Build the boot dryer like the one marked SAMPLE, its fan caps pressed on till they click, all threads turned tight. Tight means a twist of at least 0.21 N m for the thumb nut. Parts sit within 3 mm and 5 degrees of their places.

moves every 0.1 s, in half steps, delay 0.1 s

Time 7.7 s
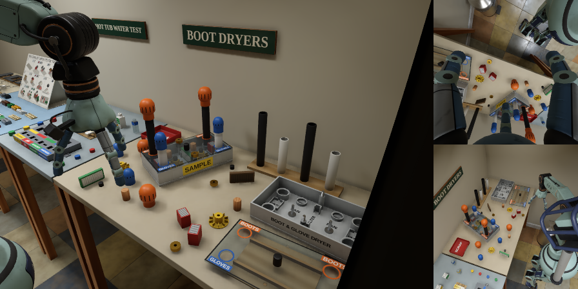C528 R439579384500600500430500572142t500418647i571541647m429541647e354499392

hold
R500494500
R501478502e499480498
R501464502e501460497
R503464503e501450497
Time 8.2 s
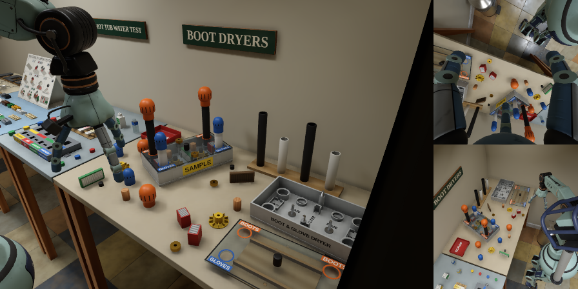C528 R439574384501600500430501572142t500418647i571541647m429541647e354495392

R503480501e503464497
hold
R494500496
hold
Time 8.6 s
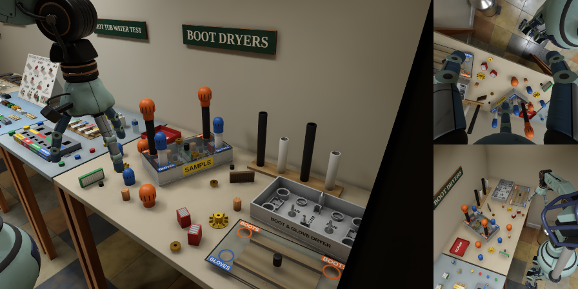C528 R439572384500600499430500572142t500418647i571541647m429541647e355491392

hold
hold
R498518520500508500500t500507500i494497500m506497500
R491536539500516500500t500512500i490494500m510494500
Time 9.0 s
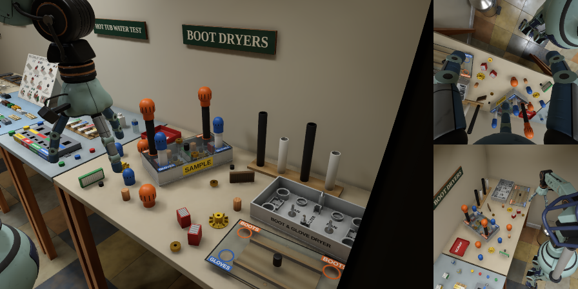C528 R439573385500600500432500573142t500420647i570540647m430540647e354491392

R486550556500524500500t500511500i490494500m510494500
R483560567500530500500t500509499i491495499m509495499
R483568574500532500500t500506500i491495500m509495500
R483566574502532499500t500505500i490495500m510495500
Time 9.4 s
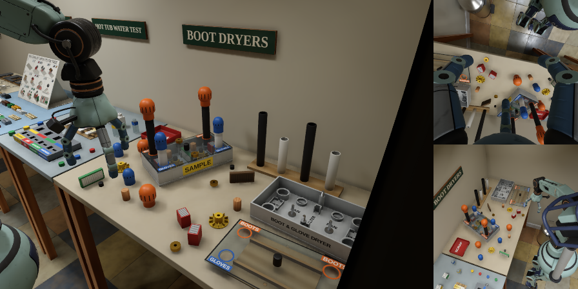C528 R435586399500600499448501586116t500433647i557533647m443533647e355491391

R482566574502532499500t500505500i490494500m510494500
R482566574503532501500t500507500i490494500m510494500
R482568574502532499500t500508500i490494500m510494500
R483566572502532499500t500508500i490494500m510494500
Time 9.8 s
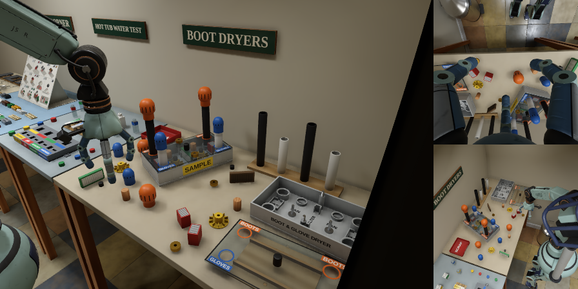C528 R431601416500600499471501596093t500441647i545526647m455526647e362492393

R483566572502532499500t500508500i490494500m510494500
R484568576502532499500t500508500i490494500m510494500
R483568574501532502500t500509500i489494500m511494500
R483568574501532502500t500511500i490494500m510494500
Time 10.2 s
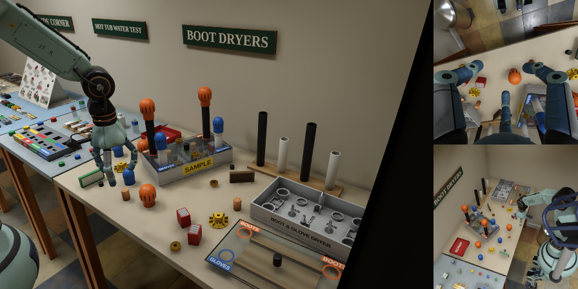C528 R427616432500600499494501600068t500451647i533519647m467519647e372494400

R483568574502532499500t500512500i495497500m505497500
R483566574502532499500t500512500i496498500m504498500
R484564569502530499500t500512500
R488556562502526499500t500506498i490494497m510494497
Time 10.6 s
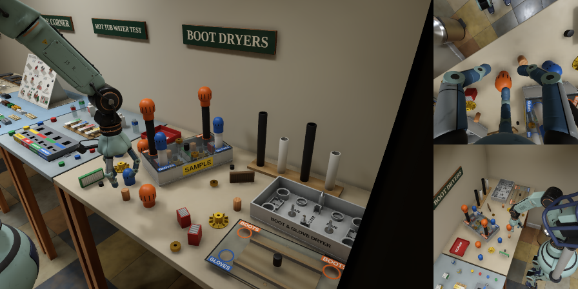C528 R423630448500600499518501598048t500466647i527516647m473516647e382500412

R491542548502520499500t500504500i499499500m501499500
R494528532502514499500
R497514516502508499500
Rt500501500
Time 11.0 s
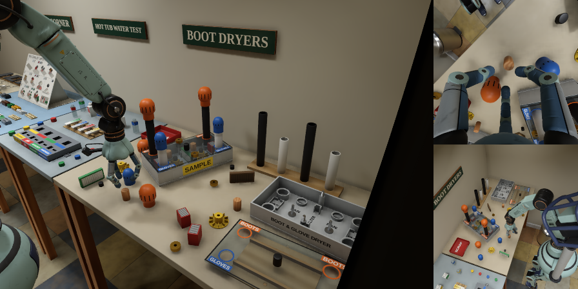C528 R422637455500600499529500596043t500469647i525514647m475514647e385504419

hold
hold
hold
R497518503
R495536504
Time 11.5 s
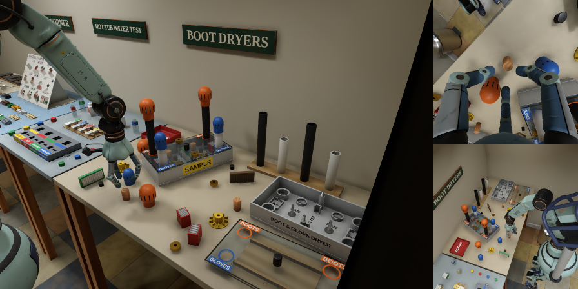C528 R422639455500600500529500596043t500470647i525515647m475515647e386505420

R495546504501498502500
R497542503
R499536503
R498528501
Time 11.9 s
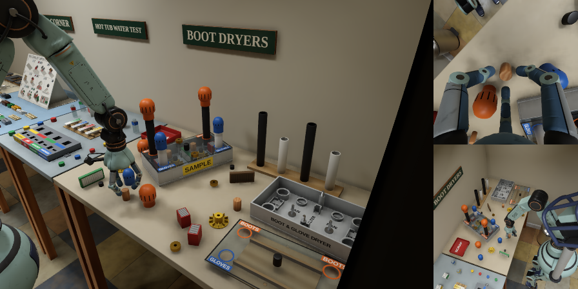C528 R421649456499600500528500596043t500470647i525515647m475515647e391510425

R500516500
hold
hold
hold
Rt500512500i489494500m511494500
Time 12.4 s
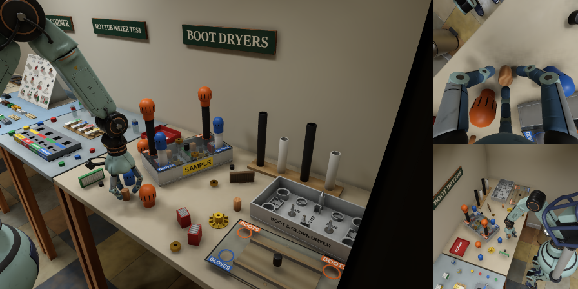C528 R421650456499600500528500596043t500470647i525515647m475515647e392511426

hold
Rt500512500i489494500m511494500
Rt500503499i495497498m505497498
Rt500507496i490494494m510494494
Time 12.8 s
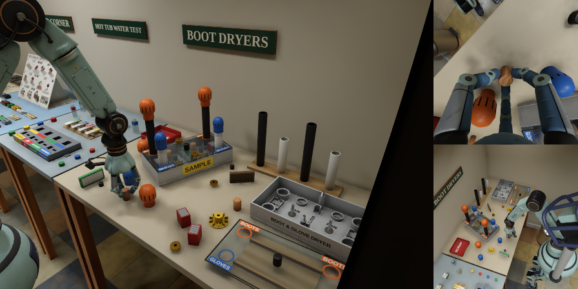C528 R421650456499600500528500596023t500480647i517510647m483510647e392511426

Rt500513493i483490489m517490489
Rt500516492i481489488m520489488
hold
hold
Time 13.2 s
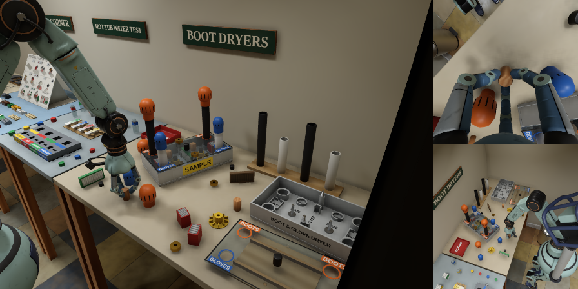C528 R421650456499600500528500596020t500482646i516509646m485509646e392511426

R500472500
R500442500
R500418500
R500404500
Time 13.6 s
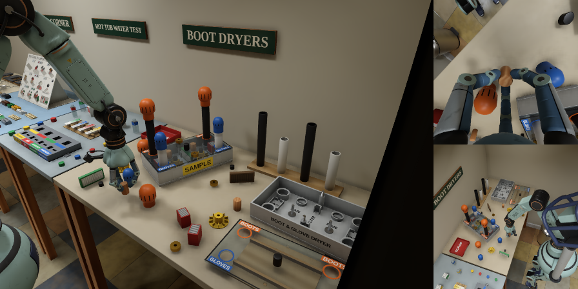C528 R421639456500600500528500596020t500482646i516509646m485509646e386505420

R500400500
R500410500
R501430502
R500452500
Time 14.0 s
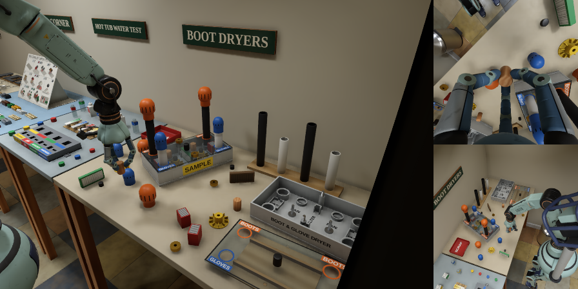C528 R421620456500600500528500596020t500482646i516509646m485509646e376498410

R501476502
hold
hold
hold
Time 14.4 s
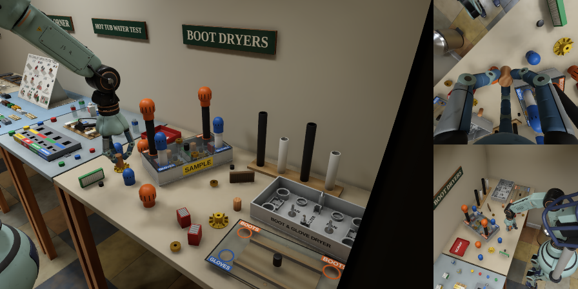C528 R421617456500600500528500596020t500482646i516509646m485509646e375497409

hold
Rm518489489 B503497501
B508492504
B514486507
B519480509
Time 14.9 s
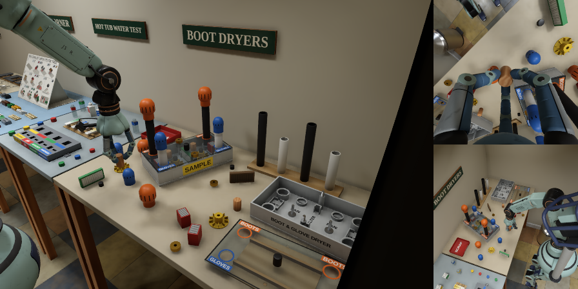C528 R423617457500600500527500596020t500482646i515509646m484509646e379497409

R504502499 B524476511
B528471513
B531468514
B534466515
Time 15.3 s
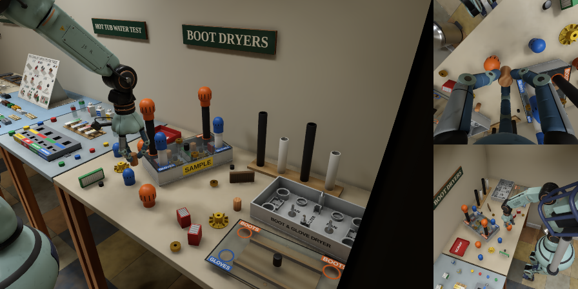C528 R436617459500600500524500597020t500482646i515509646m484509646e395497410

B535465516
B535466516
B534466516
B532467515
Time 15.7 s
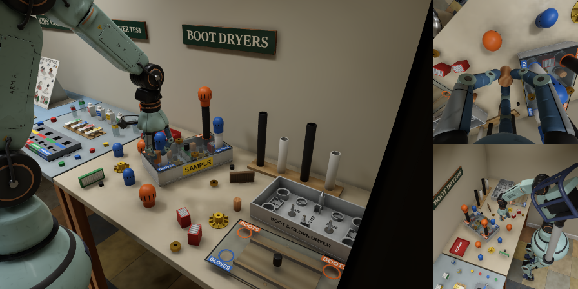C528 R454617463500600500519500598020t500482646i515509646m484509646e416497412

B529470514
B527473512
B523478510
B517483508
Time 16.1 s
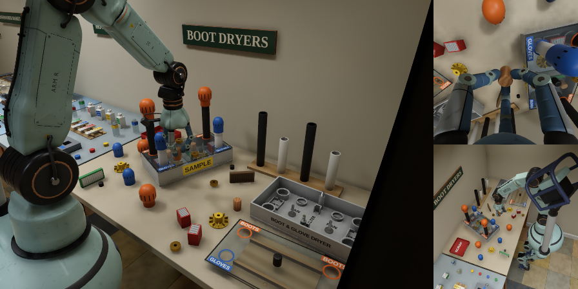C528 R469617466499600500515500599020t500482646i515509646m484509646e431497414

B512488506
B506493503
hold
hold
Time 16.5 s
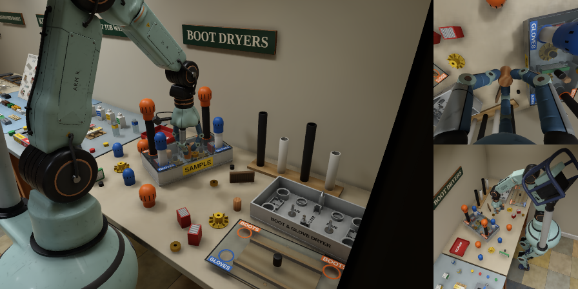C528 R475617468499600500514500599020t500482646i515509646m484509646e436497415

hold
hold
hold
hold
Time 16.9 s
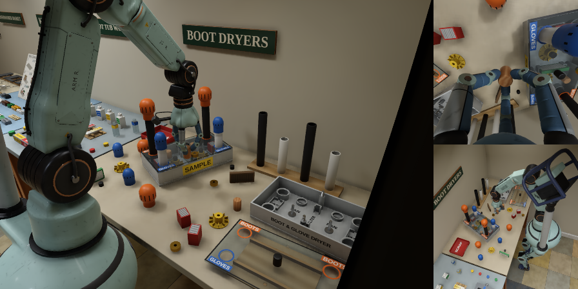C528 R474617468500600500514500599020t500482646i515509646m484509646e436497414

hold
R527502493500504500500
R558506484500508500500
R585510476500512500500i483489490m518488489
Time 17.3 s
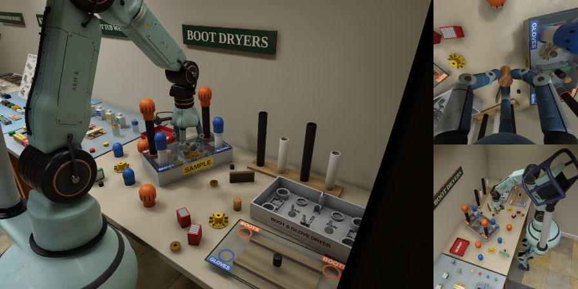C528 R478617467499600500516500599020t500482646i515509646m484509646e438498415

R600512471500516500500
R606512469500516500500
R606510469499516498500
R608512469499516498500
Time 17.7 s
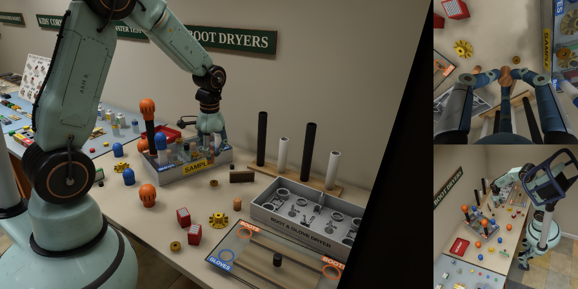C528 R503620460499600500528500596020t500481646i516508646m484508646e450503417

R606512471501516497500
R610512470499516498500
R610512470499516498500
R606512469499516498500
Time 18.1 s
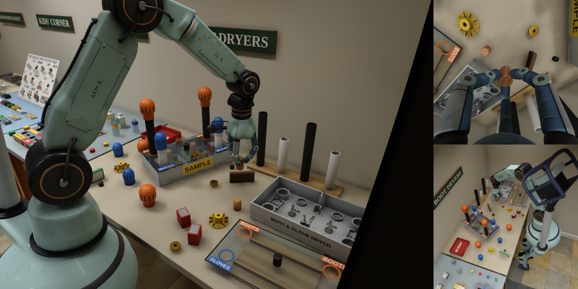C528 R526622453499600500540500592020t500481646i516508646m484508646e464511418

R604510470499516498500
R606512469501516497500
R604514470501516497500
R606516471499518498500
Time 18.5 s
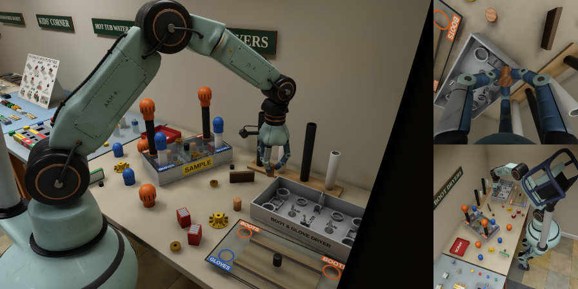C528 R547625447499600501549500587020t500481646i516508646m484508646e478523417

R599524474499518498500
R571550479499516498500
R542570487499514498500
R520566495501510497500
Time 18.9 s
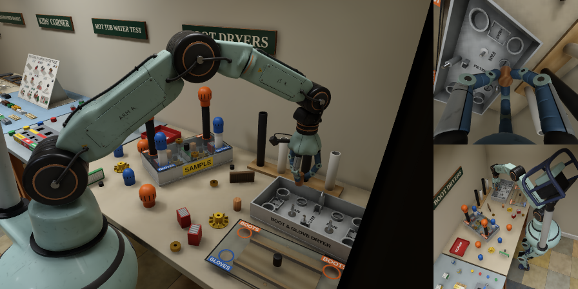C528 R565633442499600500560501580020t500481646i516508646m484508646e491538416

R504546499501506497500
R498524501
hold
hold
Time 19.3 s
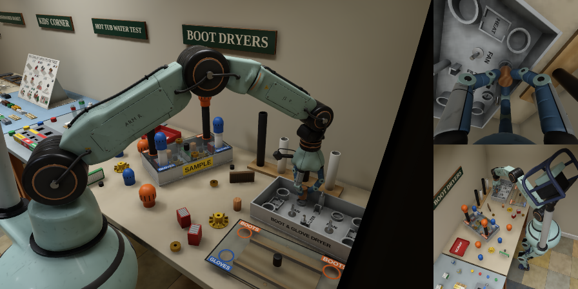C528 R566642442500600501563500578020t500481646i516508646m484508646e492541416

hold
hold
R500510500t500516492m517488490
R499522498499500503500
R499526498
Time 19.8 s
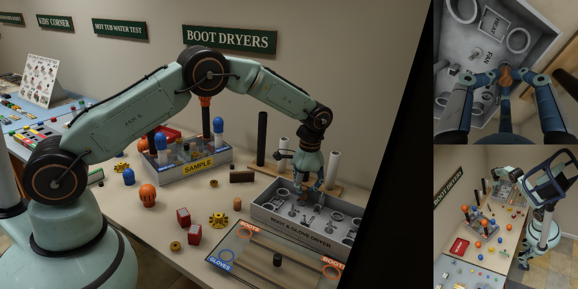C528 R566643442500600500563500578020t500481646i515508646m484508646e493542416

R500522500500500500500
R498514501
hold
R500502500
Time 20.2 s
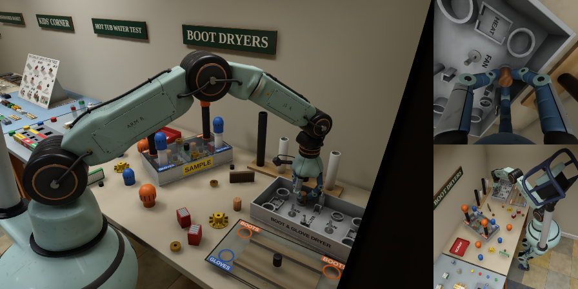C528 R566647442499600500563500578020t500482646i515509646m484508646e494544417

hold
Rt500512494i487491493m513491492
Rt500504498i496497498m505497498
Rt500499500i501501500m499500500
Rt500497500i503502500m497502500
Rt500497500i503502500m497502500
hold
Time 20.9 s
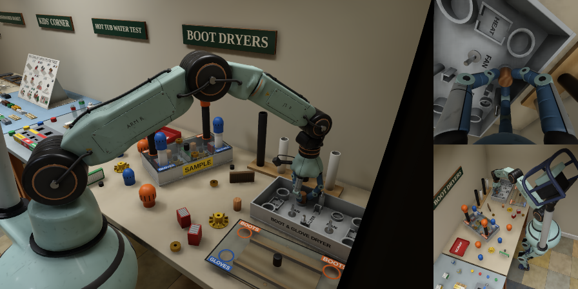C528 R566647442499600500563500578026t500479646i518510646m482510646e494544417

hold
hold
Ri501501500
hold
Ri501501500
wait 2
R500478500t500498500i504503500m497502500
R494458500t500497501i505504501
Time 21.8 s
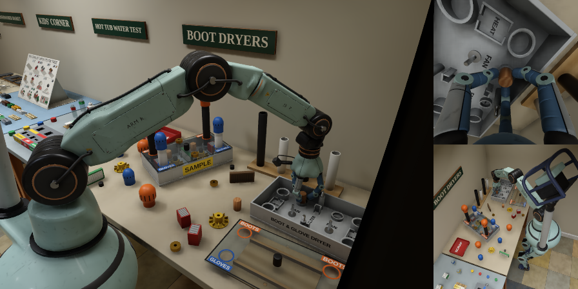C528 R566644442500600500563500578031t500477646i521512646m479511646e493543417

R463456498i503502501
R429466497
R405472495t500499500
R394476495i499500500
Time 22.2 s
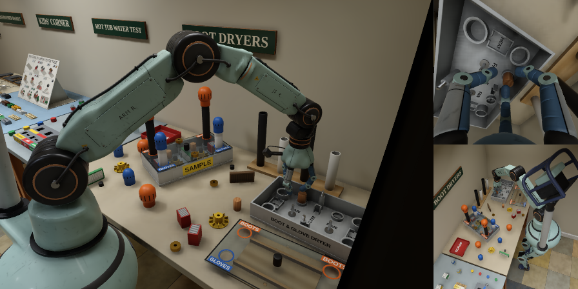C528 R550637441500600500563500578036t500475647i523513647m478513646e484528416

R390480494
R390482494
R391482496
R391482496
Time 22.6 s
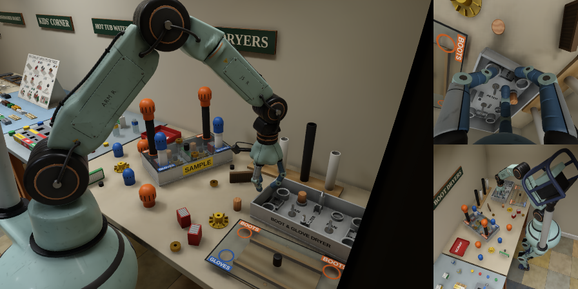C528 R529633440500600501563499578036t500474647i522513647m478513646e469513414

R391482496
R391482498
R392482502499502503500
R393482508
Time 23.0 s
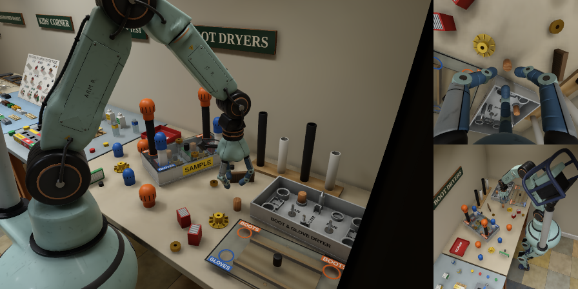C528 R505629439500600500563500577036t500474647i522513647m478513646e453502412

R393480514
R395480520
R397482526
R397480532
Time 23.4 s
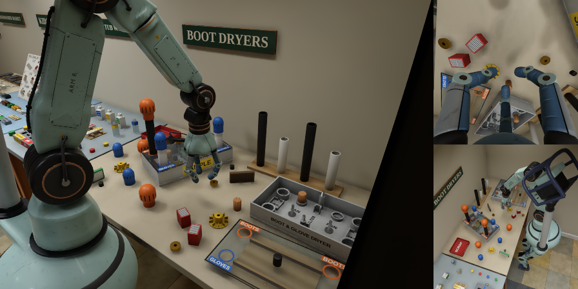C528 R482625443500600500564500577036t500474647i522513647m478513646e438496408

R399480540
R400480546
R406482552
R408480558
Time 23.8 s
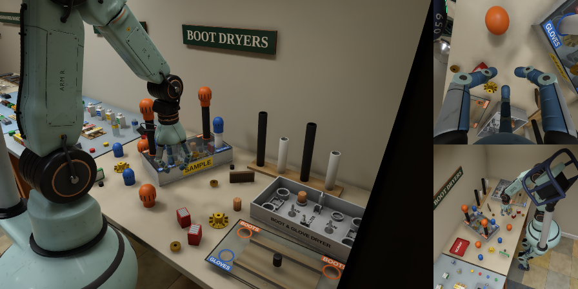C528 R460621452500600500564500577036t500474647i522513647m478513646e428493404

R411480565
R412480569
R416482576501502502500
R420482579
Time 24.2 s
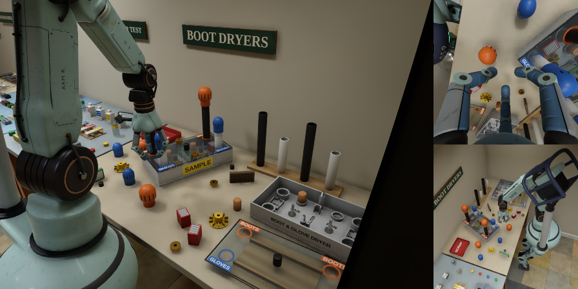C528 R441617466500600500564500577036t500474647i522513647m478513646e424493406

R424482580501500502500
R423484582
R423486582
R423490582
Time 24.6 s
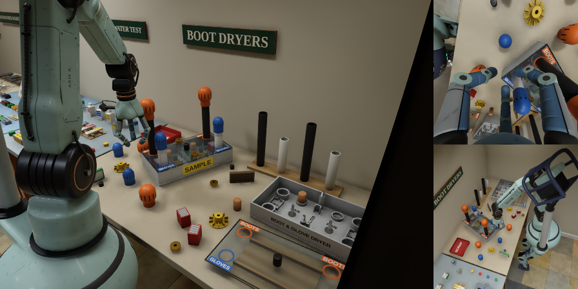C528 R424613483500600500564500577036t500474647i522513647m478513646e422495416

R423504582
R426524579
R437552567
R449576554500502500500
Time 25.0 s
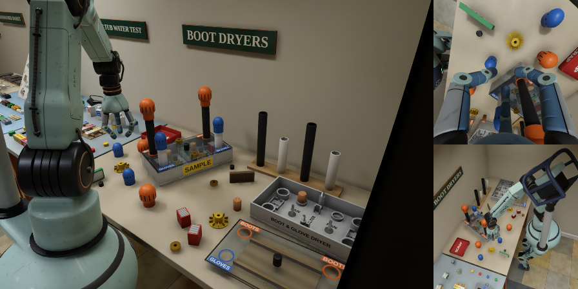C528 R408618498500600500564500577036t500474647i522513647m478513646e417502431

R466588537
R482590521
R493572511
R499550503
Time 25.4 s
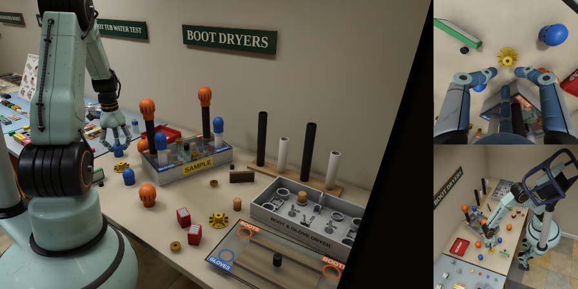C528 R403636504500600499565500576036t500474647i522513647m478513646e414511445

R500526500
hold
hold
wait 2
R499518503
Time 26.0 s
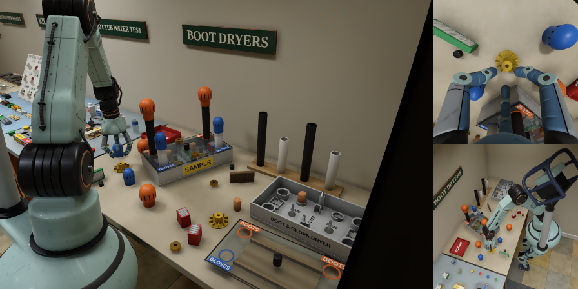C528 R403639504500600500565500576036t500474647i522513647m478513646e414512447

R498536505
R498546505
R499544504
R501536502
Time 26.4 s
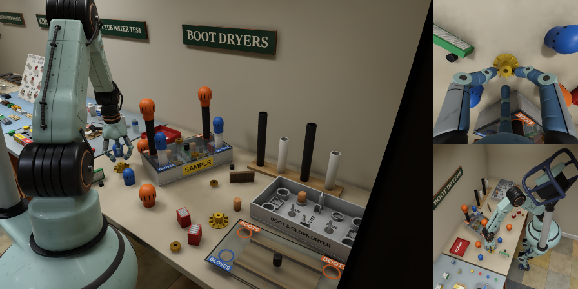C528 R402647505500600500565500576036t500474647i522513647m478513646e413517452

R500528500
hold
R500504500
R500500500
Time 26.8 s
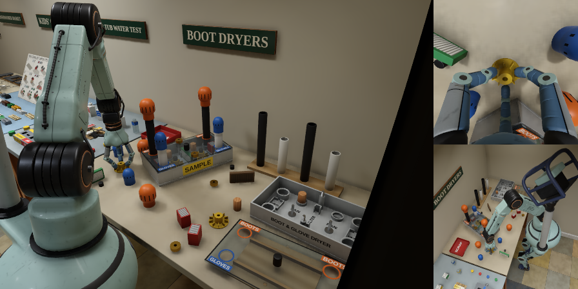C528 R402652505500600500565500576036t500474647i522513647m478513646e413519454

hold
Rt500506500i495497500m505498500
Rt500512500i490494500m510495500
Rm510495500
Rt500503498i495496497m505497498
Rt500506495i490494493m511493493
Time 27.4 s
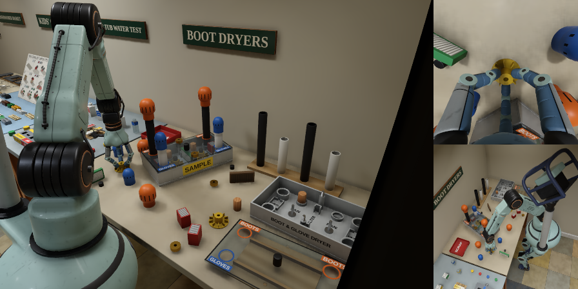C528 R402651505500600500565500576021t500482647i516510648m483510647e413519454

Rt500512492i483490488m517489488
Rt500513493i483492490
Ri484493491
hold
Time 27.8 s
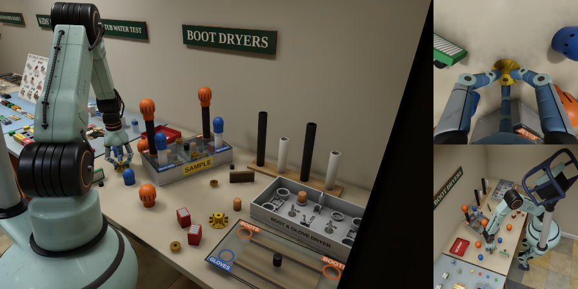C528 R402652505500600500565500576019t500482645i515507645m485509645e413519454

hold
R500478500
R500450500
R501424497
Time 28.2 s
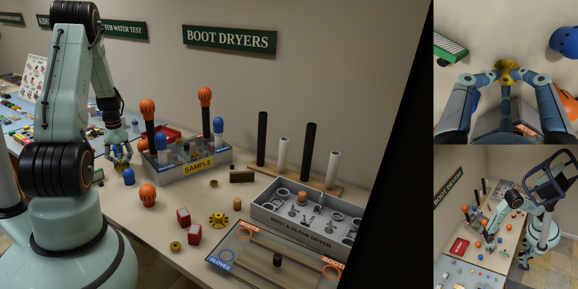C528 R402646505500600500565500576019t500482645i515507645m485509645e413516451

R507410489
R526422465i484494492m515489490
R549442440500502500500
R560464424
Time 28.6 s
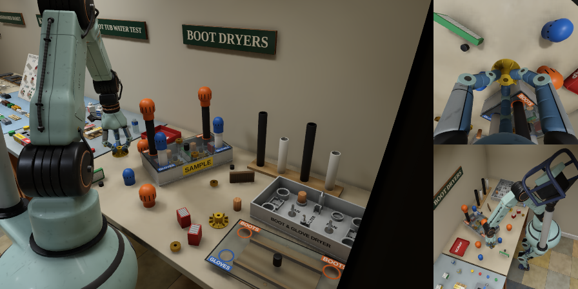C528 R408630498500600501565500576019t500482645i515508645m484509645e417505437

R564480418
R566492417
R566496417
R564500418
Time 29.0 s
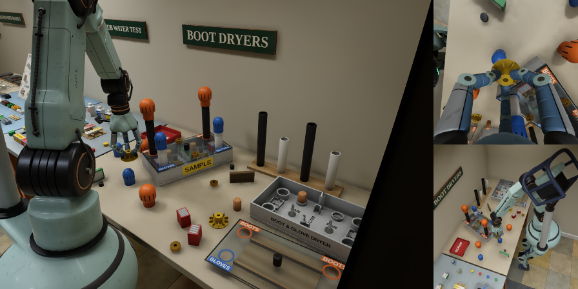C528 R423627480500600501565500576019t500483645i514508645m484509645e422498423

R568500415
R568500417
R570500420500502500500
R575500423
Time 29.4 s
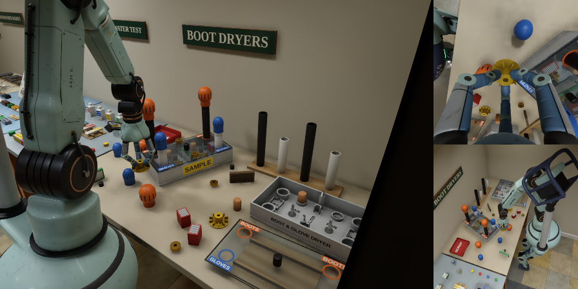C528 R438627462499600501566500575019t500483645i514508645m484509645e426494411

R578500426
R582500431
R586500436
R590500441
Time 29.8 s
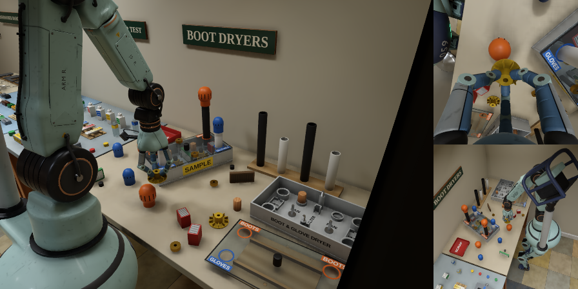C528 R455627447499600501566500575019t500483645i514508645m484509645e428493405

R593500446
R596500454
R601500460497502499500
R604500465
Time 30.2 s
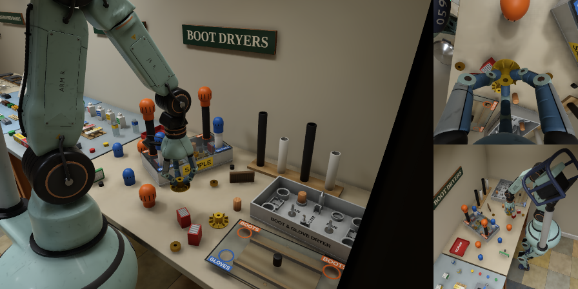C528 R476627436499600501566500575019t500483645i514508645m484509645e435495405

R606502471
R608502477
R609500483
R609500489
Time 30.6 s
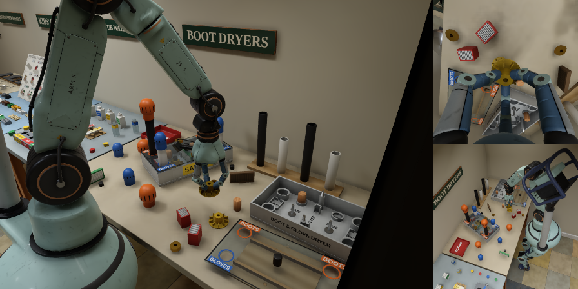C528 R499627431499600500566501575019t500483645i514508645m484509645e447499407

R610502493i485495492m516488489
R609502496
R609500496501502497500
R607500496
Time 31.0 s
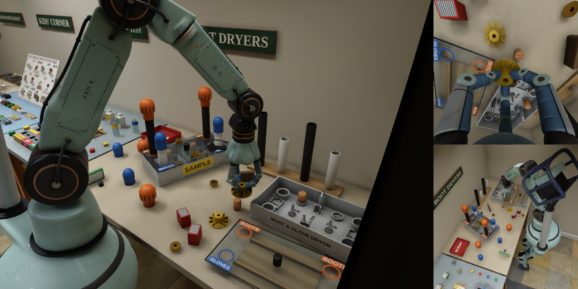C528 R522627430499600500567501574019t500482645i514509645m483508645e462506409

R609502496
R607504496
R604508495i486494493m517489490
R592520497
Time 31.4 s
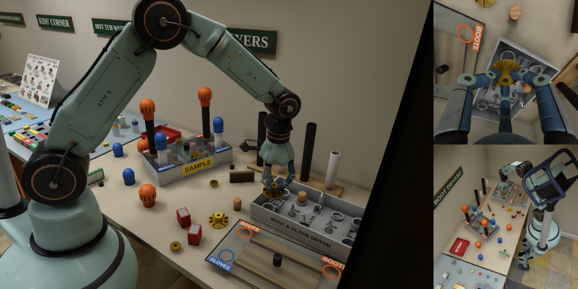C528 R546628429499600500567501574019t500482645i514509645m483508645e476517409

R571532496
R540538499
R513536500
R500524500
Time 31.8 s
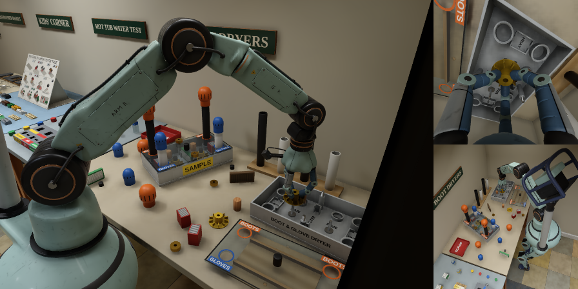C528 R556636428499600500567500574019t500483645i514509645m483508645e485527410

hold
Rt499512494i487493493m517490490
hold
hold
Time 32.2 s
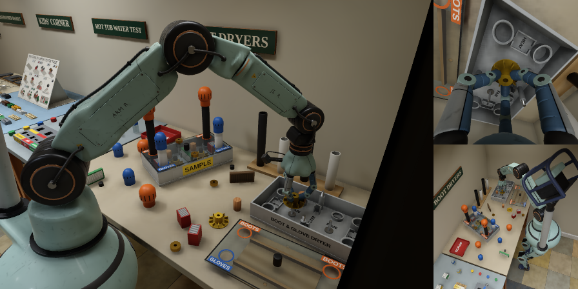C528 R556637428500600500567500574019t500483645i514508645m484509645e485527410

R498512501497500499500
R497522503495500498500
R497528503496500499500
R498528501
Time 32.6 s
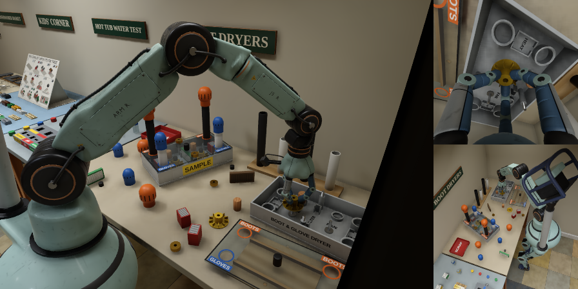C528 R555641429500600498567501574019t500483645i514508645m484509645e486528411

R500528500
R500526500
R500524500
R500524500
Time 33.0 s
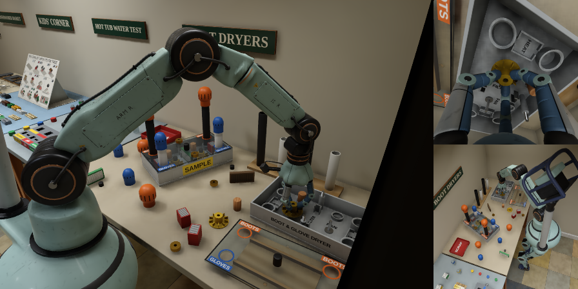C528 R555646429500600498567501574019t500483645i514508645m484509645e488531412

R500514500
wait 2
Rt500506498i493497497m509494496
Rt500499500i499500500m501500500
Rt500498500i502501500m498501500
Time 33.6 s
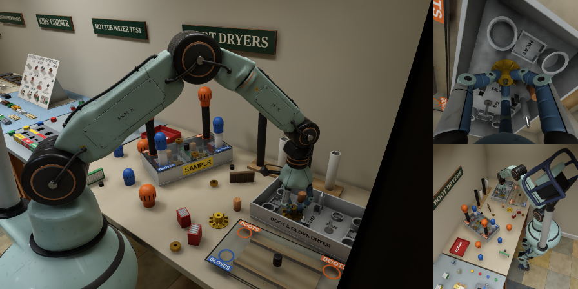C528 R555648429500600498567501574021t500482645i515509645m483510645e488532412

Rt500497500i502501500m498501500
hold
hold
Ri501501500m499501500
Rt500498500i502501500m498501500
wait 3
R500482500t500498501i503502501m497501501
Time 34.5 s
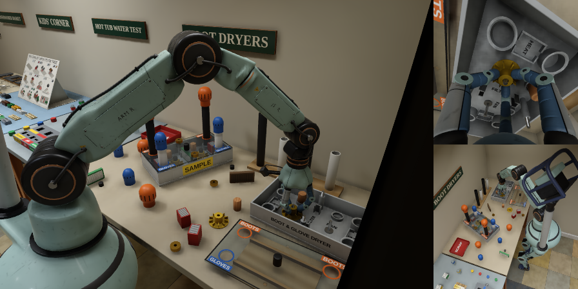C528 R555648429500600498567501574026t500479645i517510644m481511645e488532412

R498460501
R487438498t500498501i503502501
R470432498t500498501i503502501m499501501
R440450498t500498501
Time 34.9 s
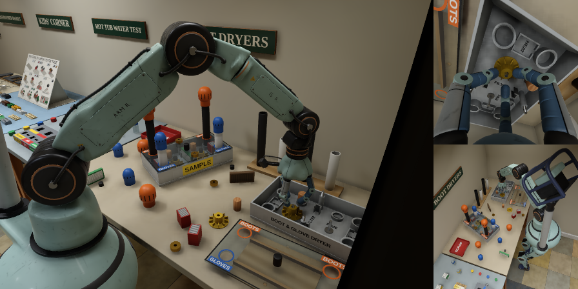C528 R551635428501600498567501574032t500476646i521512646m478512646e482524411

R414478496t500498501i502501501m499501501
R401490495
R401496495
R401500497501498502500t500499500m500501500
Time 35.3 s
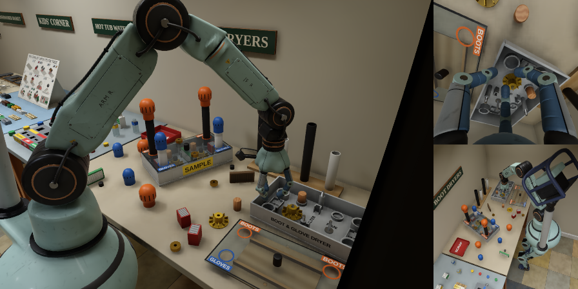C528 R532633427501600498567501574035t500475647i522513646m478512647e470512410

R401500495
R401500495501500502500
R401502497
R413510494501500502500
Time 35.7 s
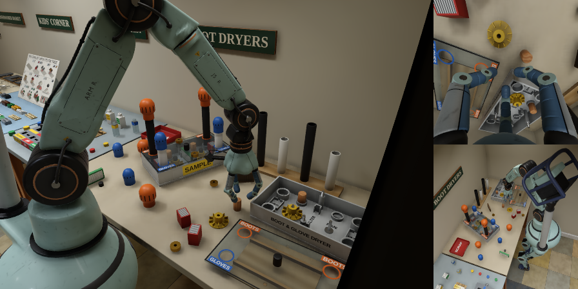C528 R508634426501600499567500574035t500474646i522513646m478513646e458504408

R425520497
R453528498
R478528499
R494518500
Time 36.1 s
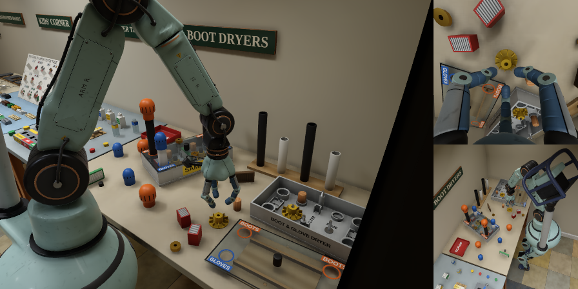C528 R499639425500600499567500575035t500474646i522513646m478513646e455503409

hold
R500500500502498499500
hold
R501500497500500500500
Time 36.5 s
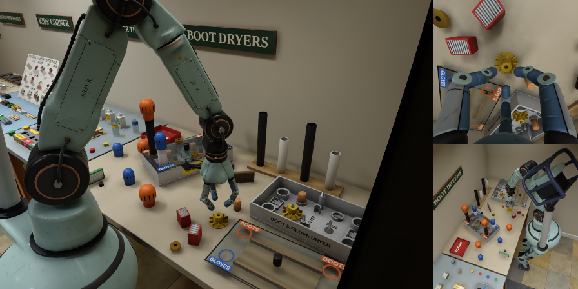C528 R499639426500600500566500575035t500474646i522513646m478513646e456503409

hold
R500500500
hold
R500504500
R500518500
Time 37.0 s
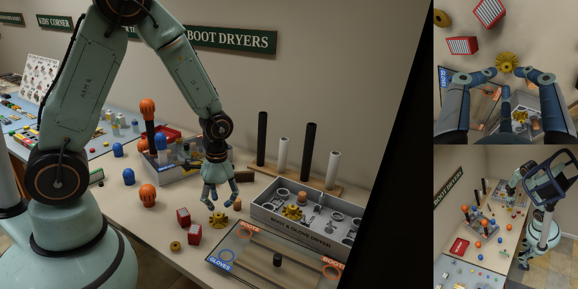C528 R499640425500600500566500575035t500474646i522513646m478513646e456503409

R501534502
R503542501
R502542499
R500536500
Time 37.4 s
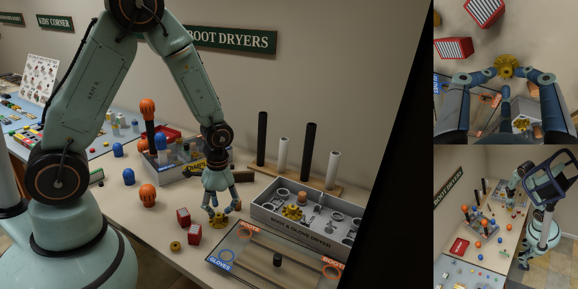C528 R500648425500600500566500575035t500474646i522513646m478513646e462508412

R498528501
R500514500
hold
hold
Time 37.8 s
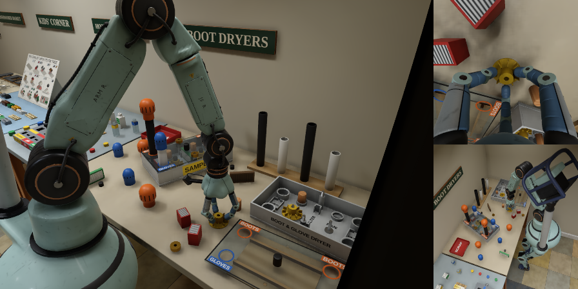C528 R499652426500600500566500575035t500474646i522513646m478513646e465510413

hold
Rt500512500i490494500m510494500
Rt500504499i495497498m505497498
Rt500503500i497498500m503498500
Rt500501499i499499499m501499499
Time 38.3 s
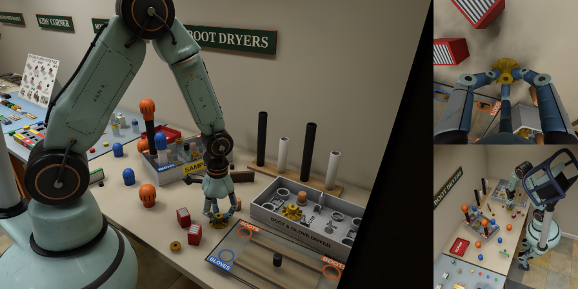C528 R499652426500600500566500575024t500479646i517510646m483510646e465510413

Rt500509497i491495496m509495496
Rt500515494i483491491m517490491
Rt500517493i480489489m520488489
hold
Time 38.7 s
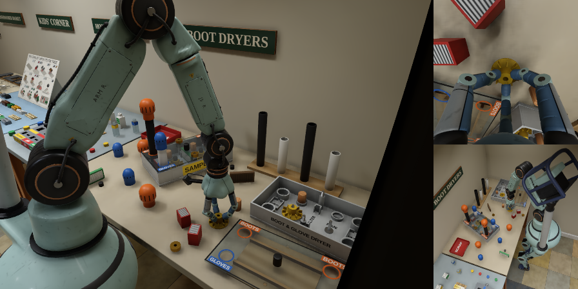C528 R499652426500600500566500575019t500483646i515509645m485509645e465510413

Ri482489490m518489490
hold
Rt500515492
hold
hold
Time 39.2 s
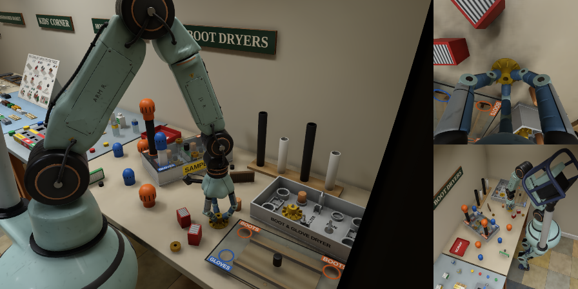C528 R499652426500600500566500575019t500483646i514509645m485509646e465510413

R500476500
R502450499
R516428497
R538422493501500502500i483488489m518488489
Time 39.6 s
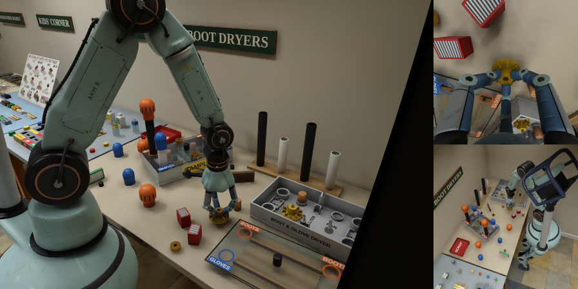C528 R501642425500600500566500575019t500483646i514509645m485509646e459505410

R567434487
R591454483
R605470480500498500500
R609476479
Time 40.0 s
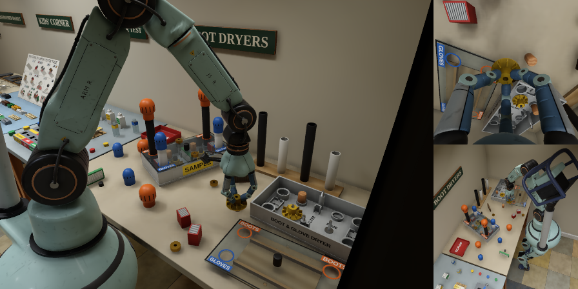C528 R519631422499600500566500575019t500483646i515509645m485509645e461505406

R605482480
R607482479
R605484478
R607484479
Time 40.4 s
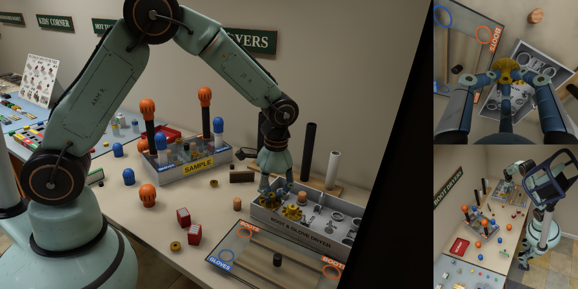C528 R542626417499600500566501575019t500483646i515509645m485509645e473513404

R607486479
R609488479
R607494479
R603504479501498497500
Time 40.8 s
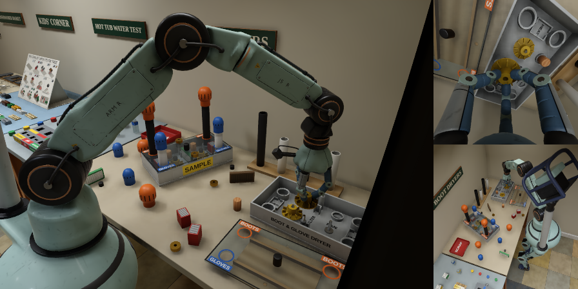C528 R568624412499600500566501575019t500483646i515509645m485509645e487527402

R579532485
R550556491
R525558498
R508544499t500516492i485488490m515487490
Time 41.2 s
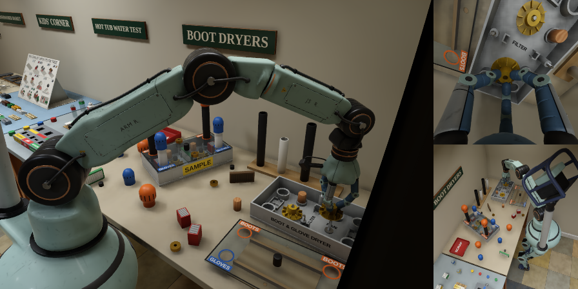C528 R578634410499600500565500576000t500492642i506502640m494503640e497542400

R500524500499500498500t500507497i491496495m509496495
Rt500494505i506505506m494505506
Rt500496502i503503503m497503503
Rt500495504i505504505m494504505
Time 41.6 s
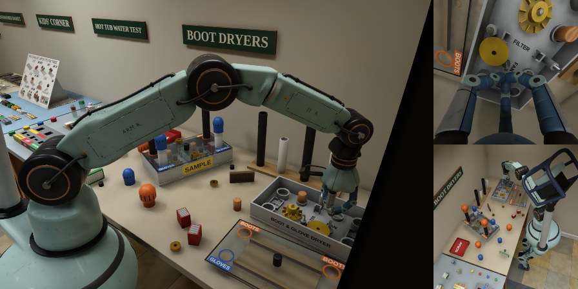C528 R578637410500600500565500576005t500488645i509505644m492505644e497543400

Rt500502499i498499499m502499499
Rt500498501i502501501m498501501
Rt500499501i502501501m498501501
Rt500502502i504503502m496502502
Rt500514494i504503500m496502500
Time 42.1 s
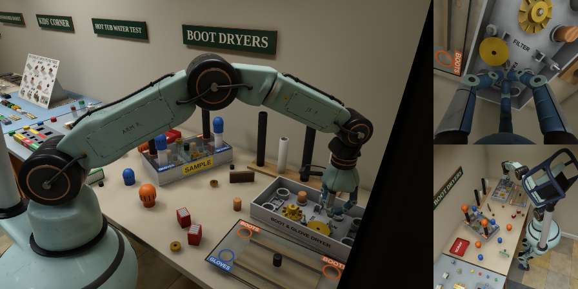C528 R578637410500600500565500576010t500487646i511506646m489507646e497542400

Rt500517490i505503500m495503500
Rt500517489i505503500m495503500
Rt500515488i507504501m494504501
Rt500514487i507504501m493504501
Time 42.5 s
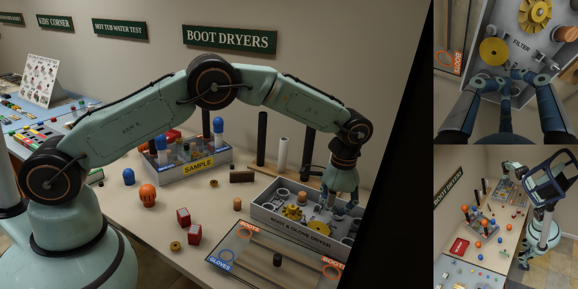C528 R578637410500600500565500576015t500508635i517510646m483510646e497542400

Rt500513486i507504501m493504501
Rt500512485i507504501m493504501
Rt500510484i507504501m493504501
Rt500506492i507504501m493504501
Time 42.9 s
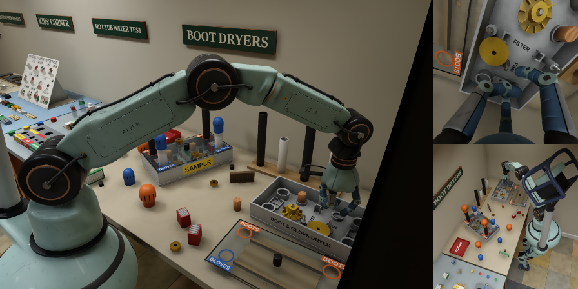C528 R578637410500600500565500576038t500524616i525515647m475514647e497542400

Rt500503495i507504500m493504500
Rt500501497i507504500m493504500
Rt500500498i507504500m493504500
Rt500500498i508504500m493504500
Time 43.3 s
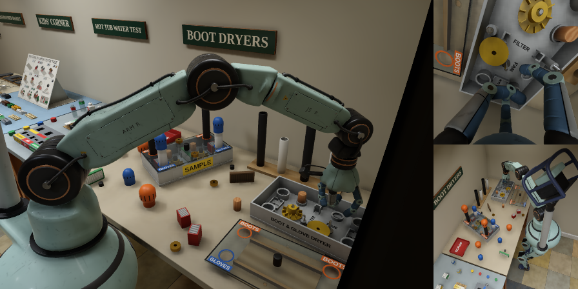C528 R578637410500600500565500576054t500527610i534520647m466520647e497542400

R495502498501506502500t500500498i508504500m493504500
R487502494499514504500t500500497i507504499m493504499
R482502491498518505500t500500497i506504499m493504499
R480502492498520507500t500501497
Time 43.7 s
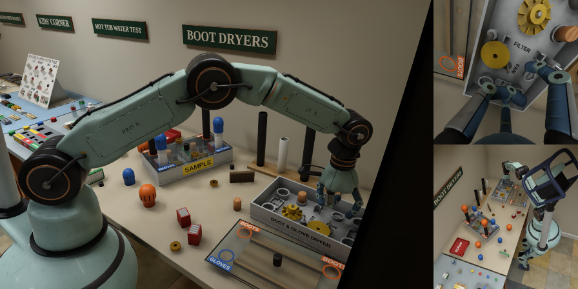C528 R576637409498600499571502570065t500527607i541524647m459524647e497542400

R478504491500522506500t500501497
R480504490500520506500t500501496
R480502492498520507500
R480504492498522507500t500500497
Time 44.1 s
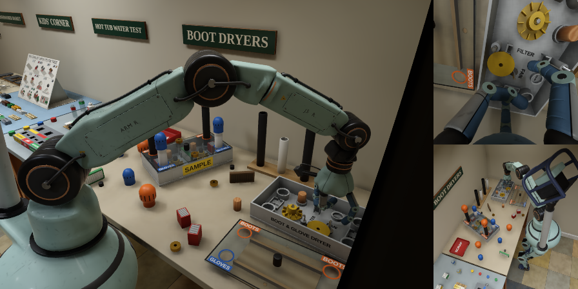C528 R571638407493600500581506558070t500528603i543525646m457525646e496540399

R480504492498522507500t500500498
R480504490496522508500t500500499
R480502490496520506500t500501501
R480504490496520506500
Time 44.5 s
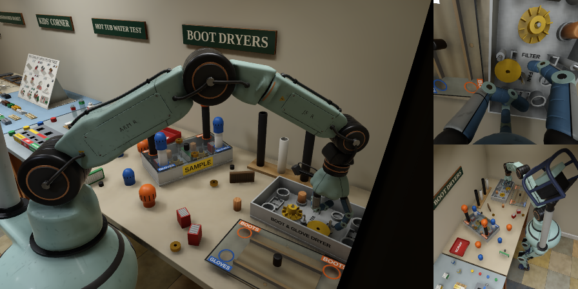C528 R566638405488599499589511544070t500528601i544525646m457525646e496539399

R482504491498518505500
R487502494499514504500
R492500496499508503500
hold
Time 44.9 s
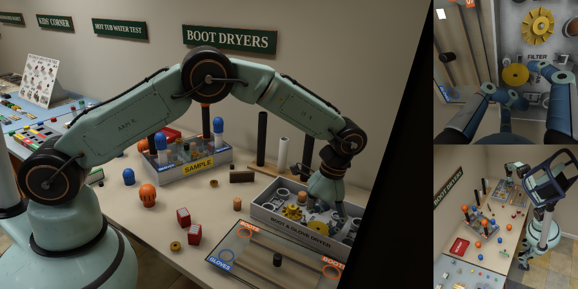C528 R563639404485599499593515534070t500529602i544525646m457525646e495538398

hold
hold
hold
R500514500
R500528500503500501500
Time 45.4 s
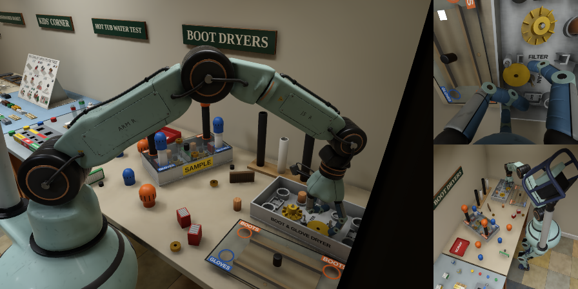C528 R563640404485599499593515534070t500529602i544525646m457525646e496538398

R501532502
R502528499
R500524500
R500522500
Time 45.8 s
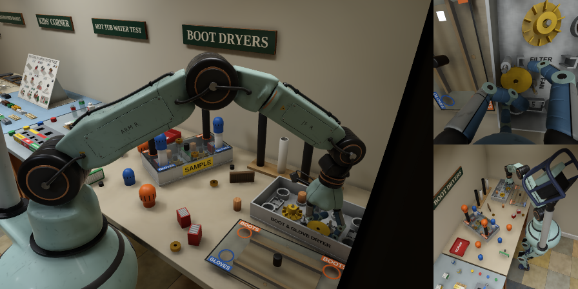C528 R563646404484599500593515534070t500529602i544525646m457525646e497542398

R500514500
hold
hold
hold
Ri492495500m508495500
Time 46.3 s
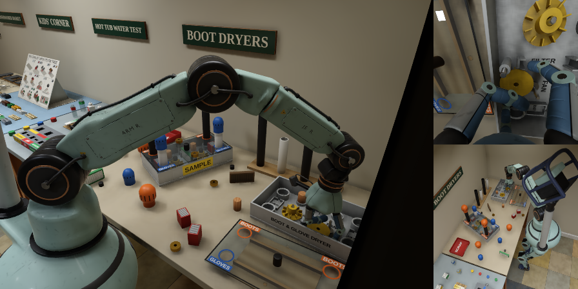C528 R563648404484599500593515534070t500529602i544525646m457525646e498543398

hold
Rm508495500
Ri493496500m507496500
Ri493496500m507496500
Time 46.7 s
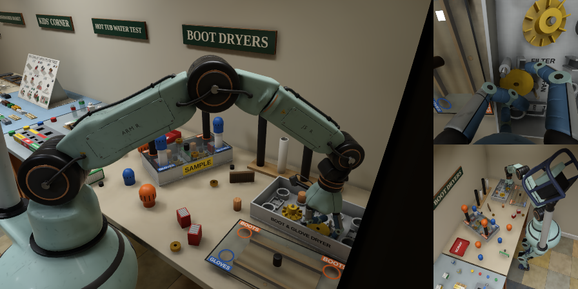C528 R563648404484599500593515534061t500529602i539522647m464521647e498543398

Rm507497500
Rm508498500
Rm508499500
hold
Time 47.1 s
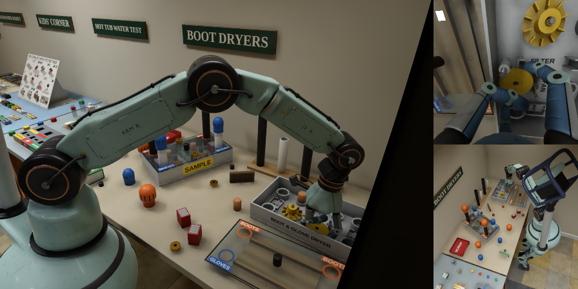C528 R563648404484599500593515534058t500529602i539522647m467518647e498543398

hold
R503492497
R509480495
R509466497i492497499
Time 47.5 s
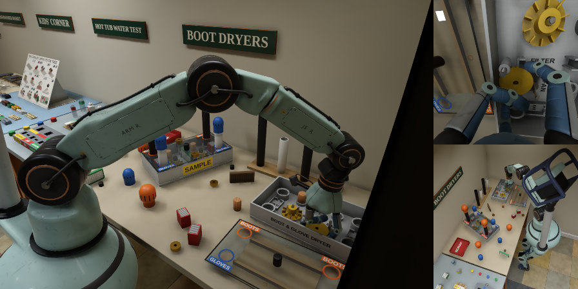C528 R564647403484599500593515534058t500529602i539521647m467518648e498543398

R506454498
R502446499
R498440501500502500500
R492440507500504500500
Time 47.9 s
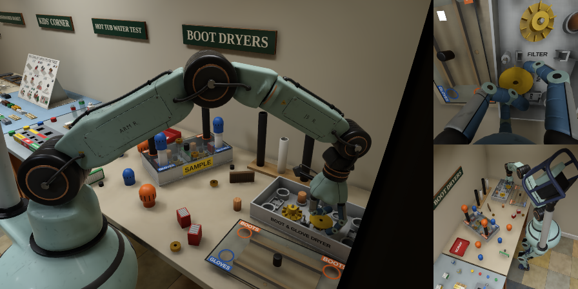C528 R565635403484599500593515533058t500529602i539520647m467518648e495537397

R479448514500510500500
R452468532497520499500
R426484549495532498500
R412494558495538498500
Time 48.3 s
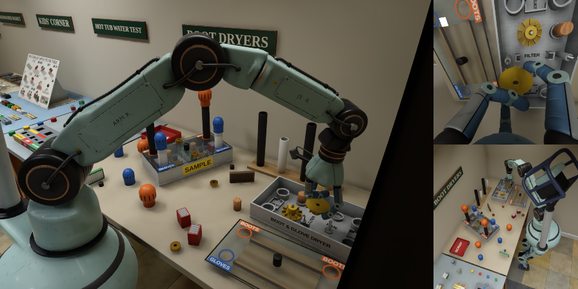C528 R557627408486599500596514523058t500529602i539520647m467518648e487526400

R409498562497540497500
R410500559497538499500
R410498559497538499500
R409498562497540499500
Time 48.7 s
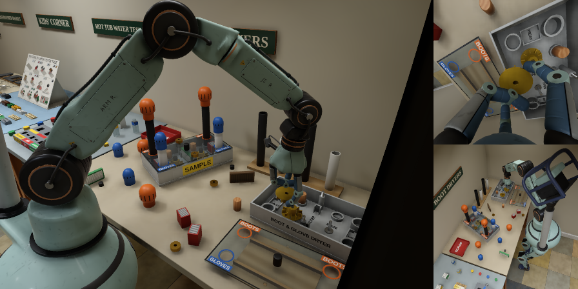C528 R538627421488599502599512493058t500529602i539520647m467518648e473514406

R411500561497540499500
R409500560497540499500
R410498559498540501500
R407498562500540500500
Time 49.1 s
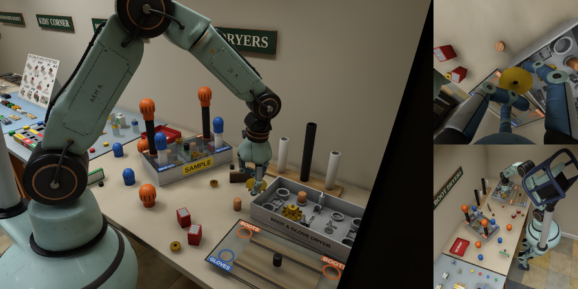C528 R518627434491600502593509464058t500529602i539520647m467518648e461506410

R410500559499540498500
R412500558499540498500
R410500559500540500500
R409502562500540500500
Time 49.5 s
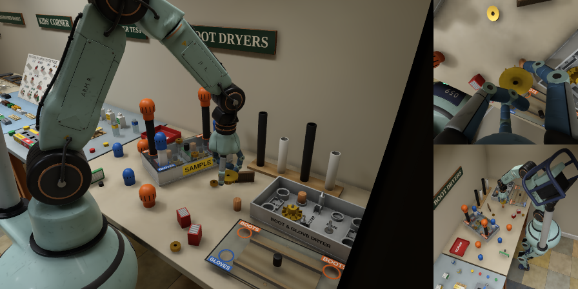C528 R498627447494600504578507438058t500529602i539520647m467518648e449501413

R410508559500540500500
R419530554500536500500
R433554545501530502500
R457576530501520502500
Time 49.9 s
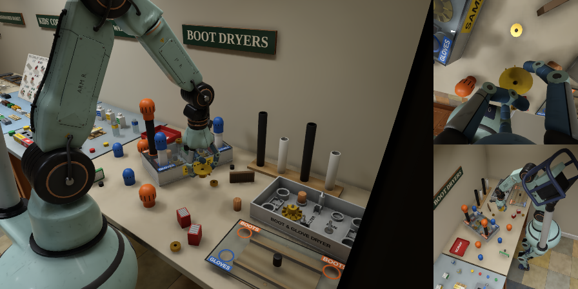C528 R480631459496600505558506419058t500529602i539520647m467518648e444501419

R481584513502510499500
R495570504
R500546500
R501524497
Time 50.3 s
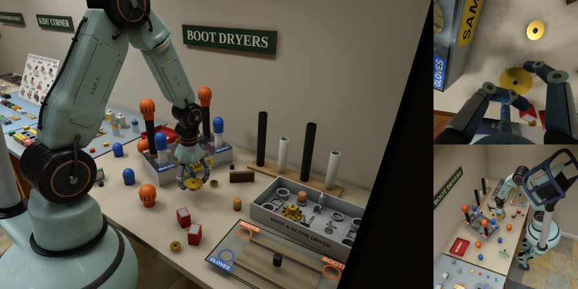C528 R476647462496600506552507415058t500529602i539520647m467518648e451509428

hold
hold
hold
hold
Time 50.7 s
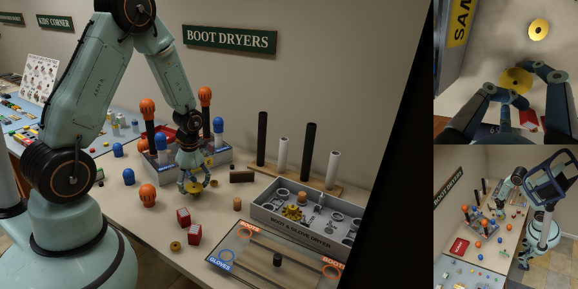C528 R476649462496600506552507415058t500529602i539520647m467518648e452509429

R500506500
R500512500
R501514502
R501512502
R500508500
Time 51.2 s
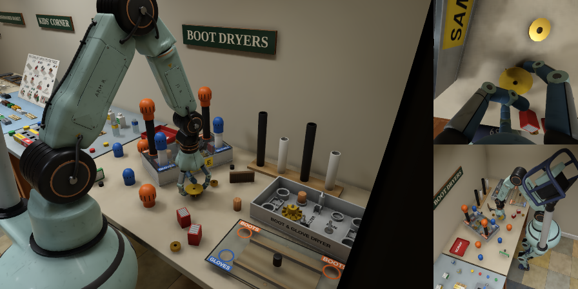C528 R476651462496600506552507415058t500529602i539520647m467518648e453511430

hold
hold
Ri509505500m491505500
Ri510506500m490506501
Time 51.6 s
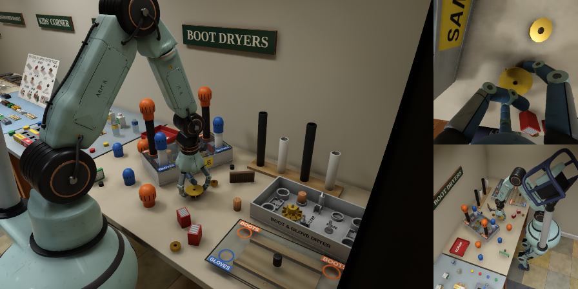C528 R476652462496600506552507415059t500529602i540521647m466518648e453511430

Ri510506500m490506501
Ri507505499m491505500
Ri501502499m494504498
Ri499501499
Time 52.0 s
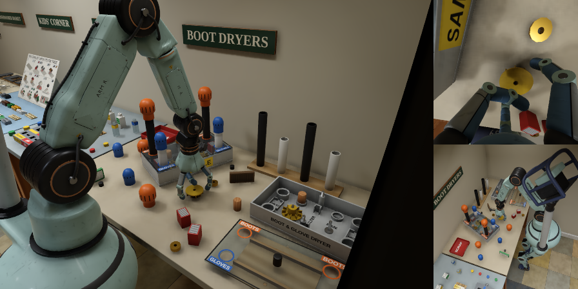C528 R476652462496600506552507415075t500529602i550527647m455525648e453511430

Ri497500500
hold
Ri499500500
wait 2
R500498500506500504500
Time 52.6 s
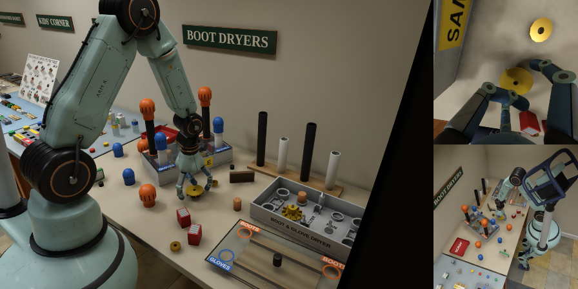C528 R476652462496600506552507415076t500529602i547527647m453527647e453511430

R502494499514500510500
R504492499520500514500
R506492498525500517500
R506494498529500517500
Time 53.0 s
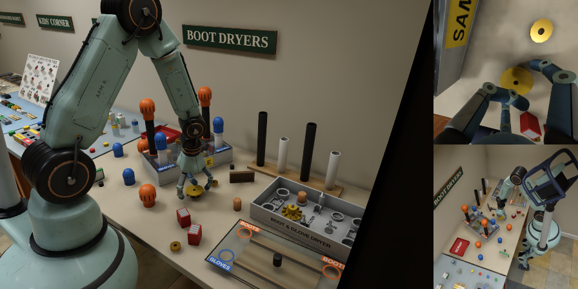C528 R476651462487597520551524417076t500529602i547527647m453527647e457511426

R505496496529500517500
R504496494529500515500
R502496495529500515500
R504496494527500516500
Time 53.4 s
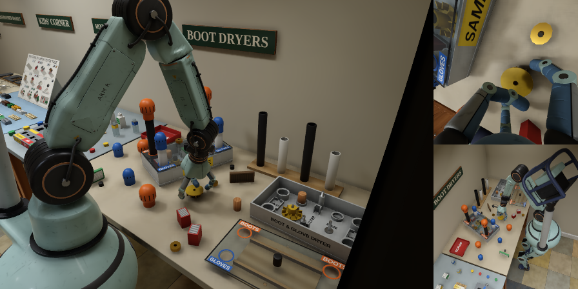C528 R476650462476590537547544424076t500529602i547527647m453527647e465513422

R506498494527498518500
R504498494529498517500
R504498494529500515500
R504500494527500516500
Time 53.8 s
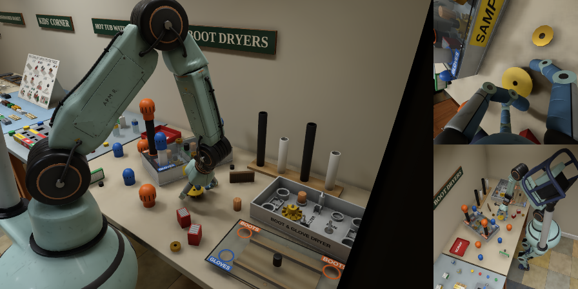C528 R477648461465576555540565435076t500529602i547527647m453527647e474519417

R504500494527500518500
R504500492529500517500
R506500492529502517500
R506502494527502516500
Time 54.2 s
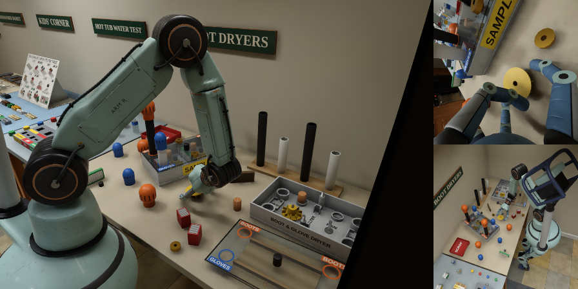C528 R478648460457558569531581451076t500529602i547527647m453527647e485528413

R504502494527500516500
R504502492527500518500
R504504492527500518500
R504504494527500516500
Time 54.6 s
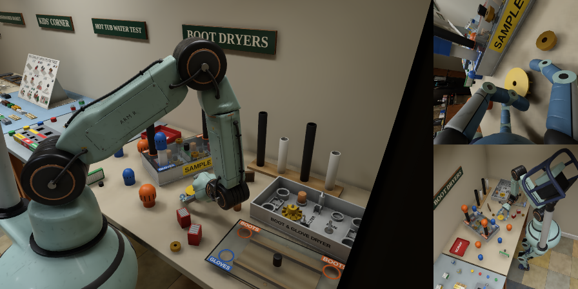C528 R479648459451537579519593468076t500529602i547527647m453527647e494541409

R503504497524500513500
R501502497519500510500
R501502497513500508500
hold
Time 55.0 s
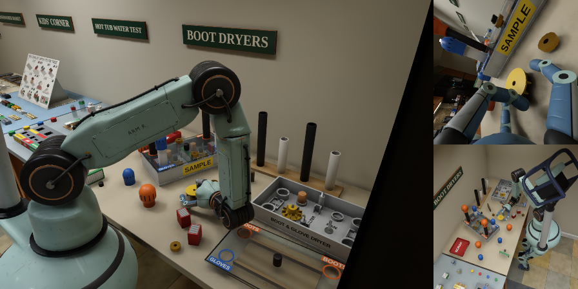C528 R479648458448518583510598484076t500529602i547527647m453527647e499550408

R499502498503500501500
hold
R500500500
hold
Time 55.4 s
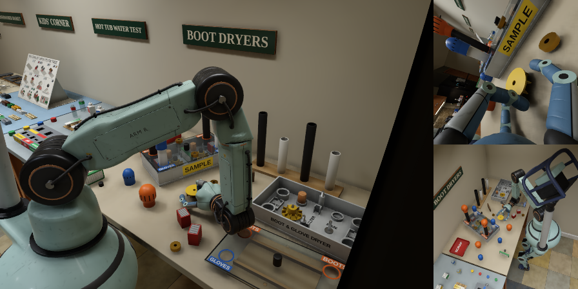C528 R479648458448517583509599486076t500529602i547527647m453527647e500551407

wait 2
Ri491495500m510495500
hold
Ri491495500m510495500
Ri492495500m508495500
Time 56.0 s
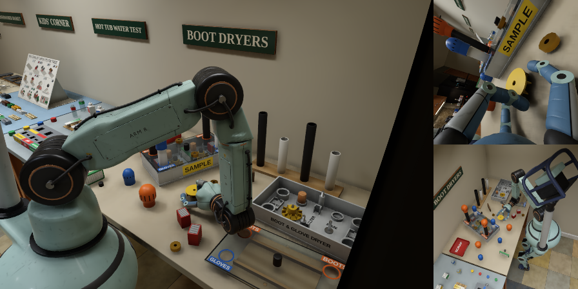C528 R479648458448517583509599485065t500529602i540523647m460523647e500551407

Ri493496500m508495500
Ri493496500m508495500
Ri492497500m509497499
hold
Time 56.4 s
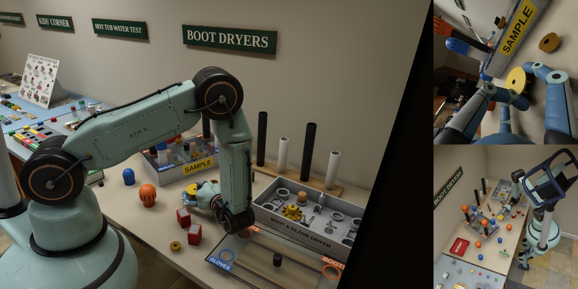C528 R479648458448517583509599485058t500529602i537520647m464518648e500551407

hold
R500484500499498496500m507499499
R500466500497494491500
R499458503498486475500
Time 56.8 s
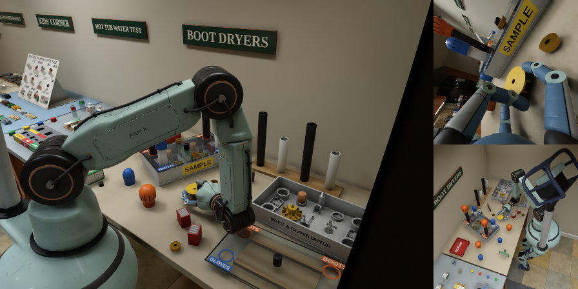C528 R479646458447519583511598485058t500529602i537519648m464518648e498546408

R499460503501478461500
R499474503509472452500
R501488502517470447500
R501496502522468448500
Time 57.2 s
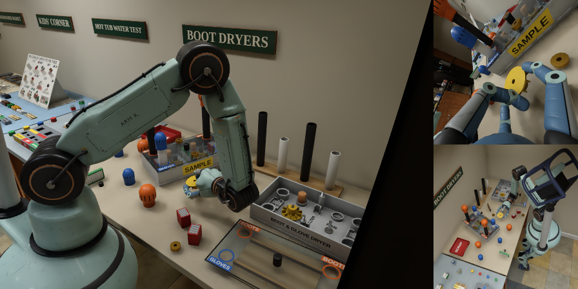C528 R479639458442533574542590493058t500529602i537519648m464518648e491534410

R501498502523466452500
R499496503524464453500
R499498503526462453500
R499498503526462455500
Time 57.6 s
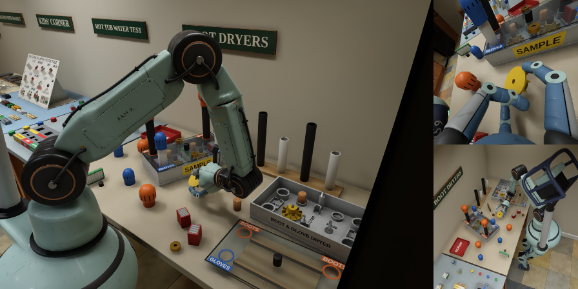C528 R479639458437542565570568524057t500529602i537519648m464518648e487531412

R499498503525462457500
R499498503526460459500
R499498503528456460500
R501500502531456462500
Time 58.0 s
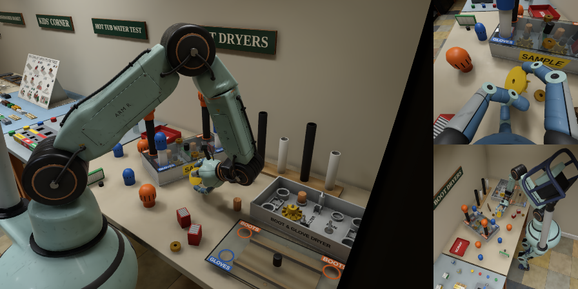C528 R478639458433551554573531561058t500529602i537519648m464518648e484528415

R499502503532456463500
R499504503534456465500
R499506503535456467500
R499508503537454468500
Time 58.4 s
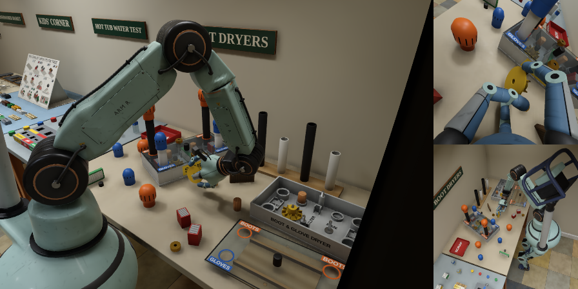C528 R478639459431556546555499583057t500529602i537519648m464518648e482527417

R498508501536454470500
R498510501539452472500
R499512503541452471500
R499512503541452473500
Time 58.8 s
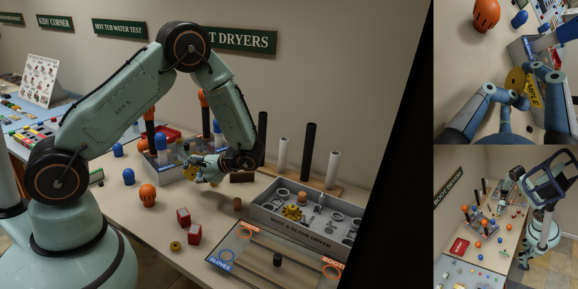C528 R478641459429559538519464591058t500529602i537519648m464518648e482529420

R499510503540454475500
R498510501541452477500
R498512501541452477500
R501514502540454480500
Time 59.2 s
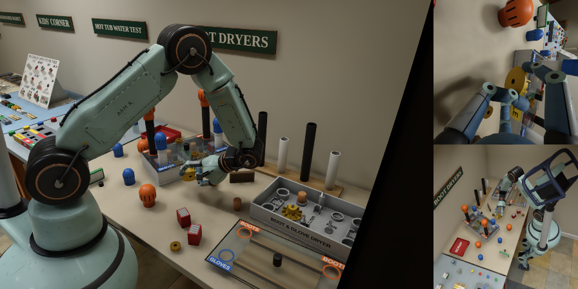C528 R477644459427561531479438575057t500529602i537519648m464518648e483531423

R501518502536458483500
R498524501531466485500
R498528501528474488500
R500532500523480492500
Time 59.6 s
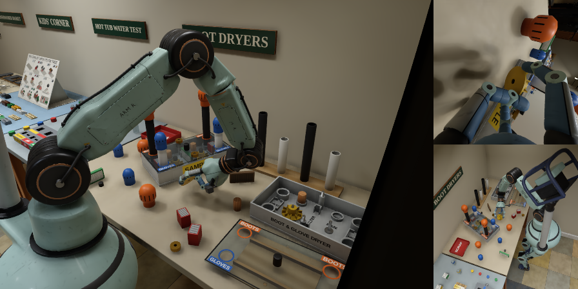C528 R477649459427563526453426547057t500529602i537519648m464518648e484534425

R500530500517484494500
R500518500511492494500
R500506500503498497500
hold
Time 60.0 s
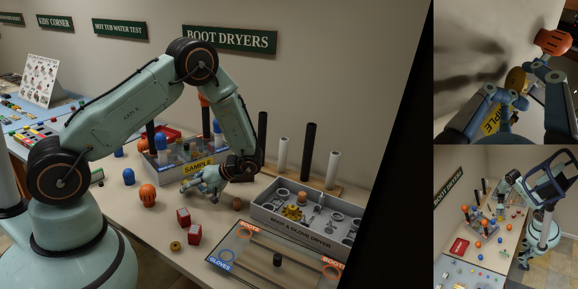C528 R477654459427563526446423534057t500529602i537519648m464518648e486537426

hold
hold
hold
hold
R502506499
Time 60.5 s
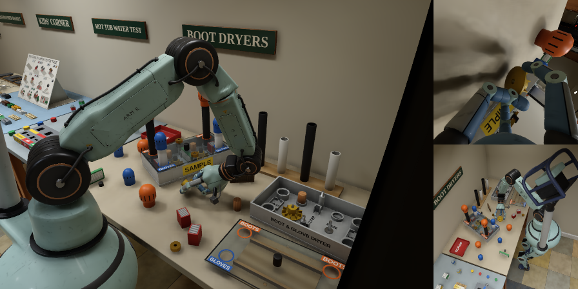C528 R477654459427563525446423534057t500529602i537519648m464518648e486537426

R504512499
R506512498
R505508496
R503504497
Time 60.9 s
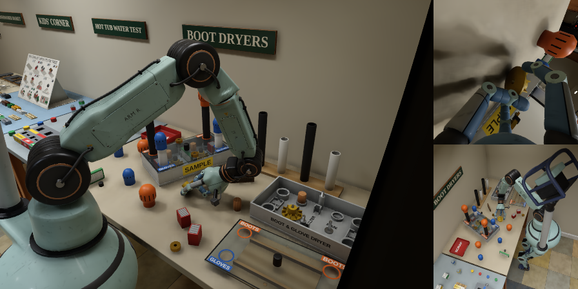C528 R478656459427563525446423534057t500529602i537519648m464518648e487539426

hold
hold
Ri509505500m491505500
Ri510506501m490506501
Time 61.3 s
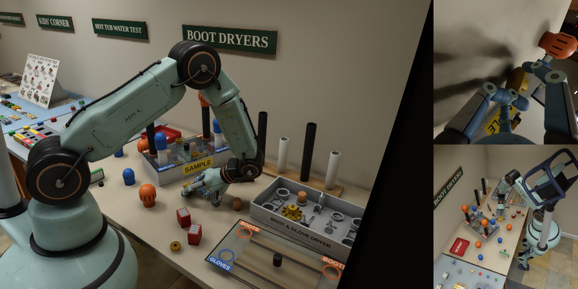C528 R478656458427563525446423534058t500529602i537519648m464518648e487540426

Ri510506500m490506500
Ri509506499m491506499
Ri505504498
Ri502503499m497503499
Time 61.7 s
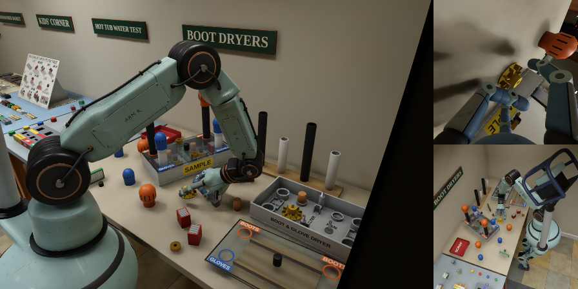C528 R478656458427563525446423534075t500529602i548526648m453525648e487540426

hold
hold
hold
R500478500499500498500
R500456500498500494500
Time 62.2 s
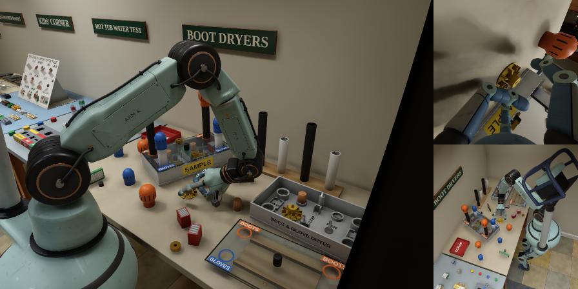C528 R478653458427564525445424534078t500529602i549528647m451527647e486538425

R498450501495500485500
R498456501493500479500m500501500
R498466501493498481500
R498478501495498487500
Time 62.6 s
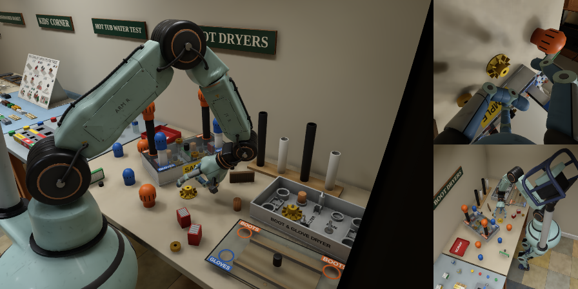C528 R478645458436573522436433537078t500529602i549528647m451528647e477525424

R500490500497500492500
hold
hold
hold
R497496503494502489500t500489518i496498500m504498500
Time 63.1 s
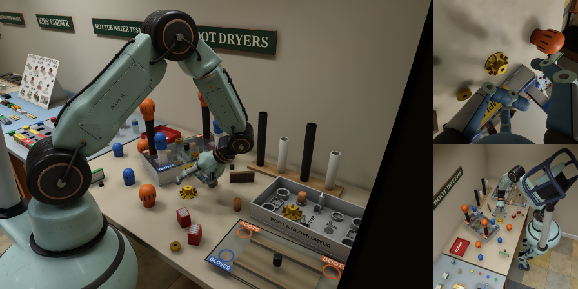C528 R478644458438576522434435538078t500529602i549528647m451528647e475523423

R491492505488504477500t500452542i490495499m510495499
R485488505484504465500t500447541i490495500m510495500
R483488506481506458500i490494500m510494500
R484488508480508456500i490494500m510494500
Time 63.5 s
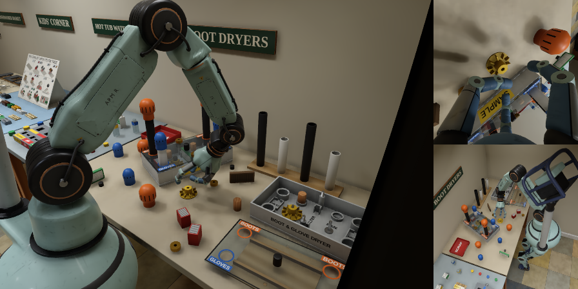C528 R477642459455588516424453545057t500485644i541524647m460524647e463513424

R484488508480508456500i490494500m510494500
R484488508481506458500i489494500m511494500
R486490507482506462500i489494500m511494500
R489492506488506470500t500503499i498499499m502498499
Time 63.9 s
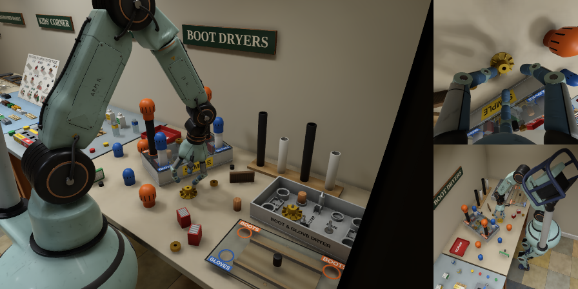C528 R474640460486599504417486554046t500474647i529517647m471517647e448505424

R493496505493504479500t500508497i493496497m507496497
R496498501496502489500t500499500i497498500m503498500
hold
hold
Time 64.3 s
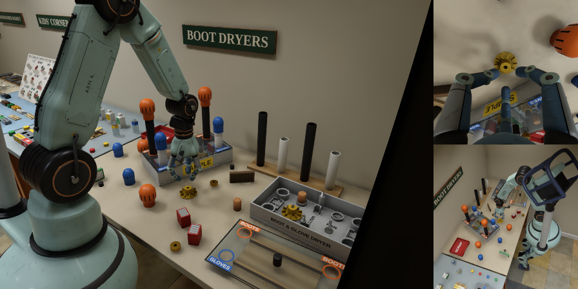C528 R473639461500600500417500556034t500477646i523513646m477513646e444503424

hold
hold
R500518500
R503536501
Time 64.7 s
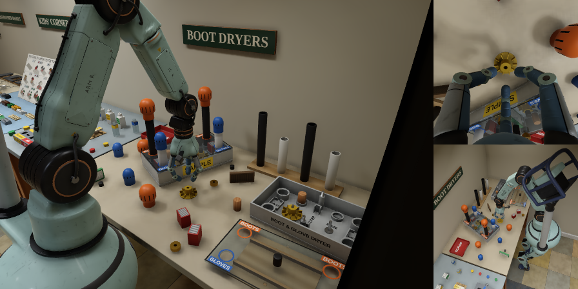C528 R473640461500600500417500556036t500474647i522513647m478513647e445504425

R503544501
R501544502
R500536500
R500526500
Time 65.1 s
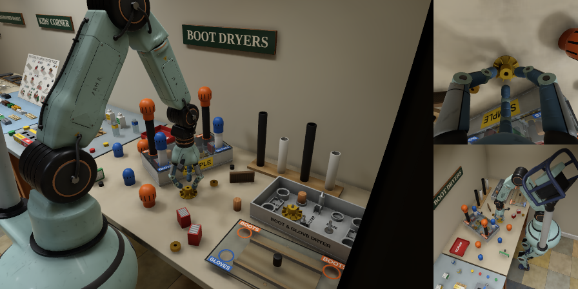C528 R473649461499600500417500556036t500474647i522513647m478513647e450509431

R500514500
hold
hold
Rt500506500i495497500m505497500
Rt500504499i498499499m502499499
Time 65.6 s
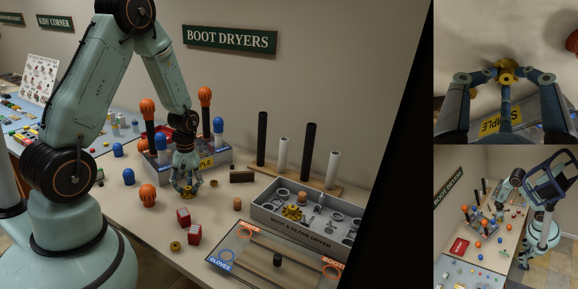C528 R473652461499600500417500556036t500474647i522513647m478513647e451510432

Rt500507497i491495496m509495496
Rt500505500i496497500m504497500
Rt500503501i495497501m502499501
Rt500498501i501501501m499501501
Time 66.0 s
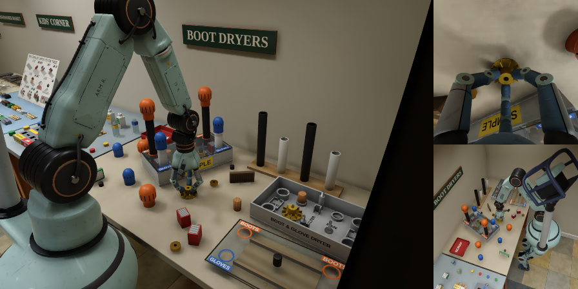C528 R473652461499600500417500556023t500481646i517510646m483509646e451510432

R500502500t500504497i493496496m508496496
Rt500508495i488494492m513493492
Rt500506497i492496495m509495495
Rt500506497i491496495m510495495
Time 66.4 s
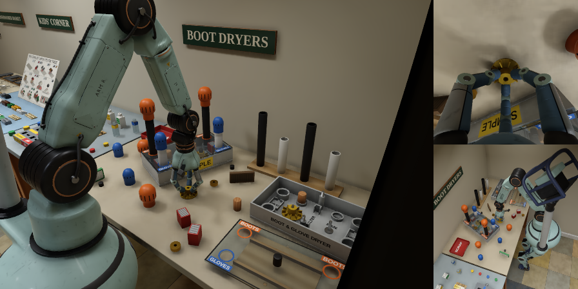C528 R473652461499600500417500556020t500482645i515508645m484509645e451511432

Rt500507497i490495495m510494495
hold
hold
R500476500
R502452499
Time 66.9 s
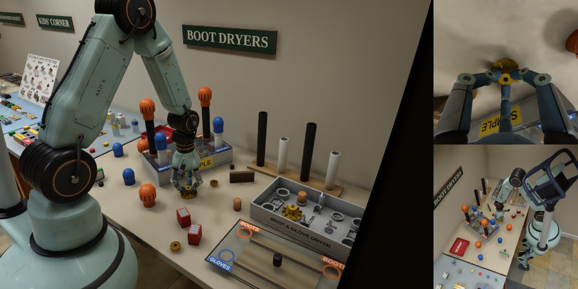C528 R473651461499600500417500556020t500482645i515508644m484509645e450509431

R514432493502502499500
R533424484
R558440471m512494494
R581462459t500509496i488494494m514493493
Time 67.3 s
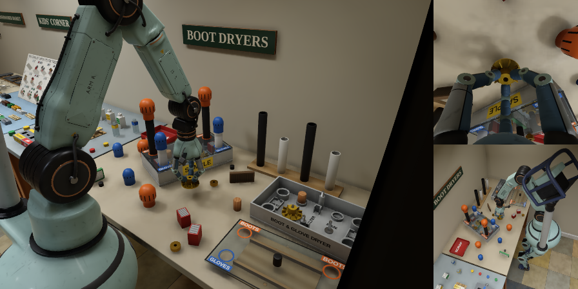C528 R478636459500600501418499557020t500482645i515508644m484509645e446502420

R592480455t500511495i486493492m516492491
R594488454i485493492m516491491
R598492453i484493492
R597494451499502498500
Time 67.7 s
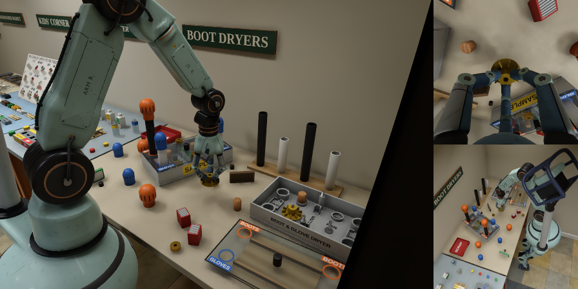C528 R498632449499600501418499557019t500482645i515508644m485509645e453504416

R595494452
R596494454
R594496454
R596496454
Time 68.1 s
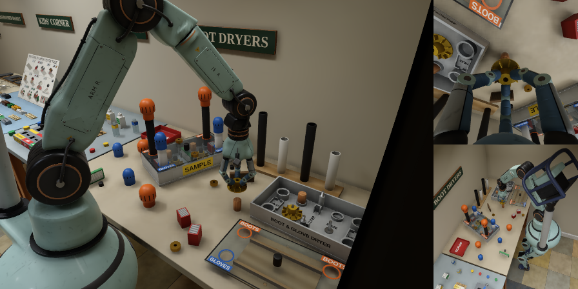C528 R520631439499600501418499557019t500482645i515508644m484509645e464509413

R595494452
R595494452499502498500
R596496454
R594496454
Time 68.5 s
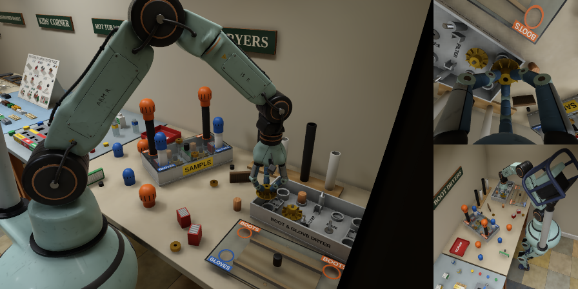C528 R541629428500600500419499558019t500482645i515508644m484509645e475516409

R593494452
R593496452
R594498454
R594502454
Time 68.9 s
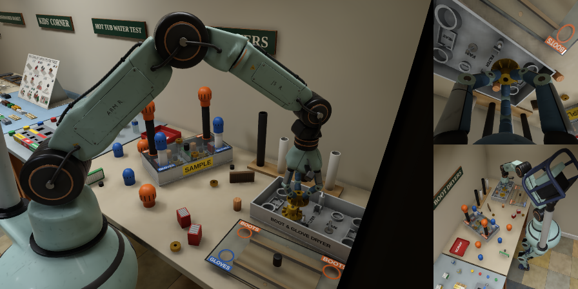C528 R561628418499600500419499558019t500482645i515508644m484509645e487528404

R582516461
R565530467499502498500i485494492m516491490
R535536484
R511534496
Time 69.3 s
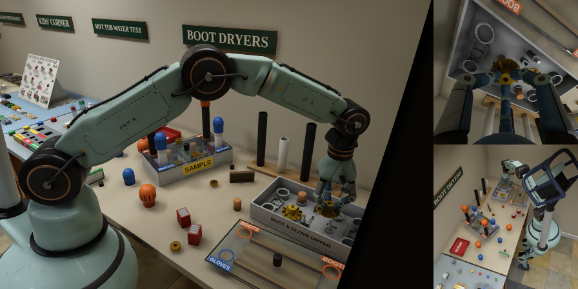C528 R578633410499600500419500559019t500482645i515508644m484509645e497541400

R501522502
hold
hold
hold
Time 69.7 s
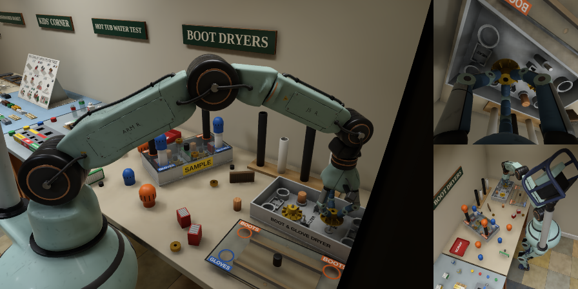C528 R578637410500600500419500559019t500482645i515508644m484509645e497543400

hold
R499512498
R497524499
R497528499
R500526500
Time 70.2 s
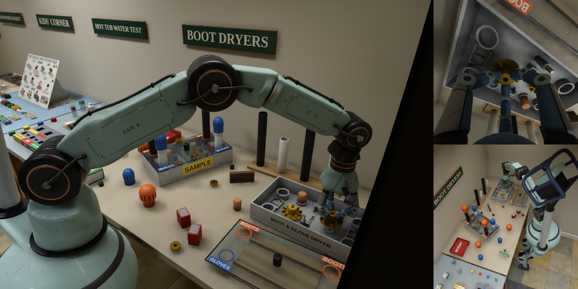C528 R578640410500600500419500559019t500482645i515508644m484509645e498544400

R500524500
R500526500
R500524500
R500522500
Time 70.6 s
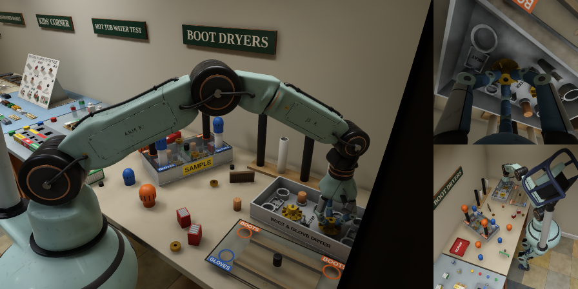C528 R578646410500600500419500559019t500482645i515508644m484509645e499547401

R500512500
hold
R500504500i485495493m516491491
hold
R500504500501500502500t500508496i488496495m512493494
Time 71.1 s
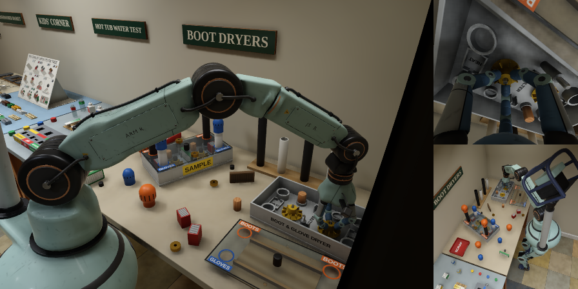C528 R578647410500600500419500559019t500482645i515508644m484509644e500547401

Rt500503499i496498498m504497498
Rt500499500i501500500m499500500
Rt500497500i502501500m498501500
hold
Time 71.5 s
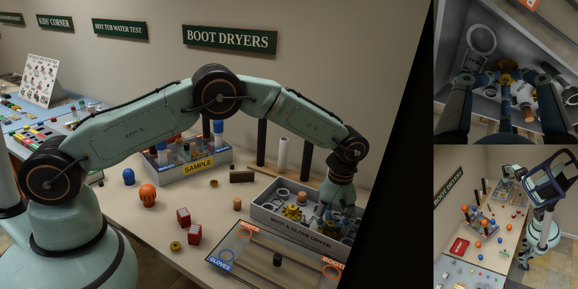C528 R578648410500600500419500559023t500481645i516509645m483510645e500548401

hold
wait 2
Ri501501500
R500496500
R500476500t500498501m500501500
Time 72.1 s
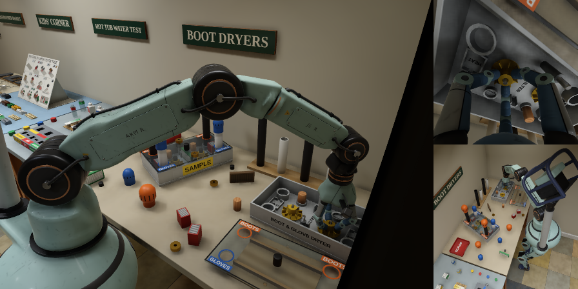C528 R578648410500600500419500559025t500480644i517510645m482510645e500548401

R496454506500502500500t500499501
R480444528500504500500t500499501i501501501m499501501
R464450553500506500500t500498501i502501501m498501501
R448466575499508503500t500497501i503502501m497501501
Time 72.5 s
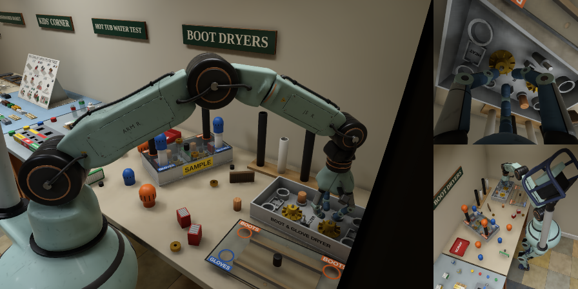C528 R574637416500600500421500561027t500478646i519510645m481511645e495539403

R439484587499508503500i503502501m497501501
R436494590499506503500m498501501
R438494588501506502500
R438494588501506502500
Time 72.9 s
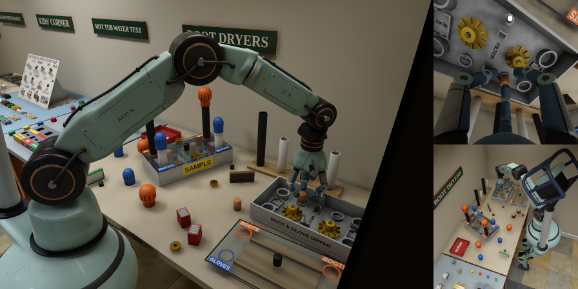C528 R560635435499600500424499565033t500476646i521512646m479512646e487531413

R439494587499506503500
R436494590499508503500
R438494588501508502500
R438494588501506502500
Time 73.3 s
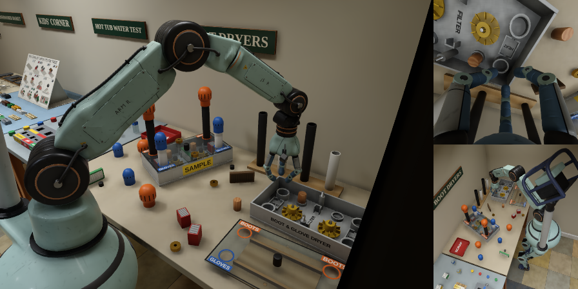C528 R544633456498600499428499570033t500476646i521512646m479512646e480527422

R438494590501506502500
R436494590501506502500
R438494588501506502500
R438494590501506502500
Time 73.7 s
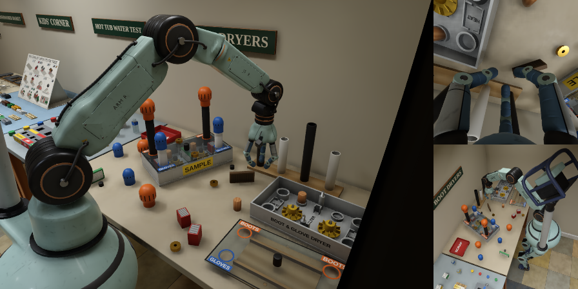C528 R532632474497600499431499573033t500476646i521512646m479512646e473525430

R440494589499506503500
R438496590499508503500
R441506584501508502500
R449532571501508502500
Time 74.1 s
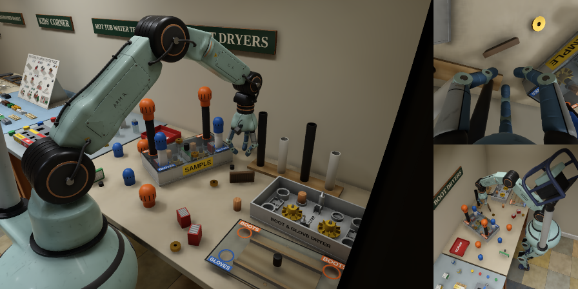C528 R519632493496600498435499576033t500476646i521512646m479512646e467527439

R464552553501506502500
R480552528501504502500
R493540511501504502500
R500522500
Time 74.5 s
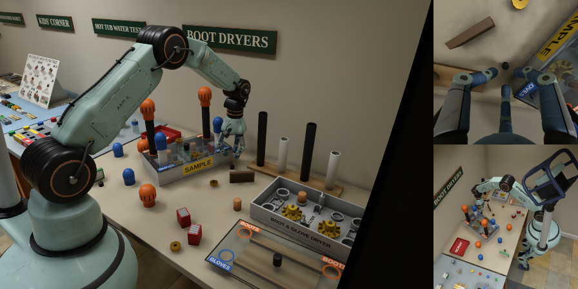C528 R513643500495600498439498579033t500476646i521512646m479512646e467534445

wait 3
R500500500
hold
hold
R501518502
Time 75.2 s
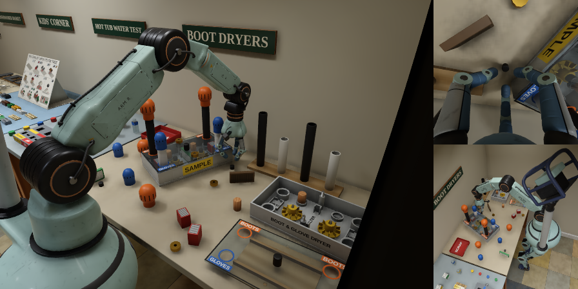C528 R513643500495600499439498579033t500476646i521512646m479512646e468534445

R501536504
R499544504
R499542503
R500536500
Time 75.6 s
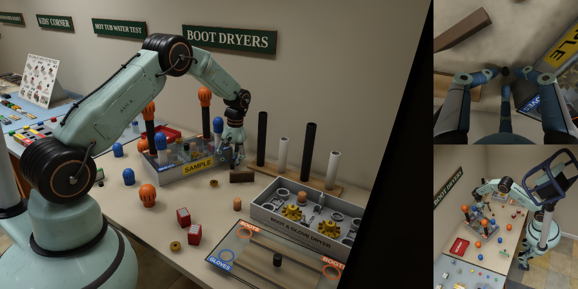C528 R513651501494600499439498579033t500476646i521512646m479512646e469539448

R500528500
R500516500
hold
hold
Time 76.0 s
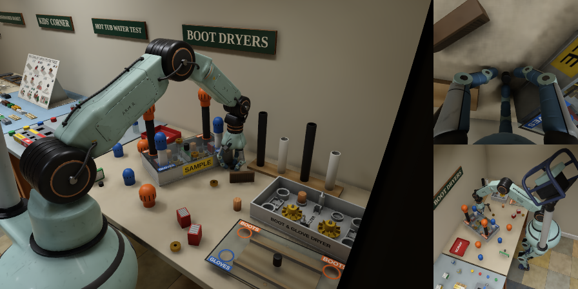C528 R513655501495600499439498579033t500476646i521512646m479512646e470541449

Rt500504500i497498500m504498500
hold
Rt500504500i497498500m504498500
Rt500504500i497498500m504498500
Rt500504500i497498500m504498500
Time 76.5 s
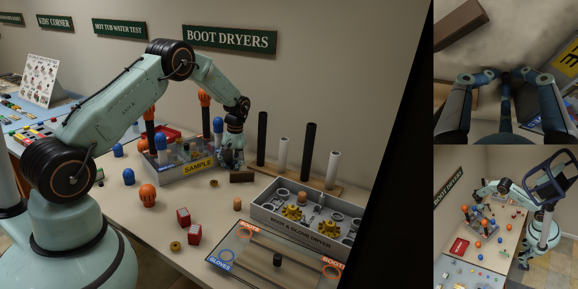C528 R513655501495600499439498579025t500480646i518511646m483510646e470541449

Rt500504500i497498500m504498500
Rt500504500i496498500m504498500
Rt500504500m504497500
Rt500504500i496498500m504497500
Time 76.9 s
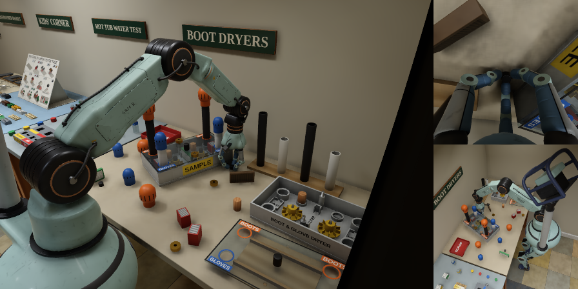C528 R513655501495600499439498579016t500485646i515508646m487508647e470541449

Rt500503498i495497497m505497497
Rt500513493i483490490m517490489
Rt500521487i473485480m527484479
Rt500523486i471484478m529484477
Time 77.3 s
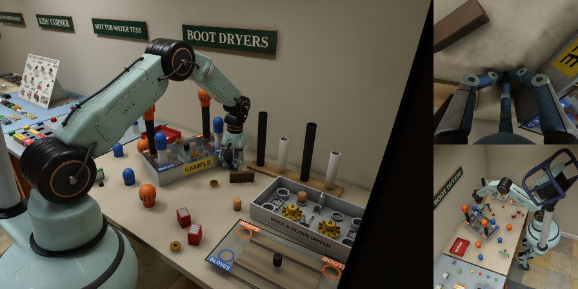C528 R513655501495600499439498579011t500487646i513507646m489506646e470541449

hold
hold
R500476500m527484478
R501452497
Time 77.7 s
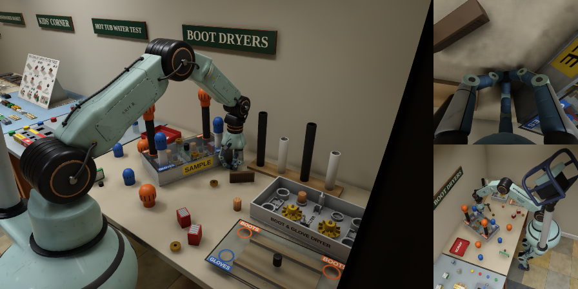C528 R513653501494600499439498579011t500487645i513507645m490506646e470540448

R505430485
R510424467500498500500
R517440439
R523462414
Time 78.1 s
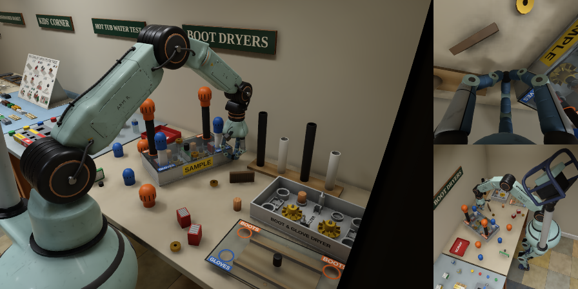C528 R515639493495600499438498578011t500487645i513507645m489506646e468529441

R529478401
R530486398
R531490400
R533492400
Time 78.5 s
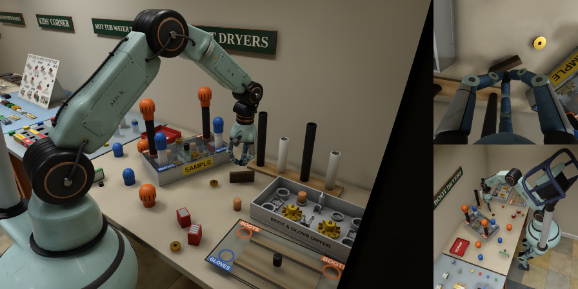C528 R522635471495600499438497578011t500487645i513507645m489506646e469521430

R537494400
R545494404499498498500
R551496410
R557494414
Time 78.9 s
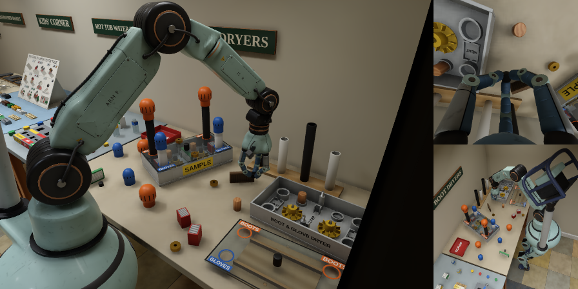C528 R532634450495600499437497578011t500487645i513507645m489506646e473519420

R564494418
R571494420
R574496427i472483478m528485478
R578494432
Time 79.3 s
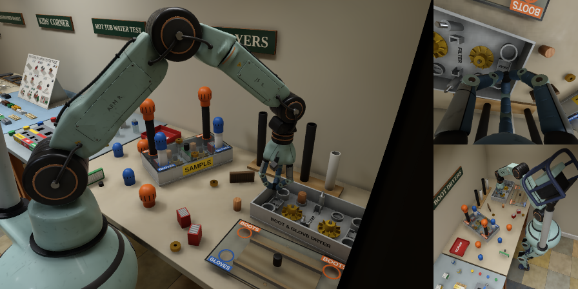C528 R547632433495600499437498578011t500487645i513507645m489506646e480522412

R585496434500498500500
R586496436
R586498438
R585502440
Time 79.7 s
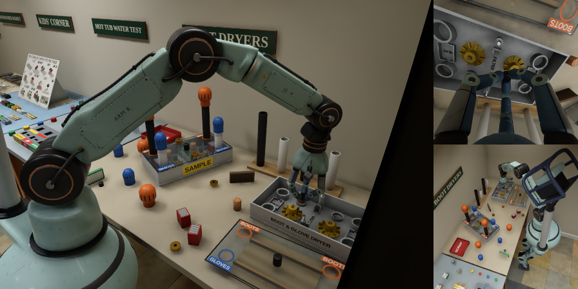C528 R566631419494600499437497577010t500488645i514506646m490507645e491533405

R573516449i470485478m526485479
R559530458
R533538478
R510536492
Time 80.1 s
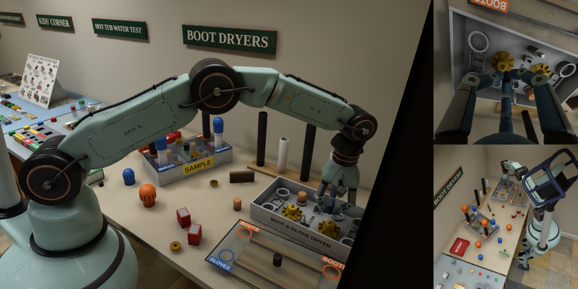C528 R578637410494600499437497577010t500488645i514507646m490507645e500547400

R500522500
hold
hold
hold
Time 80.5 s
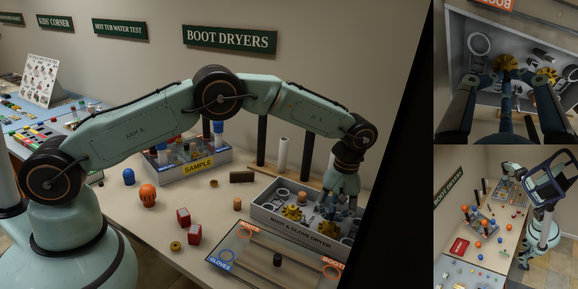C528 R578640410495600499437498577010t500488645i514507646m490507645e500548400

hold
R501508502
R503518503498500501500t501521487i470485477m526484479
R503520501
R500516500
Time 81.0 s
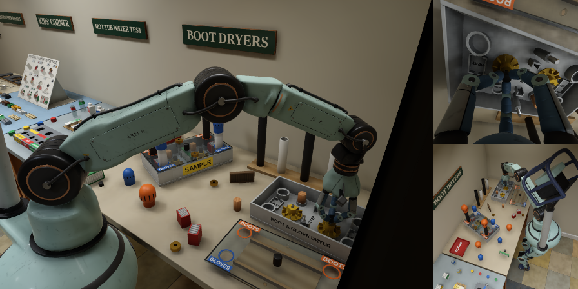C528 R578643410495600498437498577010t500488645i514507646m490507645e501550401

hold
hold
hold
R500512500
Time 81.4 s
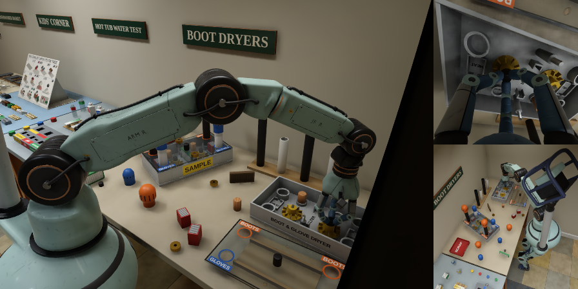C528 R578644410495600498437498577010t500488645i514507646m490507645e501551401

R500522500
R500530500
R500538500i471484479m527483478
R500536500
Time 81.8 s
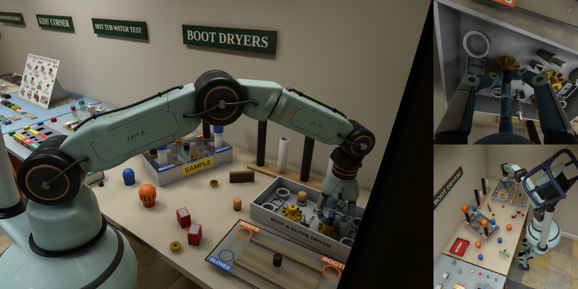C528 R578645410496600498437499577010t500488645i514507645m491507645e501552401

hold
hold
R500524500
R500512500
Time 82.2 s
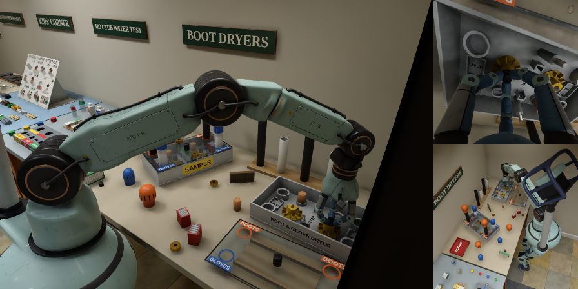C528 R578645410495600498437498577010t500488645i514507645m491507645e501552401

R500504500
R500496500
R500496500
hold
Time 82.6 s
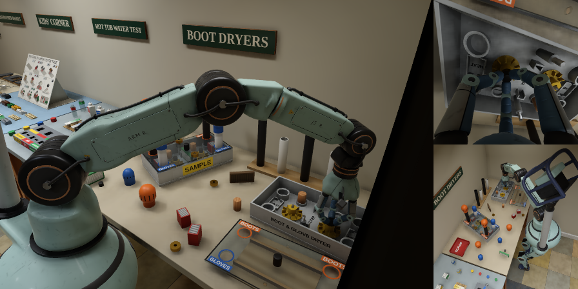C528 R578644410495600498437498577011t500488645i514507645m490507645e501551401

hold
R500496500
R500494500
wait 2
Rt500511495i484491491m515491491
Rt500501500i499500500m501500500
Rt500498500i502501500m498501500
Rt500496499i503502499m497502499
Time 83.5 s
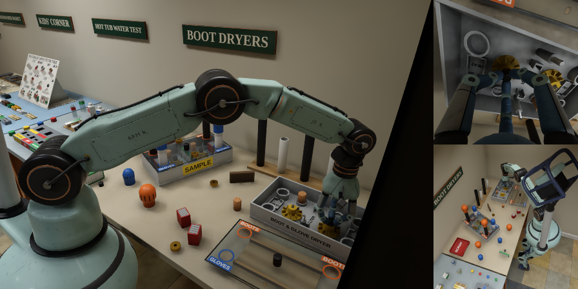C528 R579643411495600498437498577014t500486646i516508647m489508646e501551401

Rt500497499i502501499
hold
Rt500498501m496502501
Rt500498501i500501500m496502501
Rt500497501m496501501
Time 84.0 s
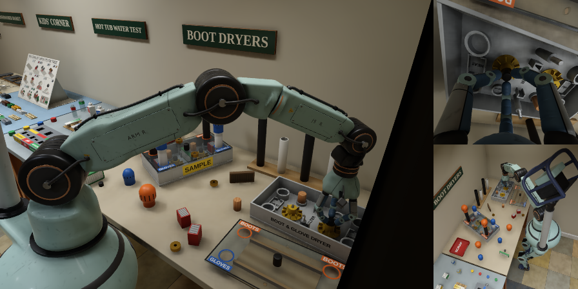C528 R579643411495600498437498577020t500482645i518509646m486510645e501551401

Ri500501501
Rt500498501m498500501
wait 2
R500478500t500496500i504503500m496502500
R496454501500498500500
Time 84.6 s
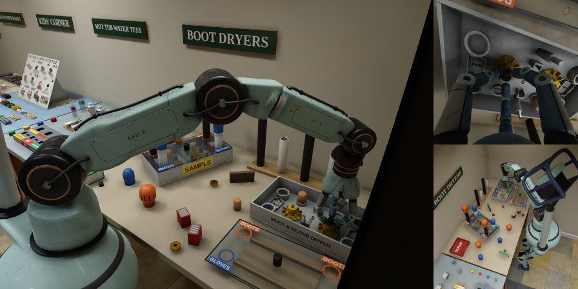C528 R578643410494600498437498577025t500479647i518510647m482510647e501550401

R484434502i503502500
R468426505
R436448510501498502500t500499500
R407478514
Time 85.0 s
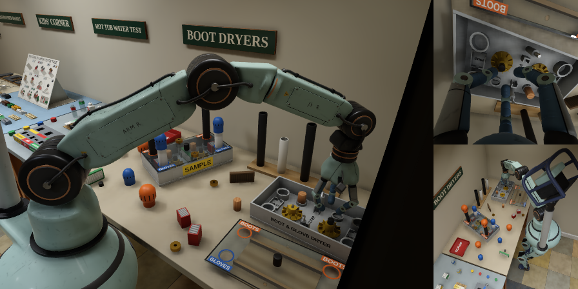C528 R573629411495600498436498577033t500475646i521512647m479512647e493536401

R393494516499498503500
R393500516499496503500
R395504516
R393504516501498502500
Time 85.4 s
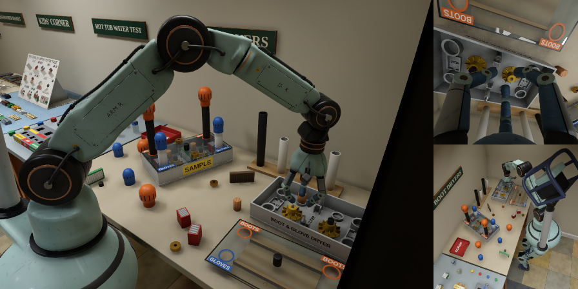C528 R550628414494600498434498575034t500475646i521512647m478512647e479518404

R393504516
R393504516499498503500
R396502517
R394502518501498502500
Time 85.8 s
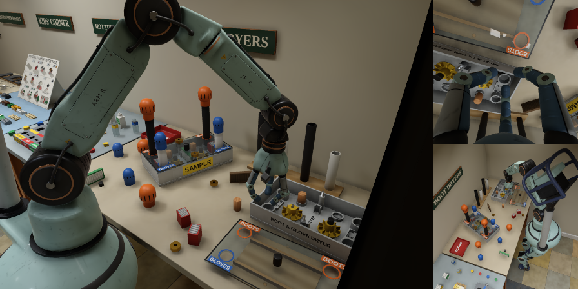C528 R527629418494600498433498574034t500475646i521512647m478512647e465508405

R395504520501496502500
R394504524
R397502526499498504500
R399502527
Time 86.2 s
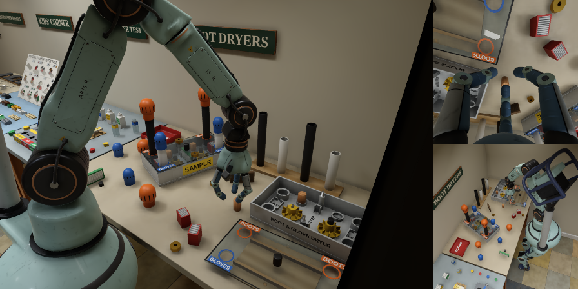C528 R504629423494600498432497573034t500475646i521512647m478512647e452501406

R400504529501498502500
R399504531501498502500
R398502536501498502500
R399502538501498504500
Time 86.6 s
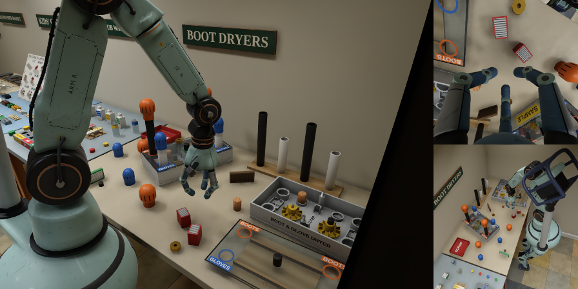C528 R481630429493600498431497572034t500475646i521512647m478512647e440496407

R401504539501498504500
R405504542
R406504546501498502500
R405504550501496502500
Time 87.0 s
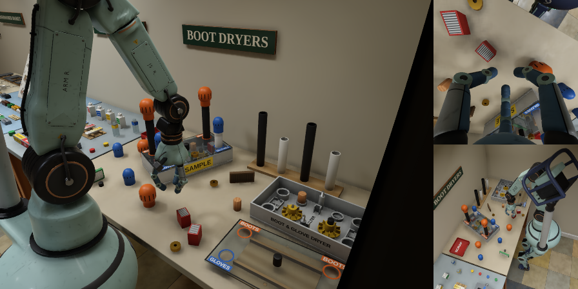C528 R460631438492600498430496571034t500475646i521512647m478512647e432494407

R409502555
R408502558501498504500
R405504555501498504500
R405504550501498504500
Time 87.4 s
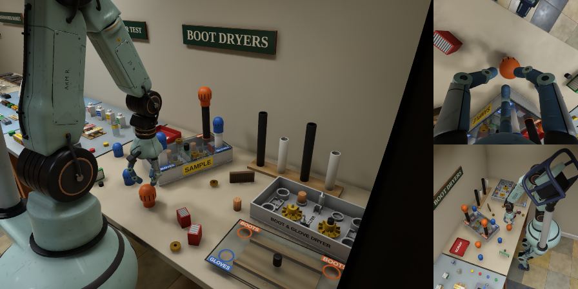C528 R439632449492600497428496570034t500475646i521512647m478512647e427494410

R408502551501498504500
R407502556
R408504558501498502500
R407504560501496502500
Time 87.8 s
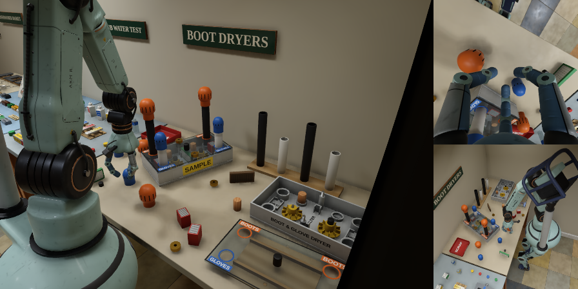C528 R419632460491600497427496569034t500475646i521512647m478512647e422496417

R409504560
R412508556501498504500
R419524552501498504500
R433538545501498504500
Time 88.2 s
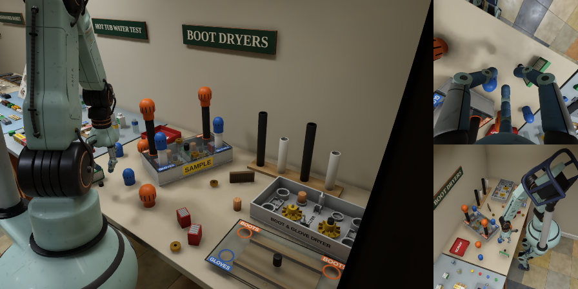C528 R399634471491600497426495567034t500475646i521512647m478512647e415500428

R459542529
R484538514501498502500
R496524506
hold
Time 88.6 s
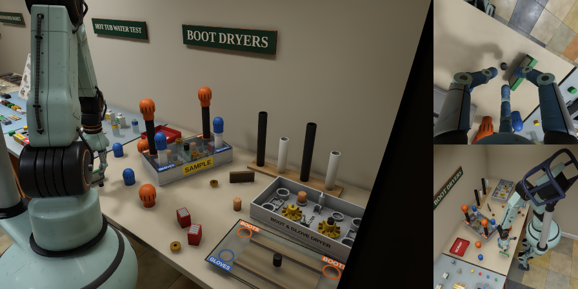C528 R391642476490599497425494566034t500475646i521512647m478512647e412505437

hold
hold
hold
R502518499
R502536499
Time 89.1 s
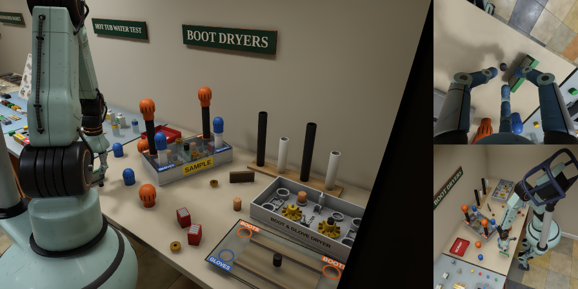C528 R391643476490599497425494566034t500475646i521512647m478512647e412506438

R501544502500502500500
R501542502
R502536499
R502528499
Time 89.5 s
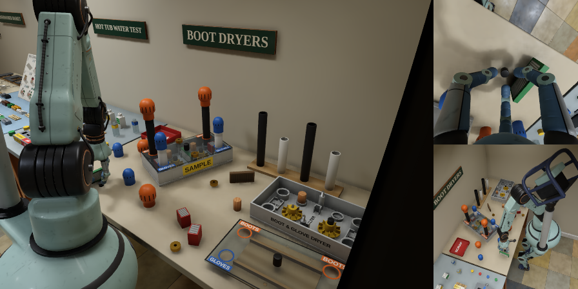C528 R391652476489599497426494567034t500475646i521512647m478512647e411511445

R500514500
hold
hold
hold
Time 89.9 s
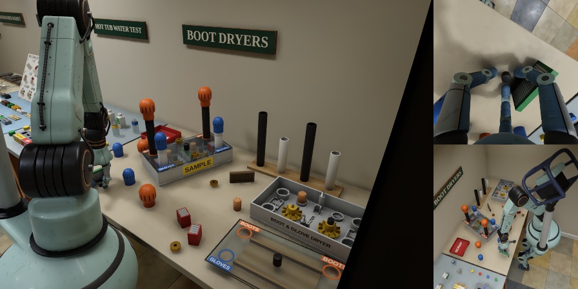C528 R392655476489599497426494567034t500475646i521512647m479512647e410512447

R500502500t500505500i495497500m504498500
hold
Rm504498500
Rt500505500i495497500m504498500
Ri495497500m504498500
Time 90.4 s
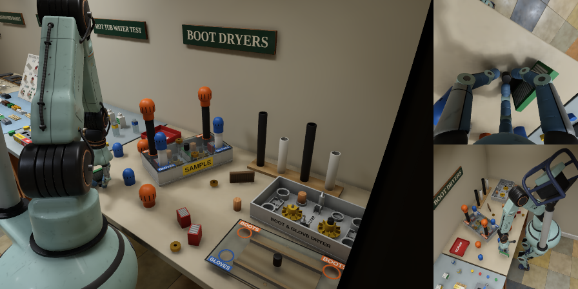C528 R392655476490599497426494567023t500480646i516509647m483510647e410512447

Rt500504500i495497500m504498500
Rt500504500i495497500m504497500
Rt500504500i495497500m504497500
Rt500503499i494497497m505497498
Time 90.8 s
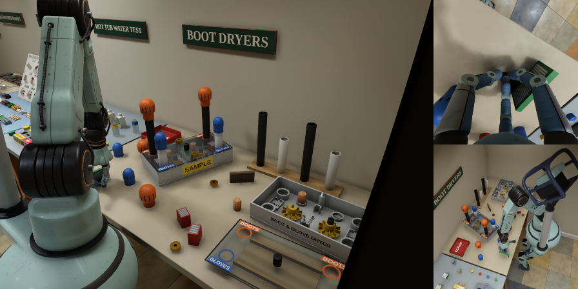C528 R392655476490599498426494567015t500484647i512507648m486508647e410512447

Rt500512493i482490488m517490489
Rt500521487i473484478m527485480
Rt500524485i471483475m530483476
Rt500523486i472484477m528483478
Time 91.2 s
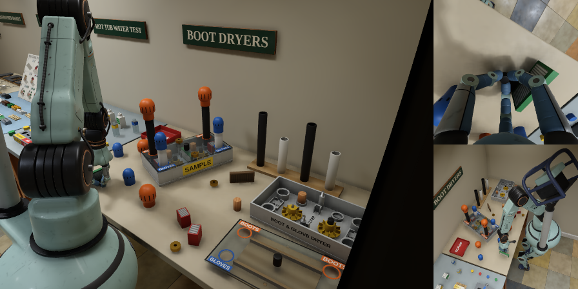C528 R392655476489599497426494567010t500486645i510506646m488508646e410512447

hold
hold
R500476500
R500450500
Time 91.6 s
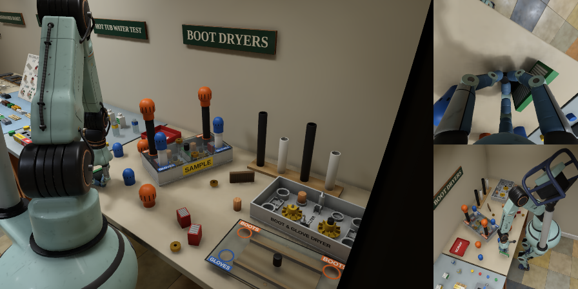C528 R392651477489599498426494567010t500486645i509506646m488508646e411511445

R503424497501500502500
R511408494
R539420478
R566446460
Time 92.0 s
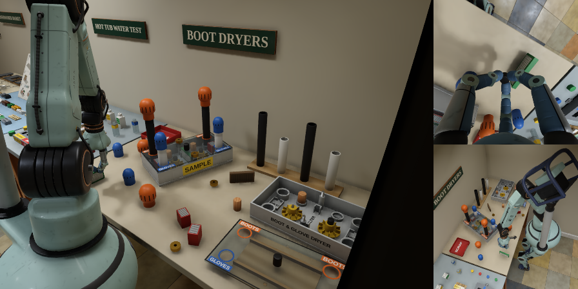C528 R395636474489599498426493567010t500486645i509506646m488508646e415501429

R586466451
R592482449
R593492446
R593498446
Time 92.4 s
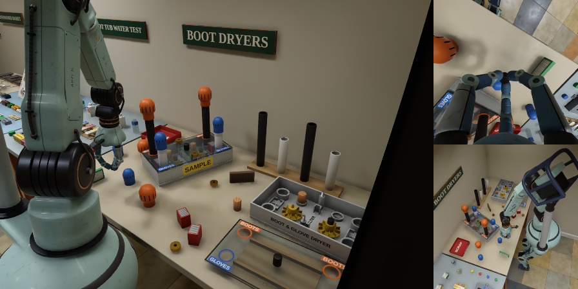C528 R415630463488599498426492567010t500486645i509506646m488508646e422496416

R595500445
R595502445
R598502447
R597502451
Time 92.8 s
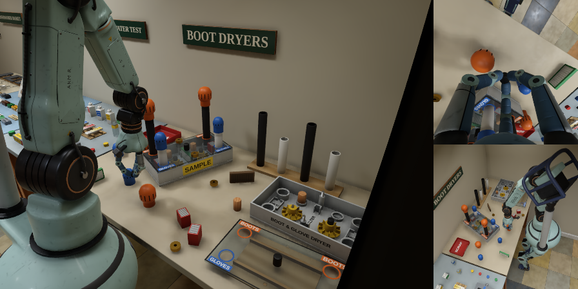C528 R436630452488599498426492567010t500486645i509506646m488508646e427494410

R598502453
R601502456i473484478m527482477
R602502460
R605502461499502498500
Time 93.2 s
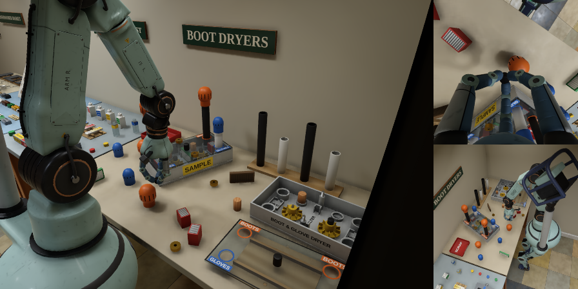C528 R460630441488599498426492567010t500486645i510505646m488507645e433495408

R606502465
R606502469
R609502472
R610502476
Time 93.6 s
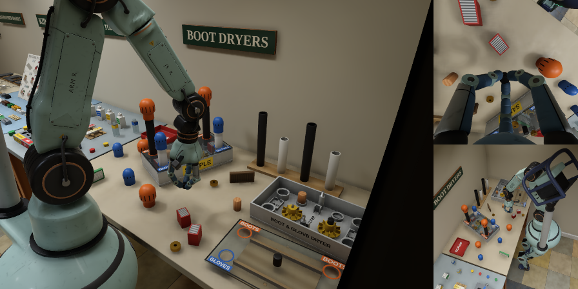C528 R480630435488599498427492567010t500486645i510505646m488507645e444498409

R609502479
R608502481
R611502484
R611502489
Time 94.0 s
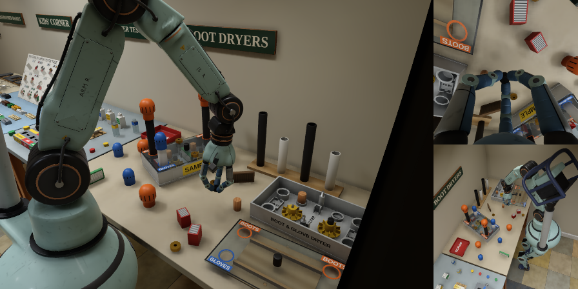C528 R507630431488599498427493567010t500486645i510505646m488507645e457504410

R609502491
R609502491
R607502492
R610502493m527481478
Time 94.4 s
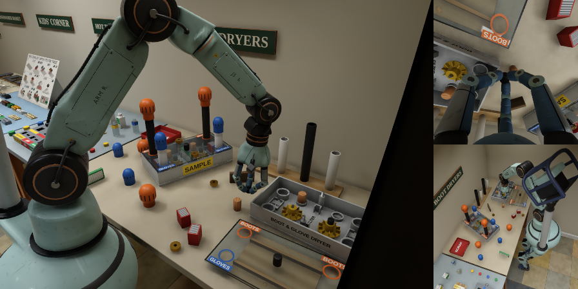C528 R531630429488599497427493567010t500486645i510505646m488507645e471513411

R608504494
R606508493
R593520493
R575532495501500497500
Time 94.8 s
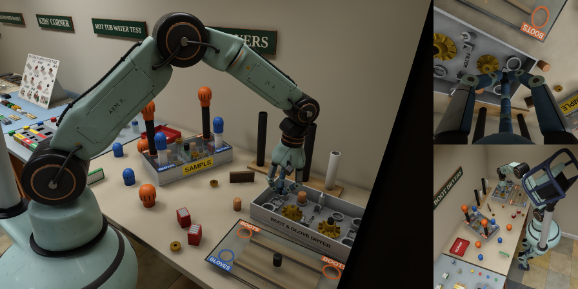C528 R552633428488599497427493568010t500486645i509505646m488507645e485527410

R540538499
R513538500
R500524500
hold
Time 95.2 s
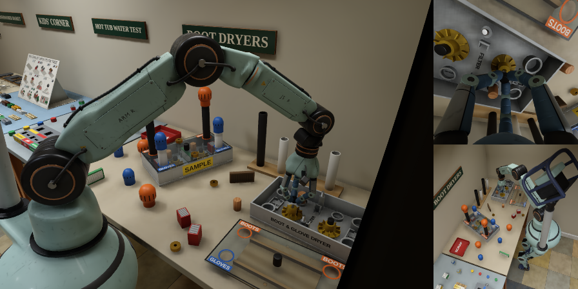C528 R555640428489599498426493567010t500486645i509505646m488507645e490534410

R500500500
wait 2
R500508500
R498516501
R498518501i474485479
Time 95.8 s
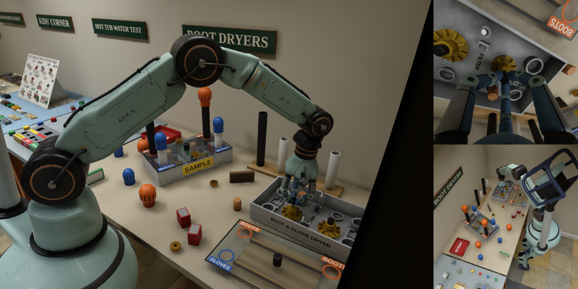C528 R555641428489599498426493567010t500486645i509505646m488507645e490534411

R500514500
R500508500
hold
hold
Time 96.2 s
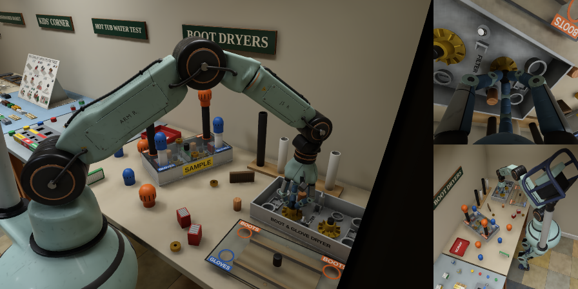C528 R555643428489599498426493567010t500486645i509505646m488507645e491535411

R500510500
R499520498
R500524500
R500528500
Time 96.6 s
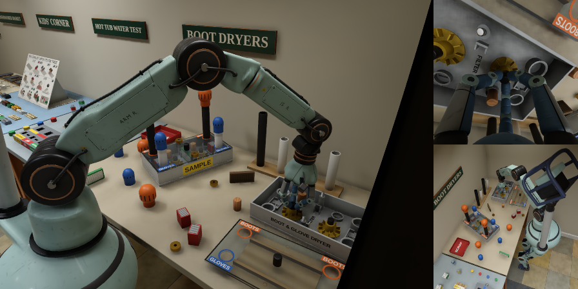C528 R555644428490599498426494567010t500486645i510506646m488507645e491536411

R500528500i472483477m527484479
hold
hold
R500526500498500501500
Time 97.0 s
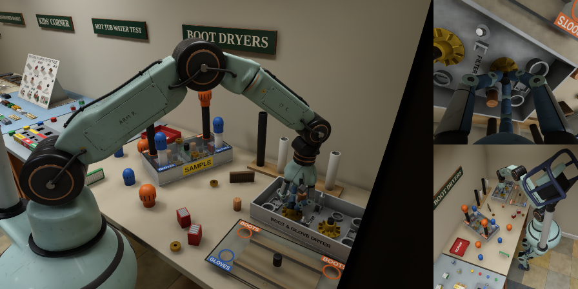C528 R555645428490599498426494567011t500486645i510506645m489508644e491536411

hold
hold
R500516500
R499508498
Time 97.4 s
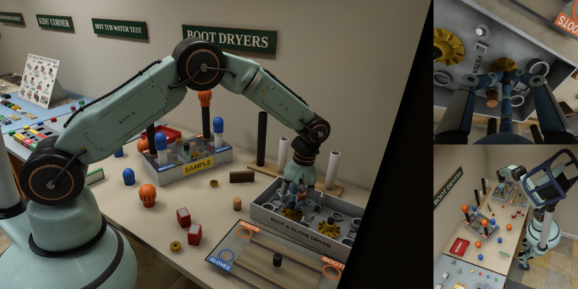C528 R555645428490600498427494568011t500486645i510506645m489508644e491536411

R500502500
R500498500
R500498500
hold
hold
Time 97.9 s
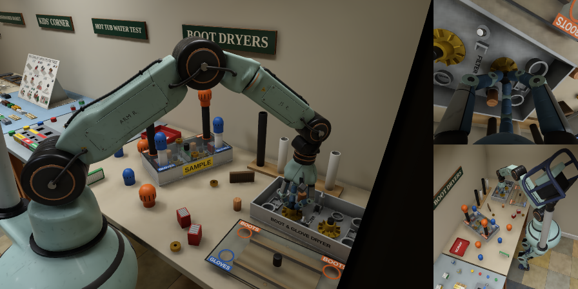C528 R555644428490599497426494568010t500486645i510506646m488509645e491535411

R500498500
R500496500
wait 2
Rt500511494i485491490m515490491
Rt500501500i499500500m501500500
Rt500498500i502501500m498501500
Rt500496500i503502500m497502500
Ri502501499m498501499
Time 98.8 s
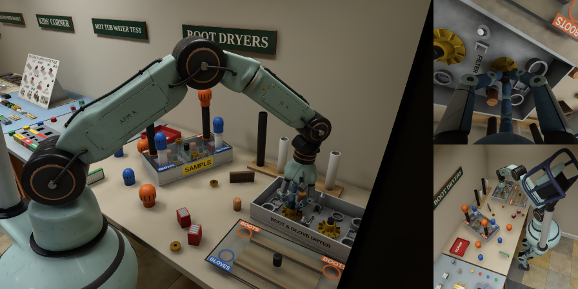C528 R555644428490599497426494568016t500483646i512507646m486510645e491535411

hold
Ri504502500m499500500
Rt500499501m498500501
Rt500498501i504502501
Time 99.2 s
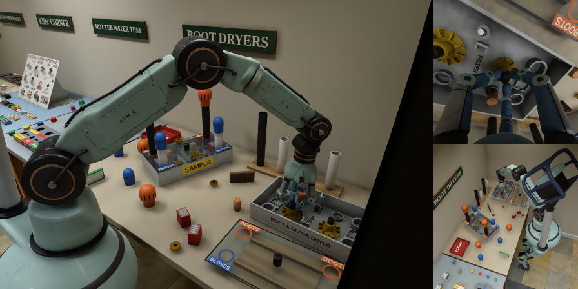C528 R555644428490599497426494568021t500481646i515509646m485511645e491535411

Rm498500501
Rm498500501
Rt500499500
hold
R500490500500502500500t500488500i511506500m489506500
R500470500500506500500t500484500i515508500m486508500
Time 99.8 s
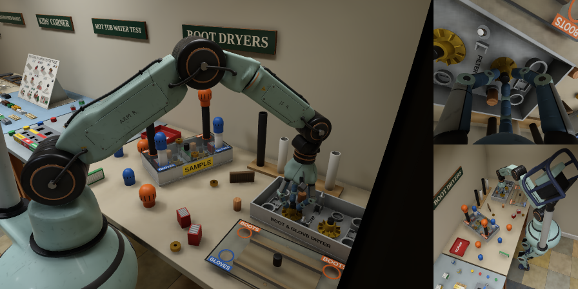C528 R555643428490599497427494568029t500477646i519511647m481511647e490535411

R482460498497520499500m487507500
R449468499495540498500
R421478498495556498500i503502500
R406486497495560498500
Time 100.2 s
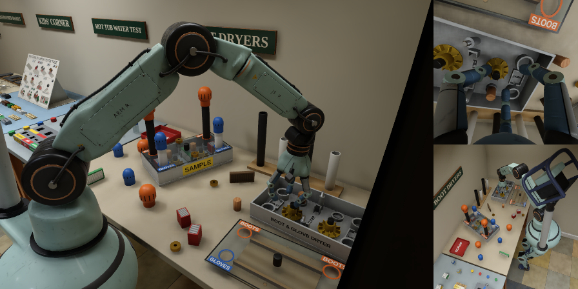C528 R543636427491600498453498588057t500464646i532518647m468518647e482524410

R401490497493562498500
R399492495493562498500
R399492497495562498500
R399492497496562499500
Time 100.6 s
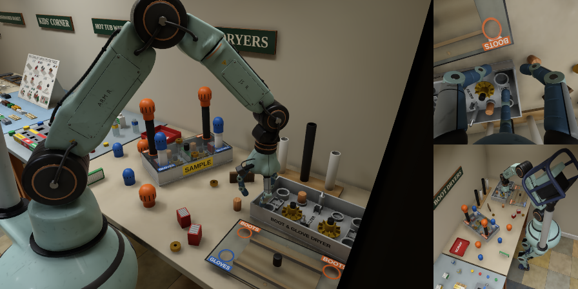C528 R523634426493600498493502600058t500463646i532518647m468518647e468511410

R401492495496562499500
R399492495495564498500
R397492496495564498500
R399492497496562499500
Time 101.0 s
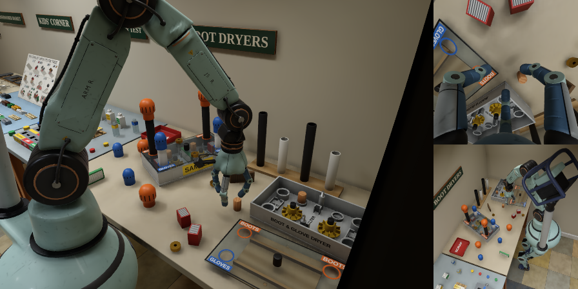C528 R501632425494600498539504592058t500463646i532518647m468518647e454502408

R401494497496562499500
R403494496495564498500
R412500497495562498500
R427512498497556499500
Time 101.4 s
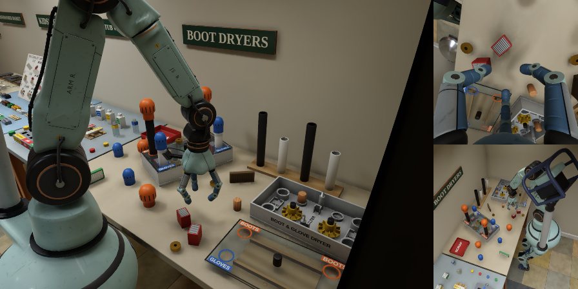C528 R481632424496600497577505564058t500463646i532518647m468518647e441496405

R451522498498546501500
R476526498498534501500
R491520499500520500500
R498510501500508500500
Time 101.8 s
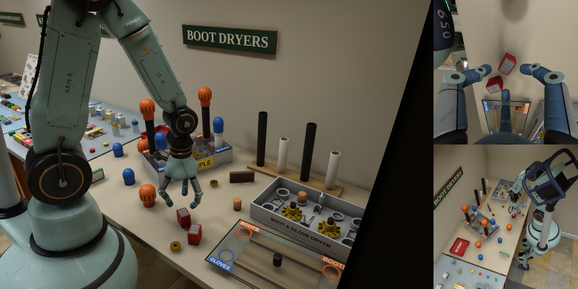C528 R473636424495600497591505542058t500463646i532518647m468518647e441497407

hold
R500500500
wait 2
R500518500500496500500
R499536503500494500500
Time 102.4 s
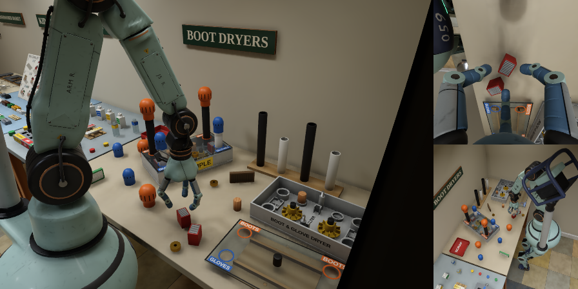C528 R473638424496600497591505542058t500463646i532518647m468518647e443497408

R499542503500494500500
R501542502500496500500
R500536500
R500528500
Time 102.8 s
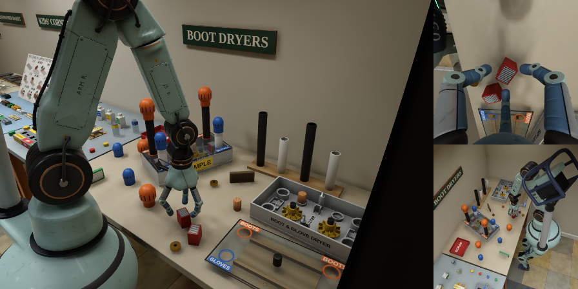C528 R473646425495600497589506545058t500463646i532518647m468518647e451502413

R498514501
R500504500
hold
hold
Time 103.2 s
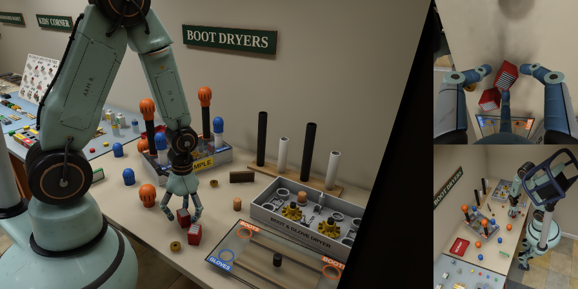C528 R473649425495600497589505545058t500463646i532518647m468518647e453503414

Rt500505500i495497500m505497500
Rt500511500i489494500m510494500
Rt500511500m511494500
Rt500511500i489494500m511494500
Rt500501500i497499499m503499499
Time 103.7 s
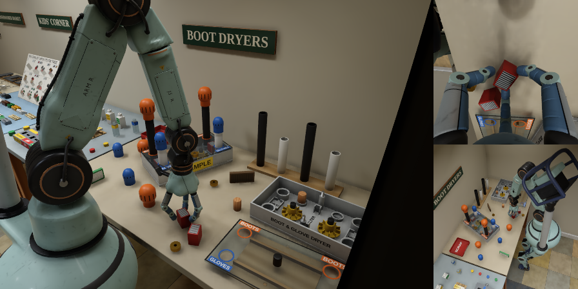C528 R473649425495600497589505545041t500474646i526514648m474514647e453503414

Rt500503498i490496496m509496496
Rt500508495i482492491m517492491
Rt500513494i477489489m522489489
hold
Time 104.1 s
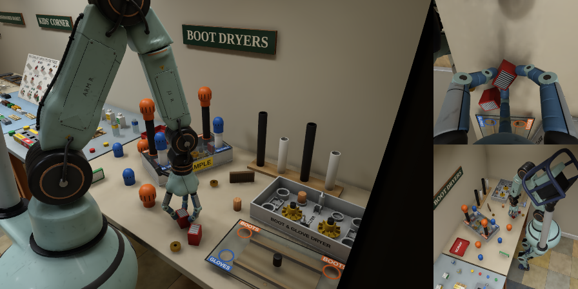C528 R473649425495600497589505545037t500476645i525512647m474512646e453503414

Rm522491490
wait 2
R500476500500492500500
R503448501500482500500
R512432504502464499500
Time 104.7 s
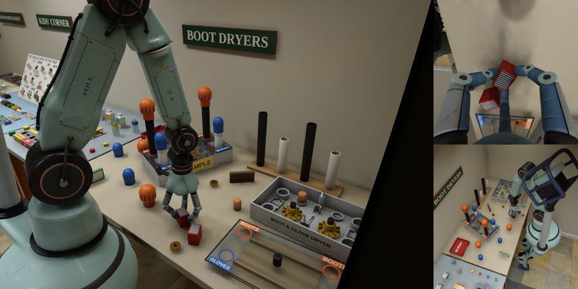C528 R474645425496600497587505549037t500477645i525512647m475512646e448500411

R528430507502446499500
R555442512502436499500
R580464516502436499500
R596476521502436499500
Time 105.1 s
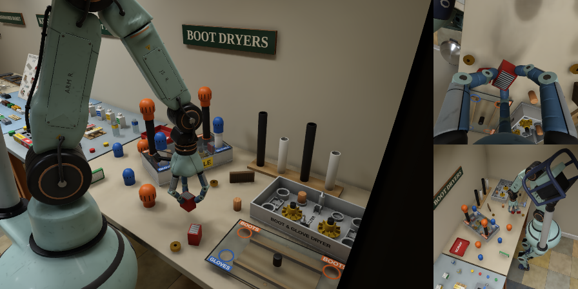C528 R485631427498600497556504583037t500477645i525512647m475512646e442497406

R601484522502436499500
R603488523502436499500i478491489m522492490
R605490522501436497500
R610490523501436497500
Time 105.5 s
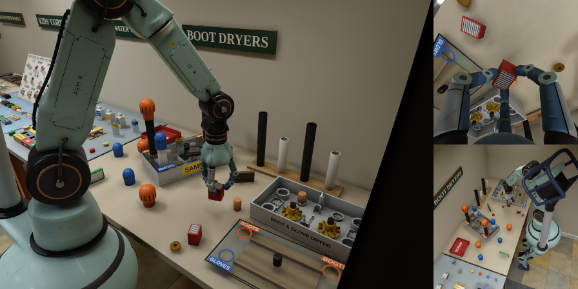C528 R504628432499600497518503598036t500477645i525512646m475512646e453502410

R610492523501436497500
R608496524499434498500
R601498522499436496500
R594504520501438496500
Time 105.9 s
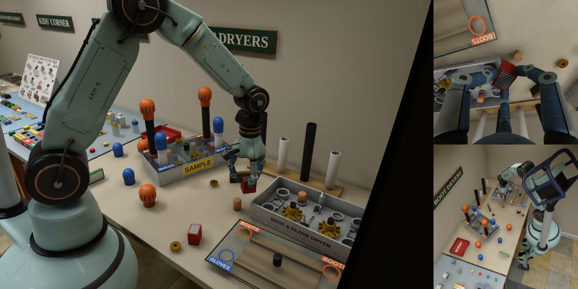C528 R528627437501600497469503595036t500477645i525512646m475512646e466511413

R585514519501436497500
R560536513499440498500
R534556507499448496500i478492490m523493490
R514558504499464498500
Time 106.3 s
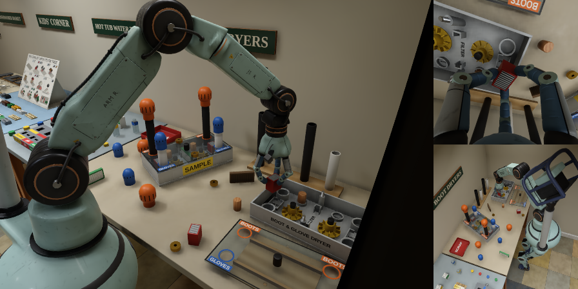C528 R544634440503600497427504568036t500477645i525512646m475512646e477521416

R503544501499482498500
R498524501
hold
hold
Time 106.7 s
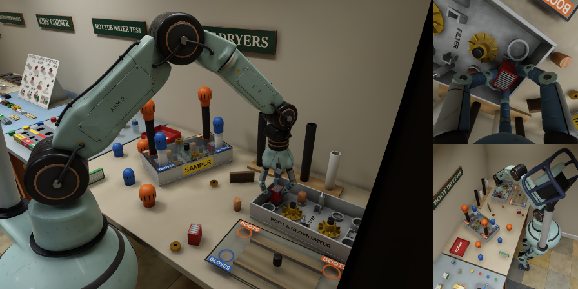C528 R545640441504600497422505562036t500477645i525512646m475512646e479524417

hold
hold
R500512500500502500500
R500522500
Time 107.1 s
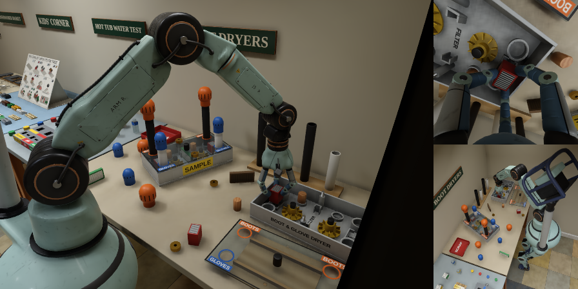C528 R545641441504600497422505563036t500477645i525512646m475512646e479524417

R498526501500502500500t500510496i477493490
R498522501
R500512500
hold
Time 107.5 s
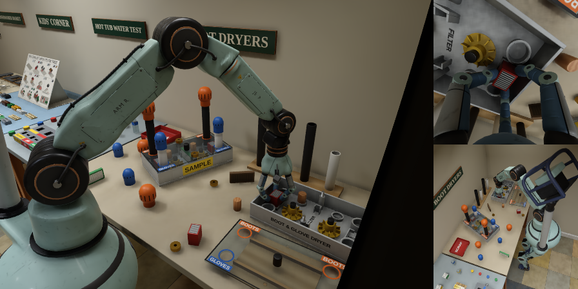C528 R545646441504600497423505563036t500477645i525512646m475512646e481526418

hold
Rt500507497i483494493m517494493
Rt500502499i494498498m506498498
Rt500499500i501500500m499500500
Rt500497500i502501500m498501500
Rt500495500i504502500m496502500
Rt500492501i504504500m496504500
R500502500t500493501i503504500m497504500
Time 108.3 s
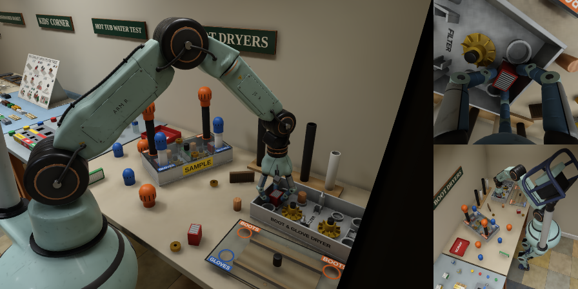C528 R545646441504600497423505563046t500472645i529514647m471515646e481526418

Rt500495501i501502500m500502500
Ri500502500
Ri500503500
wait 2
R498480501500502500500t500496500i503505500m497502500
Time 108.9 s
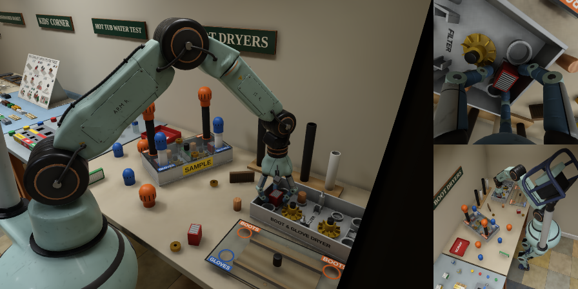C528 R545646441504600497423505563051t500467646i529516646m470517646e481526418

R496460499502510499500
R485452493502532499500m498502500
R469458483503558501500i501500500
R448472472503574501500i500499500
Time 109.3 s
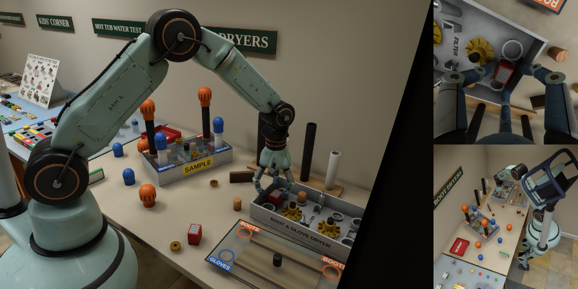C528 R541637439504600498440504580059t500463646i532520646m468519647e476520416

R429484461502584499500i500498500
R419488456502588499500
R419490456503588501500
R420492458503588501500
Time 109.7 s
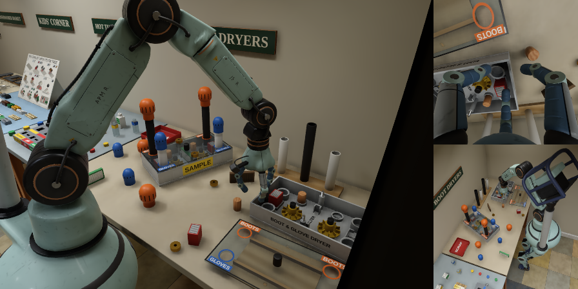C528 R523634429503600499508501600058t500463646i532518646m468519647e466509411

R419492456503588501500
R417492457503588501500
R417492457501588502500
R419492456501586502500
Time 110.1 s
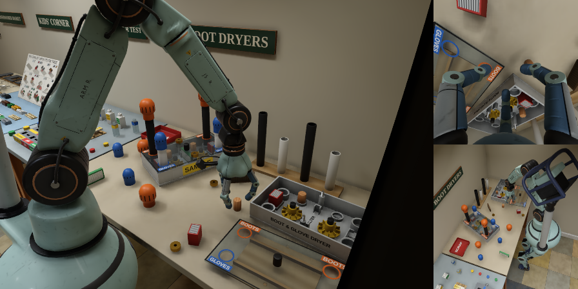C528 R507633420502600499561499579058t500463646i532518646m468519647e454501406

R422492458501586502500
R422492460501586502500
R425496461501586502500
R436508468501582502500
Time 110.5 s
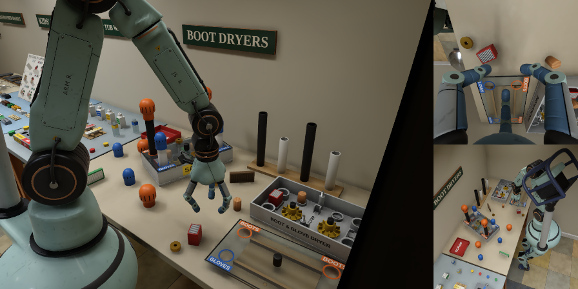C528 R490631411501600499597499525058t500463646i532518646m468519647e442496401

R453518476501572502500
R474522486499554503500
R488522491499538503500
R495516498501520502500
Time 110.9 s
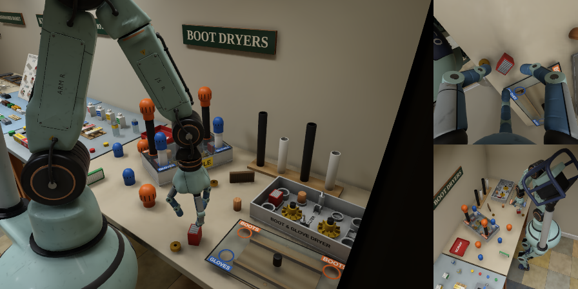C528 R483636407500600499598500483058t500463646i532518646m468519647e443496400

R500506500500506500500
hold
hold
hold
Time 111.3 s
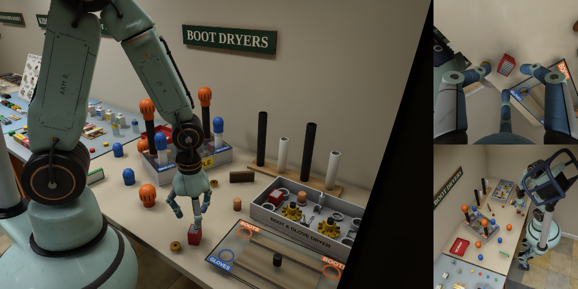C528 R483636407500600499598500480058t500463646i532518646m468519647e444496401

R502518499
R502538499
R502546499
R501542497
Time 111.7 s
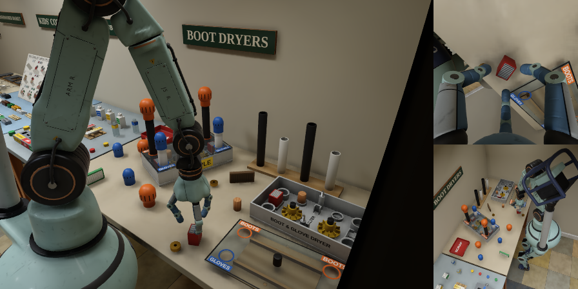C528 R483643407499600499598500480058t500463646i532518646m468519647e451499403

R499534498502502499500
R500526500
R500516500500500500500
hold
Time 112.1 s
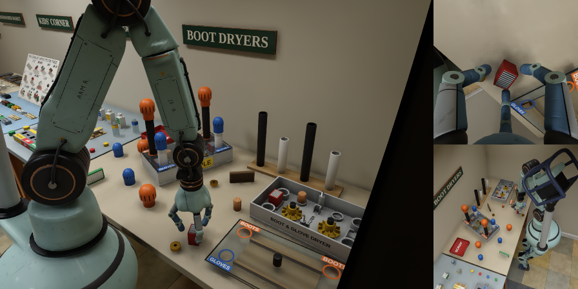C528 R483649407499600500598501479058t500463646i532518646m468519647e458503404

hold
hold
Rt500511500i490495500m510494500
hold
Rt500511500i490494500m510494500
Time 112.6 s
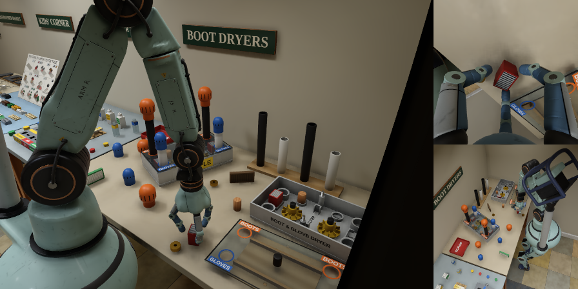C528 R483649407499600500598501479044t500471646i527515647m474515647e458503404

Rt500511501i499499500m499500500
Rt500500499i496499498m505498498
Rt500503497i489495495m512494495
Rt500508494i481489491m521489490
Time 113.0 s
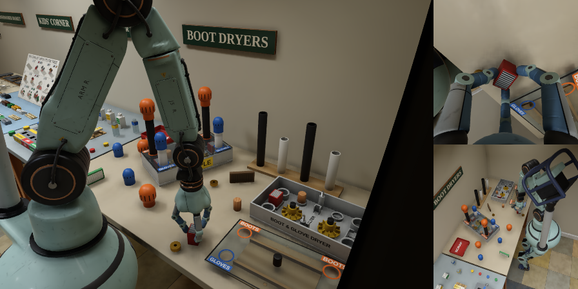C528 R483649407499600500598501479040t500475646i526514646m474513647e458503404

Rt500513494i478489490m522489489
Rt500512495m521491490
Rm520491491
hold
Ri478491491
hold
R500486500
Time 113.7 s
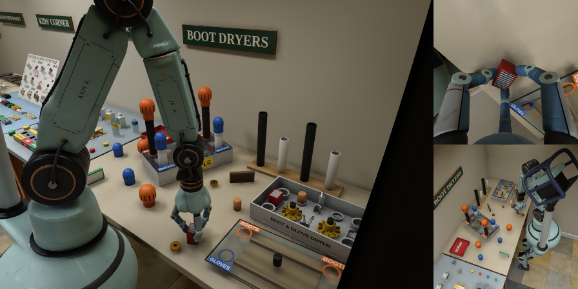C528 R483649407499600500598501479037t500476645i526512646m476512646e458503404

R500464500500502500500
R518448498500506500500
R552444497500510500500
R583452494500512500500
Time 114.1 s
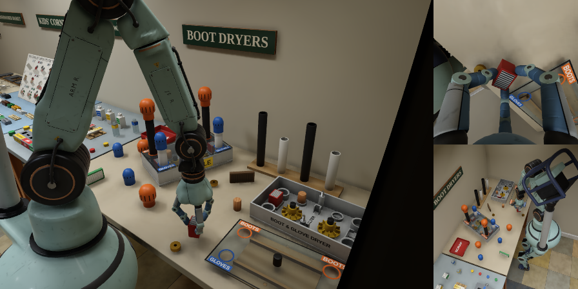C528 R488639407500600500597500475037t500476645i526512646m476512646e450499401

R600464495500512500500
R608472494500512500500
R608476494500512500500
R607478492500510500500i478492491m521492492
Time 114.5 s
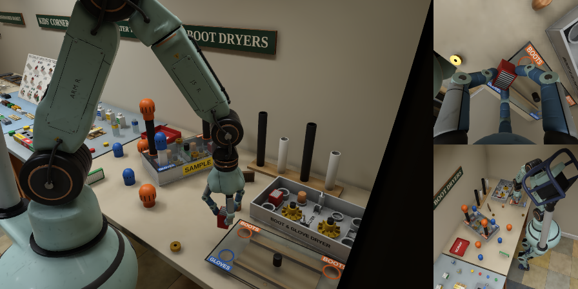C528 R510632406499600500594501467037t500476645i526512646m476512646e457502400

R607480492500510500500
R607480492499512498500
R607480492499512498500
R607478492499510498500
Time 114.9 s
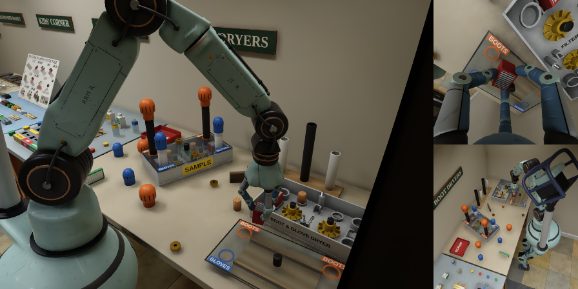C528 R534628404499600500591501459037t500476645i525513646m475512646e469509399

R610478493499510498500
R606482494501512497500
R610484493501512497500
R610488493500512500500m522492491
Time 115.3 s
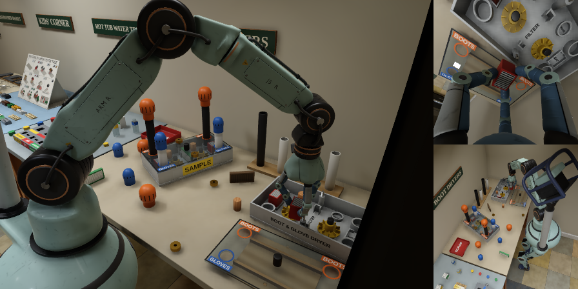C528 R557623402499600500587501451037t500477644i526513646m476512646e482520397

R611496495500512500500
R607512496499512498500t500508497i477491490m523494490
R603530498501512496500i477493490
R592550502501512497500i476493490m524494490
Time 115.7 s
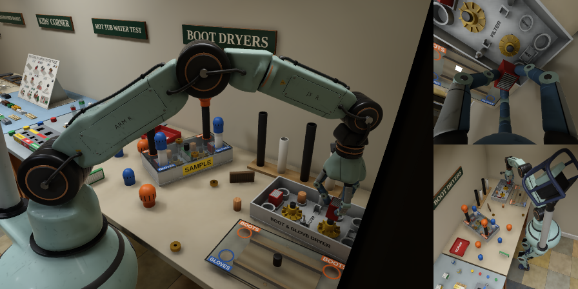C528 R580626402498600500582501443034t500480643i526511646m475511646e497541396

R575566503499510498500i476494490
R553566505499508498500
R531552504m524494490
R513530502t500505498m524495490
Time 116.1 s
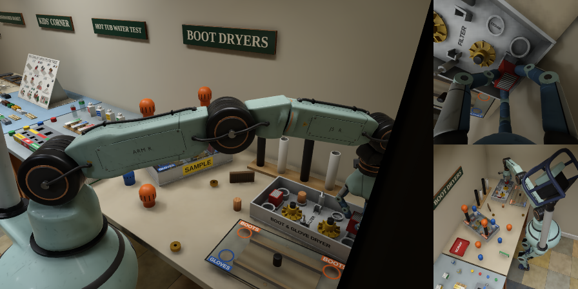C528 R592639402498600500579501438034t500480643i526512646m476511646e507569395

R504512501i476495490
R502502499501500497500
hold
hold
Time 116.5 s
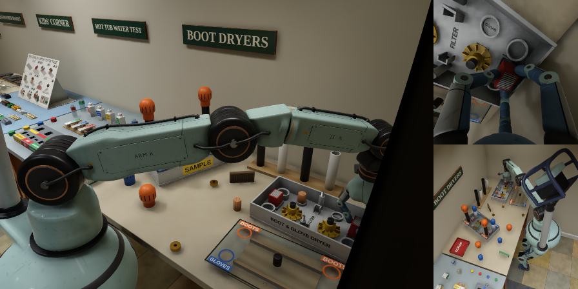C528 R593641402499600500579501438034t500480643i526512646m476512646e507569395

Rt500504498i476496490
hold
Rm524495489
Rt500504499m524496489
hold
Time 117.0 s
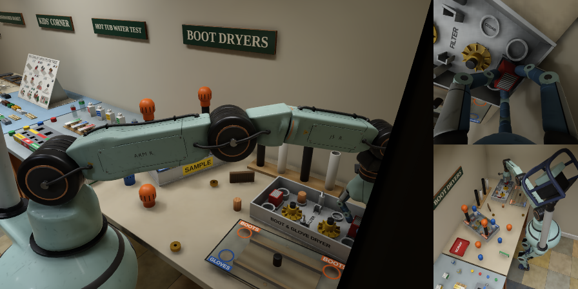C528 R593641402499600500579501438034t500480643i525512646m476512646e507569395

Rt500503499
R499502503497502499500
R497506503495506498500i475496490m525496490
R494510502494506496500
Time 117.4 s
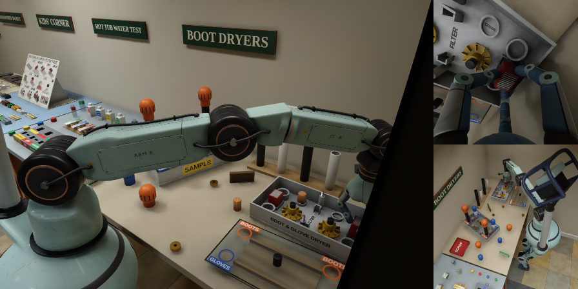C528 R592641403500600499578500437034t500480644i525512646m476512646e506567395

R494514502496504495500
R496516501497504499500t500502499
R498520501
R500518500i475497490m525496489
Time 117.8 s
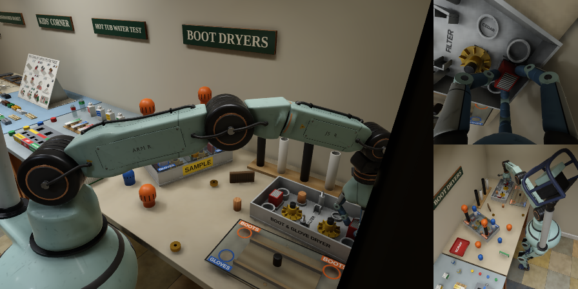C528 R592644403502600496575496435034t500480644i525512646m475512646e506565397

hold
hold
R500506500500500500500t500501500i488497496m512497496
Rt500500501i499500500m500500501
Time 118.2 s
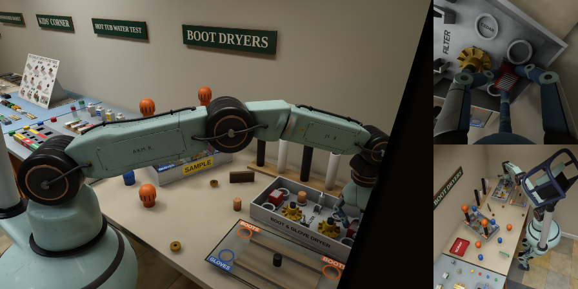C528 R592646403502600496575496435034t500480644i525512646m475512646e506565397

Rt500498500i502501500m498501500
R500504500t500496500i503503500m497503500
Rt500491500i504504500m496504499
Rt500490502i504505501m496505500
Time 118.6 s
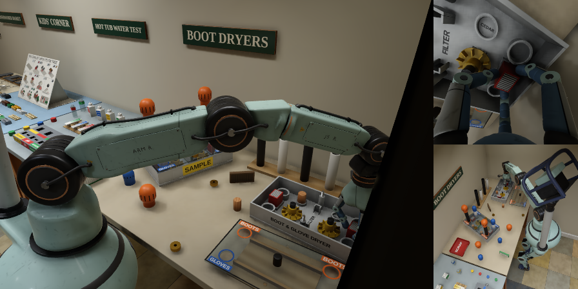C528 R592646403502600496575496435041t500477644i528513646m472513646e506565397

Rt500492502i501503501m498503501
Rm500502501
Rt500498501i499500500
Rm501500500
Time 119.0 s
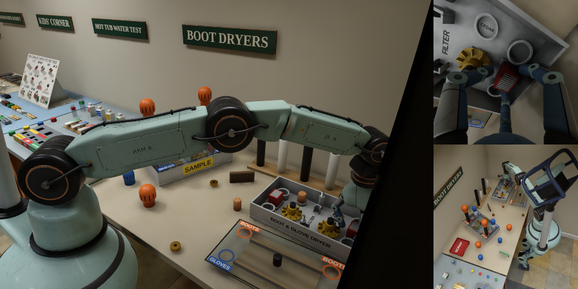C528 R592646403502600496575496435052t500467647i530517647m470517647e506565397

hold
Rt500499500
hold
R500492500
R500478500
R500470500
R500472500
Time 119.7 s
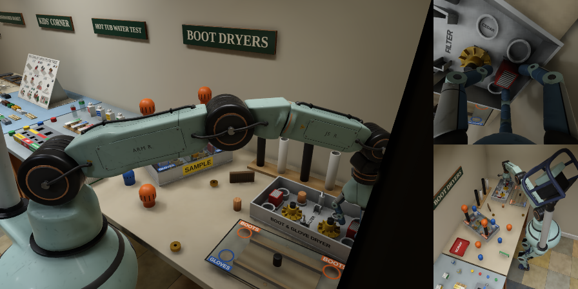C528 R592642403502600496575496435052t500466647i530517647m470517647e505563397

R500480500
hold
hold
hold
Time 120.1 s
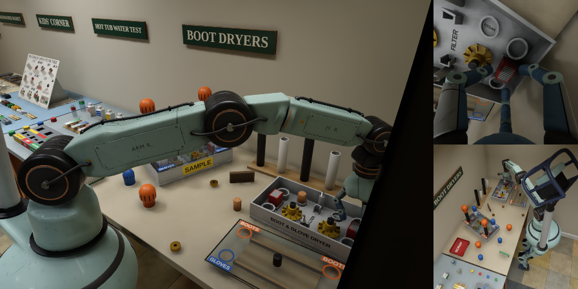C528 R592640403502600496575496435052t500466647i530517647m470517647e505562397

R486480507t500502499i497499499m503498499
R467462516t500507498i491495497m510494497
R442460529t500502500i497498499m504498499
R418472539503502501500t500507498i491495497m509495497
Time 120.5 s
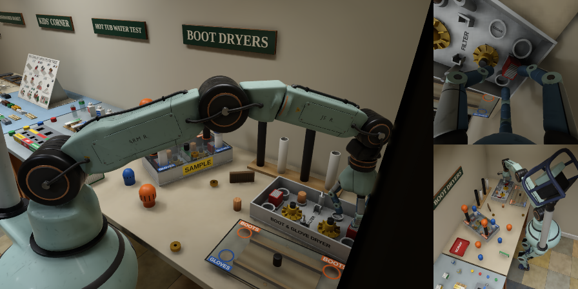C528 R585634406502600497575496435041t500470645i524514645m477514645e500548399

R406482546t500500501i499499500m501499500
R402490547501502502500t500506498i492496498m508495497
R402496547t500498501i504503502m495503502
R404500546t500498501
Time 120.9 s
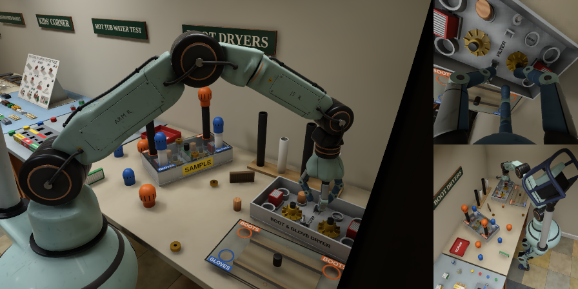C528 R564631416502600497575497434032t500474645i520512644m481511644e487528405

R404500546501502504500
R404500546t500498501i503501501
R404500546
R404500546503500501500
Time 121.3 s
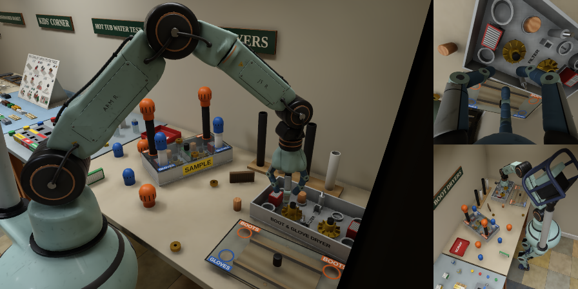C528 R543631426502600498574497433043t500470646i525515646m474515646e475516409

R406504546503502501500
R406508546
R413512543501502504500
R424518537
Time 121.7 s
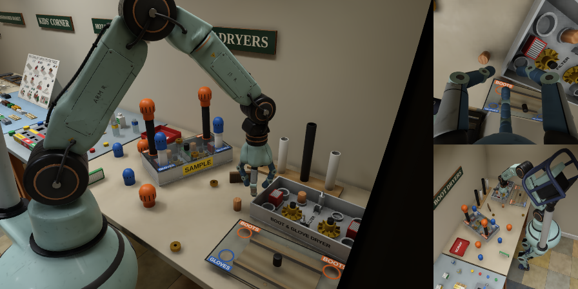C528 R523633436501600499573499432043t500470646i526515646m474515646e465509413

R446524527
R469524515
R487516507
hold
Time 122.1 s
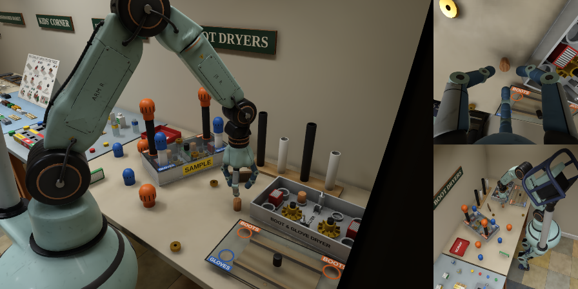C528 R515637440500600499573499432043t500470646i526515646m474515646e463509415

hold
hold
hold
R500520500
R500538500
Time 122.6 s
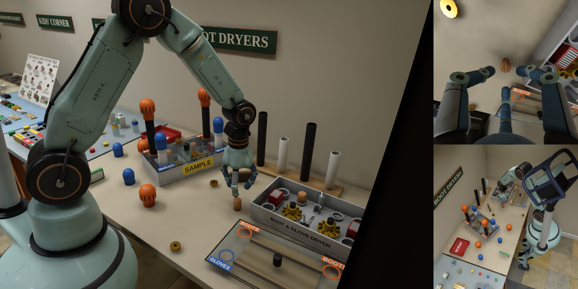C528 R515639440500600500573500432043t500470646i526515646m474515646e464510416

R500544500
R500540500502500499500
R499536498
R499528498
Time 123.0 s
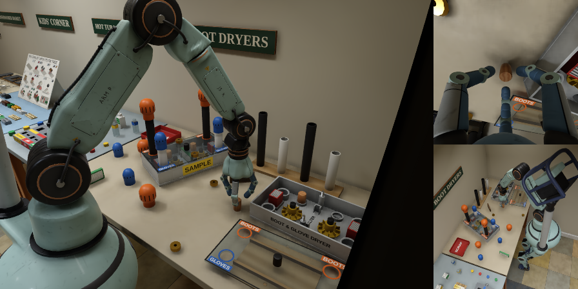C528 R515648440500600500573500432043t500470646i526515646m474515646e469515418

R500516500
hold
hold
hold
Rt500512500i490495500m510494500
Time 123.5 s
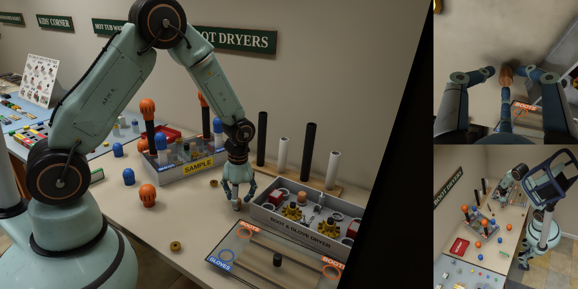C528 R515650440500600500573500432043t500470646i526515646m474515646e470516419

hold
Rt500512500i490494500m510494500
Rt500502499i497498499m503498499
Rt500507497i491495496m509495496
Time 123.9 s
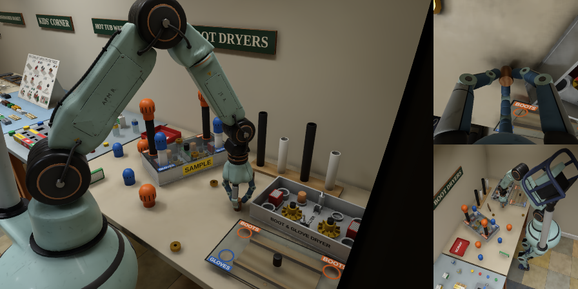C528 R515650440500600500573500432023t500481647i517510647m483510647e470516419

Rt500513494i484491491m516491491
Rt500516492i481489488m519489488
Ri482489489
Rt500514493
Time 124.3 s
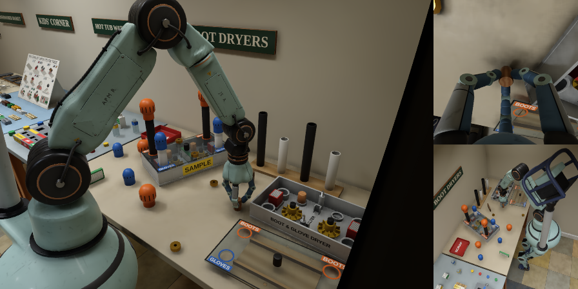C528 R515650440500600500573500432020t500483646i516509645m484509646e470516419

Ri482490490m518489489
hold
hold
R500478500500502500500
R500452500500504500500
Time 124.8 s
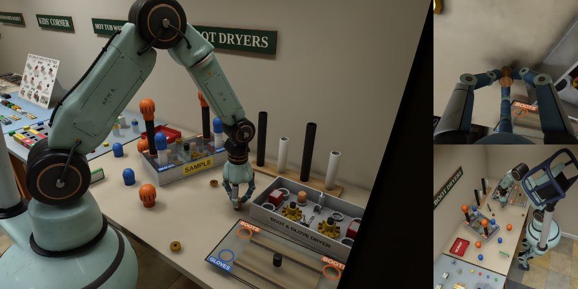C528 R515649440500600500573500432020t500483646i516509645m484509646e469515418

R504424499500506500500
R512412498500510500500
R544424491500514500500
R577450484499516503500
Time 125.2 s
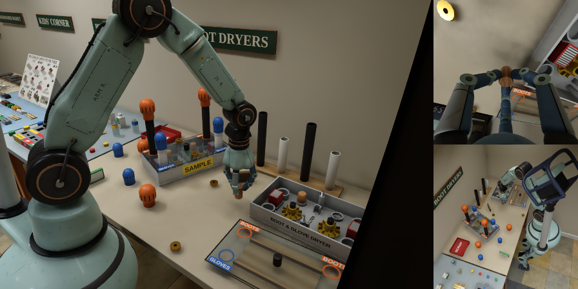C528 R517633440501600501569500427020t500483646i516509645m484509646e462508413

R596476479499516503500
R604492476500514500500
R602502477499514498500
R600506478499512498500
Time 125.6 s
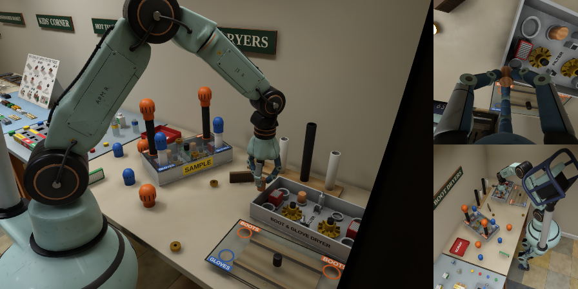C528 R538628435500600500560501420020t500483646i516509645m484509646e473515412

R602508477500512500500
R601508475500512500500
R604510476501512497500
R600512478501512497500
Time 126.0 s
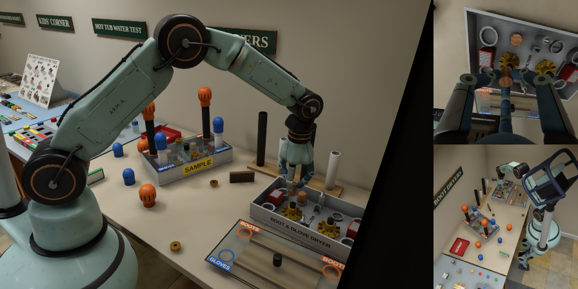C528 R560630430499600500552501415020t500483646i516509645m484509646e487530410

R602514477499514498500
R601516479499512498500
R589526481499512498500
R565538486501512497500
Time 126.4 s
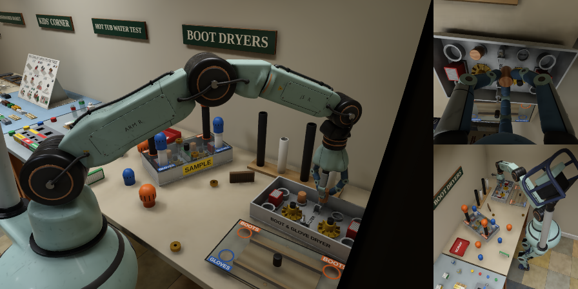C528 R582633425499600500543501410020t500483646i516509645m484509646e501554407

R535540492
R514536497
R503520501499502498500
R501506502
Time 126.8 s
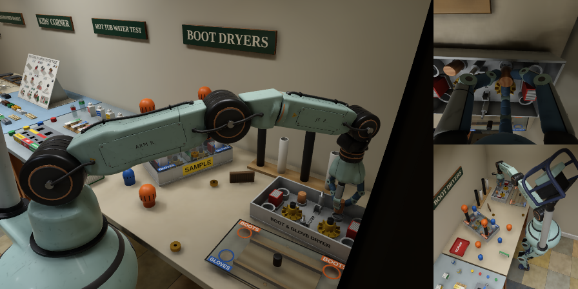C528 R588641424500600500539500408020t500483646i516509645m484509646e504565406

hold
hold
hold
R500512500
R503524501
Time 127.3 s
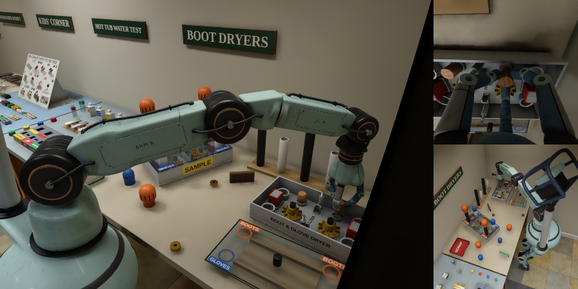C528 R588642424500600500539500408020t500483646i516509645m484509646e504565406

R503528501
R502524499
R500514500
hold
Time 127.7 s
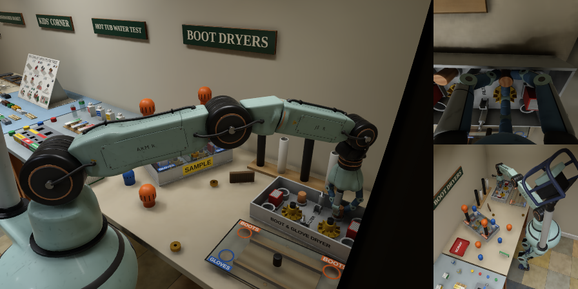C528 R588647424500600500539500408020t500483646i515509645m484509646e505568406

hold
Rt500507497i491495496m510494496
Rt500499500i500500501m501500500
Rt500498500i502501500m498501500
Rt500496500i503502500m497502500
hold
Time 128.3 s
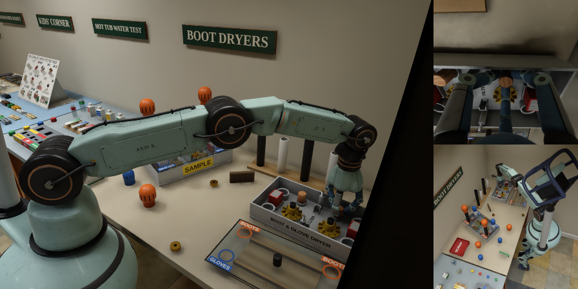C528 R588647424500600500539500408025t500480646i516511646m481510646e505568406

Ri503501500
hold
Ri504500500
hold
Ri504500501
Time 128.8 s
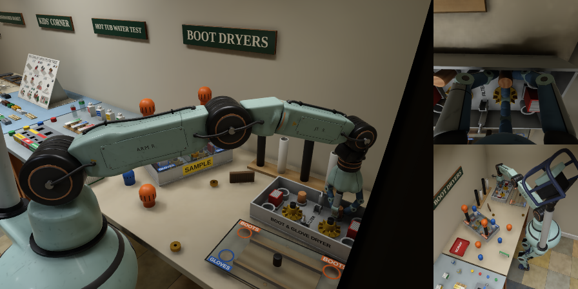C528 R588647424500600500539500408028t500478646i518512645m480511646e505568406

Ri504500501
Ri504500501
Ri504500501
R500490500500498500500i505500501
R500470500500496500500
R496448501500488500500
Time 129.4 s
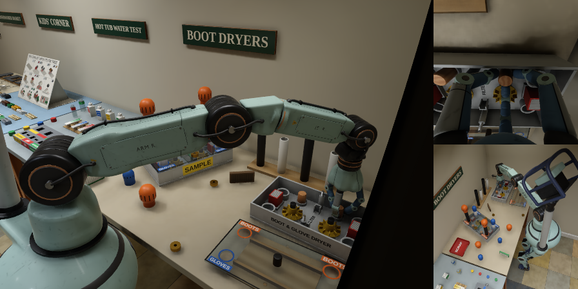C528 R589644424500600500540500408030t500478646i521512646m480511646e505566406

R490434501500476500500t500499500i501500500
R469440502500464500500t500498500i499500500m499501500
R438458505500456500500t500498500
R412478510500454500500t500498500
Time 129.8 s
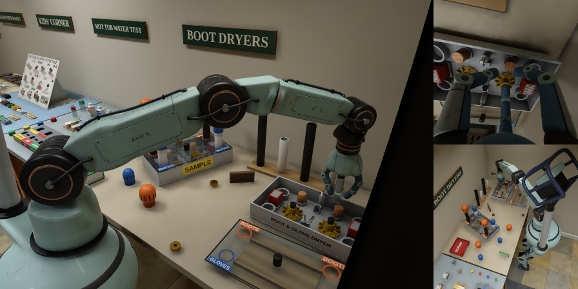C528 R582633424501600501561500421032t500477646i522512646m480512646e499548407

R400492510498454501500m499501500
R391498511499454503500t500499501
R389500511499454503500
R393500510501454502500
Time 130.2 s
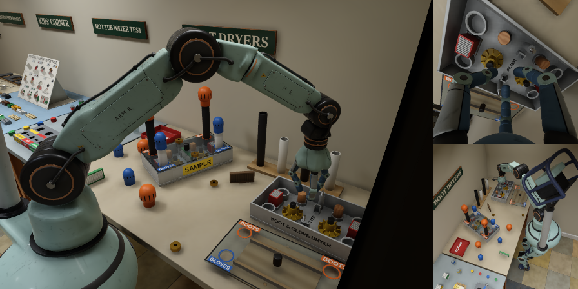C528 R559631427501600500585499447034t500475647i522512646m479513646e485526409

R391502511501452502500
R393502510499454503500
R393500510499454503500
R393500510499454503500
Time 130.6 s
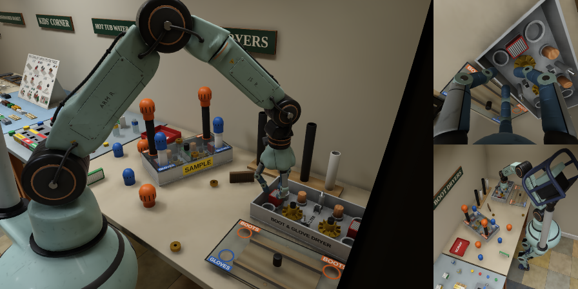C528 R533631429501600500599499485034t500475647i522512646m479513646e471513410

R392500512501454502500
R393500514501454502500
R395500516498454501500
R395500520498454501500
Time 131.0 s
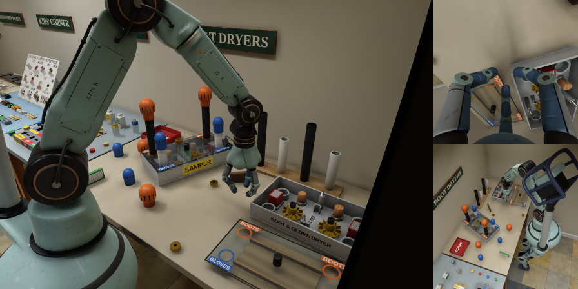C528 R512631432501600500599499516034t500475647i522512646m479513646e458504410

R397500521501454502500
R397500521501454502500
R400500522499454503500
R397500528499454503500
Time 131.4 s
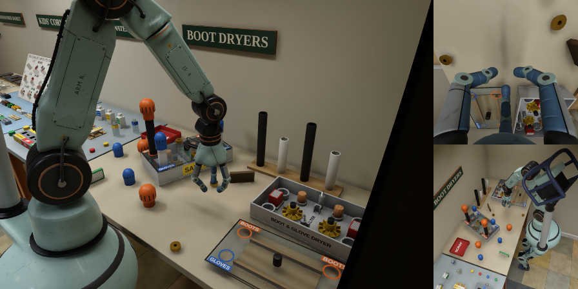C528 R490631436501600500587499549034t500475647i522512646m479513646e445499410

R398500529501454502500
R402500528501454502500
R401500533501454502500
R402500534501454502500
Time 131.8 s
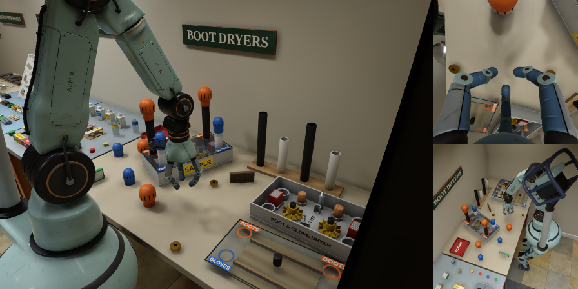C528 R467632443501600500565499576034t500475647i522512646m479513646e435495409

R403500536501454502500
R401500539501454502500
R405500542501454502500
R403500545499454503500
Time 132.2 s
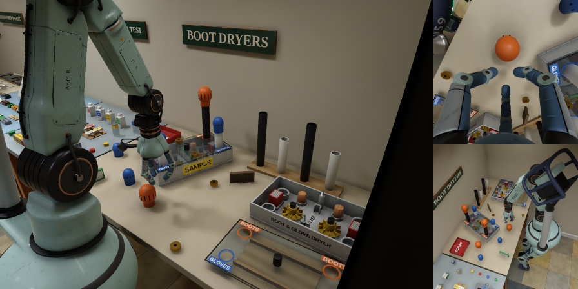C528 R446631451501600500535499594034t500475647i522512646m479513646e428494409

R402500547499452503500
R405500548501454504500
R405500548501454504500
R402500552501454502500
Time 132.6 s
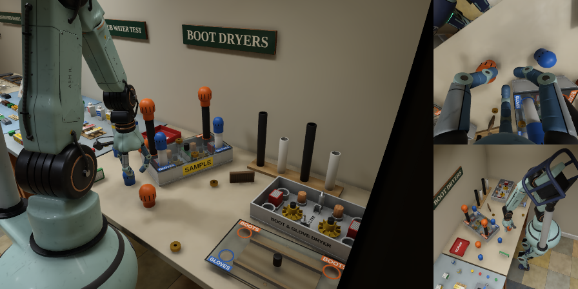C528 R425631460501600500500500600034t500475647i522512646m479513646e423495414

R402500552501454502500
R405500550501454502500
R403500551499454503500
R405502550499454503500
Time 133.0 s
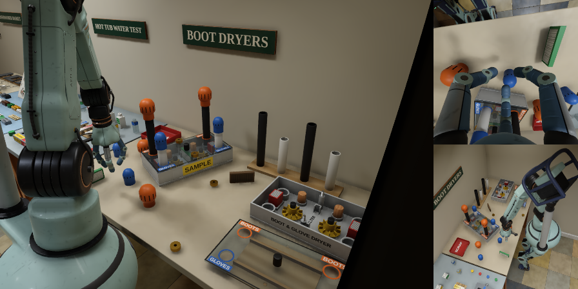C528 R404631470501600500465501594034t500475647i522512646m479513646e416497422

R403504551501454502500
R412508546501454502500
R428518538501458502500
R450526528501464502500
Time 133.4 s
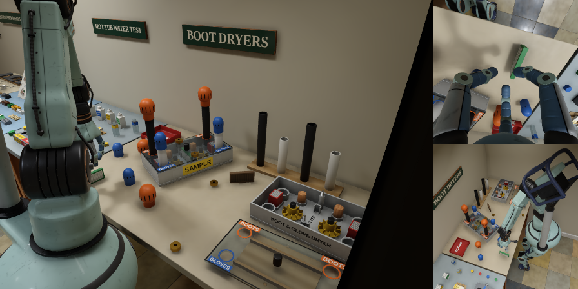C528 R385633480501600500436501577034t500475647i522512646m479513646e407502431

R474528516501474502500
R489522506501486502500
R496510501501494502500
R500502500
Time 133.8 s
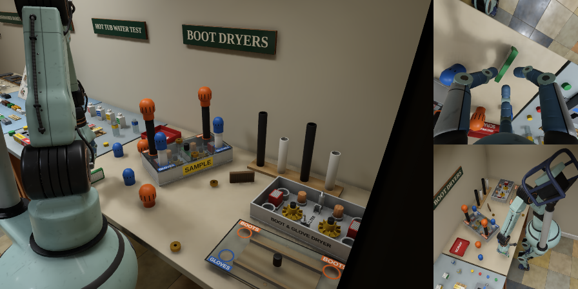C528 R381638482500600500426500568034t500475647i522512646m479513646e405505436

hold
hold
hold
R500518500
R502536499500502500500
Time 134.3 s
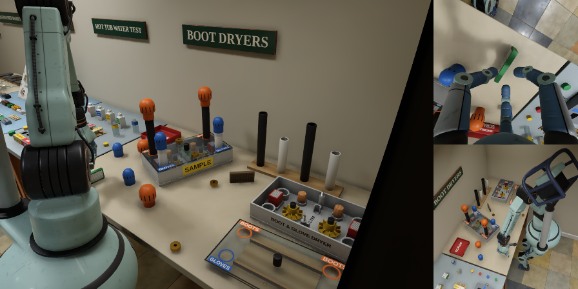C528 R381638482500600500426500568034t500475647i522512646m479513646e404506437

R502542499
R502540499
R500534500
R500528500
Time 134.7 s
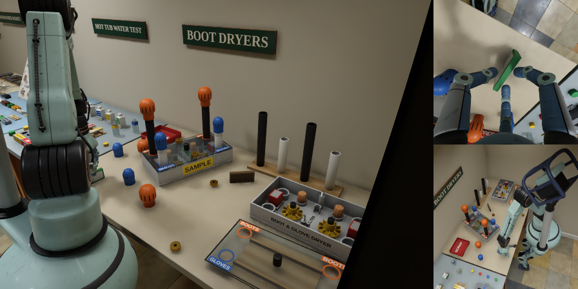C528 R382647482500600500427500568034t500475647i522512646m479513646e402510443

R500516500
hold
hold
Rt500507501i495498501m504497501
Rt500505502
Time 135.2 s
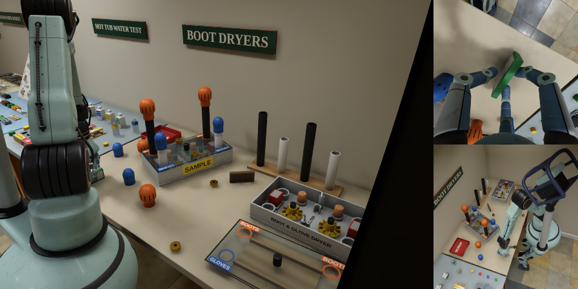C528 R382650482500600500427500568033t500475647i522512646m479513646e402511444

Rt500505502m504497501
Rt500508500i495497500m506497500
Rt500510498
hold
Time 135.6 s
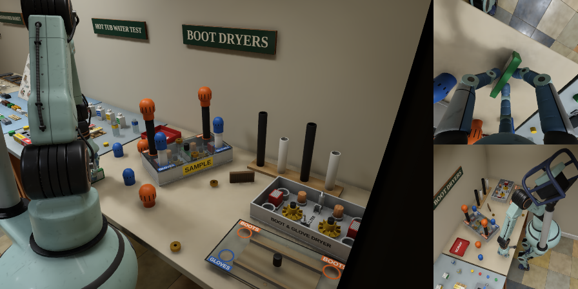C528 R382650482500600500427500568019t500484649i516510647m484510648e402511444

Rt500511496i496497499m504496499
Rt500514494i494494497m506494497
Rt500515493i492492496m507491496
Rt500516491i493490495m507489495
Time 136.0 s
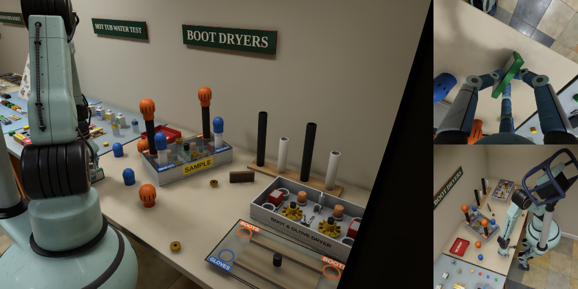C528 R382650482500600500427500568017t500488648i515511648m485511648e402511444

Rt500517490i494488495m506488495
Rm506487495
R500496500
R500476500
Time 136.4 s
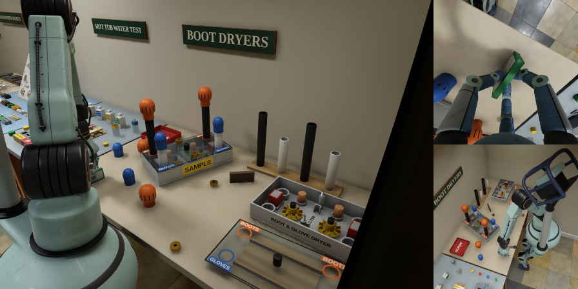C528 R382650482500600500427500568016t500488647i514511647m485510648e402511444

R500450500
R500420500
R501400504
R508400516500498500500
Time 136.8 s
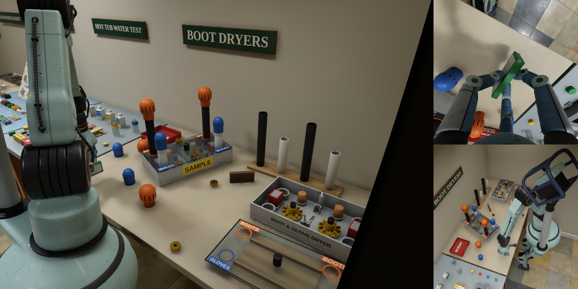C528 R382636482500600500427500568016t500488647i514511647m485510648e406503433

R521412529
R547434537
R567458527
R569478480
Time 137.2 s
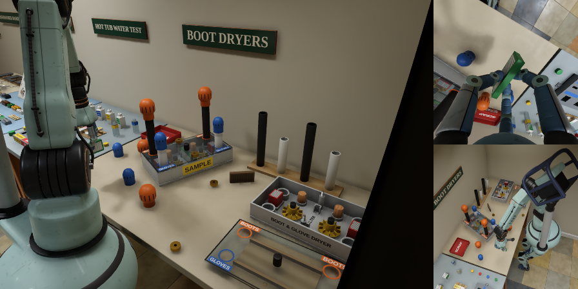C528 R389619488500600500426500568016t500488647i514511647m485510648e412499426

R563490433500498500500
R568496423
R581498435
R593504452
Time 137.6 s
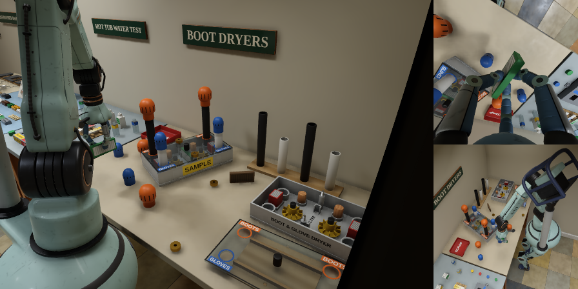C528 R405617475499600501426499567016t500488647i514511647m485510648e418494412

R601506462
R605508467
R607508467499498498500
R609508466
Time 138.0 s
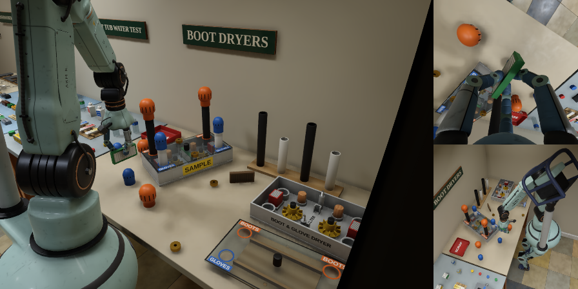C528 R427618467499600500426499567016t500488647i514511647m485510648e423493407

R605506467
R605506467
R607508467
R609508466
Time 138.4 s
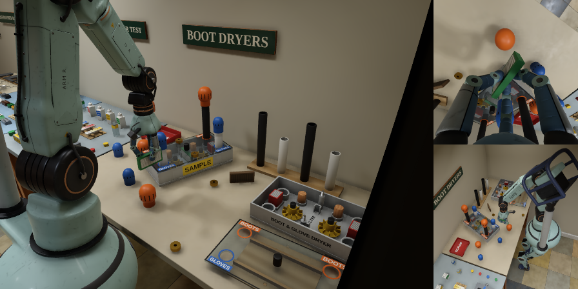C528 R453620459499600500425499566016t500488647i514511647m485510648e427493406

R607508467499498498500
R610508468
R610508468
R607508467
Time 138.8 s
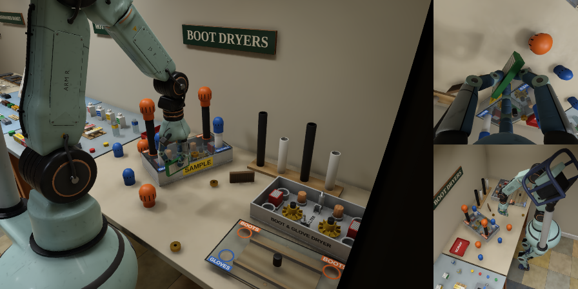C528 R476622452499600500424499566016t500488647i514511647m485510648e435496409

R609508466
R607508467499498498500
R609508466
R611508465
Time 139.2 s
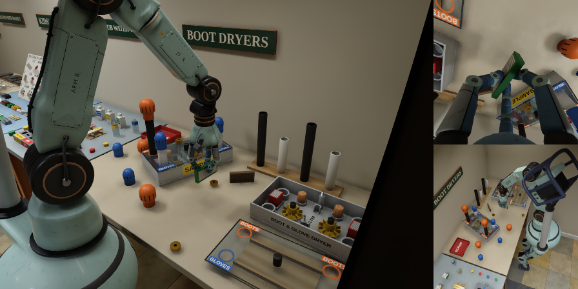C528 R496623445499600500424499565016t500488647i514511647m485510648e447500411

R611508467
R609508466499498498500
R607508467
R609510466
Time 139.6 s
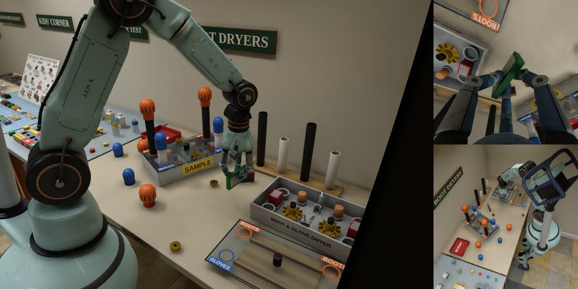C528 R520624438499600500423499564016t500488647i514511647m485510648e461507411

R609510466
R607508467
R609508466501498497500
R604510465
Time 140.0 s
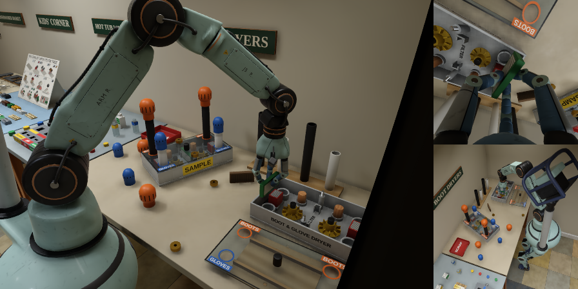C528 R543626430499600500423499564016t500488647i514511647m485510648e476517409

R603514466
R592526472
R573536479
R542542487
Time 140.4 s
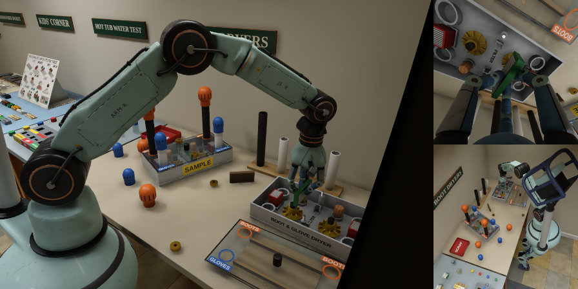C528 R564630423499600500423499563016t500488647i514511647m485510648e490532407

R511540496
R500524500
R498508501499498498500
hold
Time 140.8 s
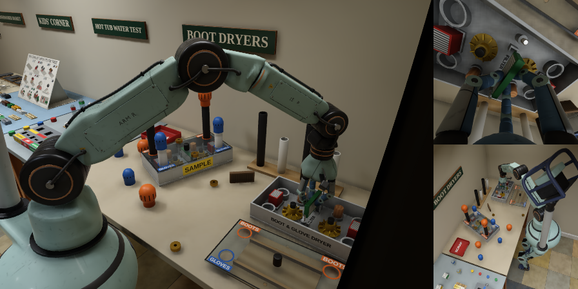C528 R568637422500600500423499563016t500488647i514511647m485510648e492535407

hold
hold
R502504499501498502500
R504506499503496503500
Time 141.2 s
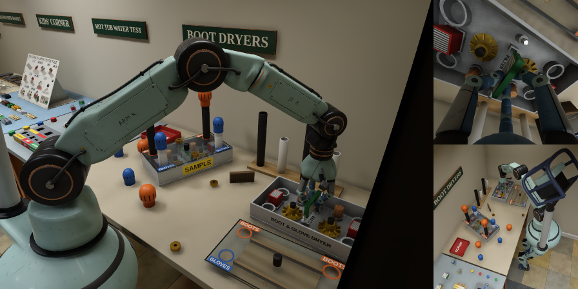C528 R568638422499600501422499562016t500488647i514511647m485510648e492536407

R505506496504496505500
R505506496503496503500
R503508497
R502510499501498502500
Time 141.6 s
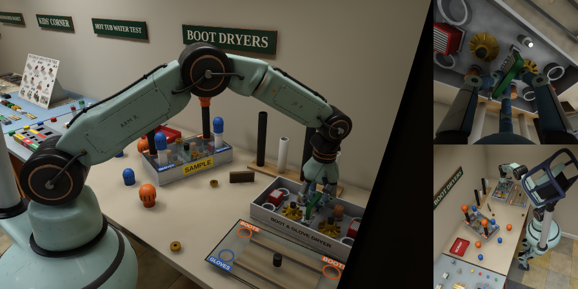C528 R569639422497600502420496560016t500488647i514511647m485510648e494538406

R500514500
R500518500
R500512500
hold
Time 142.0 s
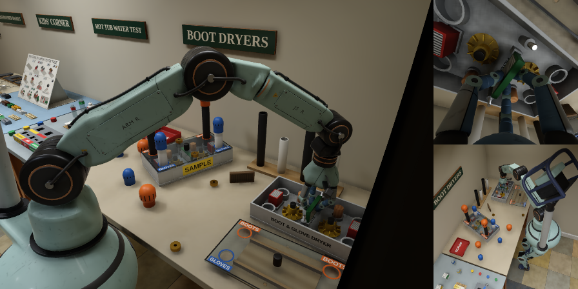C528 R569642422496600502420496560016t500488647i514511647m485510648e495540406

hold
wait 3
R500510500
R500522500
R500526500
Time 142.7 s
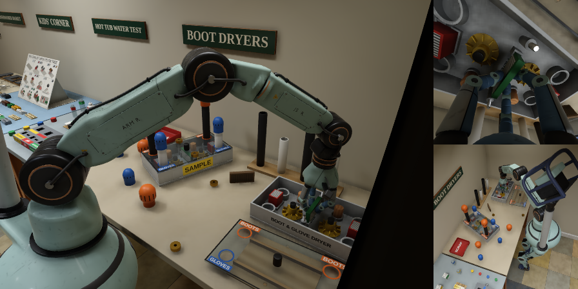C528 R569644422496600502420495560016t500488647i514511647m485510648e496541406

R500520500
R500510500
R500504500
hold
hold
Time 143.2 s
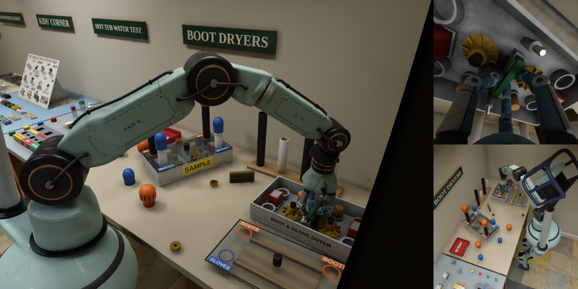C528 R569647422496600502420496560017t500487648i514512648m485511648e496542406

Rt500509496i497494498m503494498
Rt500500501i499500500m501500500
Rt500498500i502501500m498501500
Rt500496500i504502500m496502500
Rt500490498i508503499m492503499
Rt500490498i508502499m493502499
Rt500494499i504500499m498499499
Rt500499500i499498500
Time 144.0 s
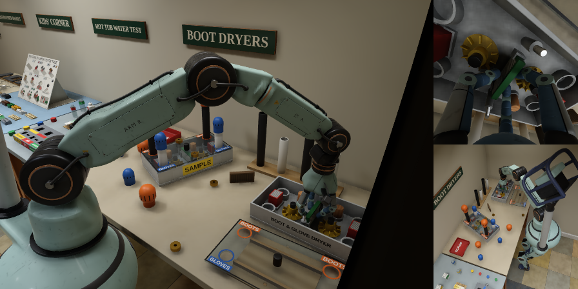C528 R569647422496600502420496560033t500477646i521514647m479513647e496542406

Ri497497500m502498500
Rt500501500
hold
hold
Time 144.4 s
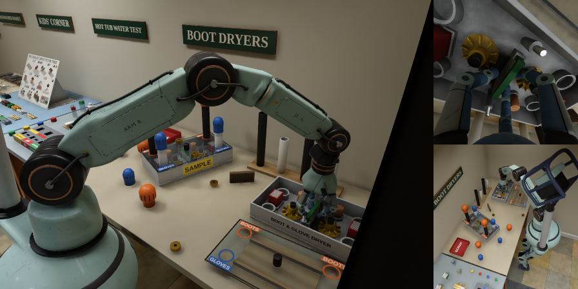C528 R569647422496600502420496560030t500477646i519512647m480512647e496542406

R500480500t500495500i505502500m496502500
R500460500i506502500
R500444500
R496436495499498498500t500498500i502501500
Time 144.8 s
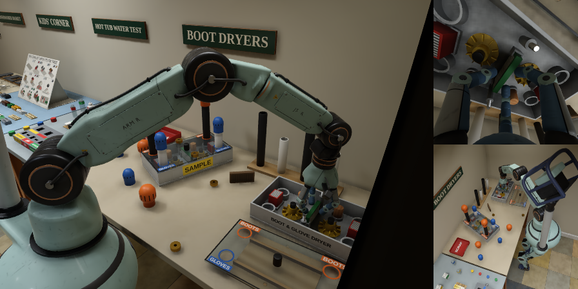C528 R569639422496600502420496560038t500473646i524514647m477513647e494539406

R475444471499494498500
R454460446499492498500
R439478430499492498500
R435492423497494499500
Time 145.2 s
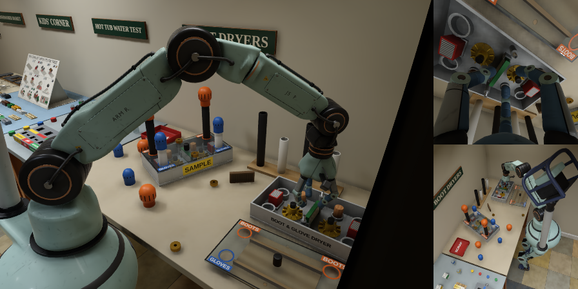C528 R560630412499600502417498556040t500472646i525514647m476514647e486525401

R436498425498494501500
R438500426498494501500
R435500423497494499500
R436502425499494498500
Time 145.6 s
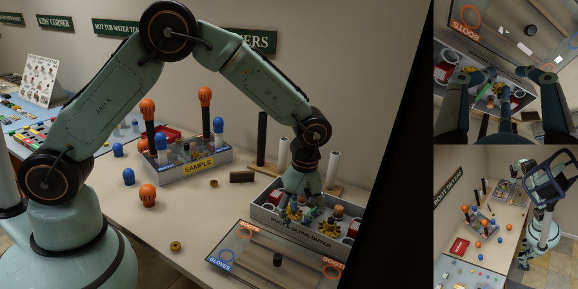C528 R546630395500600501415499552040t500472646i525514647m476514647e477515394

R442510431500494500500
R452520443498494501500
R470526462
R483528483497498499500
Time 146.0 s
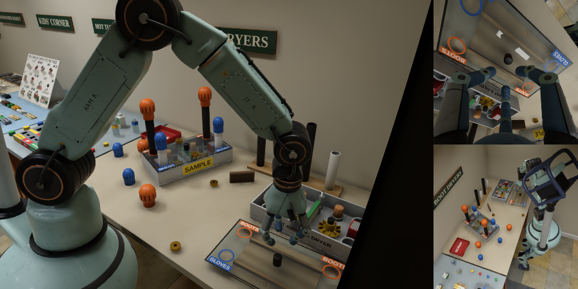C528 R536634382500600501413500548040t500472646i525514647m476514647e473511389

R494518496
hold
hold
hold
hold
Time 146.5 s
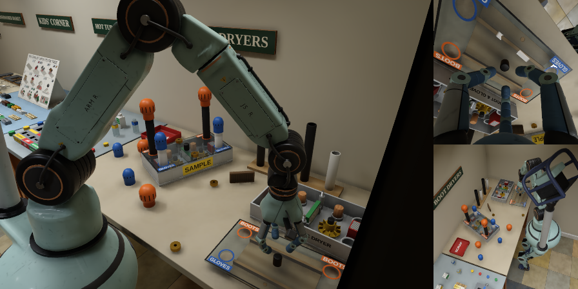C528 R535636382501600500412501548040t500472646i525514647m476514647e474512389

R503520497
R504540494501498502500
R504546494
R503542497
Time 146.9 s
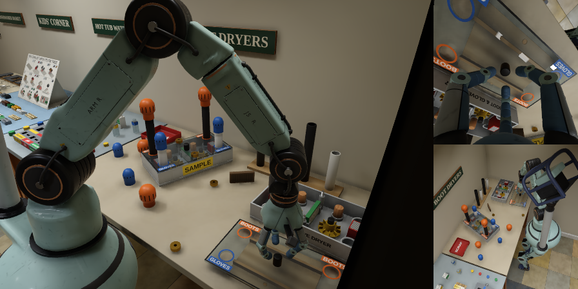C528 R536643381500600500412499547040t500472646i525514647m476514647e478516388

R502536499
R500530500
R500516500
R500504500
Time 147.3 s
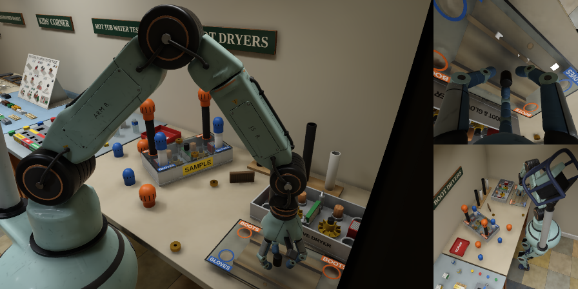C528 R536649381500600500412499547040t500472646i525514647m476514647e482519388

hold
R500500500498500501500
hold
hold
Rt500506500i494497500m506497500
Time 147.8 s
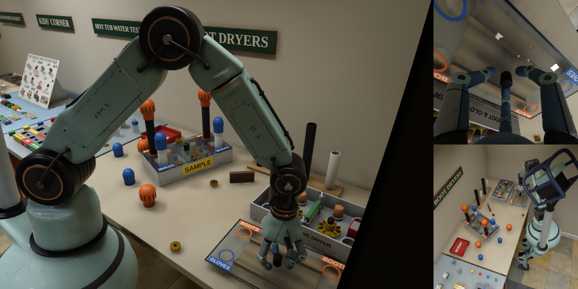C528 R536649381499600500412500547040t500472646i525514647m476514647e482519388

Rt500512500i489494500m511494500
Rt500512500i489494500m511493500
Rt500509500m505497499
Rt500505498i492495496m509495495
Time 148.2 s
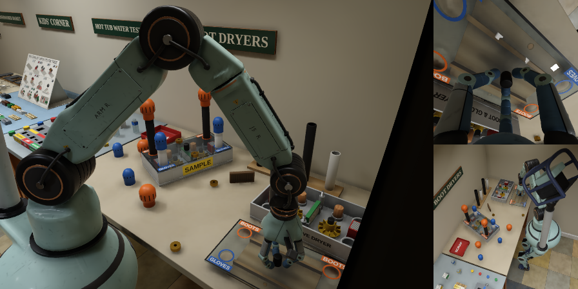C528 R536649381500600500412500547019t500483647i516509647m484509648e482519388

Rt500510493i484491489m517490488
Rt500514491i480489486m521488486
hold
hold
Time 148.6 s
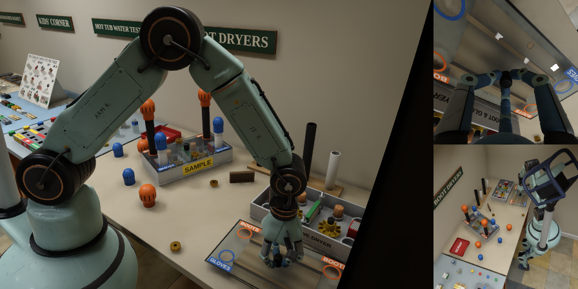C528 R536649381499600500412500547016t500484645i514507646m486508646e482519388

Rm520489488
hold
R500496500
hold
R500496500
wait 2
R500472500
R501444502
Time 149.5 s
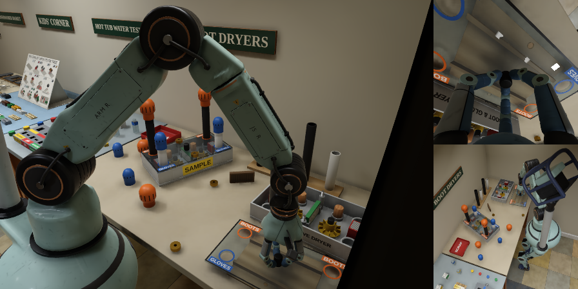C528 R536647381499600500412500547016t500484645i514507646m486508646e481518388

R505420509500502500500
R516408520500504500500t500517490i478488485m523488485
R537424546500504500500t500519489i475487483m526486483
R559452572t500521487i473485479m528485479
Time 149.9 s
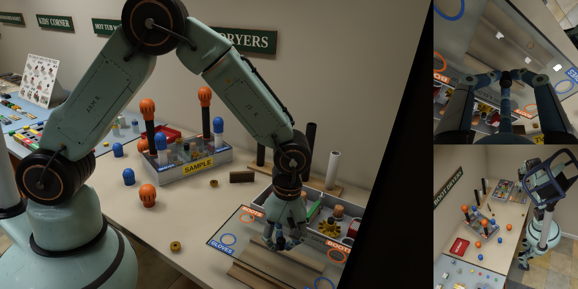C528 R539632384500600500413500549016t500485645i514508645m486508646e474512391

R570478586501502502500i473485480
R571490587500504500500
R568496586502504499500m528485480
R571498587
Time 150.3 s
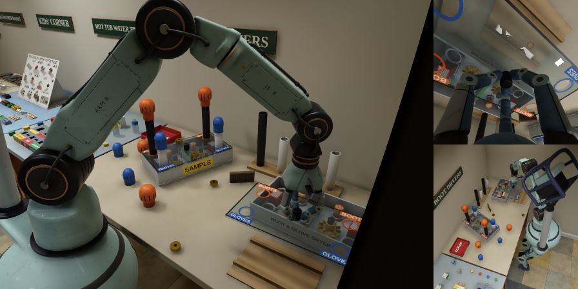C528 R553627402499600499414500551015t500485645i514508645m486508646e481520399

R567500582502502499500
R560502574
R541510551499502498500
R522518526
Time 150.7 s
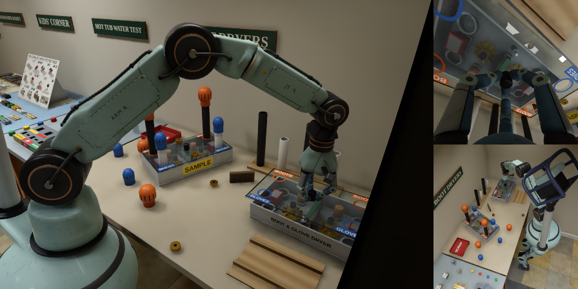C528 R567628419499600500415499552015t500485645i514508645m486508646e490531405

R508512510
R503502501502500499500
R500498500
hold
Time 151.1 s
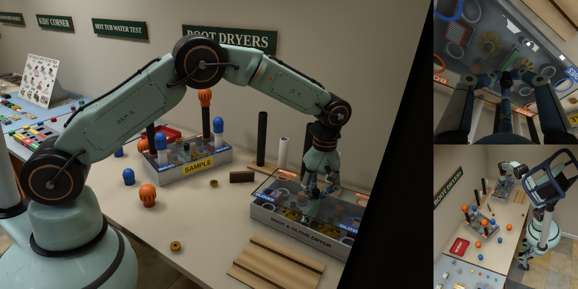C528 R569630422500600500415500553015t500485644i514508645m486508646e491533406

hold
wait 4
R499498498
hold
Rt500520488i472486479
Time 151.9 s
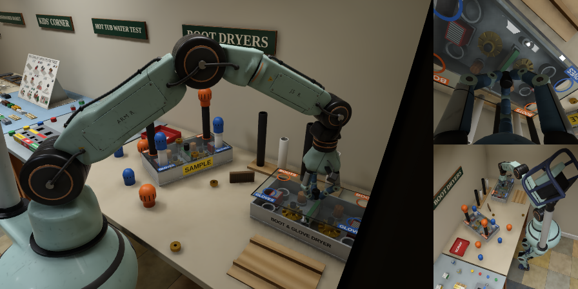C528 R569631421500600500415500553015t500485644i514508645m486508646e491533406

R500498500
hold
hold
R500502500503504501500
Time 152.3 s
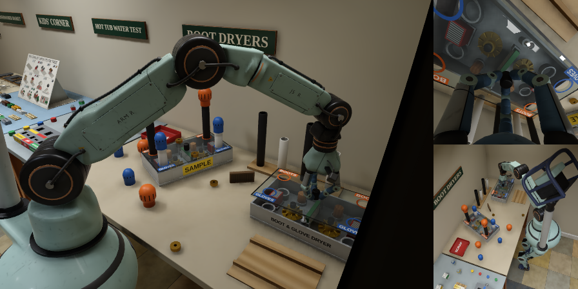C528 R569631421500600500415500553015t500485644i514508645m486508646e491533406

R500508500503506503500
R500510500503504503500
R500510500
R499512498
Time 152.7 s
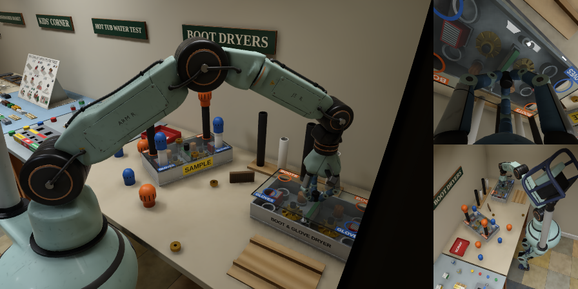C528 R569633422498600502417497555015t500485644i514508645m486508646e492535405

R499514498
R500508500
hold
hold
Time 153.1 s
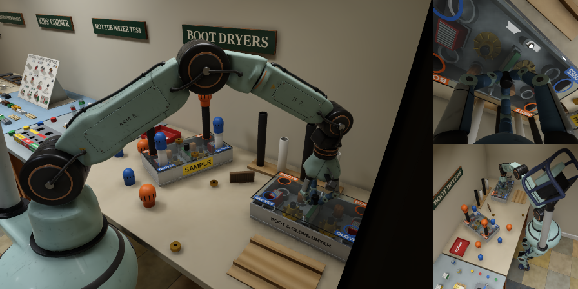C528 R569635422498600502417497555015t500485644i514508645m486508646e493536406

hold
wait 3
R500512500
R500522500
R498516501
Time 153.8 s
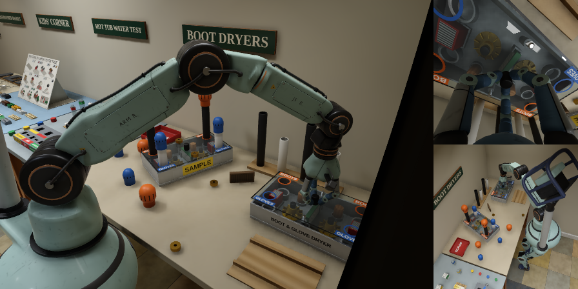C528 R569637422498600502417497555015t500485644i514508645m486508646e493537406

hold
hold
hold
R490500501
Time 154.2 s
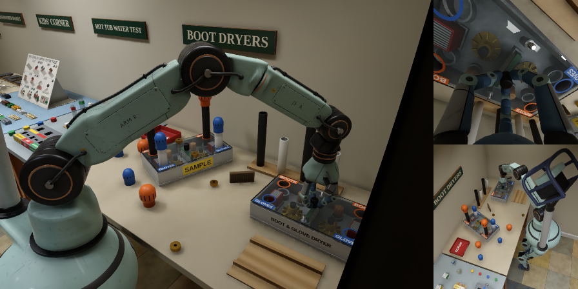C528 R569638422498600502417497555015t500485644i514508645m486508646e493537406

R478500504
R470500506
R464500506i474488481m528487481
R458500506i474488481m529487479
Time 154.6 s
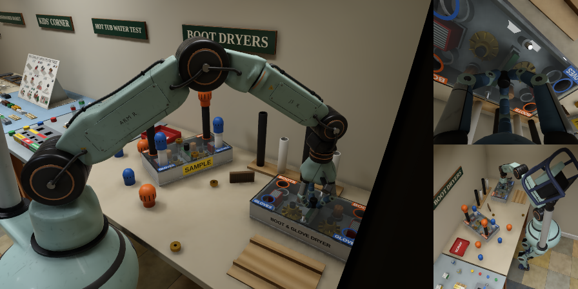C528 R566638422500600502416499555016t500480646i512503644m485504645e491533406

R454500508
R452500508
R453498510
R453498510
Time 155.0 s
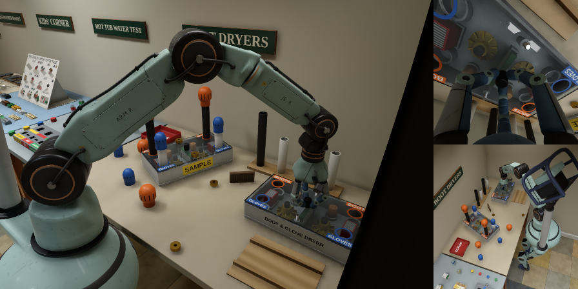C528 R561638423500600502416499555017t500478646i511502644m484502645e488529407

R456498509
R465500508
hold
hold
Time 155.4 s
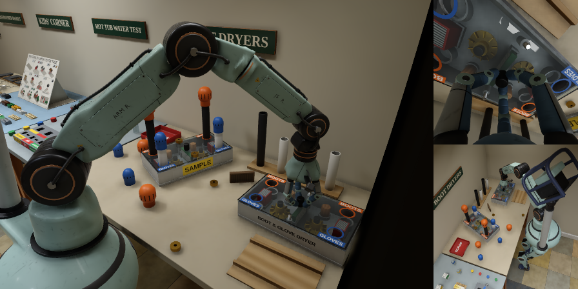C528 R557638424500600502416499555016t500479646i511502644m485502645e486527407

hold
hold
R496498501
R504498501
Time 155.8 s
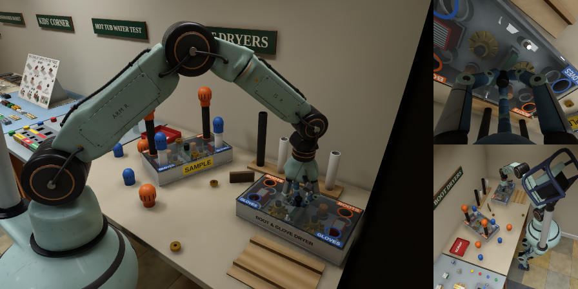C528 R556638424499600502416498555016t500480646i512504644m485504645e486527408

R510498499i475488481m529487479
R512498498i474486479m529486478
Rt500522488i473485478m529485478
R504498499i474485480
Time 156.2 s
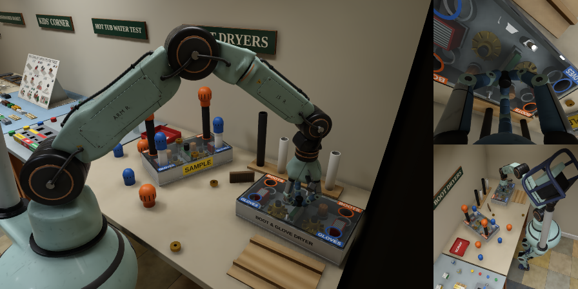C528 R558638424498600502416497555015t500483645i513507645m486506646e487529407

hold
Rt500521489i473484479
R504502499t500516492i479487485m523487484
Rt500505498i492495496m508495496
Rt500499500i501500500m499500500
Rt500497500i502501500m498501500
Rt500496500i503501500m497501500
hold
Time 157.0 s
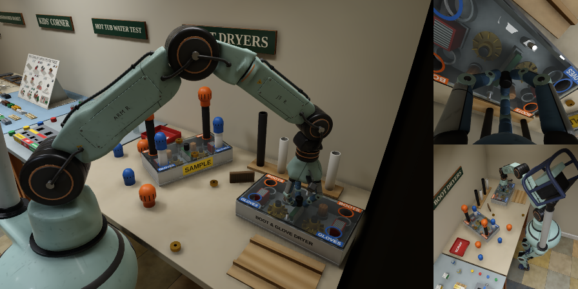C528 R558638424498600502417497555022t500480645i516509645m483508646e488529407

R502500499t500499500
hold
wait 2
R500480500t500492500i508505500m492506500
R499458503t500491501i509506501m492507500
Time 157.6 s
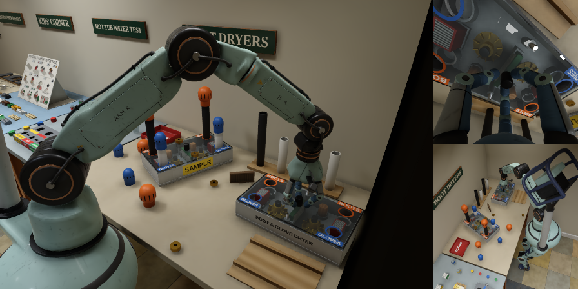C528 R559637423498600502417497555027t500478645i518510645m481509646e487529407

R490446508t500492501
R476448517t500496501i505503501
R452466538500498500500
R429490557498496501500m499501500
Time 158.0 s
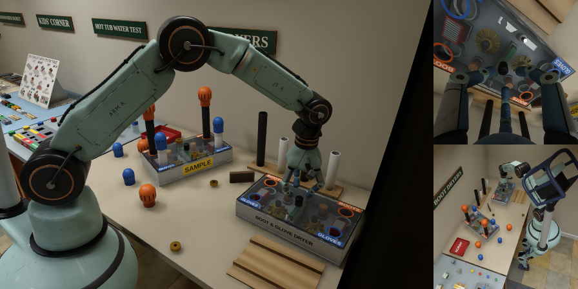C528 R555627426498600502416498555044t500470646i526515646m474515646e481521408

R418502567
R417506565500498500500
R419508565500498500500
R417508565500498500500
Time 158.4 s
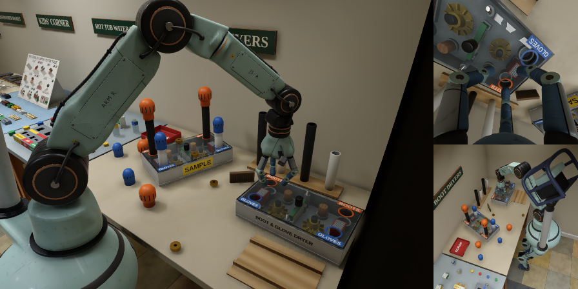C528 R537628440499600501415498553045t500470647i526515646m473515646e470514414

R415508566500498500500
R416508568500498500500
R417508565500498500500
R417510565
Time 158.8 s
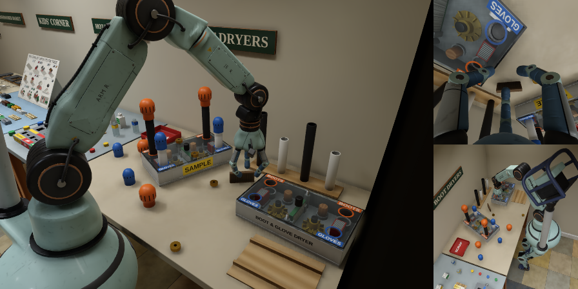C528 R519629455500600501414499552045t500469647i526515646m473515646e461510420

R417510565501498502500
R421516564499496503500
R434532553498496501500
R450548539
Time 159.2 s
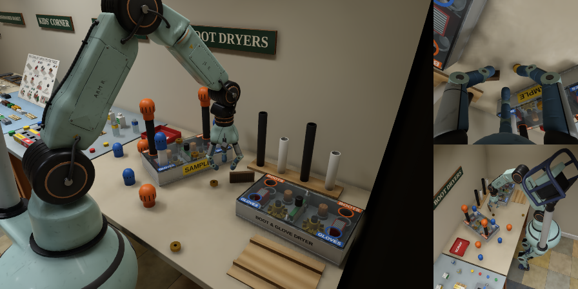C528 R501633469500600500413500550045t500469647i526515646m473515646e455510427

R470550523
R487542511
R498522501502498499500
hold
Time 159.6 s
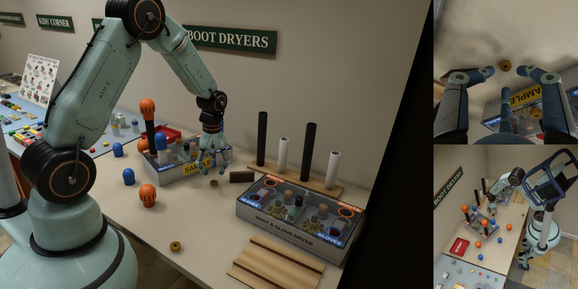C528 R495642473500600500413500549045t500469647i526515646m473515646e457514432

R500500500500500500500
hold
hold
hold
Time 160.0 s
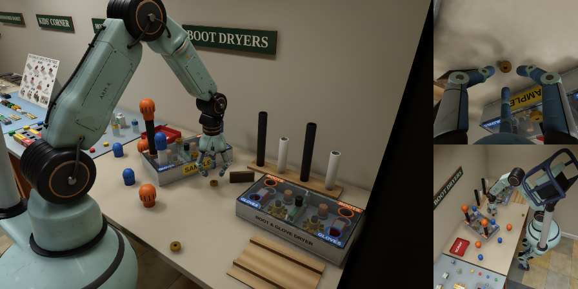C528 R495643473500600500413500549045t500469647i526515646m473515646e457514432

hold
R500518500
R500536500
R501544502
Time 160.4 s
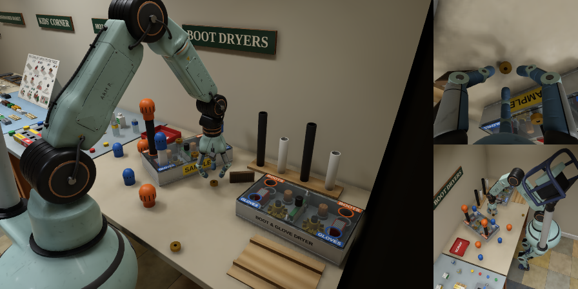C528 R495646473500600500413500549045t500469647i526515646m473515646e458516433

R501542502
R500536500
R500528500
R500514500
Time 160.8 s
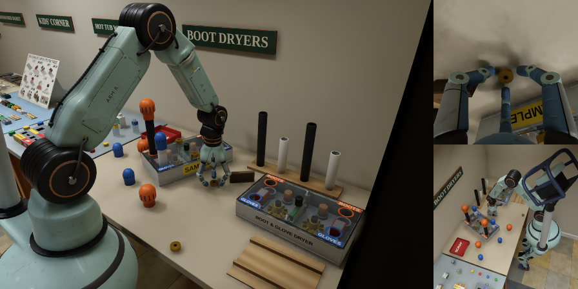C528 R495654473500600500413500549045t500469647i526515646m473515646e461520437

hold
R500500500
hold
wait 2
Rt500512500i490495500m509495500
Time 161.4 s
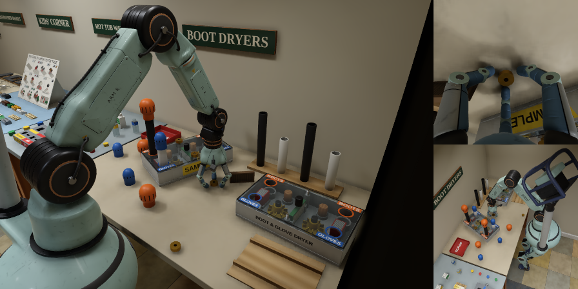C528 R496655473500600500413500549045t500469647i526515646m473515646e462521437

hold
Rt500512500i490494500m510494500
Ri496497500m504498500
Rt500501499i499499499m501500499
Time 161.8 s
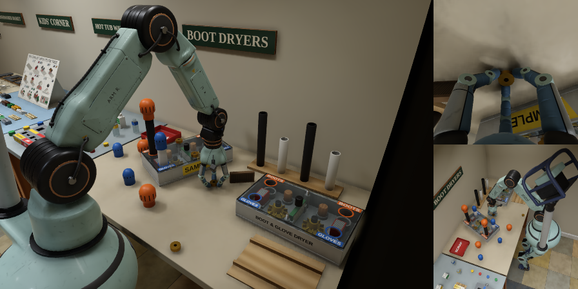C528 R496655473500600500413500549026t500481647i518511647m481511647e462521437

Rt500509495i489493494m510494494
Rt500516492i480488488m519488489
Rt500521489i474485484m524485485
Ri474485483m524486485
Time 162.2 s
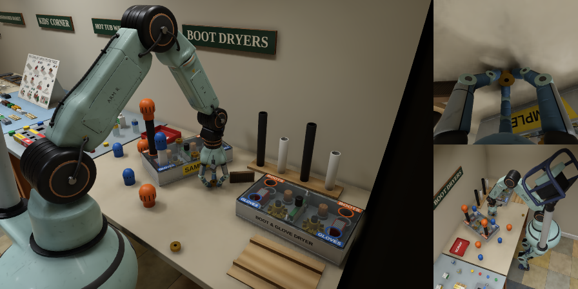C528 R495655473500600500413500549022t500482646i517510646m483509645e462521437

hold
Rm524488486
hold
hold
R500476500500498500500
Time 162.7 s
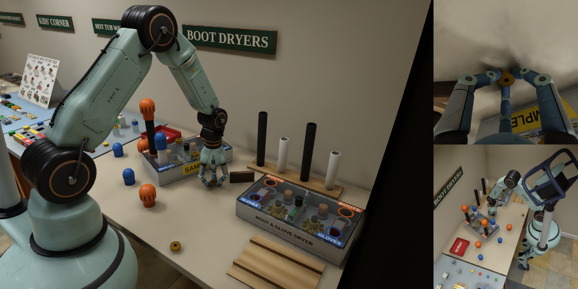C528 R495655473500600500413500549022t500482646i517510646m483509645e462521437

R504452499500496500500
R518434490500492500500
R538428480500488500500
R562440470500486500500
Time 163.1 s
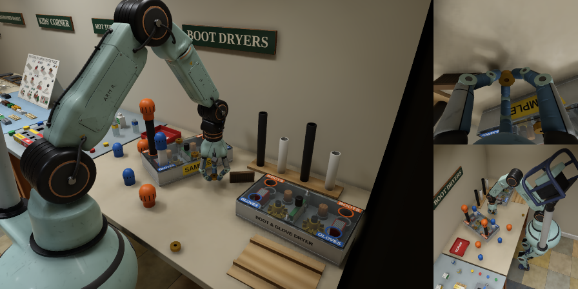C528 R498644472500600500411500545022t500482646i517510646m483509645e458514431

R580458463500486500500
R591470457500488500500
R594474454500488500500
R592478455500488500500
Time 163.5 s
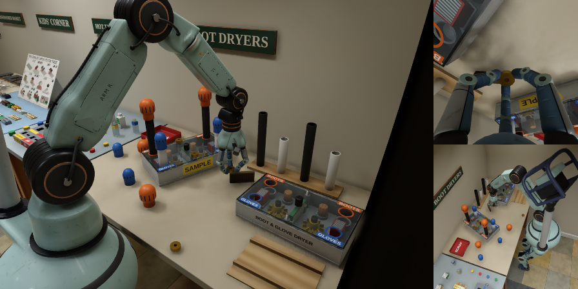C528 R516635463500600500407500536022t500482646i517510646m483509645e465515424

R592478455500488500500
R594480454499488498500
R595480456499488498500
R594480454500486500500
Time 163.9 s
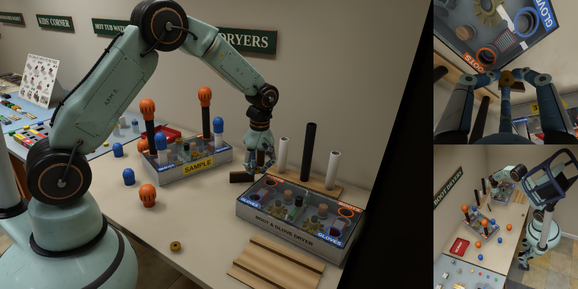C528 R536630454500600500404500527022t500482646i517510646m483509645e474520420

R592480455500488500500
R592482455499488498500
R592486455499486498500
R582502461499486498500
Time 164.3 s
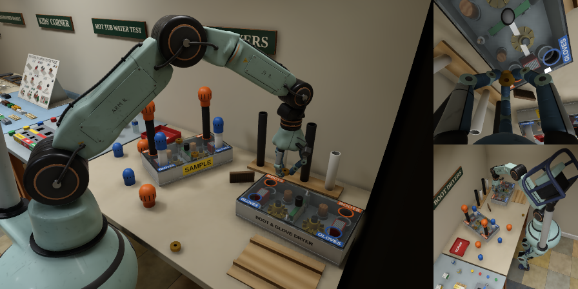C528 R557626444499600500402499517022t500482646i517510646m483509645e485529415

R562520470499490498500
R535532484499494498500i474484482m523489486
R511534496
R501520502502498499500
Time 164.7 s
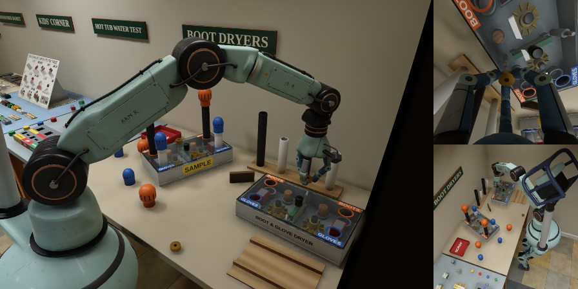C528 R568630438499600500401499511022t500482646i518510646m483510645e491537414

hold
hold
hold
hold
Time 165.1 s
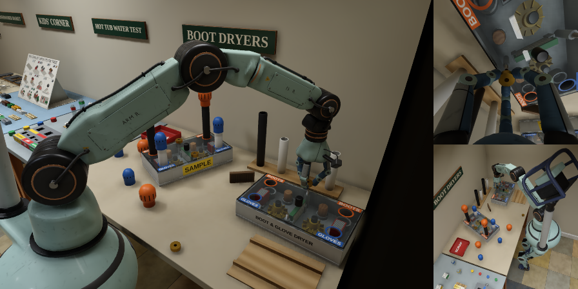C528 R568632439500600501401500510022t500482646i518510646m484510645e491538414

R502506495497500499500
R503510490
R502512493
R501512497
R500516500
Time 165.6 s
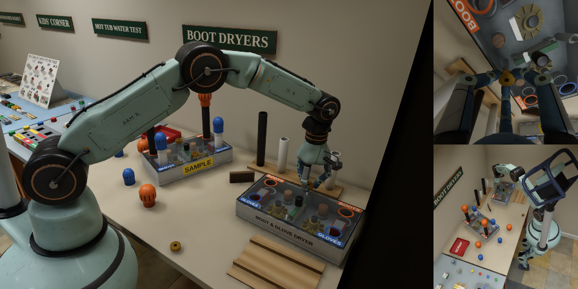C528 R569634437500600499400500510022t500482646i518510646m484510645e492539414

R500520500
R500514500
hold
hold
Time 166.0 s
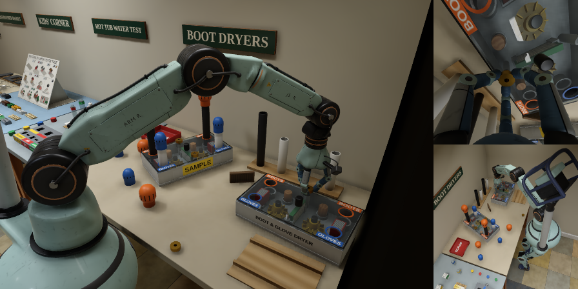C528 R569637437500600499400500510022t500482646i518510646m483510645e492540414

R500504500500548500500
R500504500500596500500t501520489i474486483m523489487
R498504501500614500500
R498504501500618500500
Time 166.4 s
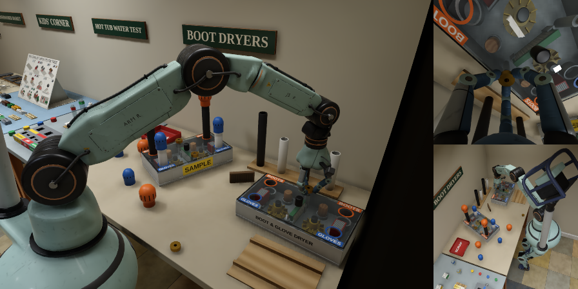C528 R569637437500600499415501553022t500482646i518509646m484510645e492540414

R499504503500616500500
R499504503500618500500
R499504503501616502500
R499504503501616502500t501520489i473487483m522488487
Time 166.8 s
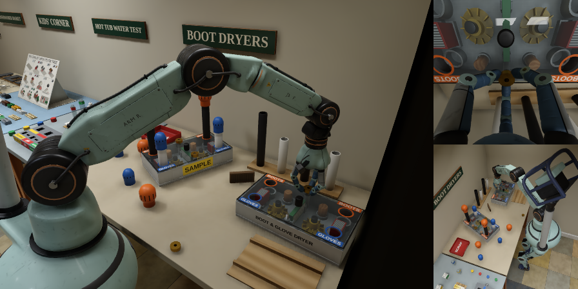C528 R569637437500600499485501599022t500482646i518509646m484510645e493540414

R499504504500616500500
R499502504500616500500
R501502504500616500500
R501502504500616500500
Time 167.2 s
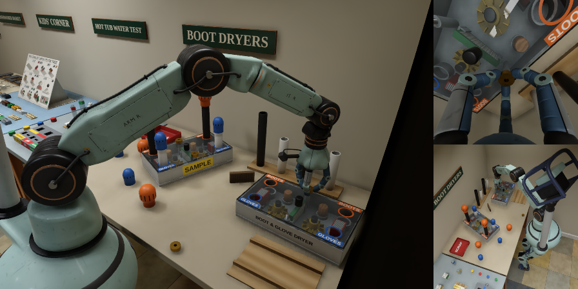C528 R568637437499600500573501569022t500482646i517510646m483509645e493540414

R501502504500618500500
R503502503500616500500
R503502503499618498500
R503502503499618498500
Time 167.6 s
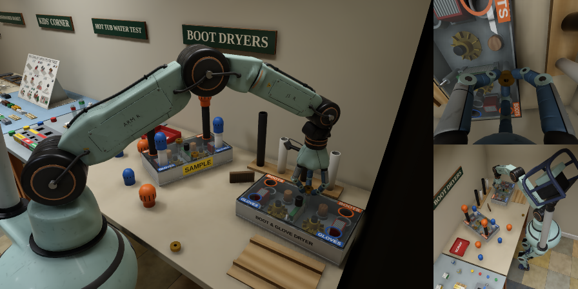C528 R568637437499600500600501499022t500482646i517510646m483509645e492540414

R503502503500616500500
R505502502500618500500
R504502501499616498500
R504502501499616498500
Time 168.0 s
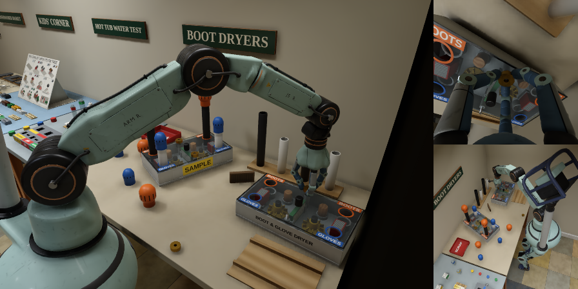C528 R568637437500600500564500423022t500482646i517510645m483509645e492539414

R504502501500616500500
R502500499500616500500
R502500499499616498500t501520490i474485483
R502500499499616498500
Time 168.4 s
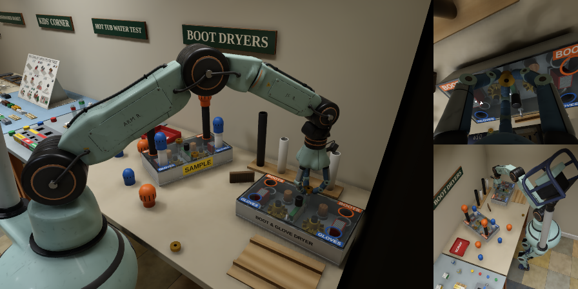C528 R568637437500600500483500401022t500483646i517510646m483510645e492539414

R502500499500614500500
R502500499500608500500
R500500500500570500500
R500500500
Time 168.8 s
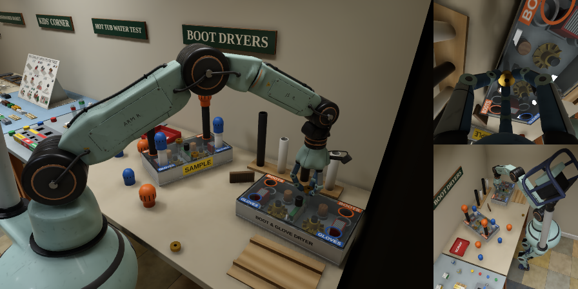C528 R569637437501600500418500443022t500483646i517510646m483510645e492539414

hold
hold
Rt501510495i486492493m512494494
R500500500500498500500t500499500i499500500m501500500
R500502500500496500500t500498500i502501500m498501500
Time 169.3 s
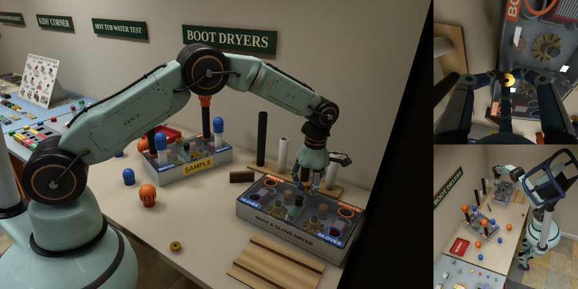C528 R569637437501600500415500447023t500482646i518510646m483510646e492539414

R500502500500488500500t500496500i503502500m497502500
R500502500500450500500t500491500i507504500m493504500
R500500500500408500500t500490500i508504500m492505500
R499498498500386500500t500493500i504502500m495503500
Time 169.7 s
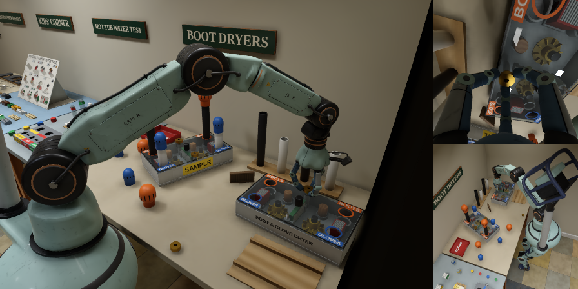C528 R569637437501600500441500419038t500473646i524514646m476514646e492539414

R499498498500384500500t500498500
R500500500500384500500
R500500500500382500500m501500501
R500500500500382500500
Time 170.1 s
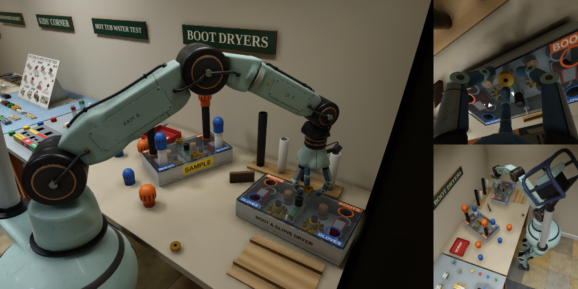C528 R569637437501600500514500401043t500471646i525515646m474515646e492539414

R500500500501386502500
R500500500501382502500
R500500500500384500500
R500500500502384499500
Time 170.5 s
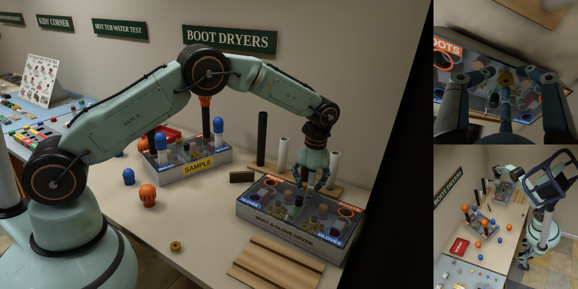C528 R569637437500600500585500447042t500471646i525515646m475515647e492540414

R500500500502384499500
R500500500500384500500
R500498500500384500500
R500498500500382500500
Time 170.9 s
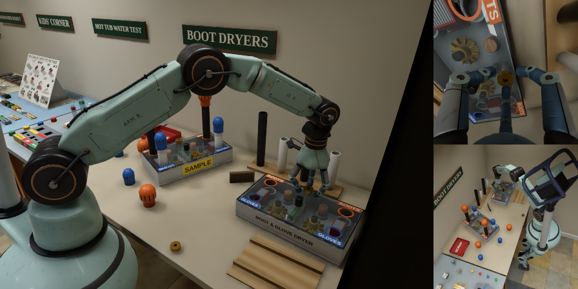C528 R568637437500600500595500531042t500471646i525515646m475515647e492540414

R500500500500384500500
R500500500500384500500
R500500500500382500500
R500500500500382500500
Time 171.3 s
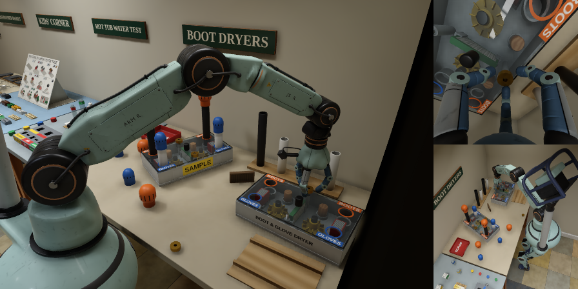C528 R568637437499600500536500593042t500471646i525515646m475515647e492540414

R498500501500384500500
R498500501500384500500
R500498500500384500500
R500498500502386499500
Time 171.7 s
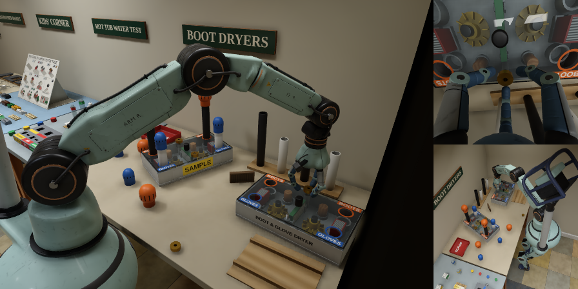C528 R568637437500600499452501588042t500471646i525515646m475515647e492540414

R500500500502382499500
R500500500500384500500
R500500500500390500500
R500500500500434500500
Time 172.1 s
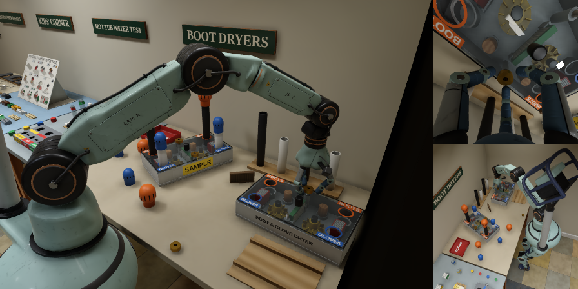C528 R568637437500600499402500519042t500471646i525515646m475515647e492539414

R500500500500476500500
hold
hold
Rt500505501i496497501m505496500
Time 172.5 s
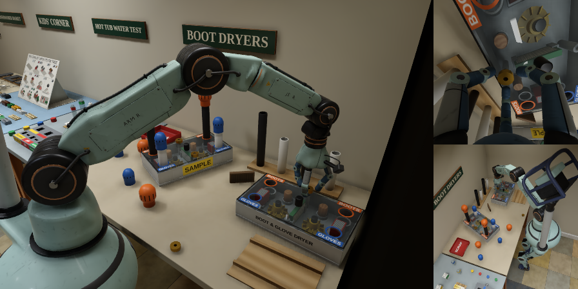C528 R568637437500600499400500499042t500471646i525515646m475515647e492539414

Rt500503500i498499500m503498499
Rt500508497i489494496m512493495
Rt500505500i495497500m505497500
Rt500503501i497498501m502499501
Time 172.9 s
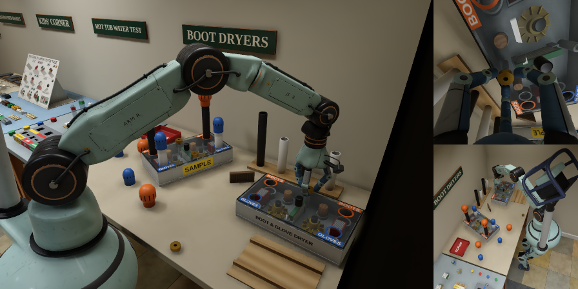C528 R568637437500600499400500500026t500478645i519511645m483510645e492539414

Rt500497501i502501501m497501501
Rt500505497i491495495m509495495
Rt500512493i483490490m517490490
R500500500500508500500t500513495i484490492m516491492
R500498500500548500500t500514495i483490491m517490492
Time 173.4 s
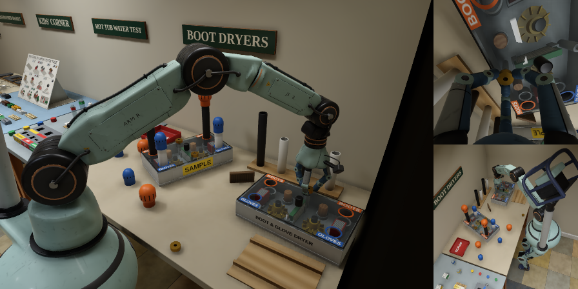C528 R568637437500600499400500500023t500480645i517510645m484509644e492539414

R500498500500592500500i483490491
R500498500500614500500t500514494i482490490m516489491
R500500500500616500500t500516492i479489488m519487488
R499500498498620501500t500518491i477487486m521486486
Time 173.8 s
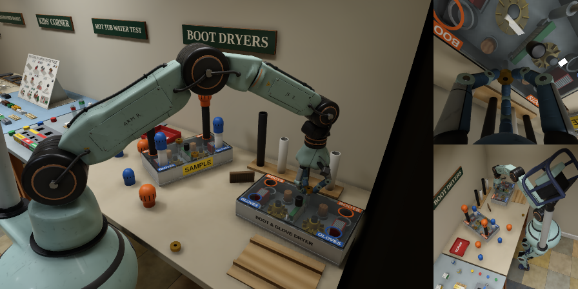C528 R568637437500600500423500563023t500480646i517510645m485510645e492539414

R499500498498616501500t500520490i476487485m523485485
R500500500500618500500
R497500499500618500500
R497500499501616502500i477486486
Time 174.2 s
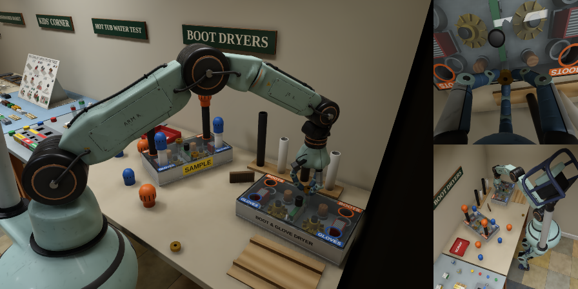C528 R569637437500600500499500600022t500480646i516510645m485509645e492539414

R498500501501618502500
R498500501501618502500
R498500501500616500500
R496500501498618501500
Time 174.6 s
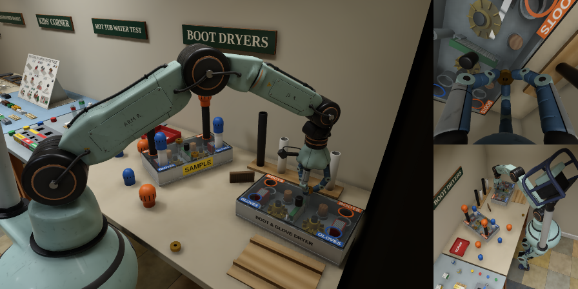C528 R569637437500600500576500565022t500480645i516510645m484509645e492539414

R496500501501620502500
R496500501501616502500
R496500501500614500500t500518491i479485486m523485485
R497500503500618500500
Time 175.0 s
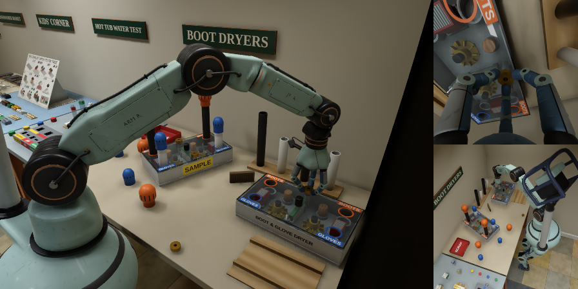C528 R569637437500600500598500481022t500481645i516511645m485510645e492539413

R497500503500616500500
R499500503501616502500
R499500503501620502500
R499500503500618500500
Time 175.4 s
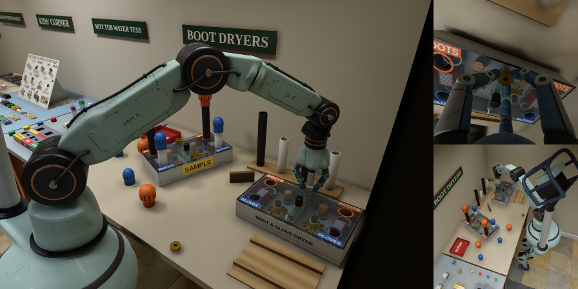C528 R568637437500600501549501413022t500481645i516510645m485510645e492539413

R499500504500618500500
R499500504500618500500t500517491i479486486m521484485
R499500503498618501500
R501500502498616501500
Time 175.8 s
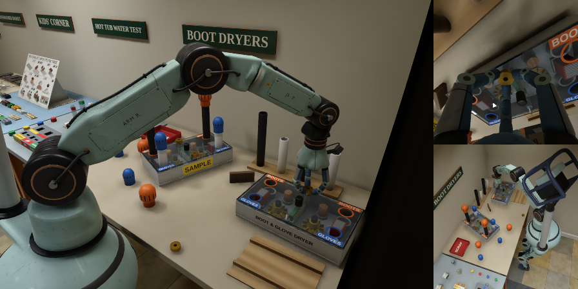C528 R568637437501600500463500407022t500480645i516510645m485510645e492539414

R501500504500610500500
R501500502500568500500t500519490i477486485m522484484
R501500502500526500500
hold
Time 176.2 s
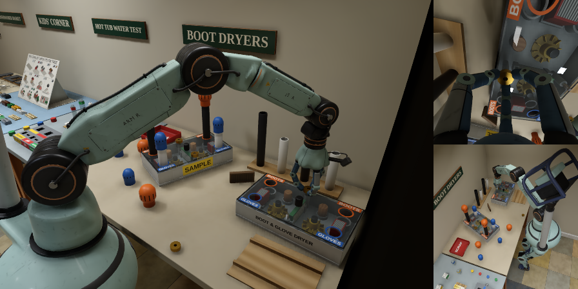C528 R568637437500600500415500447022t500480645i516510645m485509645e492539414

hold
Rt500514493i482489490m517488489
R501500502500496500500t500505498i494496497m506496497
Rt500499500i501500500m499500500
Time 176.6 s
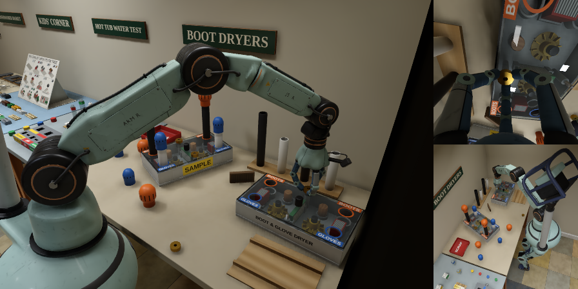C528 R568637437500600500415500447023t500480646i517510646m485510645e492539414

R501500502500488500500t500497500i503501500m497501500
R500500500500448500500t500495500i504502500m496502500
R500500500502406499500t500492500i506503500m492504500
R500500500502390499500t500494501i507503500m493504501
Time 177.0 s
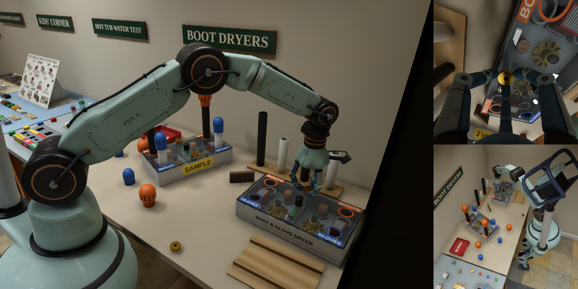C528 R568637437501600500441500419033t500474646i521513646m480512645e492539414

R500500500500386500500i504502501
R500500500500384500500
R500500500500384500500
R502500499502382499500
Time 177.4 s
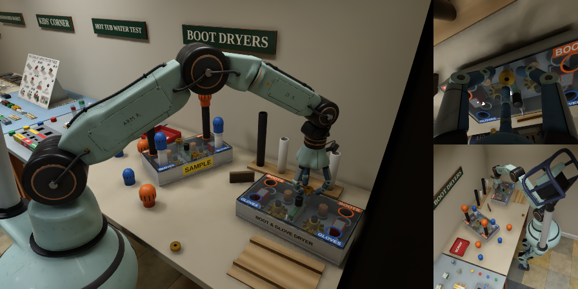C528 R568637437500600500524500403042t500471647i525515647m475514646e492539414

R500500500502382499500
R499500498500382500500
R500500500500384500500
R500500500500384500500
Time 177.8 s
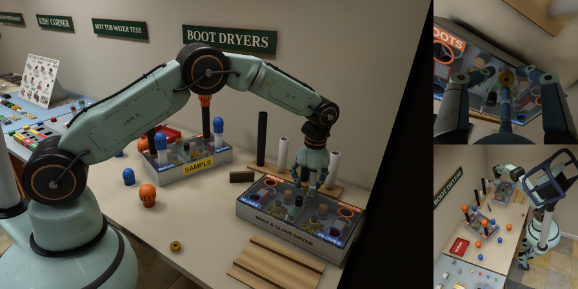C528 R568637437500600500590500456042t500471647i525515647m475514646e492539414

R500500500500384500500
R500500500502382499500
R500500500502380499500
R502500499500384500500
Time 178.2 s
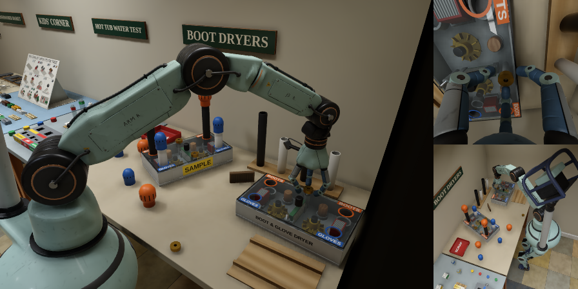C528 R568637437500600501591500541042t500471647i525515647m475514646e492539414

R500500500500384500500
R500500500500382500500
R500500500500384500500
R500500500500382500500
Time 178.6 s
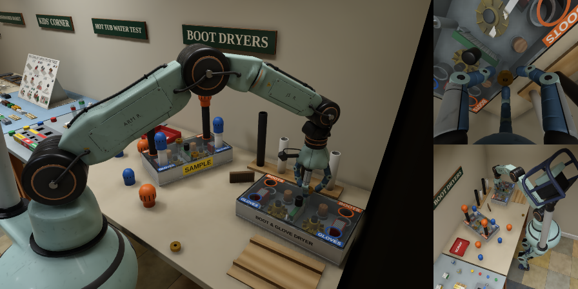C528 R568637437499600500527500596042t500471647i525515647m475514646e492540414

R500500500502382499500
R500500500502384499500
R500500500499384498500
R500500500499384498500
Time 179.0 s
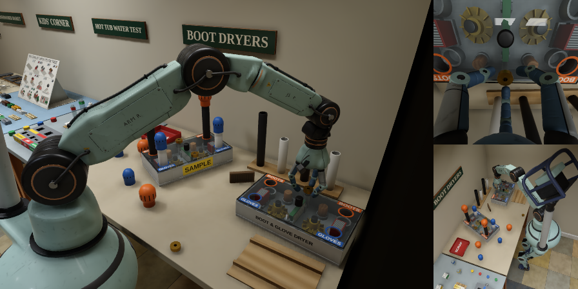C528 R568637437500600499442500582042t500471647i525515647m475514646e492539414

R501500502500384500500
R500500500500382500500
R500500500500392500500
R500500500500434500500
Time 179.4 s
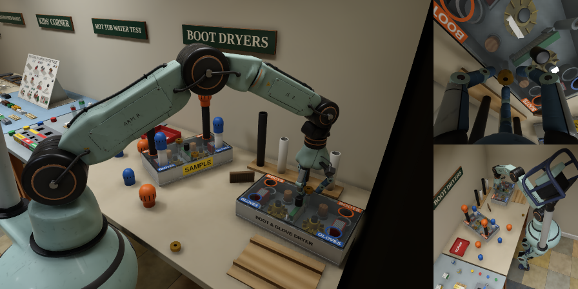C528 R568637437500600499401500511042t500471647i525515647m475514646e492539414

R498500501500476500500
hold
R500500500
Rt500506500i494496500m504497500
Rt500503500i497498499m502499500
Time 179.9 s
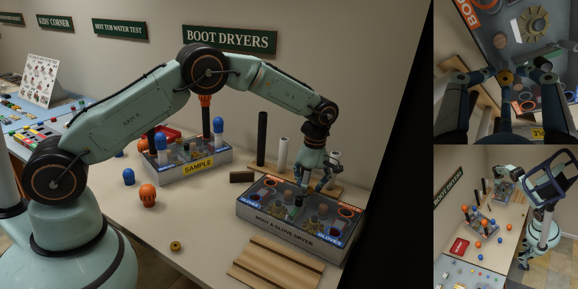C528 R568637437500600499400500500042t500471647i525515647m475514646e492539414

Rt500509497i488493495m511494496
Rt500505500i495497500m504498500
Ri498498501
Rt500497501i503502501m500499502
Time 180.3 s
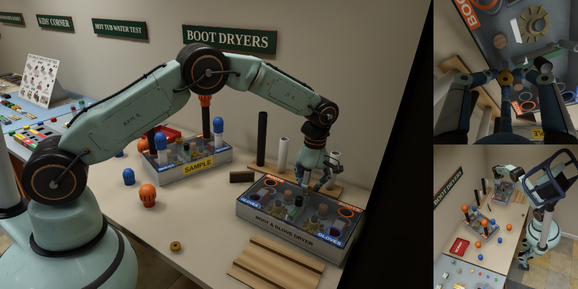C528 R568637437500600499400500500027t500478646i518511646m482511645e492539414

Rm502498501
Rt500506498i493496497m505497498
Rt500514495i484491493m512493493
Rt500519492i477487488m519489488
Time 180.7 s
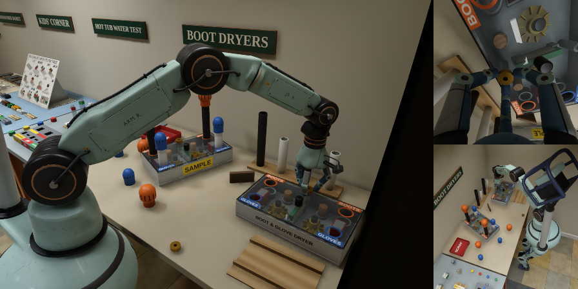C528 R568637437500600499400500500025t500479646i518511646m484509646e492539414

R500500500500508500500t500515493i481489490m516491490
R501500502500548500500
R501498502500592500500m516491490
R500498500500612500500t500516493i480489489m517489490
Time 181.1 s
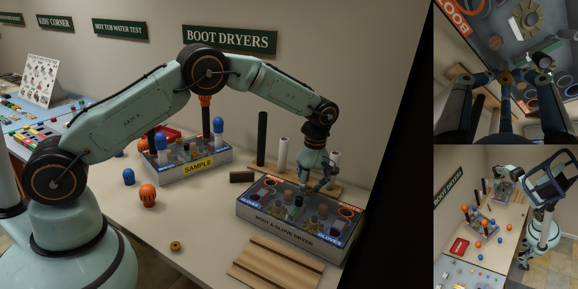C528 R568637437500600499406500535023t500480646i517510646m484509645e492539414

R500500500500616500500t500518492i477487487m519488488
R500500500500618500500t500520490i475486485m522487486
R500498500500620500500i475486484m522486485
R500500500500618500500
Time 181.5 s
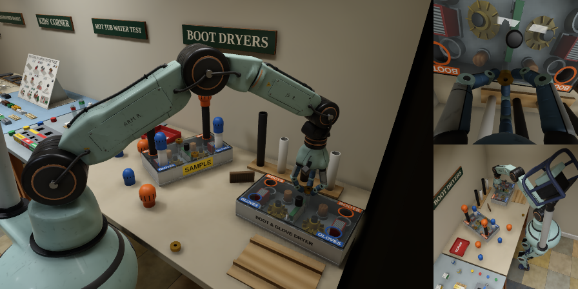C528 R568637437500600499468501595023t500480646i517510645m484509645e492540414

R500500500500616500500
R498498501500616500500
R498498501501618502500
R498500501501618502500
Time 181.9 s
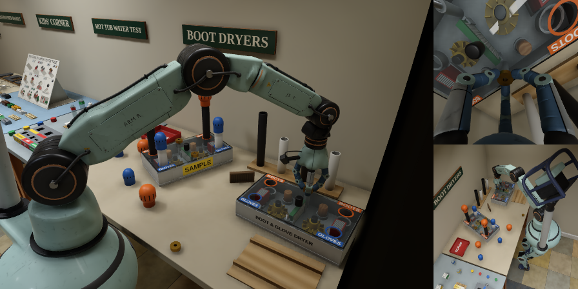C528 R568637437499600500552500586022t500480646i516510645m483509645e492540414

R498500501500618500500i476487485m523488486
R498498501500618500500
R498498501500618500500
R498500501498616501500
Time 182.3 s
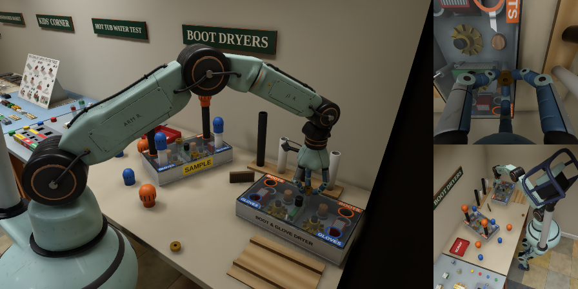C528 R568637437500600501599500514022t500481646i516510645m483509645e492539414

R498500501498616501500
R498500501500616500500t500518491m521487487
R498500501500616500500
R498500501500620500500i477487486
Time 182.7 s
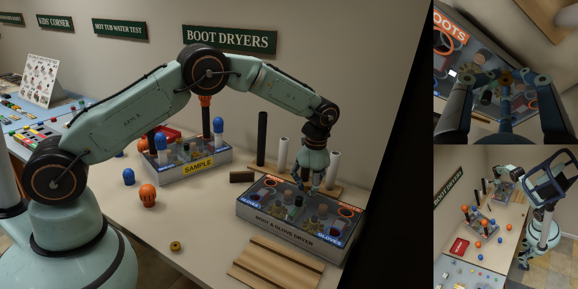C528 R568637437500600500574500433022t500481646i516510645m483510646e492539414

R498500501500616500500
R498500501500618500500
R498500501500616500500
R498500501500618500500
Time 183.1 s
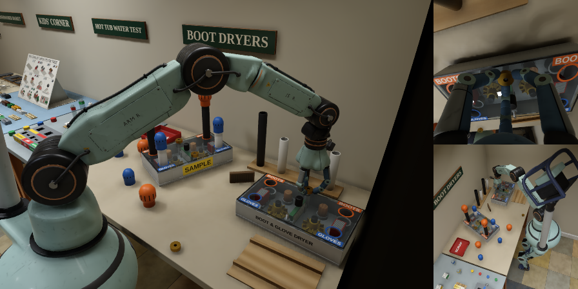C528 R569637437501600500485500401023t500481646i516510646m483510646e492539414

R498500501501616502500
R499500503501618502500
R499500503498610501500
R499500503498568501500
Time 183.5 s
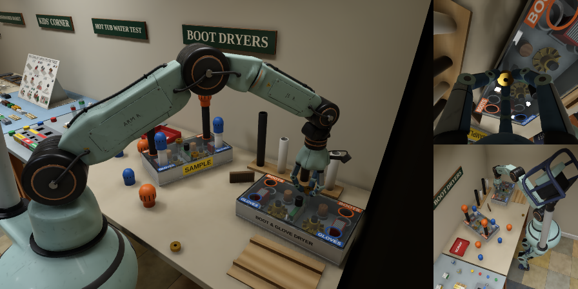C528 R568637437501600500422500438023t500481646i516510646m483510646e492539414

R499500503500526500500t499517491i476488486m521488487
hold
hold
R499500503500496500500t499513494i482491490m516491491
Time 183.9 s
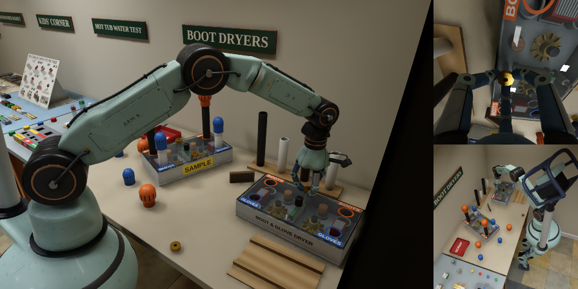C528 R568637437501600500415500448023t500481646i516511646m484510645e492539414

Rt500505498i493496497m506497497
R499500503500496500500t500499500i501500500m499500500
R498500501500488500500t500497500i503501500m497501500
R498500501500448500500t500495500i504502500m496502500
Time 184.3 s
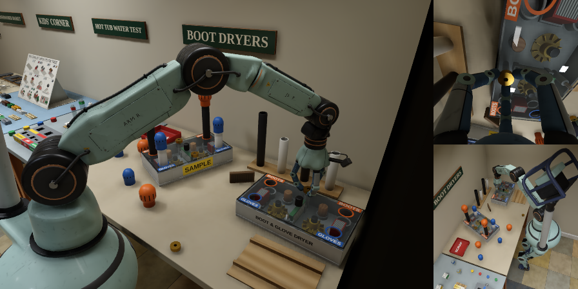C528 R568637437501600499417500444027t500478646i518512646m482510646e492539414

R498500501500406500500t500492500i507503500m493504500
R500500500502386499500
R500500500502384499500m496503501
R500500500500382500500
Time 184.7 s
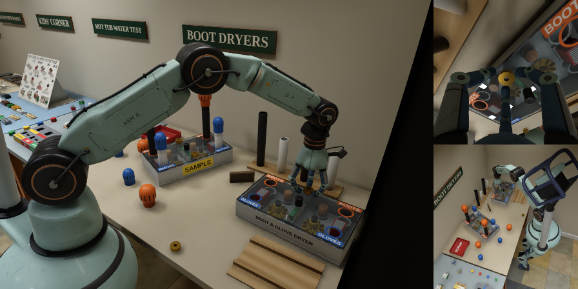C528 R568637437501600500481501402041t500471646i524515646m476514646e492539414

R500500500500384500500i501500500
R500500500500382500500
R502500499500384500500
R500500500500384500500
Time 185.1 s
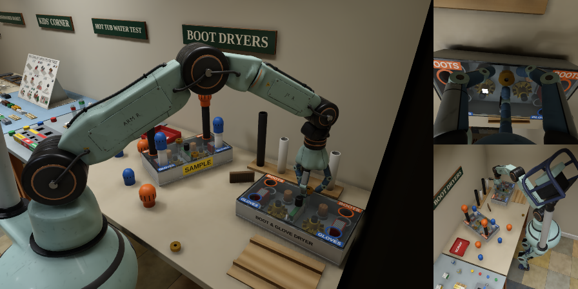C528 R568637437500600500563500422043t500471646i525515646m475515647e492539414

R500500500500382500500
R500500500500382500500
R500500500500384500500
R500500500500382500500
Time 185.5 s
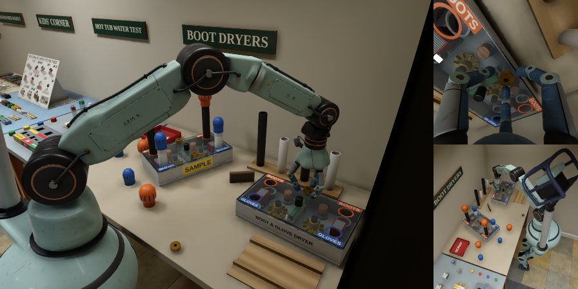C528 R568637437500600500600500500043t500471646i525515646m475515647e492539414

R500500500500384500500
R500500500500384500500
R500500500500386500500
R500500500500382500500
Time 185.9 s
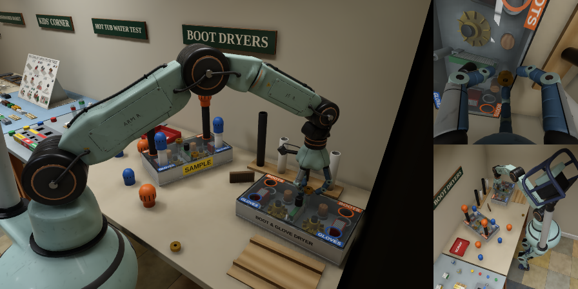C528 R568637437500600500565500576043t500471646i525515646m475515647e492539414

R500500500500380500500
R500500500500384500500
R500500500500384500500
R500500500500384500500
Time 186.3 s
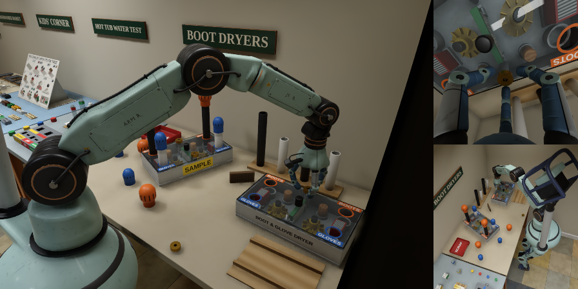C528 R568637437500600499482501598043t500471646i525515646m475515647e492540414

R500500500500384500500
R500500500500384500500
R500500500500384500500
R500500500500384500500
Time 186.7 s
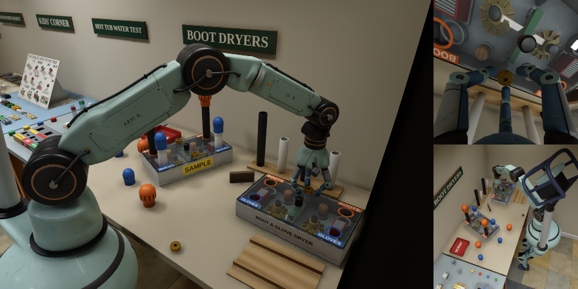C528 R568637437500600499414501550043t500471646i525515646m475515647e492539414

R500500500500390500500
R500500500500430500500
hold
R500500500500496500500
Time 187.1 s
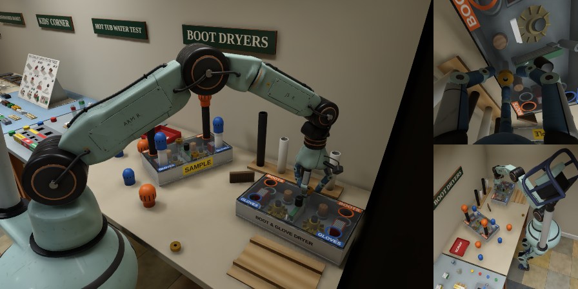C528 R568637437500600499400500499043t500471646i525515646m475515647e492539414

hold
hold
Rt500505500i496497500m505497500
Rt500511500i490494500m509494500
Rt500508501i493496501m507496500
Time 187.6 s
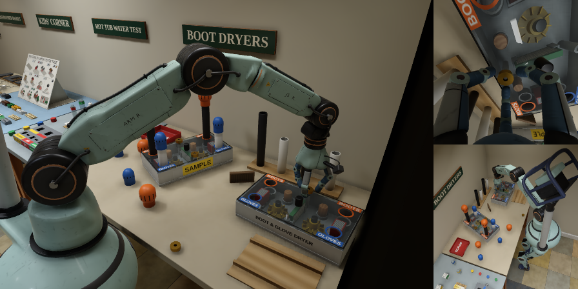C528 R568637437500600499400500499034t500475646i522513646m478513647e492539414

Rt500505499i493496498m508495497
Rt500511495i485492492m516491492
Rt500514493i483490490m518489490
R500498500500508500500t500515492i482490489m519489489
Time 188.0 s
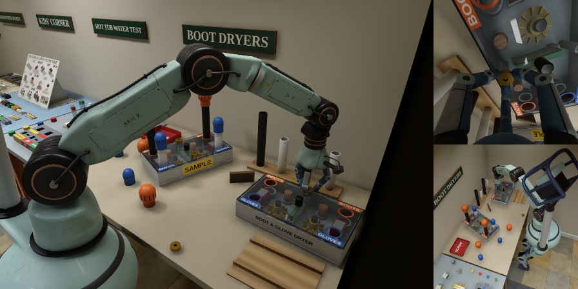C528 R568638437500600499400500500023t500480646i517510646m484509646e492539414

R500498500500548500500t500516492i480489488m520489488
R500498500500592500500t500516492i479488487m521488487
R498498501500614500500
R498498501500618500500t500518490i477487485m523487485
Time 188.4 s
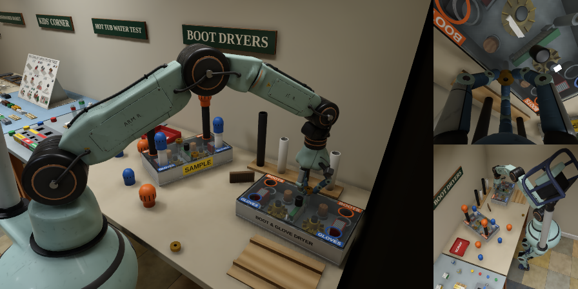C528 R568638437500600499422501563023t500480646i517509645m484509645e492540414

R498498501500616500500
R497498499500618500500m523488485
R497498499500618500500t500518491i478487486
R498498501501618502500
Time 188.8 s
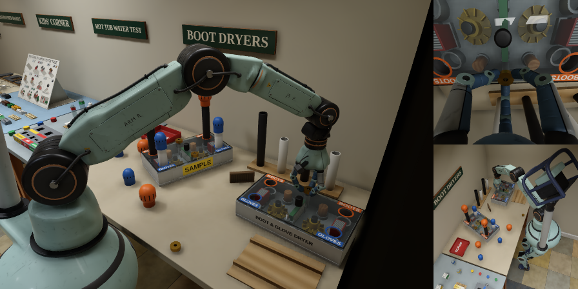C528 R569638437500600500488500599022t500480645i517510645m484508645e492540414

R498498501501618502500
R498498501498616501500
R496498501498618501500
R496498501500618500500
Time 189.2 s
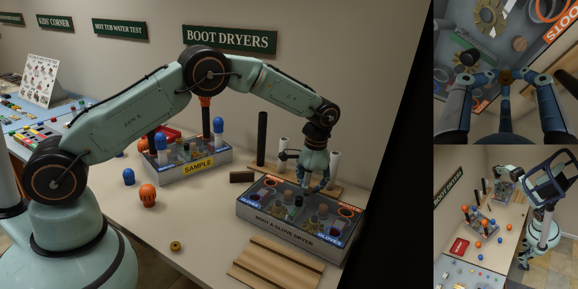C528 R569638437500600500569501573022t500480645i517509645m484509645e493540414

R496498501500618500500
R497498503500618500500
R497498503500616500500
R499498503500616500500
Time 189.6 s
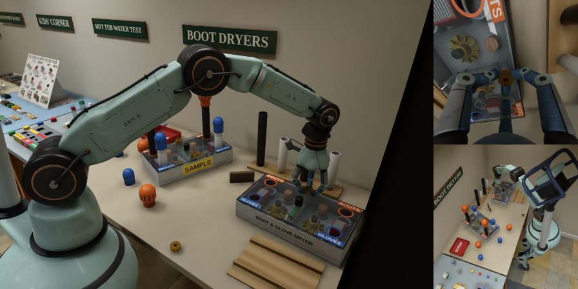C528 R568638437500600500600500494022t500480645i517510645m484509645e492540414

R499498503501620502500
R499498503500616500500
R499498503500616500500
R499498503500616500500
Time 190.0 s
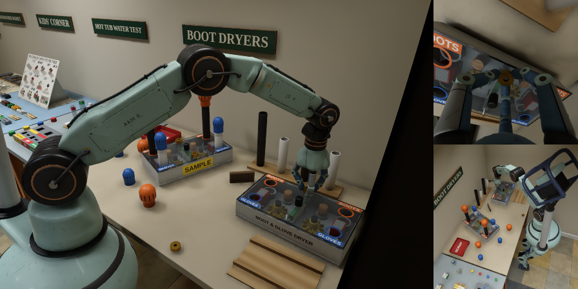C528 R568638437500600500558500419022t500481645i517510645m484509645e492539414

R499498503500620500500
R499498503500616500500
R501498502500618500500
R501498502500618500500
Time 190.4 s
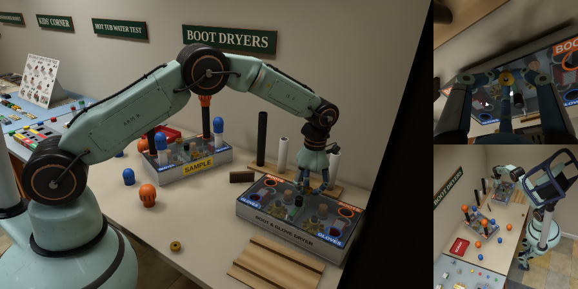C528 R568638437500600500474500403022t500480645i517509645m484509645e492539414

R501498502500618500500
R501498502500608500500
R500498500498570501500
R500498500500526500500
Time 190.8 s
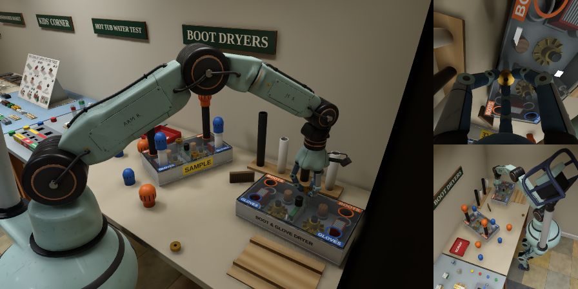C528 R568638437500600500416500446022t500480645i517509645m484509645e492539414

R500498500500504500500t500515493i480488488m520489488
Rt500511495i484490491m515492491
Rt500509496i488493494m512494494
Rt500503499i496497498m504498498
R500498500500498500500t500499500i501500500m499500500
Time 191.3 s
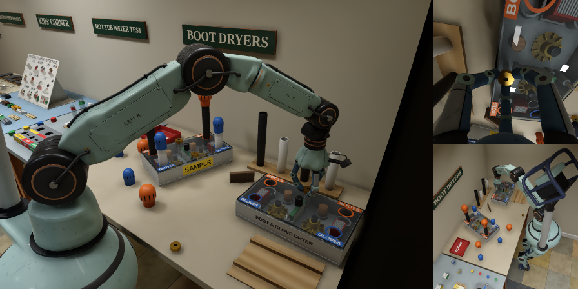C528 R568638437500600500415500447024t500479646i518510646m484510646e492539414

R500498500500496500500t500497500i502501500m498501500
R500500500500488500500t500496500i504502500m496502500
R500500500500448500500t500493500i506504500m493504500
R500500500500406500500t500495501
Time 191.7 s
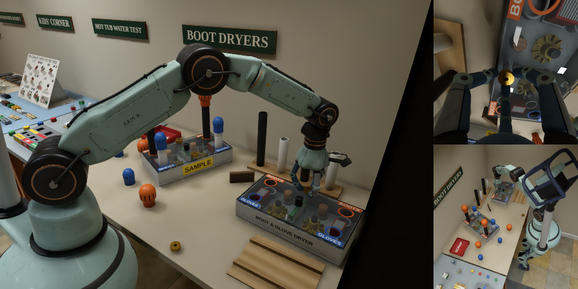C528 R568638437500600500426500432033t500475646i522512646m480512646e492539414

R500500500502388499500i503502501m495503501
R500500500502384499500i501501501
R500500500500382500500t500499500
R500500500500382500500
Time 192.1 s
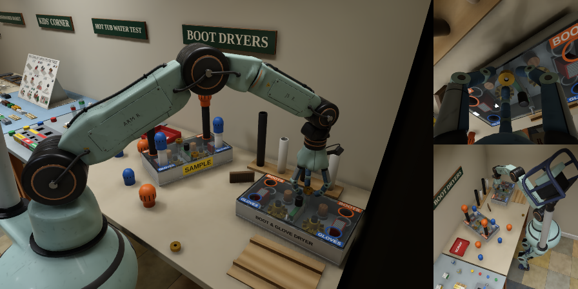C528 R568638437500600500514500401041t500471647i525514647m475514647e492539414

R500500500500382500500
R499500498502382499500
R500500500502384499500
R500500500500382500500
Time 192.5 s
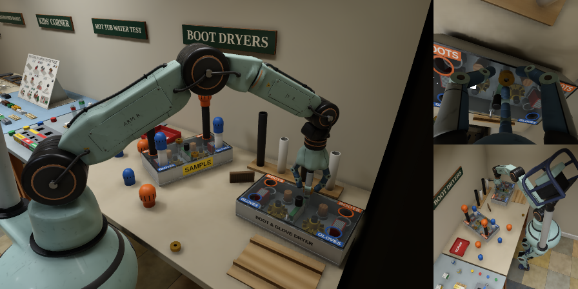C528 R568638437500600501585500448042t500471646i525514647m475514647e492539414

R500500500500382500500
R500500500500382500500
R500500500500384500500
R500500500500382500500
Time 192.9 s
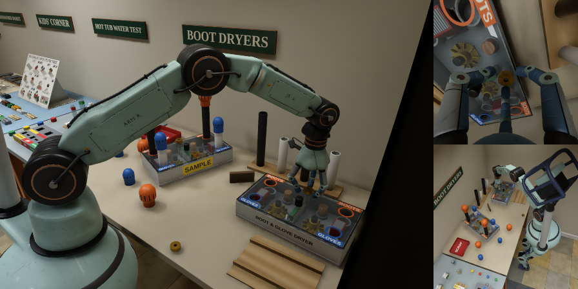C528 R568638437499600500598500522042t500471646i525514647m475514647e492540414

R500500500502382499500
R500500500502384499500
R500500500500380500500
R500500500500382500500
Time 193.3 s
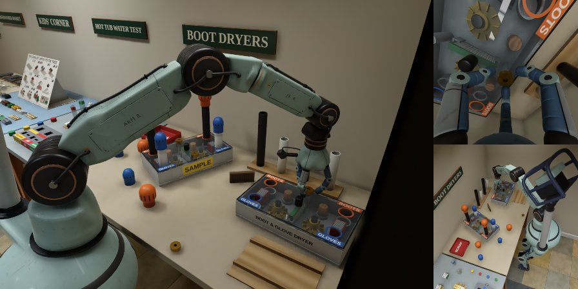C528 R568638437499600500545500589042t500471646i525514647m475514647e493540414

R501500502500382500500
R500500500500384500500
R500500500500384500500
R500500500502382499500
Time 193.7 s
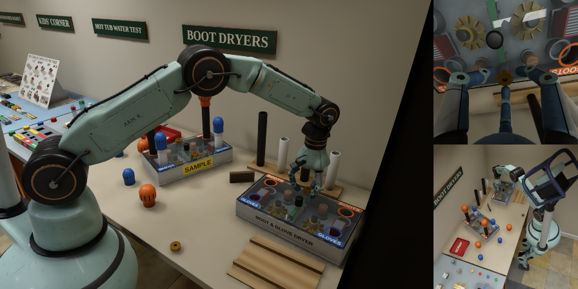C528 R568638437499600499459500591042t500471646i525514647m475514647e493540414

R500500500502384499500
R500500500499392498500
R500500500499430498500
R500500500500476500500
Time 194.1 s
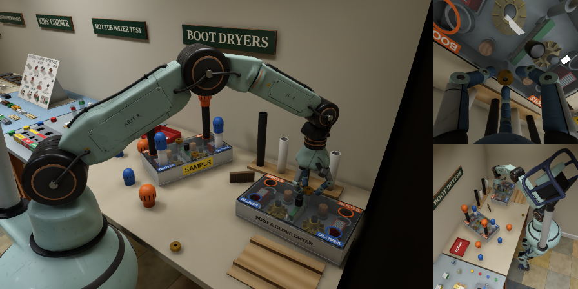C528 R568638437500600499409501540042t500471646i525514647m475514647e492539414

R500500500
R500500500500500500500
hold
Rt500506500i495497500m505497500
Rt500503500i497498499m503499499
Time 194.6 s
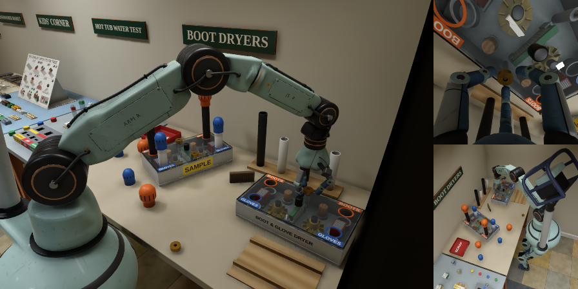C528 R568638437500600499408501539040t500472646i524514647m476514647e492540414

Rt500508497i488493495m512493495
Rt500505500i496498500m504498500
Rt500503501
Rt500500501i499500500m500500501
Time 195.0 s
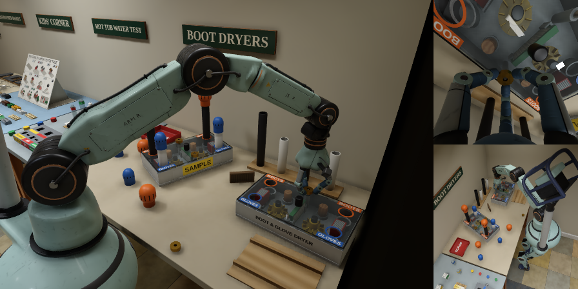C528 R568637437500600499408501539028t500478647i519511646m482511646e492539414

Rt500508496i488493493m511494494
Rt500516491i479488487m520488487
R500500500500508500500t500518490i478487486m522487486
R501498502500548500500t500514493i482490490m518490490
R501498502500588500500t500510496i486493493m513492493
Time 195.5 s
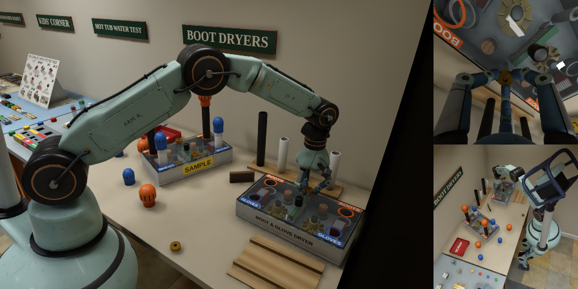C528 R568638437500600499411500545023t500480645i517509644m484510644e492540414

R500498500500608500500t500511495i484493492m514491492
R500498500500614500500t500513493i481492490m516489490
R500500500500614500500t500516492i479491488m518488488
R500498500500612500500i478490487m520487487
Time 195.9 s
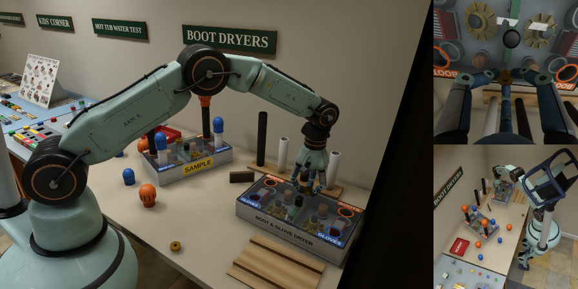C528 R568638437500600500480500598023t500479645i517508645m484510644e492540414

R500498500500616500500t500516492
R500498500500614500500
R498498501501612502500
R498498501501612502500
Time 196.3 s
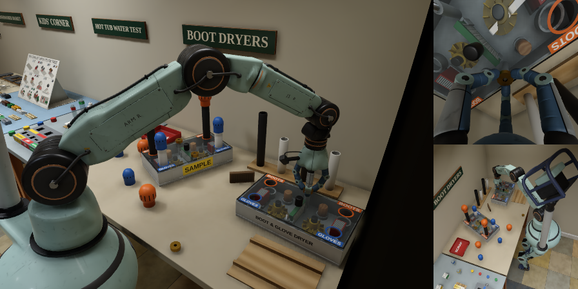C528 R568638437500600500553500585023t500479645i517508644m484509644e493540414

R497498499500612500500
R497498499498614501500
R498498501498614501500
R498498501500614500500
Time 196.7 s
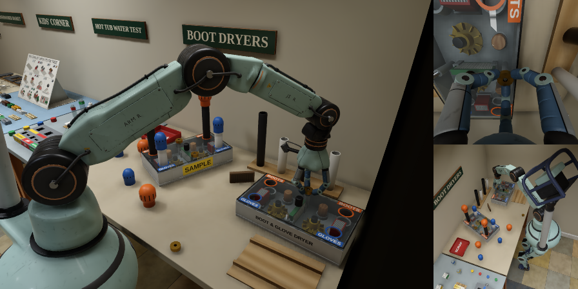C528 R569638437500600500598500517022t500480645i517508644m484510644e493540414

R498498501500614500500i478492487m519485486
R498498501500604500500i476495488m518482487
R498500501500566500500i475497487m516480487
R498498501500524500500i474497487m515478487
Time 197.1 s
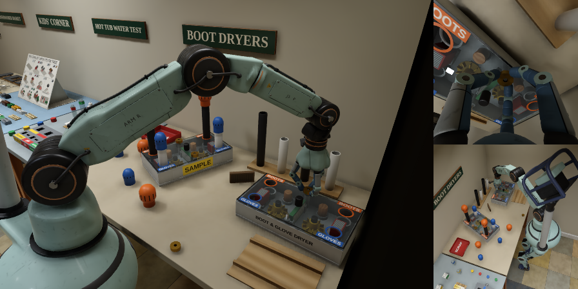C528 R569638437500600500582500443023t500481644i518505644m487515644e492540414

Ri474498487m514477487
hold
Ri474498487m513475487
hold
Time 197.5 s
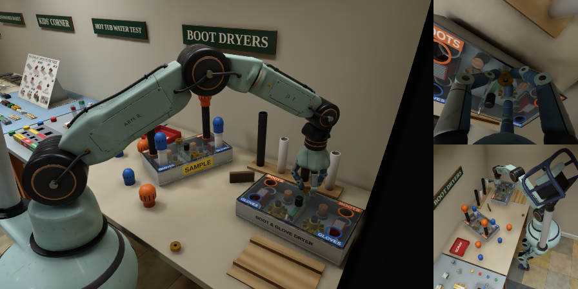C528 R569638437500600500580500439022t500481644i516509644m487514644e492540414

hold
Ri478494488m513475486
hold
hold
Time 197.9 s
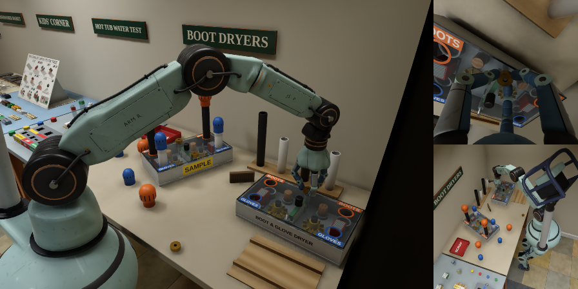C528 R569638437500600500580500440022t500480645i515510644m486513644e492540414

R496500501t500508497i489497495m509487494
Rt500501500i500499500m501500500
Rt500498500i503500500m500502500
Rt500496500i504501500m498503500
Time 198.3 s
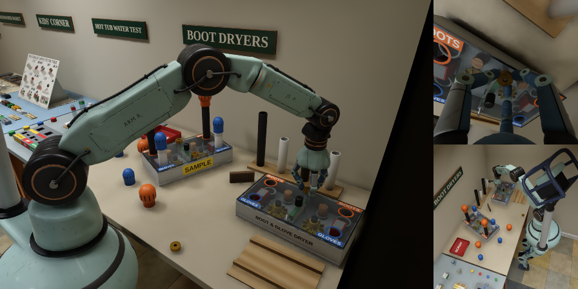C528 R569638437500600500579500439025t500479645i516512645m485514645e492539414

Rt500496500i503501500m497501500
Rt500498500
hold
hold
hold
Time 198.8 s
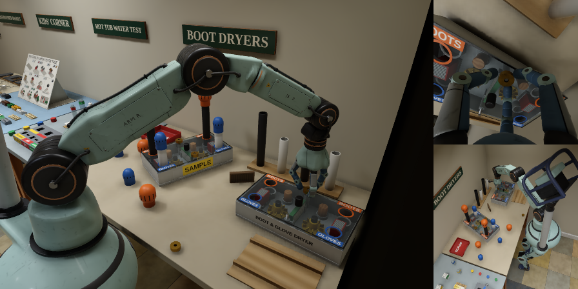C528 R568638437500600500579500439032t500476645i519513645m482515645e492539414

hold
Rt500499500i502501500m498500500
Rt500497501i504501501m496500501
Rt500496501i505501501m495499501
Rm495499501
Rt500498501i503501501
R500484500
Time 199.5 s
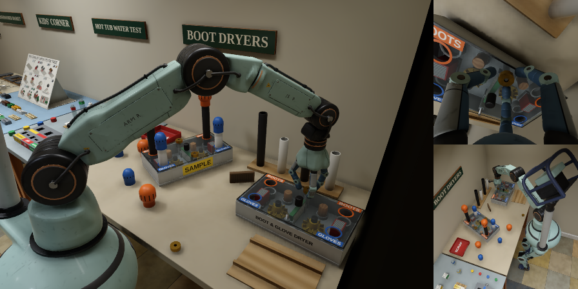C528 R568638437500600500579500439039t500472646i524514646m476514646e492539414

R500460500t500499501
R500446500
R500452500
R500466500m499500500
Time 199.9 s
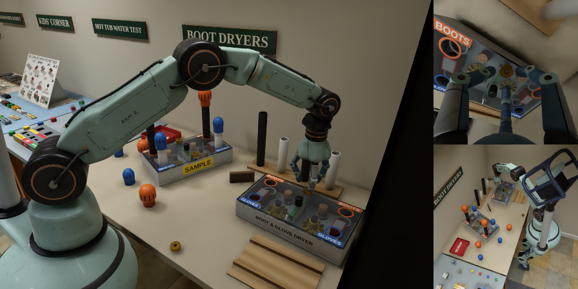C528 R568628437500600500579500439041t500471647i525514646m476514646e490535413

R500484500
hold
hold
hold
B500501500
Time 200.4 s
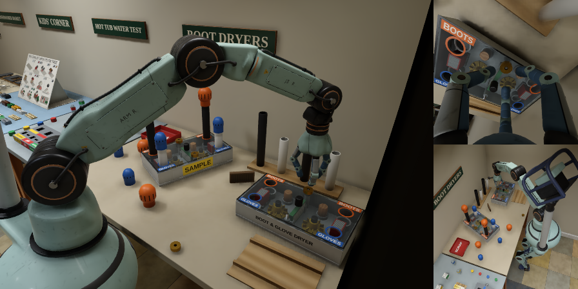C528 R568626437500600500579500439041t500471647i525514646m475514646e490535413

B498506500
B496512500
B494518500
B493524500
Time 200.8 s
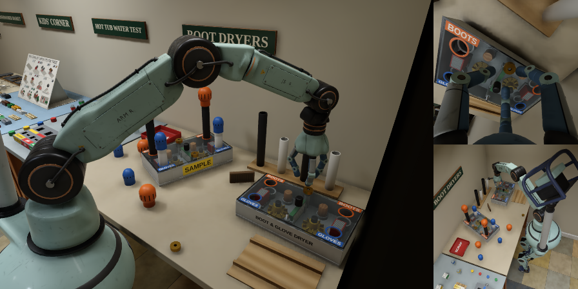C528 R564626439500600500579500439041t500471647i525514646m475514646e485535414

B491529500
B490532500
B490534500
B489535500
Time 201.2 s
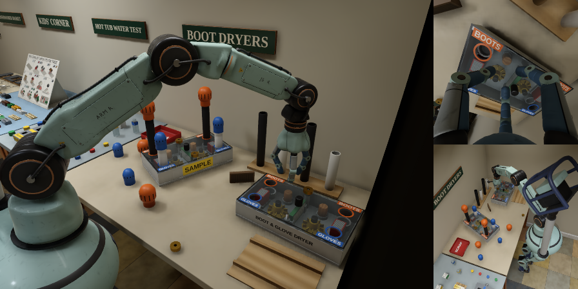C528 R550626444500600500579500439041t500471647i525514646m475514646e472535420

B489534500
B490534500
B491531500
B492527500
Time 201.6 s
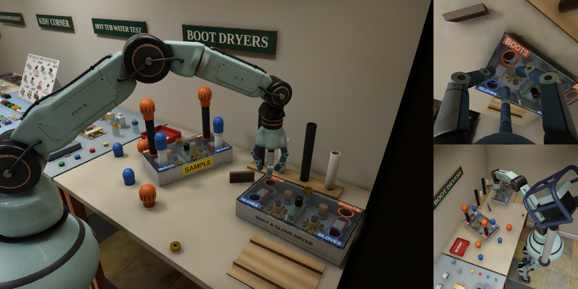C528 R536626449500600500579500439041t500471647i525514646m475514646e458535425

B493522500
B495516500
B497511500
hold
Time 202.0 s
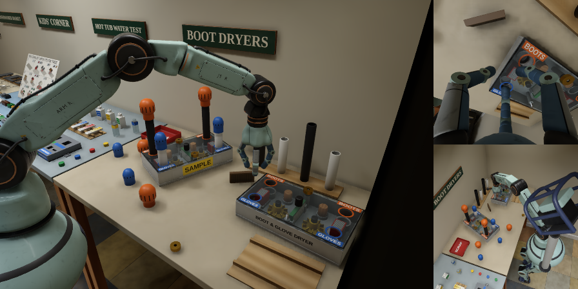C528 R528626452500600500579500439041t500471647i525514646m475514646e450535428

hold
hold
hold
hold
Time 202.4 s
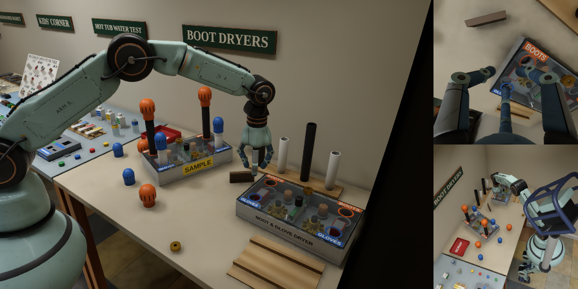C528 R529626452500600500579500439041t500471647i525514646m475514646e450535428

R479504482500496500500t500498500i502501500m498501500
R457512462500490500500
R438516445500486500500i502501500
R424518435500484500500
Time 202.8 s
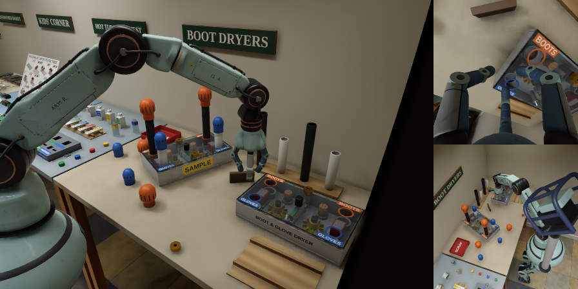C528 R521629445500600500583500444045t500469647i526515647m473515646e445527425

R419520431500484500500
R419520431498484501500
R419520431498484501500
R420522430499482503500
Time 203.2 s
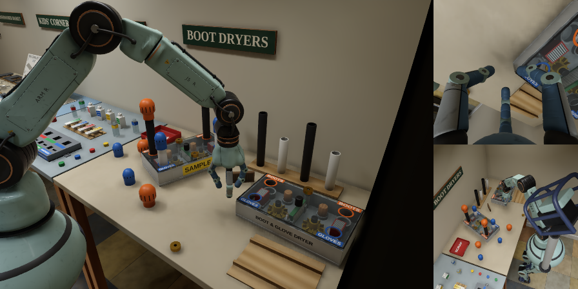C528 R503633430501600500589499455046t500469647i527516647m473515646e436515419

R419522431499482503500
R421520432500484500500
R420520430500484500500
R421520432498484501500
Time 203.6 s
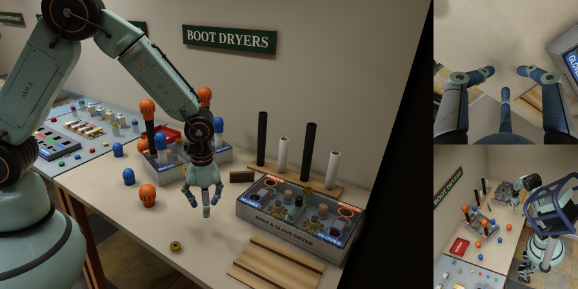C528 R486638414501600501595499467046t500469647i527516647m473515646e429509413

R424520435499484503500
R431518442499486503500
R449514457498490501500
R466510470498492501500
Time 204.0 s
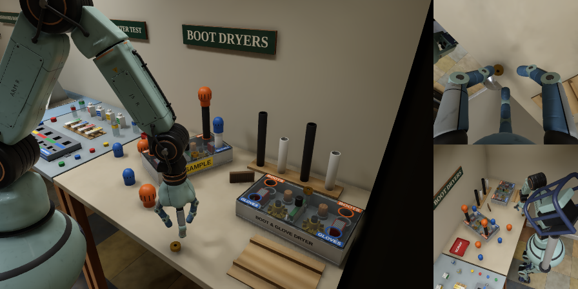C528 R471642401501600500598499478046t500469647i527516647m473515646e425505408

R484504484
R496502495
hold
hold
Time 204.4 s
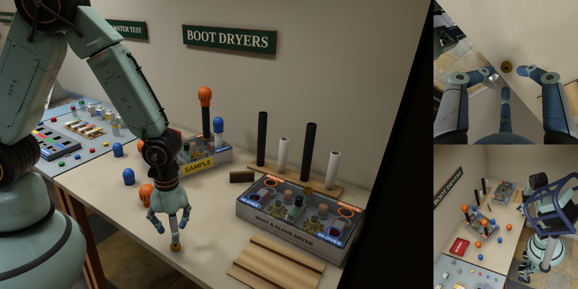C528 R469642400500600500598500479046t500469647i527516647m473515646e425505407

hold
hold
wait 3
R502518499
R504536499
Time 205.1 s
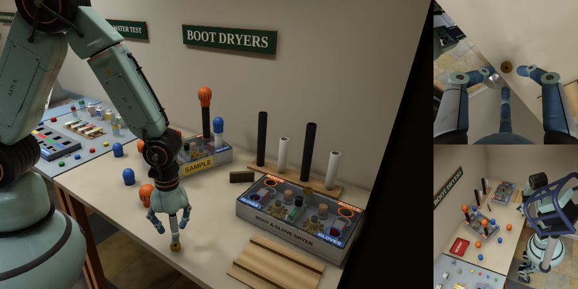C528 R469644400500600500598500479046t500469647i527516647m473515646e426506407

R504544499
R502544499
R499536498
R499526498
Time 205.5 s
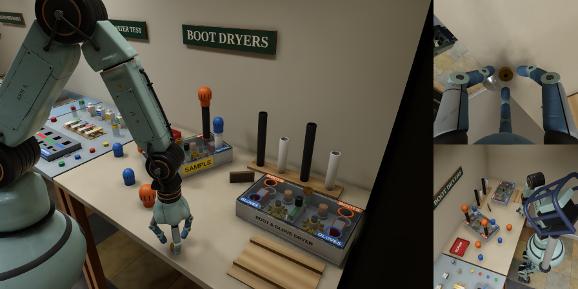C528 R470653400500600500598500479046t500469647i527516647m473515646e434511406

R500516500
hold
hold
hold
Rt500513500i490494500m510494500
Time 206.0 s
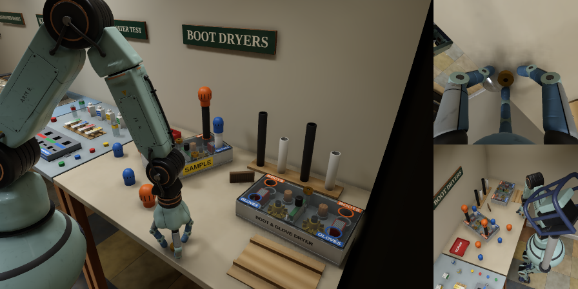C528 R470655400500600500598500479045t500469647i527516647m473515646e435513406

hold
Rt500513500i490494500m510494500
Ri495497500m505498500
Rt500505498i495497498m505497498
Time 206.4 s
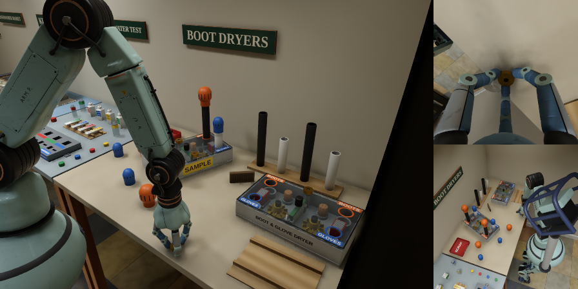C528 R470655400500600500598500479026t500481648i519511648m481511647e435513406

Rt500512494i485491492m515491492
Rt500517490i478487486m522487486
Rt500515492i481489488m520488488
Ri482489489
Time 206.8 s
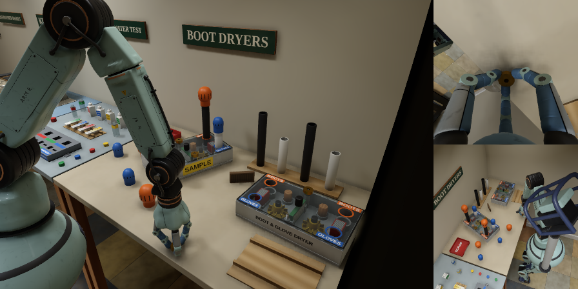C528 R470655400500600500598500479022t500483646i517510646m482510647e435513406

Rt500516492i480488488m522487487
Rt500518491i478488487m524486485
R502488499500498500500t500519490i477488486m525486484
R504466501500494500500
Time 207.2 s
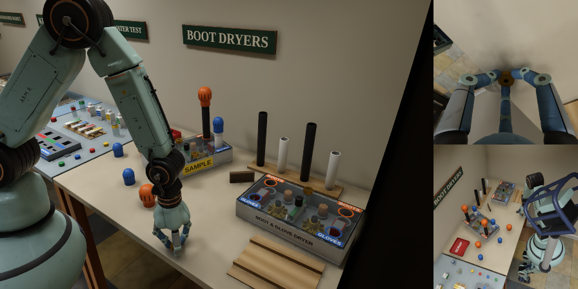C528 R470654400500600500598500480022t500483646i517510646m482510646e435512406

R522458503502474499500t500518490
R551466507502444499500
R572476511500422500500
R579480513500414500500
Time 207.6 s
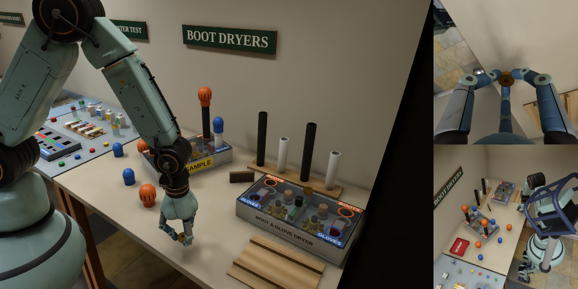C528 R479647401500600500599500516022t500483646i516510646m482510646e433511407

R581480512500414500500t500519490i477487485m526485483
R579480513500414500500
R579480513500414500500
R579480513502414499500
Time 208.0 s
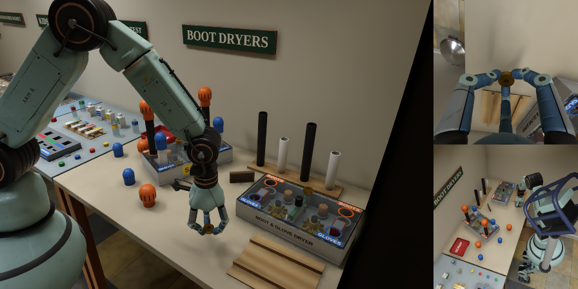C528 R497642404499600500568500573022t500483646i516510646m482510646e438515408

R579480513501414497500
R579480513501414497500
R576482511499414498500
R578482511499414498500
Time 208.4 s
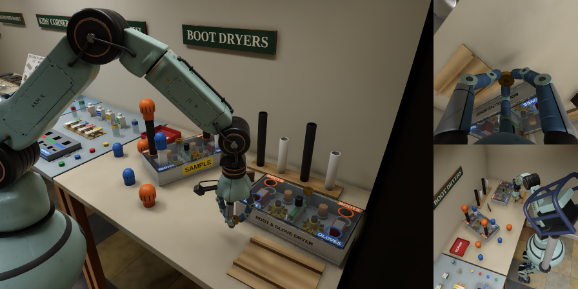C528 R514638407499600500510500600022t500483646i516510646m482510646e445522408

R577480513502414499500
R577480513502414499500
R579480513499412498500
R579482513499414498500
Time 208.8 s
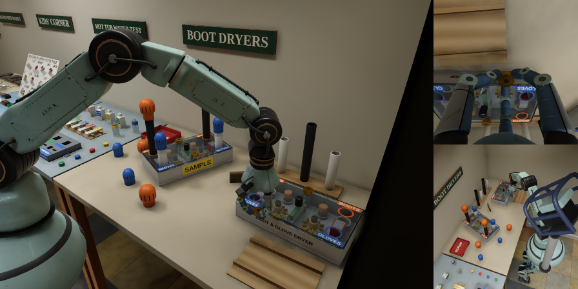C528 R533633410499600500441500580022t500483646i516510646m482510646e453533408

R576482511501418497500
R571482509501422497500
R558490507501438497500t500518490i476488486
R536508506502462499500
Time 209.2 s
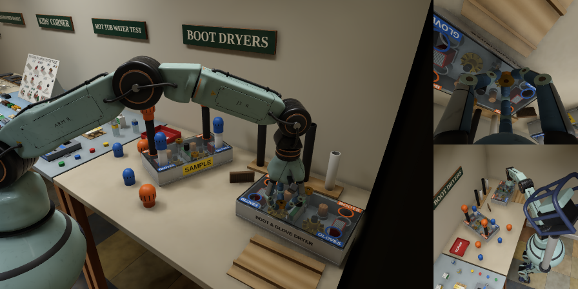C528 R545630412499600500410499544022t500483646i516510646m482510646e461548408

R518514504500478500500
R506508500499492498500
hold
hold
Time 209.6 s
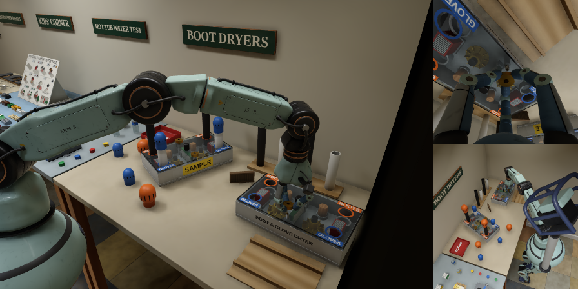C528 R548632412500600500406500535022t500483646i516510646m482510646e463552408

hold
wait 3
R499506492
R499510485502500499500
R500512487
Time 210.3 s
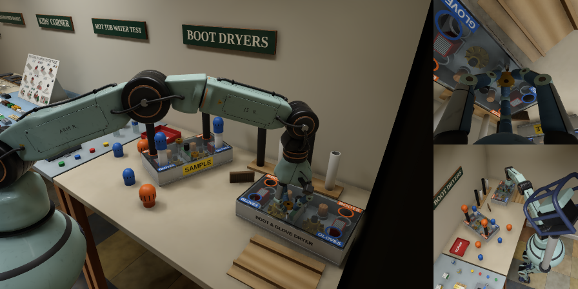C528 R548633411500600500406500535022t500483646i516510646m482510646e463552407

R501512496
R501518502
R501520502
R500514500t499518491m527485482
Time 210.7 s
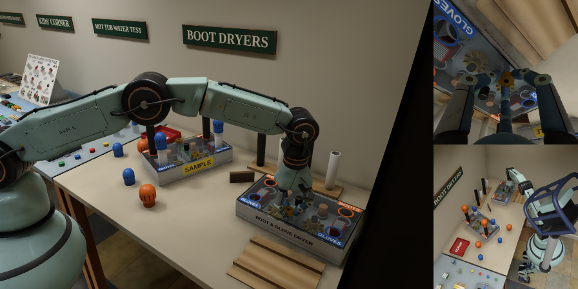C528 R548636410500600501406500535022t500483646i516510646m482510646e463554407

hold
hold
R500504500500548500500
R500504500500596500500
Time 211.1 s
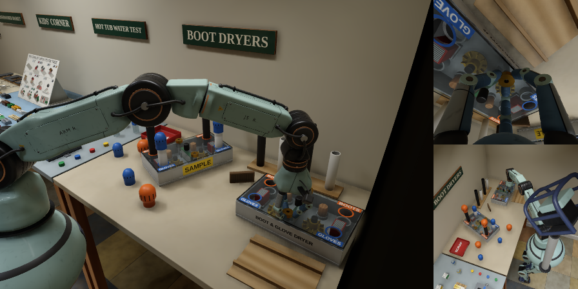C528 R548637410500600501408500539022t500483646i517510646m482511646e463553407

R502504499499616503500
R503504501499618503500
R503504501500616500500
R503504501500616500500
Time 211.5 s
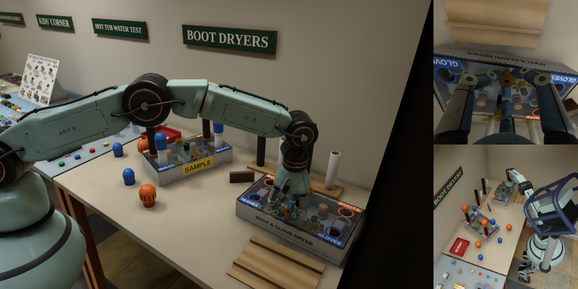C528 R547637410500600500468500595022t500483646i518509646m483511646e463553407

R504502501501618502500i473489484m525483482
R504502501501616502500
R504504501498616501500
R504502501498616501500
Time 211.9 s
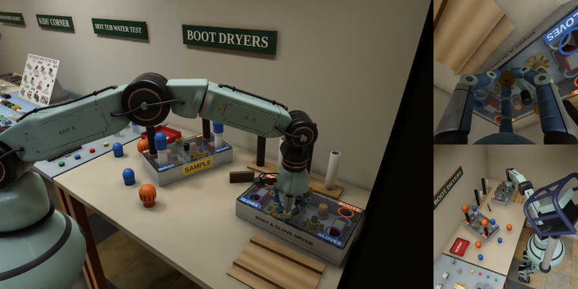C528 R547637410500600501551500586022t500483646i518509646m484511645e463553407

R506502500500618500500t499519490i472491484m524483483
R506502498500616500500
R506502498500616500500
R506502498500616500500
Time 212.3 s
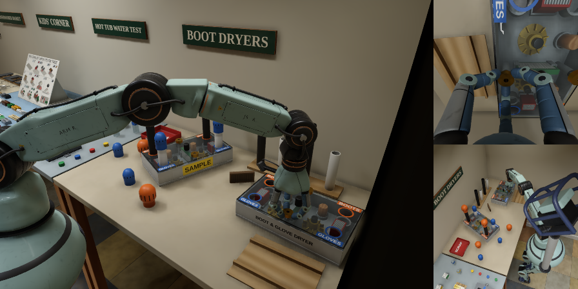C528 R547637411500600500599500516022t500482646i518509646m483510645e463554407

R505502496498618501500
R505502496498616501500i474492485
R505502496500614500500
R504502494500618500500
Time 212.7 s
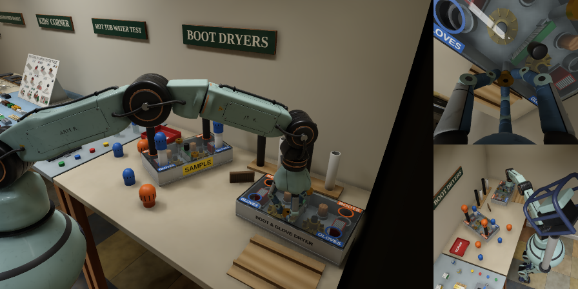C528 R547637411499600500576501435022t500482647i516509645m482509645e464554407

R502502495498616501500
R502502495498618501500
R502502495498618501500
R501502496498616501500t499521489i476490486
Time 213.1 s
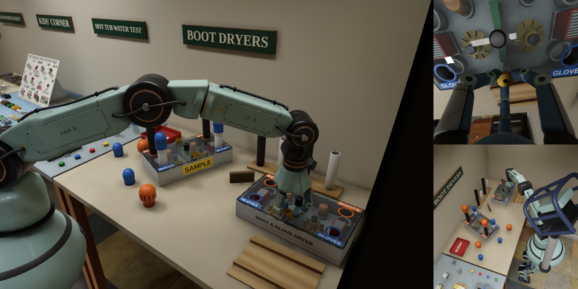C528 R548637411499600501490501401022t500482646i515510645m481508646e464554407

R501502496498618501500t499521489i477490487m528487483
R501502496498618501500
R499502498498616501500
R499502498498610501500
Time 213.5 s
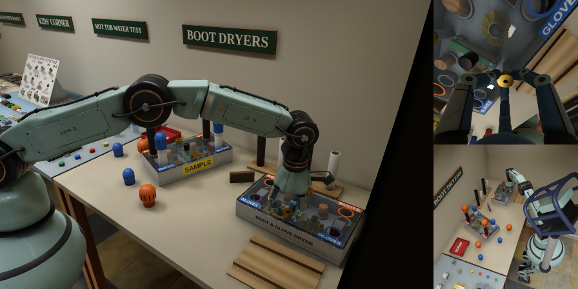C528 R548637410500600501424500435022t500483646i515510645m481509646e464554407

R499502498500568500500t499520490i477488486m528486482
R499500498500524500500
hold
hold
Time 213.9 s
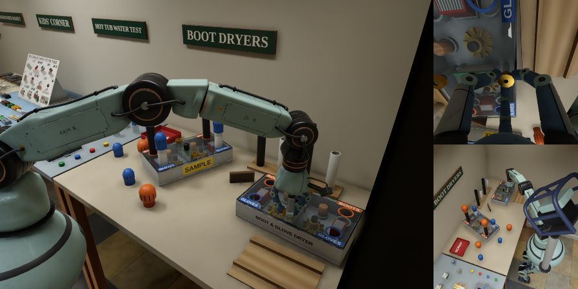C528 R548637410500600501404500471022t500483646i515510646m481509646e463554407

R500502500t499515493i482491490m522489488
R500502500500498500500t500505498i494497497m508496497
Rt500499500i501500500m499500500
R500502500500490500500t500497500i503501500m498501500
R500502500500448500500t500495500i504502500m496502500
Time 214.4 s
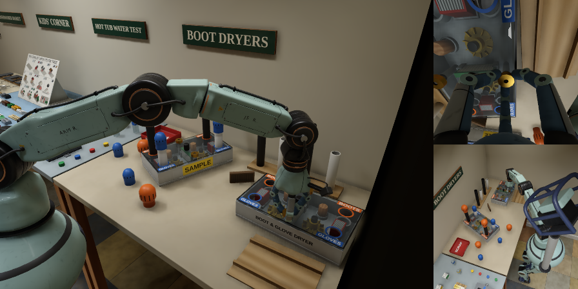C528 R548637410500600501405500469025t500481647i517511646m479510646e463554407

R500502500500406500500t500489500i508504500m493505500
R500500500500388500500t500489500i507503501m494506500
R500498500500384500500t500494500m498503500
R500500500500386500500t500499500
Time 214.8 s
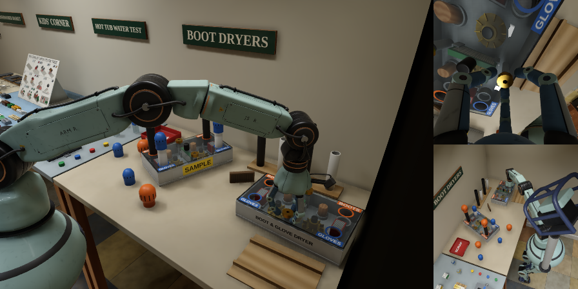C528 R548637410500600500456500410044t500470647i524515646m473515646e464554407

R500500500502384499500m502499500
R500500500502384499500
R500500500501384497500
R498500501499384498500
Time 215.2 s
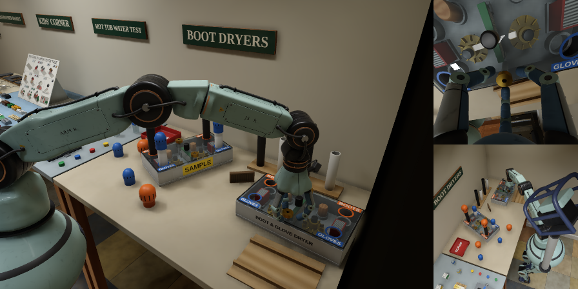C528 R548637410500600500529500404042t500471647i525515647m475514646e464554407

R498498501500382500500
R501498502500382500500
R500500500500382500500
R500500500500382500500
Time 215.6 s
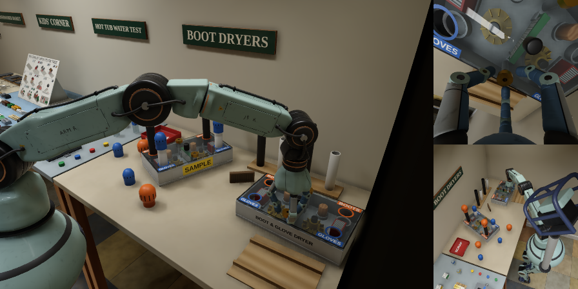C528 R548637410500600500593500462042t500471647i525515647m475514646e463553407

R500500500502384499500
R500500500502382499500
R500500500500382500500
R500500500499386498500
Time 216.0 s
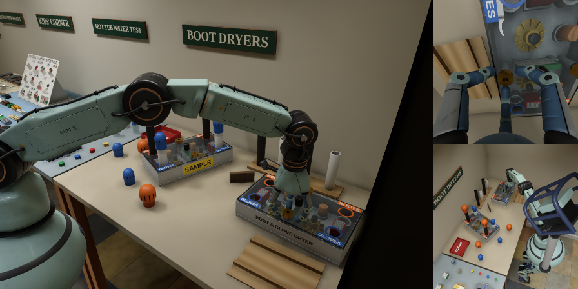C528 R548637410500600500582500557042t500471647i525515647m475514646e463554407

R498500501499386498500
R498500501500384500500
R500500500500384500500
R500500500500382500500
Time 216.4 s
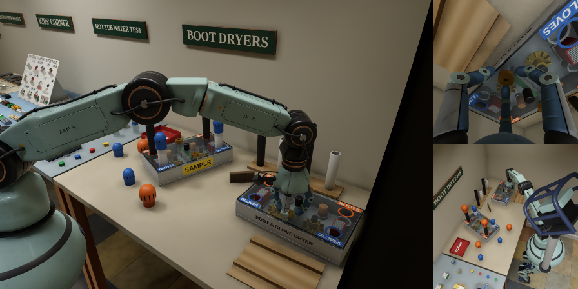C528 R547637411500600500521500598042t500471647i525515647m475514646e463553407

R500500500500382500500
R501500502500382500500
R500500500502384499500
R500500500502382499500
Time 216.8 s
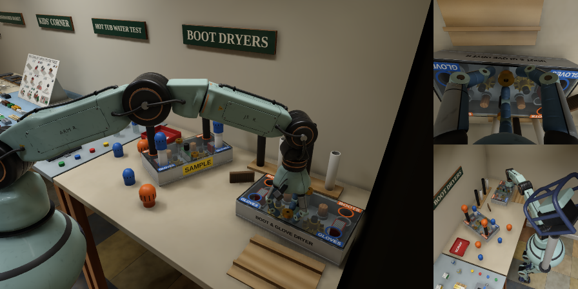C528 R547637411500600500430500571042t500471647i525515647m475514646e463553407

R500500500499392498500
R498500501499432498500
R498500501500474500500
R500500500
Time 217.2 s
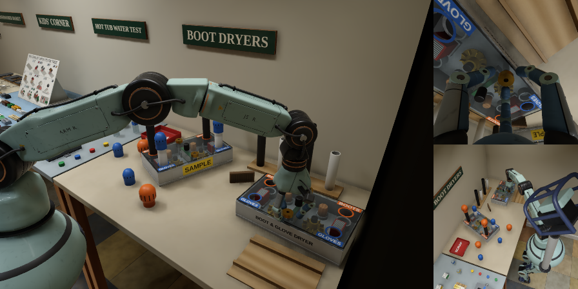C528 R547637411500600500404500527042t500471647i525515647m475514646e463553407

hold
Rt500506500i495497500m505498500
Rt500503499i498498499m502499499
Rt500509497i489493495m511494496
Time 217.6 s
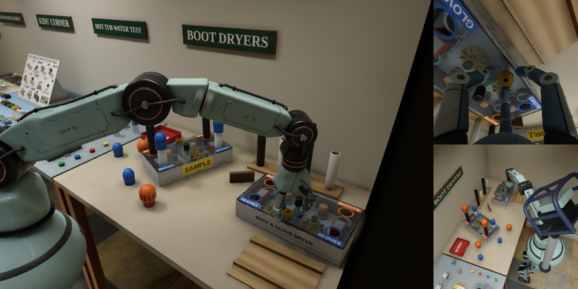C528 R547637411500600500403500526036t500474646i522513647m478513646e463553407

Rt500504500i496497500m503498500
Rt500502501i498499501
Rt500498501i501501501m499501501
Rt500507497i490495495m510494495
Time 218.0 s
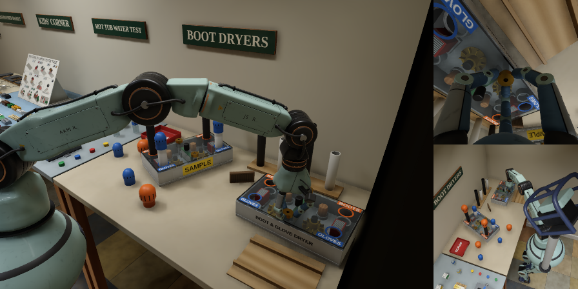C528 R547637411500600500404500526028t500477646i519511646m481511646e463553407

Rt500518492i479488488m522487488
Rt500518492i478487487m522487488
Rt500512495i484491492m516491492
R500498500500508500500i483491491
R500498500500550500500
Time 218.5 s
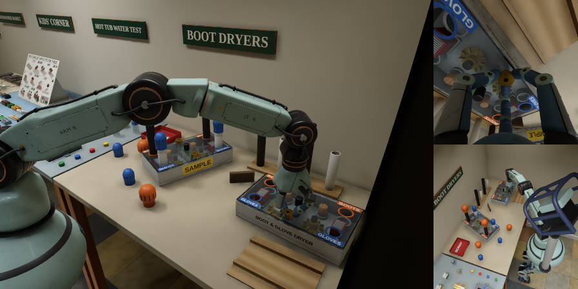C528 R547637411500600500404500527023t500480645i517510645m484509645e463553407

R499500498500592500500
R499500498500614500500t500513494i482490490m517491491
R500500500500618500500t500515493i479488488m519490489
R500500500500616500500t500517491i477487486m522488487
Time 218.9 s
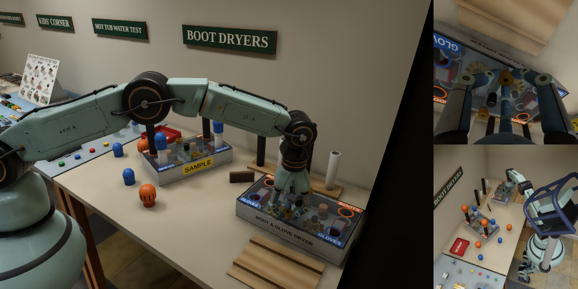C528 R547637411500600500442500582023t500480645i517510645m484509645e463552407

R500500500501616502500t500518491i476487485m523488486
R500500500501618502500
R500498500499620503500
R500498500498618501500
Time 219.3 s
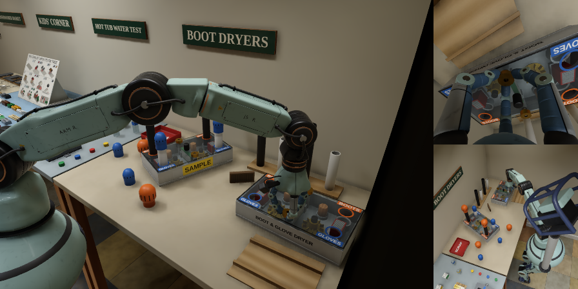C528 R547637411500600500526500597022t500480645i517509645m484509645e463553407

R500500500500618500500
R498500501500616500500
R500498500500616500500
R501500502500618500500
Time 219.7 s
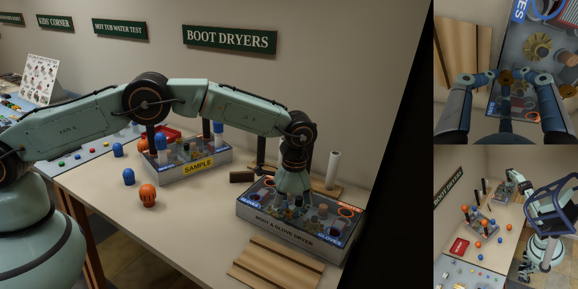C528 R547637410500600500591500542022t500480645i517509645m484509645e463553407

R501500502500618500500
R501498502500620500500
R501500502500616500500
R501500502500616500500
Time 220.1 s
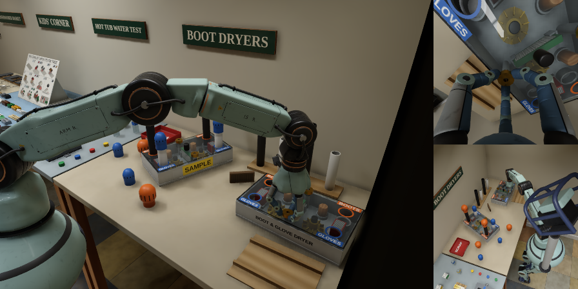C528 R547637410500600500590500456022t500480645i517509645m484509645e463553408

R503498501500618500500
R503500501500618500500
R503500501500618500500
R503498501500618500500
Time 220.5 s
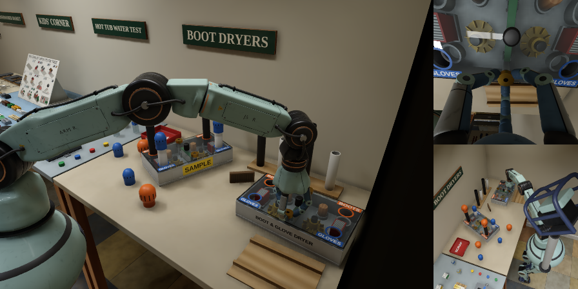C528 R547638411500600500524500403022t500480645i517510645m484509645e463553407

R502500499500616500500
R502500499500618500500m524490486
R502498499500618500500
R502500499500620500500
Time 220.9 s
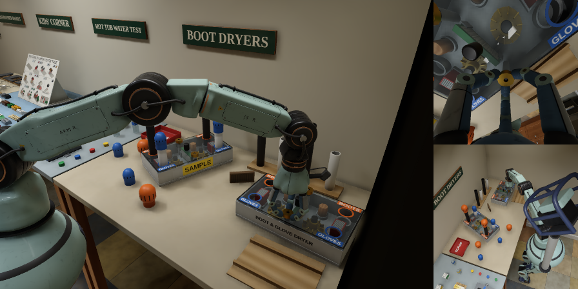C528 R547638411500600500440500420022t500481645i517510645m484509645e463553407

R502500499500610500500
R502498499498570501500
R502500499498524501500
R501500497500504500500
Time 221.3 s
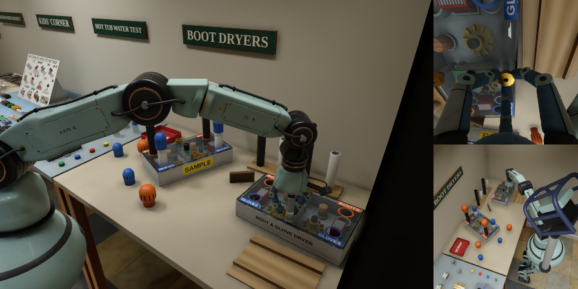C528 R547638411500600500404500472022t500481645i517510645m484510645e463554408

hold
Rt500513494i481490490m518491490
R499498498500498500500t500505498i493496497m507497497
R499500498500496500500t500499500i501500500m499500500
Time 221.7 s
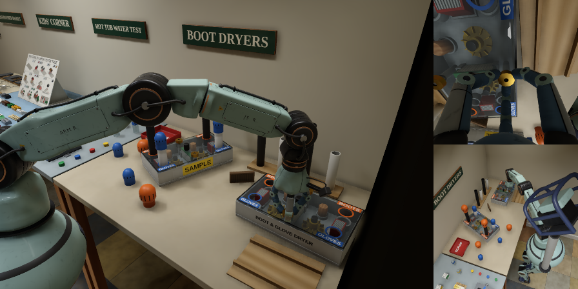C528 R547637411500600500404500472023t500480645i517510645m484510645e463553407

Rt500497500i503501500m498502500
R500500500500488500500t500495500i504502500m497503500
R500500500500448500500t500493500i506504500m494504500
R500500500500406500500t500494501i505503501m493504501
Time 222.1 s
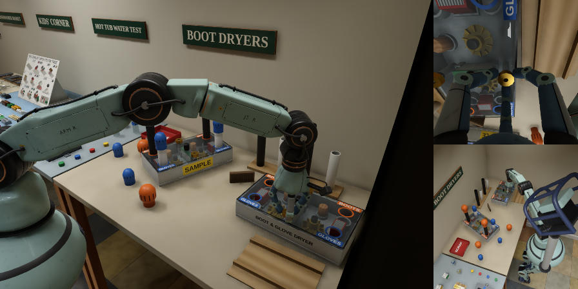C528 R547637411500600500410500455033t500475646i521512646m480513645e463553407

R500500500500386500500m495502501
R500500500502382499500i502501501
R500500500502384499500
R500500500499382498500
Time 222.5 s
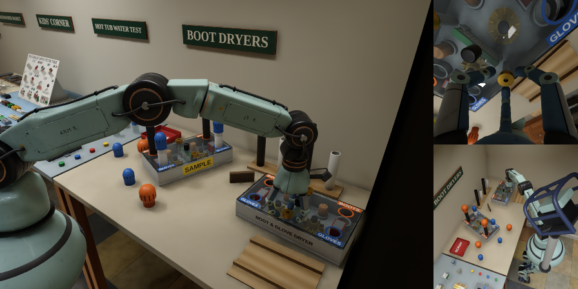C528 R547637411500600500476500403041t500471646i525514647m475515646e463553407

R500500500499384498500
R500500500500384500500
R500500500500386500500
R500500500500382500500
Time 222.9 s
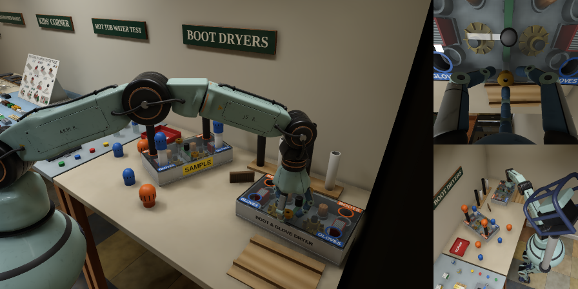C528 R547638411500600499560499420041t500471646i525514647m475515646e463553408

R500500500500384500500
R500500500500384500500
R500500500500382500500
R500500500500382500500
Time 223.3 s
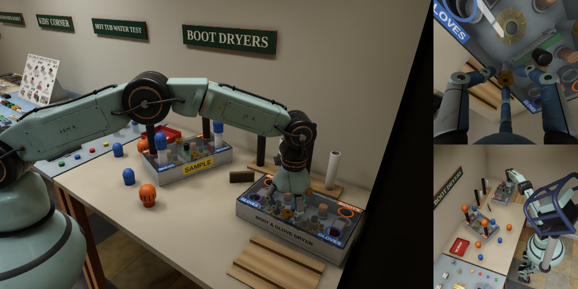C528 R547637411500600499600499495041t500471646i525514647m475515646e463553408

R500500500500386500500
R500500500500384500500
R500500500500384500500
R500500500500384500500
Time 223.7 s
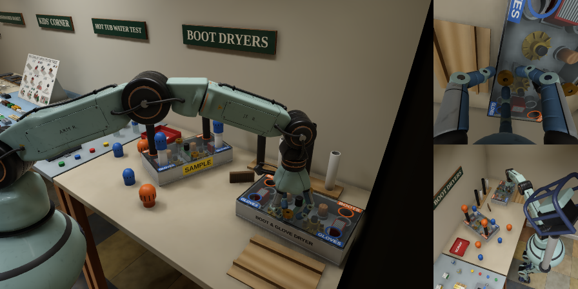C528 R547637411501600500568500573041t500471646i525514647m475515646e463553408

R500500500500384500500
R500500500500382500500
R500502500500382500500
R500500500500382500500
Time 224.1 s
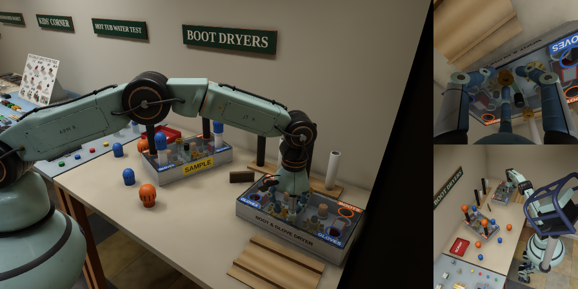C528 R547638411500600500487500599041t500471646i525514647m475515646e463553407

R500500500500384500500
R500500500500382500500
R500500500502384499500
R500498500502390499500
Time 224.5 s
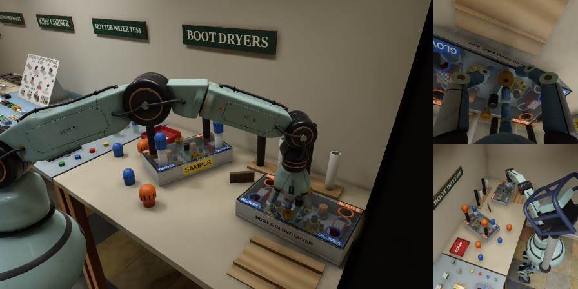C528 R547638411500600500416500553041t500471646i525514647m475515646e463553407

R500500500499432498500
R500500500499478498500
R500500500500496500500
hold
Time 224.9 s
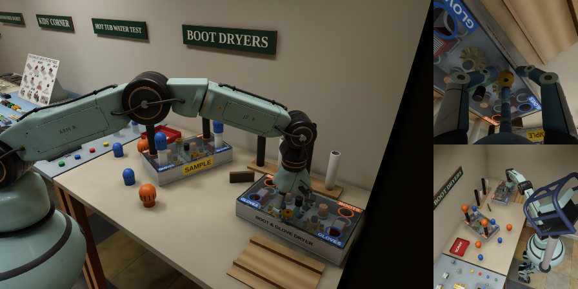C528 R547637411500600500403500525041t500471646i525514647m475515646e463553407

hold
Rt500506500i495497500m505497500
Rt500503499i497499499m502499499
Rt500509497i489494496m511494496
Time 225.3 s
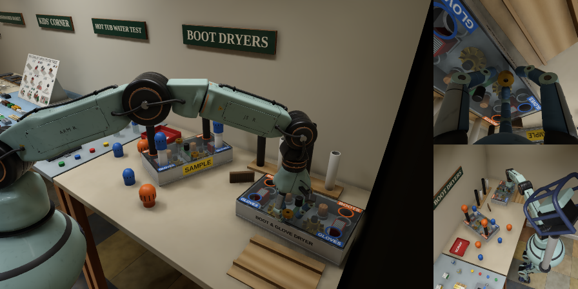C528 R547638411500600500403500525035t500475646i522513647m478513646e463553407

Rt500504500i496498500m504498500
Rt500502501m502499501
Rt500498502i504502502m496502502
Rt500505497i492495496m507495496
Rt500515493i480488489m520488490
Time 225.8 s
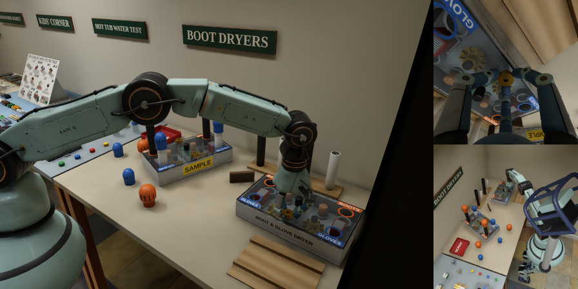C528 R547637411500600500403500525030t500478646i520511647m480512646e463553407

Rt500521490i474485484m526485484
Rt500518491
R502498499500508500500t500518491
R500498500500548500500m523486486
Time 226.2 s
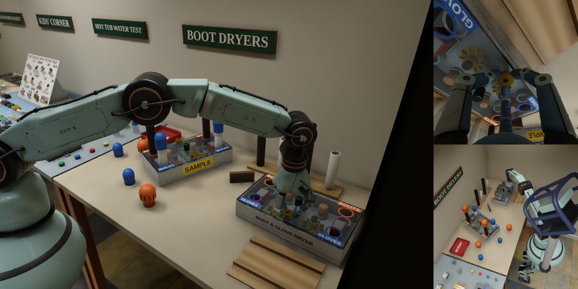C528 R547638411500600500404500526023t500481645i516510645m483510645e463553407

R500498500500592500500
R500498500500614500500
R500498500500618500500
R500498500500620500500
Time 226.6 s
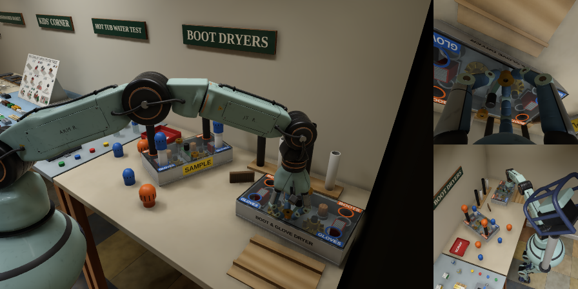C528 R547638411500600500441500581022t500481645i517509645m484511645e463553407

R500498500501618502500
R500498500501616502500
R500498500499616503500
R500498500498620501500
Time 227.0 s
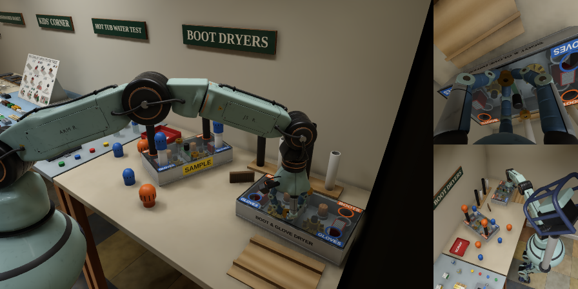C528 R547638411500600500524500597022t500481645i517509645m484510645e463553407

R500498500500618500500m522485486
R500498500500616500500
R500498500500618500500
R500498500500618500500
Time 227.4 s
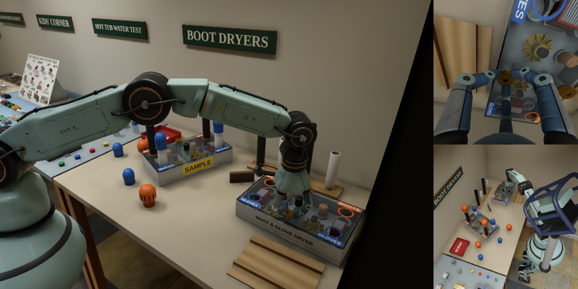C528 R547638411500600500591500543022t500481645i517509645m483510645e463553408

R500498500500618500500
R500498500500616500500
R500498500500616500500
R500498500500618500500
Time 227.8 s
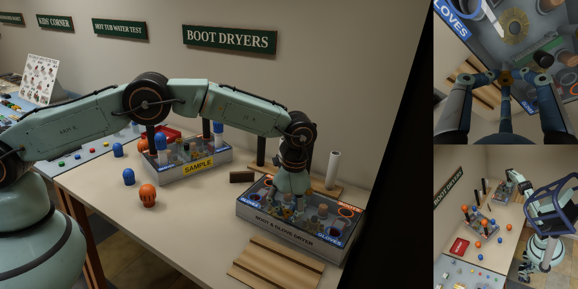C528 R547638411500600500585500448022t500481645i516509645m483510645e463553408

R500500500500618500500
R500498500500620500500
R500498500500618500500
R501500502500618500500
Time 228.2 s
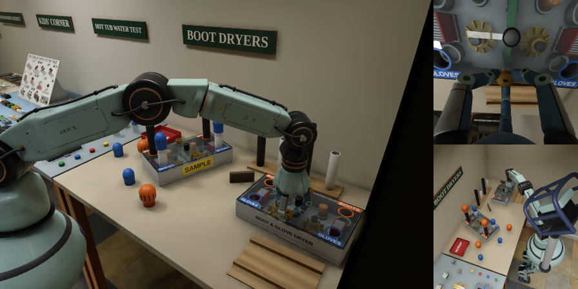C528 R547638411500600500524500403022t500481645i516509645m483510645e463553407

R501498502500616500500
R500498500500616500500
R500500500500616500500
R501498502500616500500m522485485
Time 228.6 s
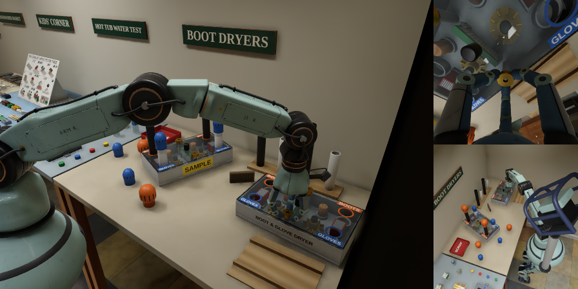C528 R547638411500600500432500427022t500481645i516510645m483510645e463553407

R503498501500608500500
R502500499500568500500
R500498500500526500500
hold
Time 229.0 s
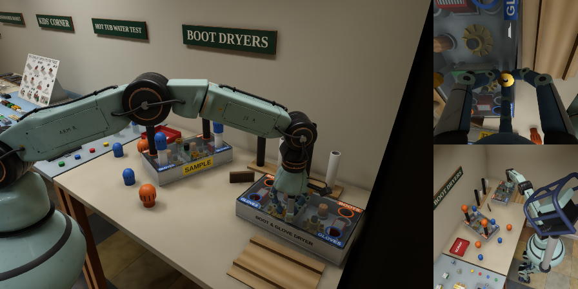C528 R547638411500600500404500471022t500481645i516510645m483510645e463553407

hold
hold
R503498501500498500500t500514494i482489490m518488490
Rt500505498i494496497m506496497
R500498500500496500500t500499500i501500500m499500500
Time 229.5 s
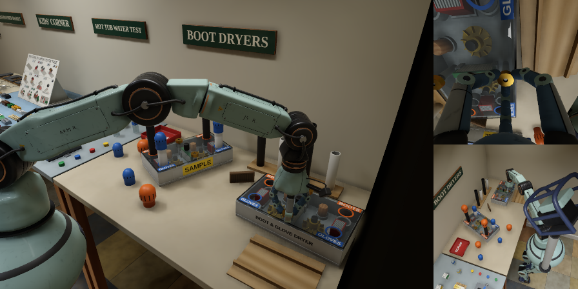C528 R547638411500600500405500470023t500481645i516510645m483510646e463553407

R500500500500488500500t500497500i502501500m498501500
R500500500500450500500t500495500i504502500m496502500
R500500500500408500500t500492500i507503500m494504500
R500500500500388500500t500494501i508503501
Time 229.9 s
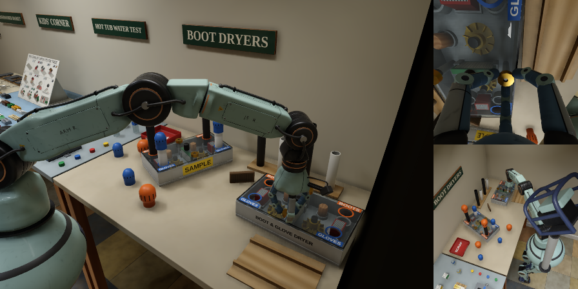C528 R547638411500600500415500447031t500477645i520512646m479511646e463553407

R500500500500382500500i505502501
R500500500502382499500t500499501m499501501
R500500500502382499500
R500500500499384498500t500499500
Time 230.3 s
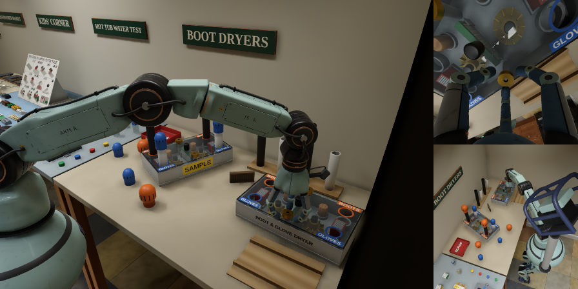C528 R547638411500600500487500401042t500472646i525514647m475515646e463554407

R500500500499382498500
R500500500500384500500
R500502500500386500500
R500500500500386500500
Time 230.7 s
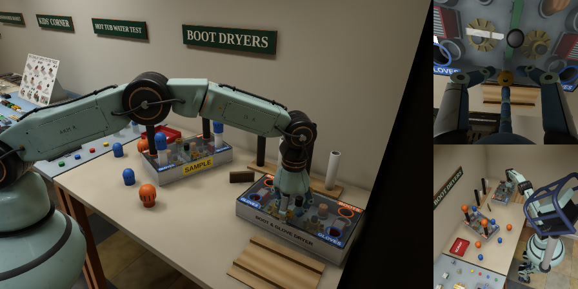C528 R547638411500600500568500427042t500471646i526514647m475515647e463553408

R500498500500384500500
R500500500500382500500
R500502500500384500500
R500500500500386500500
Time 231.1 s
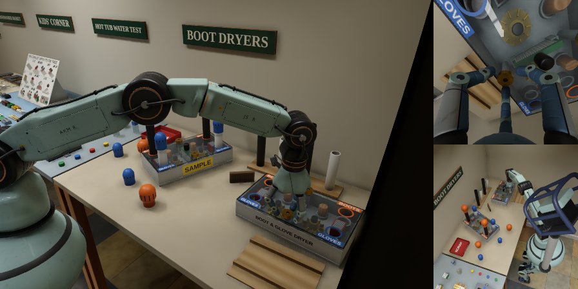C528 R547638411500600500600500505042t500471646i526514647m475515647e463553408

R500500500500382500500
R500500500500382500500
R500500500500382500500
R500500500500382500500
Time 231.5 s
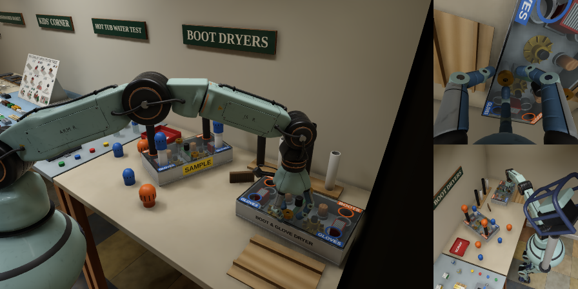C528 R547638411500600500550500586042t500471646i526514647m475515647e463553408

R500500500500384500500
R500500500500382500500
R500500500500384500500
R500500500500386500500
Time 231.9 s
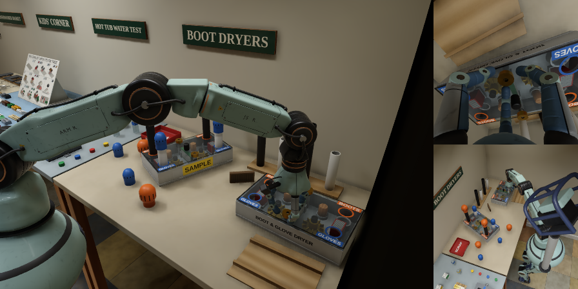C528 R547638411500600500476500597042t500471646i526514647m475515647e463553407

R500500500502386499500
R500500500502384499500
R500500500499392498500
R500500500499432498500
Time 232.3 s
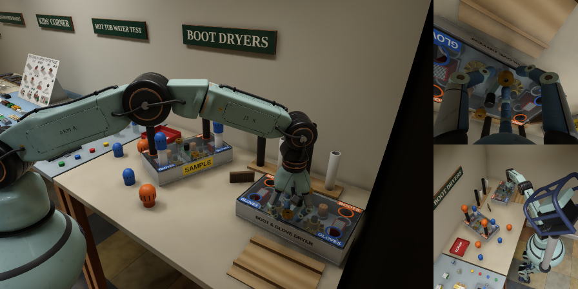C528 R547638411500600500410500544042t500471646i526514647m475515647e463553407

R500498500500476500500
R500500500
hold
Rt500505500i495497500m506497500
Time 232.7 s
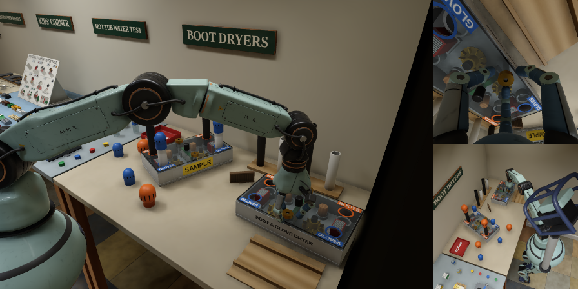C528 R547638411500600500403500525042t500471646i526514647m475515647e463553407

Rt500503500i497499499m503498499
Rt500508497i488494495m512493495
Rt500504500i496498500m505497500
Rm502498501
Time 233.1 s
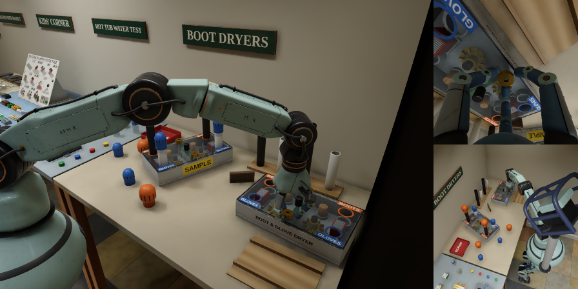C528 R547638411500600500403500526028t500477645i519511645m482511645e463553407

Rt500501502i504502502m496502502
Rt500503501
Rt500501500i498499499m502499499
Rt500508496i486492494m514492494
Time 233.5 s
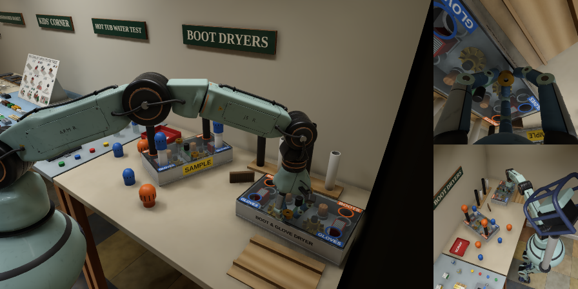C528 R547638411500600500403500526031t500479647i522513647m479512647e463553407

Rt500516492i477486488m524486487
Rt500520489i474485484m526485483
Rt500519490i475486485m525486484
R500498500500508500500i476487485
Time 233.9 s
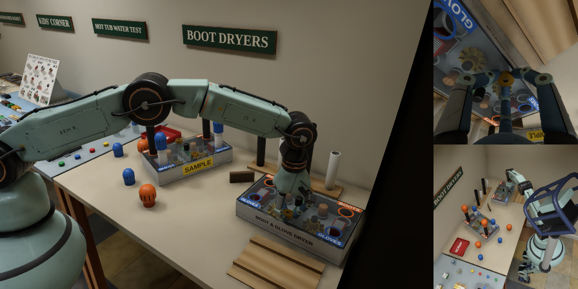C528 R547638411500600500403500526022t500481645i518509645m484509646e463553407

R500498500500548500500
R500498500500592500500m524485484
R500498500500614500500i475488485
R500498500500618500500
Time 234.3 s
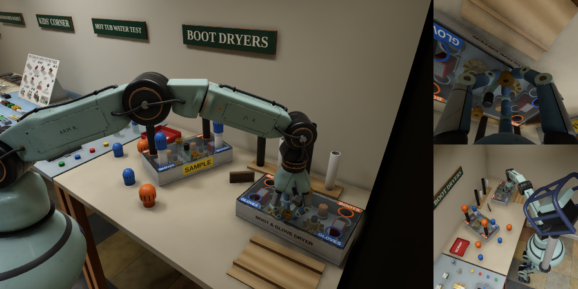C528 R547638411500600500433500574022t500481645i518509645m484510646e463553407

R500498500500618500500
R500498500501618502500
R500498500501620502500
R500498500498616501500
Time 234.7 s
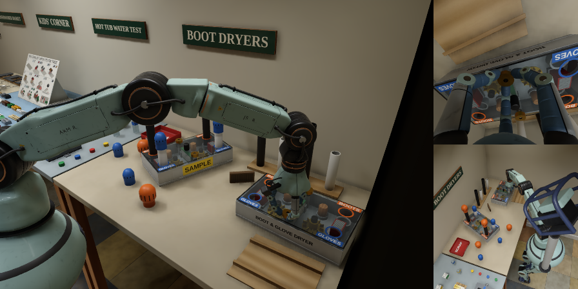C528 R547638411500600500525500597023t500481645i518509645m484509646e463553407

R500498500498616501500
R500498500500620500500
R500498500500620500500
R500498500501616502500
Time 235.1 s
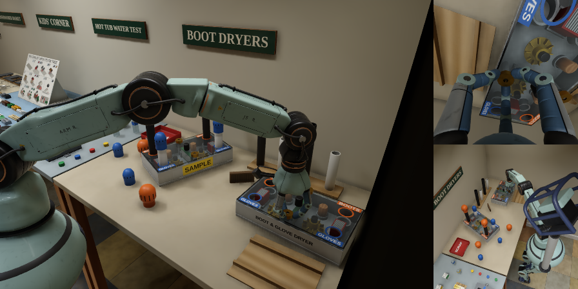C528 R547638411500600500591500541022t500481645i518509645m484509646e463553408

R500498500501616502500
R500498500500616500500
R500498500500616500500i475489485m524484484
R500498500500618500500
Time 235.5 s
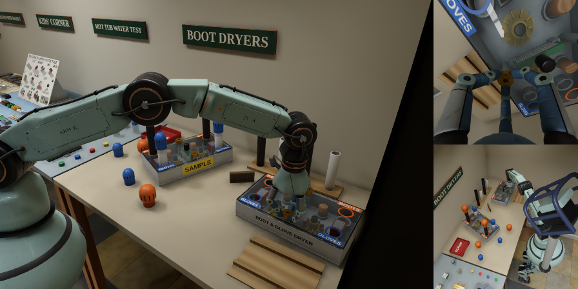C528 R547638411500600500594500467022t500481645i517509645m483509646e463553407

R500498500500618500500
R500498500500620500500
R500498500500618500500
R500498500500616500500
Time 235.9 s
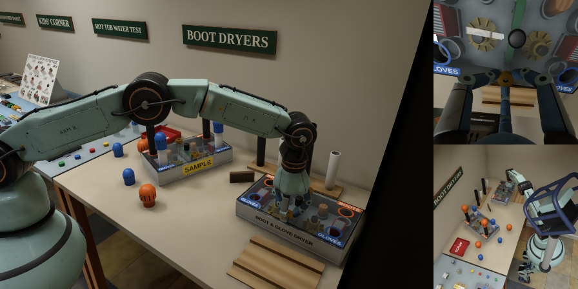C528 R547638411500600500523500403022t500481645i517510645m483509646e463553407

R500498500500618500500
R500498500501616502500
R500498500501618502500t500518491i476487486
R500498500500616500500
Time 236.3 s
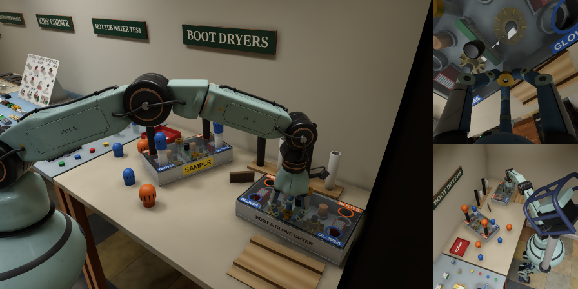C528 R547638411499600500448500414022t500481645i517510645m483509646e463554407

R500498500498614501500
R500498500498608501500
R501500502500568500500
R501498502500526500500t500517491i477488486m524485484
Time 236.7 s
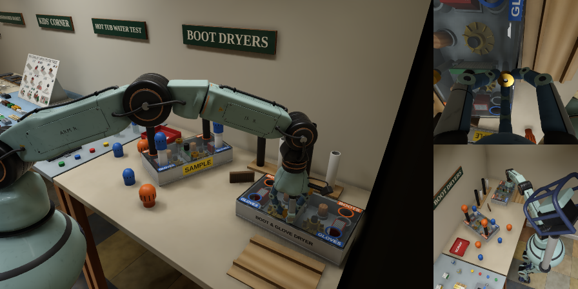C528 R547638411500600500405500469022t500481645i517509645m483509646e463554407

hold
hold
Rt500513494i483491490m518489489
R500498500500496500500t500504498i494497497m507496497
Rt500499500i501500500m499500500
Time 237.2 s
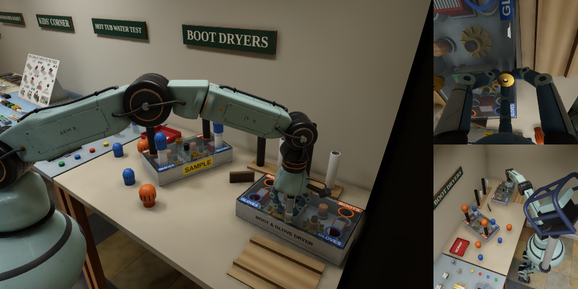C528 R547638411499600500404499471023t500481646i517510646m483509646e463554407

R500500500500488500500t500497500i502501500m497501500
R500500500502448499500t500495500i504502500m496502500
R500500500502406499500t500492500i506504500m493505500
R500500500499388498500m495505501
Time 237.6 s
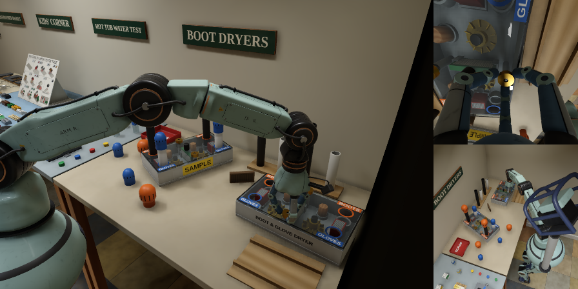C528 R547638411500600500422500437033t500475646i521512646m478511646e463554407

R500500500499384498500t500496501
R500500500500382500500i502501501
R500500500500382500500
R500500500500382500500
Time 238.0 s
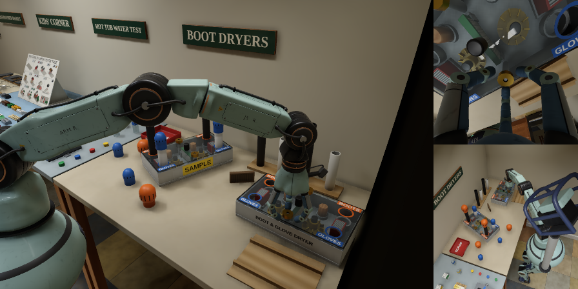C528 R547638411500600500499500400042t500471647i525515647m475515647e463553408

R500500500500384500500
R500500500502384499500
R500500500502384499500
R500500500500384500500
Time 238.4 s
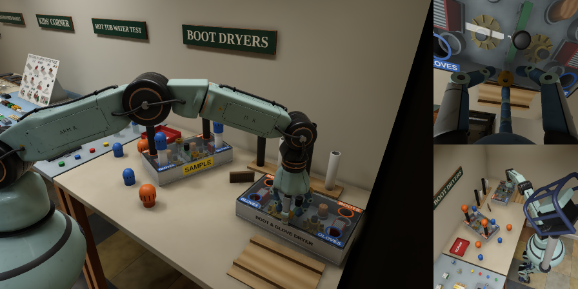C528 R547638411500600500577500436042t500471647i525515647m475515647e463553407

R500500500500384500500
R500500500500384500500
R500500500500384500500
R500500500500384500500
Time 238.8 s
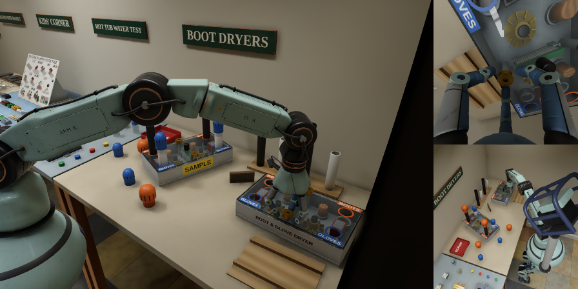C528 R547638411500600500596500529042t500471647i525515647m475515647e463553408

R500500500500382500500
R500500500500384500500
R500500500502382499500
R500500500502384499500
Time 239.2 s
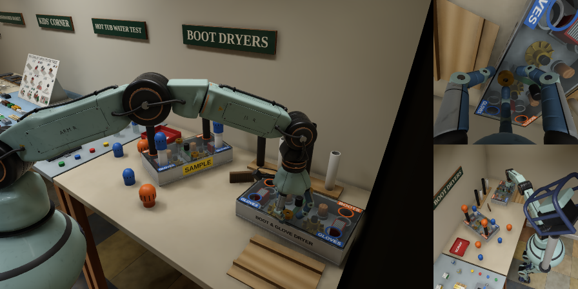C528 R547638411500600500539500592042t500471647i525515647m475515647e463553407

R500500500500382500500
R500500500499380498500
R500500500499382498500
R500500500500382500500
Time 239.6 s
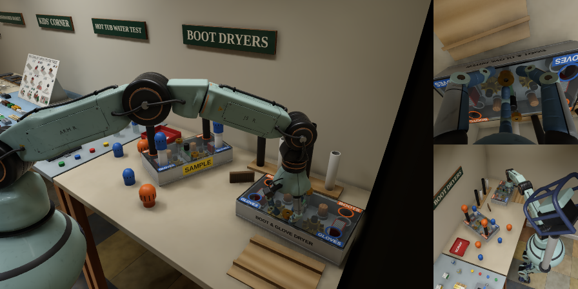C528 R547638411500600500463500593042t500471647i525515647m475515647e463553407

R500502500500390500500
R500500500500430500500
hold
hold
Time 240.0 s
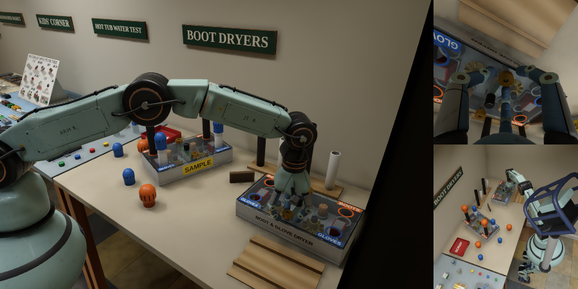C528 R547638411500600500421500561042t500471647i525515647m475515647e463553407

hold
Rt500511500i490494500m505497500
hold
Rt500506500i495497500m505497500
Rt500503500i496498500m505497500
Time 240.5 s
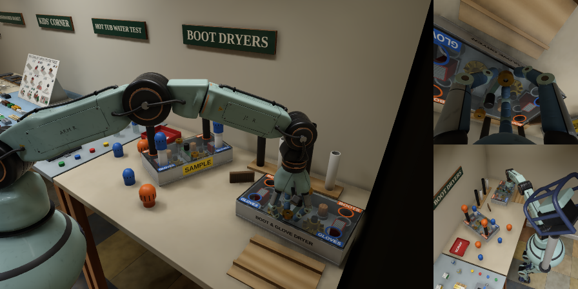C528 R547638411500600500421500562028t500480647i519511647m479512647e463553407

Rt500502499i497498499m501499499
Rt500507497i491495496m507496497
Rt500510495i487493493m510494494
Rt500510496m510494495
R501500502500524500500i488492494m510494495
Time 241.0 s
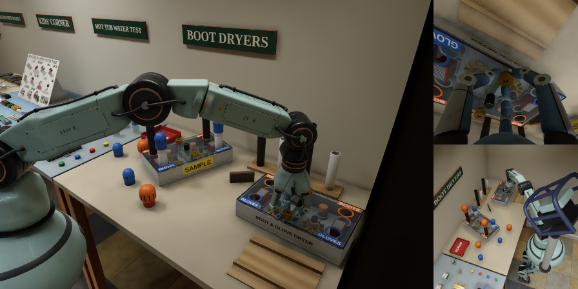C528 R547638410500600500421500562024t500481646i517510647m482511646e463553407

R501500502500570500500t500510496i487491493m510493495
R500500500500602500500
R500500500500610500500t500512495i485492492m511492494
R500500500500612500500t500513494i483491491m513491493
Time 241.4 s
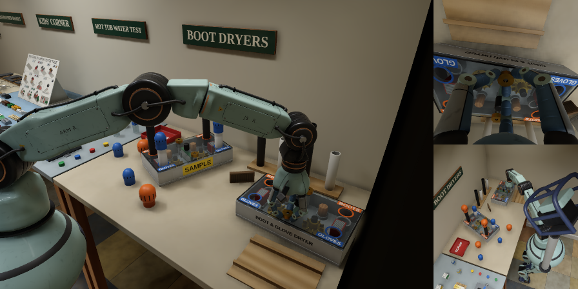C528 R547638411500600500465500594024t500481646i517510647m483511646e463553407

R500500500500614500500t500514494i482490491
R503500501500614500500m513490493
R503500501500614500500i483490491
R500500500500614500500
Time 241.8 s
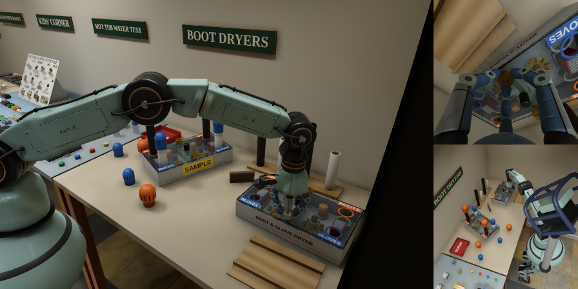C528 R547638411500600500547500588023t500481647i517509647m483511646e463553408

R500500500500614500500t500513494i483491491m512491494
R502500499500612500500
R502500499500614500500i484491492m511491494
R502500499500612500500
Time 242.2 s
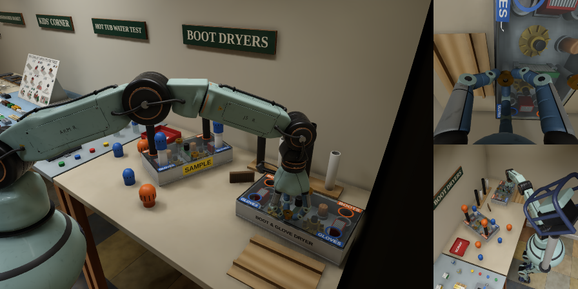C528 R547638411500600500598500522023t500481647i517509647m483510646e463553408

R500500500500612500500
R500500500500614500500
R500500500500614500500t500512494i485493492m510491494
R500500500500588500500
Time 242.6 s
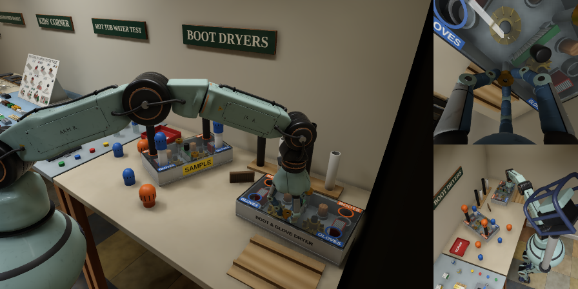C528 R547638411500600500582500442023t500481647i518508647m484512646e463553408

R502500499500546500500i483496492m508488494
Rt500513494i480497491m509489494
Rt500514494i479497491m510487494
R502500499t500515493i478497490m512487492
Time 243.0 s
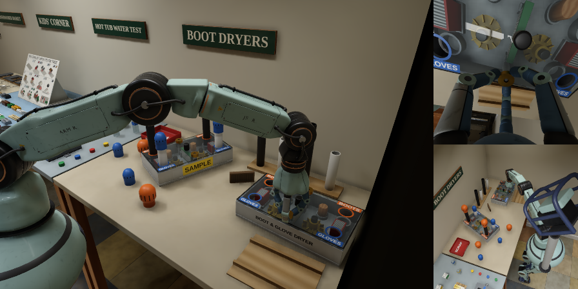C528 R547638411500600500560500420023t500481646i518506646m483511646e463553408

R502500499500518500500i478498490m512486492
R501500497500548500500i479498491
R501500497500552500500i480499491
R499500498500528500500t500513494i480502492m510484493
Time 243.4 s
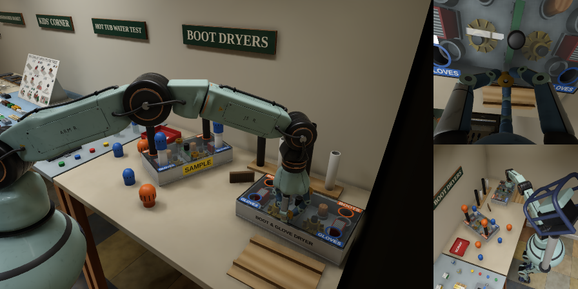C528 R548638411500600500542500409022t500482646i517504646m483513646e463554408

hold
Ri480504492m509483492
R499500496
R499500496500512500500t500512495i480505493m508482493
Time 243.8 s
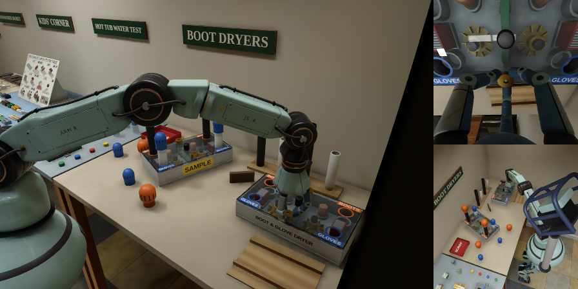C528 R548638411500600500535500406022t500482646i517505646m483512646e463554408

R499500496500534500500
R499500496500536500500
R499500496500520500500
hold
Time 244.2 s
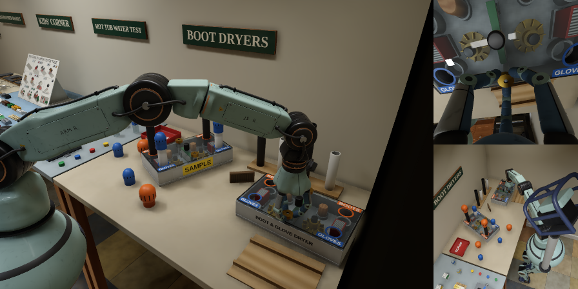C528 R548638411500600500516500401022t500482646i517504646m482512646e463554408

Rt501511495i482505493m508483493
Ri482505494m508484494
Rt500505497i492500497m505493497
Rt500501500i499500500m501500500
Rt500498500i502501500m498501500
Rt500496500i503504500m496502500
Rt500491500i507508500m491503500
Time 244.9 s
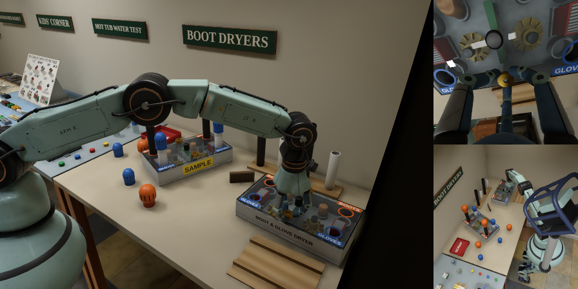C528 R547638411500600500515500401026t500480647i520503646m482514646e463553407

Rt500490500i508509500m493502500
Rt500492500i506509500m496500500
Rt500494500i502505501
Rt500499500i499502501
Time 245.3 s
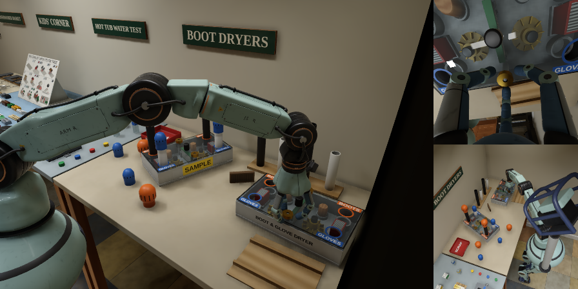C528 R547638410500600500515500401044t500469646i527514646m475515646e463553407

Rt500502500
Ri499501500
Ri499501500
hold
Ri499501500
R500498500
R500480500
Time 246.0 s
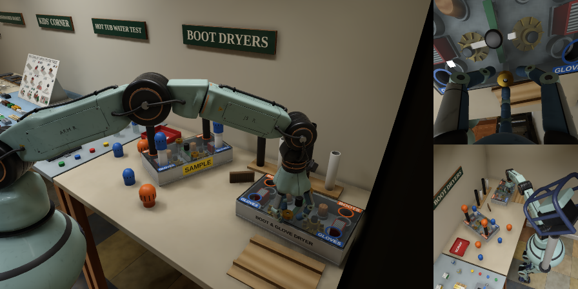C528 R547638411500600500515500401042t500471646i525515646m475515646e463553407

R500454500
R500428500
R498408501
R487398500i500499500
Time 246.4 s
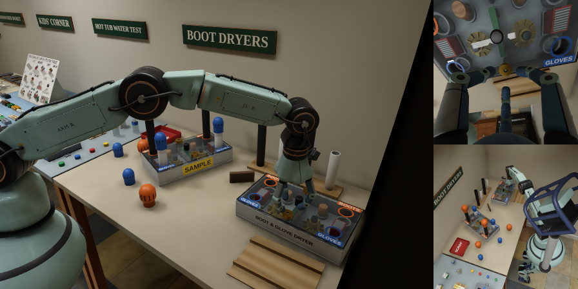C528 R547624411500600500515500401042t500471646i525515646m475515646e461548407

R475398500
R460400499
R447406500
R441414500
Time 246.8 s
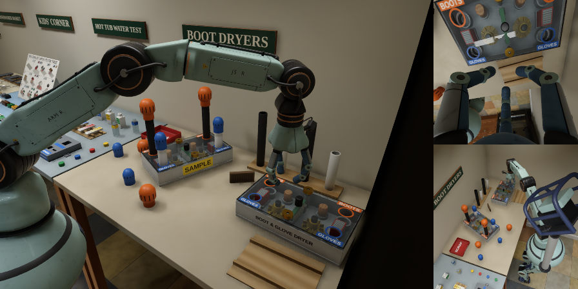C528 R538600410501600500515500401042t500471646i525514646m475515646e452531408

R444430498
R454446497
R468464499
R485482499
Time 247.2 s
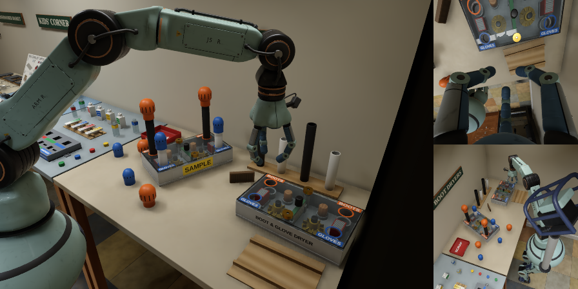C528 R529590410501600500515500401042t500471646i525514646m475515646e442519408

hold
hold
R500502500
B500499500
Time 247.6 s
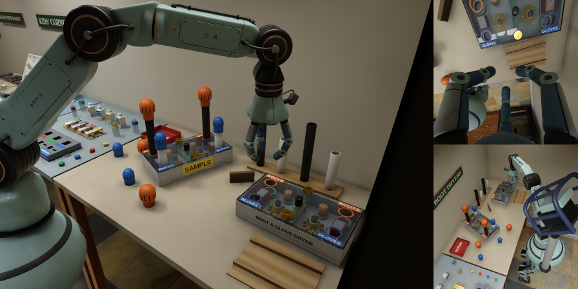C528 R529589410500600500515500401042t500471646i525514646m475515646e442519408

B501497500
B503492500
B505486500
B507479500
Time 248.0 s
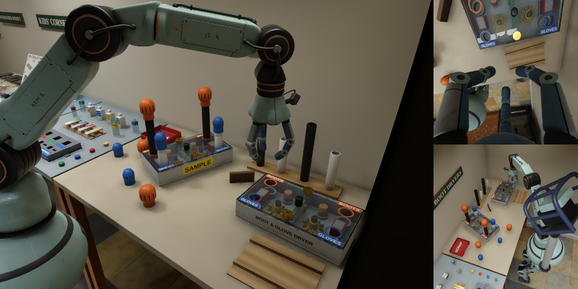C528 R532589409500600500515500401042t500471646i525514646m475515646e445519407

R504502499 B509475500
B510471500
B511468500
B512466500
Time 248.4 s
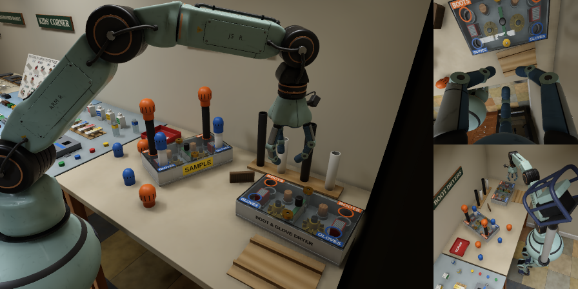C528 R544589405500600500515500401042t500471646i525514646m475515646e457519403

B513464499
B512464499
B512466500
B511469500
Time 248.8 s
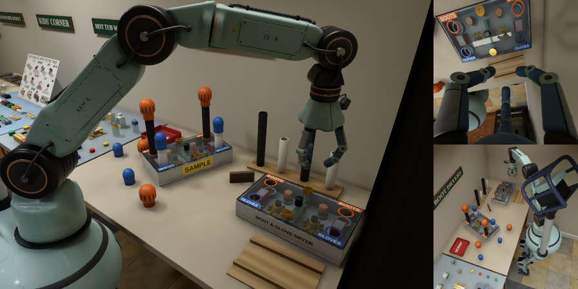C528 R560590399500600500515500401042t500471646i525514646m475515646e473519397

B510472500
B508476500
B507480500
B505484500
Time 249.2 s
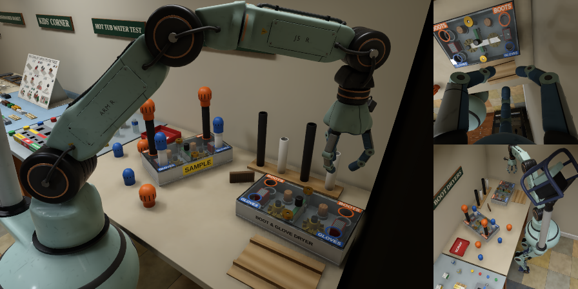C528 R571589395500600500515500401042t500471646i525514646m475515646e484519394

B503491500
hold
hold
hold
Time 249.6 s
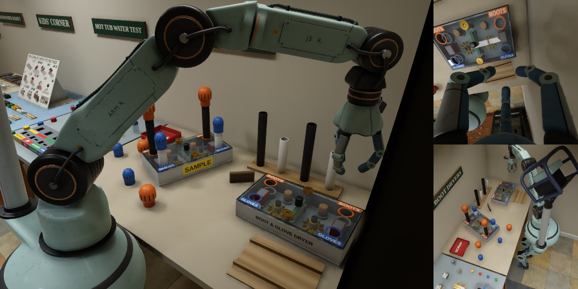C528 R573589395500600500515500401042t500471646i525514646m475515646e487519393

hold
hold
hold
hold
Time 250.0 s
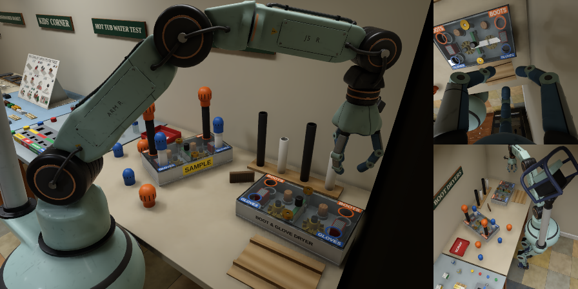C528 R573589395500600500515500401042t500471646i525514646m475515646e486519393

R501500527499490498500t500496500i504502500m496502500
R503502556501476496500
R505504585500466494500
R505504598499460492500
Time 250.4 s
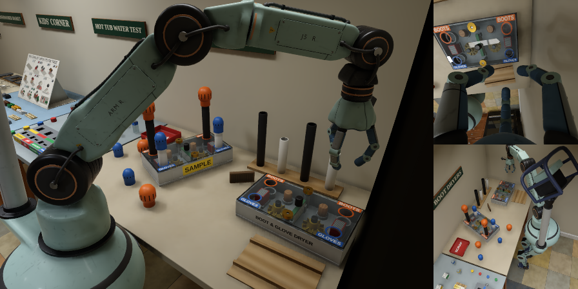C528 R574590406503600500530499405049t500467646i528516646m472517646e486519397

R505504604499458492500
R506504606499458492500
R506504608499456492500
R506504608499456492500
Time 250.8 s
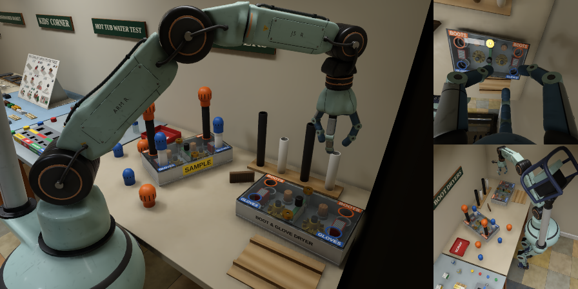C528 R575591429509600501559495420050t500467646i529516646m471517646e485521407

R506506606497458492500
R506506606497458491500
R506504606497458491500
R506504606495456491500
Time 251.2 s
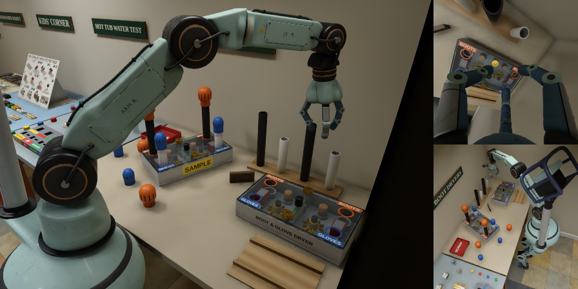C528 R576591452515599502581489442050t500467646i529516646m471517646e487527417

R506506602495458491500
R507504591495464493500
R504502566496474495500
R503504545499482496500
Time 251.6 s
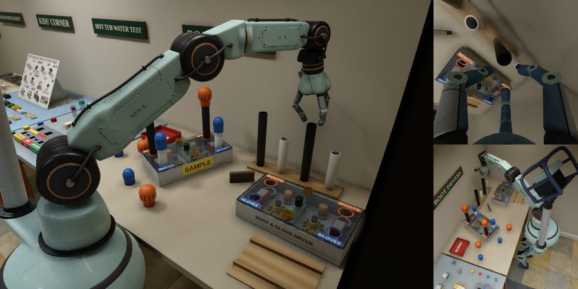C528 R577592471519598502593483467050t500467646i529516646m471517646e490537427

R502500523501490497500
R500500506
hold
hold
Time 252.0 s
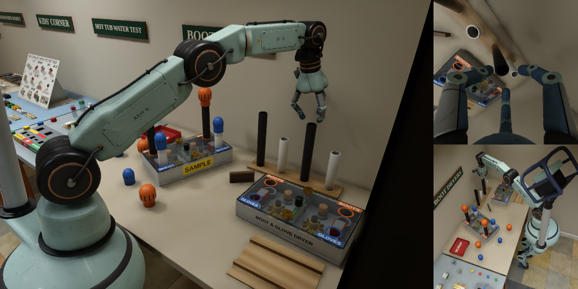C528 R577592474520598503594482471050t500467646i529516646m471517646e490539429

hold
R500516500
R499532503
R497540503498500501500
R499538503
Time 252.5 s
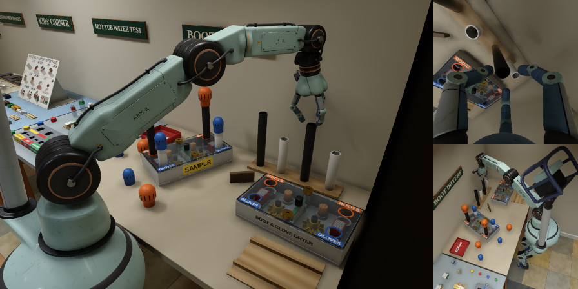C528 R577597475520598503594482471050t500467646i529516646m471517646e490539429

R500538500
R499536498
R500532500
R500526500
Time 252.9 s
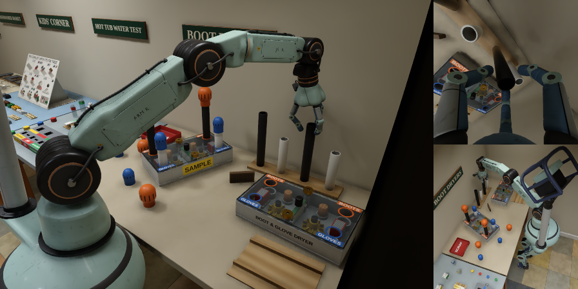C528 R577605475520598502594482471050t500467646i529516646m471517646e490539429

R500516500
hold
hold
hold
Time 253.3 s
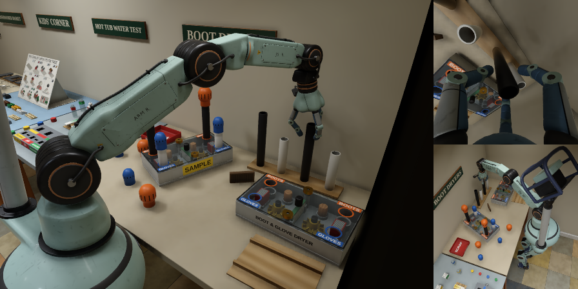C528 R577608475520598502594482471050t500467646i529516646m471517646e490540429

hold
Rt500505500i495497500m504497500
Rt500512500i490494500m509494500
Ri490494500m509494500
Rt500511500i490494500m510494500
Rt500505500i495498500m504498500
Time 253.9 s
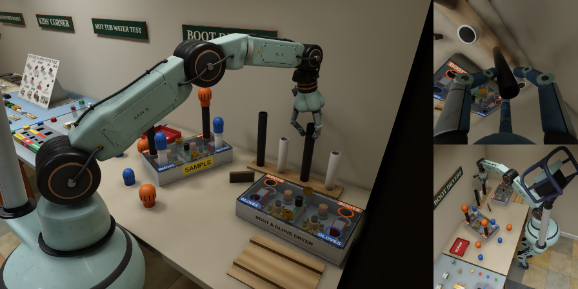C528 R577608475520598502594482471029t500478647i520511647m479512647e490540429

Rt500504498i495497497m505498498
Rt500513493i483490490m516491491
Rt500521488i473485482m526485483
Rt500523488i471484481m528483481
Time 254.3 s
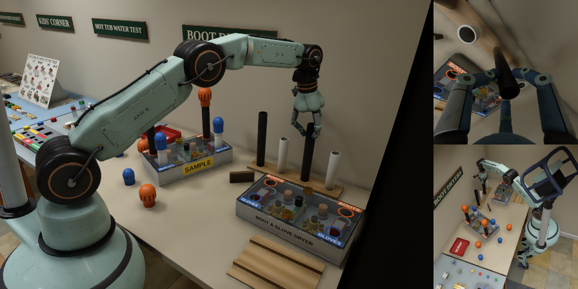C528 R577608475520598502594482471025t500481646i518510646m481511646e490540429

Rt500523488i471483480m529483481
Ri471483479m529483480
hold
hold
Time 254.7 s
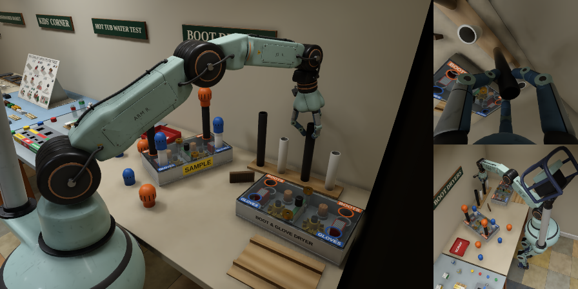C528 R577608475520598502594482471025t500481646i518510646m481511646e490540429

R500480500
R501462496
R503458480
R509462459
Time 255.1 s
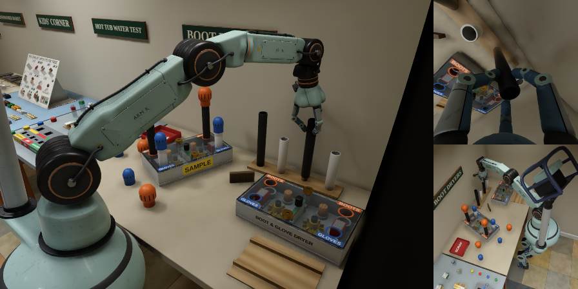C528 R577601472520598502594482471025t500481646i518510646m481511646e490538428

R513466434
R517466416
R519466404499498503500t500523487i471485480m529483480
R518468407
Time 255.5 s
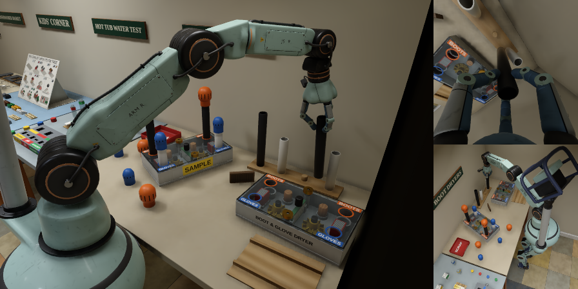C528 R581594456519598502594482471025t500481646i517509645m481511646e489531419

R519470409
R519470409501498502500
R519468409
R519468409499498503500
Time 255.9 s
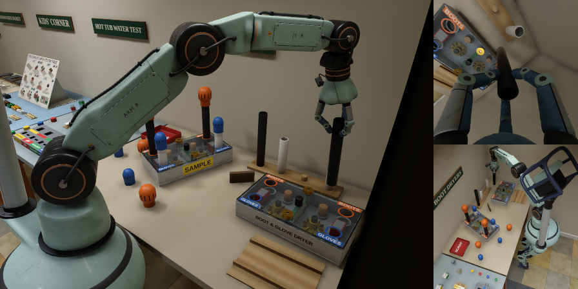C528 R585587436518598503595484473024t500481645i517510645m481511646e490528410

R519470409
R519474409
R514496425499500503500
R511520445
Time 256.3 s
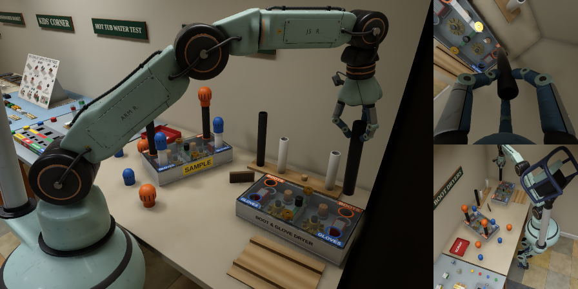C528 R589583417516599502595485473024t500481645i517510645m481511646e493528401

R506532470
R501530491
R498518501
hold
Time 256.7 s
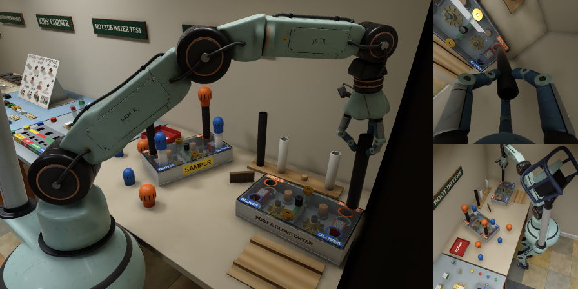C528 R590589413516599502595485473024t500481645i517510645m481511646e494528400

R500500500500498500500
hold
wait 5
R498498501
hold
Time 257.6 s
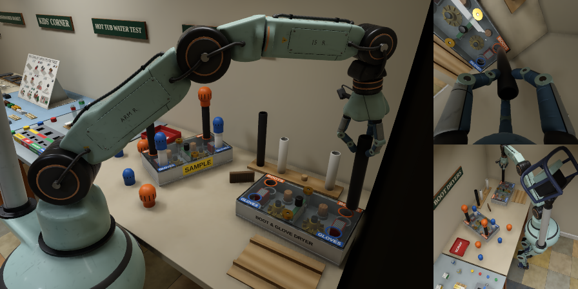C528 R590589413516599502595485474024t500481645i517510645m481511646e493528400

hold
hold
R499500503499500503500
R497500503498500505500
R499502503496500506500i472484481m529482479
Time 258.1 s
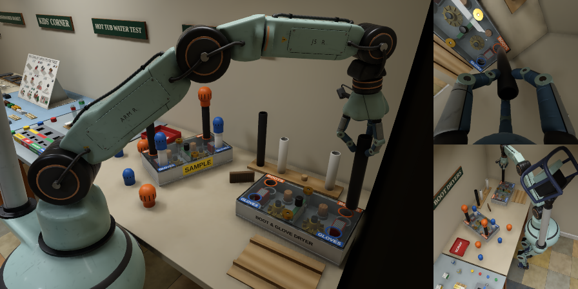C528 R589589413515599502596486474024t500481645i517510645m481511646e494529400

R499502503496500506500
hold
hold
hold
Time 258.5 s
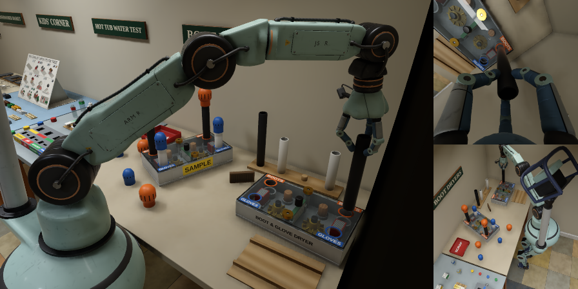C528 R589589414512599499596489475024t500481646i517510645m481510646e496532401

hold
hold
R497512503
R496524506
R497522503
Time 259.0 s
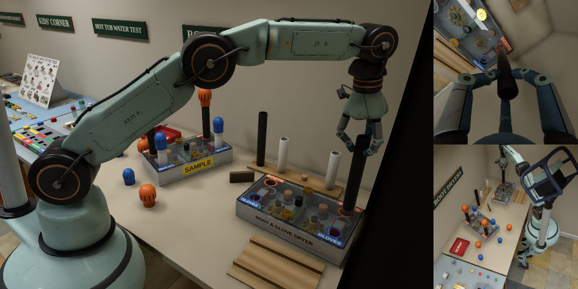C528 R588591414512599499596489475024t500481646i517510645m481510645e495531401

R500514500
R500514500
R500518500
R500512500
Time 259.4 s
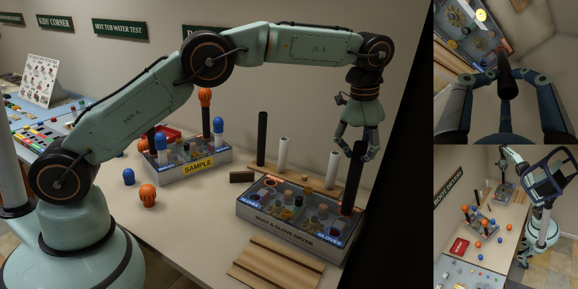C528 R588595414511599499596489475024t500481646i517510645m481510645e495531401

hold
hold
R500514500501500502500
R499530498
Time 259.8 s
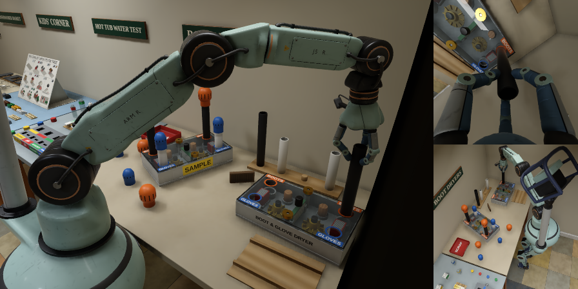C528 R588596414512599500596489475024t500481646i517510645m481510645e496531401

R501538497
R502538499
R500538500
R498532501
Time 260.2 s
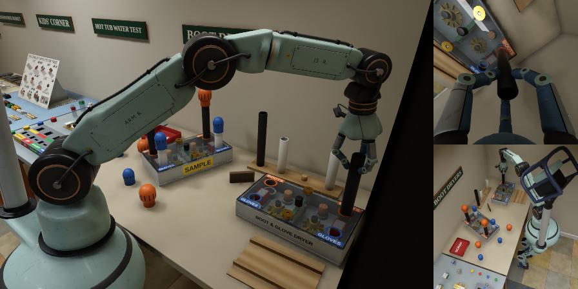C528 R588605414511599500596490475024t500481646i517510645m481510645e496533401

R498518501i472484482m530483479
hold
R500502500
hold
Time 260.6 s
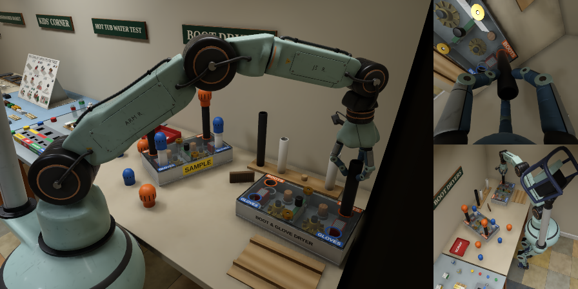C528 R588608414511599500596489475024t500481645i517510645m481511645e496533401

Rt500517491i478488487m523486486
Rt500506498i492496497m509495497
Rt500499500i501500500m499500500
Rt500497500i502501500m497502500
Rt500495500i504502500m496502500
Rt500492500i507504500m494504500
Rt500492500i507504500
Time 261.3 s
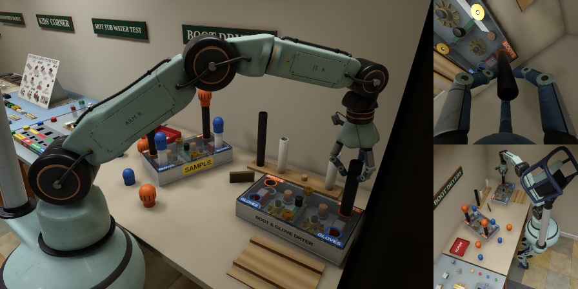C528 R588608414511599500596490475035t500475646i522512646m477513646e496533401

R500500500t500495501i504503501m497502501
hold
hold
R500480500t500497500i503502500m498501500
R500460500
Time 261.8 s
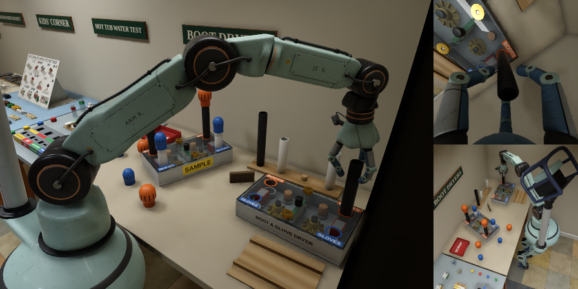C528 R588607414511599500596490475045t500469647i526515647m473516647e496533401

R500450500
R499452503
R492452520501500502500
R480458541501498502500
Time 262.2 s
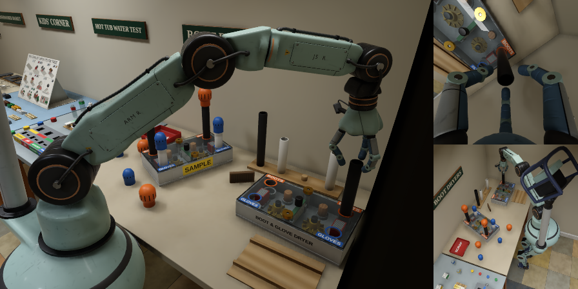C528 R588597415511599500596490474050t500467647i529517647m472516647e495531402

R464474566501496502500
R453490584499494503500
R450500594499494504500
R451502591499494504500
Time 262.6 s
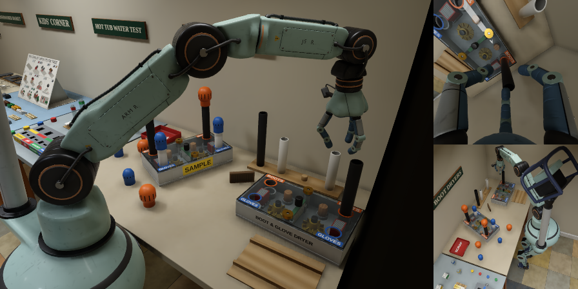C528 R580592430509600500597491478050t500467647i529517647m472516647e489526409

R451500591499492504500
R450500594499492504500
R451500591501494504500
R450500594501494504500
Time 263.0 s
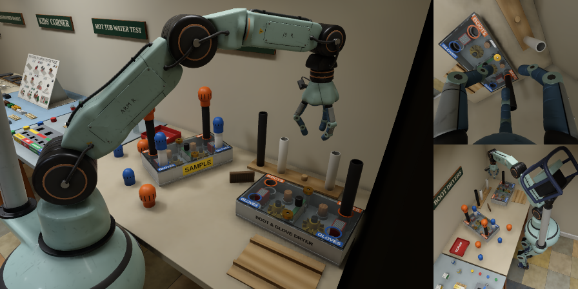C528 R567593453506600500598494483050t500467647i529517647m472516647e484524418

R450500592501494504500
R451500591499494504500
R451500591499494504500
R451500591501492504500
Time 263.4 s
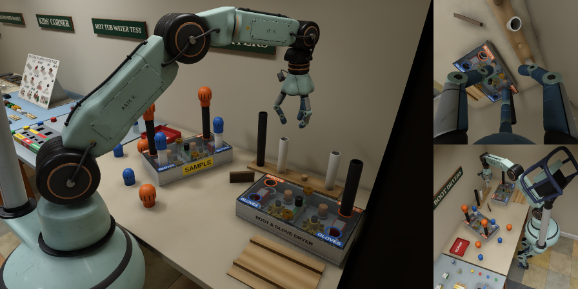C528 R558592470504600500599496487050t500467647i529517647m472516647e481526427

R451500591501492504500
R451502589501494504500
R455502584501494504500
R461500575501494502500
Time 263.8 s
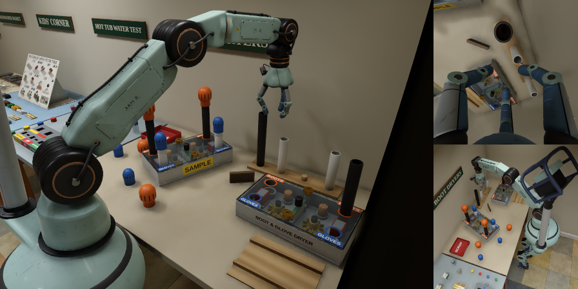C528 R547593490501600500600499492050t500467647i529517647m472516647e478531436

R470500559501496502500
R480500539501498502500
R490500520
hold
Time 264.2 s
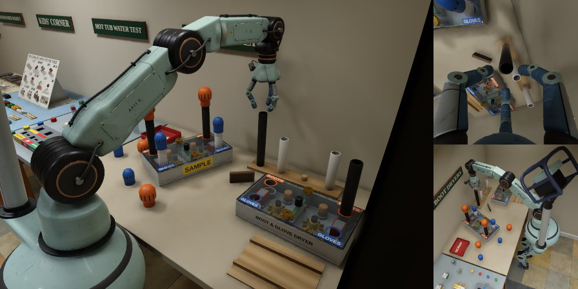C528 R540593502500600500600500495050t500467647i529517647m472516647e478535441

hold
hold
hold
R500520500
R500542500500498500500
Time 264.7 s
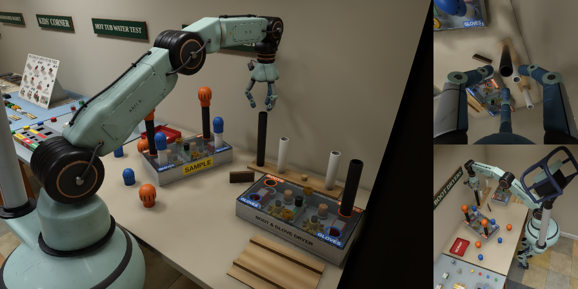C528 R540593502500600500600500495050t500467647i529517647m472516647e478535441

R500552500
R500548500
R500544500
R500536500
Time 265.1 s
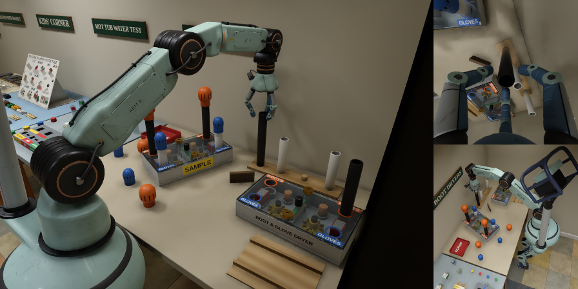C528 R540604502500600500600500496050t500467647i529517647m472516647e478536442

R500522500
hold
hold
hold
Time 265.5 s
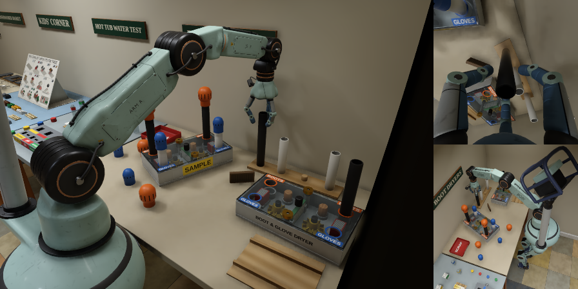C528 R540608502500600500600500496050t500467647i529517647m472516647e478536442

Rt500512500i490494500m511494500
hold
Rt500513500i489494500m511494500
Rt500503499i496498499m504497499
Rt500511495i486492493m514492493
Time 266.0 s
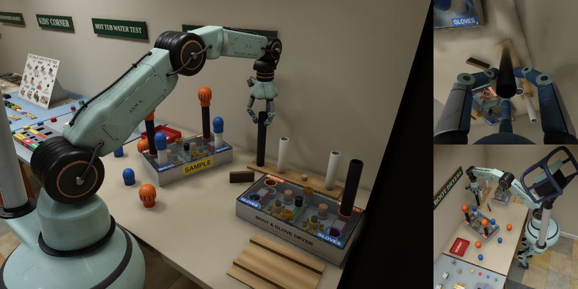C528 R540608502500600500600500496029t500478647i520512647m481511647e478536442

Rt500519490i476486485m525486484
Rt500524487i471483480m530483479
Rt500524487
hold
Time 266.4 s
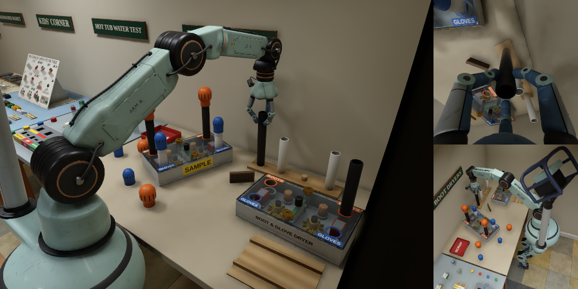C528 R541608502500600500600500496025t500480646i518511645m482510646e478536442

Ri472483481
hold
R500490500
R500472500
R500460489
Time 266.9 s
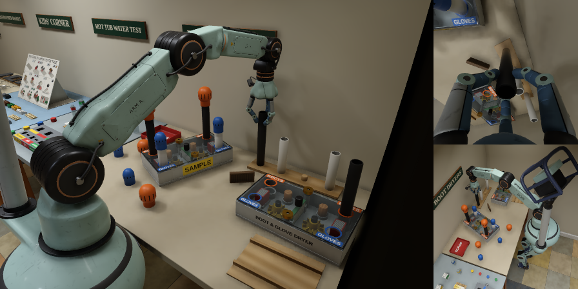C528 R541605502500600500600500496025t500480646i518511645m482510646e478536442

R500458470
R502458446
R503460425
R503462412
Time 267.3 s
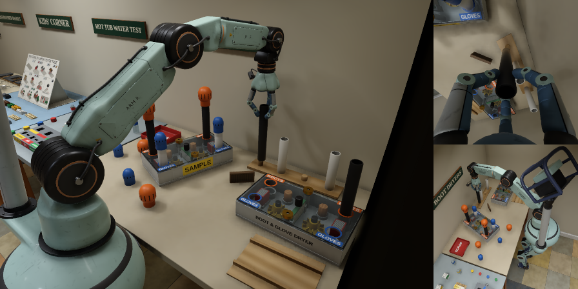C528 R541597494500600501600500496025t500480646i518511645m482510646e475526434

R501462406498498501500
R502460408
R502460410
R504462408
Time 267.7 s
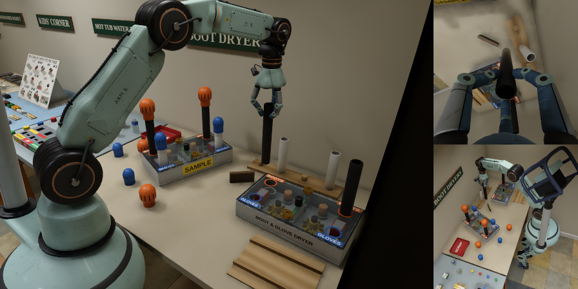C528 R542588471500600500600500497025t500480646i518511645m482510646e470514423

R504464408
R503478418
R502502434498498501500
R502522457
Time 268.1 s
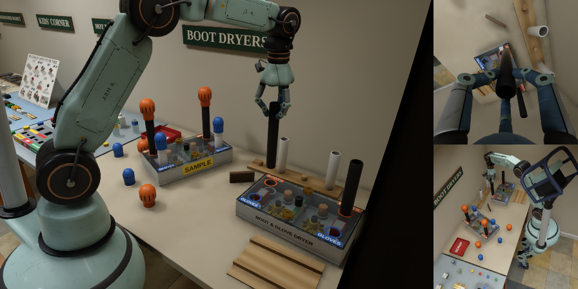C528 R542583455500600500600500497025t500480646i518511645m482510646e466508414

R500532483
R499526498500500500500
hold
R500502500
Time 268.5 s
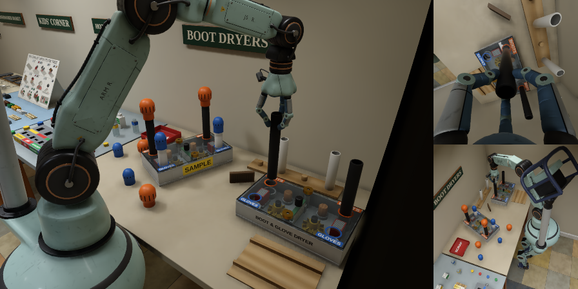C528 R543589451500600500600500498025t500480646i518511645m482510646e466508413

hold
Ri473482481m530484479
hold
hold
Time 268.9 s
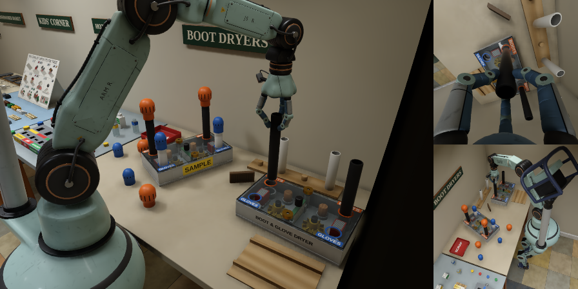C528 R543589451500600500600500498025t500480646i518510645m483510646e467508413

R497512503
R496524506
R497524503
R498516501
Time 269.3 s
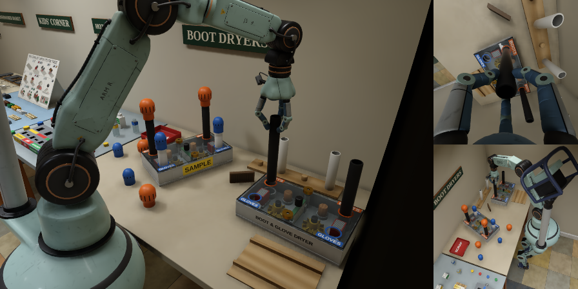C528 R542592452500600500600500498025t500480646i519510645m483510646e467508414

R498514501
R500518500
R500512500
hold
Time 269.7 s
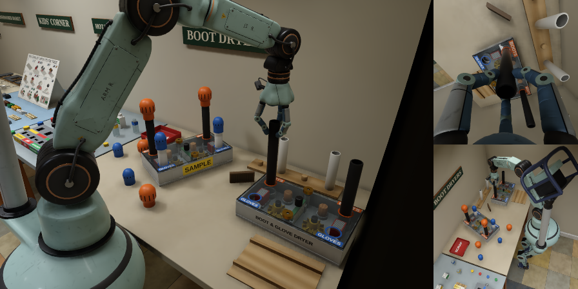C528 R542596452500600500600500498025t500480646i519510645m483510646e467509414

hold
R500516500
R502532499
R502538499
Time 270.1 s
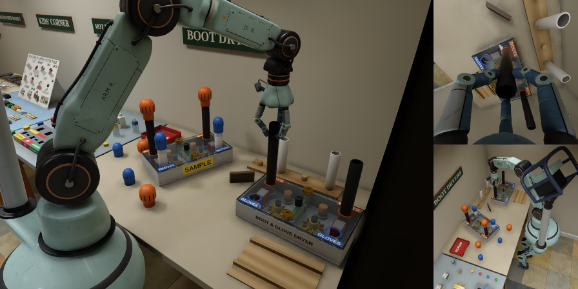C528 R542598452500600500600500498025t500480646i519510645m483510646e468509415

R500536500
R497536499
R500532500i472483481m528483480
R500518500
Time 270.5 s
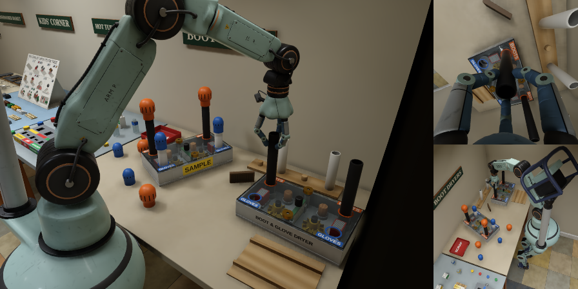C528 R542606451499600500600501498025t500480646i519510645m483510646e470511416

R500506500
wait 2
R500502500t500512495i485491493m516491492
Rt500499500i499500500m501500500
Rt500498500i502501500m498501500
Rt500496500i503502500m497502500
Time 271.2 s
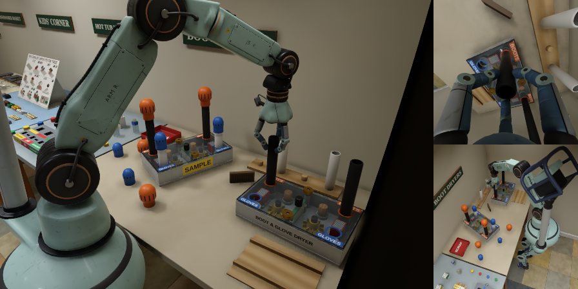C528 R542608451500600500600500498027t500479646i519511646m482511646e470511416

Rt500493500i506503500m494504500
Rt500492500i507504500m493504500
Rt500495500i504502500m495503500
hold
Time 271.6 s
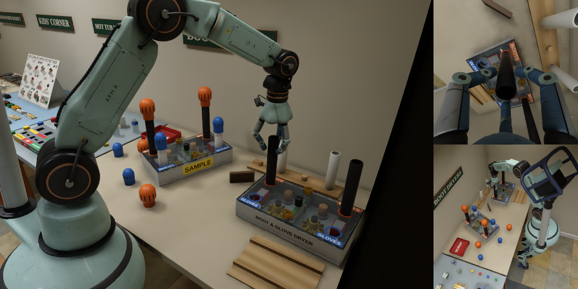C528 R542608451500600500600500498043t500470646i526515646m475515646e470511416

hold
Ri500500501
Rt500500501
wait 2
R500480500t500497500i502502500m497501501
R500460500
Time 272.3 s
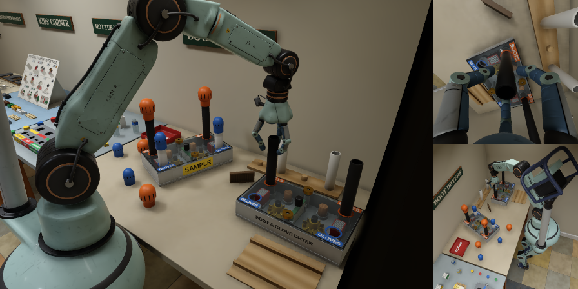C528 R542606451500600500600500498045t500470647i526515647m474515646e470511416

R500450500i502501500
R503450501m499501500
R518454502501500497500
R538456506502498495500
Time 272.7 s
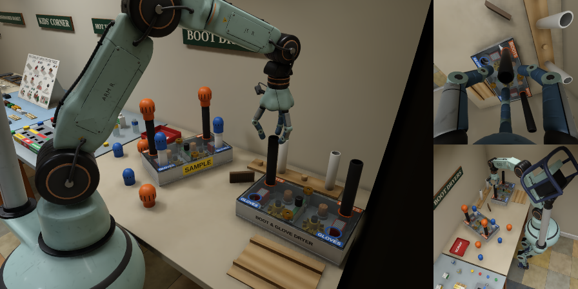C528 R543596452501600500600499498049t500467647i528516647m472516647e468509414

R565476511504498492500
R590496515505498490500
R601508517505498490500
R603512517504498488500
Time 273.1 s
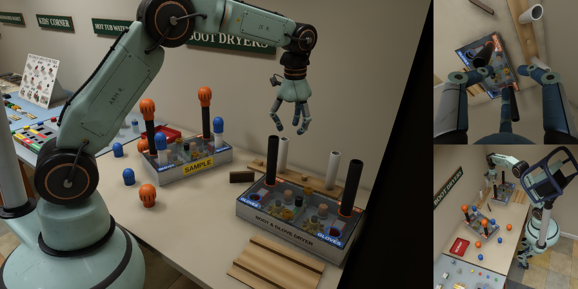C528 R561593455506600503600494499049t500467647i528516647m472517647e479518417

R601516517504498488500
R600520518504498488500
R597532517504498488500
R590544515504496488500
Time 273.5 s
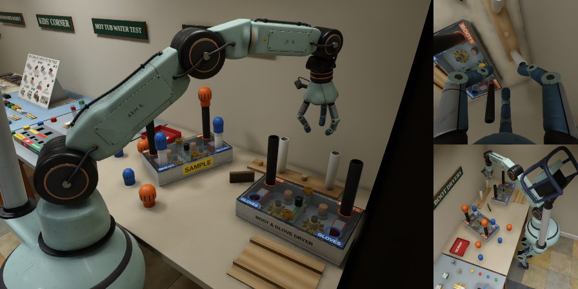C528 R582597459514599506599486501049t500467647i528516647m472517647e494538420

R572558511505496485500
R551566507505498485500
R530554506
R515542505502500495500
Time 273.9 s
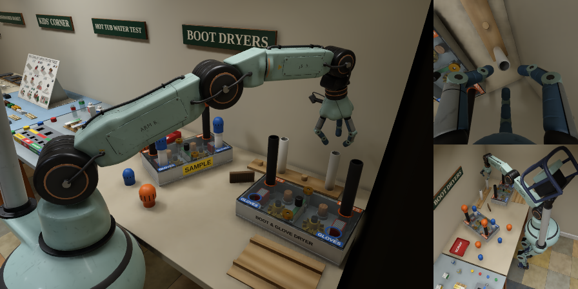C528 R594610460521597509598478502049t500467647i528516647m472517647e501552421

R508522504
hold
hold
hold
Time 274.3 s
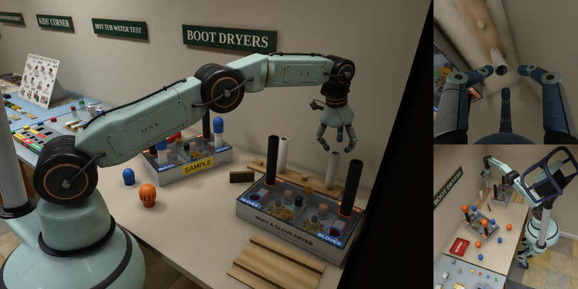C528 R595613461523597510597477502049t500467647i528516647m472517647e501552421

hold
R498518501499498498500
R496538501
R498544501
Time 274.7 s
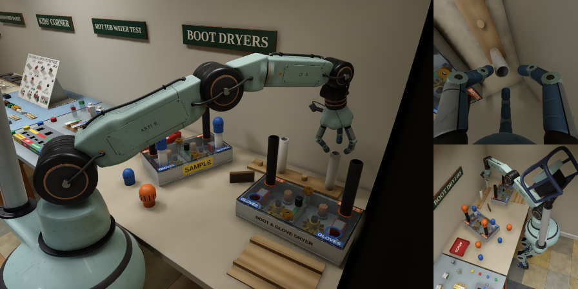C528 R595616461523597510597476503049t500467647i528516647m472517647e500551421

R500544500
R500540500
R500532500
R500518500
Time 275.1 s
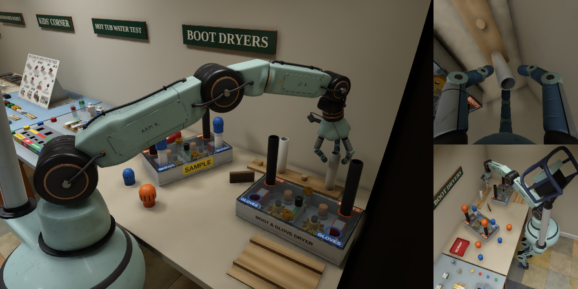C528 R595625461523597510597476503049t500467647i528516647m472517647e501553421

hold
hold
hold
Rt500512500i489494500m511493500
hold
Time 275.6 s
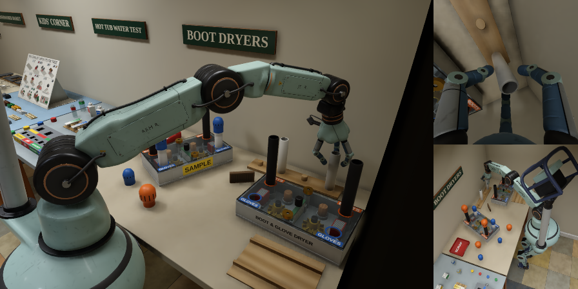C528 R595626461523597510597476503046t500469647i527515647m473516647e501553421

Rt500513500i489493500m511493500
Rt500504499i494497498m505497498
Rt500511495i485491492m515492492
Rt500519489i475486483m524486484
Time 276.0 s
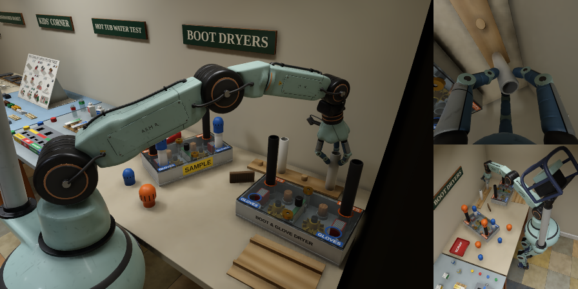C528 R595626461523597510597476503027t500478647i519511647m481511647e501553421

Rt500521489i475485484m525486484
Rt500521488i474484482m527485482
Rt500521489i473484482
Rm528485482
hold
R500488500
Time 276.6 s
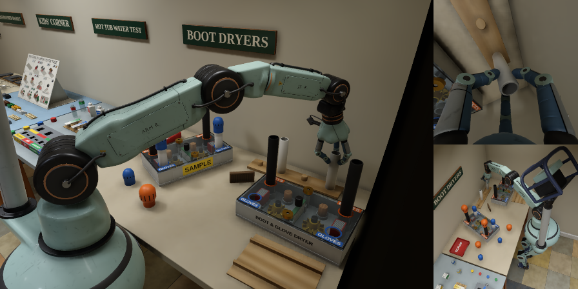C528 R595626461523597510597476503025t500480646i518511646m482510646e501553421

R500468500
R500446500
R500432500
R490428489498500501500
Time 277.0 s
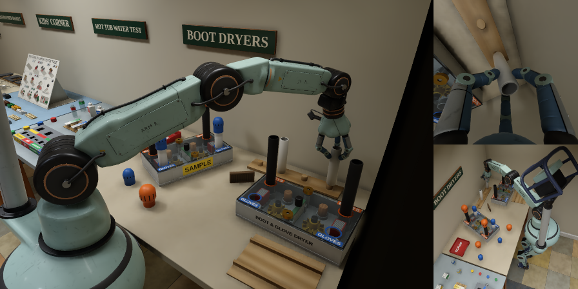C528 R595617461524597510597476503025t500480646i518511646m482510646e500550421

R467428467
R443440448499498503500
R426460433
R422480423
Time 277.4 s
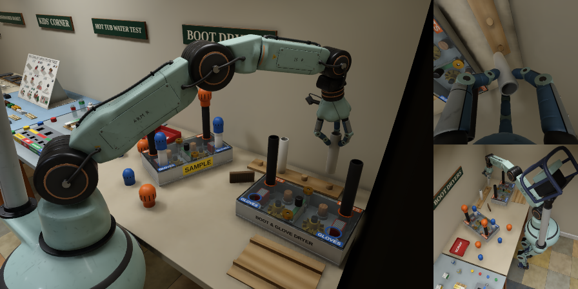C528 R586604453523597510597477504025t500480646i518511646m482510646e489529415

R426488416499500503500
R438492409498498505500
R455492403
R474492395
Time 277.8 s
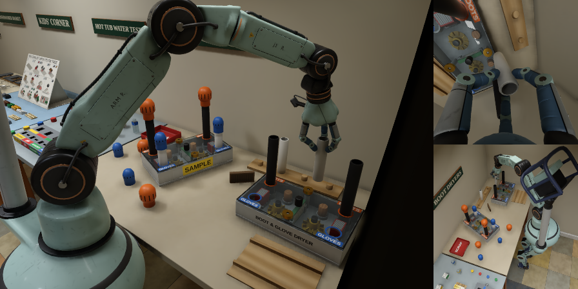C528 R572601434522597509597478505025t500480646i518511646m482510646e477513406

R492492393499500503500
R506492392
R517494390497498503500
R520504400
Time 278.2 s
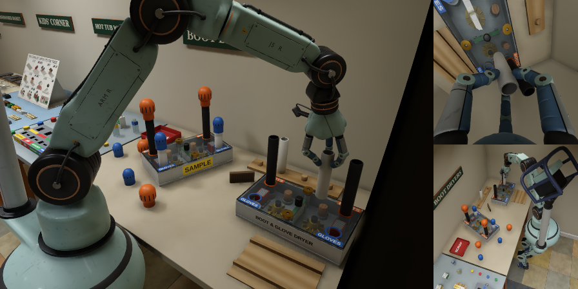C528 R571599407520598509598479506025t500480646i517511646m482510646e476510397

R519520415499500503500
R513532440499500503500
R506538475
R501530496i474483482
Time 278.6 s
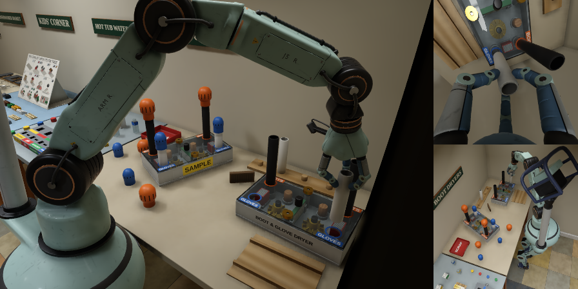C528 R574604394518598509598481506025t500480646i517511646m482510646e481514391

R499516503
hold
R500500500
hold
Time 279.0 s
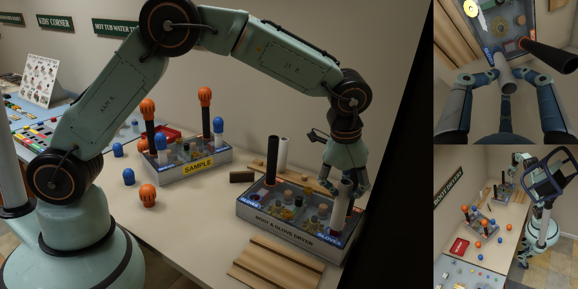C528 R574607394518598508598481506025t500480646i518510646m482510646e482514392

hold
R499512503
R496524506
R498522505
R499516503
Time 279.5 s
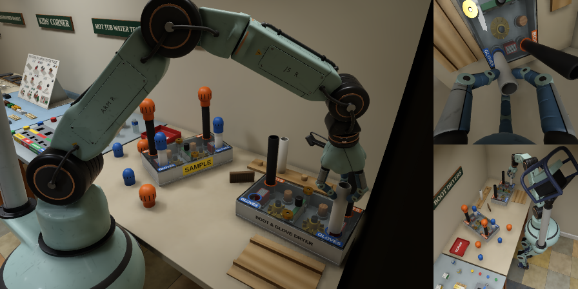C528 R574611395518598508598481506025t500480646i518510646m482510646e482515392

R498516501
R500518500
R500512500
R500506500
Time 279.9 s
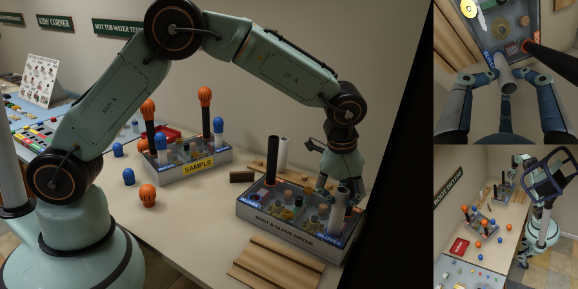C528 R574614395518598508598481506025t500480646i518510646m482510646e483516392

hold
hold
R498514501
R498530501499500498500
R498538501
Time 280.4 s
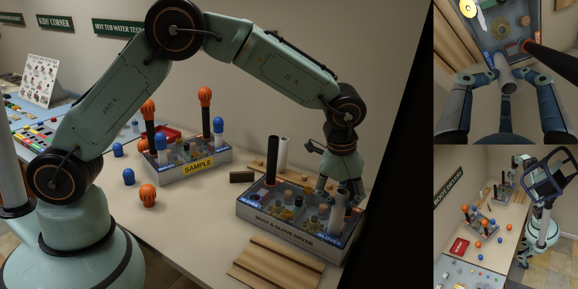C528 R574617395519598508598481506025t500480646i518510646m482510646e484517392

R498538501
R499536498
R499534498
R500518500
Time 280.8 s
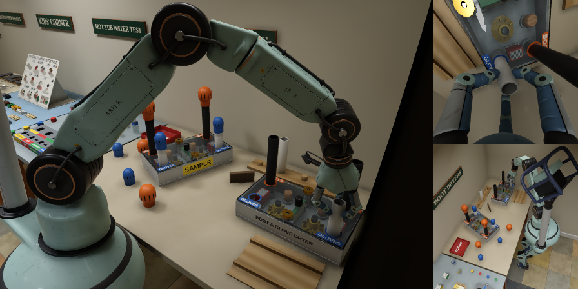C528 R573624395519598508598480506025t500480646i518510646m482510646e487519392

R500506500
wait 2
Rt500516492i479487487m521488487
Rt500506498i492495497m508496497
Rt500499500i501500500m499500500
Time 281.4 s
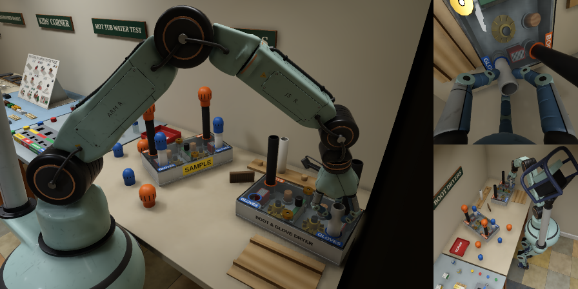C528 R573626395519598508598480506027t500479646i519511646m481511646e487519392

Rt500497500i503501500m497501500
Rt500495500i504502500m496502500
Rt500492500i507504500m494504500
hold
Ri504502500
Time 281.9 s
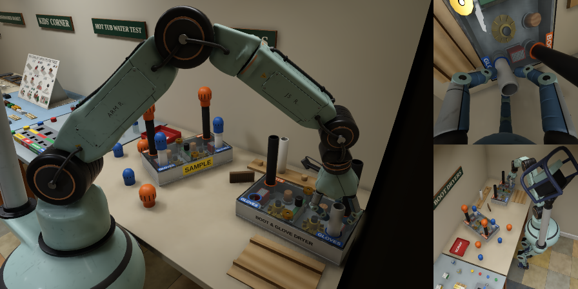C528 R573626395519598508598480507041t500471646i525514646m476514646e487520392

hold
hold
hold
R500480500t500497500i502502500m497501500
R500460500
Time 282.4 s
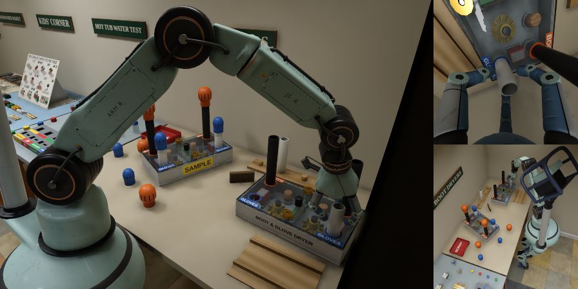C528 R573625395519598508598480506045t500470646i527515646m474516646e486519392

R500446500
R499444504
R497436522499500504500
R495434546498500507500
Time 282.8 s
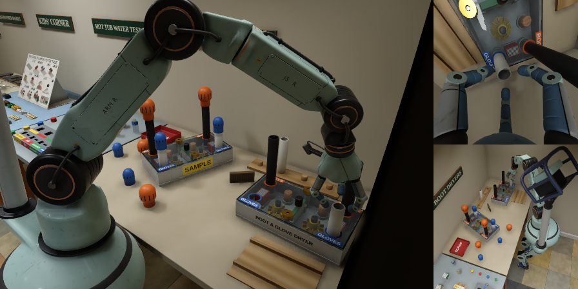C528 R573612397518598508598481507050t500467646i528517646m471516646e482515393

R490452574498500505500
R488474598498500505500
R487490606498500507500
R485494607498500507500
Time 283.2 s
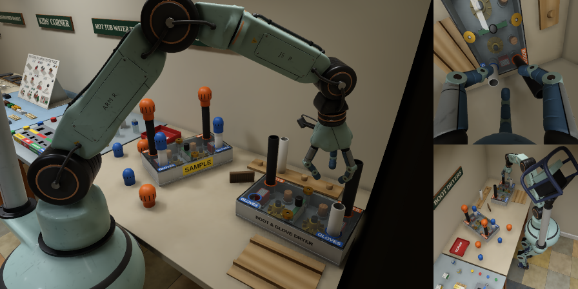C528 R570605419514599505599486507050t500467646i528517646m471516646e480514401

R486494605499498504500
R484494605499498504500
R485494607498500505500
R486492605498500505500
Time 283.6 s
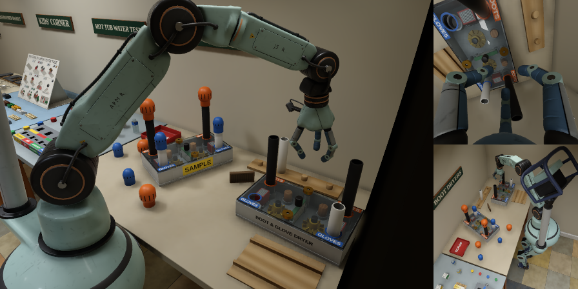C528 R567603439511599504599489507050t500467646i528517646m471516646e480517411

R487494606500500506500
R486494605500500506500
R486494605499498504500
R487494606499498504500
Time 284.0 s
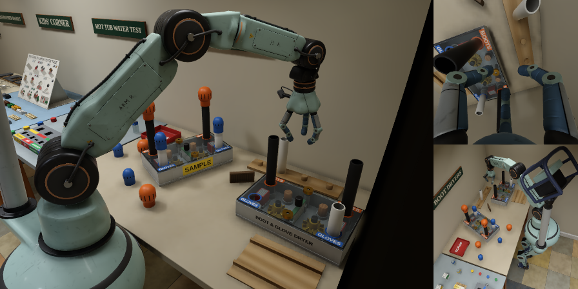C528 R563602462507600503599493508050t500467646i528517646m471516646e483524421

R487496606498500505500
R486504600498500505500
R489530582500500506500
R492552562500500506500
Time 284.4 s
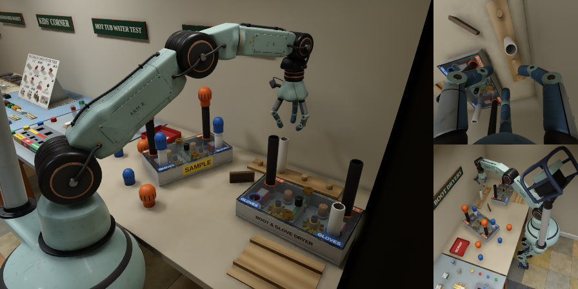C528 R560604483502600501600498508050t500467646i528517646m471516646e487539433

R497552535
R499540515501498502500
R501520502
R501508497500500500500
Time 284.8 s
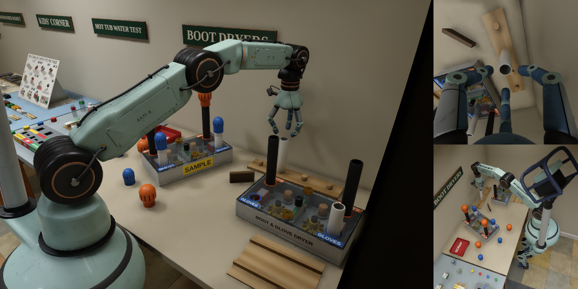C528 R559612488500600501600500509050t500467646i528517646m471516646e489546437

hold
R500500500
hold
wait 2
R498518501
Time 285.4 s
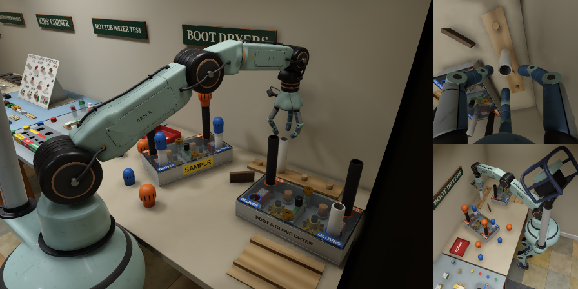C528 R559613488500600500600500508050t500467646i528517646m471516646e489546437

R496536501
R498544501
R498542501498500501500
R500538500
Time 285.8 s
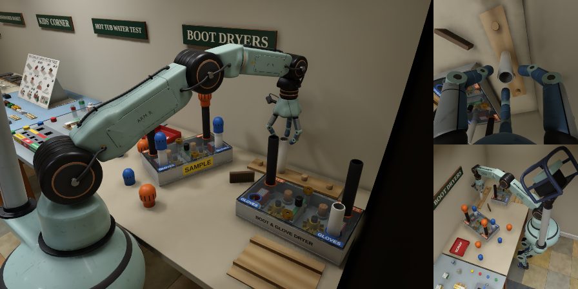C528 R559621488500600500600500508050t500467646i528517646m471516646e489547437

R500532500
R500518500
hold
hold
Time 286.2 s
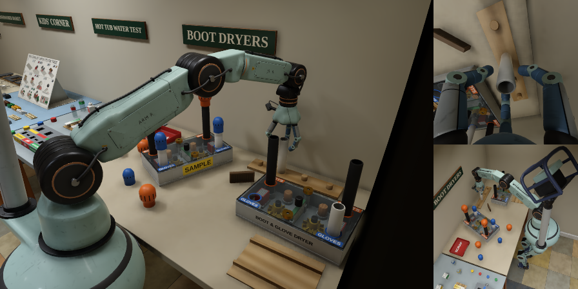C528 R559626488500600499600500508050t500467646i528517646m471516646e490549438

hold
Rt500511500i490494500m510494500
hold
Rt500511500i490494500m510494500
Rt500501500i497498499m503498499
Rt500508496i488493494m512493494
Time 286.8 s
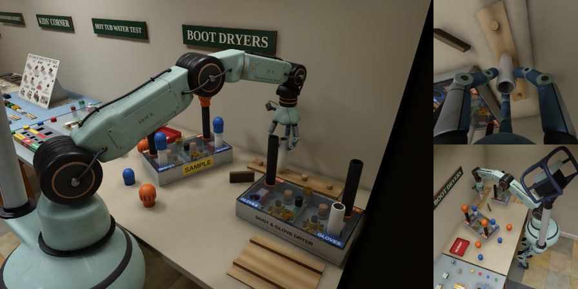C528 R559626488500600499600500508029t500478646i519512647m480511647e490549438

Rt500517492i478487487m522488487
Rt500523488i473484482m527485482
Rt500521489m526486483
hold
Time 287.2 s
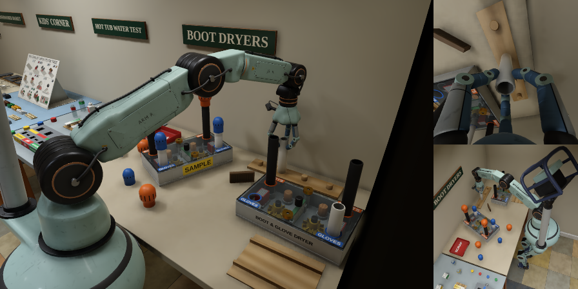C528 R559626488500600499600500508025t500480645i517510645m482510645e490549438

hold
R500478500t500520490
R500456500
R500438500
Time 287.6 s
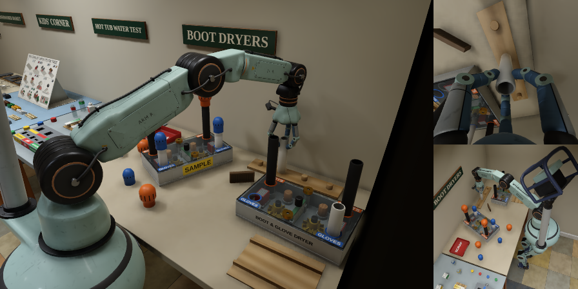C528 R559621488500600500600500508025t500480645i517510645m482510645e489547437

R497426499
R487416492500498500500
R471408485500496500500
R444430469
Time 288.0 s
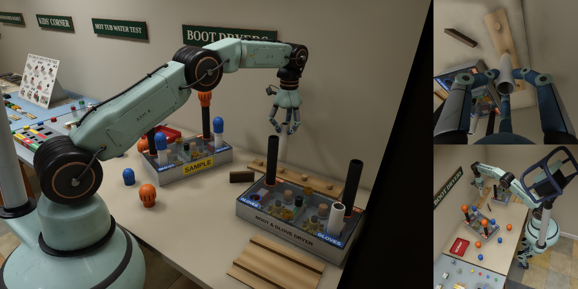C528 R557606487500600500600500509025t500480645i517510645m482510645e486539435

R418458455501498502500
R406480444501496502500
R408494437
R419500427498498501500
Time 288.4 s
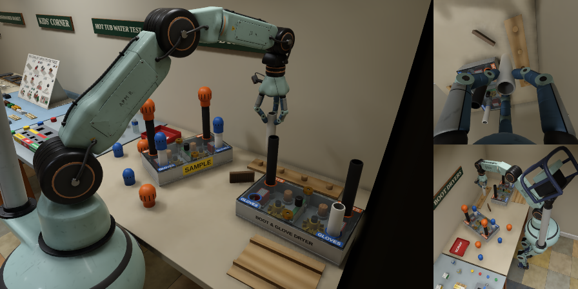C528 R540598477500600501599500512025t500480645i517510645m482510645e469514425

R436500414498498501500
R457500403499498503500
R473500393499498503500
R489502389
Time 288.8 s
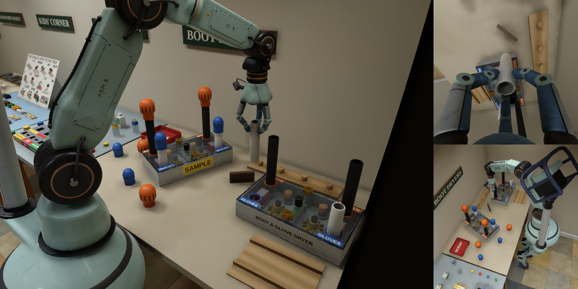C528 R527598454500600501599500514025t500480645i517510645m482510645e458503413

R500506392498498501500
R503518406498496501500
R503532425
R502540457
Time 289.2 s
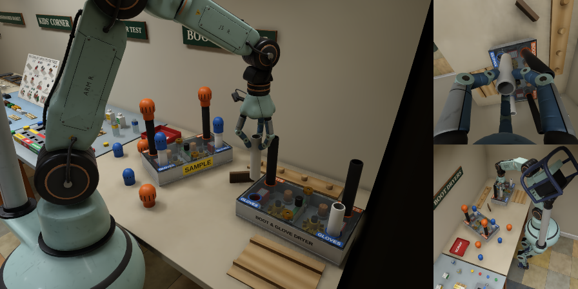C528 R527602434500600500599500516025t500480645i517510645m482510645e455500406

R502538487
R500524500
hold
hold
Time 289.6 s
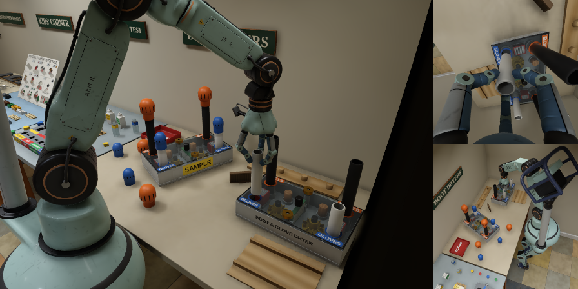C528 R528607432500600500599500516025t500480645i517510645m482510645e457501406

hold
hold
R498512505
R494524508
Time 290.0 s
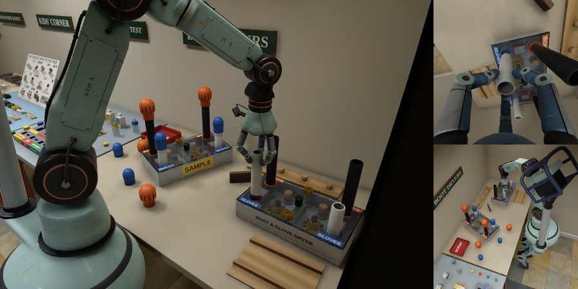C528 R528607432500600500599500516025t500480645i517511645m482510645e457501406

R496522506
R499516503
R500516500
R500518500
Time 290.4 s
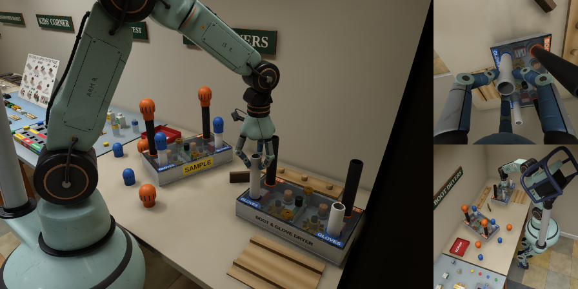C528 R527612433500600500599500516025t500480645i517510645m482510645e459502407

R500512500
hold
hold
R499516498
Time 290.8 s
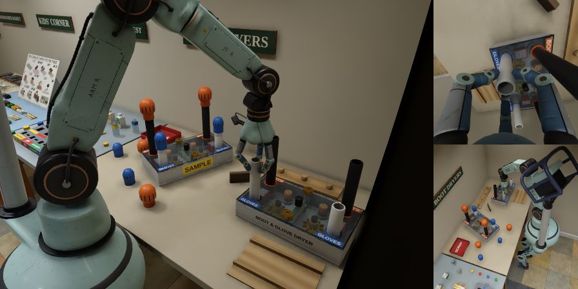C528 R527614433500600500599500516025t500480645i517510645m482510645e460502408

R499532498501500502500
R502538499
R502538499
R500536500
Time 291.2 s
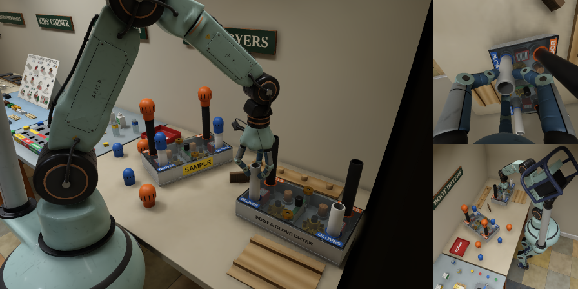C528 R527620433499600500599501516025t500480645i517511645m482510645e464505409

R498532501
R500516500
R500506500i475483483m525485484
hold
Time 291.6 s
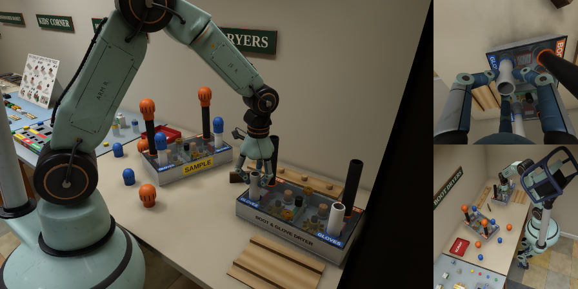C528 R527626433499600500599501516025t500480645i517510645m482510645e466506410

hold
Rt500511495i487491493m513492493
Rt500501500i499500500m501500500
Rt500498500i502501500m498501500
Rt500496500i503502500m497502500
Rt500493500i506503500m495503500
Rt500492501i507504501m494504501
Rt500495501i505503501
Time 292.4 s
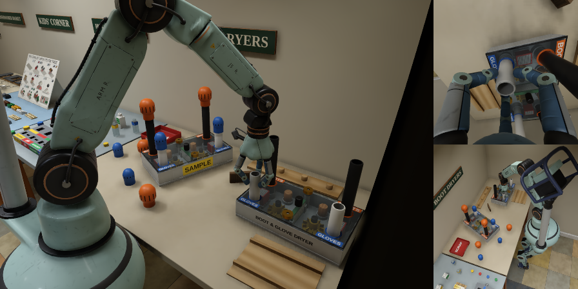C528 R527626433499600500599501516036t500474645i522513646m478513645e466506410

hold
Ri501500500
hold
hold
R500478500t500492500i507504500m493504500
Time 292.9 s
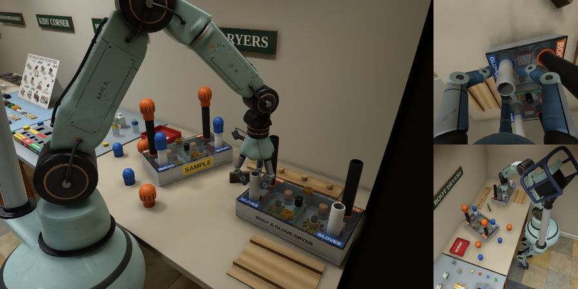C528 R527626433499600500599501516044t500470646i526515646m474515646e466506410

R500456500
R500444500
R494442500
R458458500
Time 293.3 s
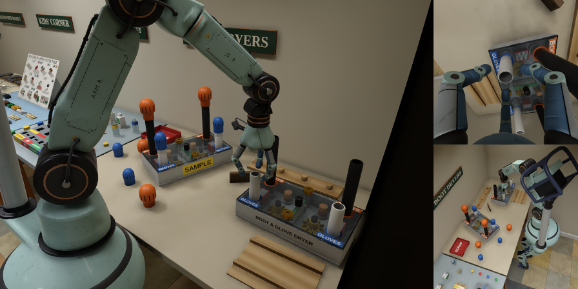C528 R526615433499600500599501516059t500462646i532519647m468519646e460502408

R417480499
R395496497
R391506496
R389512499
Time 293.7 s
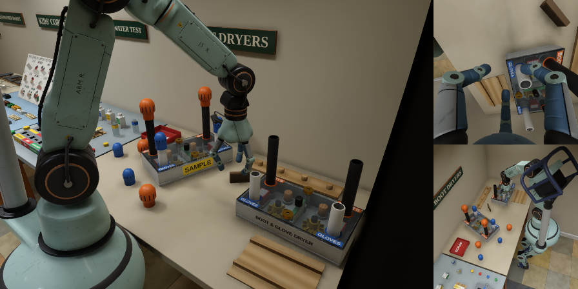C528 R506613432500600500599500516060t500462646i533519647m467519646e445496404

R389514499
R389514499
R389512497
R392512500
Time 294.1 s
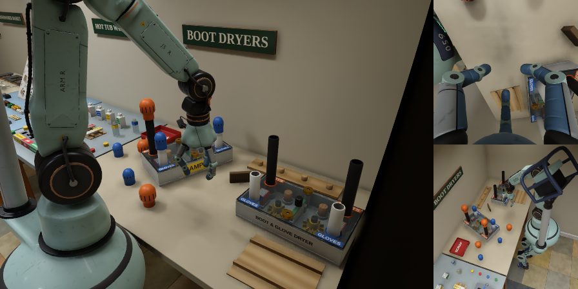C528 R481616432500600500599500516060t500462646i533519647m467519646e430492398

R394514507
R406514535499498503500
R416514563
R418516573501500502500
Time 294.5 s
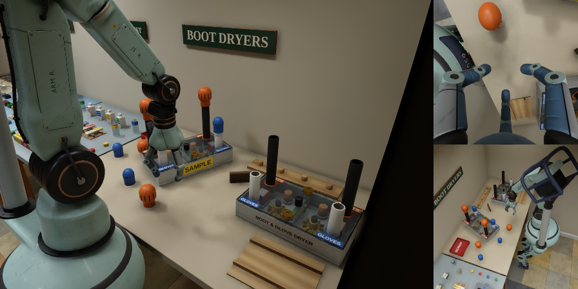C528 R460619439500600499599500517060t500462646i533519647m467519646e425491394

R414514568
R406514558
R401514550
R400514541
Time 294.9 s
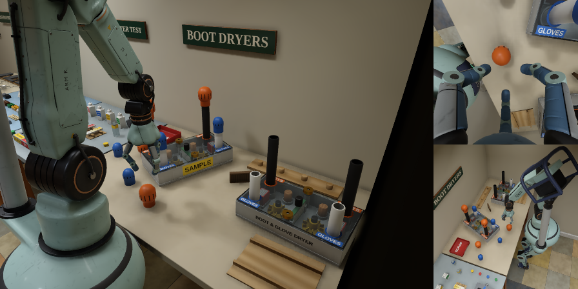C528 R437622452500600500599500516060t500462646i533519647m467519646e427491399

R396516536501500502500
R403518545
R416518561
R430516580
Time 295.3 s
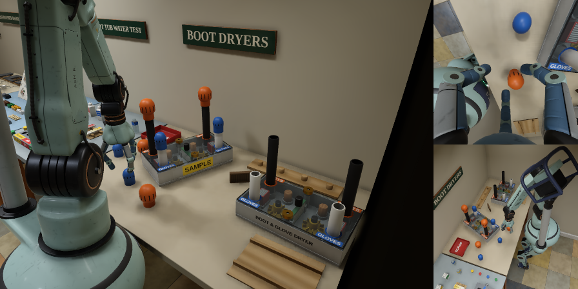C528 R419626461500600500599500517060t500462646i533519647m467519646e425493409

R441516593501498502500
R447516601
R452516604
R459514606
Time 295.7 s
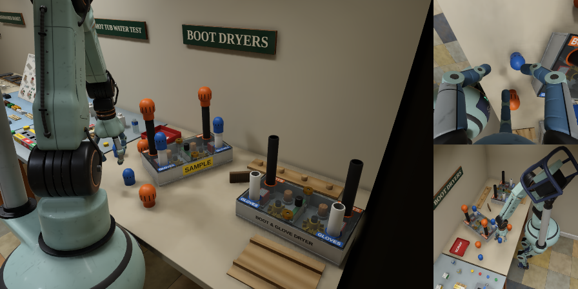C528 R407629481500600499598500517060t500462646i533519647m467519646e420500427

R462514609
R465514606
R466516609
R470514608
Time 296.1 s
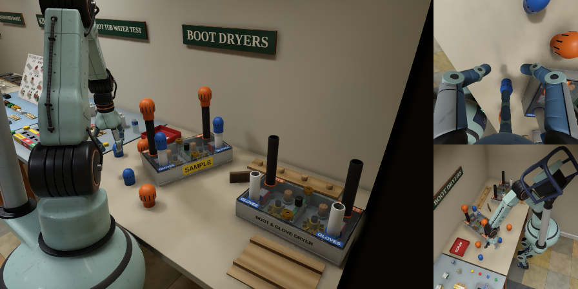C528 R399632504500600499598500517060t500462646i533519647m467519646e415510444

R471514605
R473512603
R476512593
R480510571
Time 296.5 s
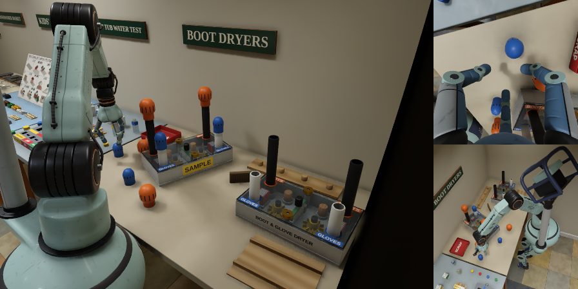C528 R393634526500600499599500517060t500462646i533519647m467519646e411522457

R486506550
R493502524
hold
R500500500
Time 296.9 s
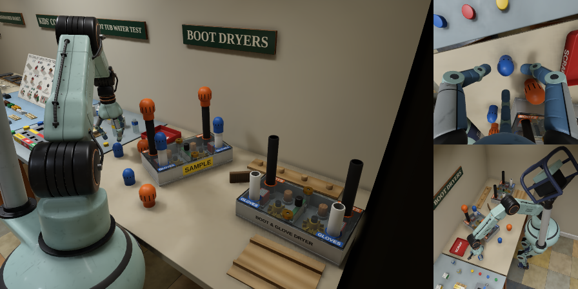C528 R391635532500600500599500517060t500462646i533519647m467519646e410527461

hold
hold
R501520497
R502538495
R503544497
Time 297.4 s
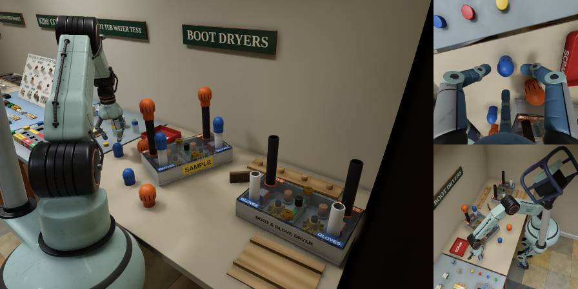C528 R391640532500600500598500517060t500462646i533519647m467519646e410529462

R502544499
R500540500
R500534500
R500520500
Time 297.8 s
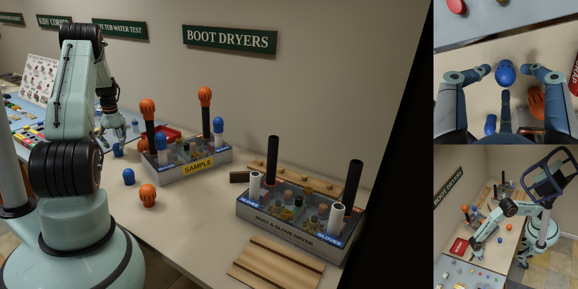C528 R392647532500600500598500517060t500462646i533519647m467519646e409533465

hold
hold
Rt500505500i495497500m505497500
Rt500511500i490494500m510494500
Rt500511500i490494500m510494500
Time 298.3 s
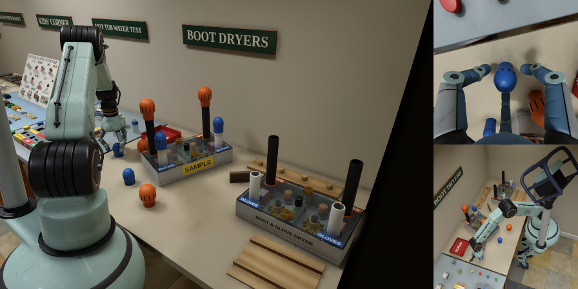C528 R392649532500600500598500517055t500465646i531518647m469518646e409533465

Rt500511500i490494500m510494500
Rt500503499i495497498m505497498
Rt500508497i488493495m512493495
Rt500514493i481489490m519489490
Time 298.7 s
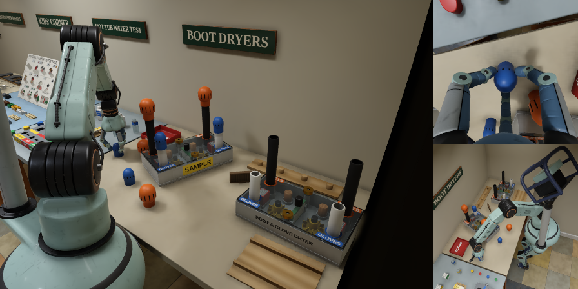C528 R392649532500600500598500517038t500473647i523513647m476514647e409533465

Rt500516493m519489490
hold
Rt500514494
hold
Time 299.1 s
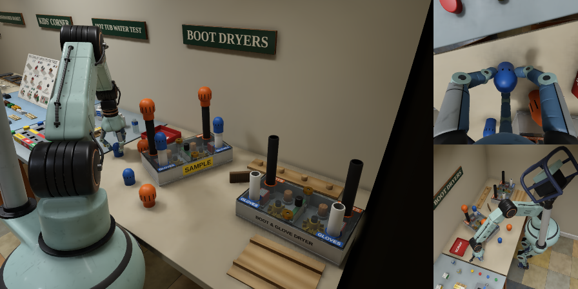C528 R392649532500600500598500517036t500474646i522513646m477513646e409533465

hold
R500476500
R500448500
R499420498
R504404492
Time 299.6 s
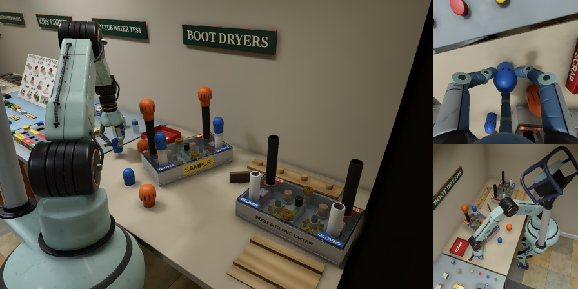C528 R392639532500600500598500517036t500474646i522513646m477513646e410528461

R515404471
R529420445
R542440426
R548456413
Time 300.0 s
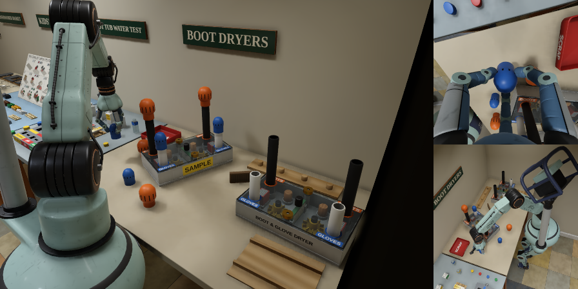C528 R397621521500600501598500517036t500474646i522513646m477513646e414514448

R552470406
R552480406
R553484403
R553484403
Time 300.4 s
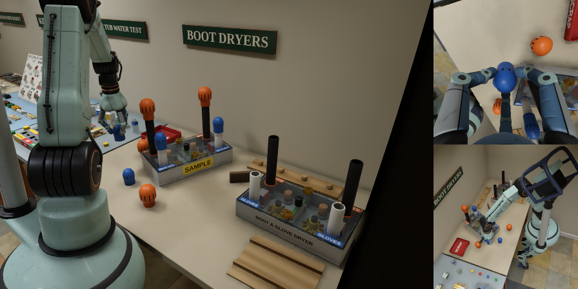C528 R409616501499600501598500517036t500474646i522513646m477513646e421502431

R552484406
R554484405
R559486407
R562486412
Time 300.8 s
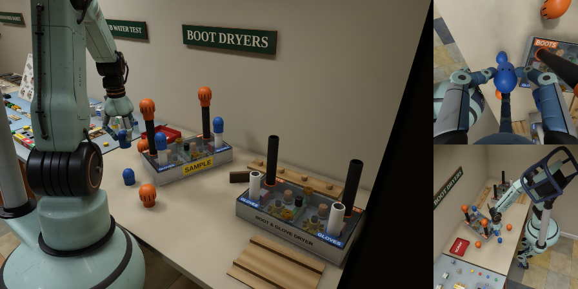C528 R423612478499600501598501517036t500474646i522513646m477513646e425494413

R568484415
R573484417
R575484425499502498500
R581482429m518488491
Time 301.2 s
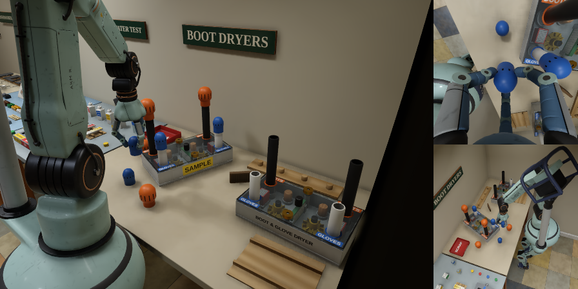C528 R436609462499600501599501517036t500474646i522513646m477513646e425491396

R587482433
R593484438
R596484447
R598484453
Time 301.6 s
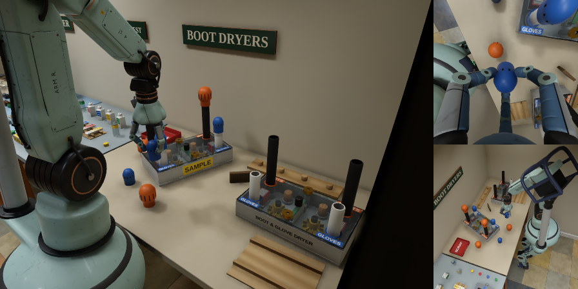C528 R456605449499600501599501517036t500474646i522513646m477513646e421490388

R602484458
R604484464
R610484468
R611484472
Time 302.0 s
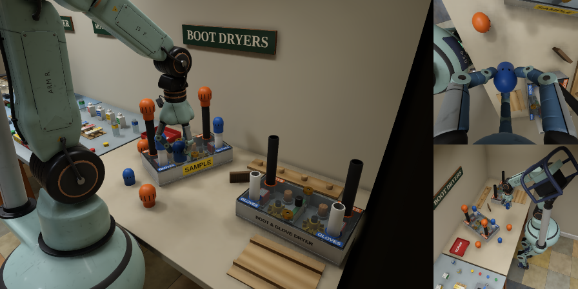C528 R478602440499600501599501516036t500474646i522513646m477513646e424491393

R610484476
R612486475
R612486475
R613486477
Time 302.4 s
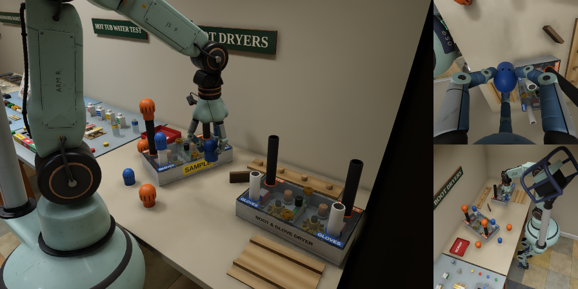C528 R501598435499600500599501517036t500474646i522513646m477513646e435493400

R611488478
R608492477
R595506480
R579522483
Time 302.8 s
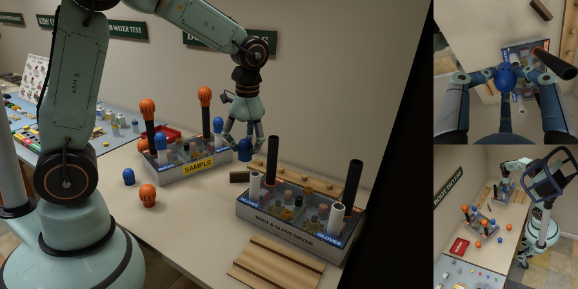C528 R524597430499600500599501516036t500474646i522513646m477513646e450497403

R545534490
R516536497
R500522500
R498508501
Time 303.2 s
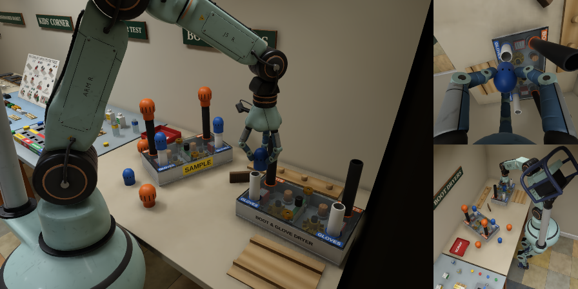C528 R530604429500600500599500516036t500474646i522513646m477513646e457500405

hold
hold
hold
R494512508
R489526517
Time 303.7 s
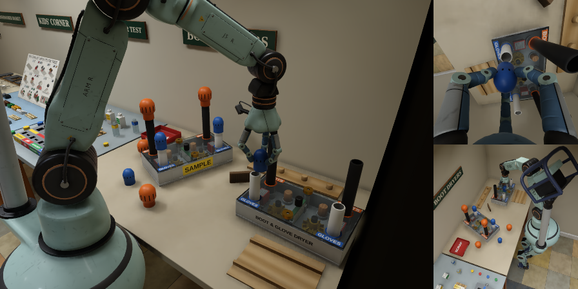C528 R529605430500600500599500517036t500474646i522513646m477513646e457500405

R488530519
R489530517
R493530511500502500500
R497528503
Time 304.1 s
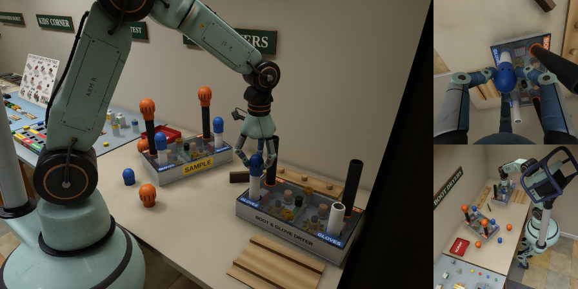C528 R527611433500600500599500516036t500474646i522513646m477513646e459502407

R500528500
R502522499
R500514500
hold
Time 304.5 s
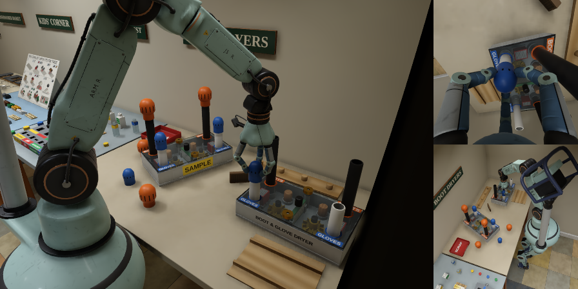C528 R527616433500600500599500516036t500474646i522513646m477513646e461503408

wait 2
Rt500507497i491495496m509494496
Rt500500501i499500500m501500500
Rt500498500i502501500m498501500
Rt500496500i503502500m497502500
Rt500493500i507504500m494503500
Rt500493500i507504500m494503500
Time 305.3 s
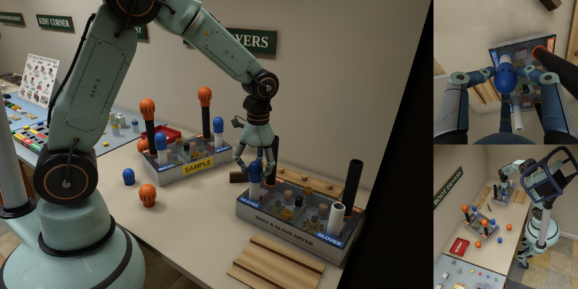C528 R527616433500600500599500516044t500469646i526515646m474515646e461503408

Rt500496500i505503500m496502500
Rt500499500
hold
Rt500500501
hold
Rm500500501
hold
R500488500t500497500i502501501m497502501
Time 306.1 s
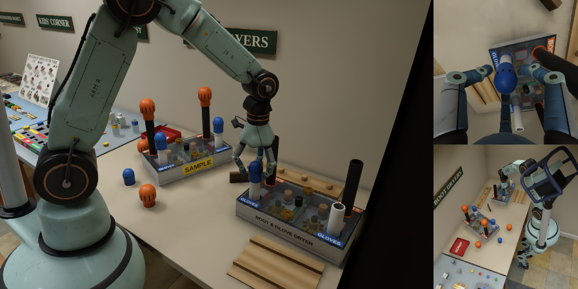C528 R527616433500600500599500516054t500465647i531518646m470517646e461503408

R500468500m498502500
R500452500
R502442499
R477450502
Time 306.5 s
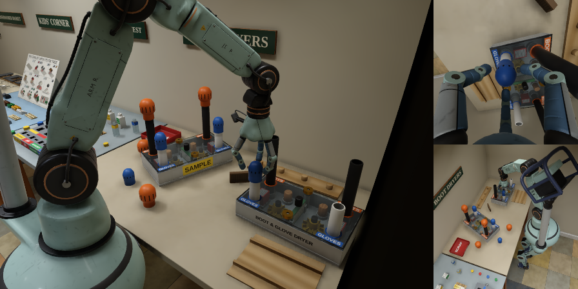C528 R527609433500600500599500516059t500462647i532519647m468519647e457501406

R437470507
R406490510501498502500
R391500511
R389508509
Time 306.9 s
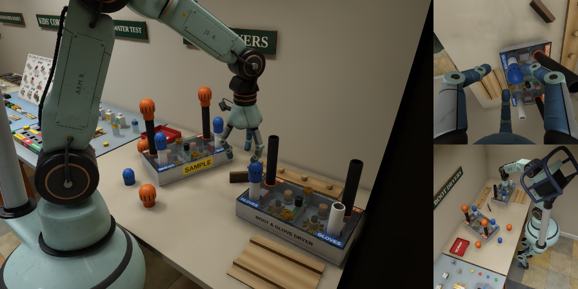C528 R512603434500600500599500516059t500462647i532519647m468519647e443495403

R389514509
R392514512
R390514518
R393514523
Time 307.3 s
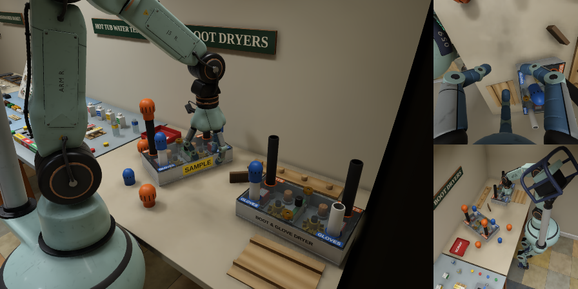C528 R488606437500600500599500516059t500462647i532519647m468519647e429491397

R394516529499498503500
R396516536
R401514543
R403514551
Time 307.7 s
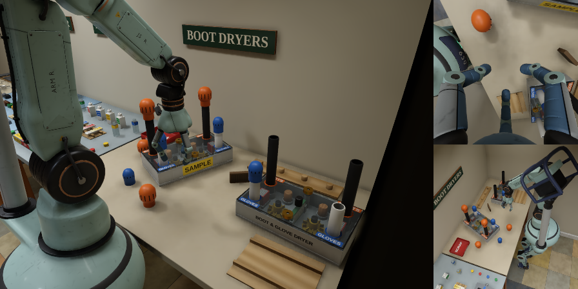C528 R462610445500600499598500517059t500462647i532519647m468519647e423491392

R405514557
R409516562
R412516569
R416518574501498502500
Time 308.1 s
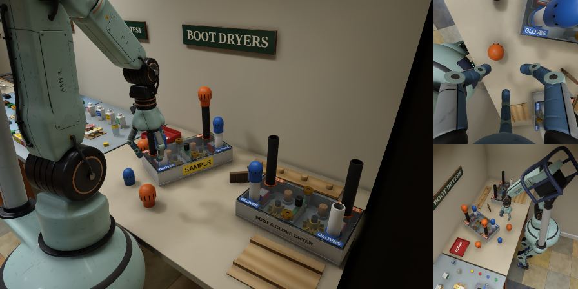C528 R442613458500600499598500517059t500462647i532519647m468519647e426491396

R416522576
R421530572
R425542569
R436558560
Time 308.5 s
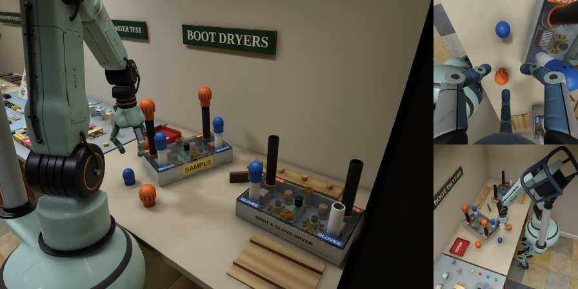C528 R427618471500600499598500518059t500462647i532519647m468519647e426494412

R450574550
R469572532
R484556516
R495536504
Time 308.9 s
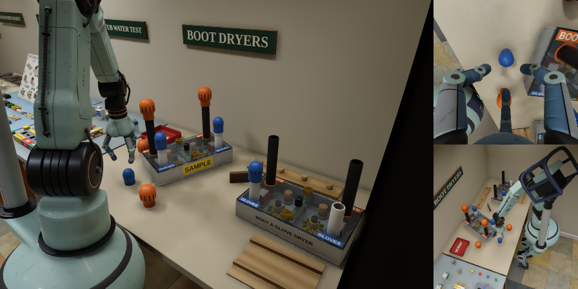C528 R417632480500600499598500518059t500462647i532519647m468519647e424501429

R498516501
hold
hold
hold
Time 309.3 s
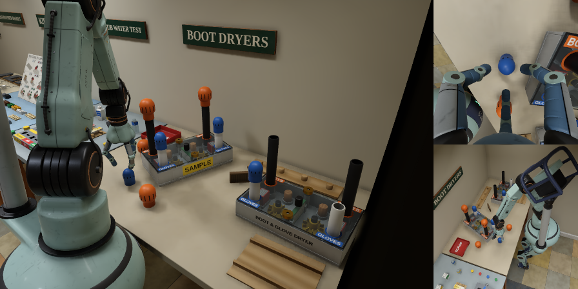C528 R417636480499600500598501518059t500462647i532519647m468519647e424502431

hold
R501518502
R501538504501498497500
R499544504
R498544501
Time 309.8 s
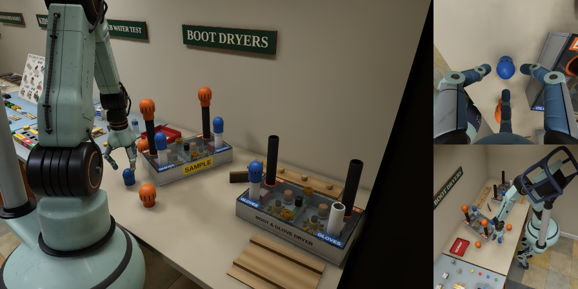C528 R417642481500600500598500519059t500462647i532519647m468519647e423505436

R499538498
R502532499
R500520500
R500506500
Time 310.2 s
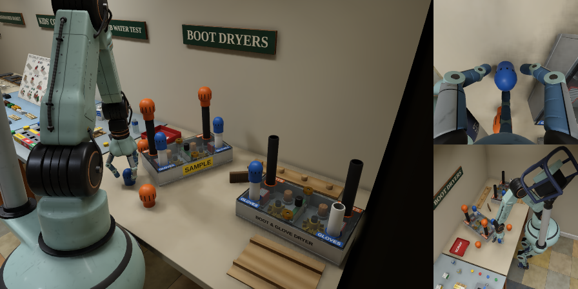C528 R417649480500600500598500519059t500462647i532519647m468519647e423508442

hold
hold
Rt500507500i494497500m505497500
Rt500513500i489494500m511494500
Rt500513500i489493500m511494500
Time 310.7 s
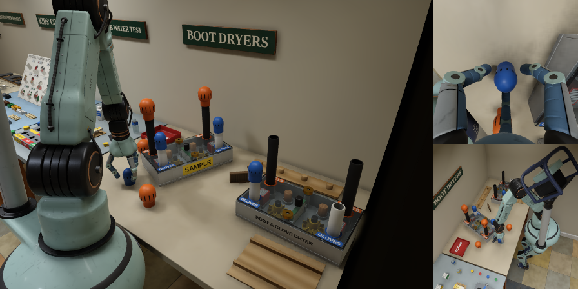C528 R417649480500600500598500519049t500468647i528516647m471517647e423508442

Rt500502499i496497499m505497499
Rt500505498i493496497m507495497
Rt500512495i485492493m514491493
Rt500518493i479489490m520488490
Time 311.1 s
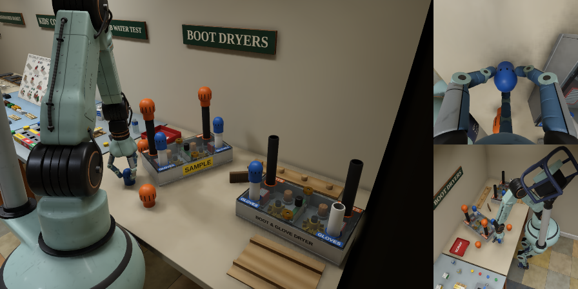C528 R417649480500600500598500519037t500474646i523513646m476514646e423508442

hold
hold
hold
R500476500
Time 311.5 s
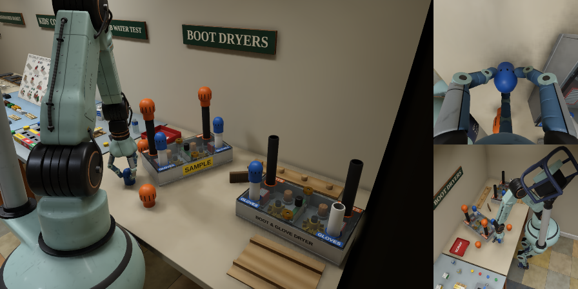C528 R417649480500600500598500519036t500475646i522513646m477514646e423508442

R500450500
R499424498
R504408494
R522408479498502501500
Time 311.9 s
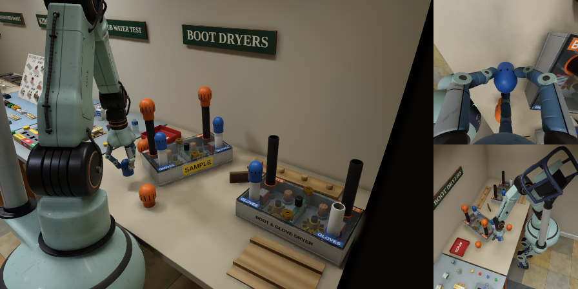C528 R417633480500600501598500519036t500475646i522513646m477514646e424500429

R546420461
R564440446
R575460436500500500500
R577476430
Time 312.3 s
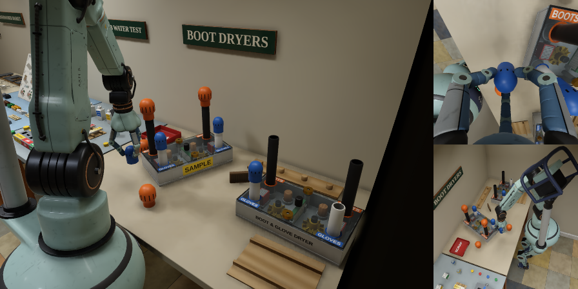C528 R430620469500600501598500518036t500475646i522513646m477514646e427494410

R581482429
R581486429
R581488429
R582490427499502498500
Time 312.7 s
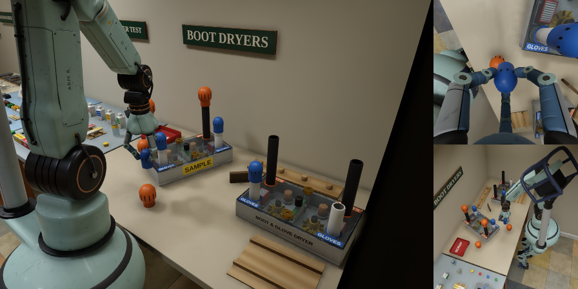C528 R447616454499600501598501518036t500475646i522513646m477514646e426491397

R581490429
R584490432
R585490434
R589490435i482488491
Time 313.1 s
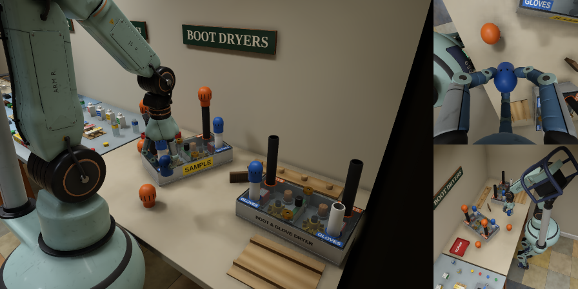C528 R468613437499600501598501517036t500475646i522513646m477514646e423491392

R591490438
R592490442
R594490442
R596490443
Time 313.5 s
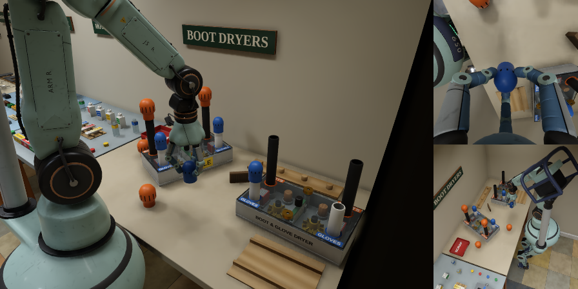C528 R485611426499600501598501518036t500475646i522512646m477514646e427491395

R598490447
R599490450497502499500
R602488452
R603490455
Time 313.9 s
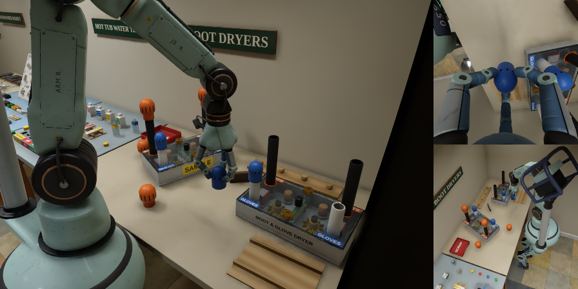C528 R509608414499600500599501517036t500475646i522512646m477514646e439493398

R604490457
R603490462
R604490464
R603492466
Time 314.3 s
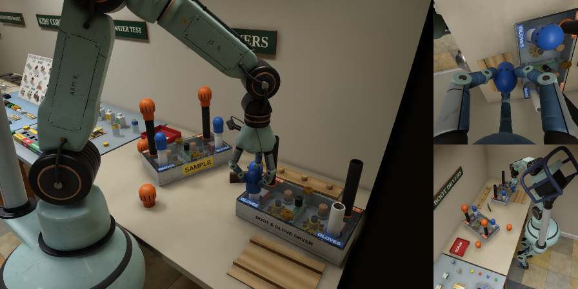C528 R528606407499600500599501517036t500475646i522512646m477514646e455498398

R605490467
R607490467501502497500
R603490468
R601490469
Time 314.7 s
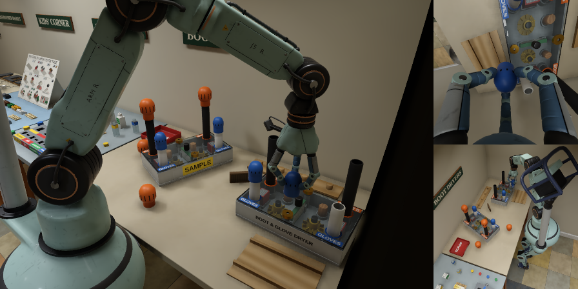C528 R551604400499600501599501516036t500475646i522512646m477514646e472507396

R599490469
R596490471
R587492471
R561504481
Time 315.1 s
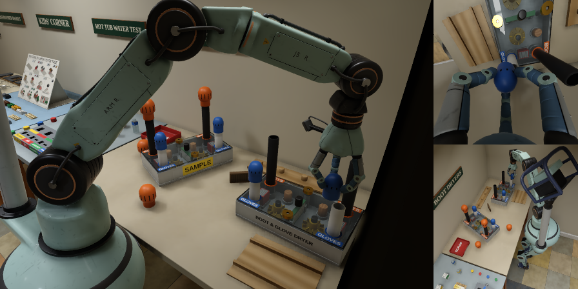C528 R572601393499600501599501516036t500475646i522512646m477514646e487520392

R537516489
R516514497
hold
R498500501499500498500
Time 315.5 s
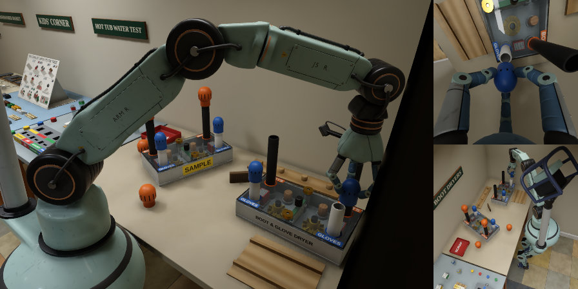C528 R577604392500600500599500516036t500475646i522512646m477514646e491524391

Ri481490491m519487491
hold
hold
hold
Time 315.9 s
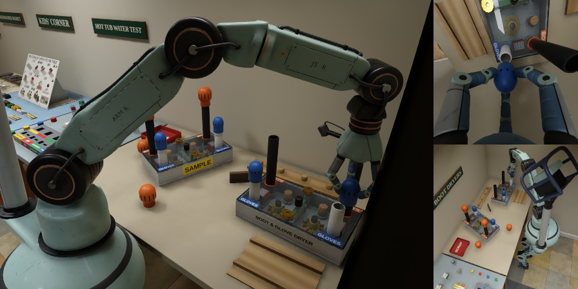C528 R576604392500600500599500516036t500475646i522513646m476513646e491524392

R494512508
R488524515
R487530517
R489530512498500501500
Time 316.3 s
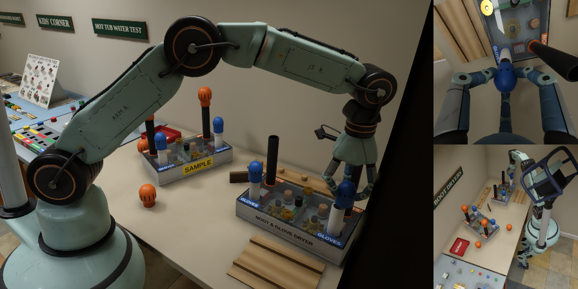C528 R574608394500600500599500516036t500475646i521513646m476513646e490523393

R494528506
R497528503
R501526502
R500524500i482489491m520488490
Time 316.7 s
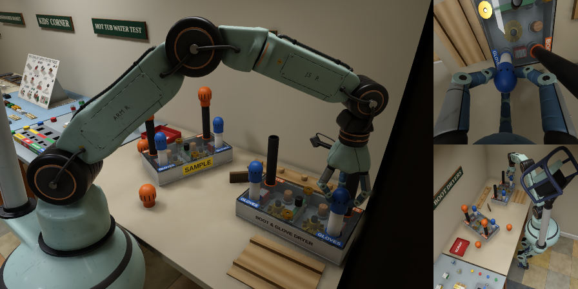C528 R574614395500600499599500516036t500475646i521513646m476513646e491524394

R500514500
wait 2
Rt500512496i487491494m515491494
Rt500504498i495497498m505497498
Rt500499500i501501500m499500500
Rt500497500i503502500m497501500
Rt500495500i504502500m496502500
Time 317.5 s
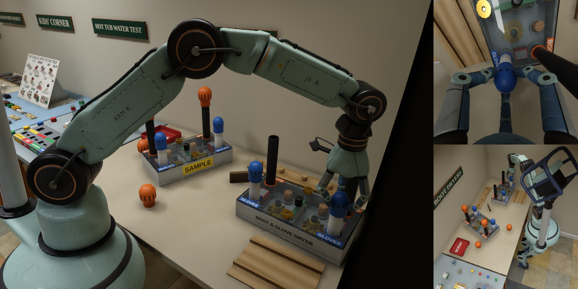C528 R574616395500600499599500516039t500473646i523514646m475514646e491525394

Rt500492500i507504500m494504500
Rm496503500
hold
hold
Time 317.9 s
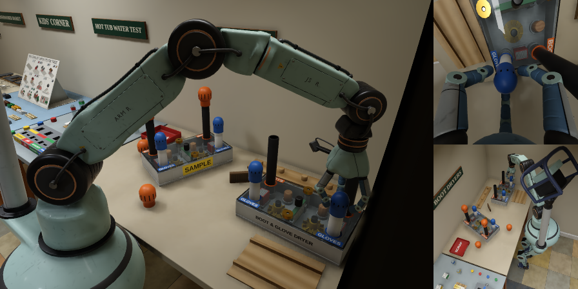C528 R574616395500600499599500516053t500465646i529517646m470517646e492525394

hold
hold
R500480500t500491500i508504500m492505500
R500460500
R500448500
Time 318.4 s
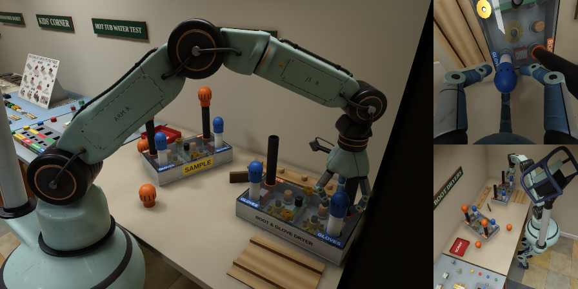C528 R574612395500600499599500516066t500459646i535520646m465520646e490523394

R494450500
R465460504
R435476508499500503500
R411494512
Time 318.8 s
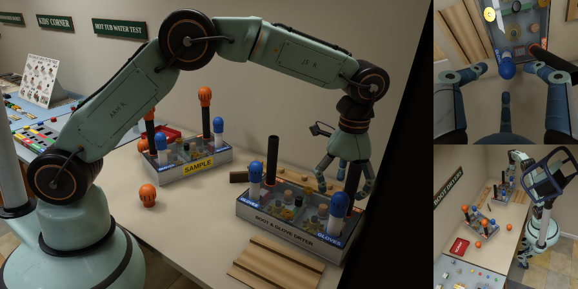C528 R569604396500600499599500516072t500456646i538522646m462522646e483516394

R401512514499500503500
R400520512497500503500
R396522513
R399520514499500503500
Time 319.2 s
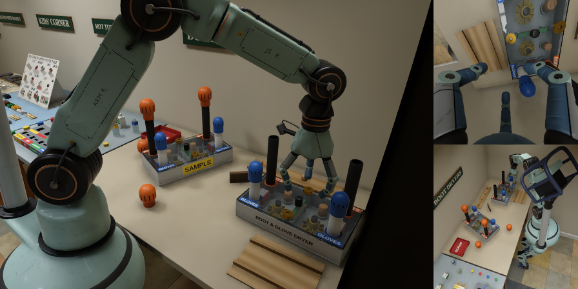C528 R548606398499600498599501516072t500456646i538522646m462522646e468505396

R397520515499500504500
R398522519498500505500
R400522524
R401522531499500503500
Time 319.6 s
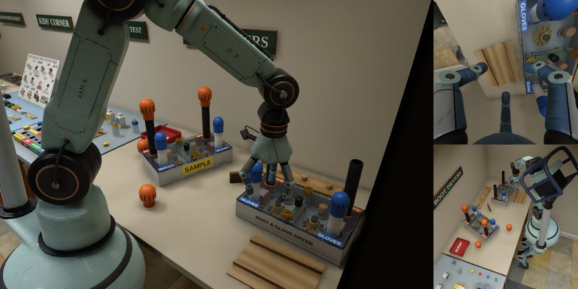C528 R525611402497600496599503516072t500456646i538522646m462522646e454498398

R406520533499500504500
R407522537499500504500
R406522541499500503500
R410522544499500503500
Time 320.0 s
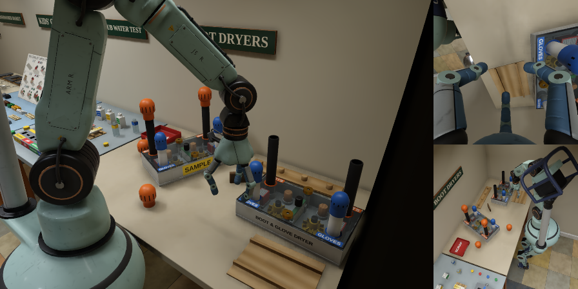C528 R504616410496600495599505516072t500456646i538522646m462522646e442494399

R410522546499500504500
R411522548499500504500
R414520549499500503500
R412520552499500503500
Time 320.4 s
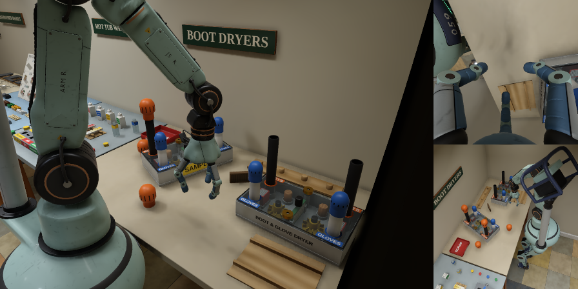C528 R484621420495600494599506516072t500456646i538522646m462522646e435493400

R414522556499500504500
R416522557499500504500
R416522557
R417522559499500504500
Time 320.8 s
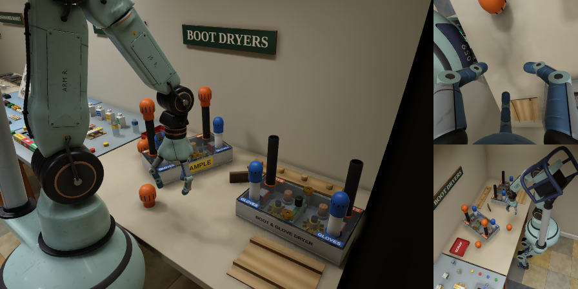C528 R465626431494599492598508516072t500456646i538522646m462522646e432493402

R418522563
R426520560
R432518554501500504500
R446514540
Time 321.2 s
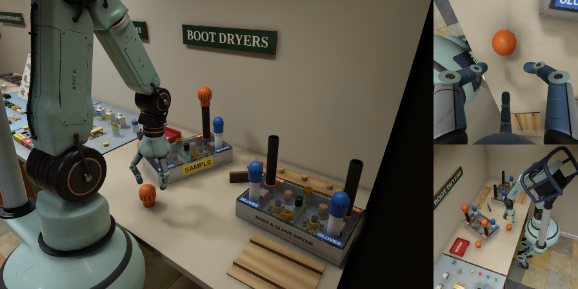C528 R446631445492599491598509516072t500456646i538522646m462522646e433494409

R464510530
R484504516501500502500
R496502506
hold
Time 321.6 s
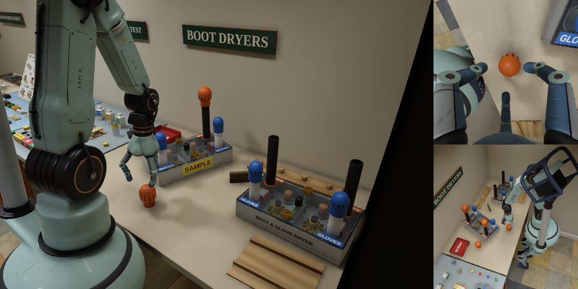C528 R441632449491599491598510516072t500456646i538522646m462522646e432495412

hold
hold
R503518501
R503538501
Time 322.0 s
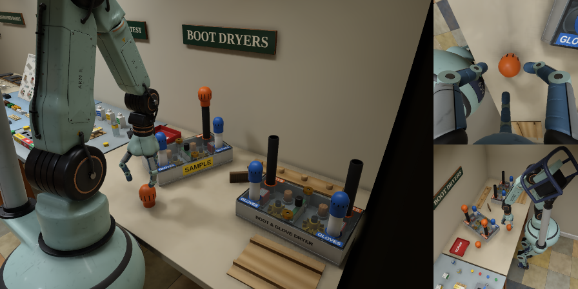C528 R441632449491599492598510516072t500456646i538522646m462522646e433495414

R503548501
R501546502
R500542500500500500500
R500534500
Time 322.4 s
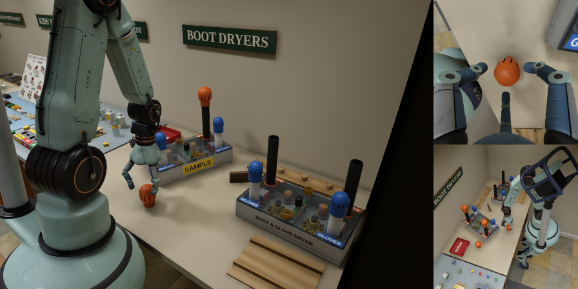C528 R441642449491599491598511516072t500456646i538522646m462522646e438500424

R500520500
hold
hold
hold
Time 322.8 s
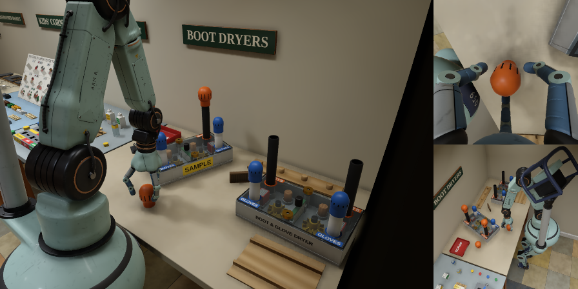C528 R441646449491599491598511516072t500456646i538522646m462522646e439502427

Rt500505500i495497500m505497500
Rt500511500i490494500m510494500
Rt500511500i490494500
Rt500511500i490494500m510494500
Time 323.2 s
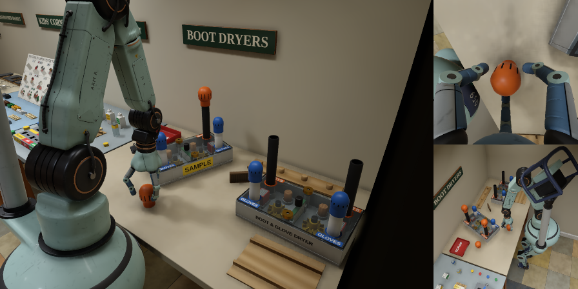C528 R441646449491599491598511516055t500465646i531517646m469518646e439502427

Rt500502500i497498500m503498500
Rt500506498i490495497m510494497
Rt500513495i482490492m518490492
Rt500515494i480489491m520489491
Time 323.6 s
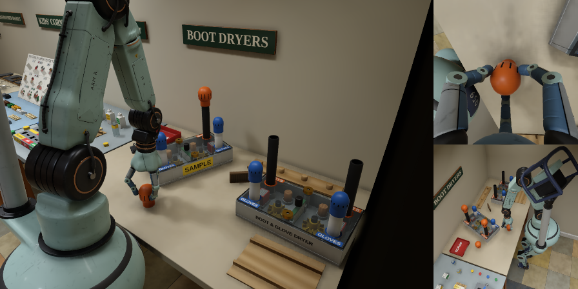C528 R441646449491599491598511516050t500467646i528516647m471516646e439502427

Rt500514495
hold
hold
R500476500501496502500
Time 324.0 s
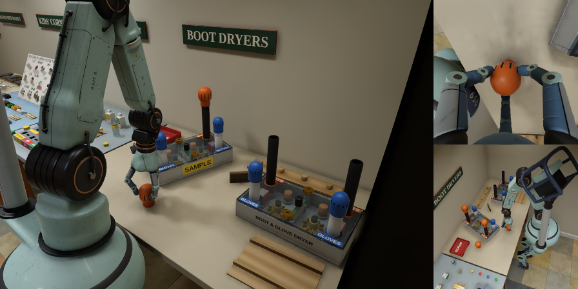C528 R441646449491599491598511516048t500468646i528516646m472516646e439502427

R500450500501490502500
R500426500502478499500
R500408500504468499500
R504402501504464501500
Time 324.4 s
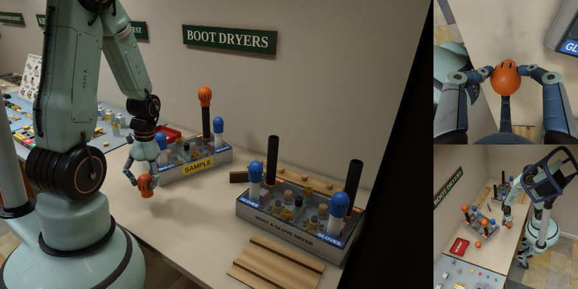C528 R441628449492599492593510535048t500468646i528516646m472516646e432494411

R512406498504462501500
R528416494503460501500
R544430491503460501500
R560444490502462499500
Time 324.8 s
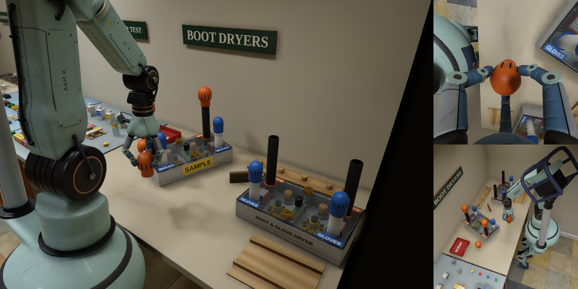C528 R447612448494600493581509558048t500468646i528516646m472516646e425491394

R567456487504464499500
R579462485504462499500
R587468482501462497500
R593476482501462497500
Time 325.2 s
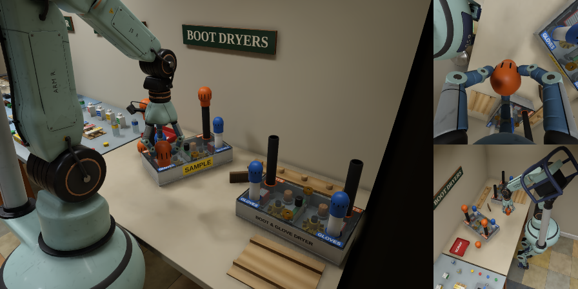C528 R464603444496600494562507578048t500468646i528516646m472516646e423491392

R599480480501462497500
R601480479501462497500
R603480479501462497500
R603482479501462497500
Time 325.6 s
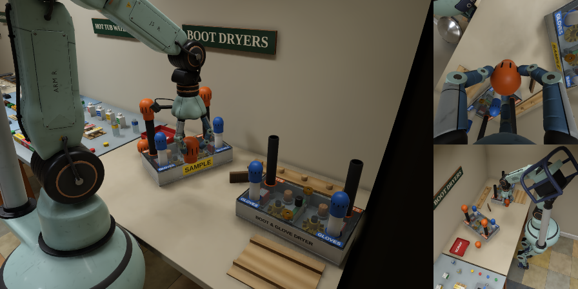C528 R486599440498600495537505593048t500468646i528516646m472515646e428491397

R605482478501462496500
R605482478501462496500i481489492m519492493
R605482478501462497500
R603482479501462497500
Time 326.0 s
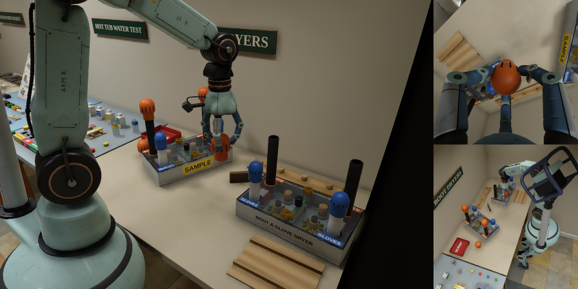C528 R508594435501600496509504600048t500468646i528516646m472516646e438493401

R603482481501460496500
R603482479501462496500
R603480479501462496500
R603480479499462496500
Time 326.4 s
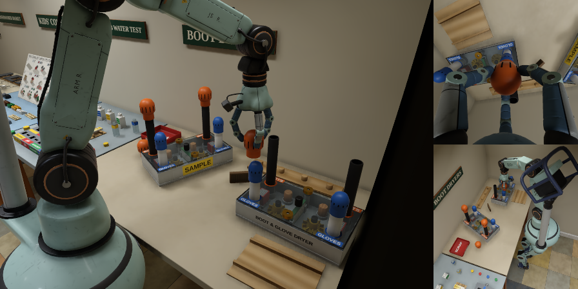C528 R530590431504600497480503598048t500468646i528516646m472516646e451498404

R603482479498462494500
R603482479498462494500
R602480477499462496500
R602480477499462496500
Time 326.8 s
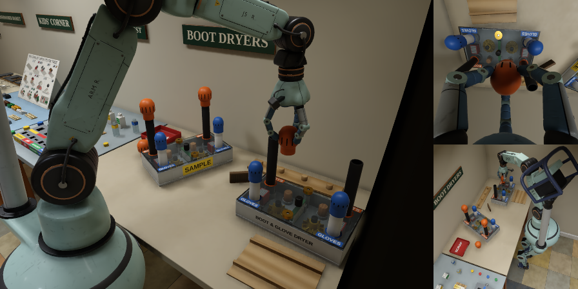C528 R553585426506600497453505588048t500468646i528516646m472516646e467505405

R601482479501462496500
R601480479501462496500
R600480478498462494500
R595480480498464494500i481488491
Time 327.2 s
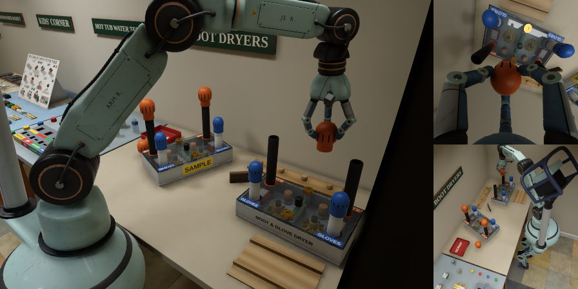C528 R574581421509600499430507571048t500468646i528516646m472516646e484518404

R587484482498468494500
R561500487499478496500
R535514492499488498500
R515512499499494498500
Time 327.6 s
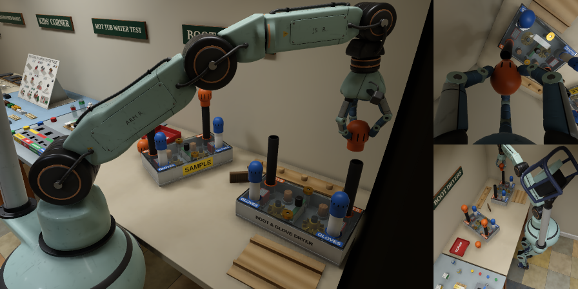C528 R588581418510599500419509558048t500468646i528515646m473516646e498535402

hold
hold
hold
hold
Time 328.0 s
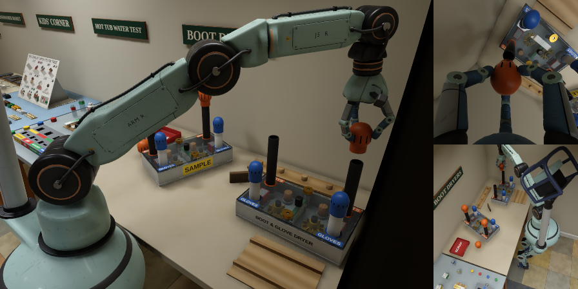C528 R589581418511599500418509557048t500468646i528515646m473516646e498535402

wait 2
R499510490
R500524481501500502500
R499528479
R498530484501500502500
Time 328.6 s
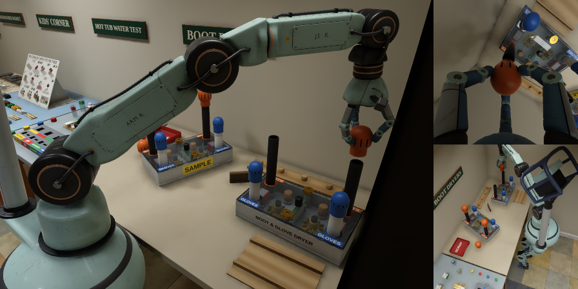C528 R589585415510599500418509557048t500468646i528515646m473516646e497534401

R499526490
R499526496
R500532500
R503538501i483489494m519493493
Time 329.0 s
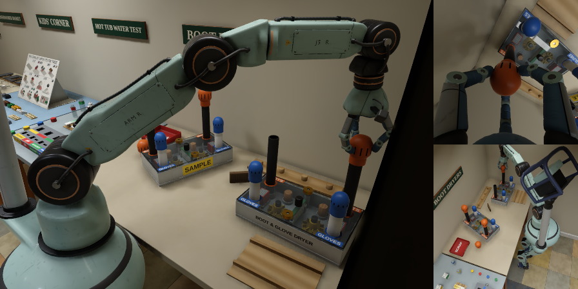C528 R588588414510599500418509557048t500467646i527515644m472515646e496532401

Ri481490494m518491493
R502502499
R500502500
hold
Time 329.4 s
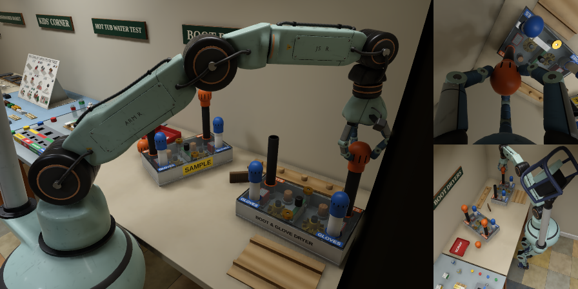C528 R588593414510600500418508557048t500468646i528515645m473515645e496533401

Rt500511497i485492495m513493495
Rt500504499i495497499m505497499
Rt500499500i501500500m499501500
Rt500497500i503502500m498502500
Rt500495500i504503500m496503500
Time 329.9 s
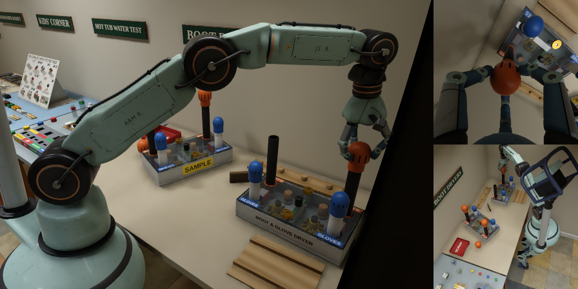C528 R588593414510600500418508557052t500466646i530516645m471516646e496533401

Rt500493500i505504500m494504500
Ri504503501m494504501
Rt500497501i503502501
Rm498501501
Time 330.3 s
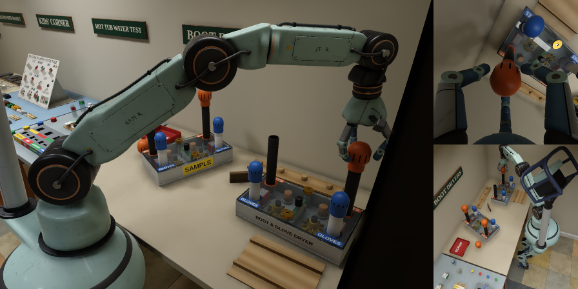C528 R589593414510600500418508557064t500459646i534519646m465520646e496533401

hold
Ri500501500
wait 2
R500480500t500497500i503502500m498502500
R500460500
R500448500
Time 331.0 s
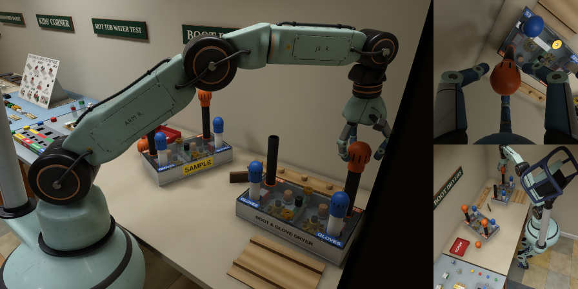C528 R589590414510599500418508557068t500458647i536521646m464521647e497533401

R494448502
R474452517
R451460536501502502500
R429472550
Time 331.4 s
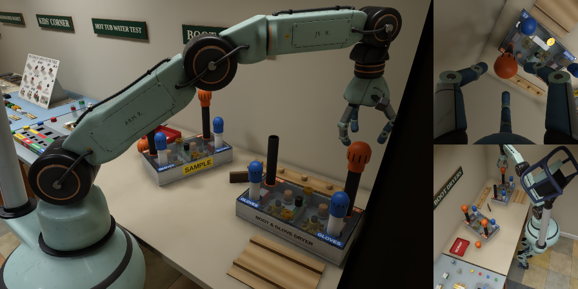C528 R585579417510599500418508557071t500456647i538522646m462522647e492527402

R416488557499500503500
R411496561
R410498563
R411498561501500502500
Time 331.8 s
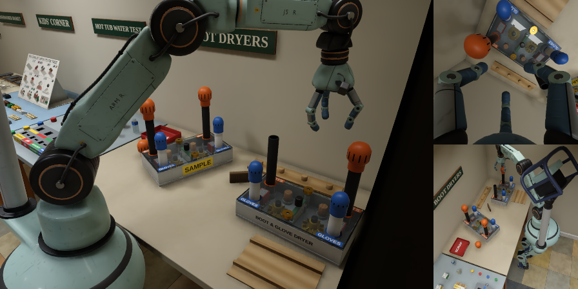C528 R567577429509600500418508557072t500456647i538522646m462522647e475512407

R411500561
R413500560501502504500
R411500561
R410500563499500503500
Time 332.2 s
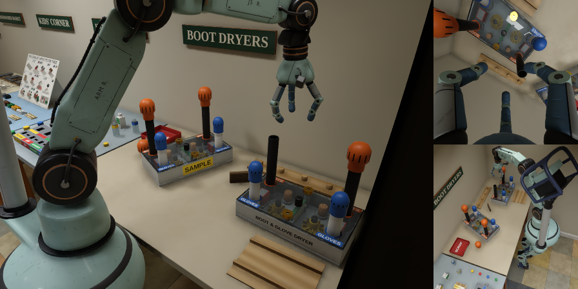C528 R547577442508600500419507558072t500456647i538522646m462522647e461503409

R412498563499500503500
R411500561
R413500560
R414500562501500504500
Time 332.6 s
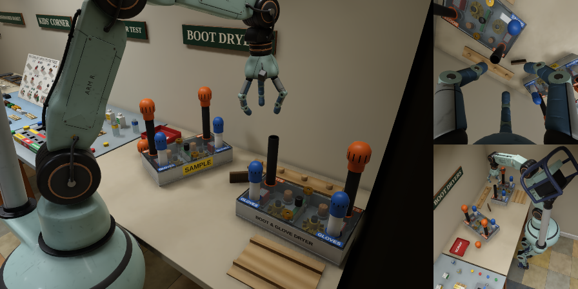C528 R528577456508600499419507558072t500456647i538522646m462522647e449499410

R412500563
R411500561
R413498560
R412500563
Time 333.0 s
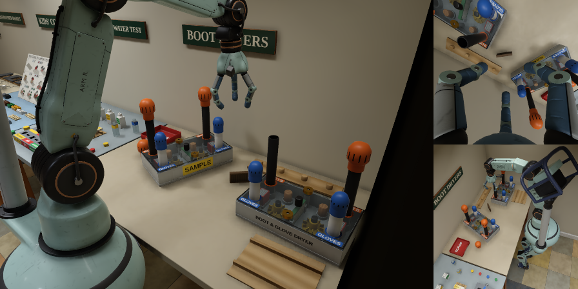C528 R508576469507600500419506558072t500456647i538522646m462522647e442496411

R412500563501500504500
R410500563
R413500560
R413500560499502503500
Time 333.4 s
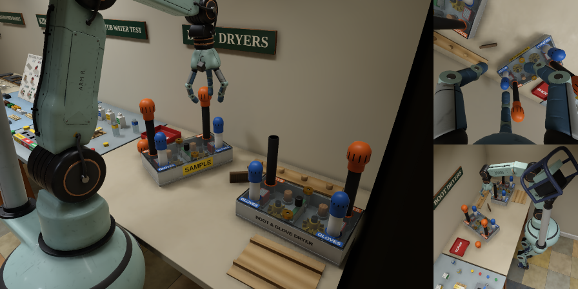C528 R489576483506600500419505558072t500456647i538522646m462522647e437496412

R412500563
R412502563501500504500
R413502560
R415500560
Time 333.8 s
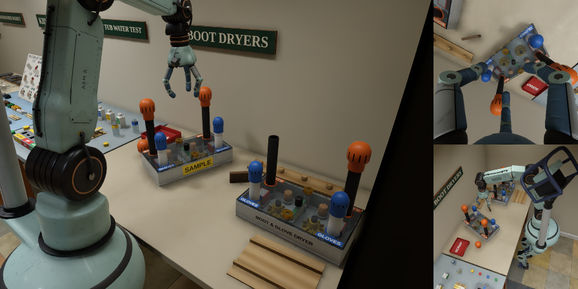C528 R469577496505600499419504559072t500456647i538522646m462522647e434497418

R412500563
R412500563501500502500
R414502562501500504500
R415506560
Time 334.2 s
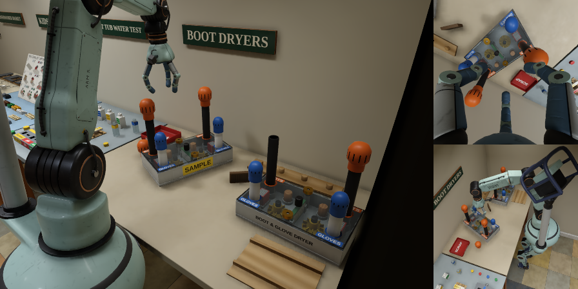C528 R449576510504600500419504559072t500456647i538522646m462522647e431500427

R415514560
R421530558501502502500
R426548554
R437570543501500504500
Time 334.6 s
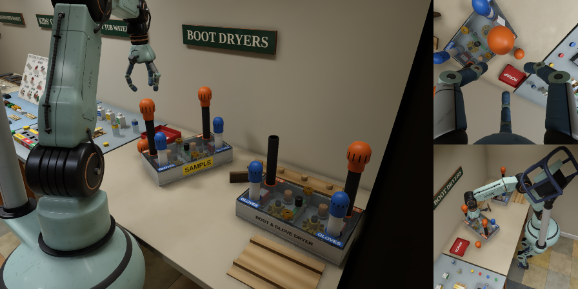C528 R431581522503600500420503560072t500456647i538522646m462522647e426506438

R452586534501500504500
R471596521
R483602512501500502500
R493608505
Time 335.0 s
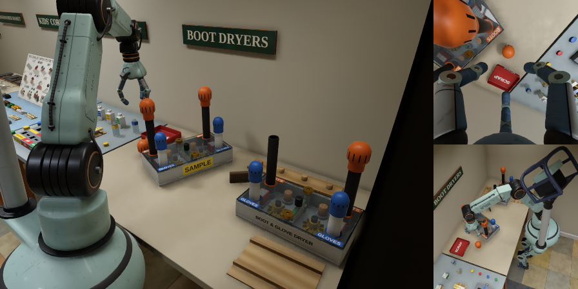C528 R422600529502600499420502560072t500456647i538522646m462522647e424513447

R498608501501502502500
R502598499
R501590497
R501572497
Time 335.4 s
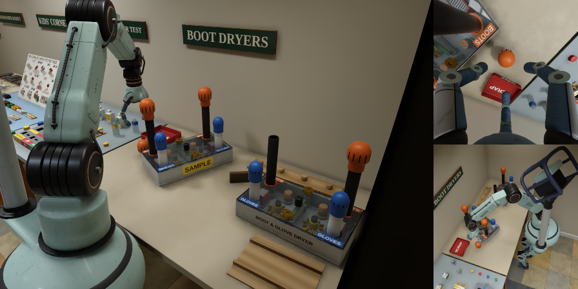C528 R421623529501600499420501560072t500456647i538522646m462522647e424519454

R500546500503500501500
R500522500
hold
R500500500
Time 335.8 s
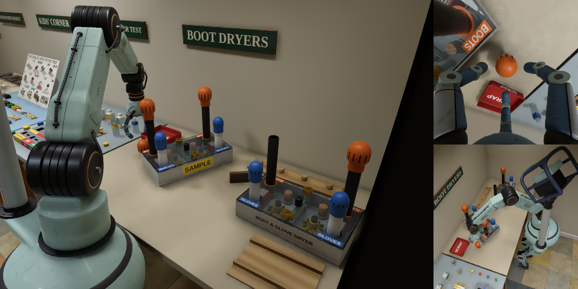C528 R421632529500600500420500560072t500456647i538522646m462522647e424522456

hold
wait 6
R501520502
R499540503498498501500
R499548503
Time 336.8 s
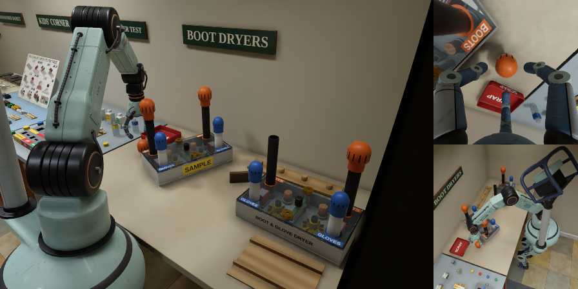C528 R421635529500600500420500560072t500456647i538522646m462522647e424524458

R499546503
R500542500
R500536500
R500520500
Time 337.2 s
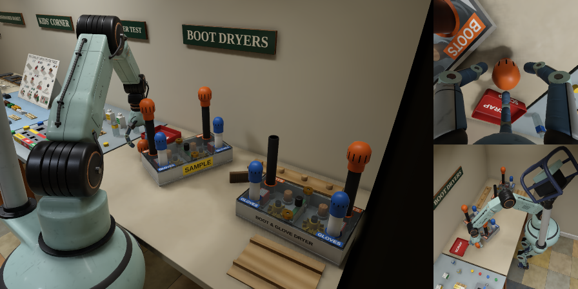C528 R421644530500600499420500560072t500456647i538522646m462522647e424529462

hold
hold
Rt500506500i495497500m505497500
Rt500512500i490494500m510494500
Rt500512500i490494500m510494500
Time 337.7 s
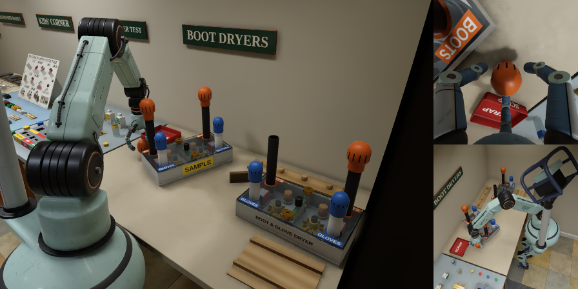C528 R421646530500600499420500560067t500459647i536521646m464521647e424529462

Ri490494500m510494500
Rt500506500i496498500m505497500
Rt500505498i496498498m505497498
Rt500511496i488493495m513493495
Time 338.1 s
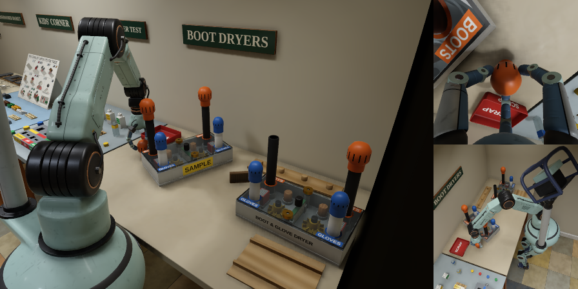C528 R421646530500600499420500560050t500468647i529517647m471517647e424529462

Rt500516494i480488492m520488491
Rt500517494i479488492m521487491
hold
Rm520488491
hold
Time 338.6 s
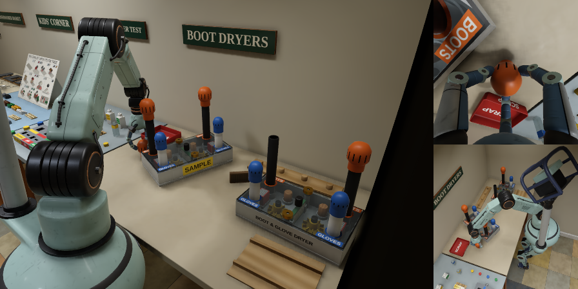C528 R421646530500600499420500560048t500469646i528516646m472516646e424529462

hold
R500476500
R500450500
R500424500
R500406500
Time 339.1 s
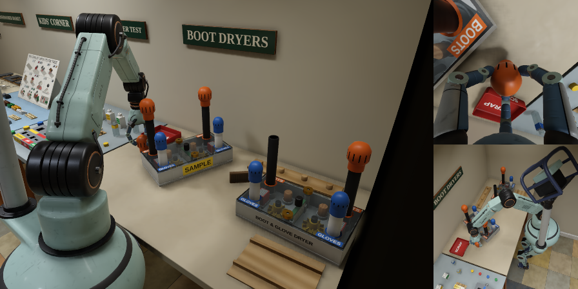C528 R421636530500600500420500560048t500469646i528516646m472516646e424524458

R500394500
R500392500
R504392499
R512394498
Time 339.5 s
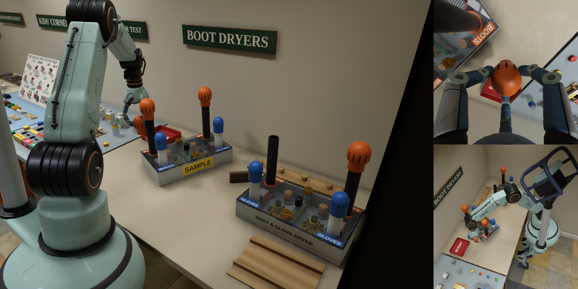C528 R421613529500600500420500560048t500469646i528516646m472516646e424515450

R527402493
R544406487
R564424482
R579438478
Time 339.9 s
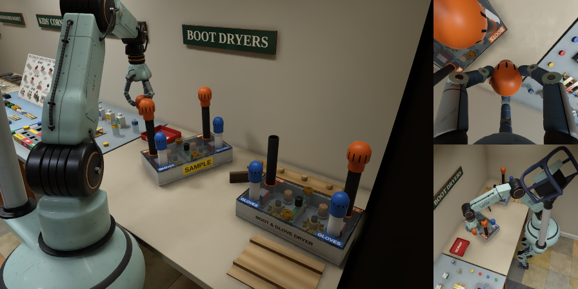C528 R431593527500600500420500560048t500469646i528516646m472516646e428509443

R591458475
R598472472
R602484471
R601490469
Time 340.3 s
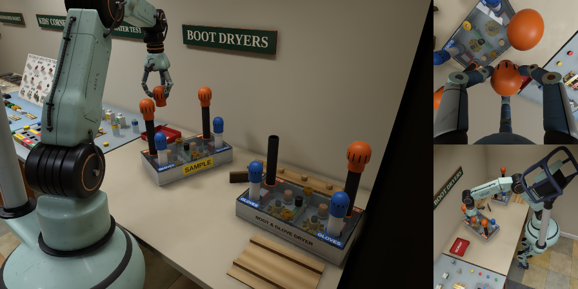C528 R451586521499600499420500560048t500469646i528516646m472516646e435507438

R603492466
R600492465
R599492461
R599492457
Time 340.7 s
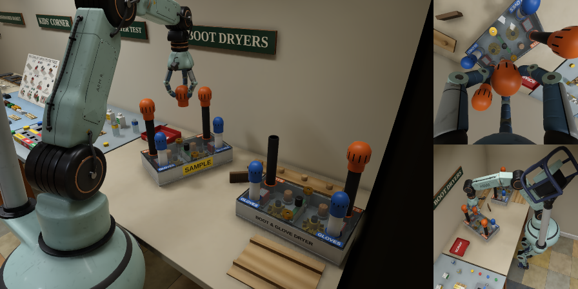C528 R474584513499600499420500560048t500469646i528516646m472516646e442507434

R595494452
R591494447
R590492443
R587492440
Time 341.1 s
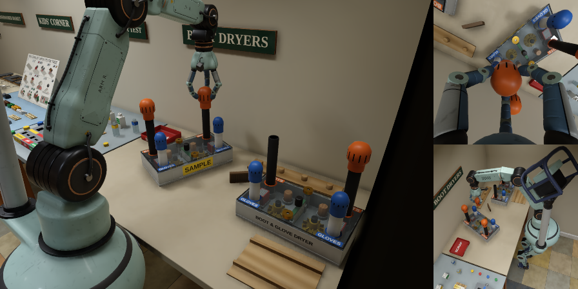C528 R494582502499600499420500560048t500469646i528516646m472516646e449506430

R584492437
R582492431
R579492428
R577492424502500499500
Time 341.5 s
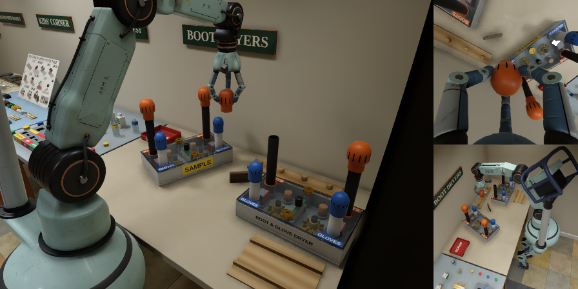C528 R512581487499600499420500560048t500469646i528516646m472516646e454506424

R575492425i481488492m521489491
R573492424499500498500
R574492421
R573492424
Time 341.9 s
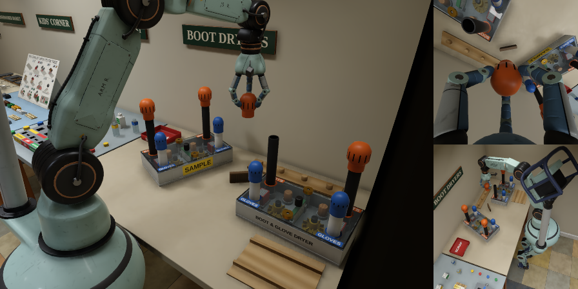C528 R529579470500600500420500560048t500469646i528516646m473517646e460506419

R568494427
R562498434
R544508455
R523516475
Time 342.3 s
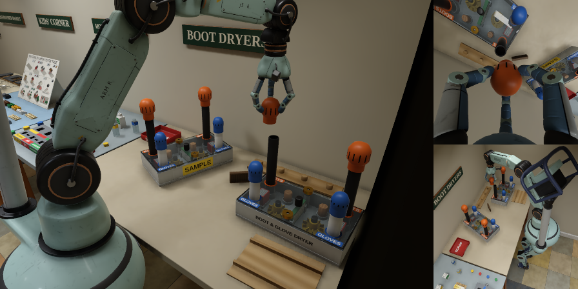C528 R542579457500600500420500560048t500469646i528516646m473517646e466508415

R509514490
hold
hold
R498500501
hold
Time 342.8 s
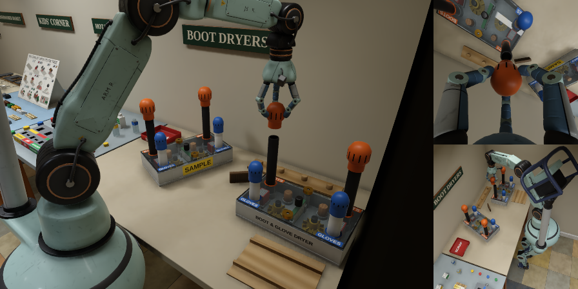C528 R543581456500600500420500560048t500469646i528516646m473517646e467508415

hold
hold
R499512490
R498524482
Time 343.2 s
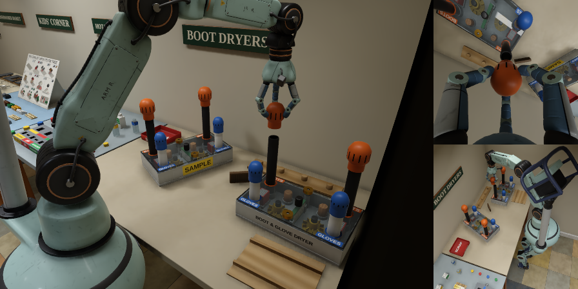C528 R543583454500600499420500560048t500469646i528516646m473517646e467508415

R497530480
R497530484
R497528491i480489491m519488491
R499528496498500501500
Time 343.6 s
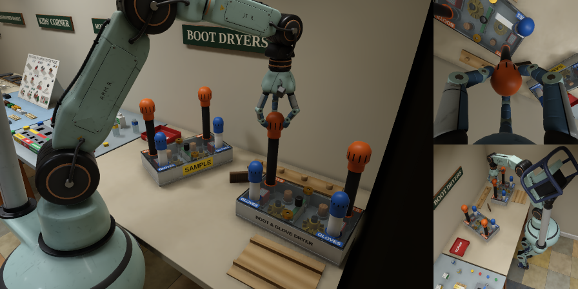C528 R542588451500600500420500560048t500469646i528516646m473516646e466508414

R500526500
R500524500
R500514500
hold
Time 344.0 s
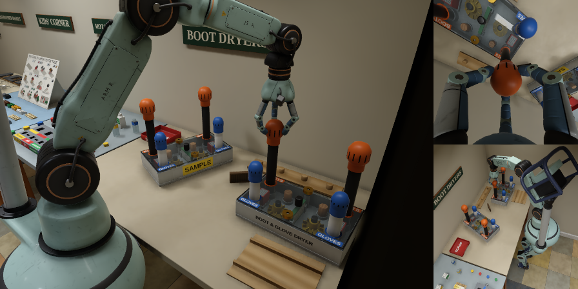C528 R542593451500600499420500560048t500469646i528516646m472516646e467508414

hold
Rt500512496i485491495m515491495
Rt500504499i495497499m505497499
R500502500t500499500i501500500m499500500
Rt500497500i503501500m497501500
Rt500495500i504502500m496502500
Rt500491500i507504500m493504500
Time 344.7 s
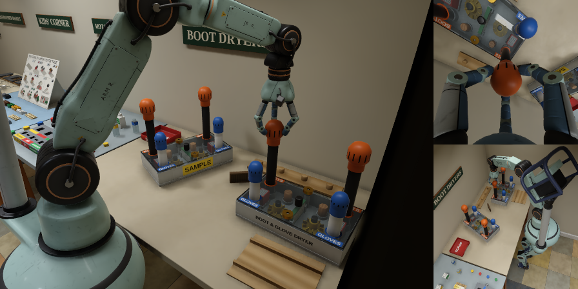C528 R542593451500600499420500560053t500466647i530517646m470517646e467508414

Rt500493500i505503500m495503500
Rt500496500
hold
hold
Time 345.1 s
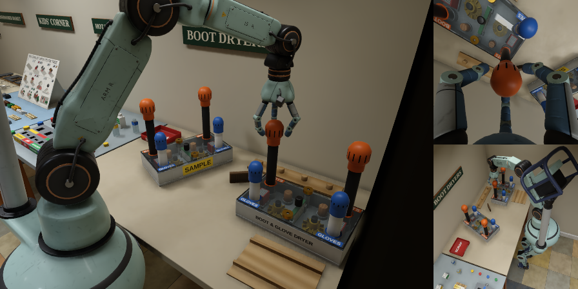C528 R542593451500600499420500560066t500459647i536520646m465520647e467508414

R500482500t500496500i504502500m496503500
R500464500
R499456498t500496500
R495454498
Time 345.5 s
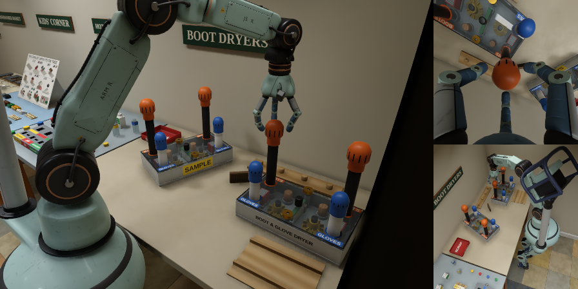C528 R542587451500600499420500560073t500455647i539522646m461522647e466507414

R480452490
R462450482
R451450475
R451456475
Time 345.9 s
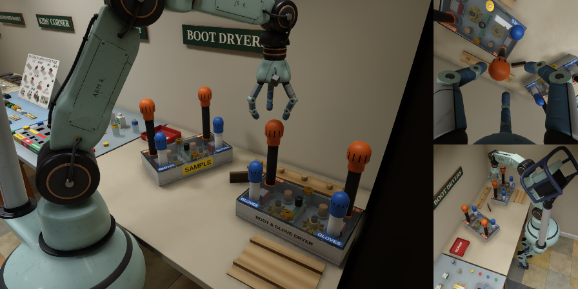C528 R535576448500600499420501560075t500455647i539522646m461523646e458502410

R462466482
R475476488
R487488494
hold
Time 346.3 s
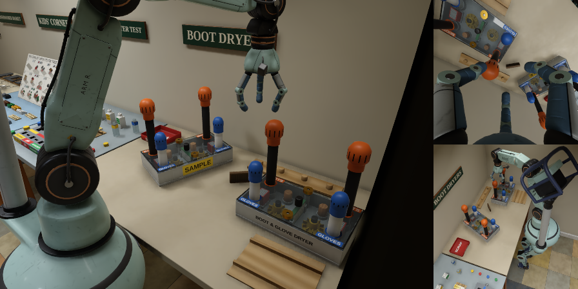C528 R529571444500600499420501560075t500455647i539522646m461523646e452498407

hold
hold
hold
hold
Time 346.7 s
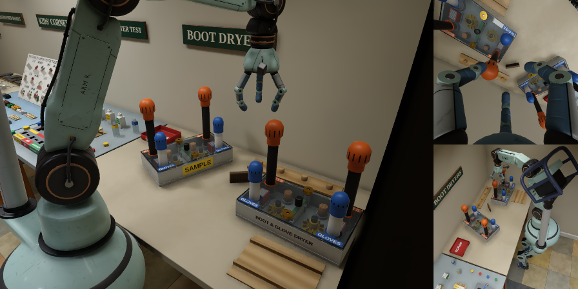C528 R529571444500600499420500560075t500455647i539522646m461523646e452499407

hold
hold
hold
hold
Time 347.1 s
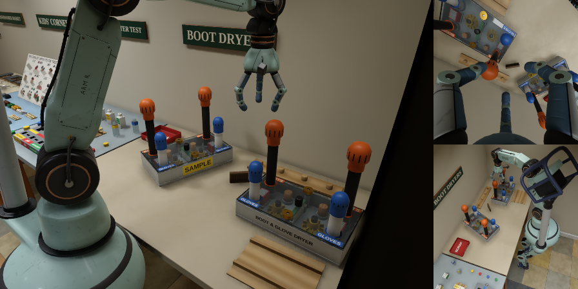C528 R529571445500600499420500560075t500455647i539522646m461523646e452499407

hold
hold
hold
hold
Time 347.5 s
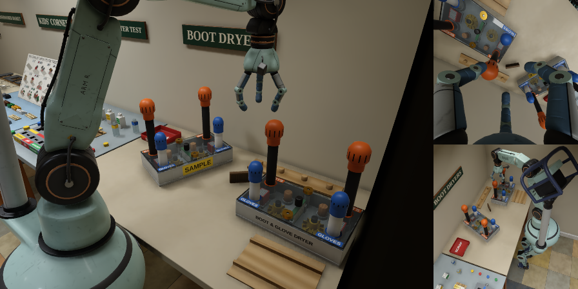C528 R529571445500600499420500560075t500455647i539522646m461523646e452499407

done
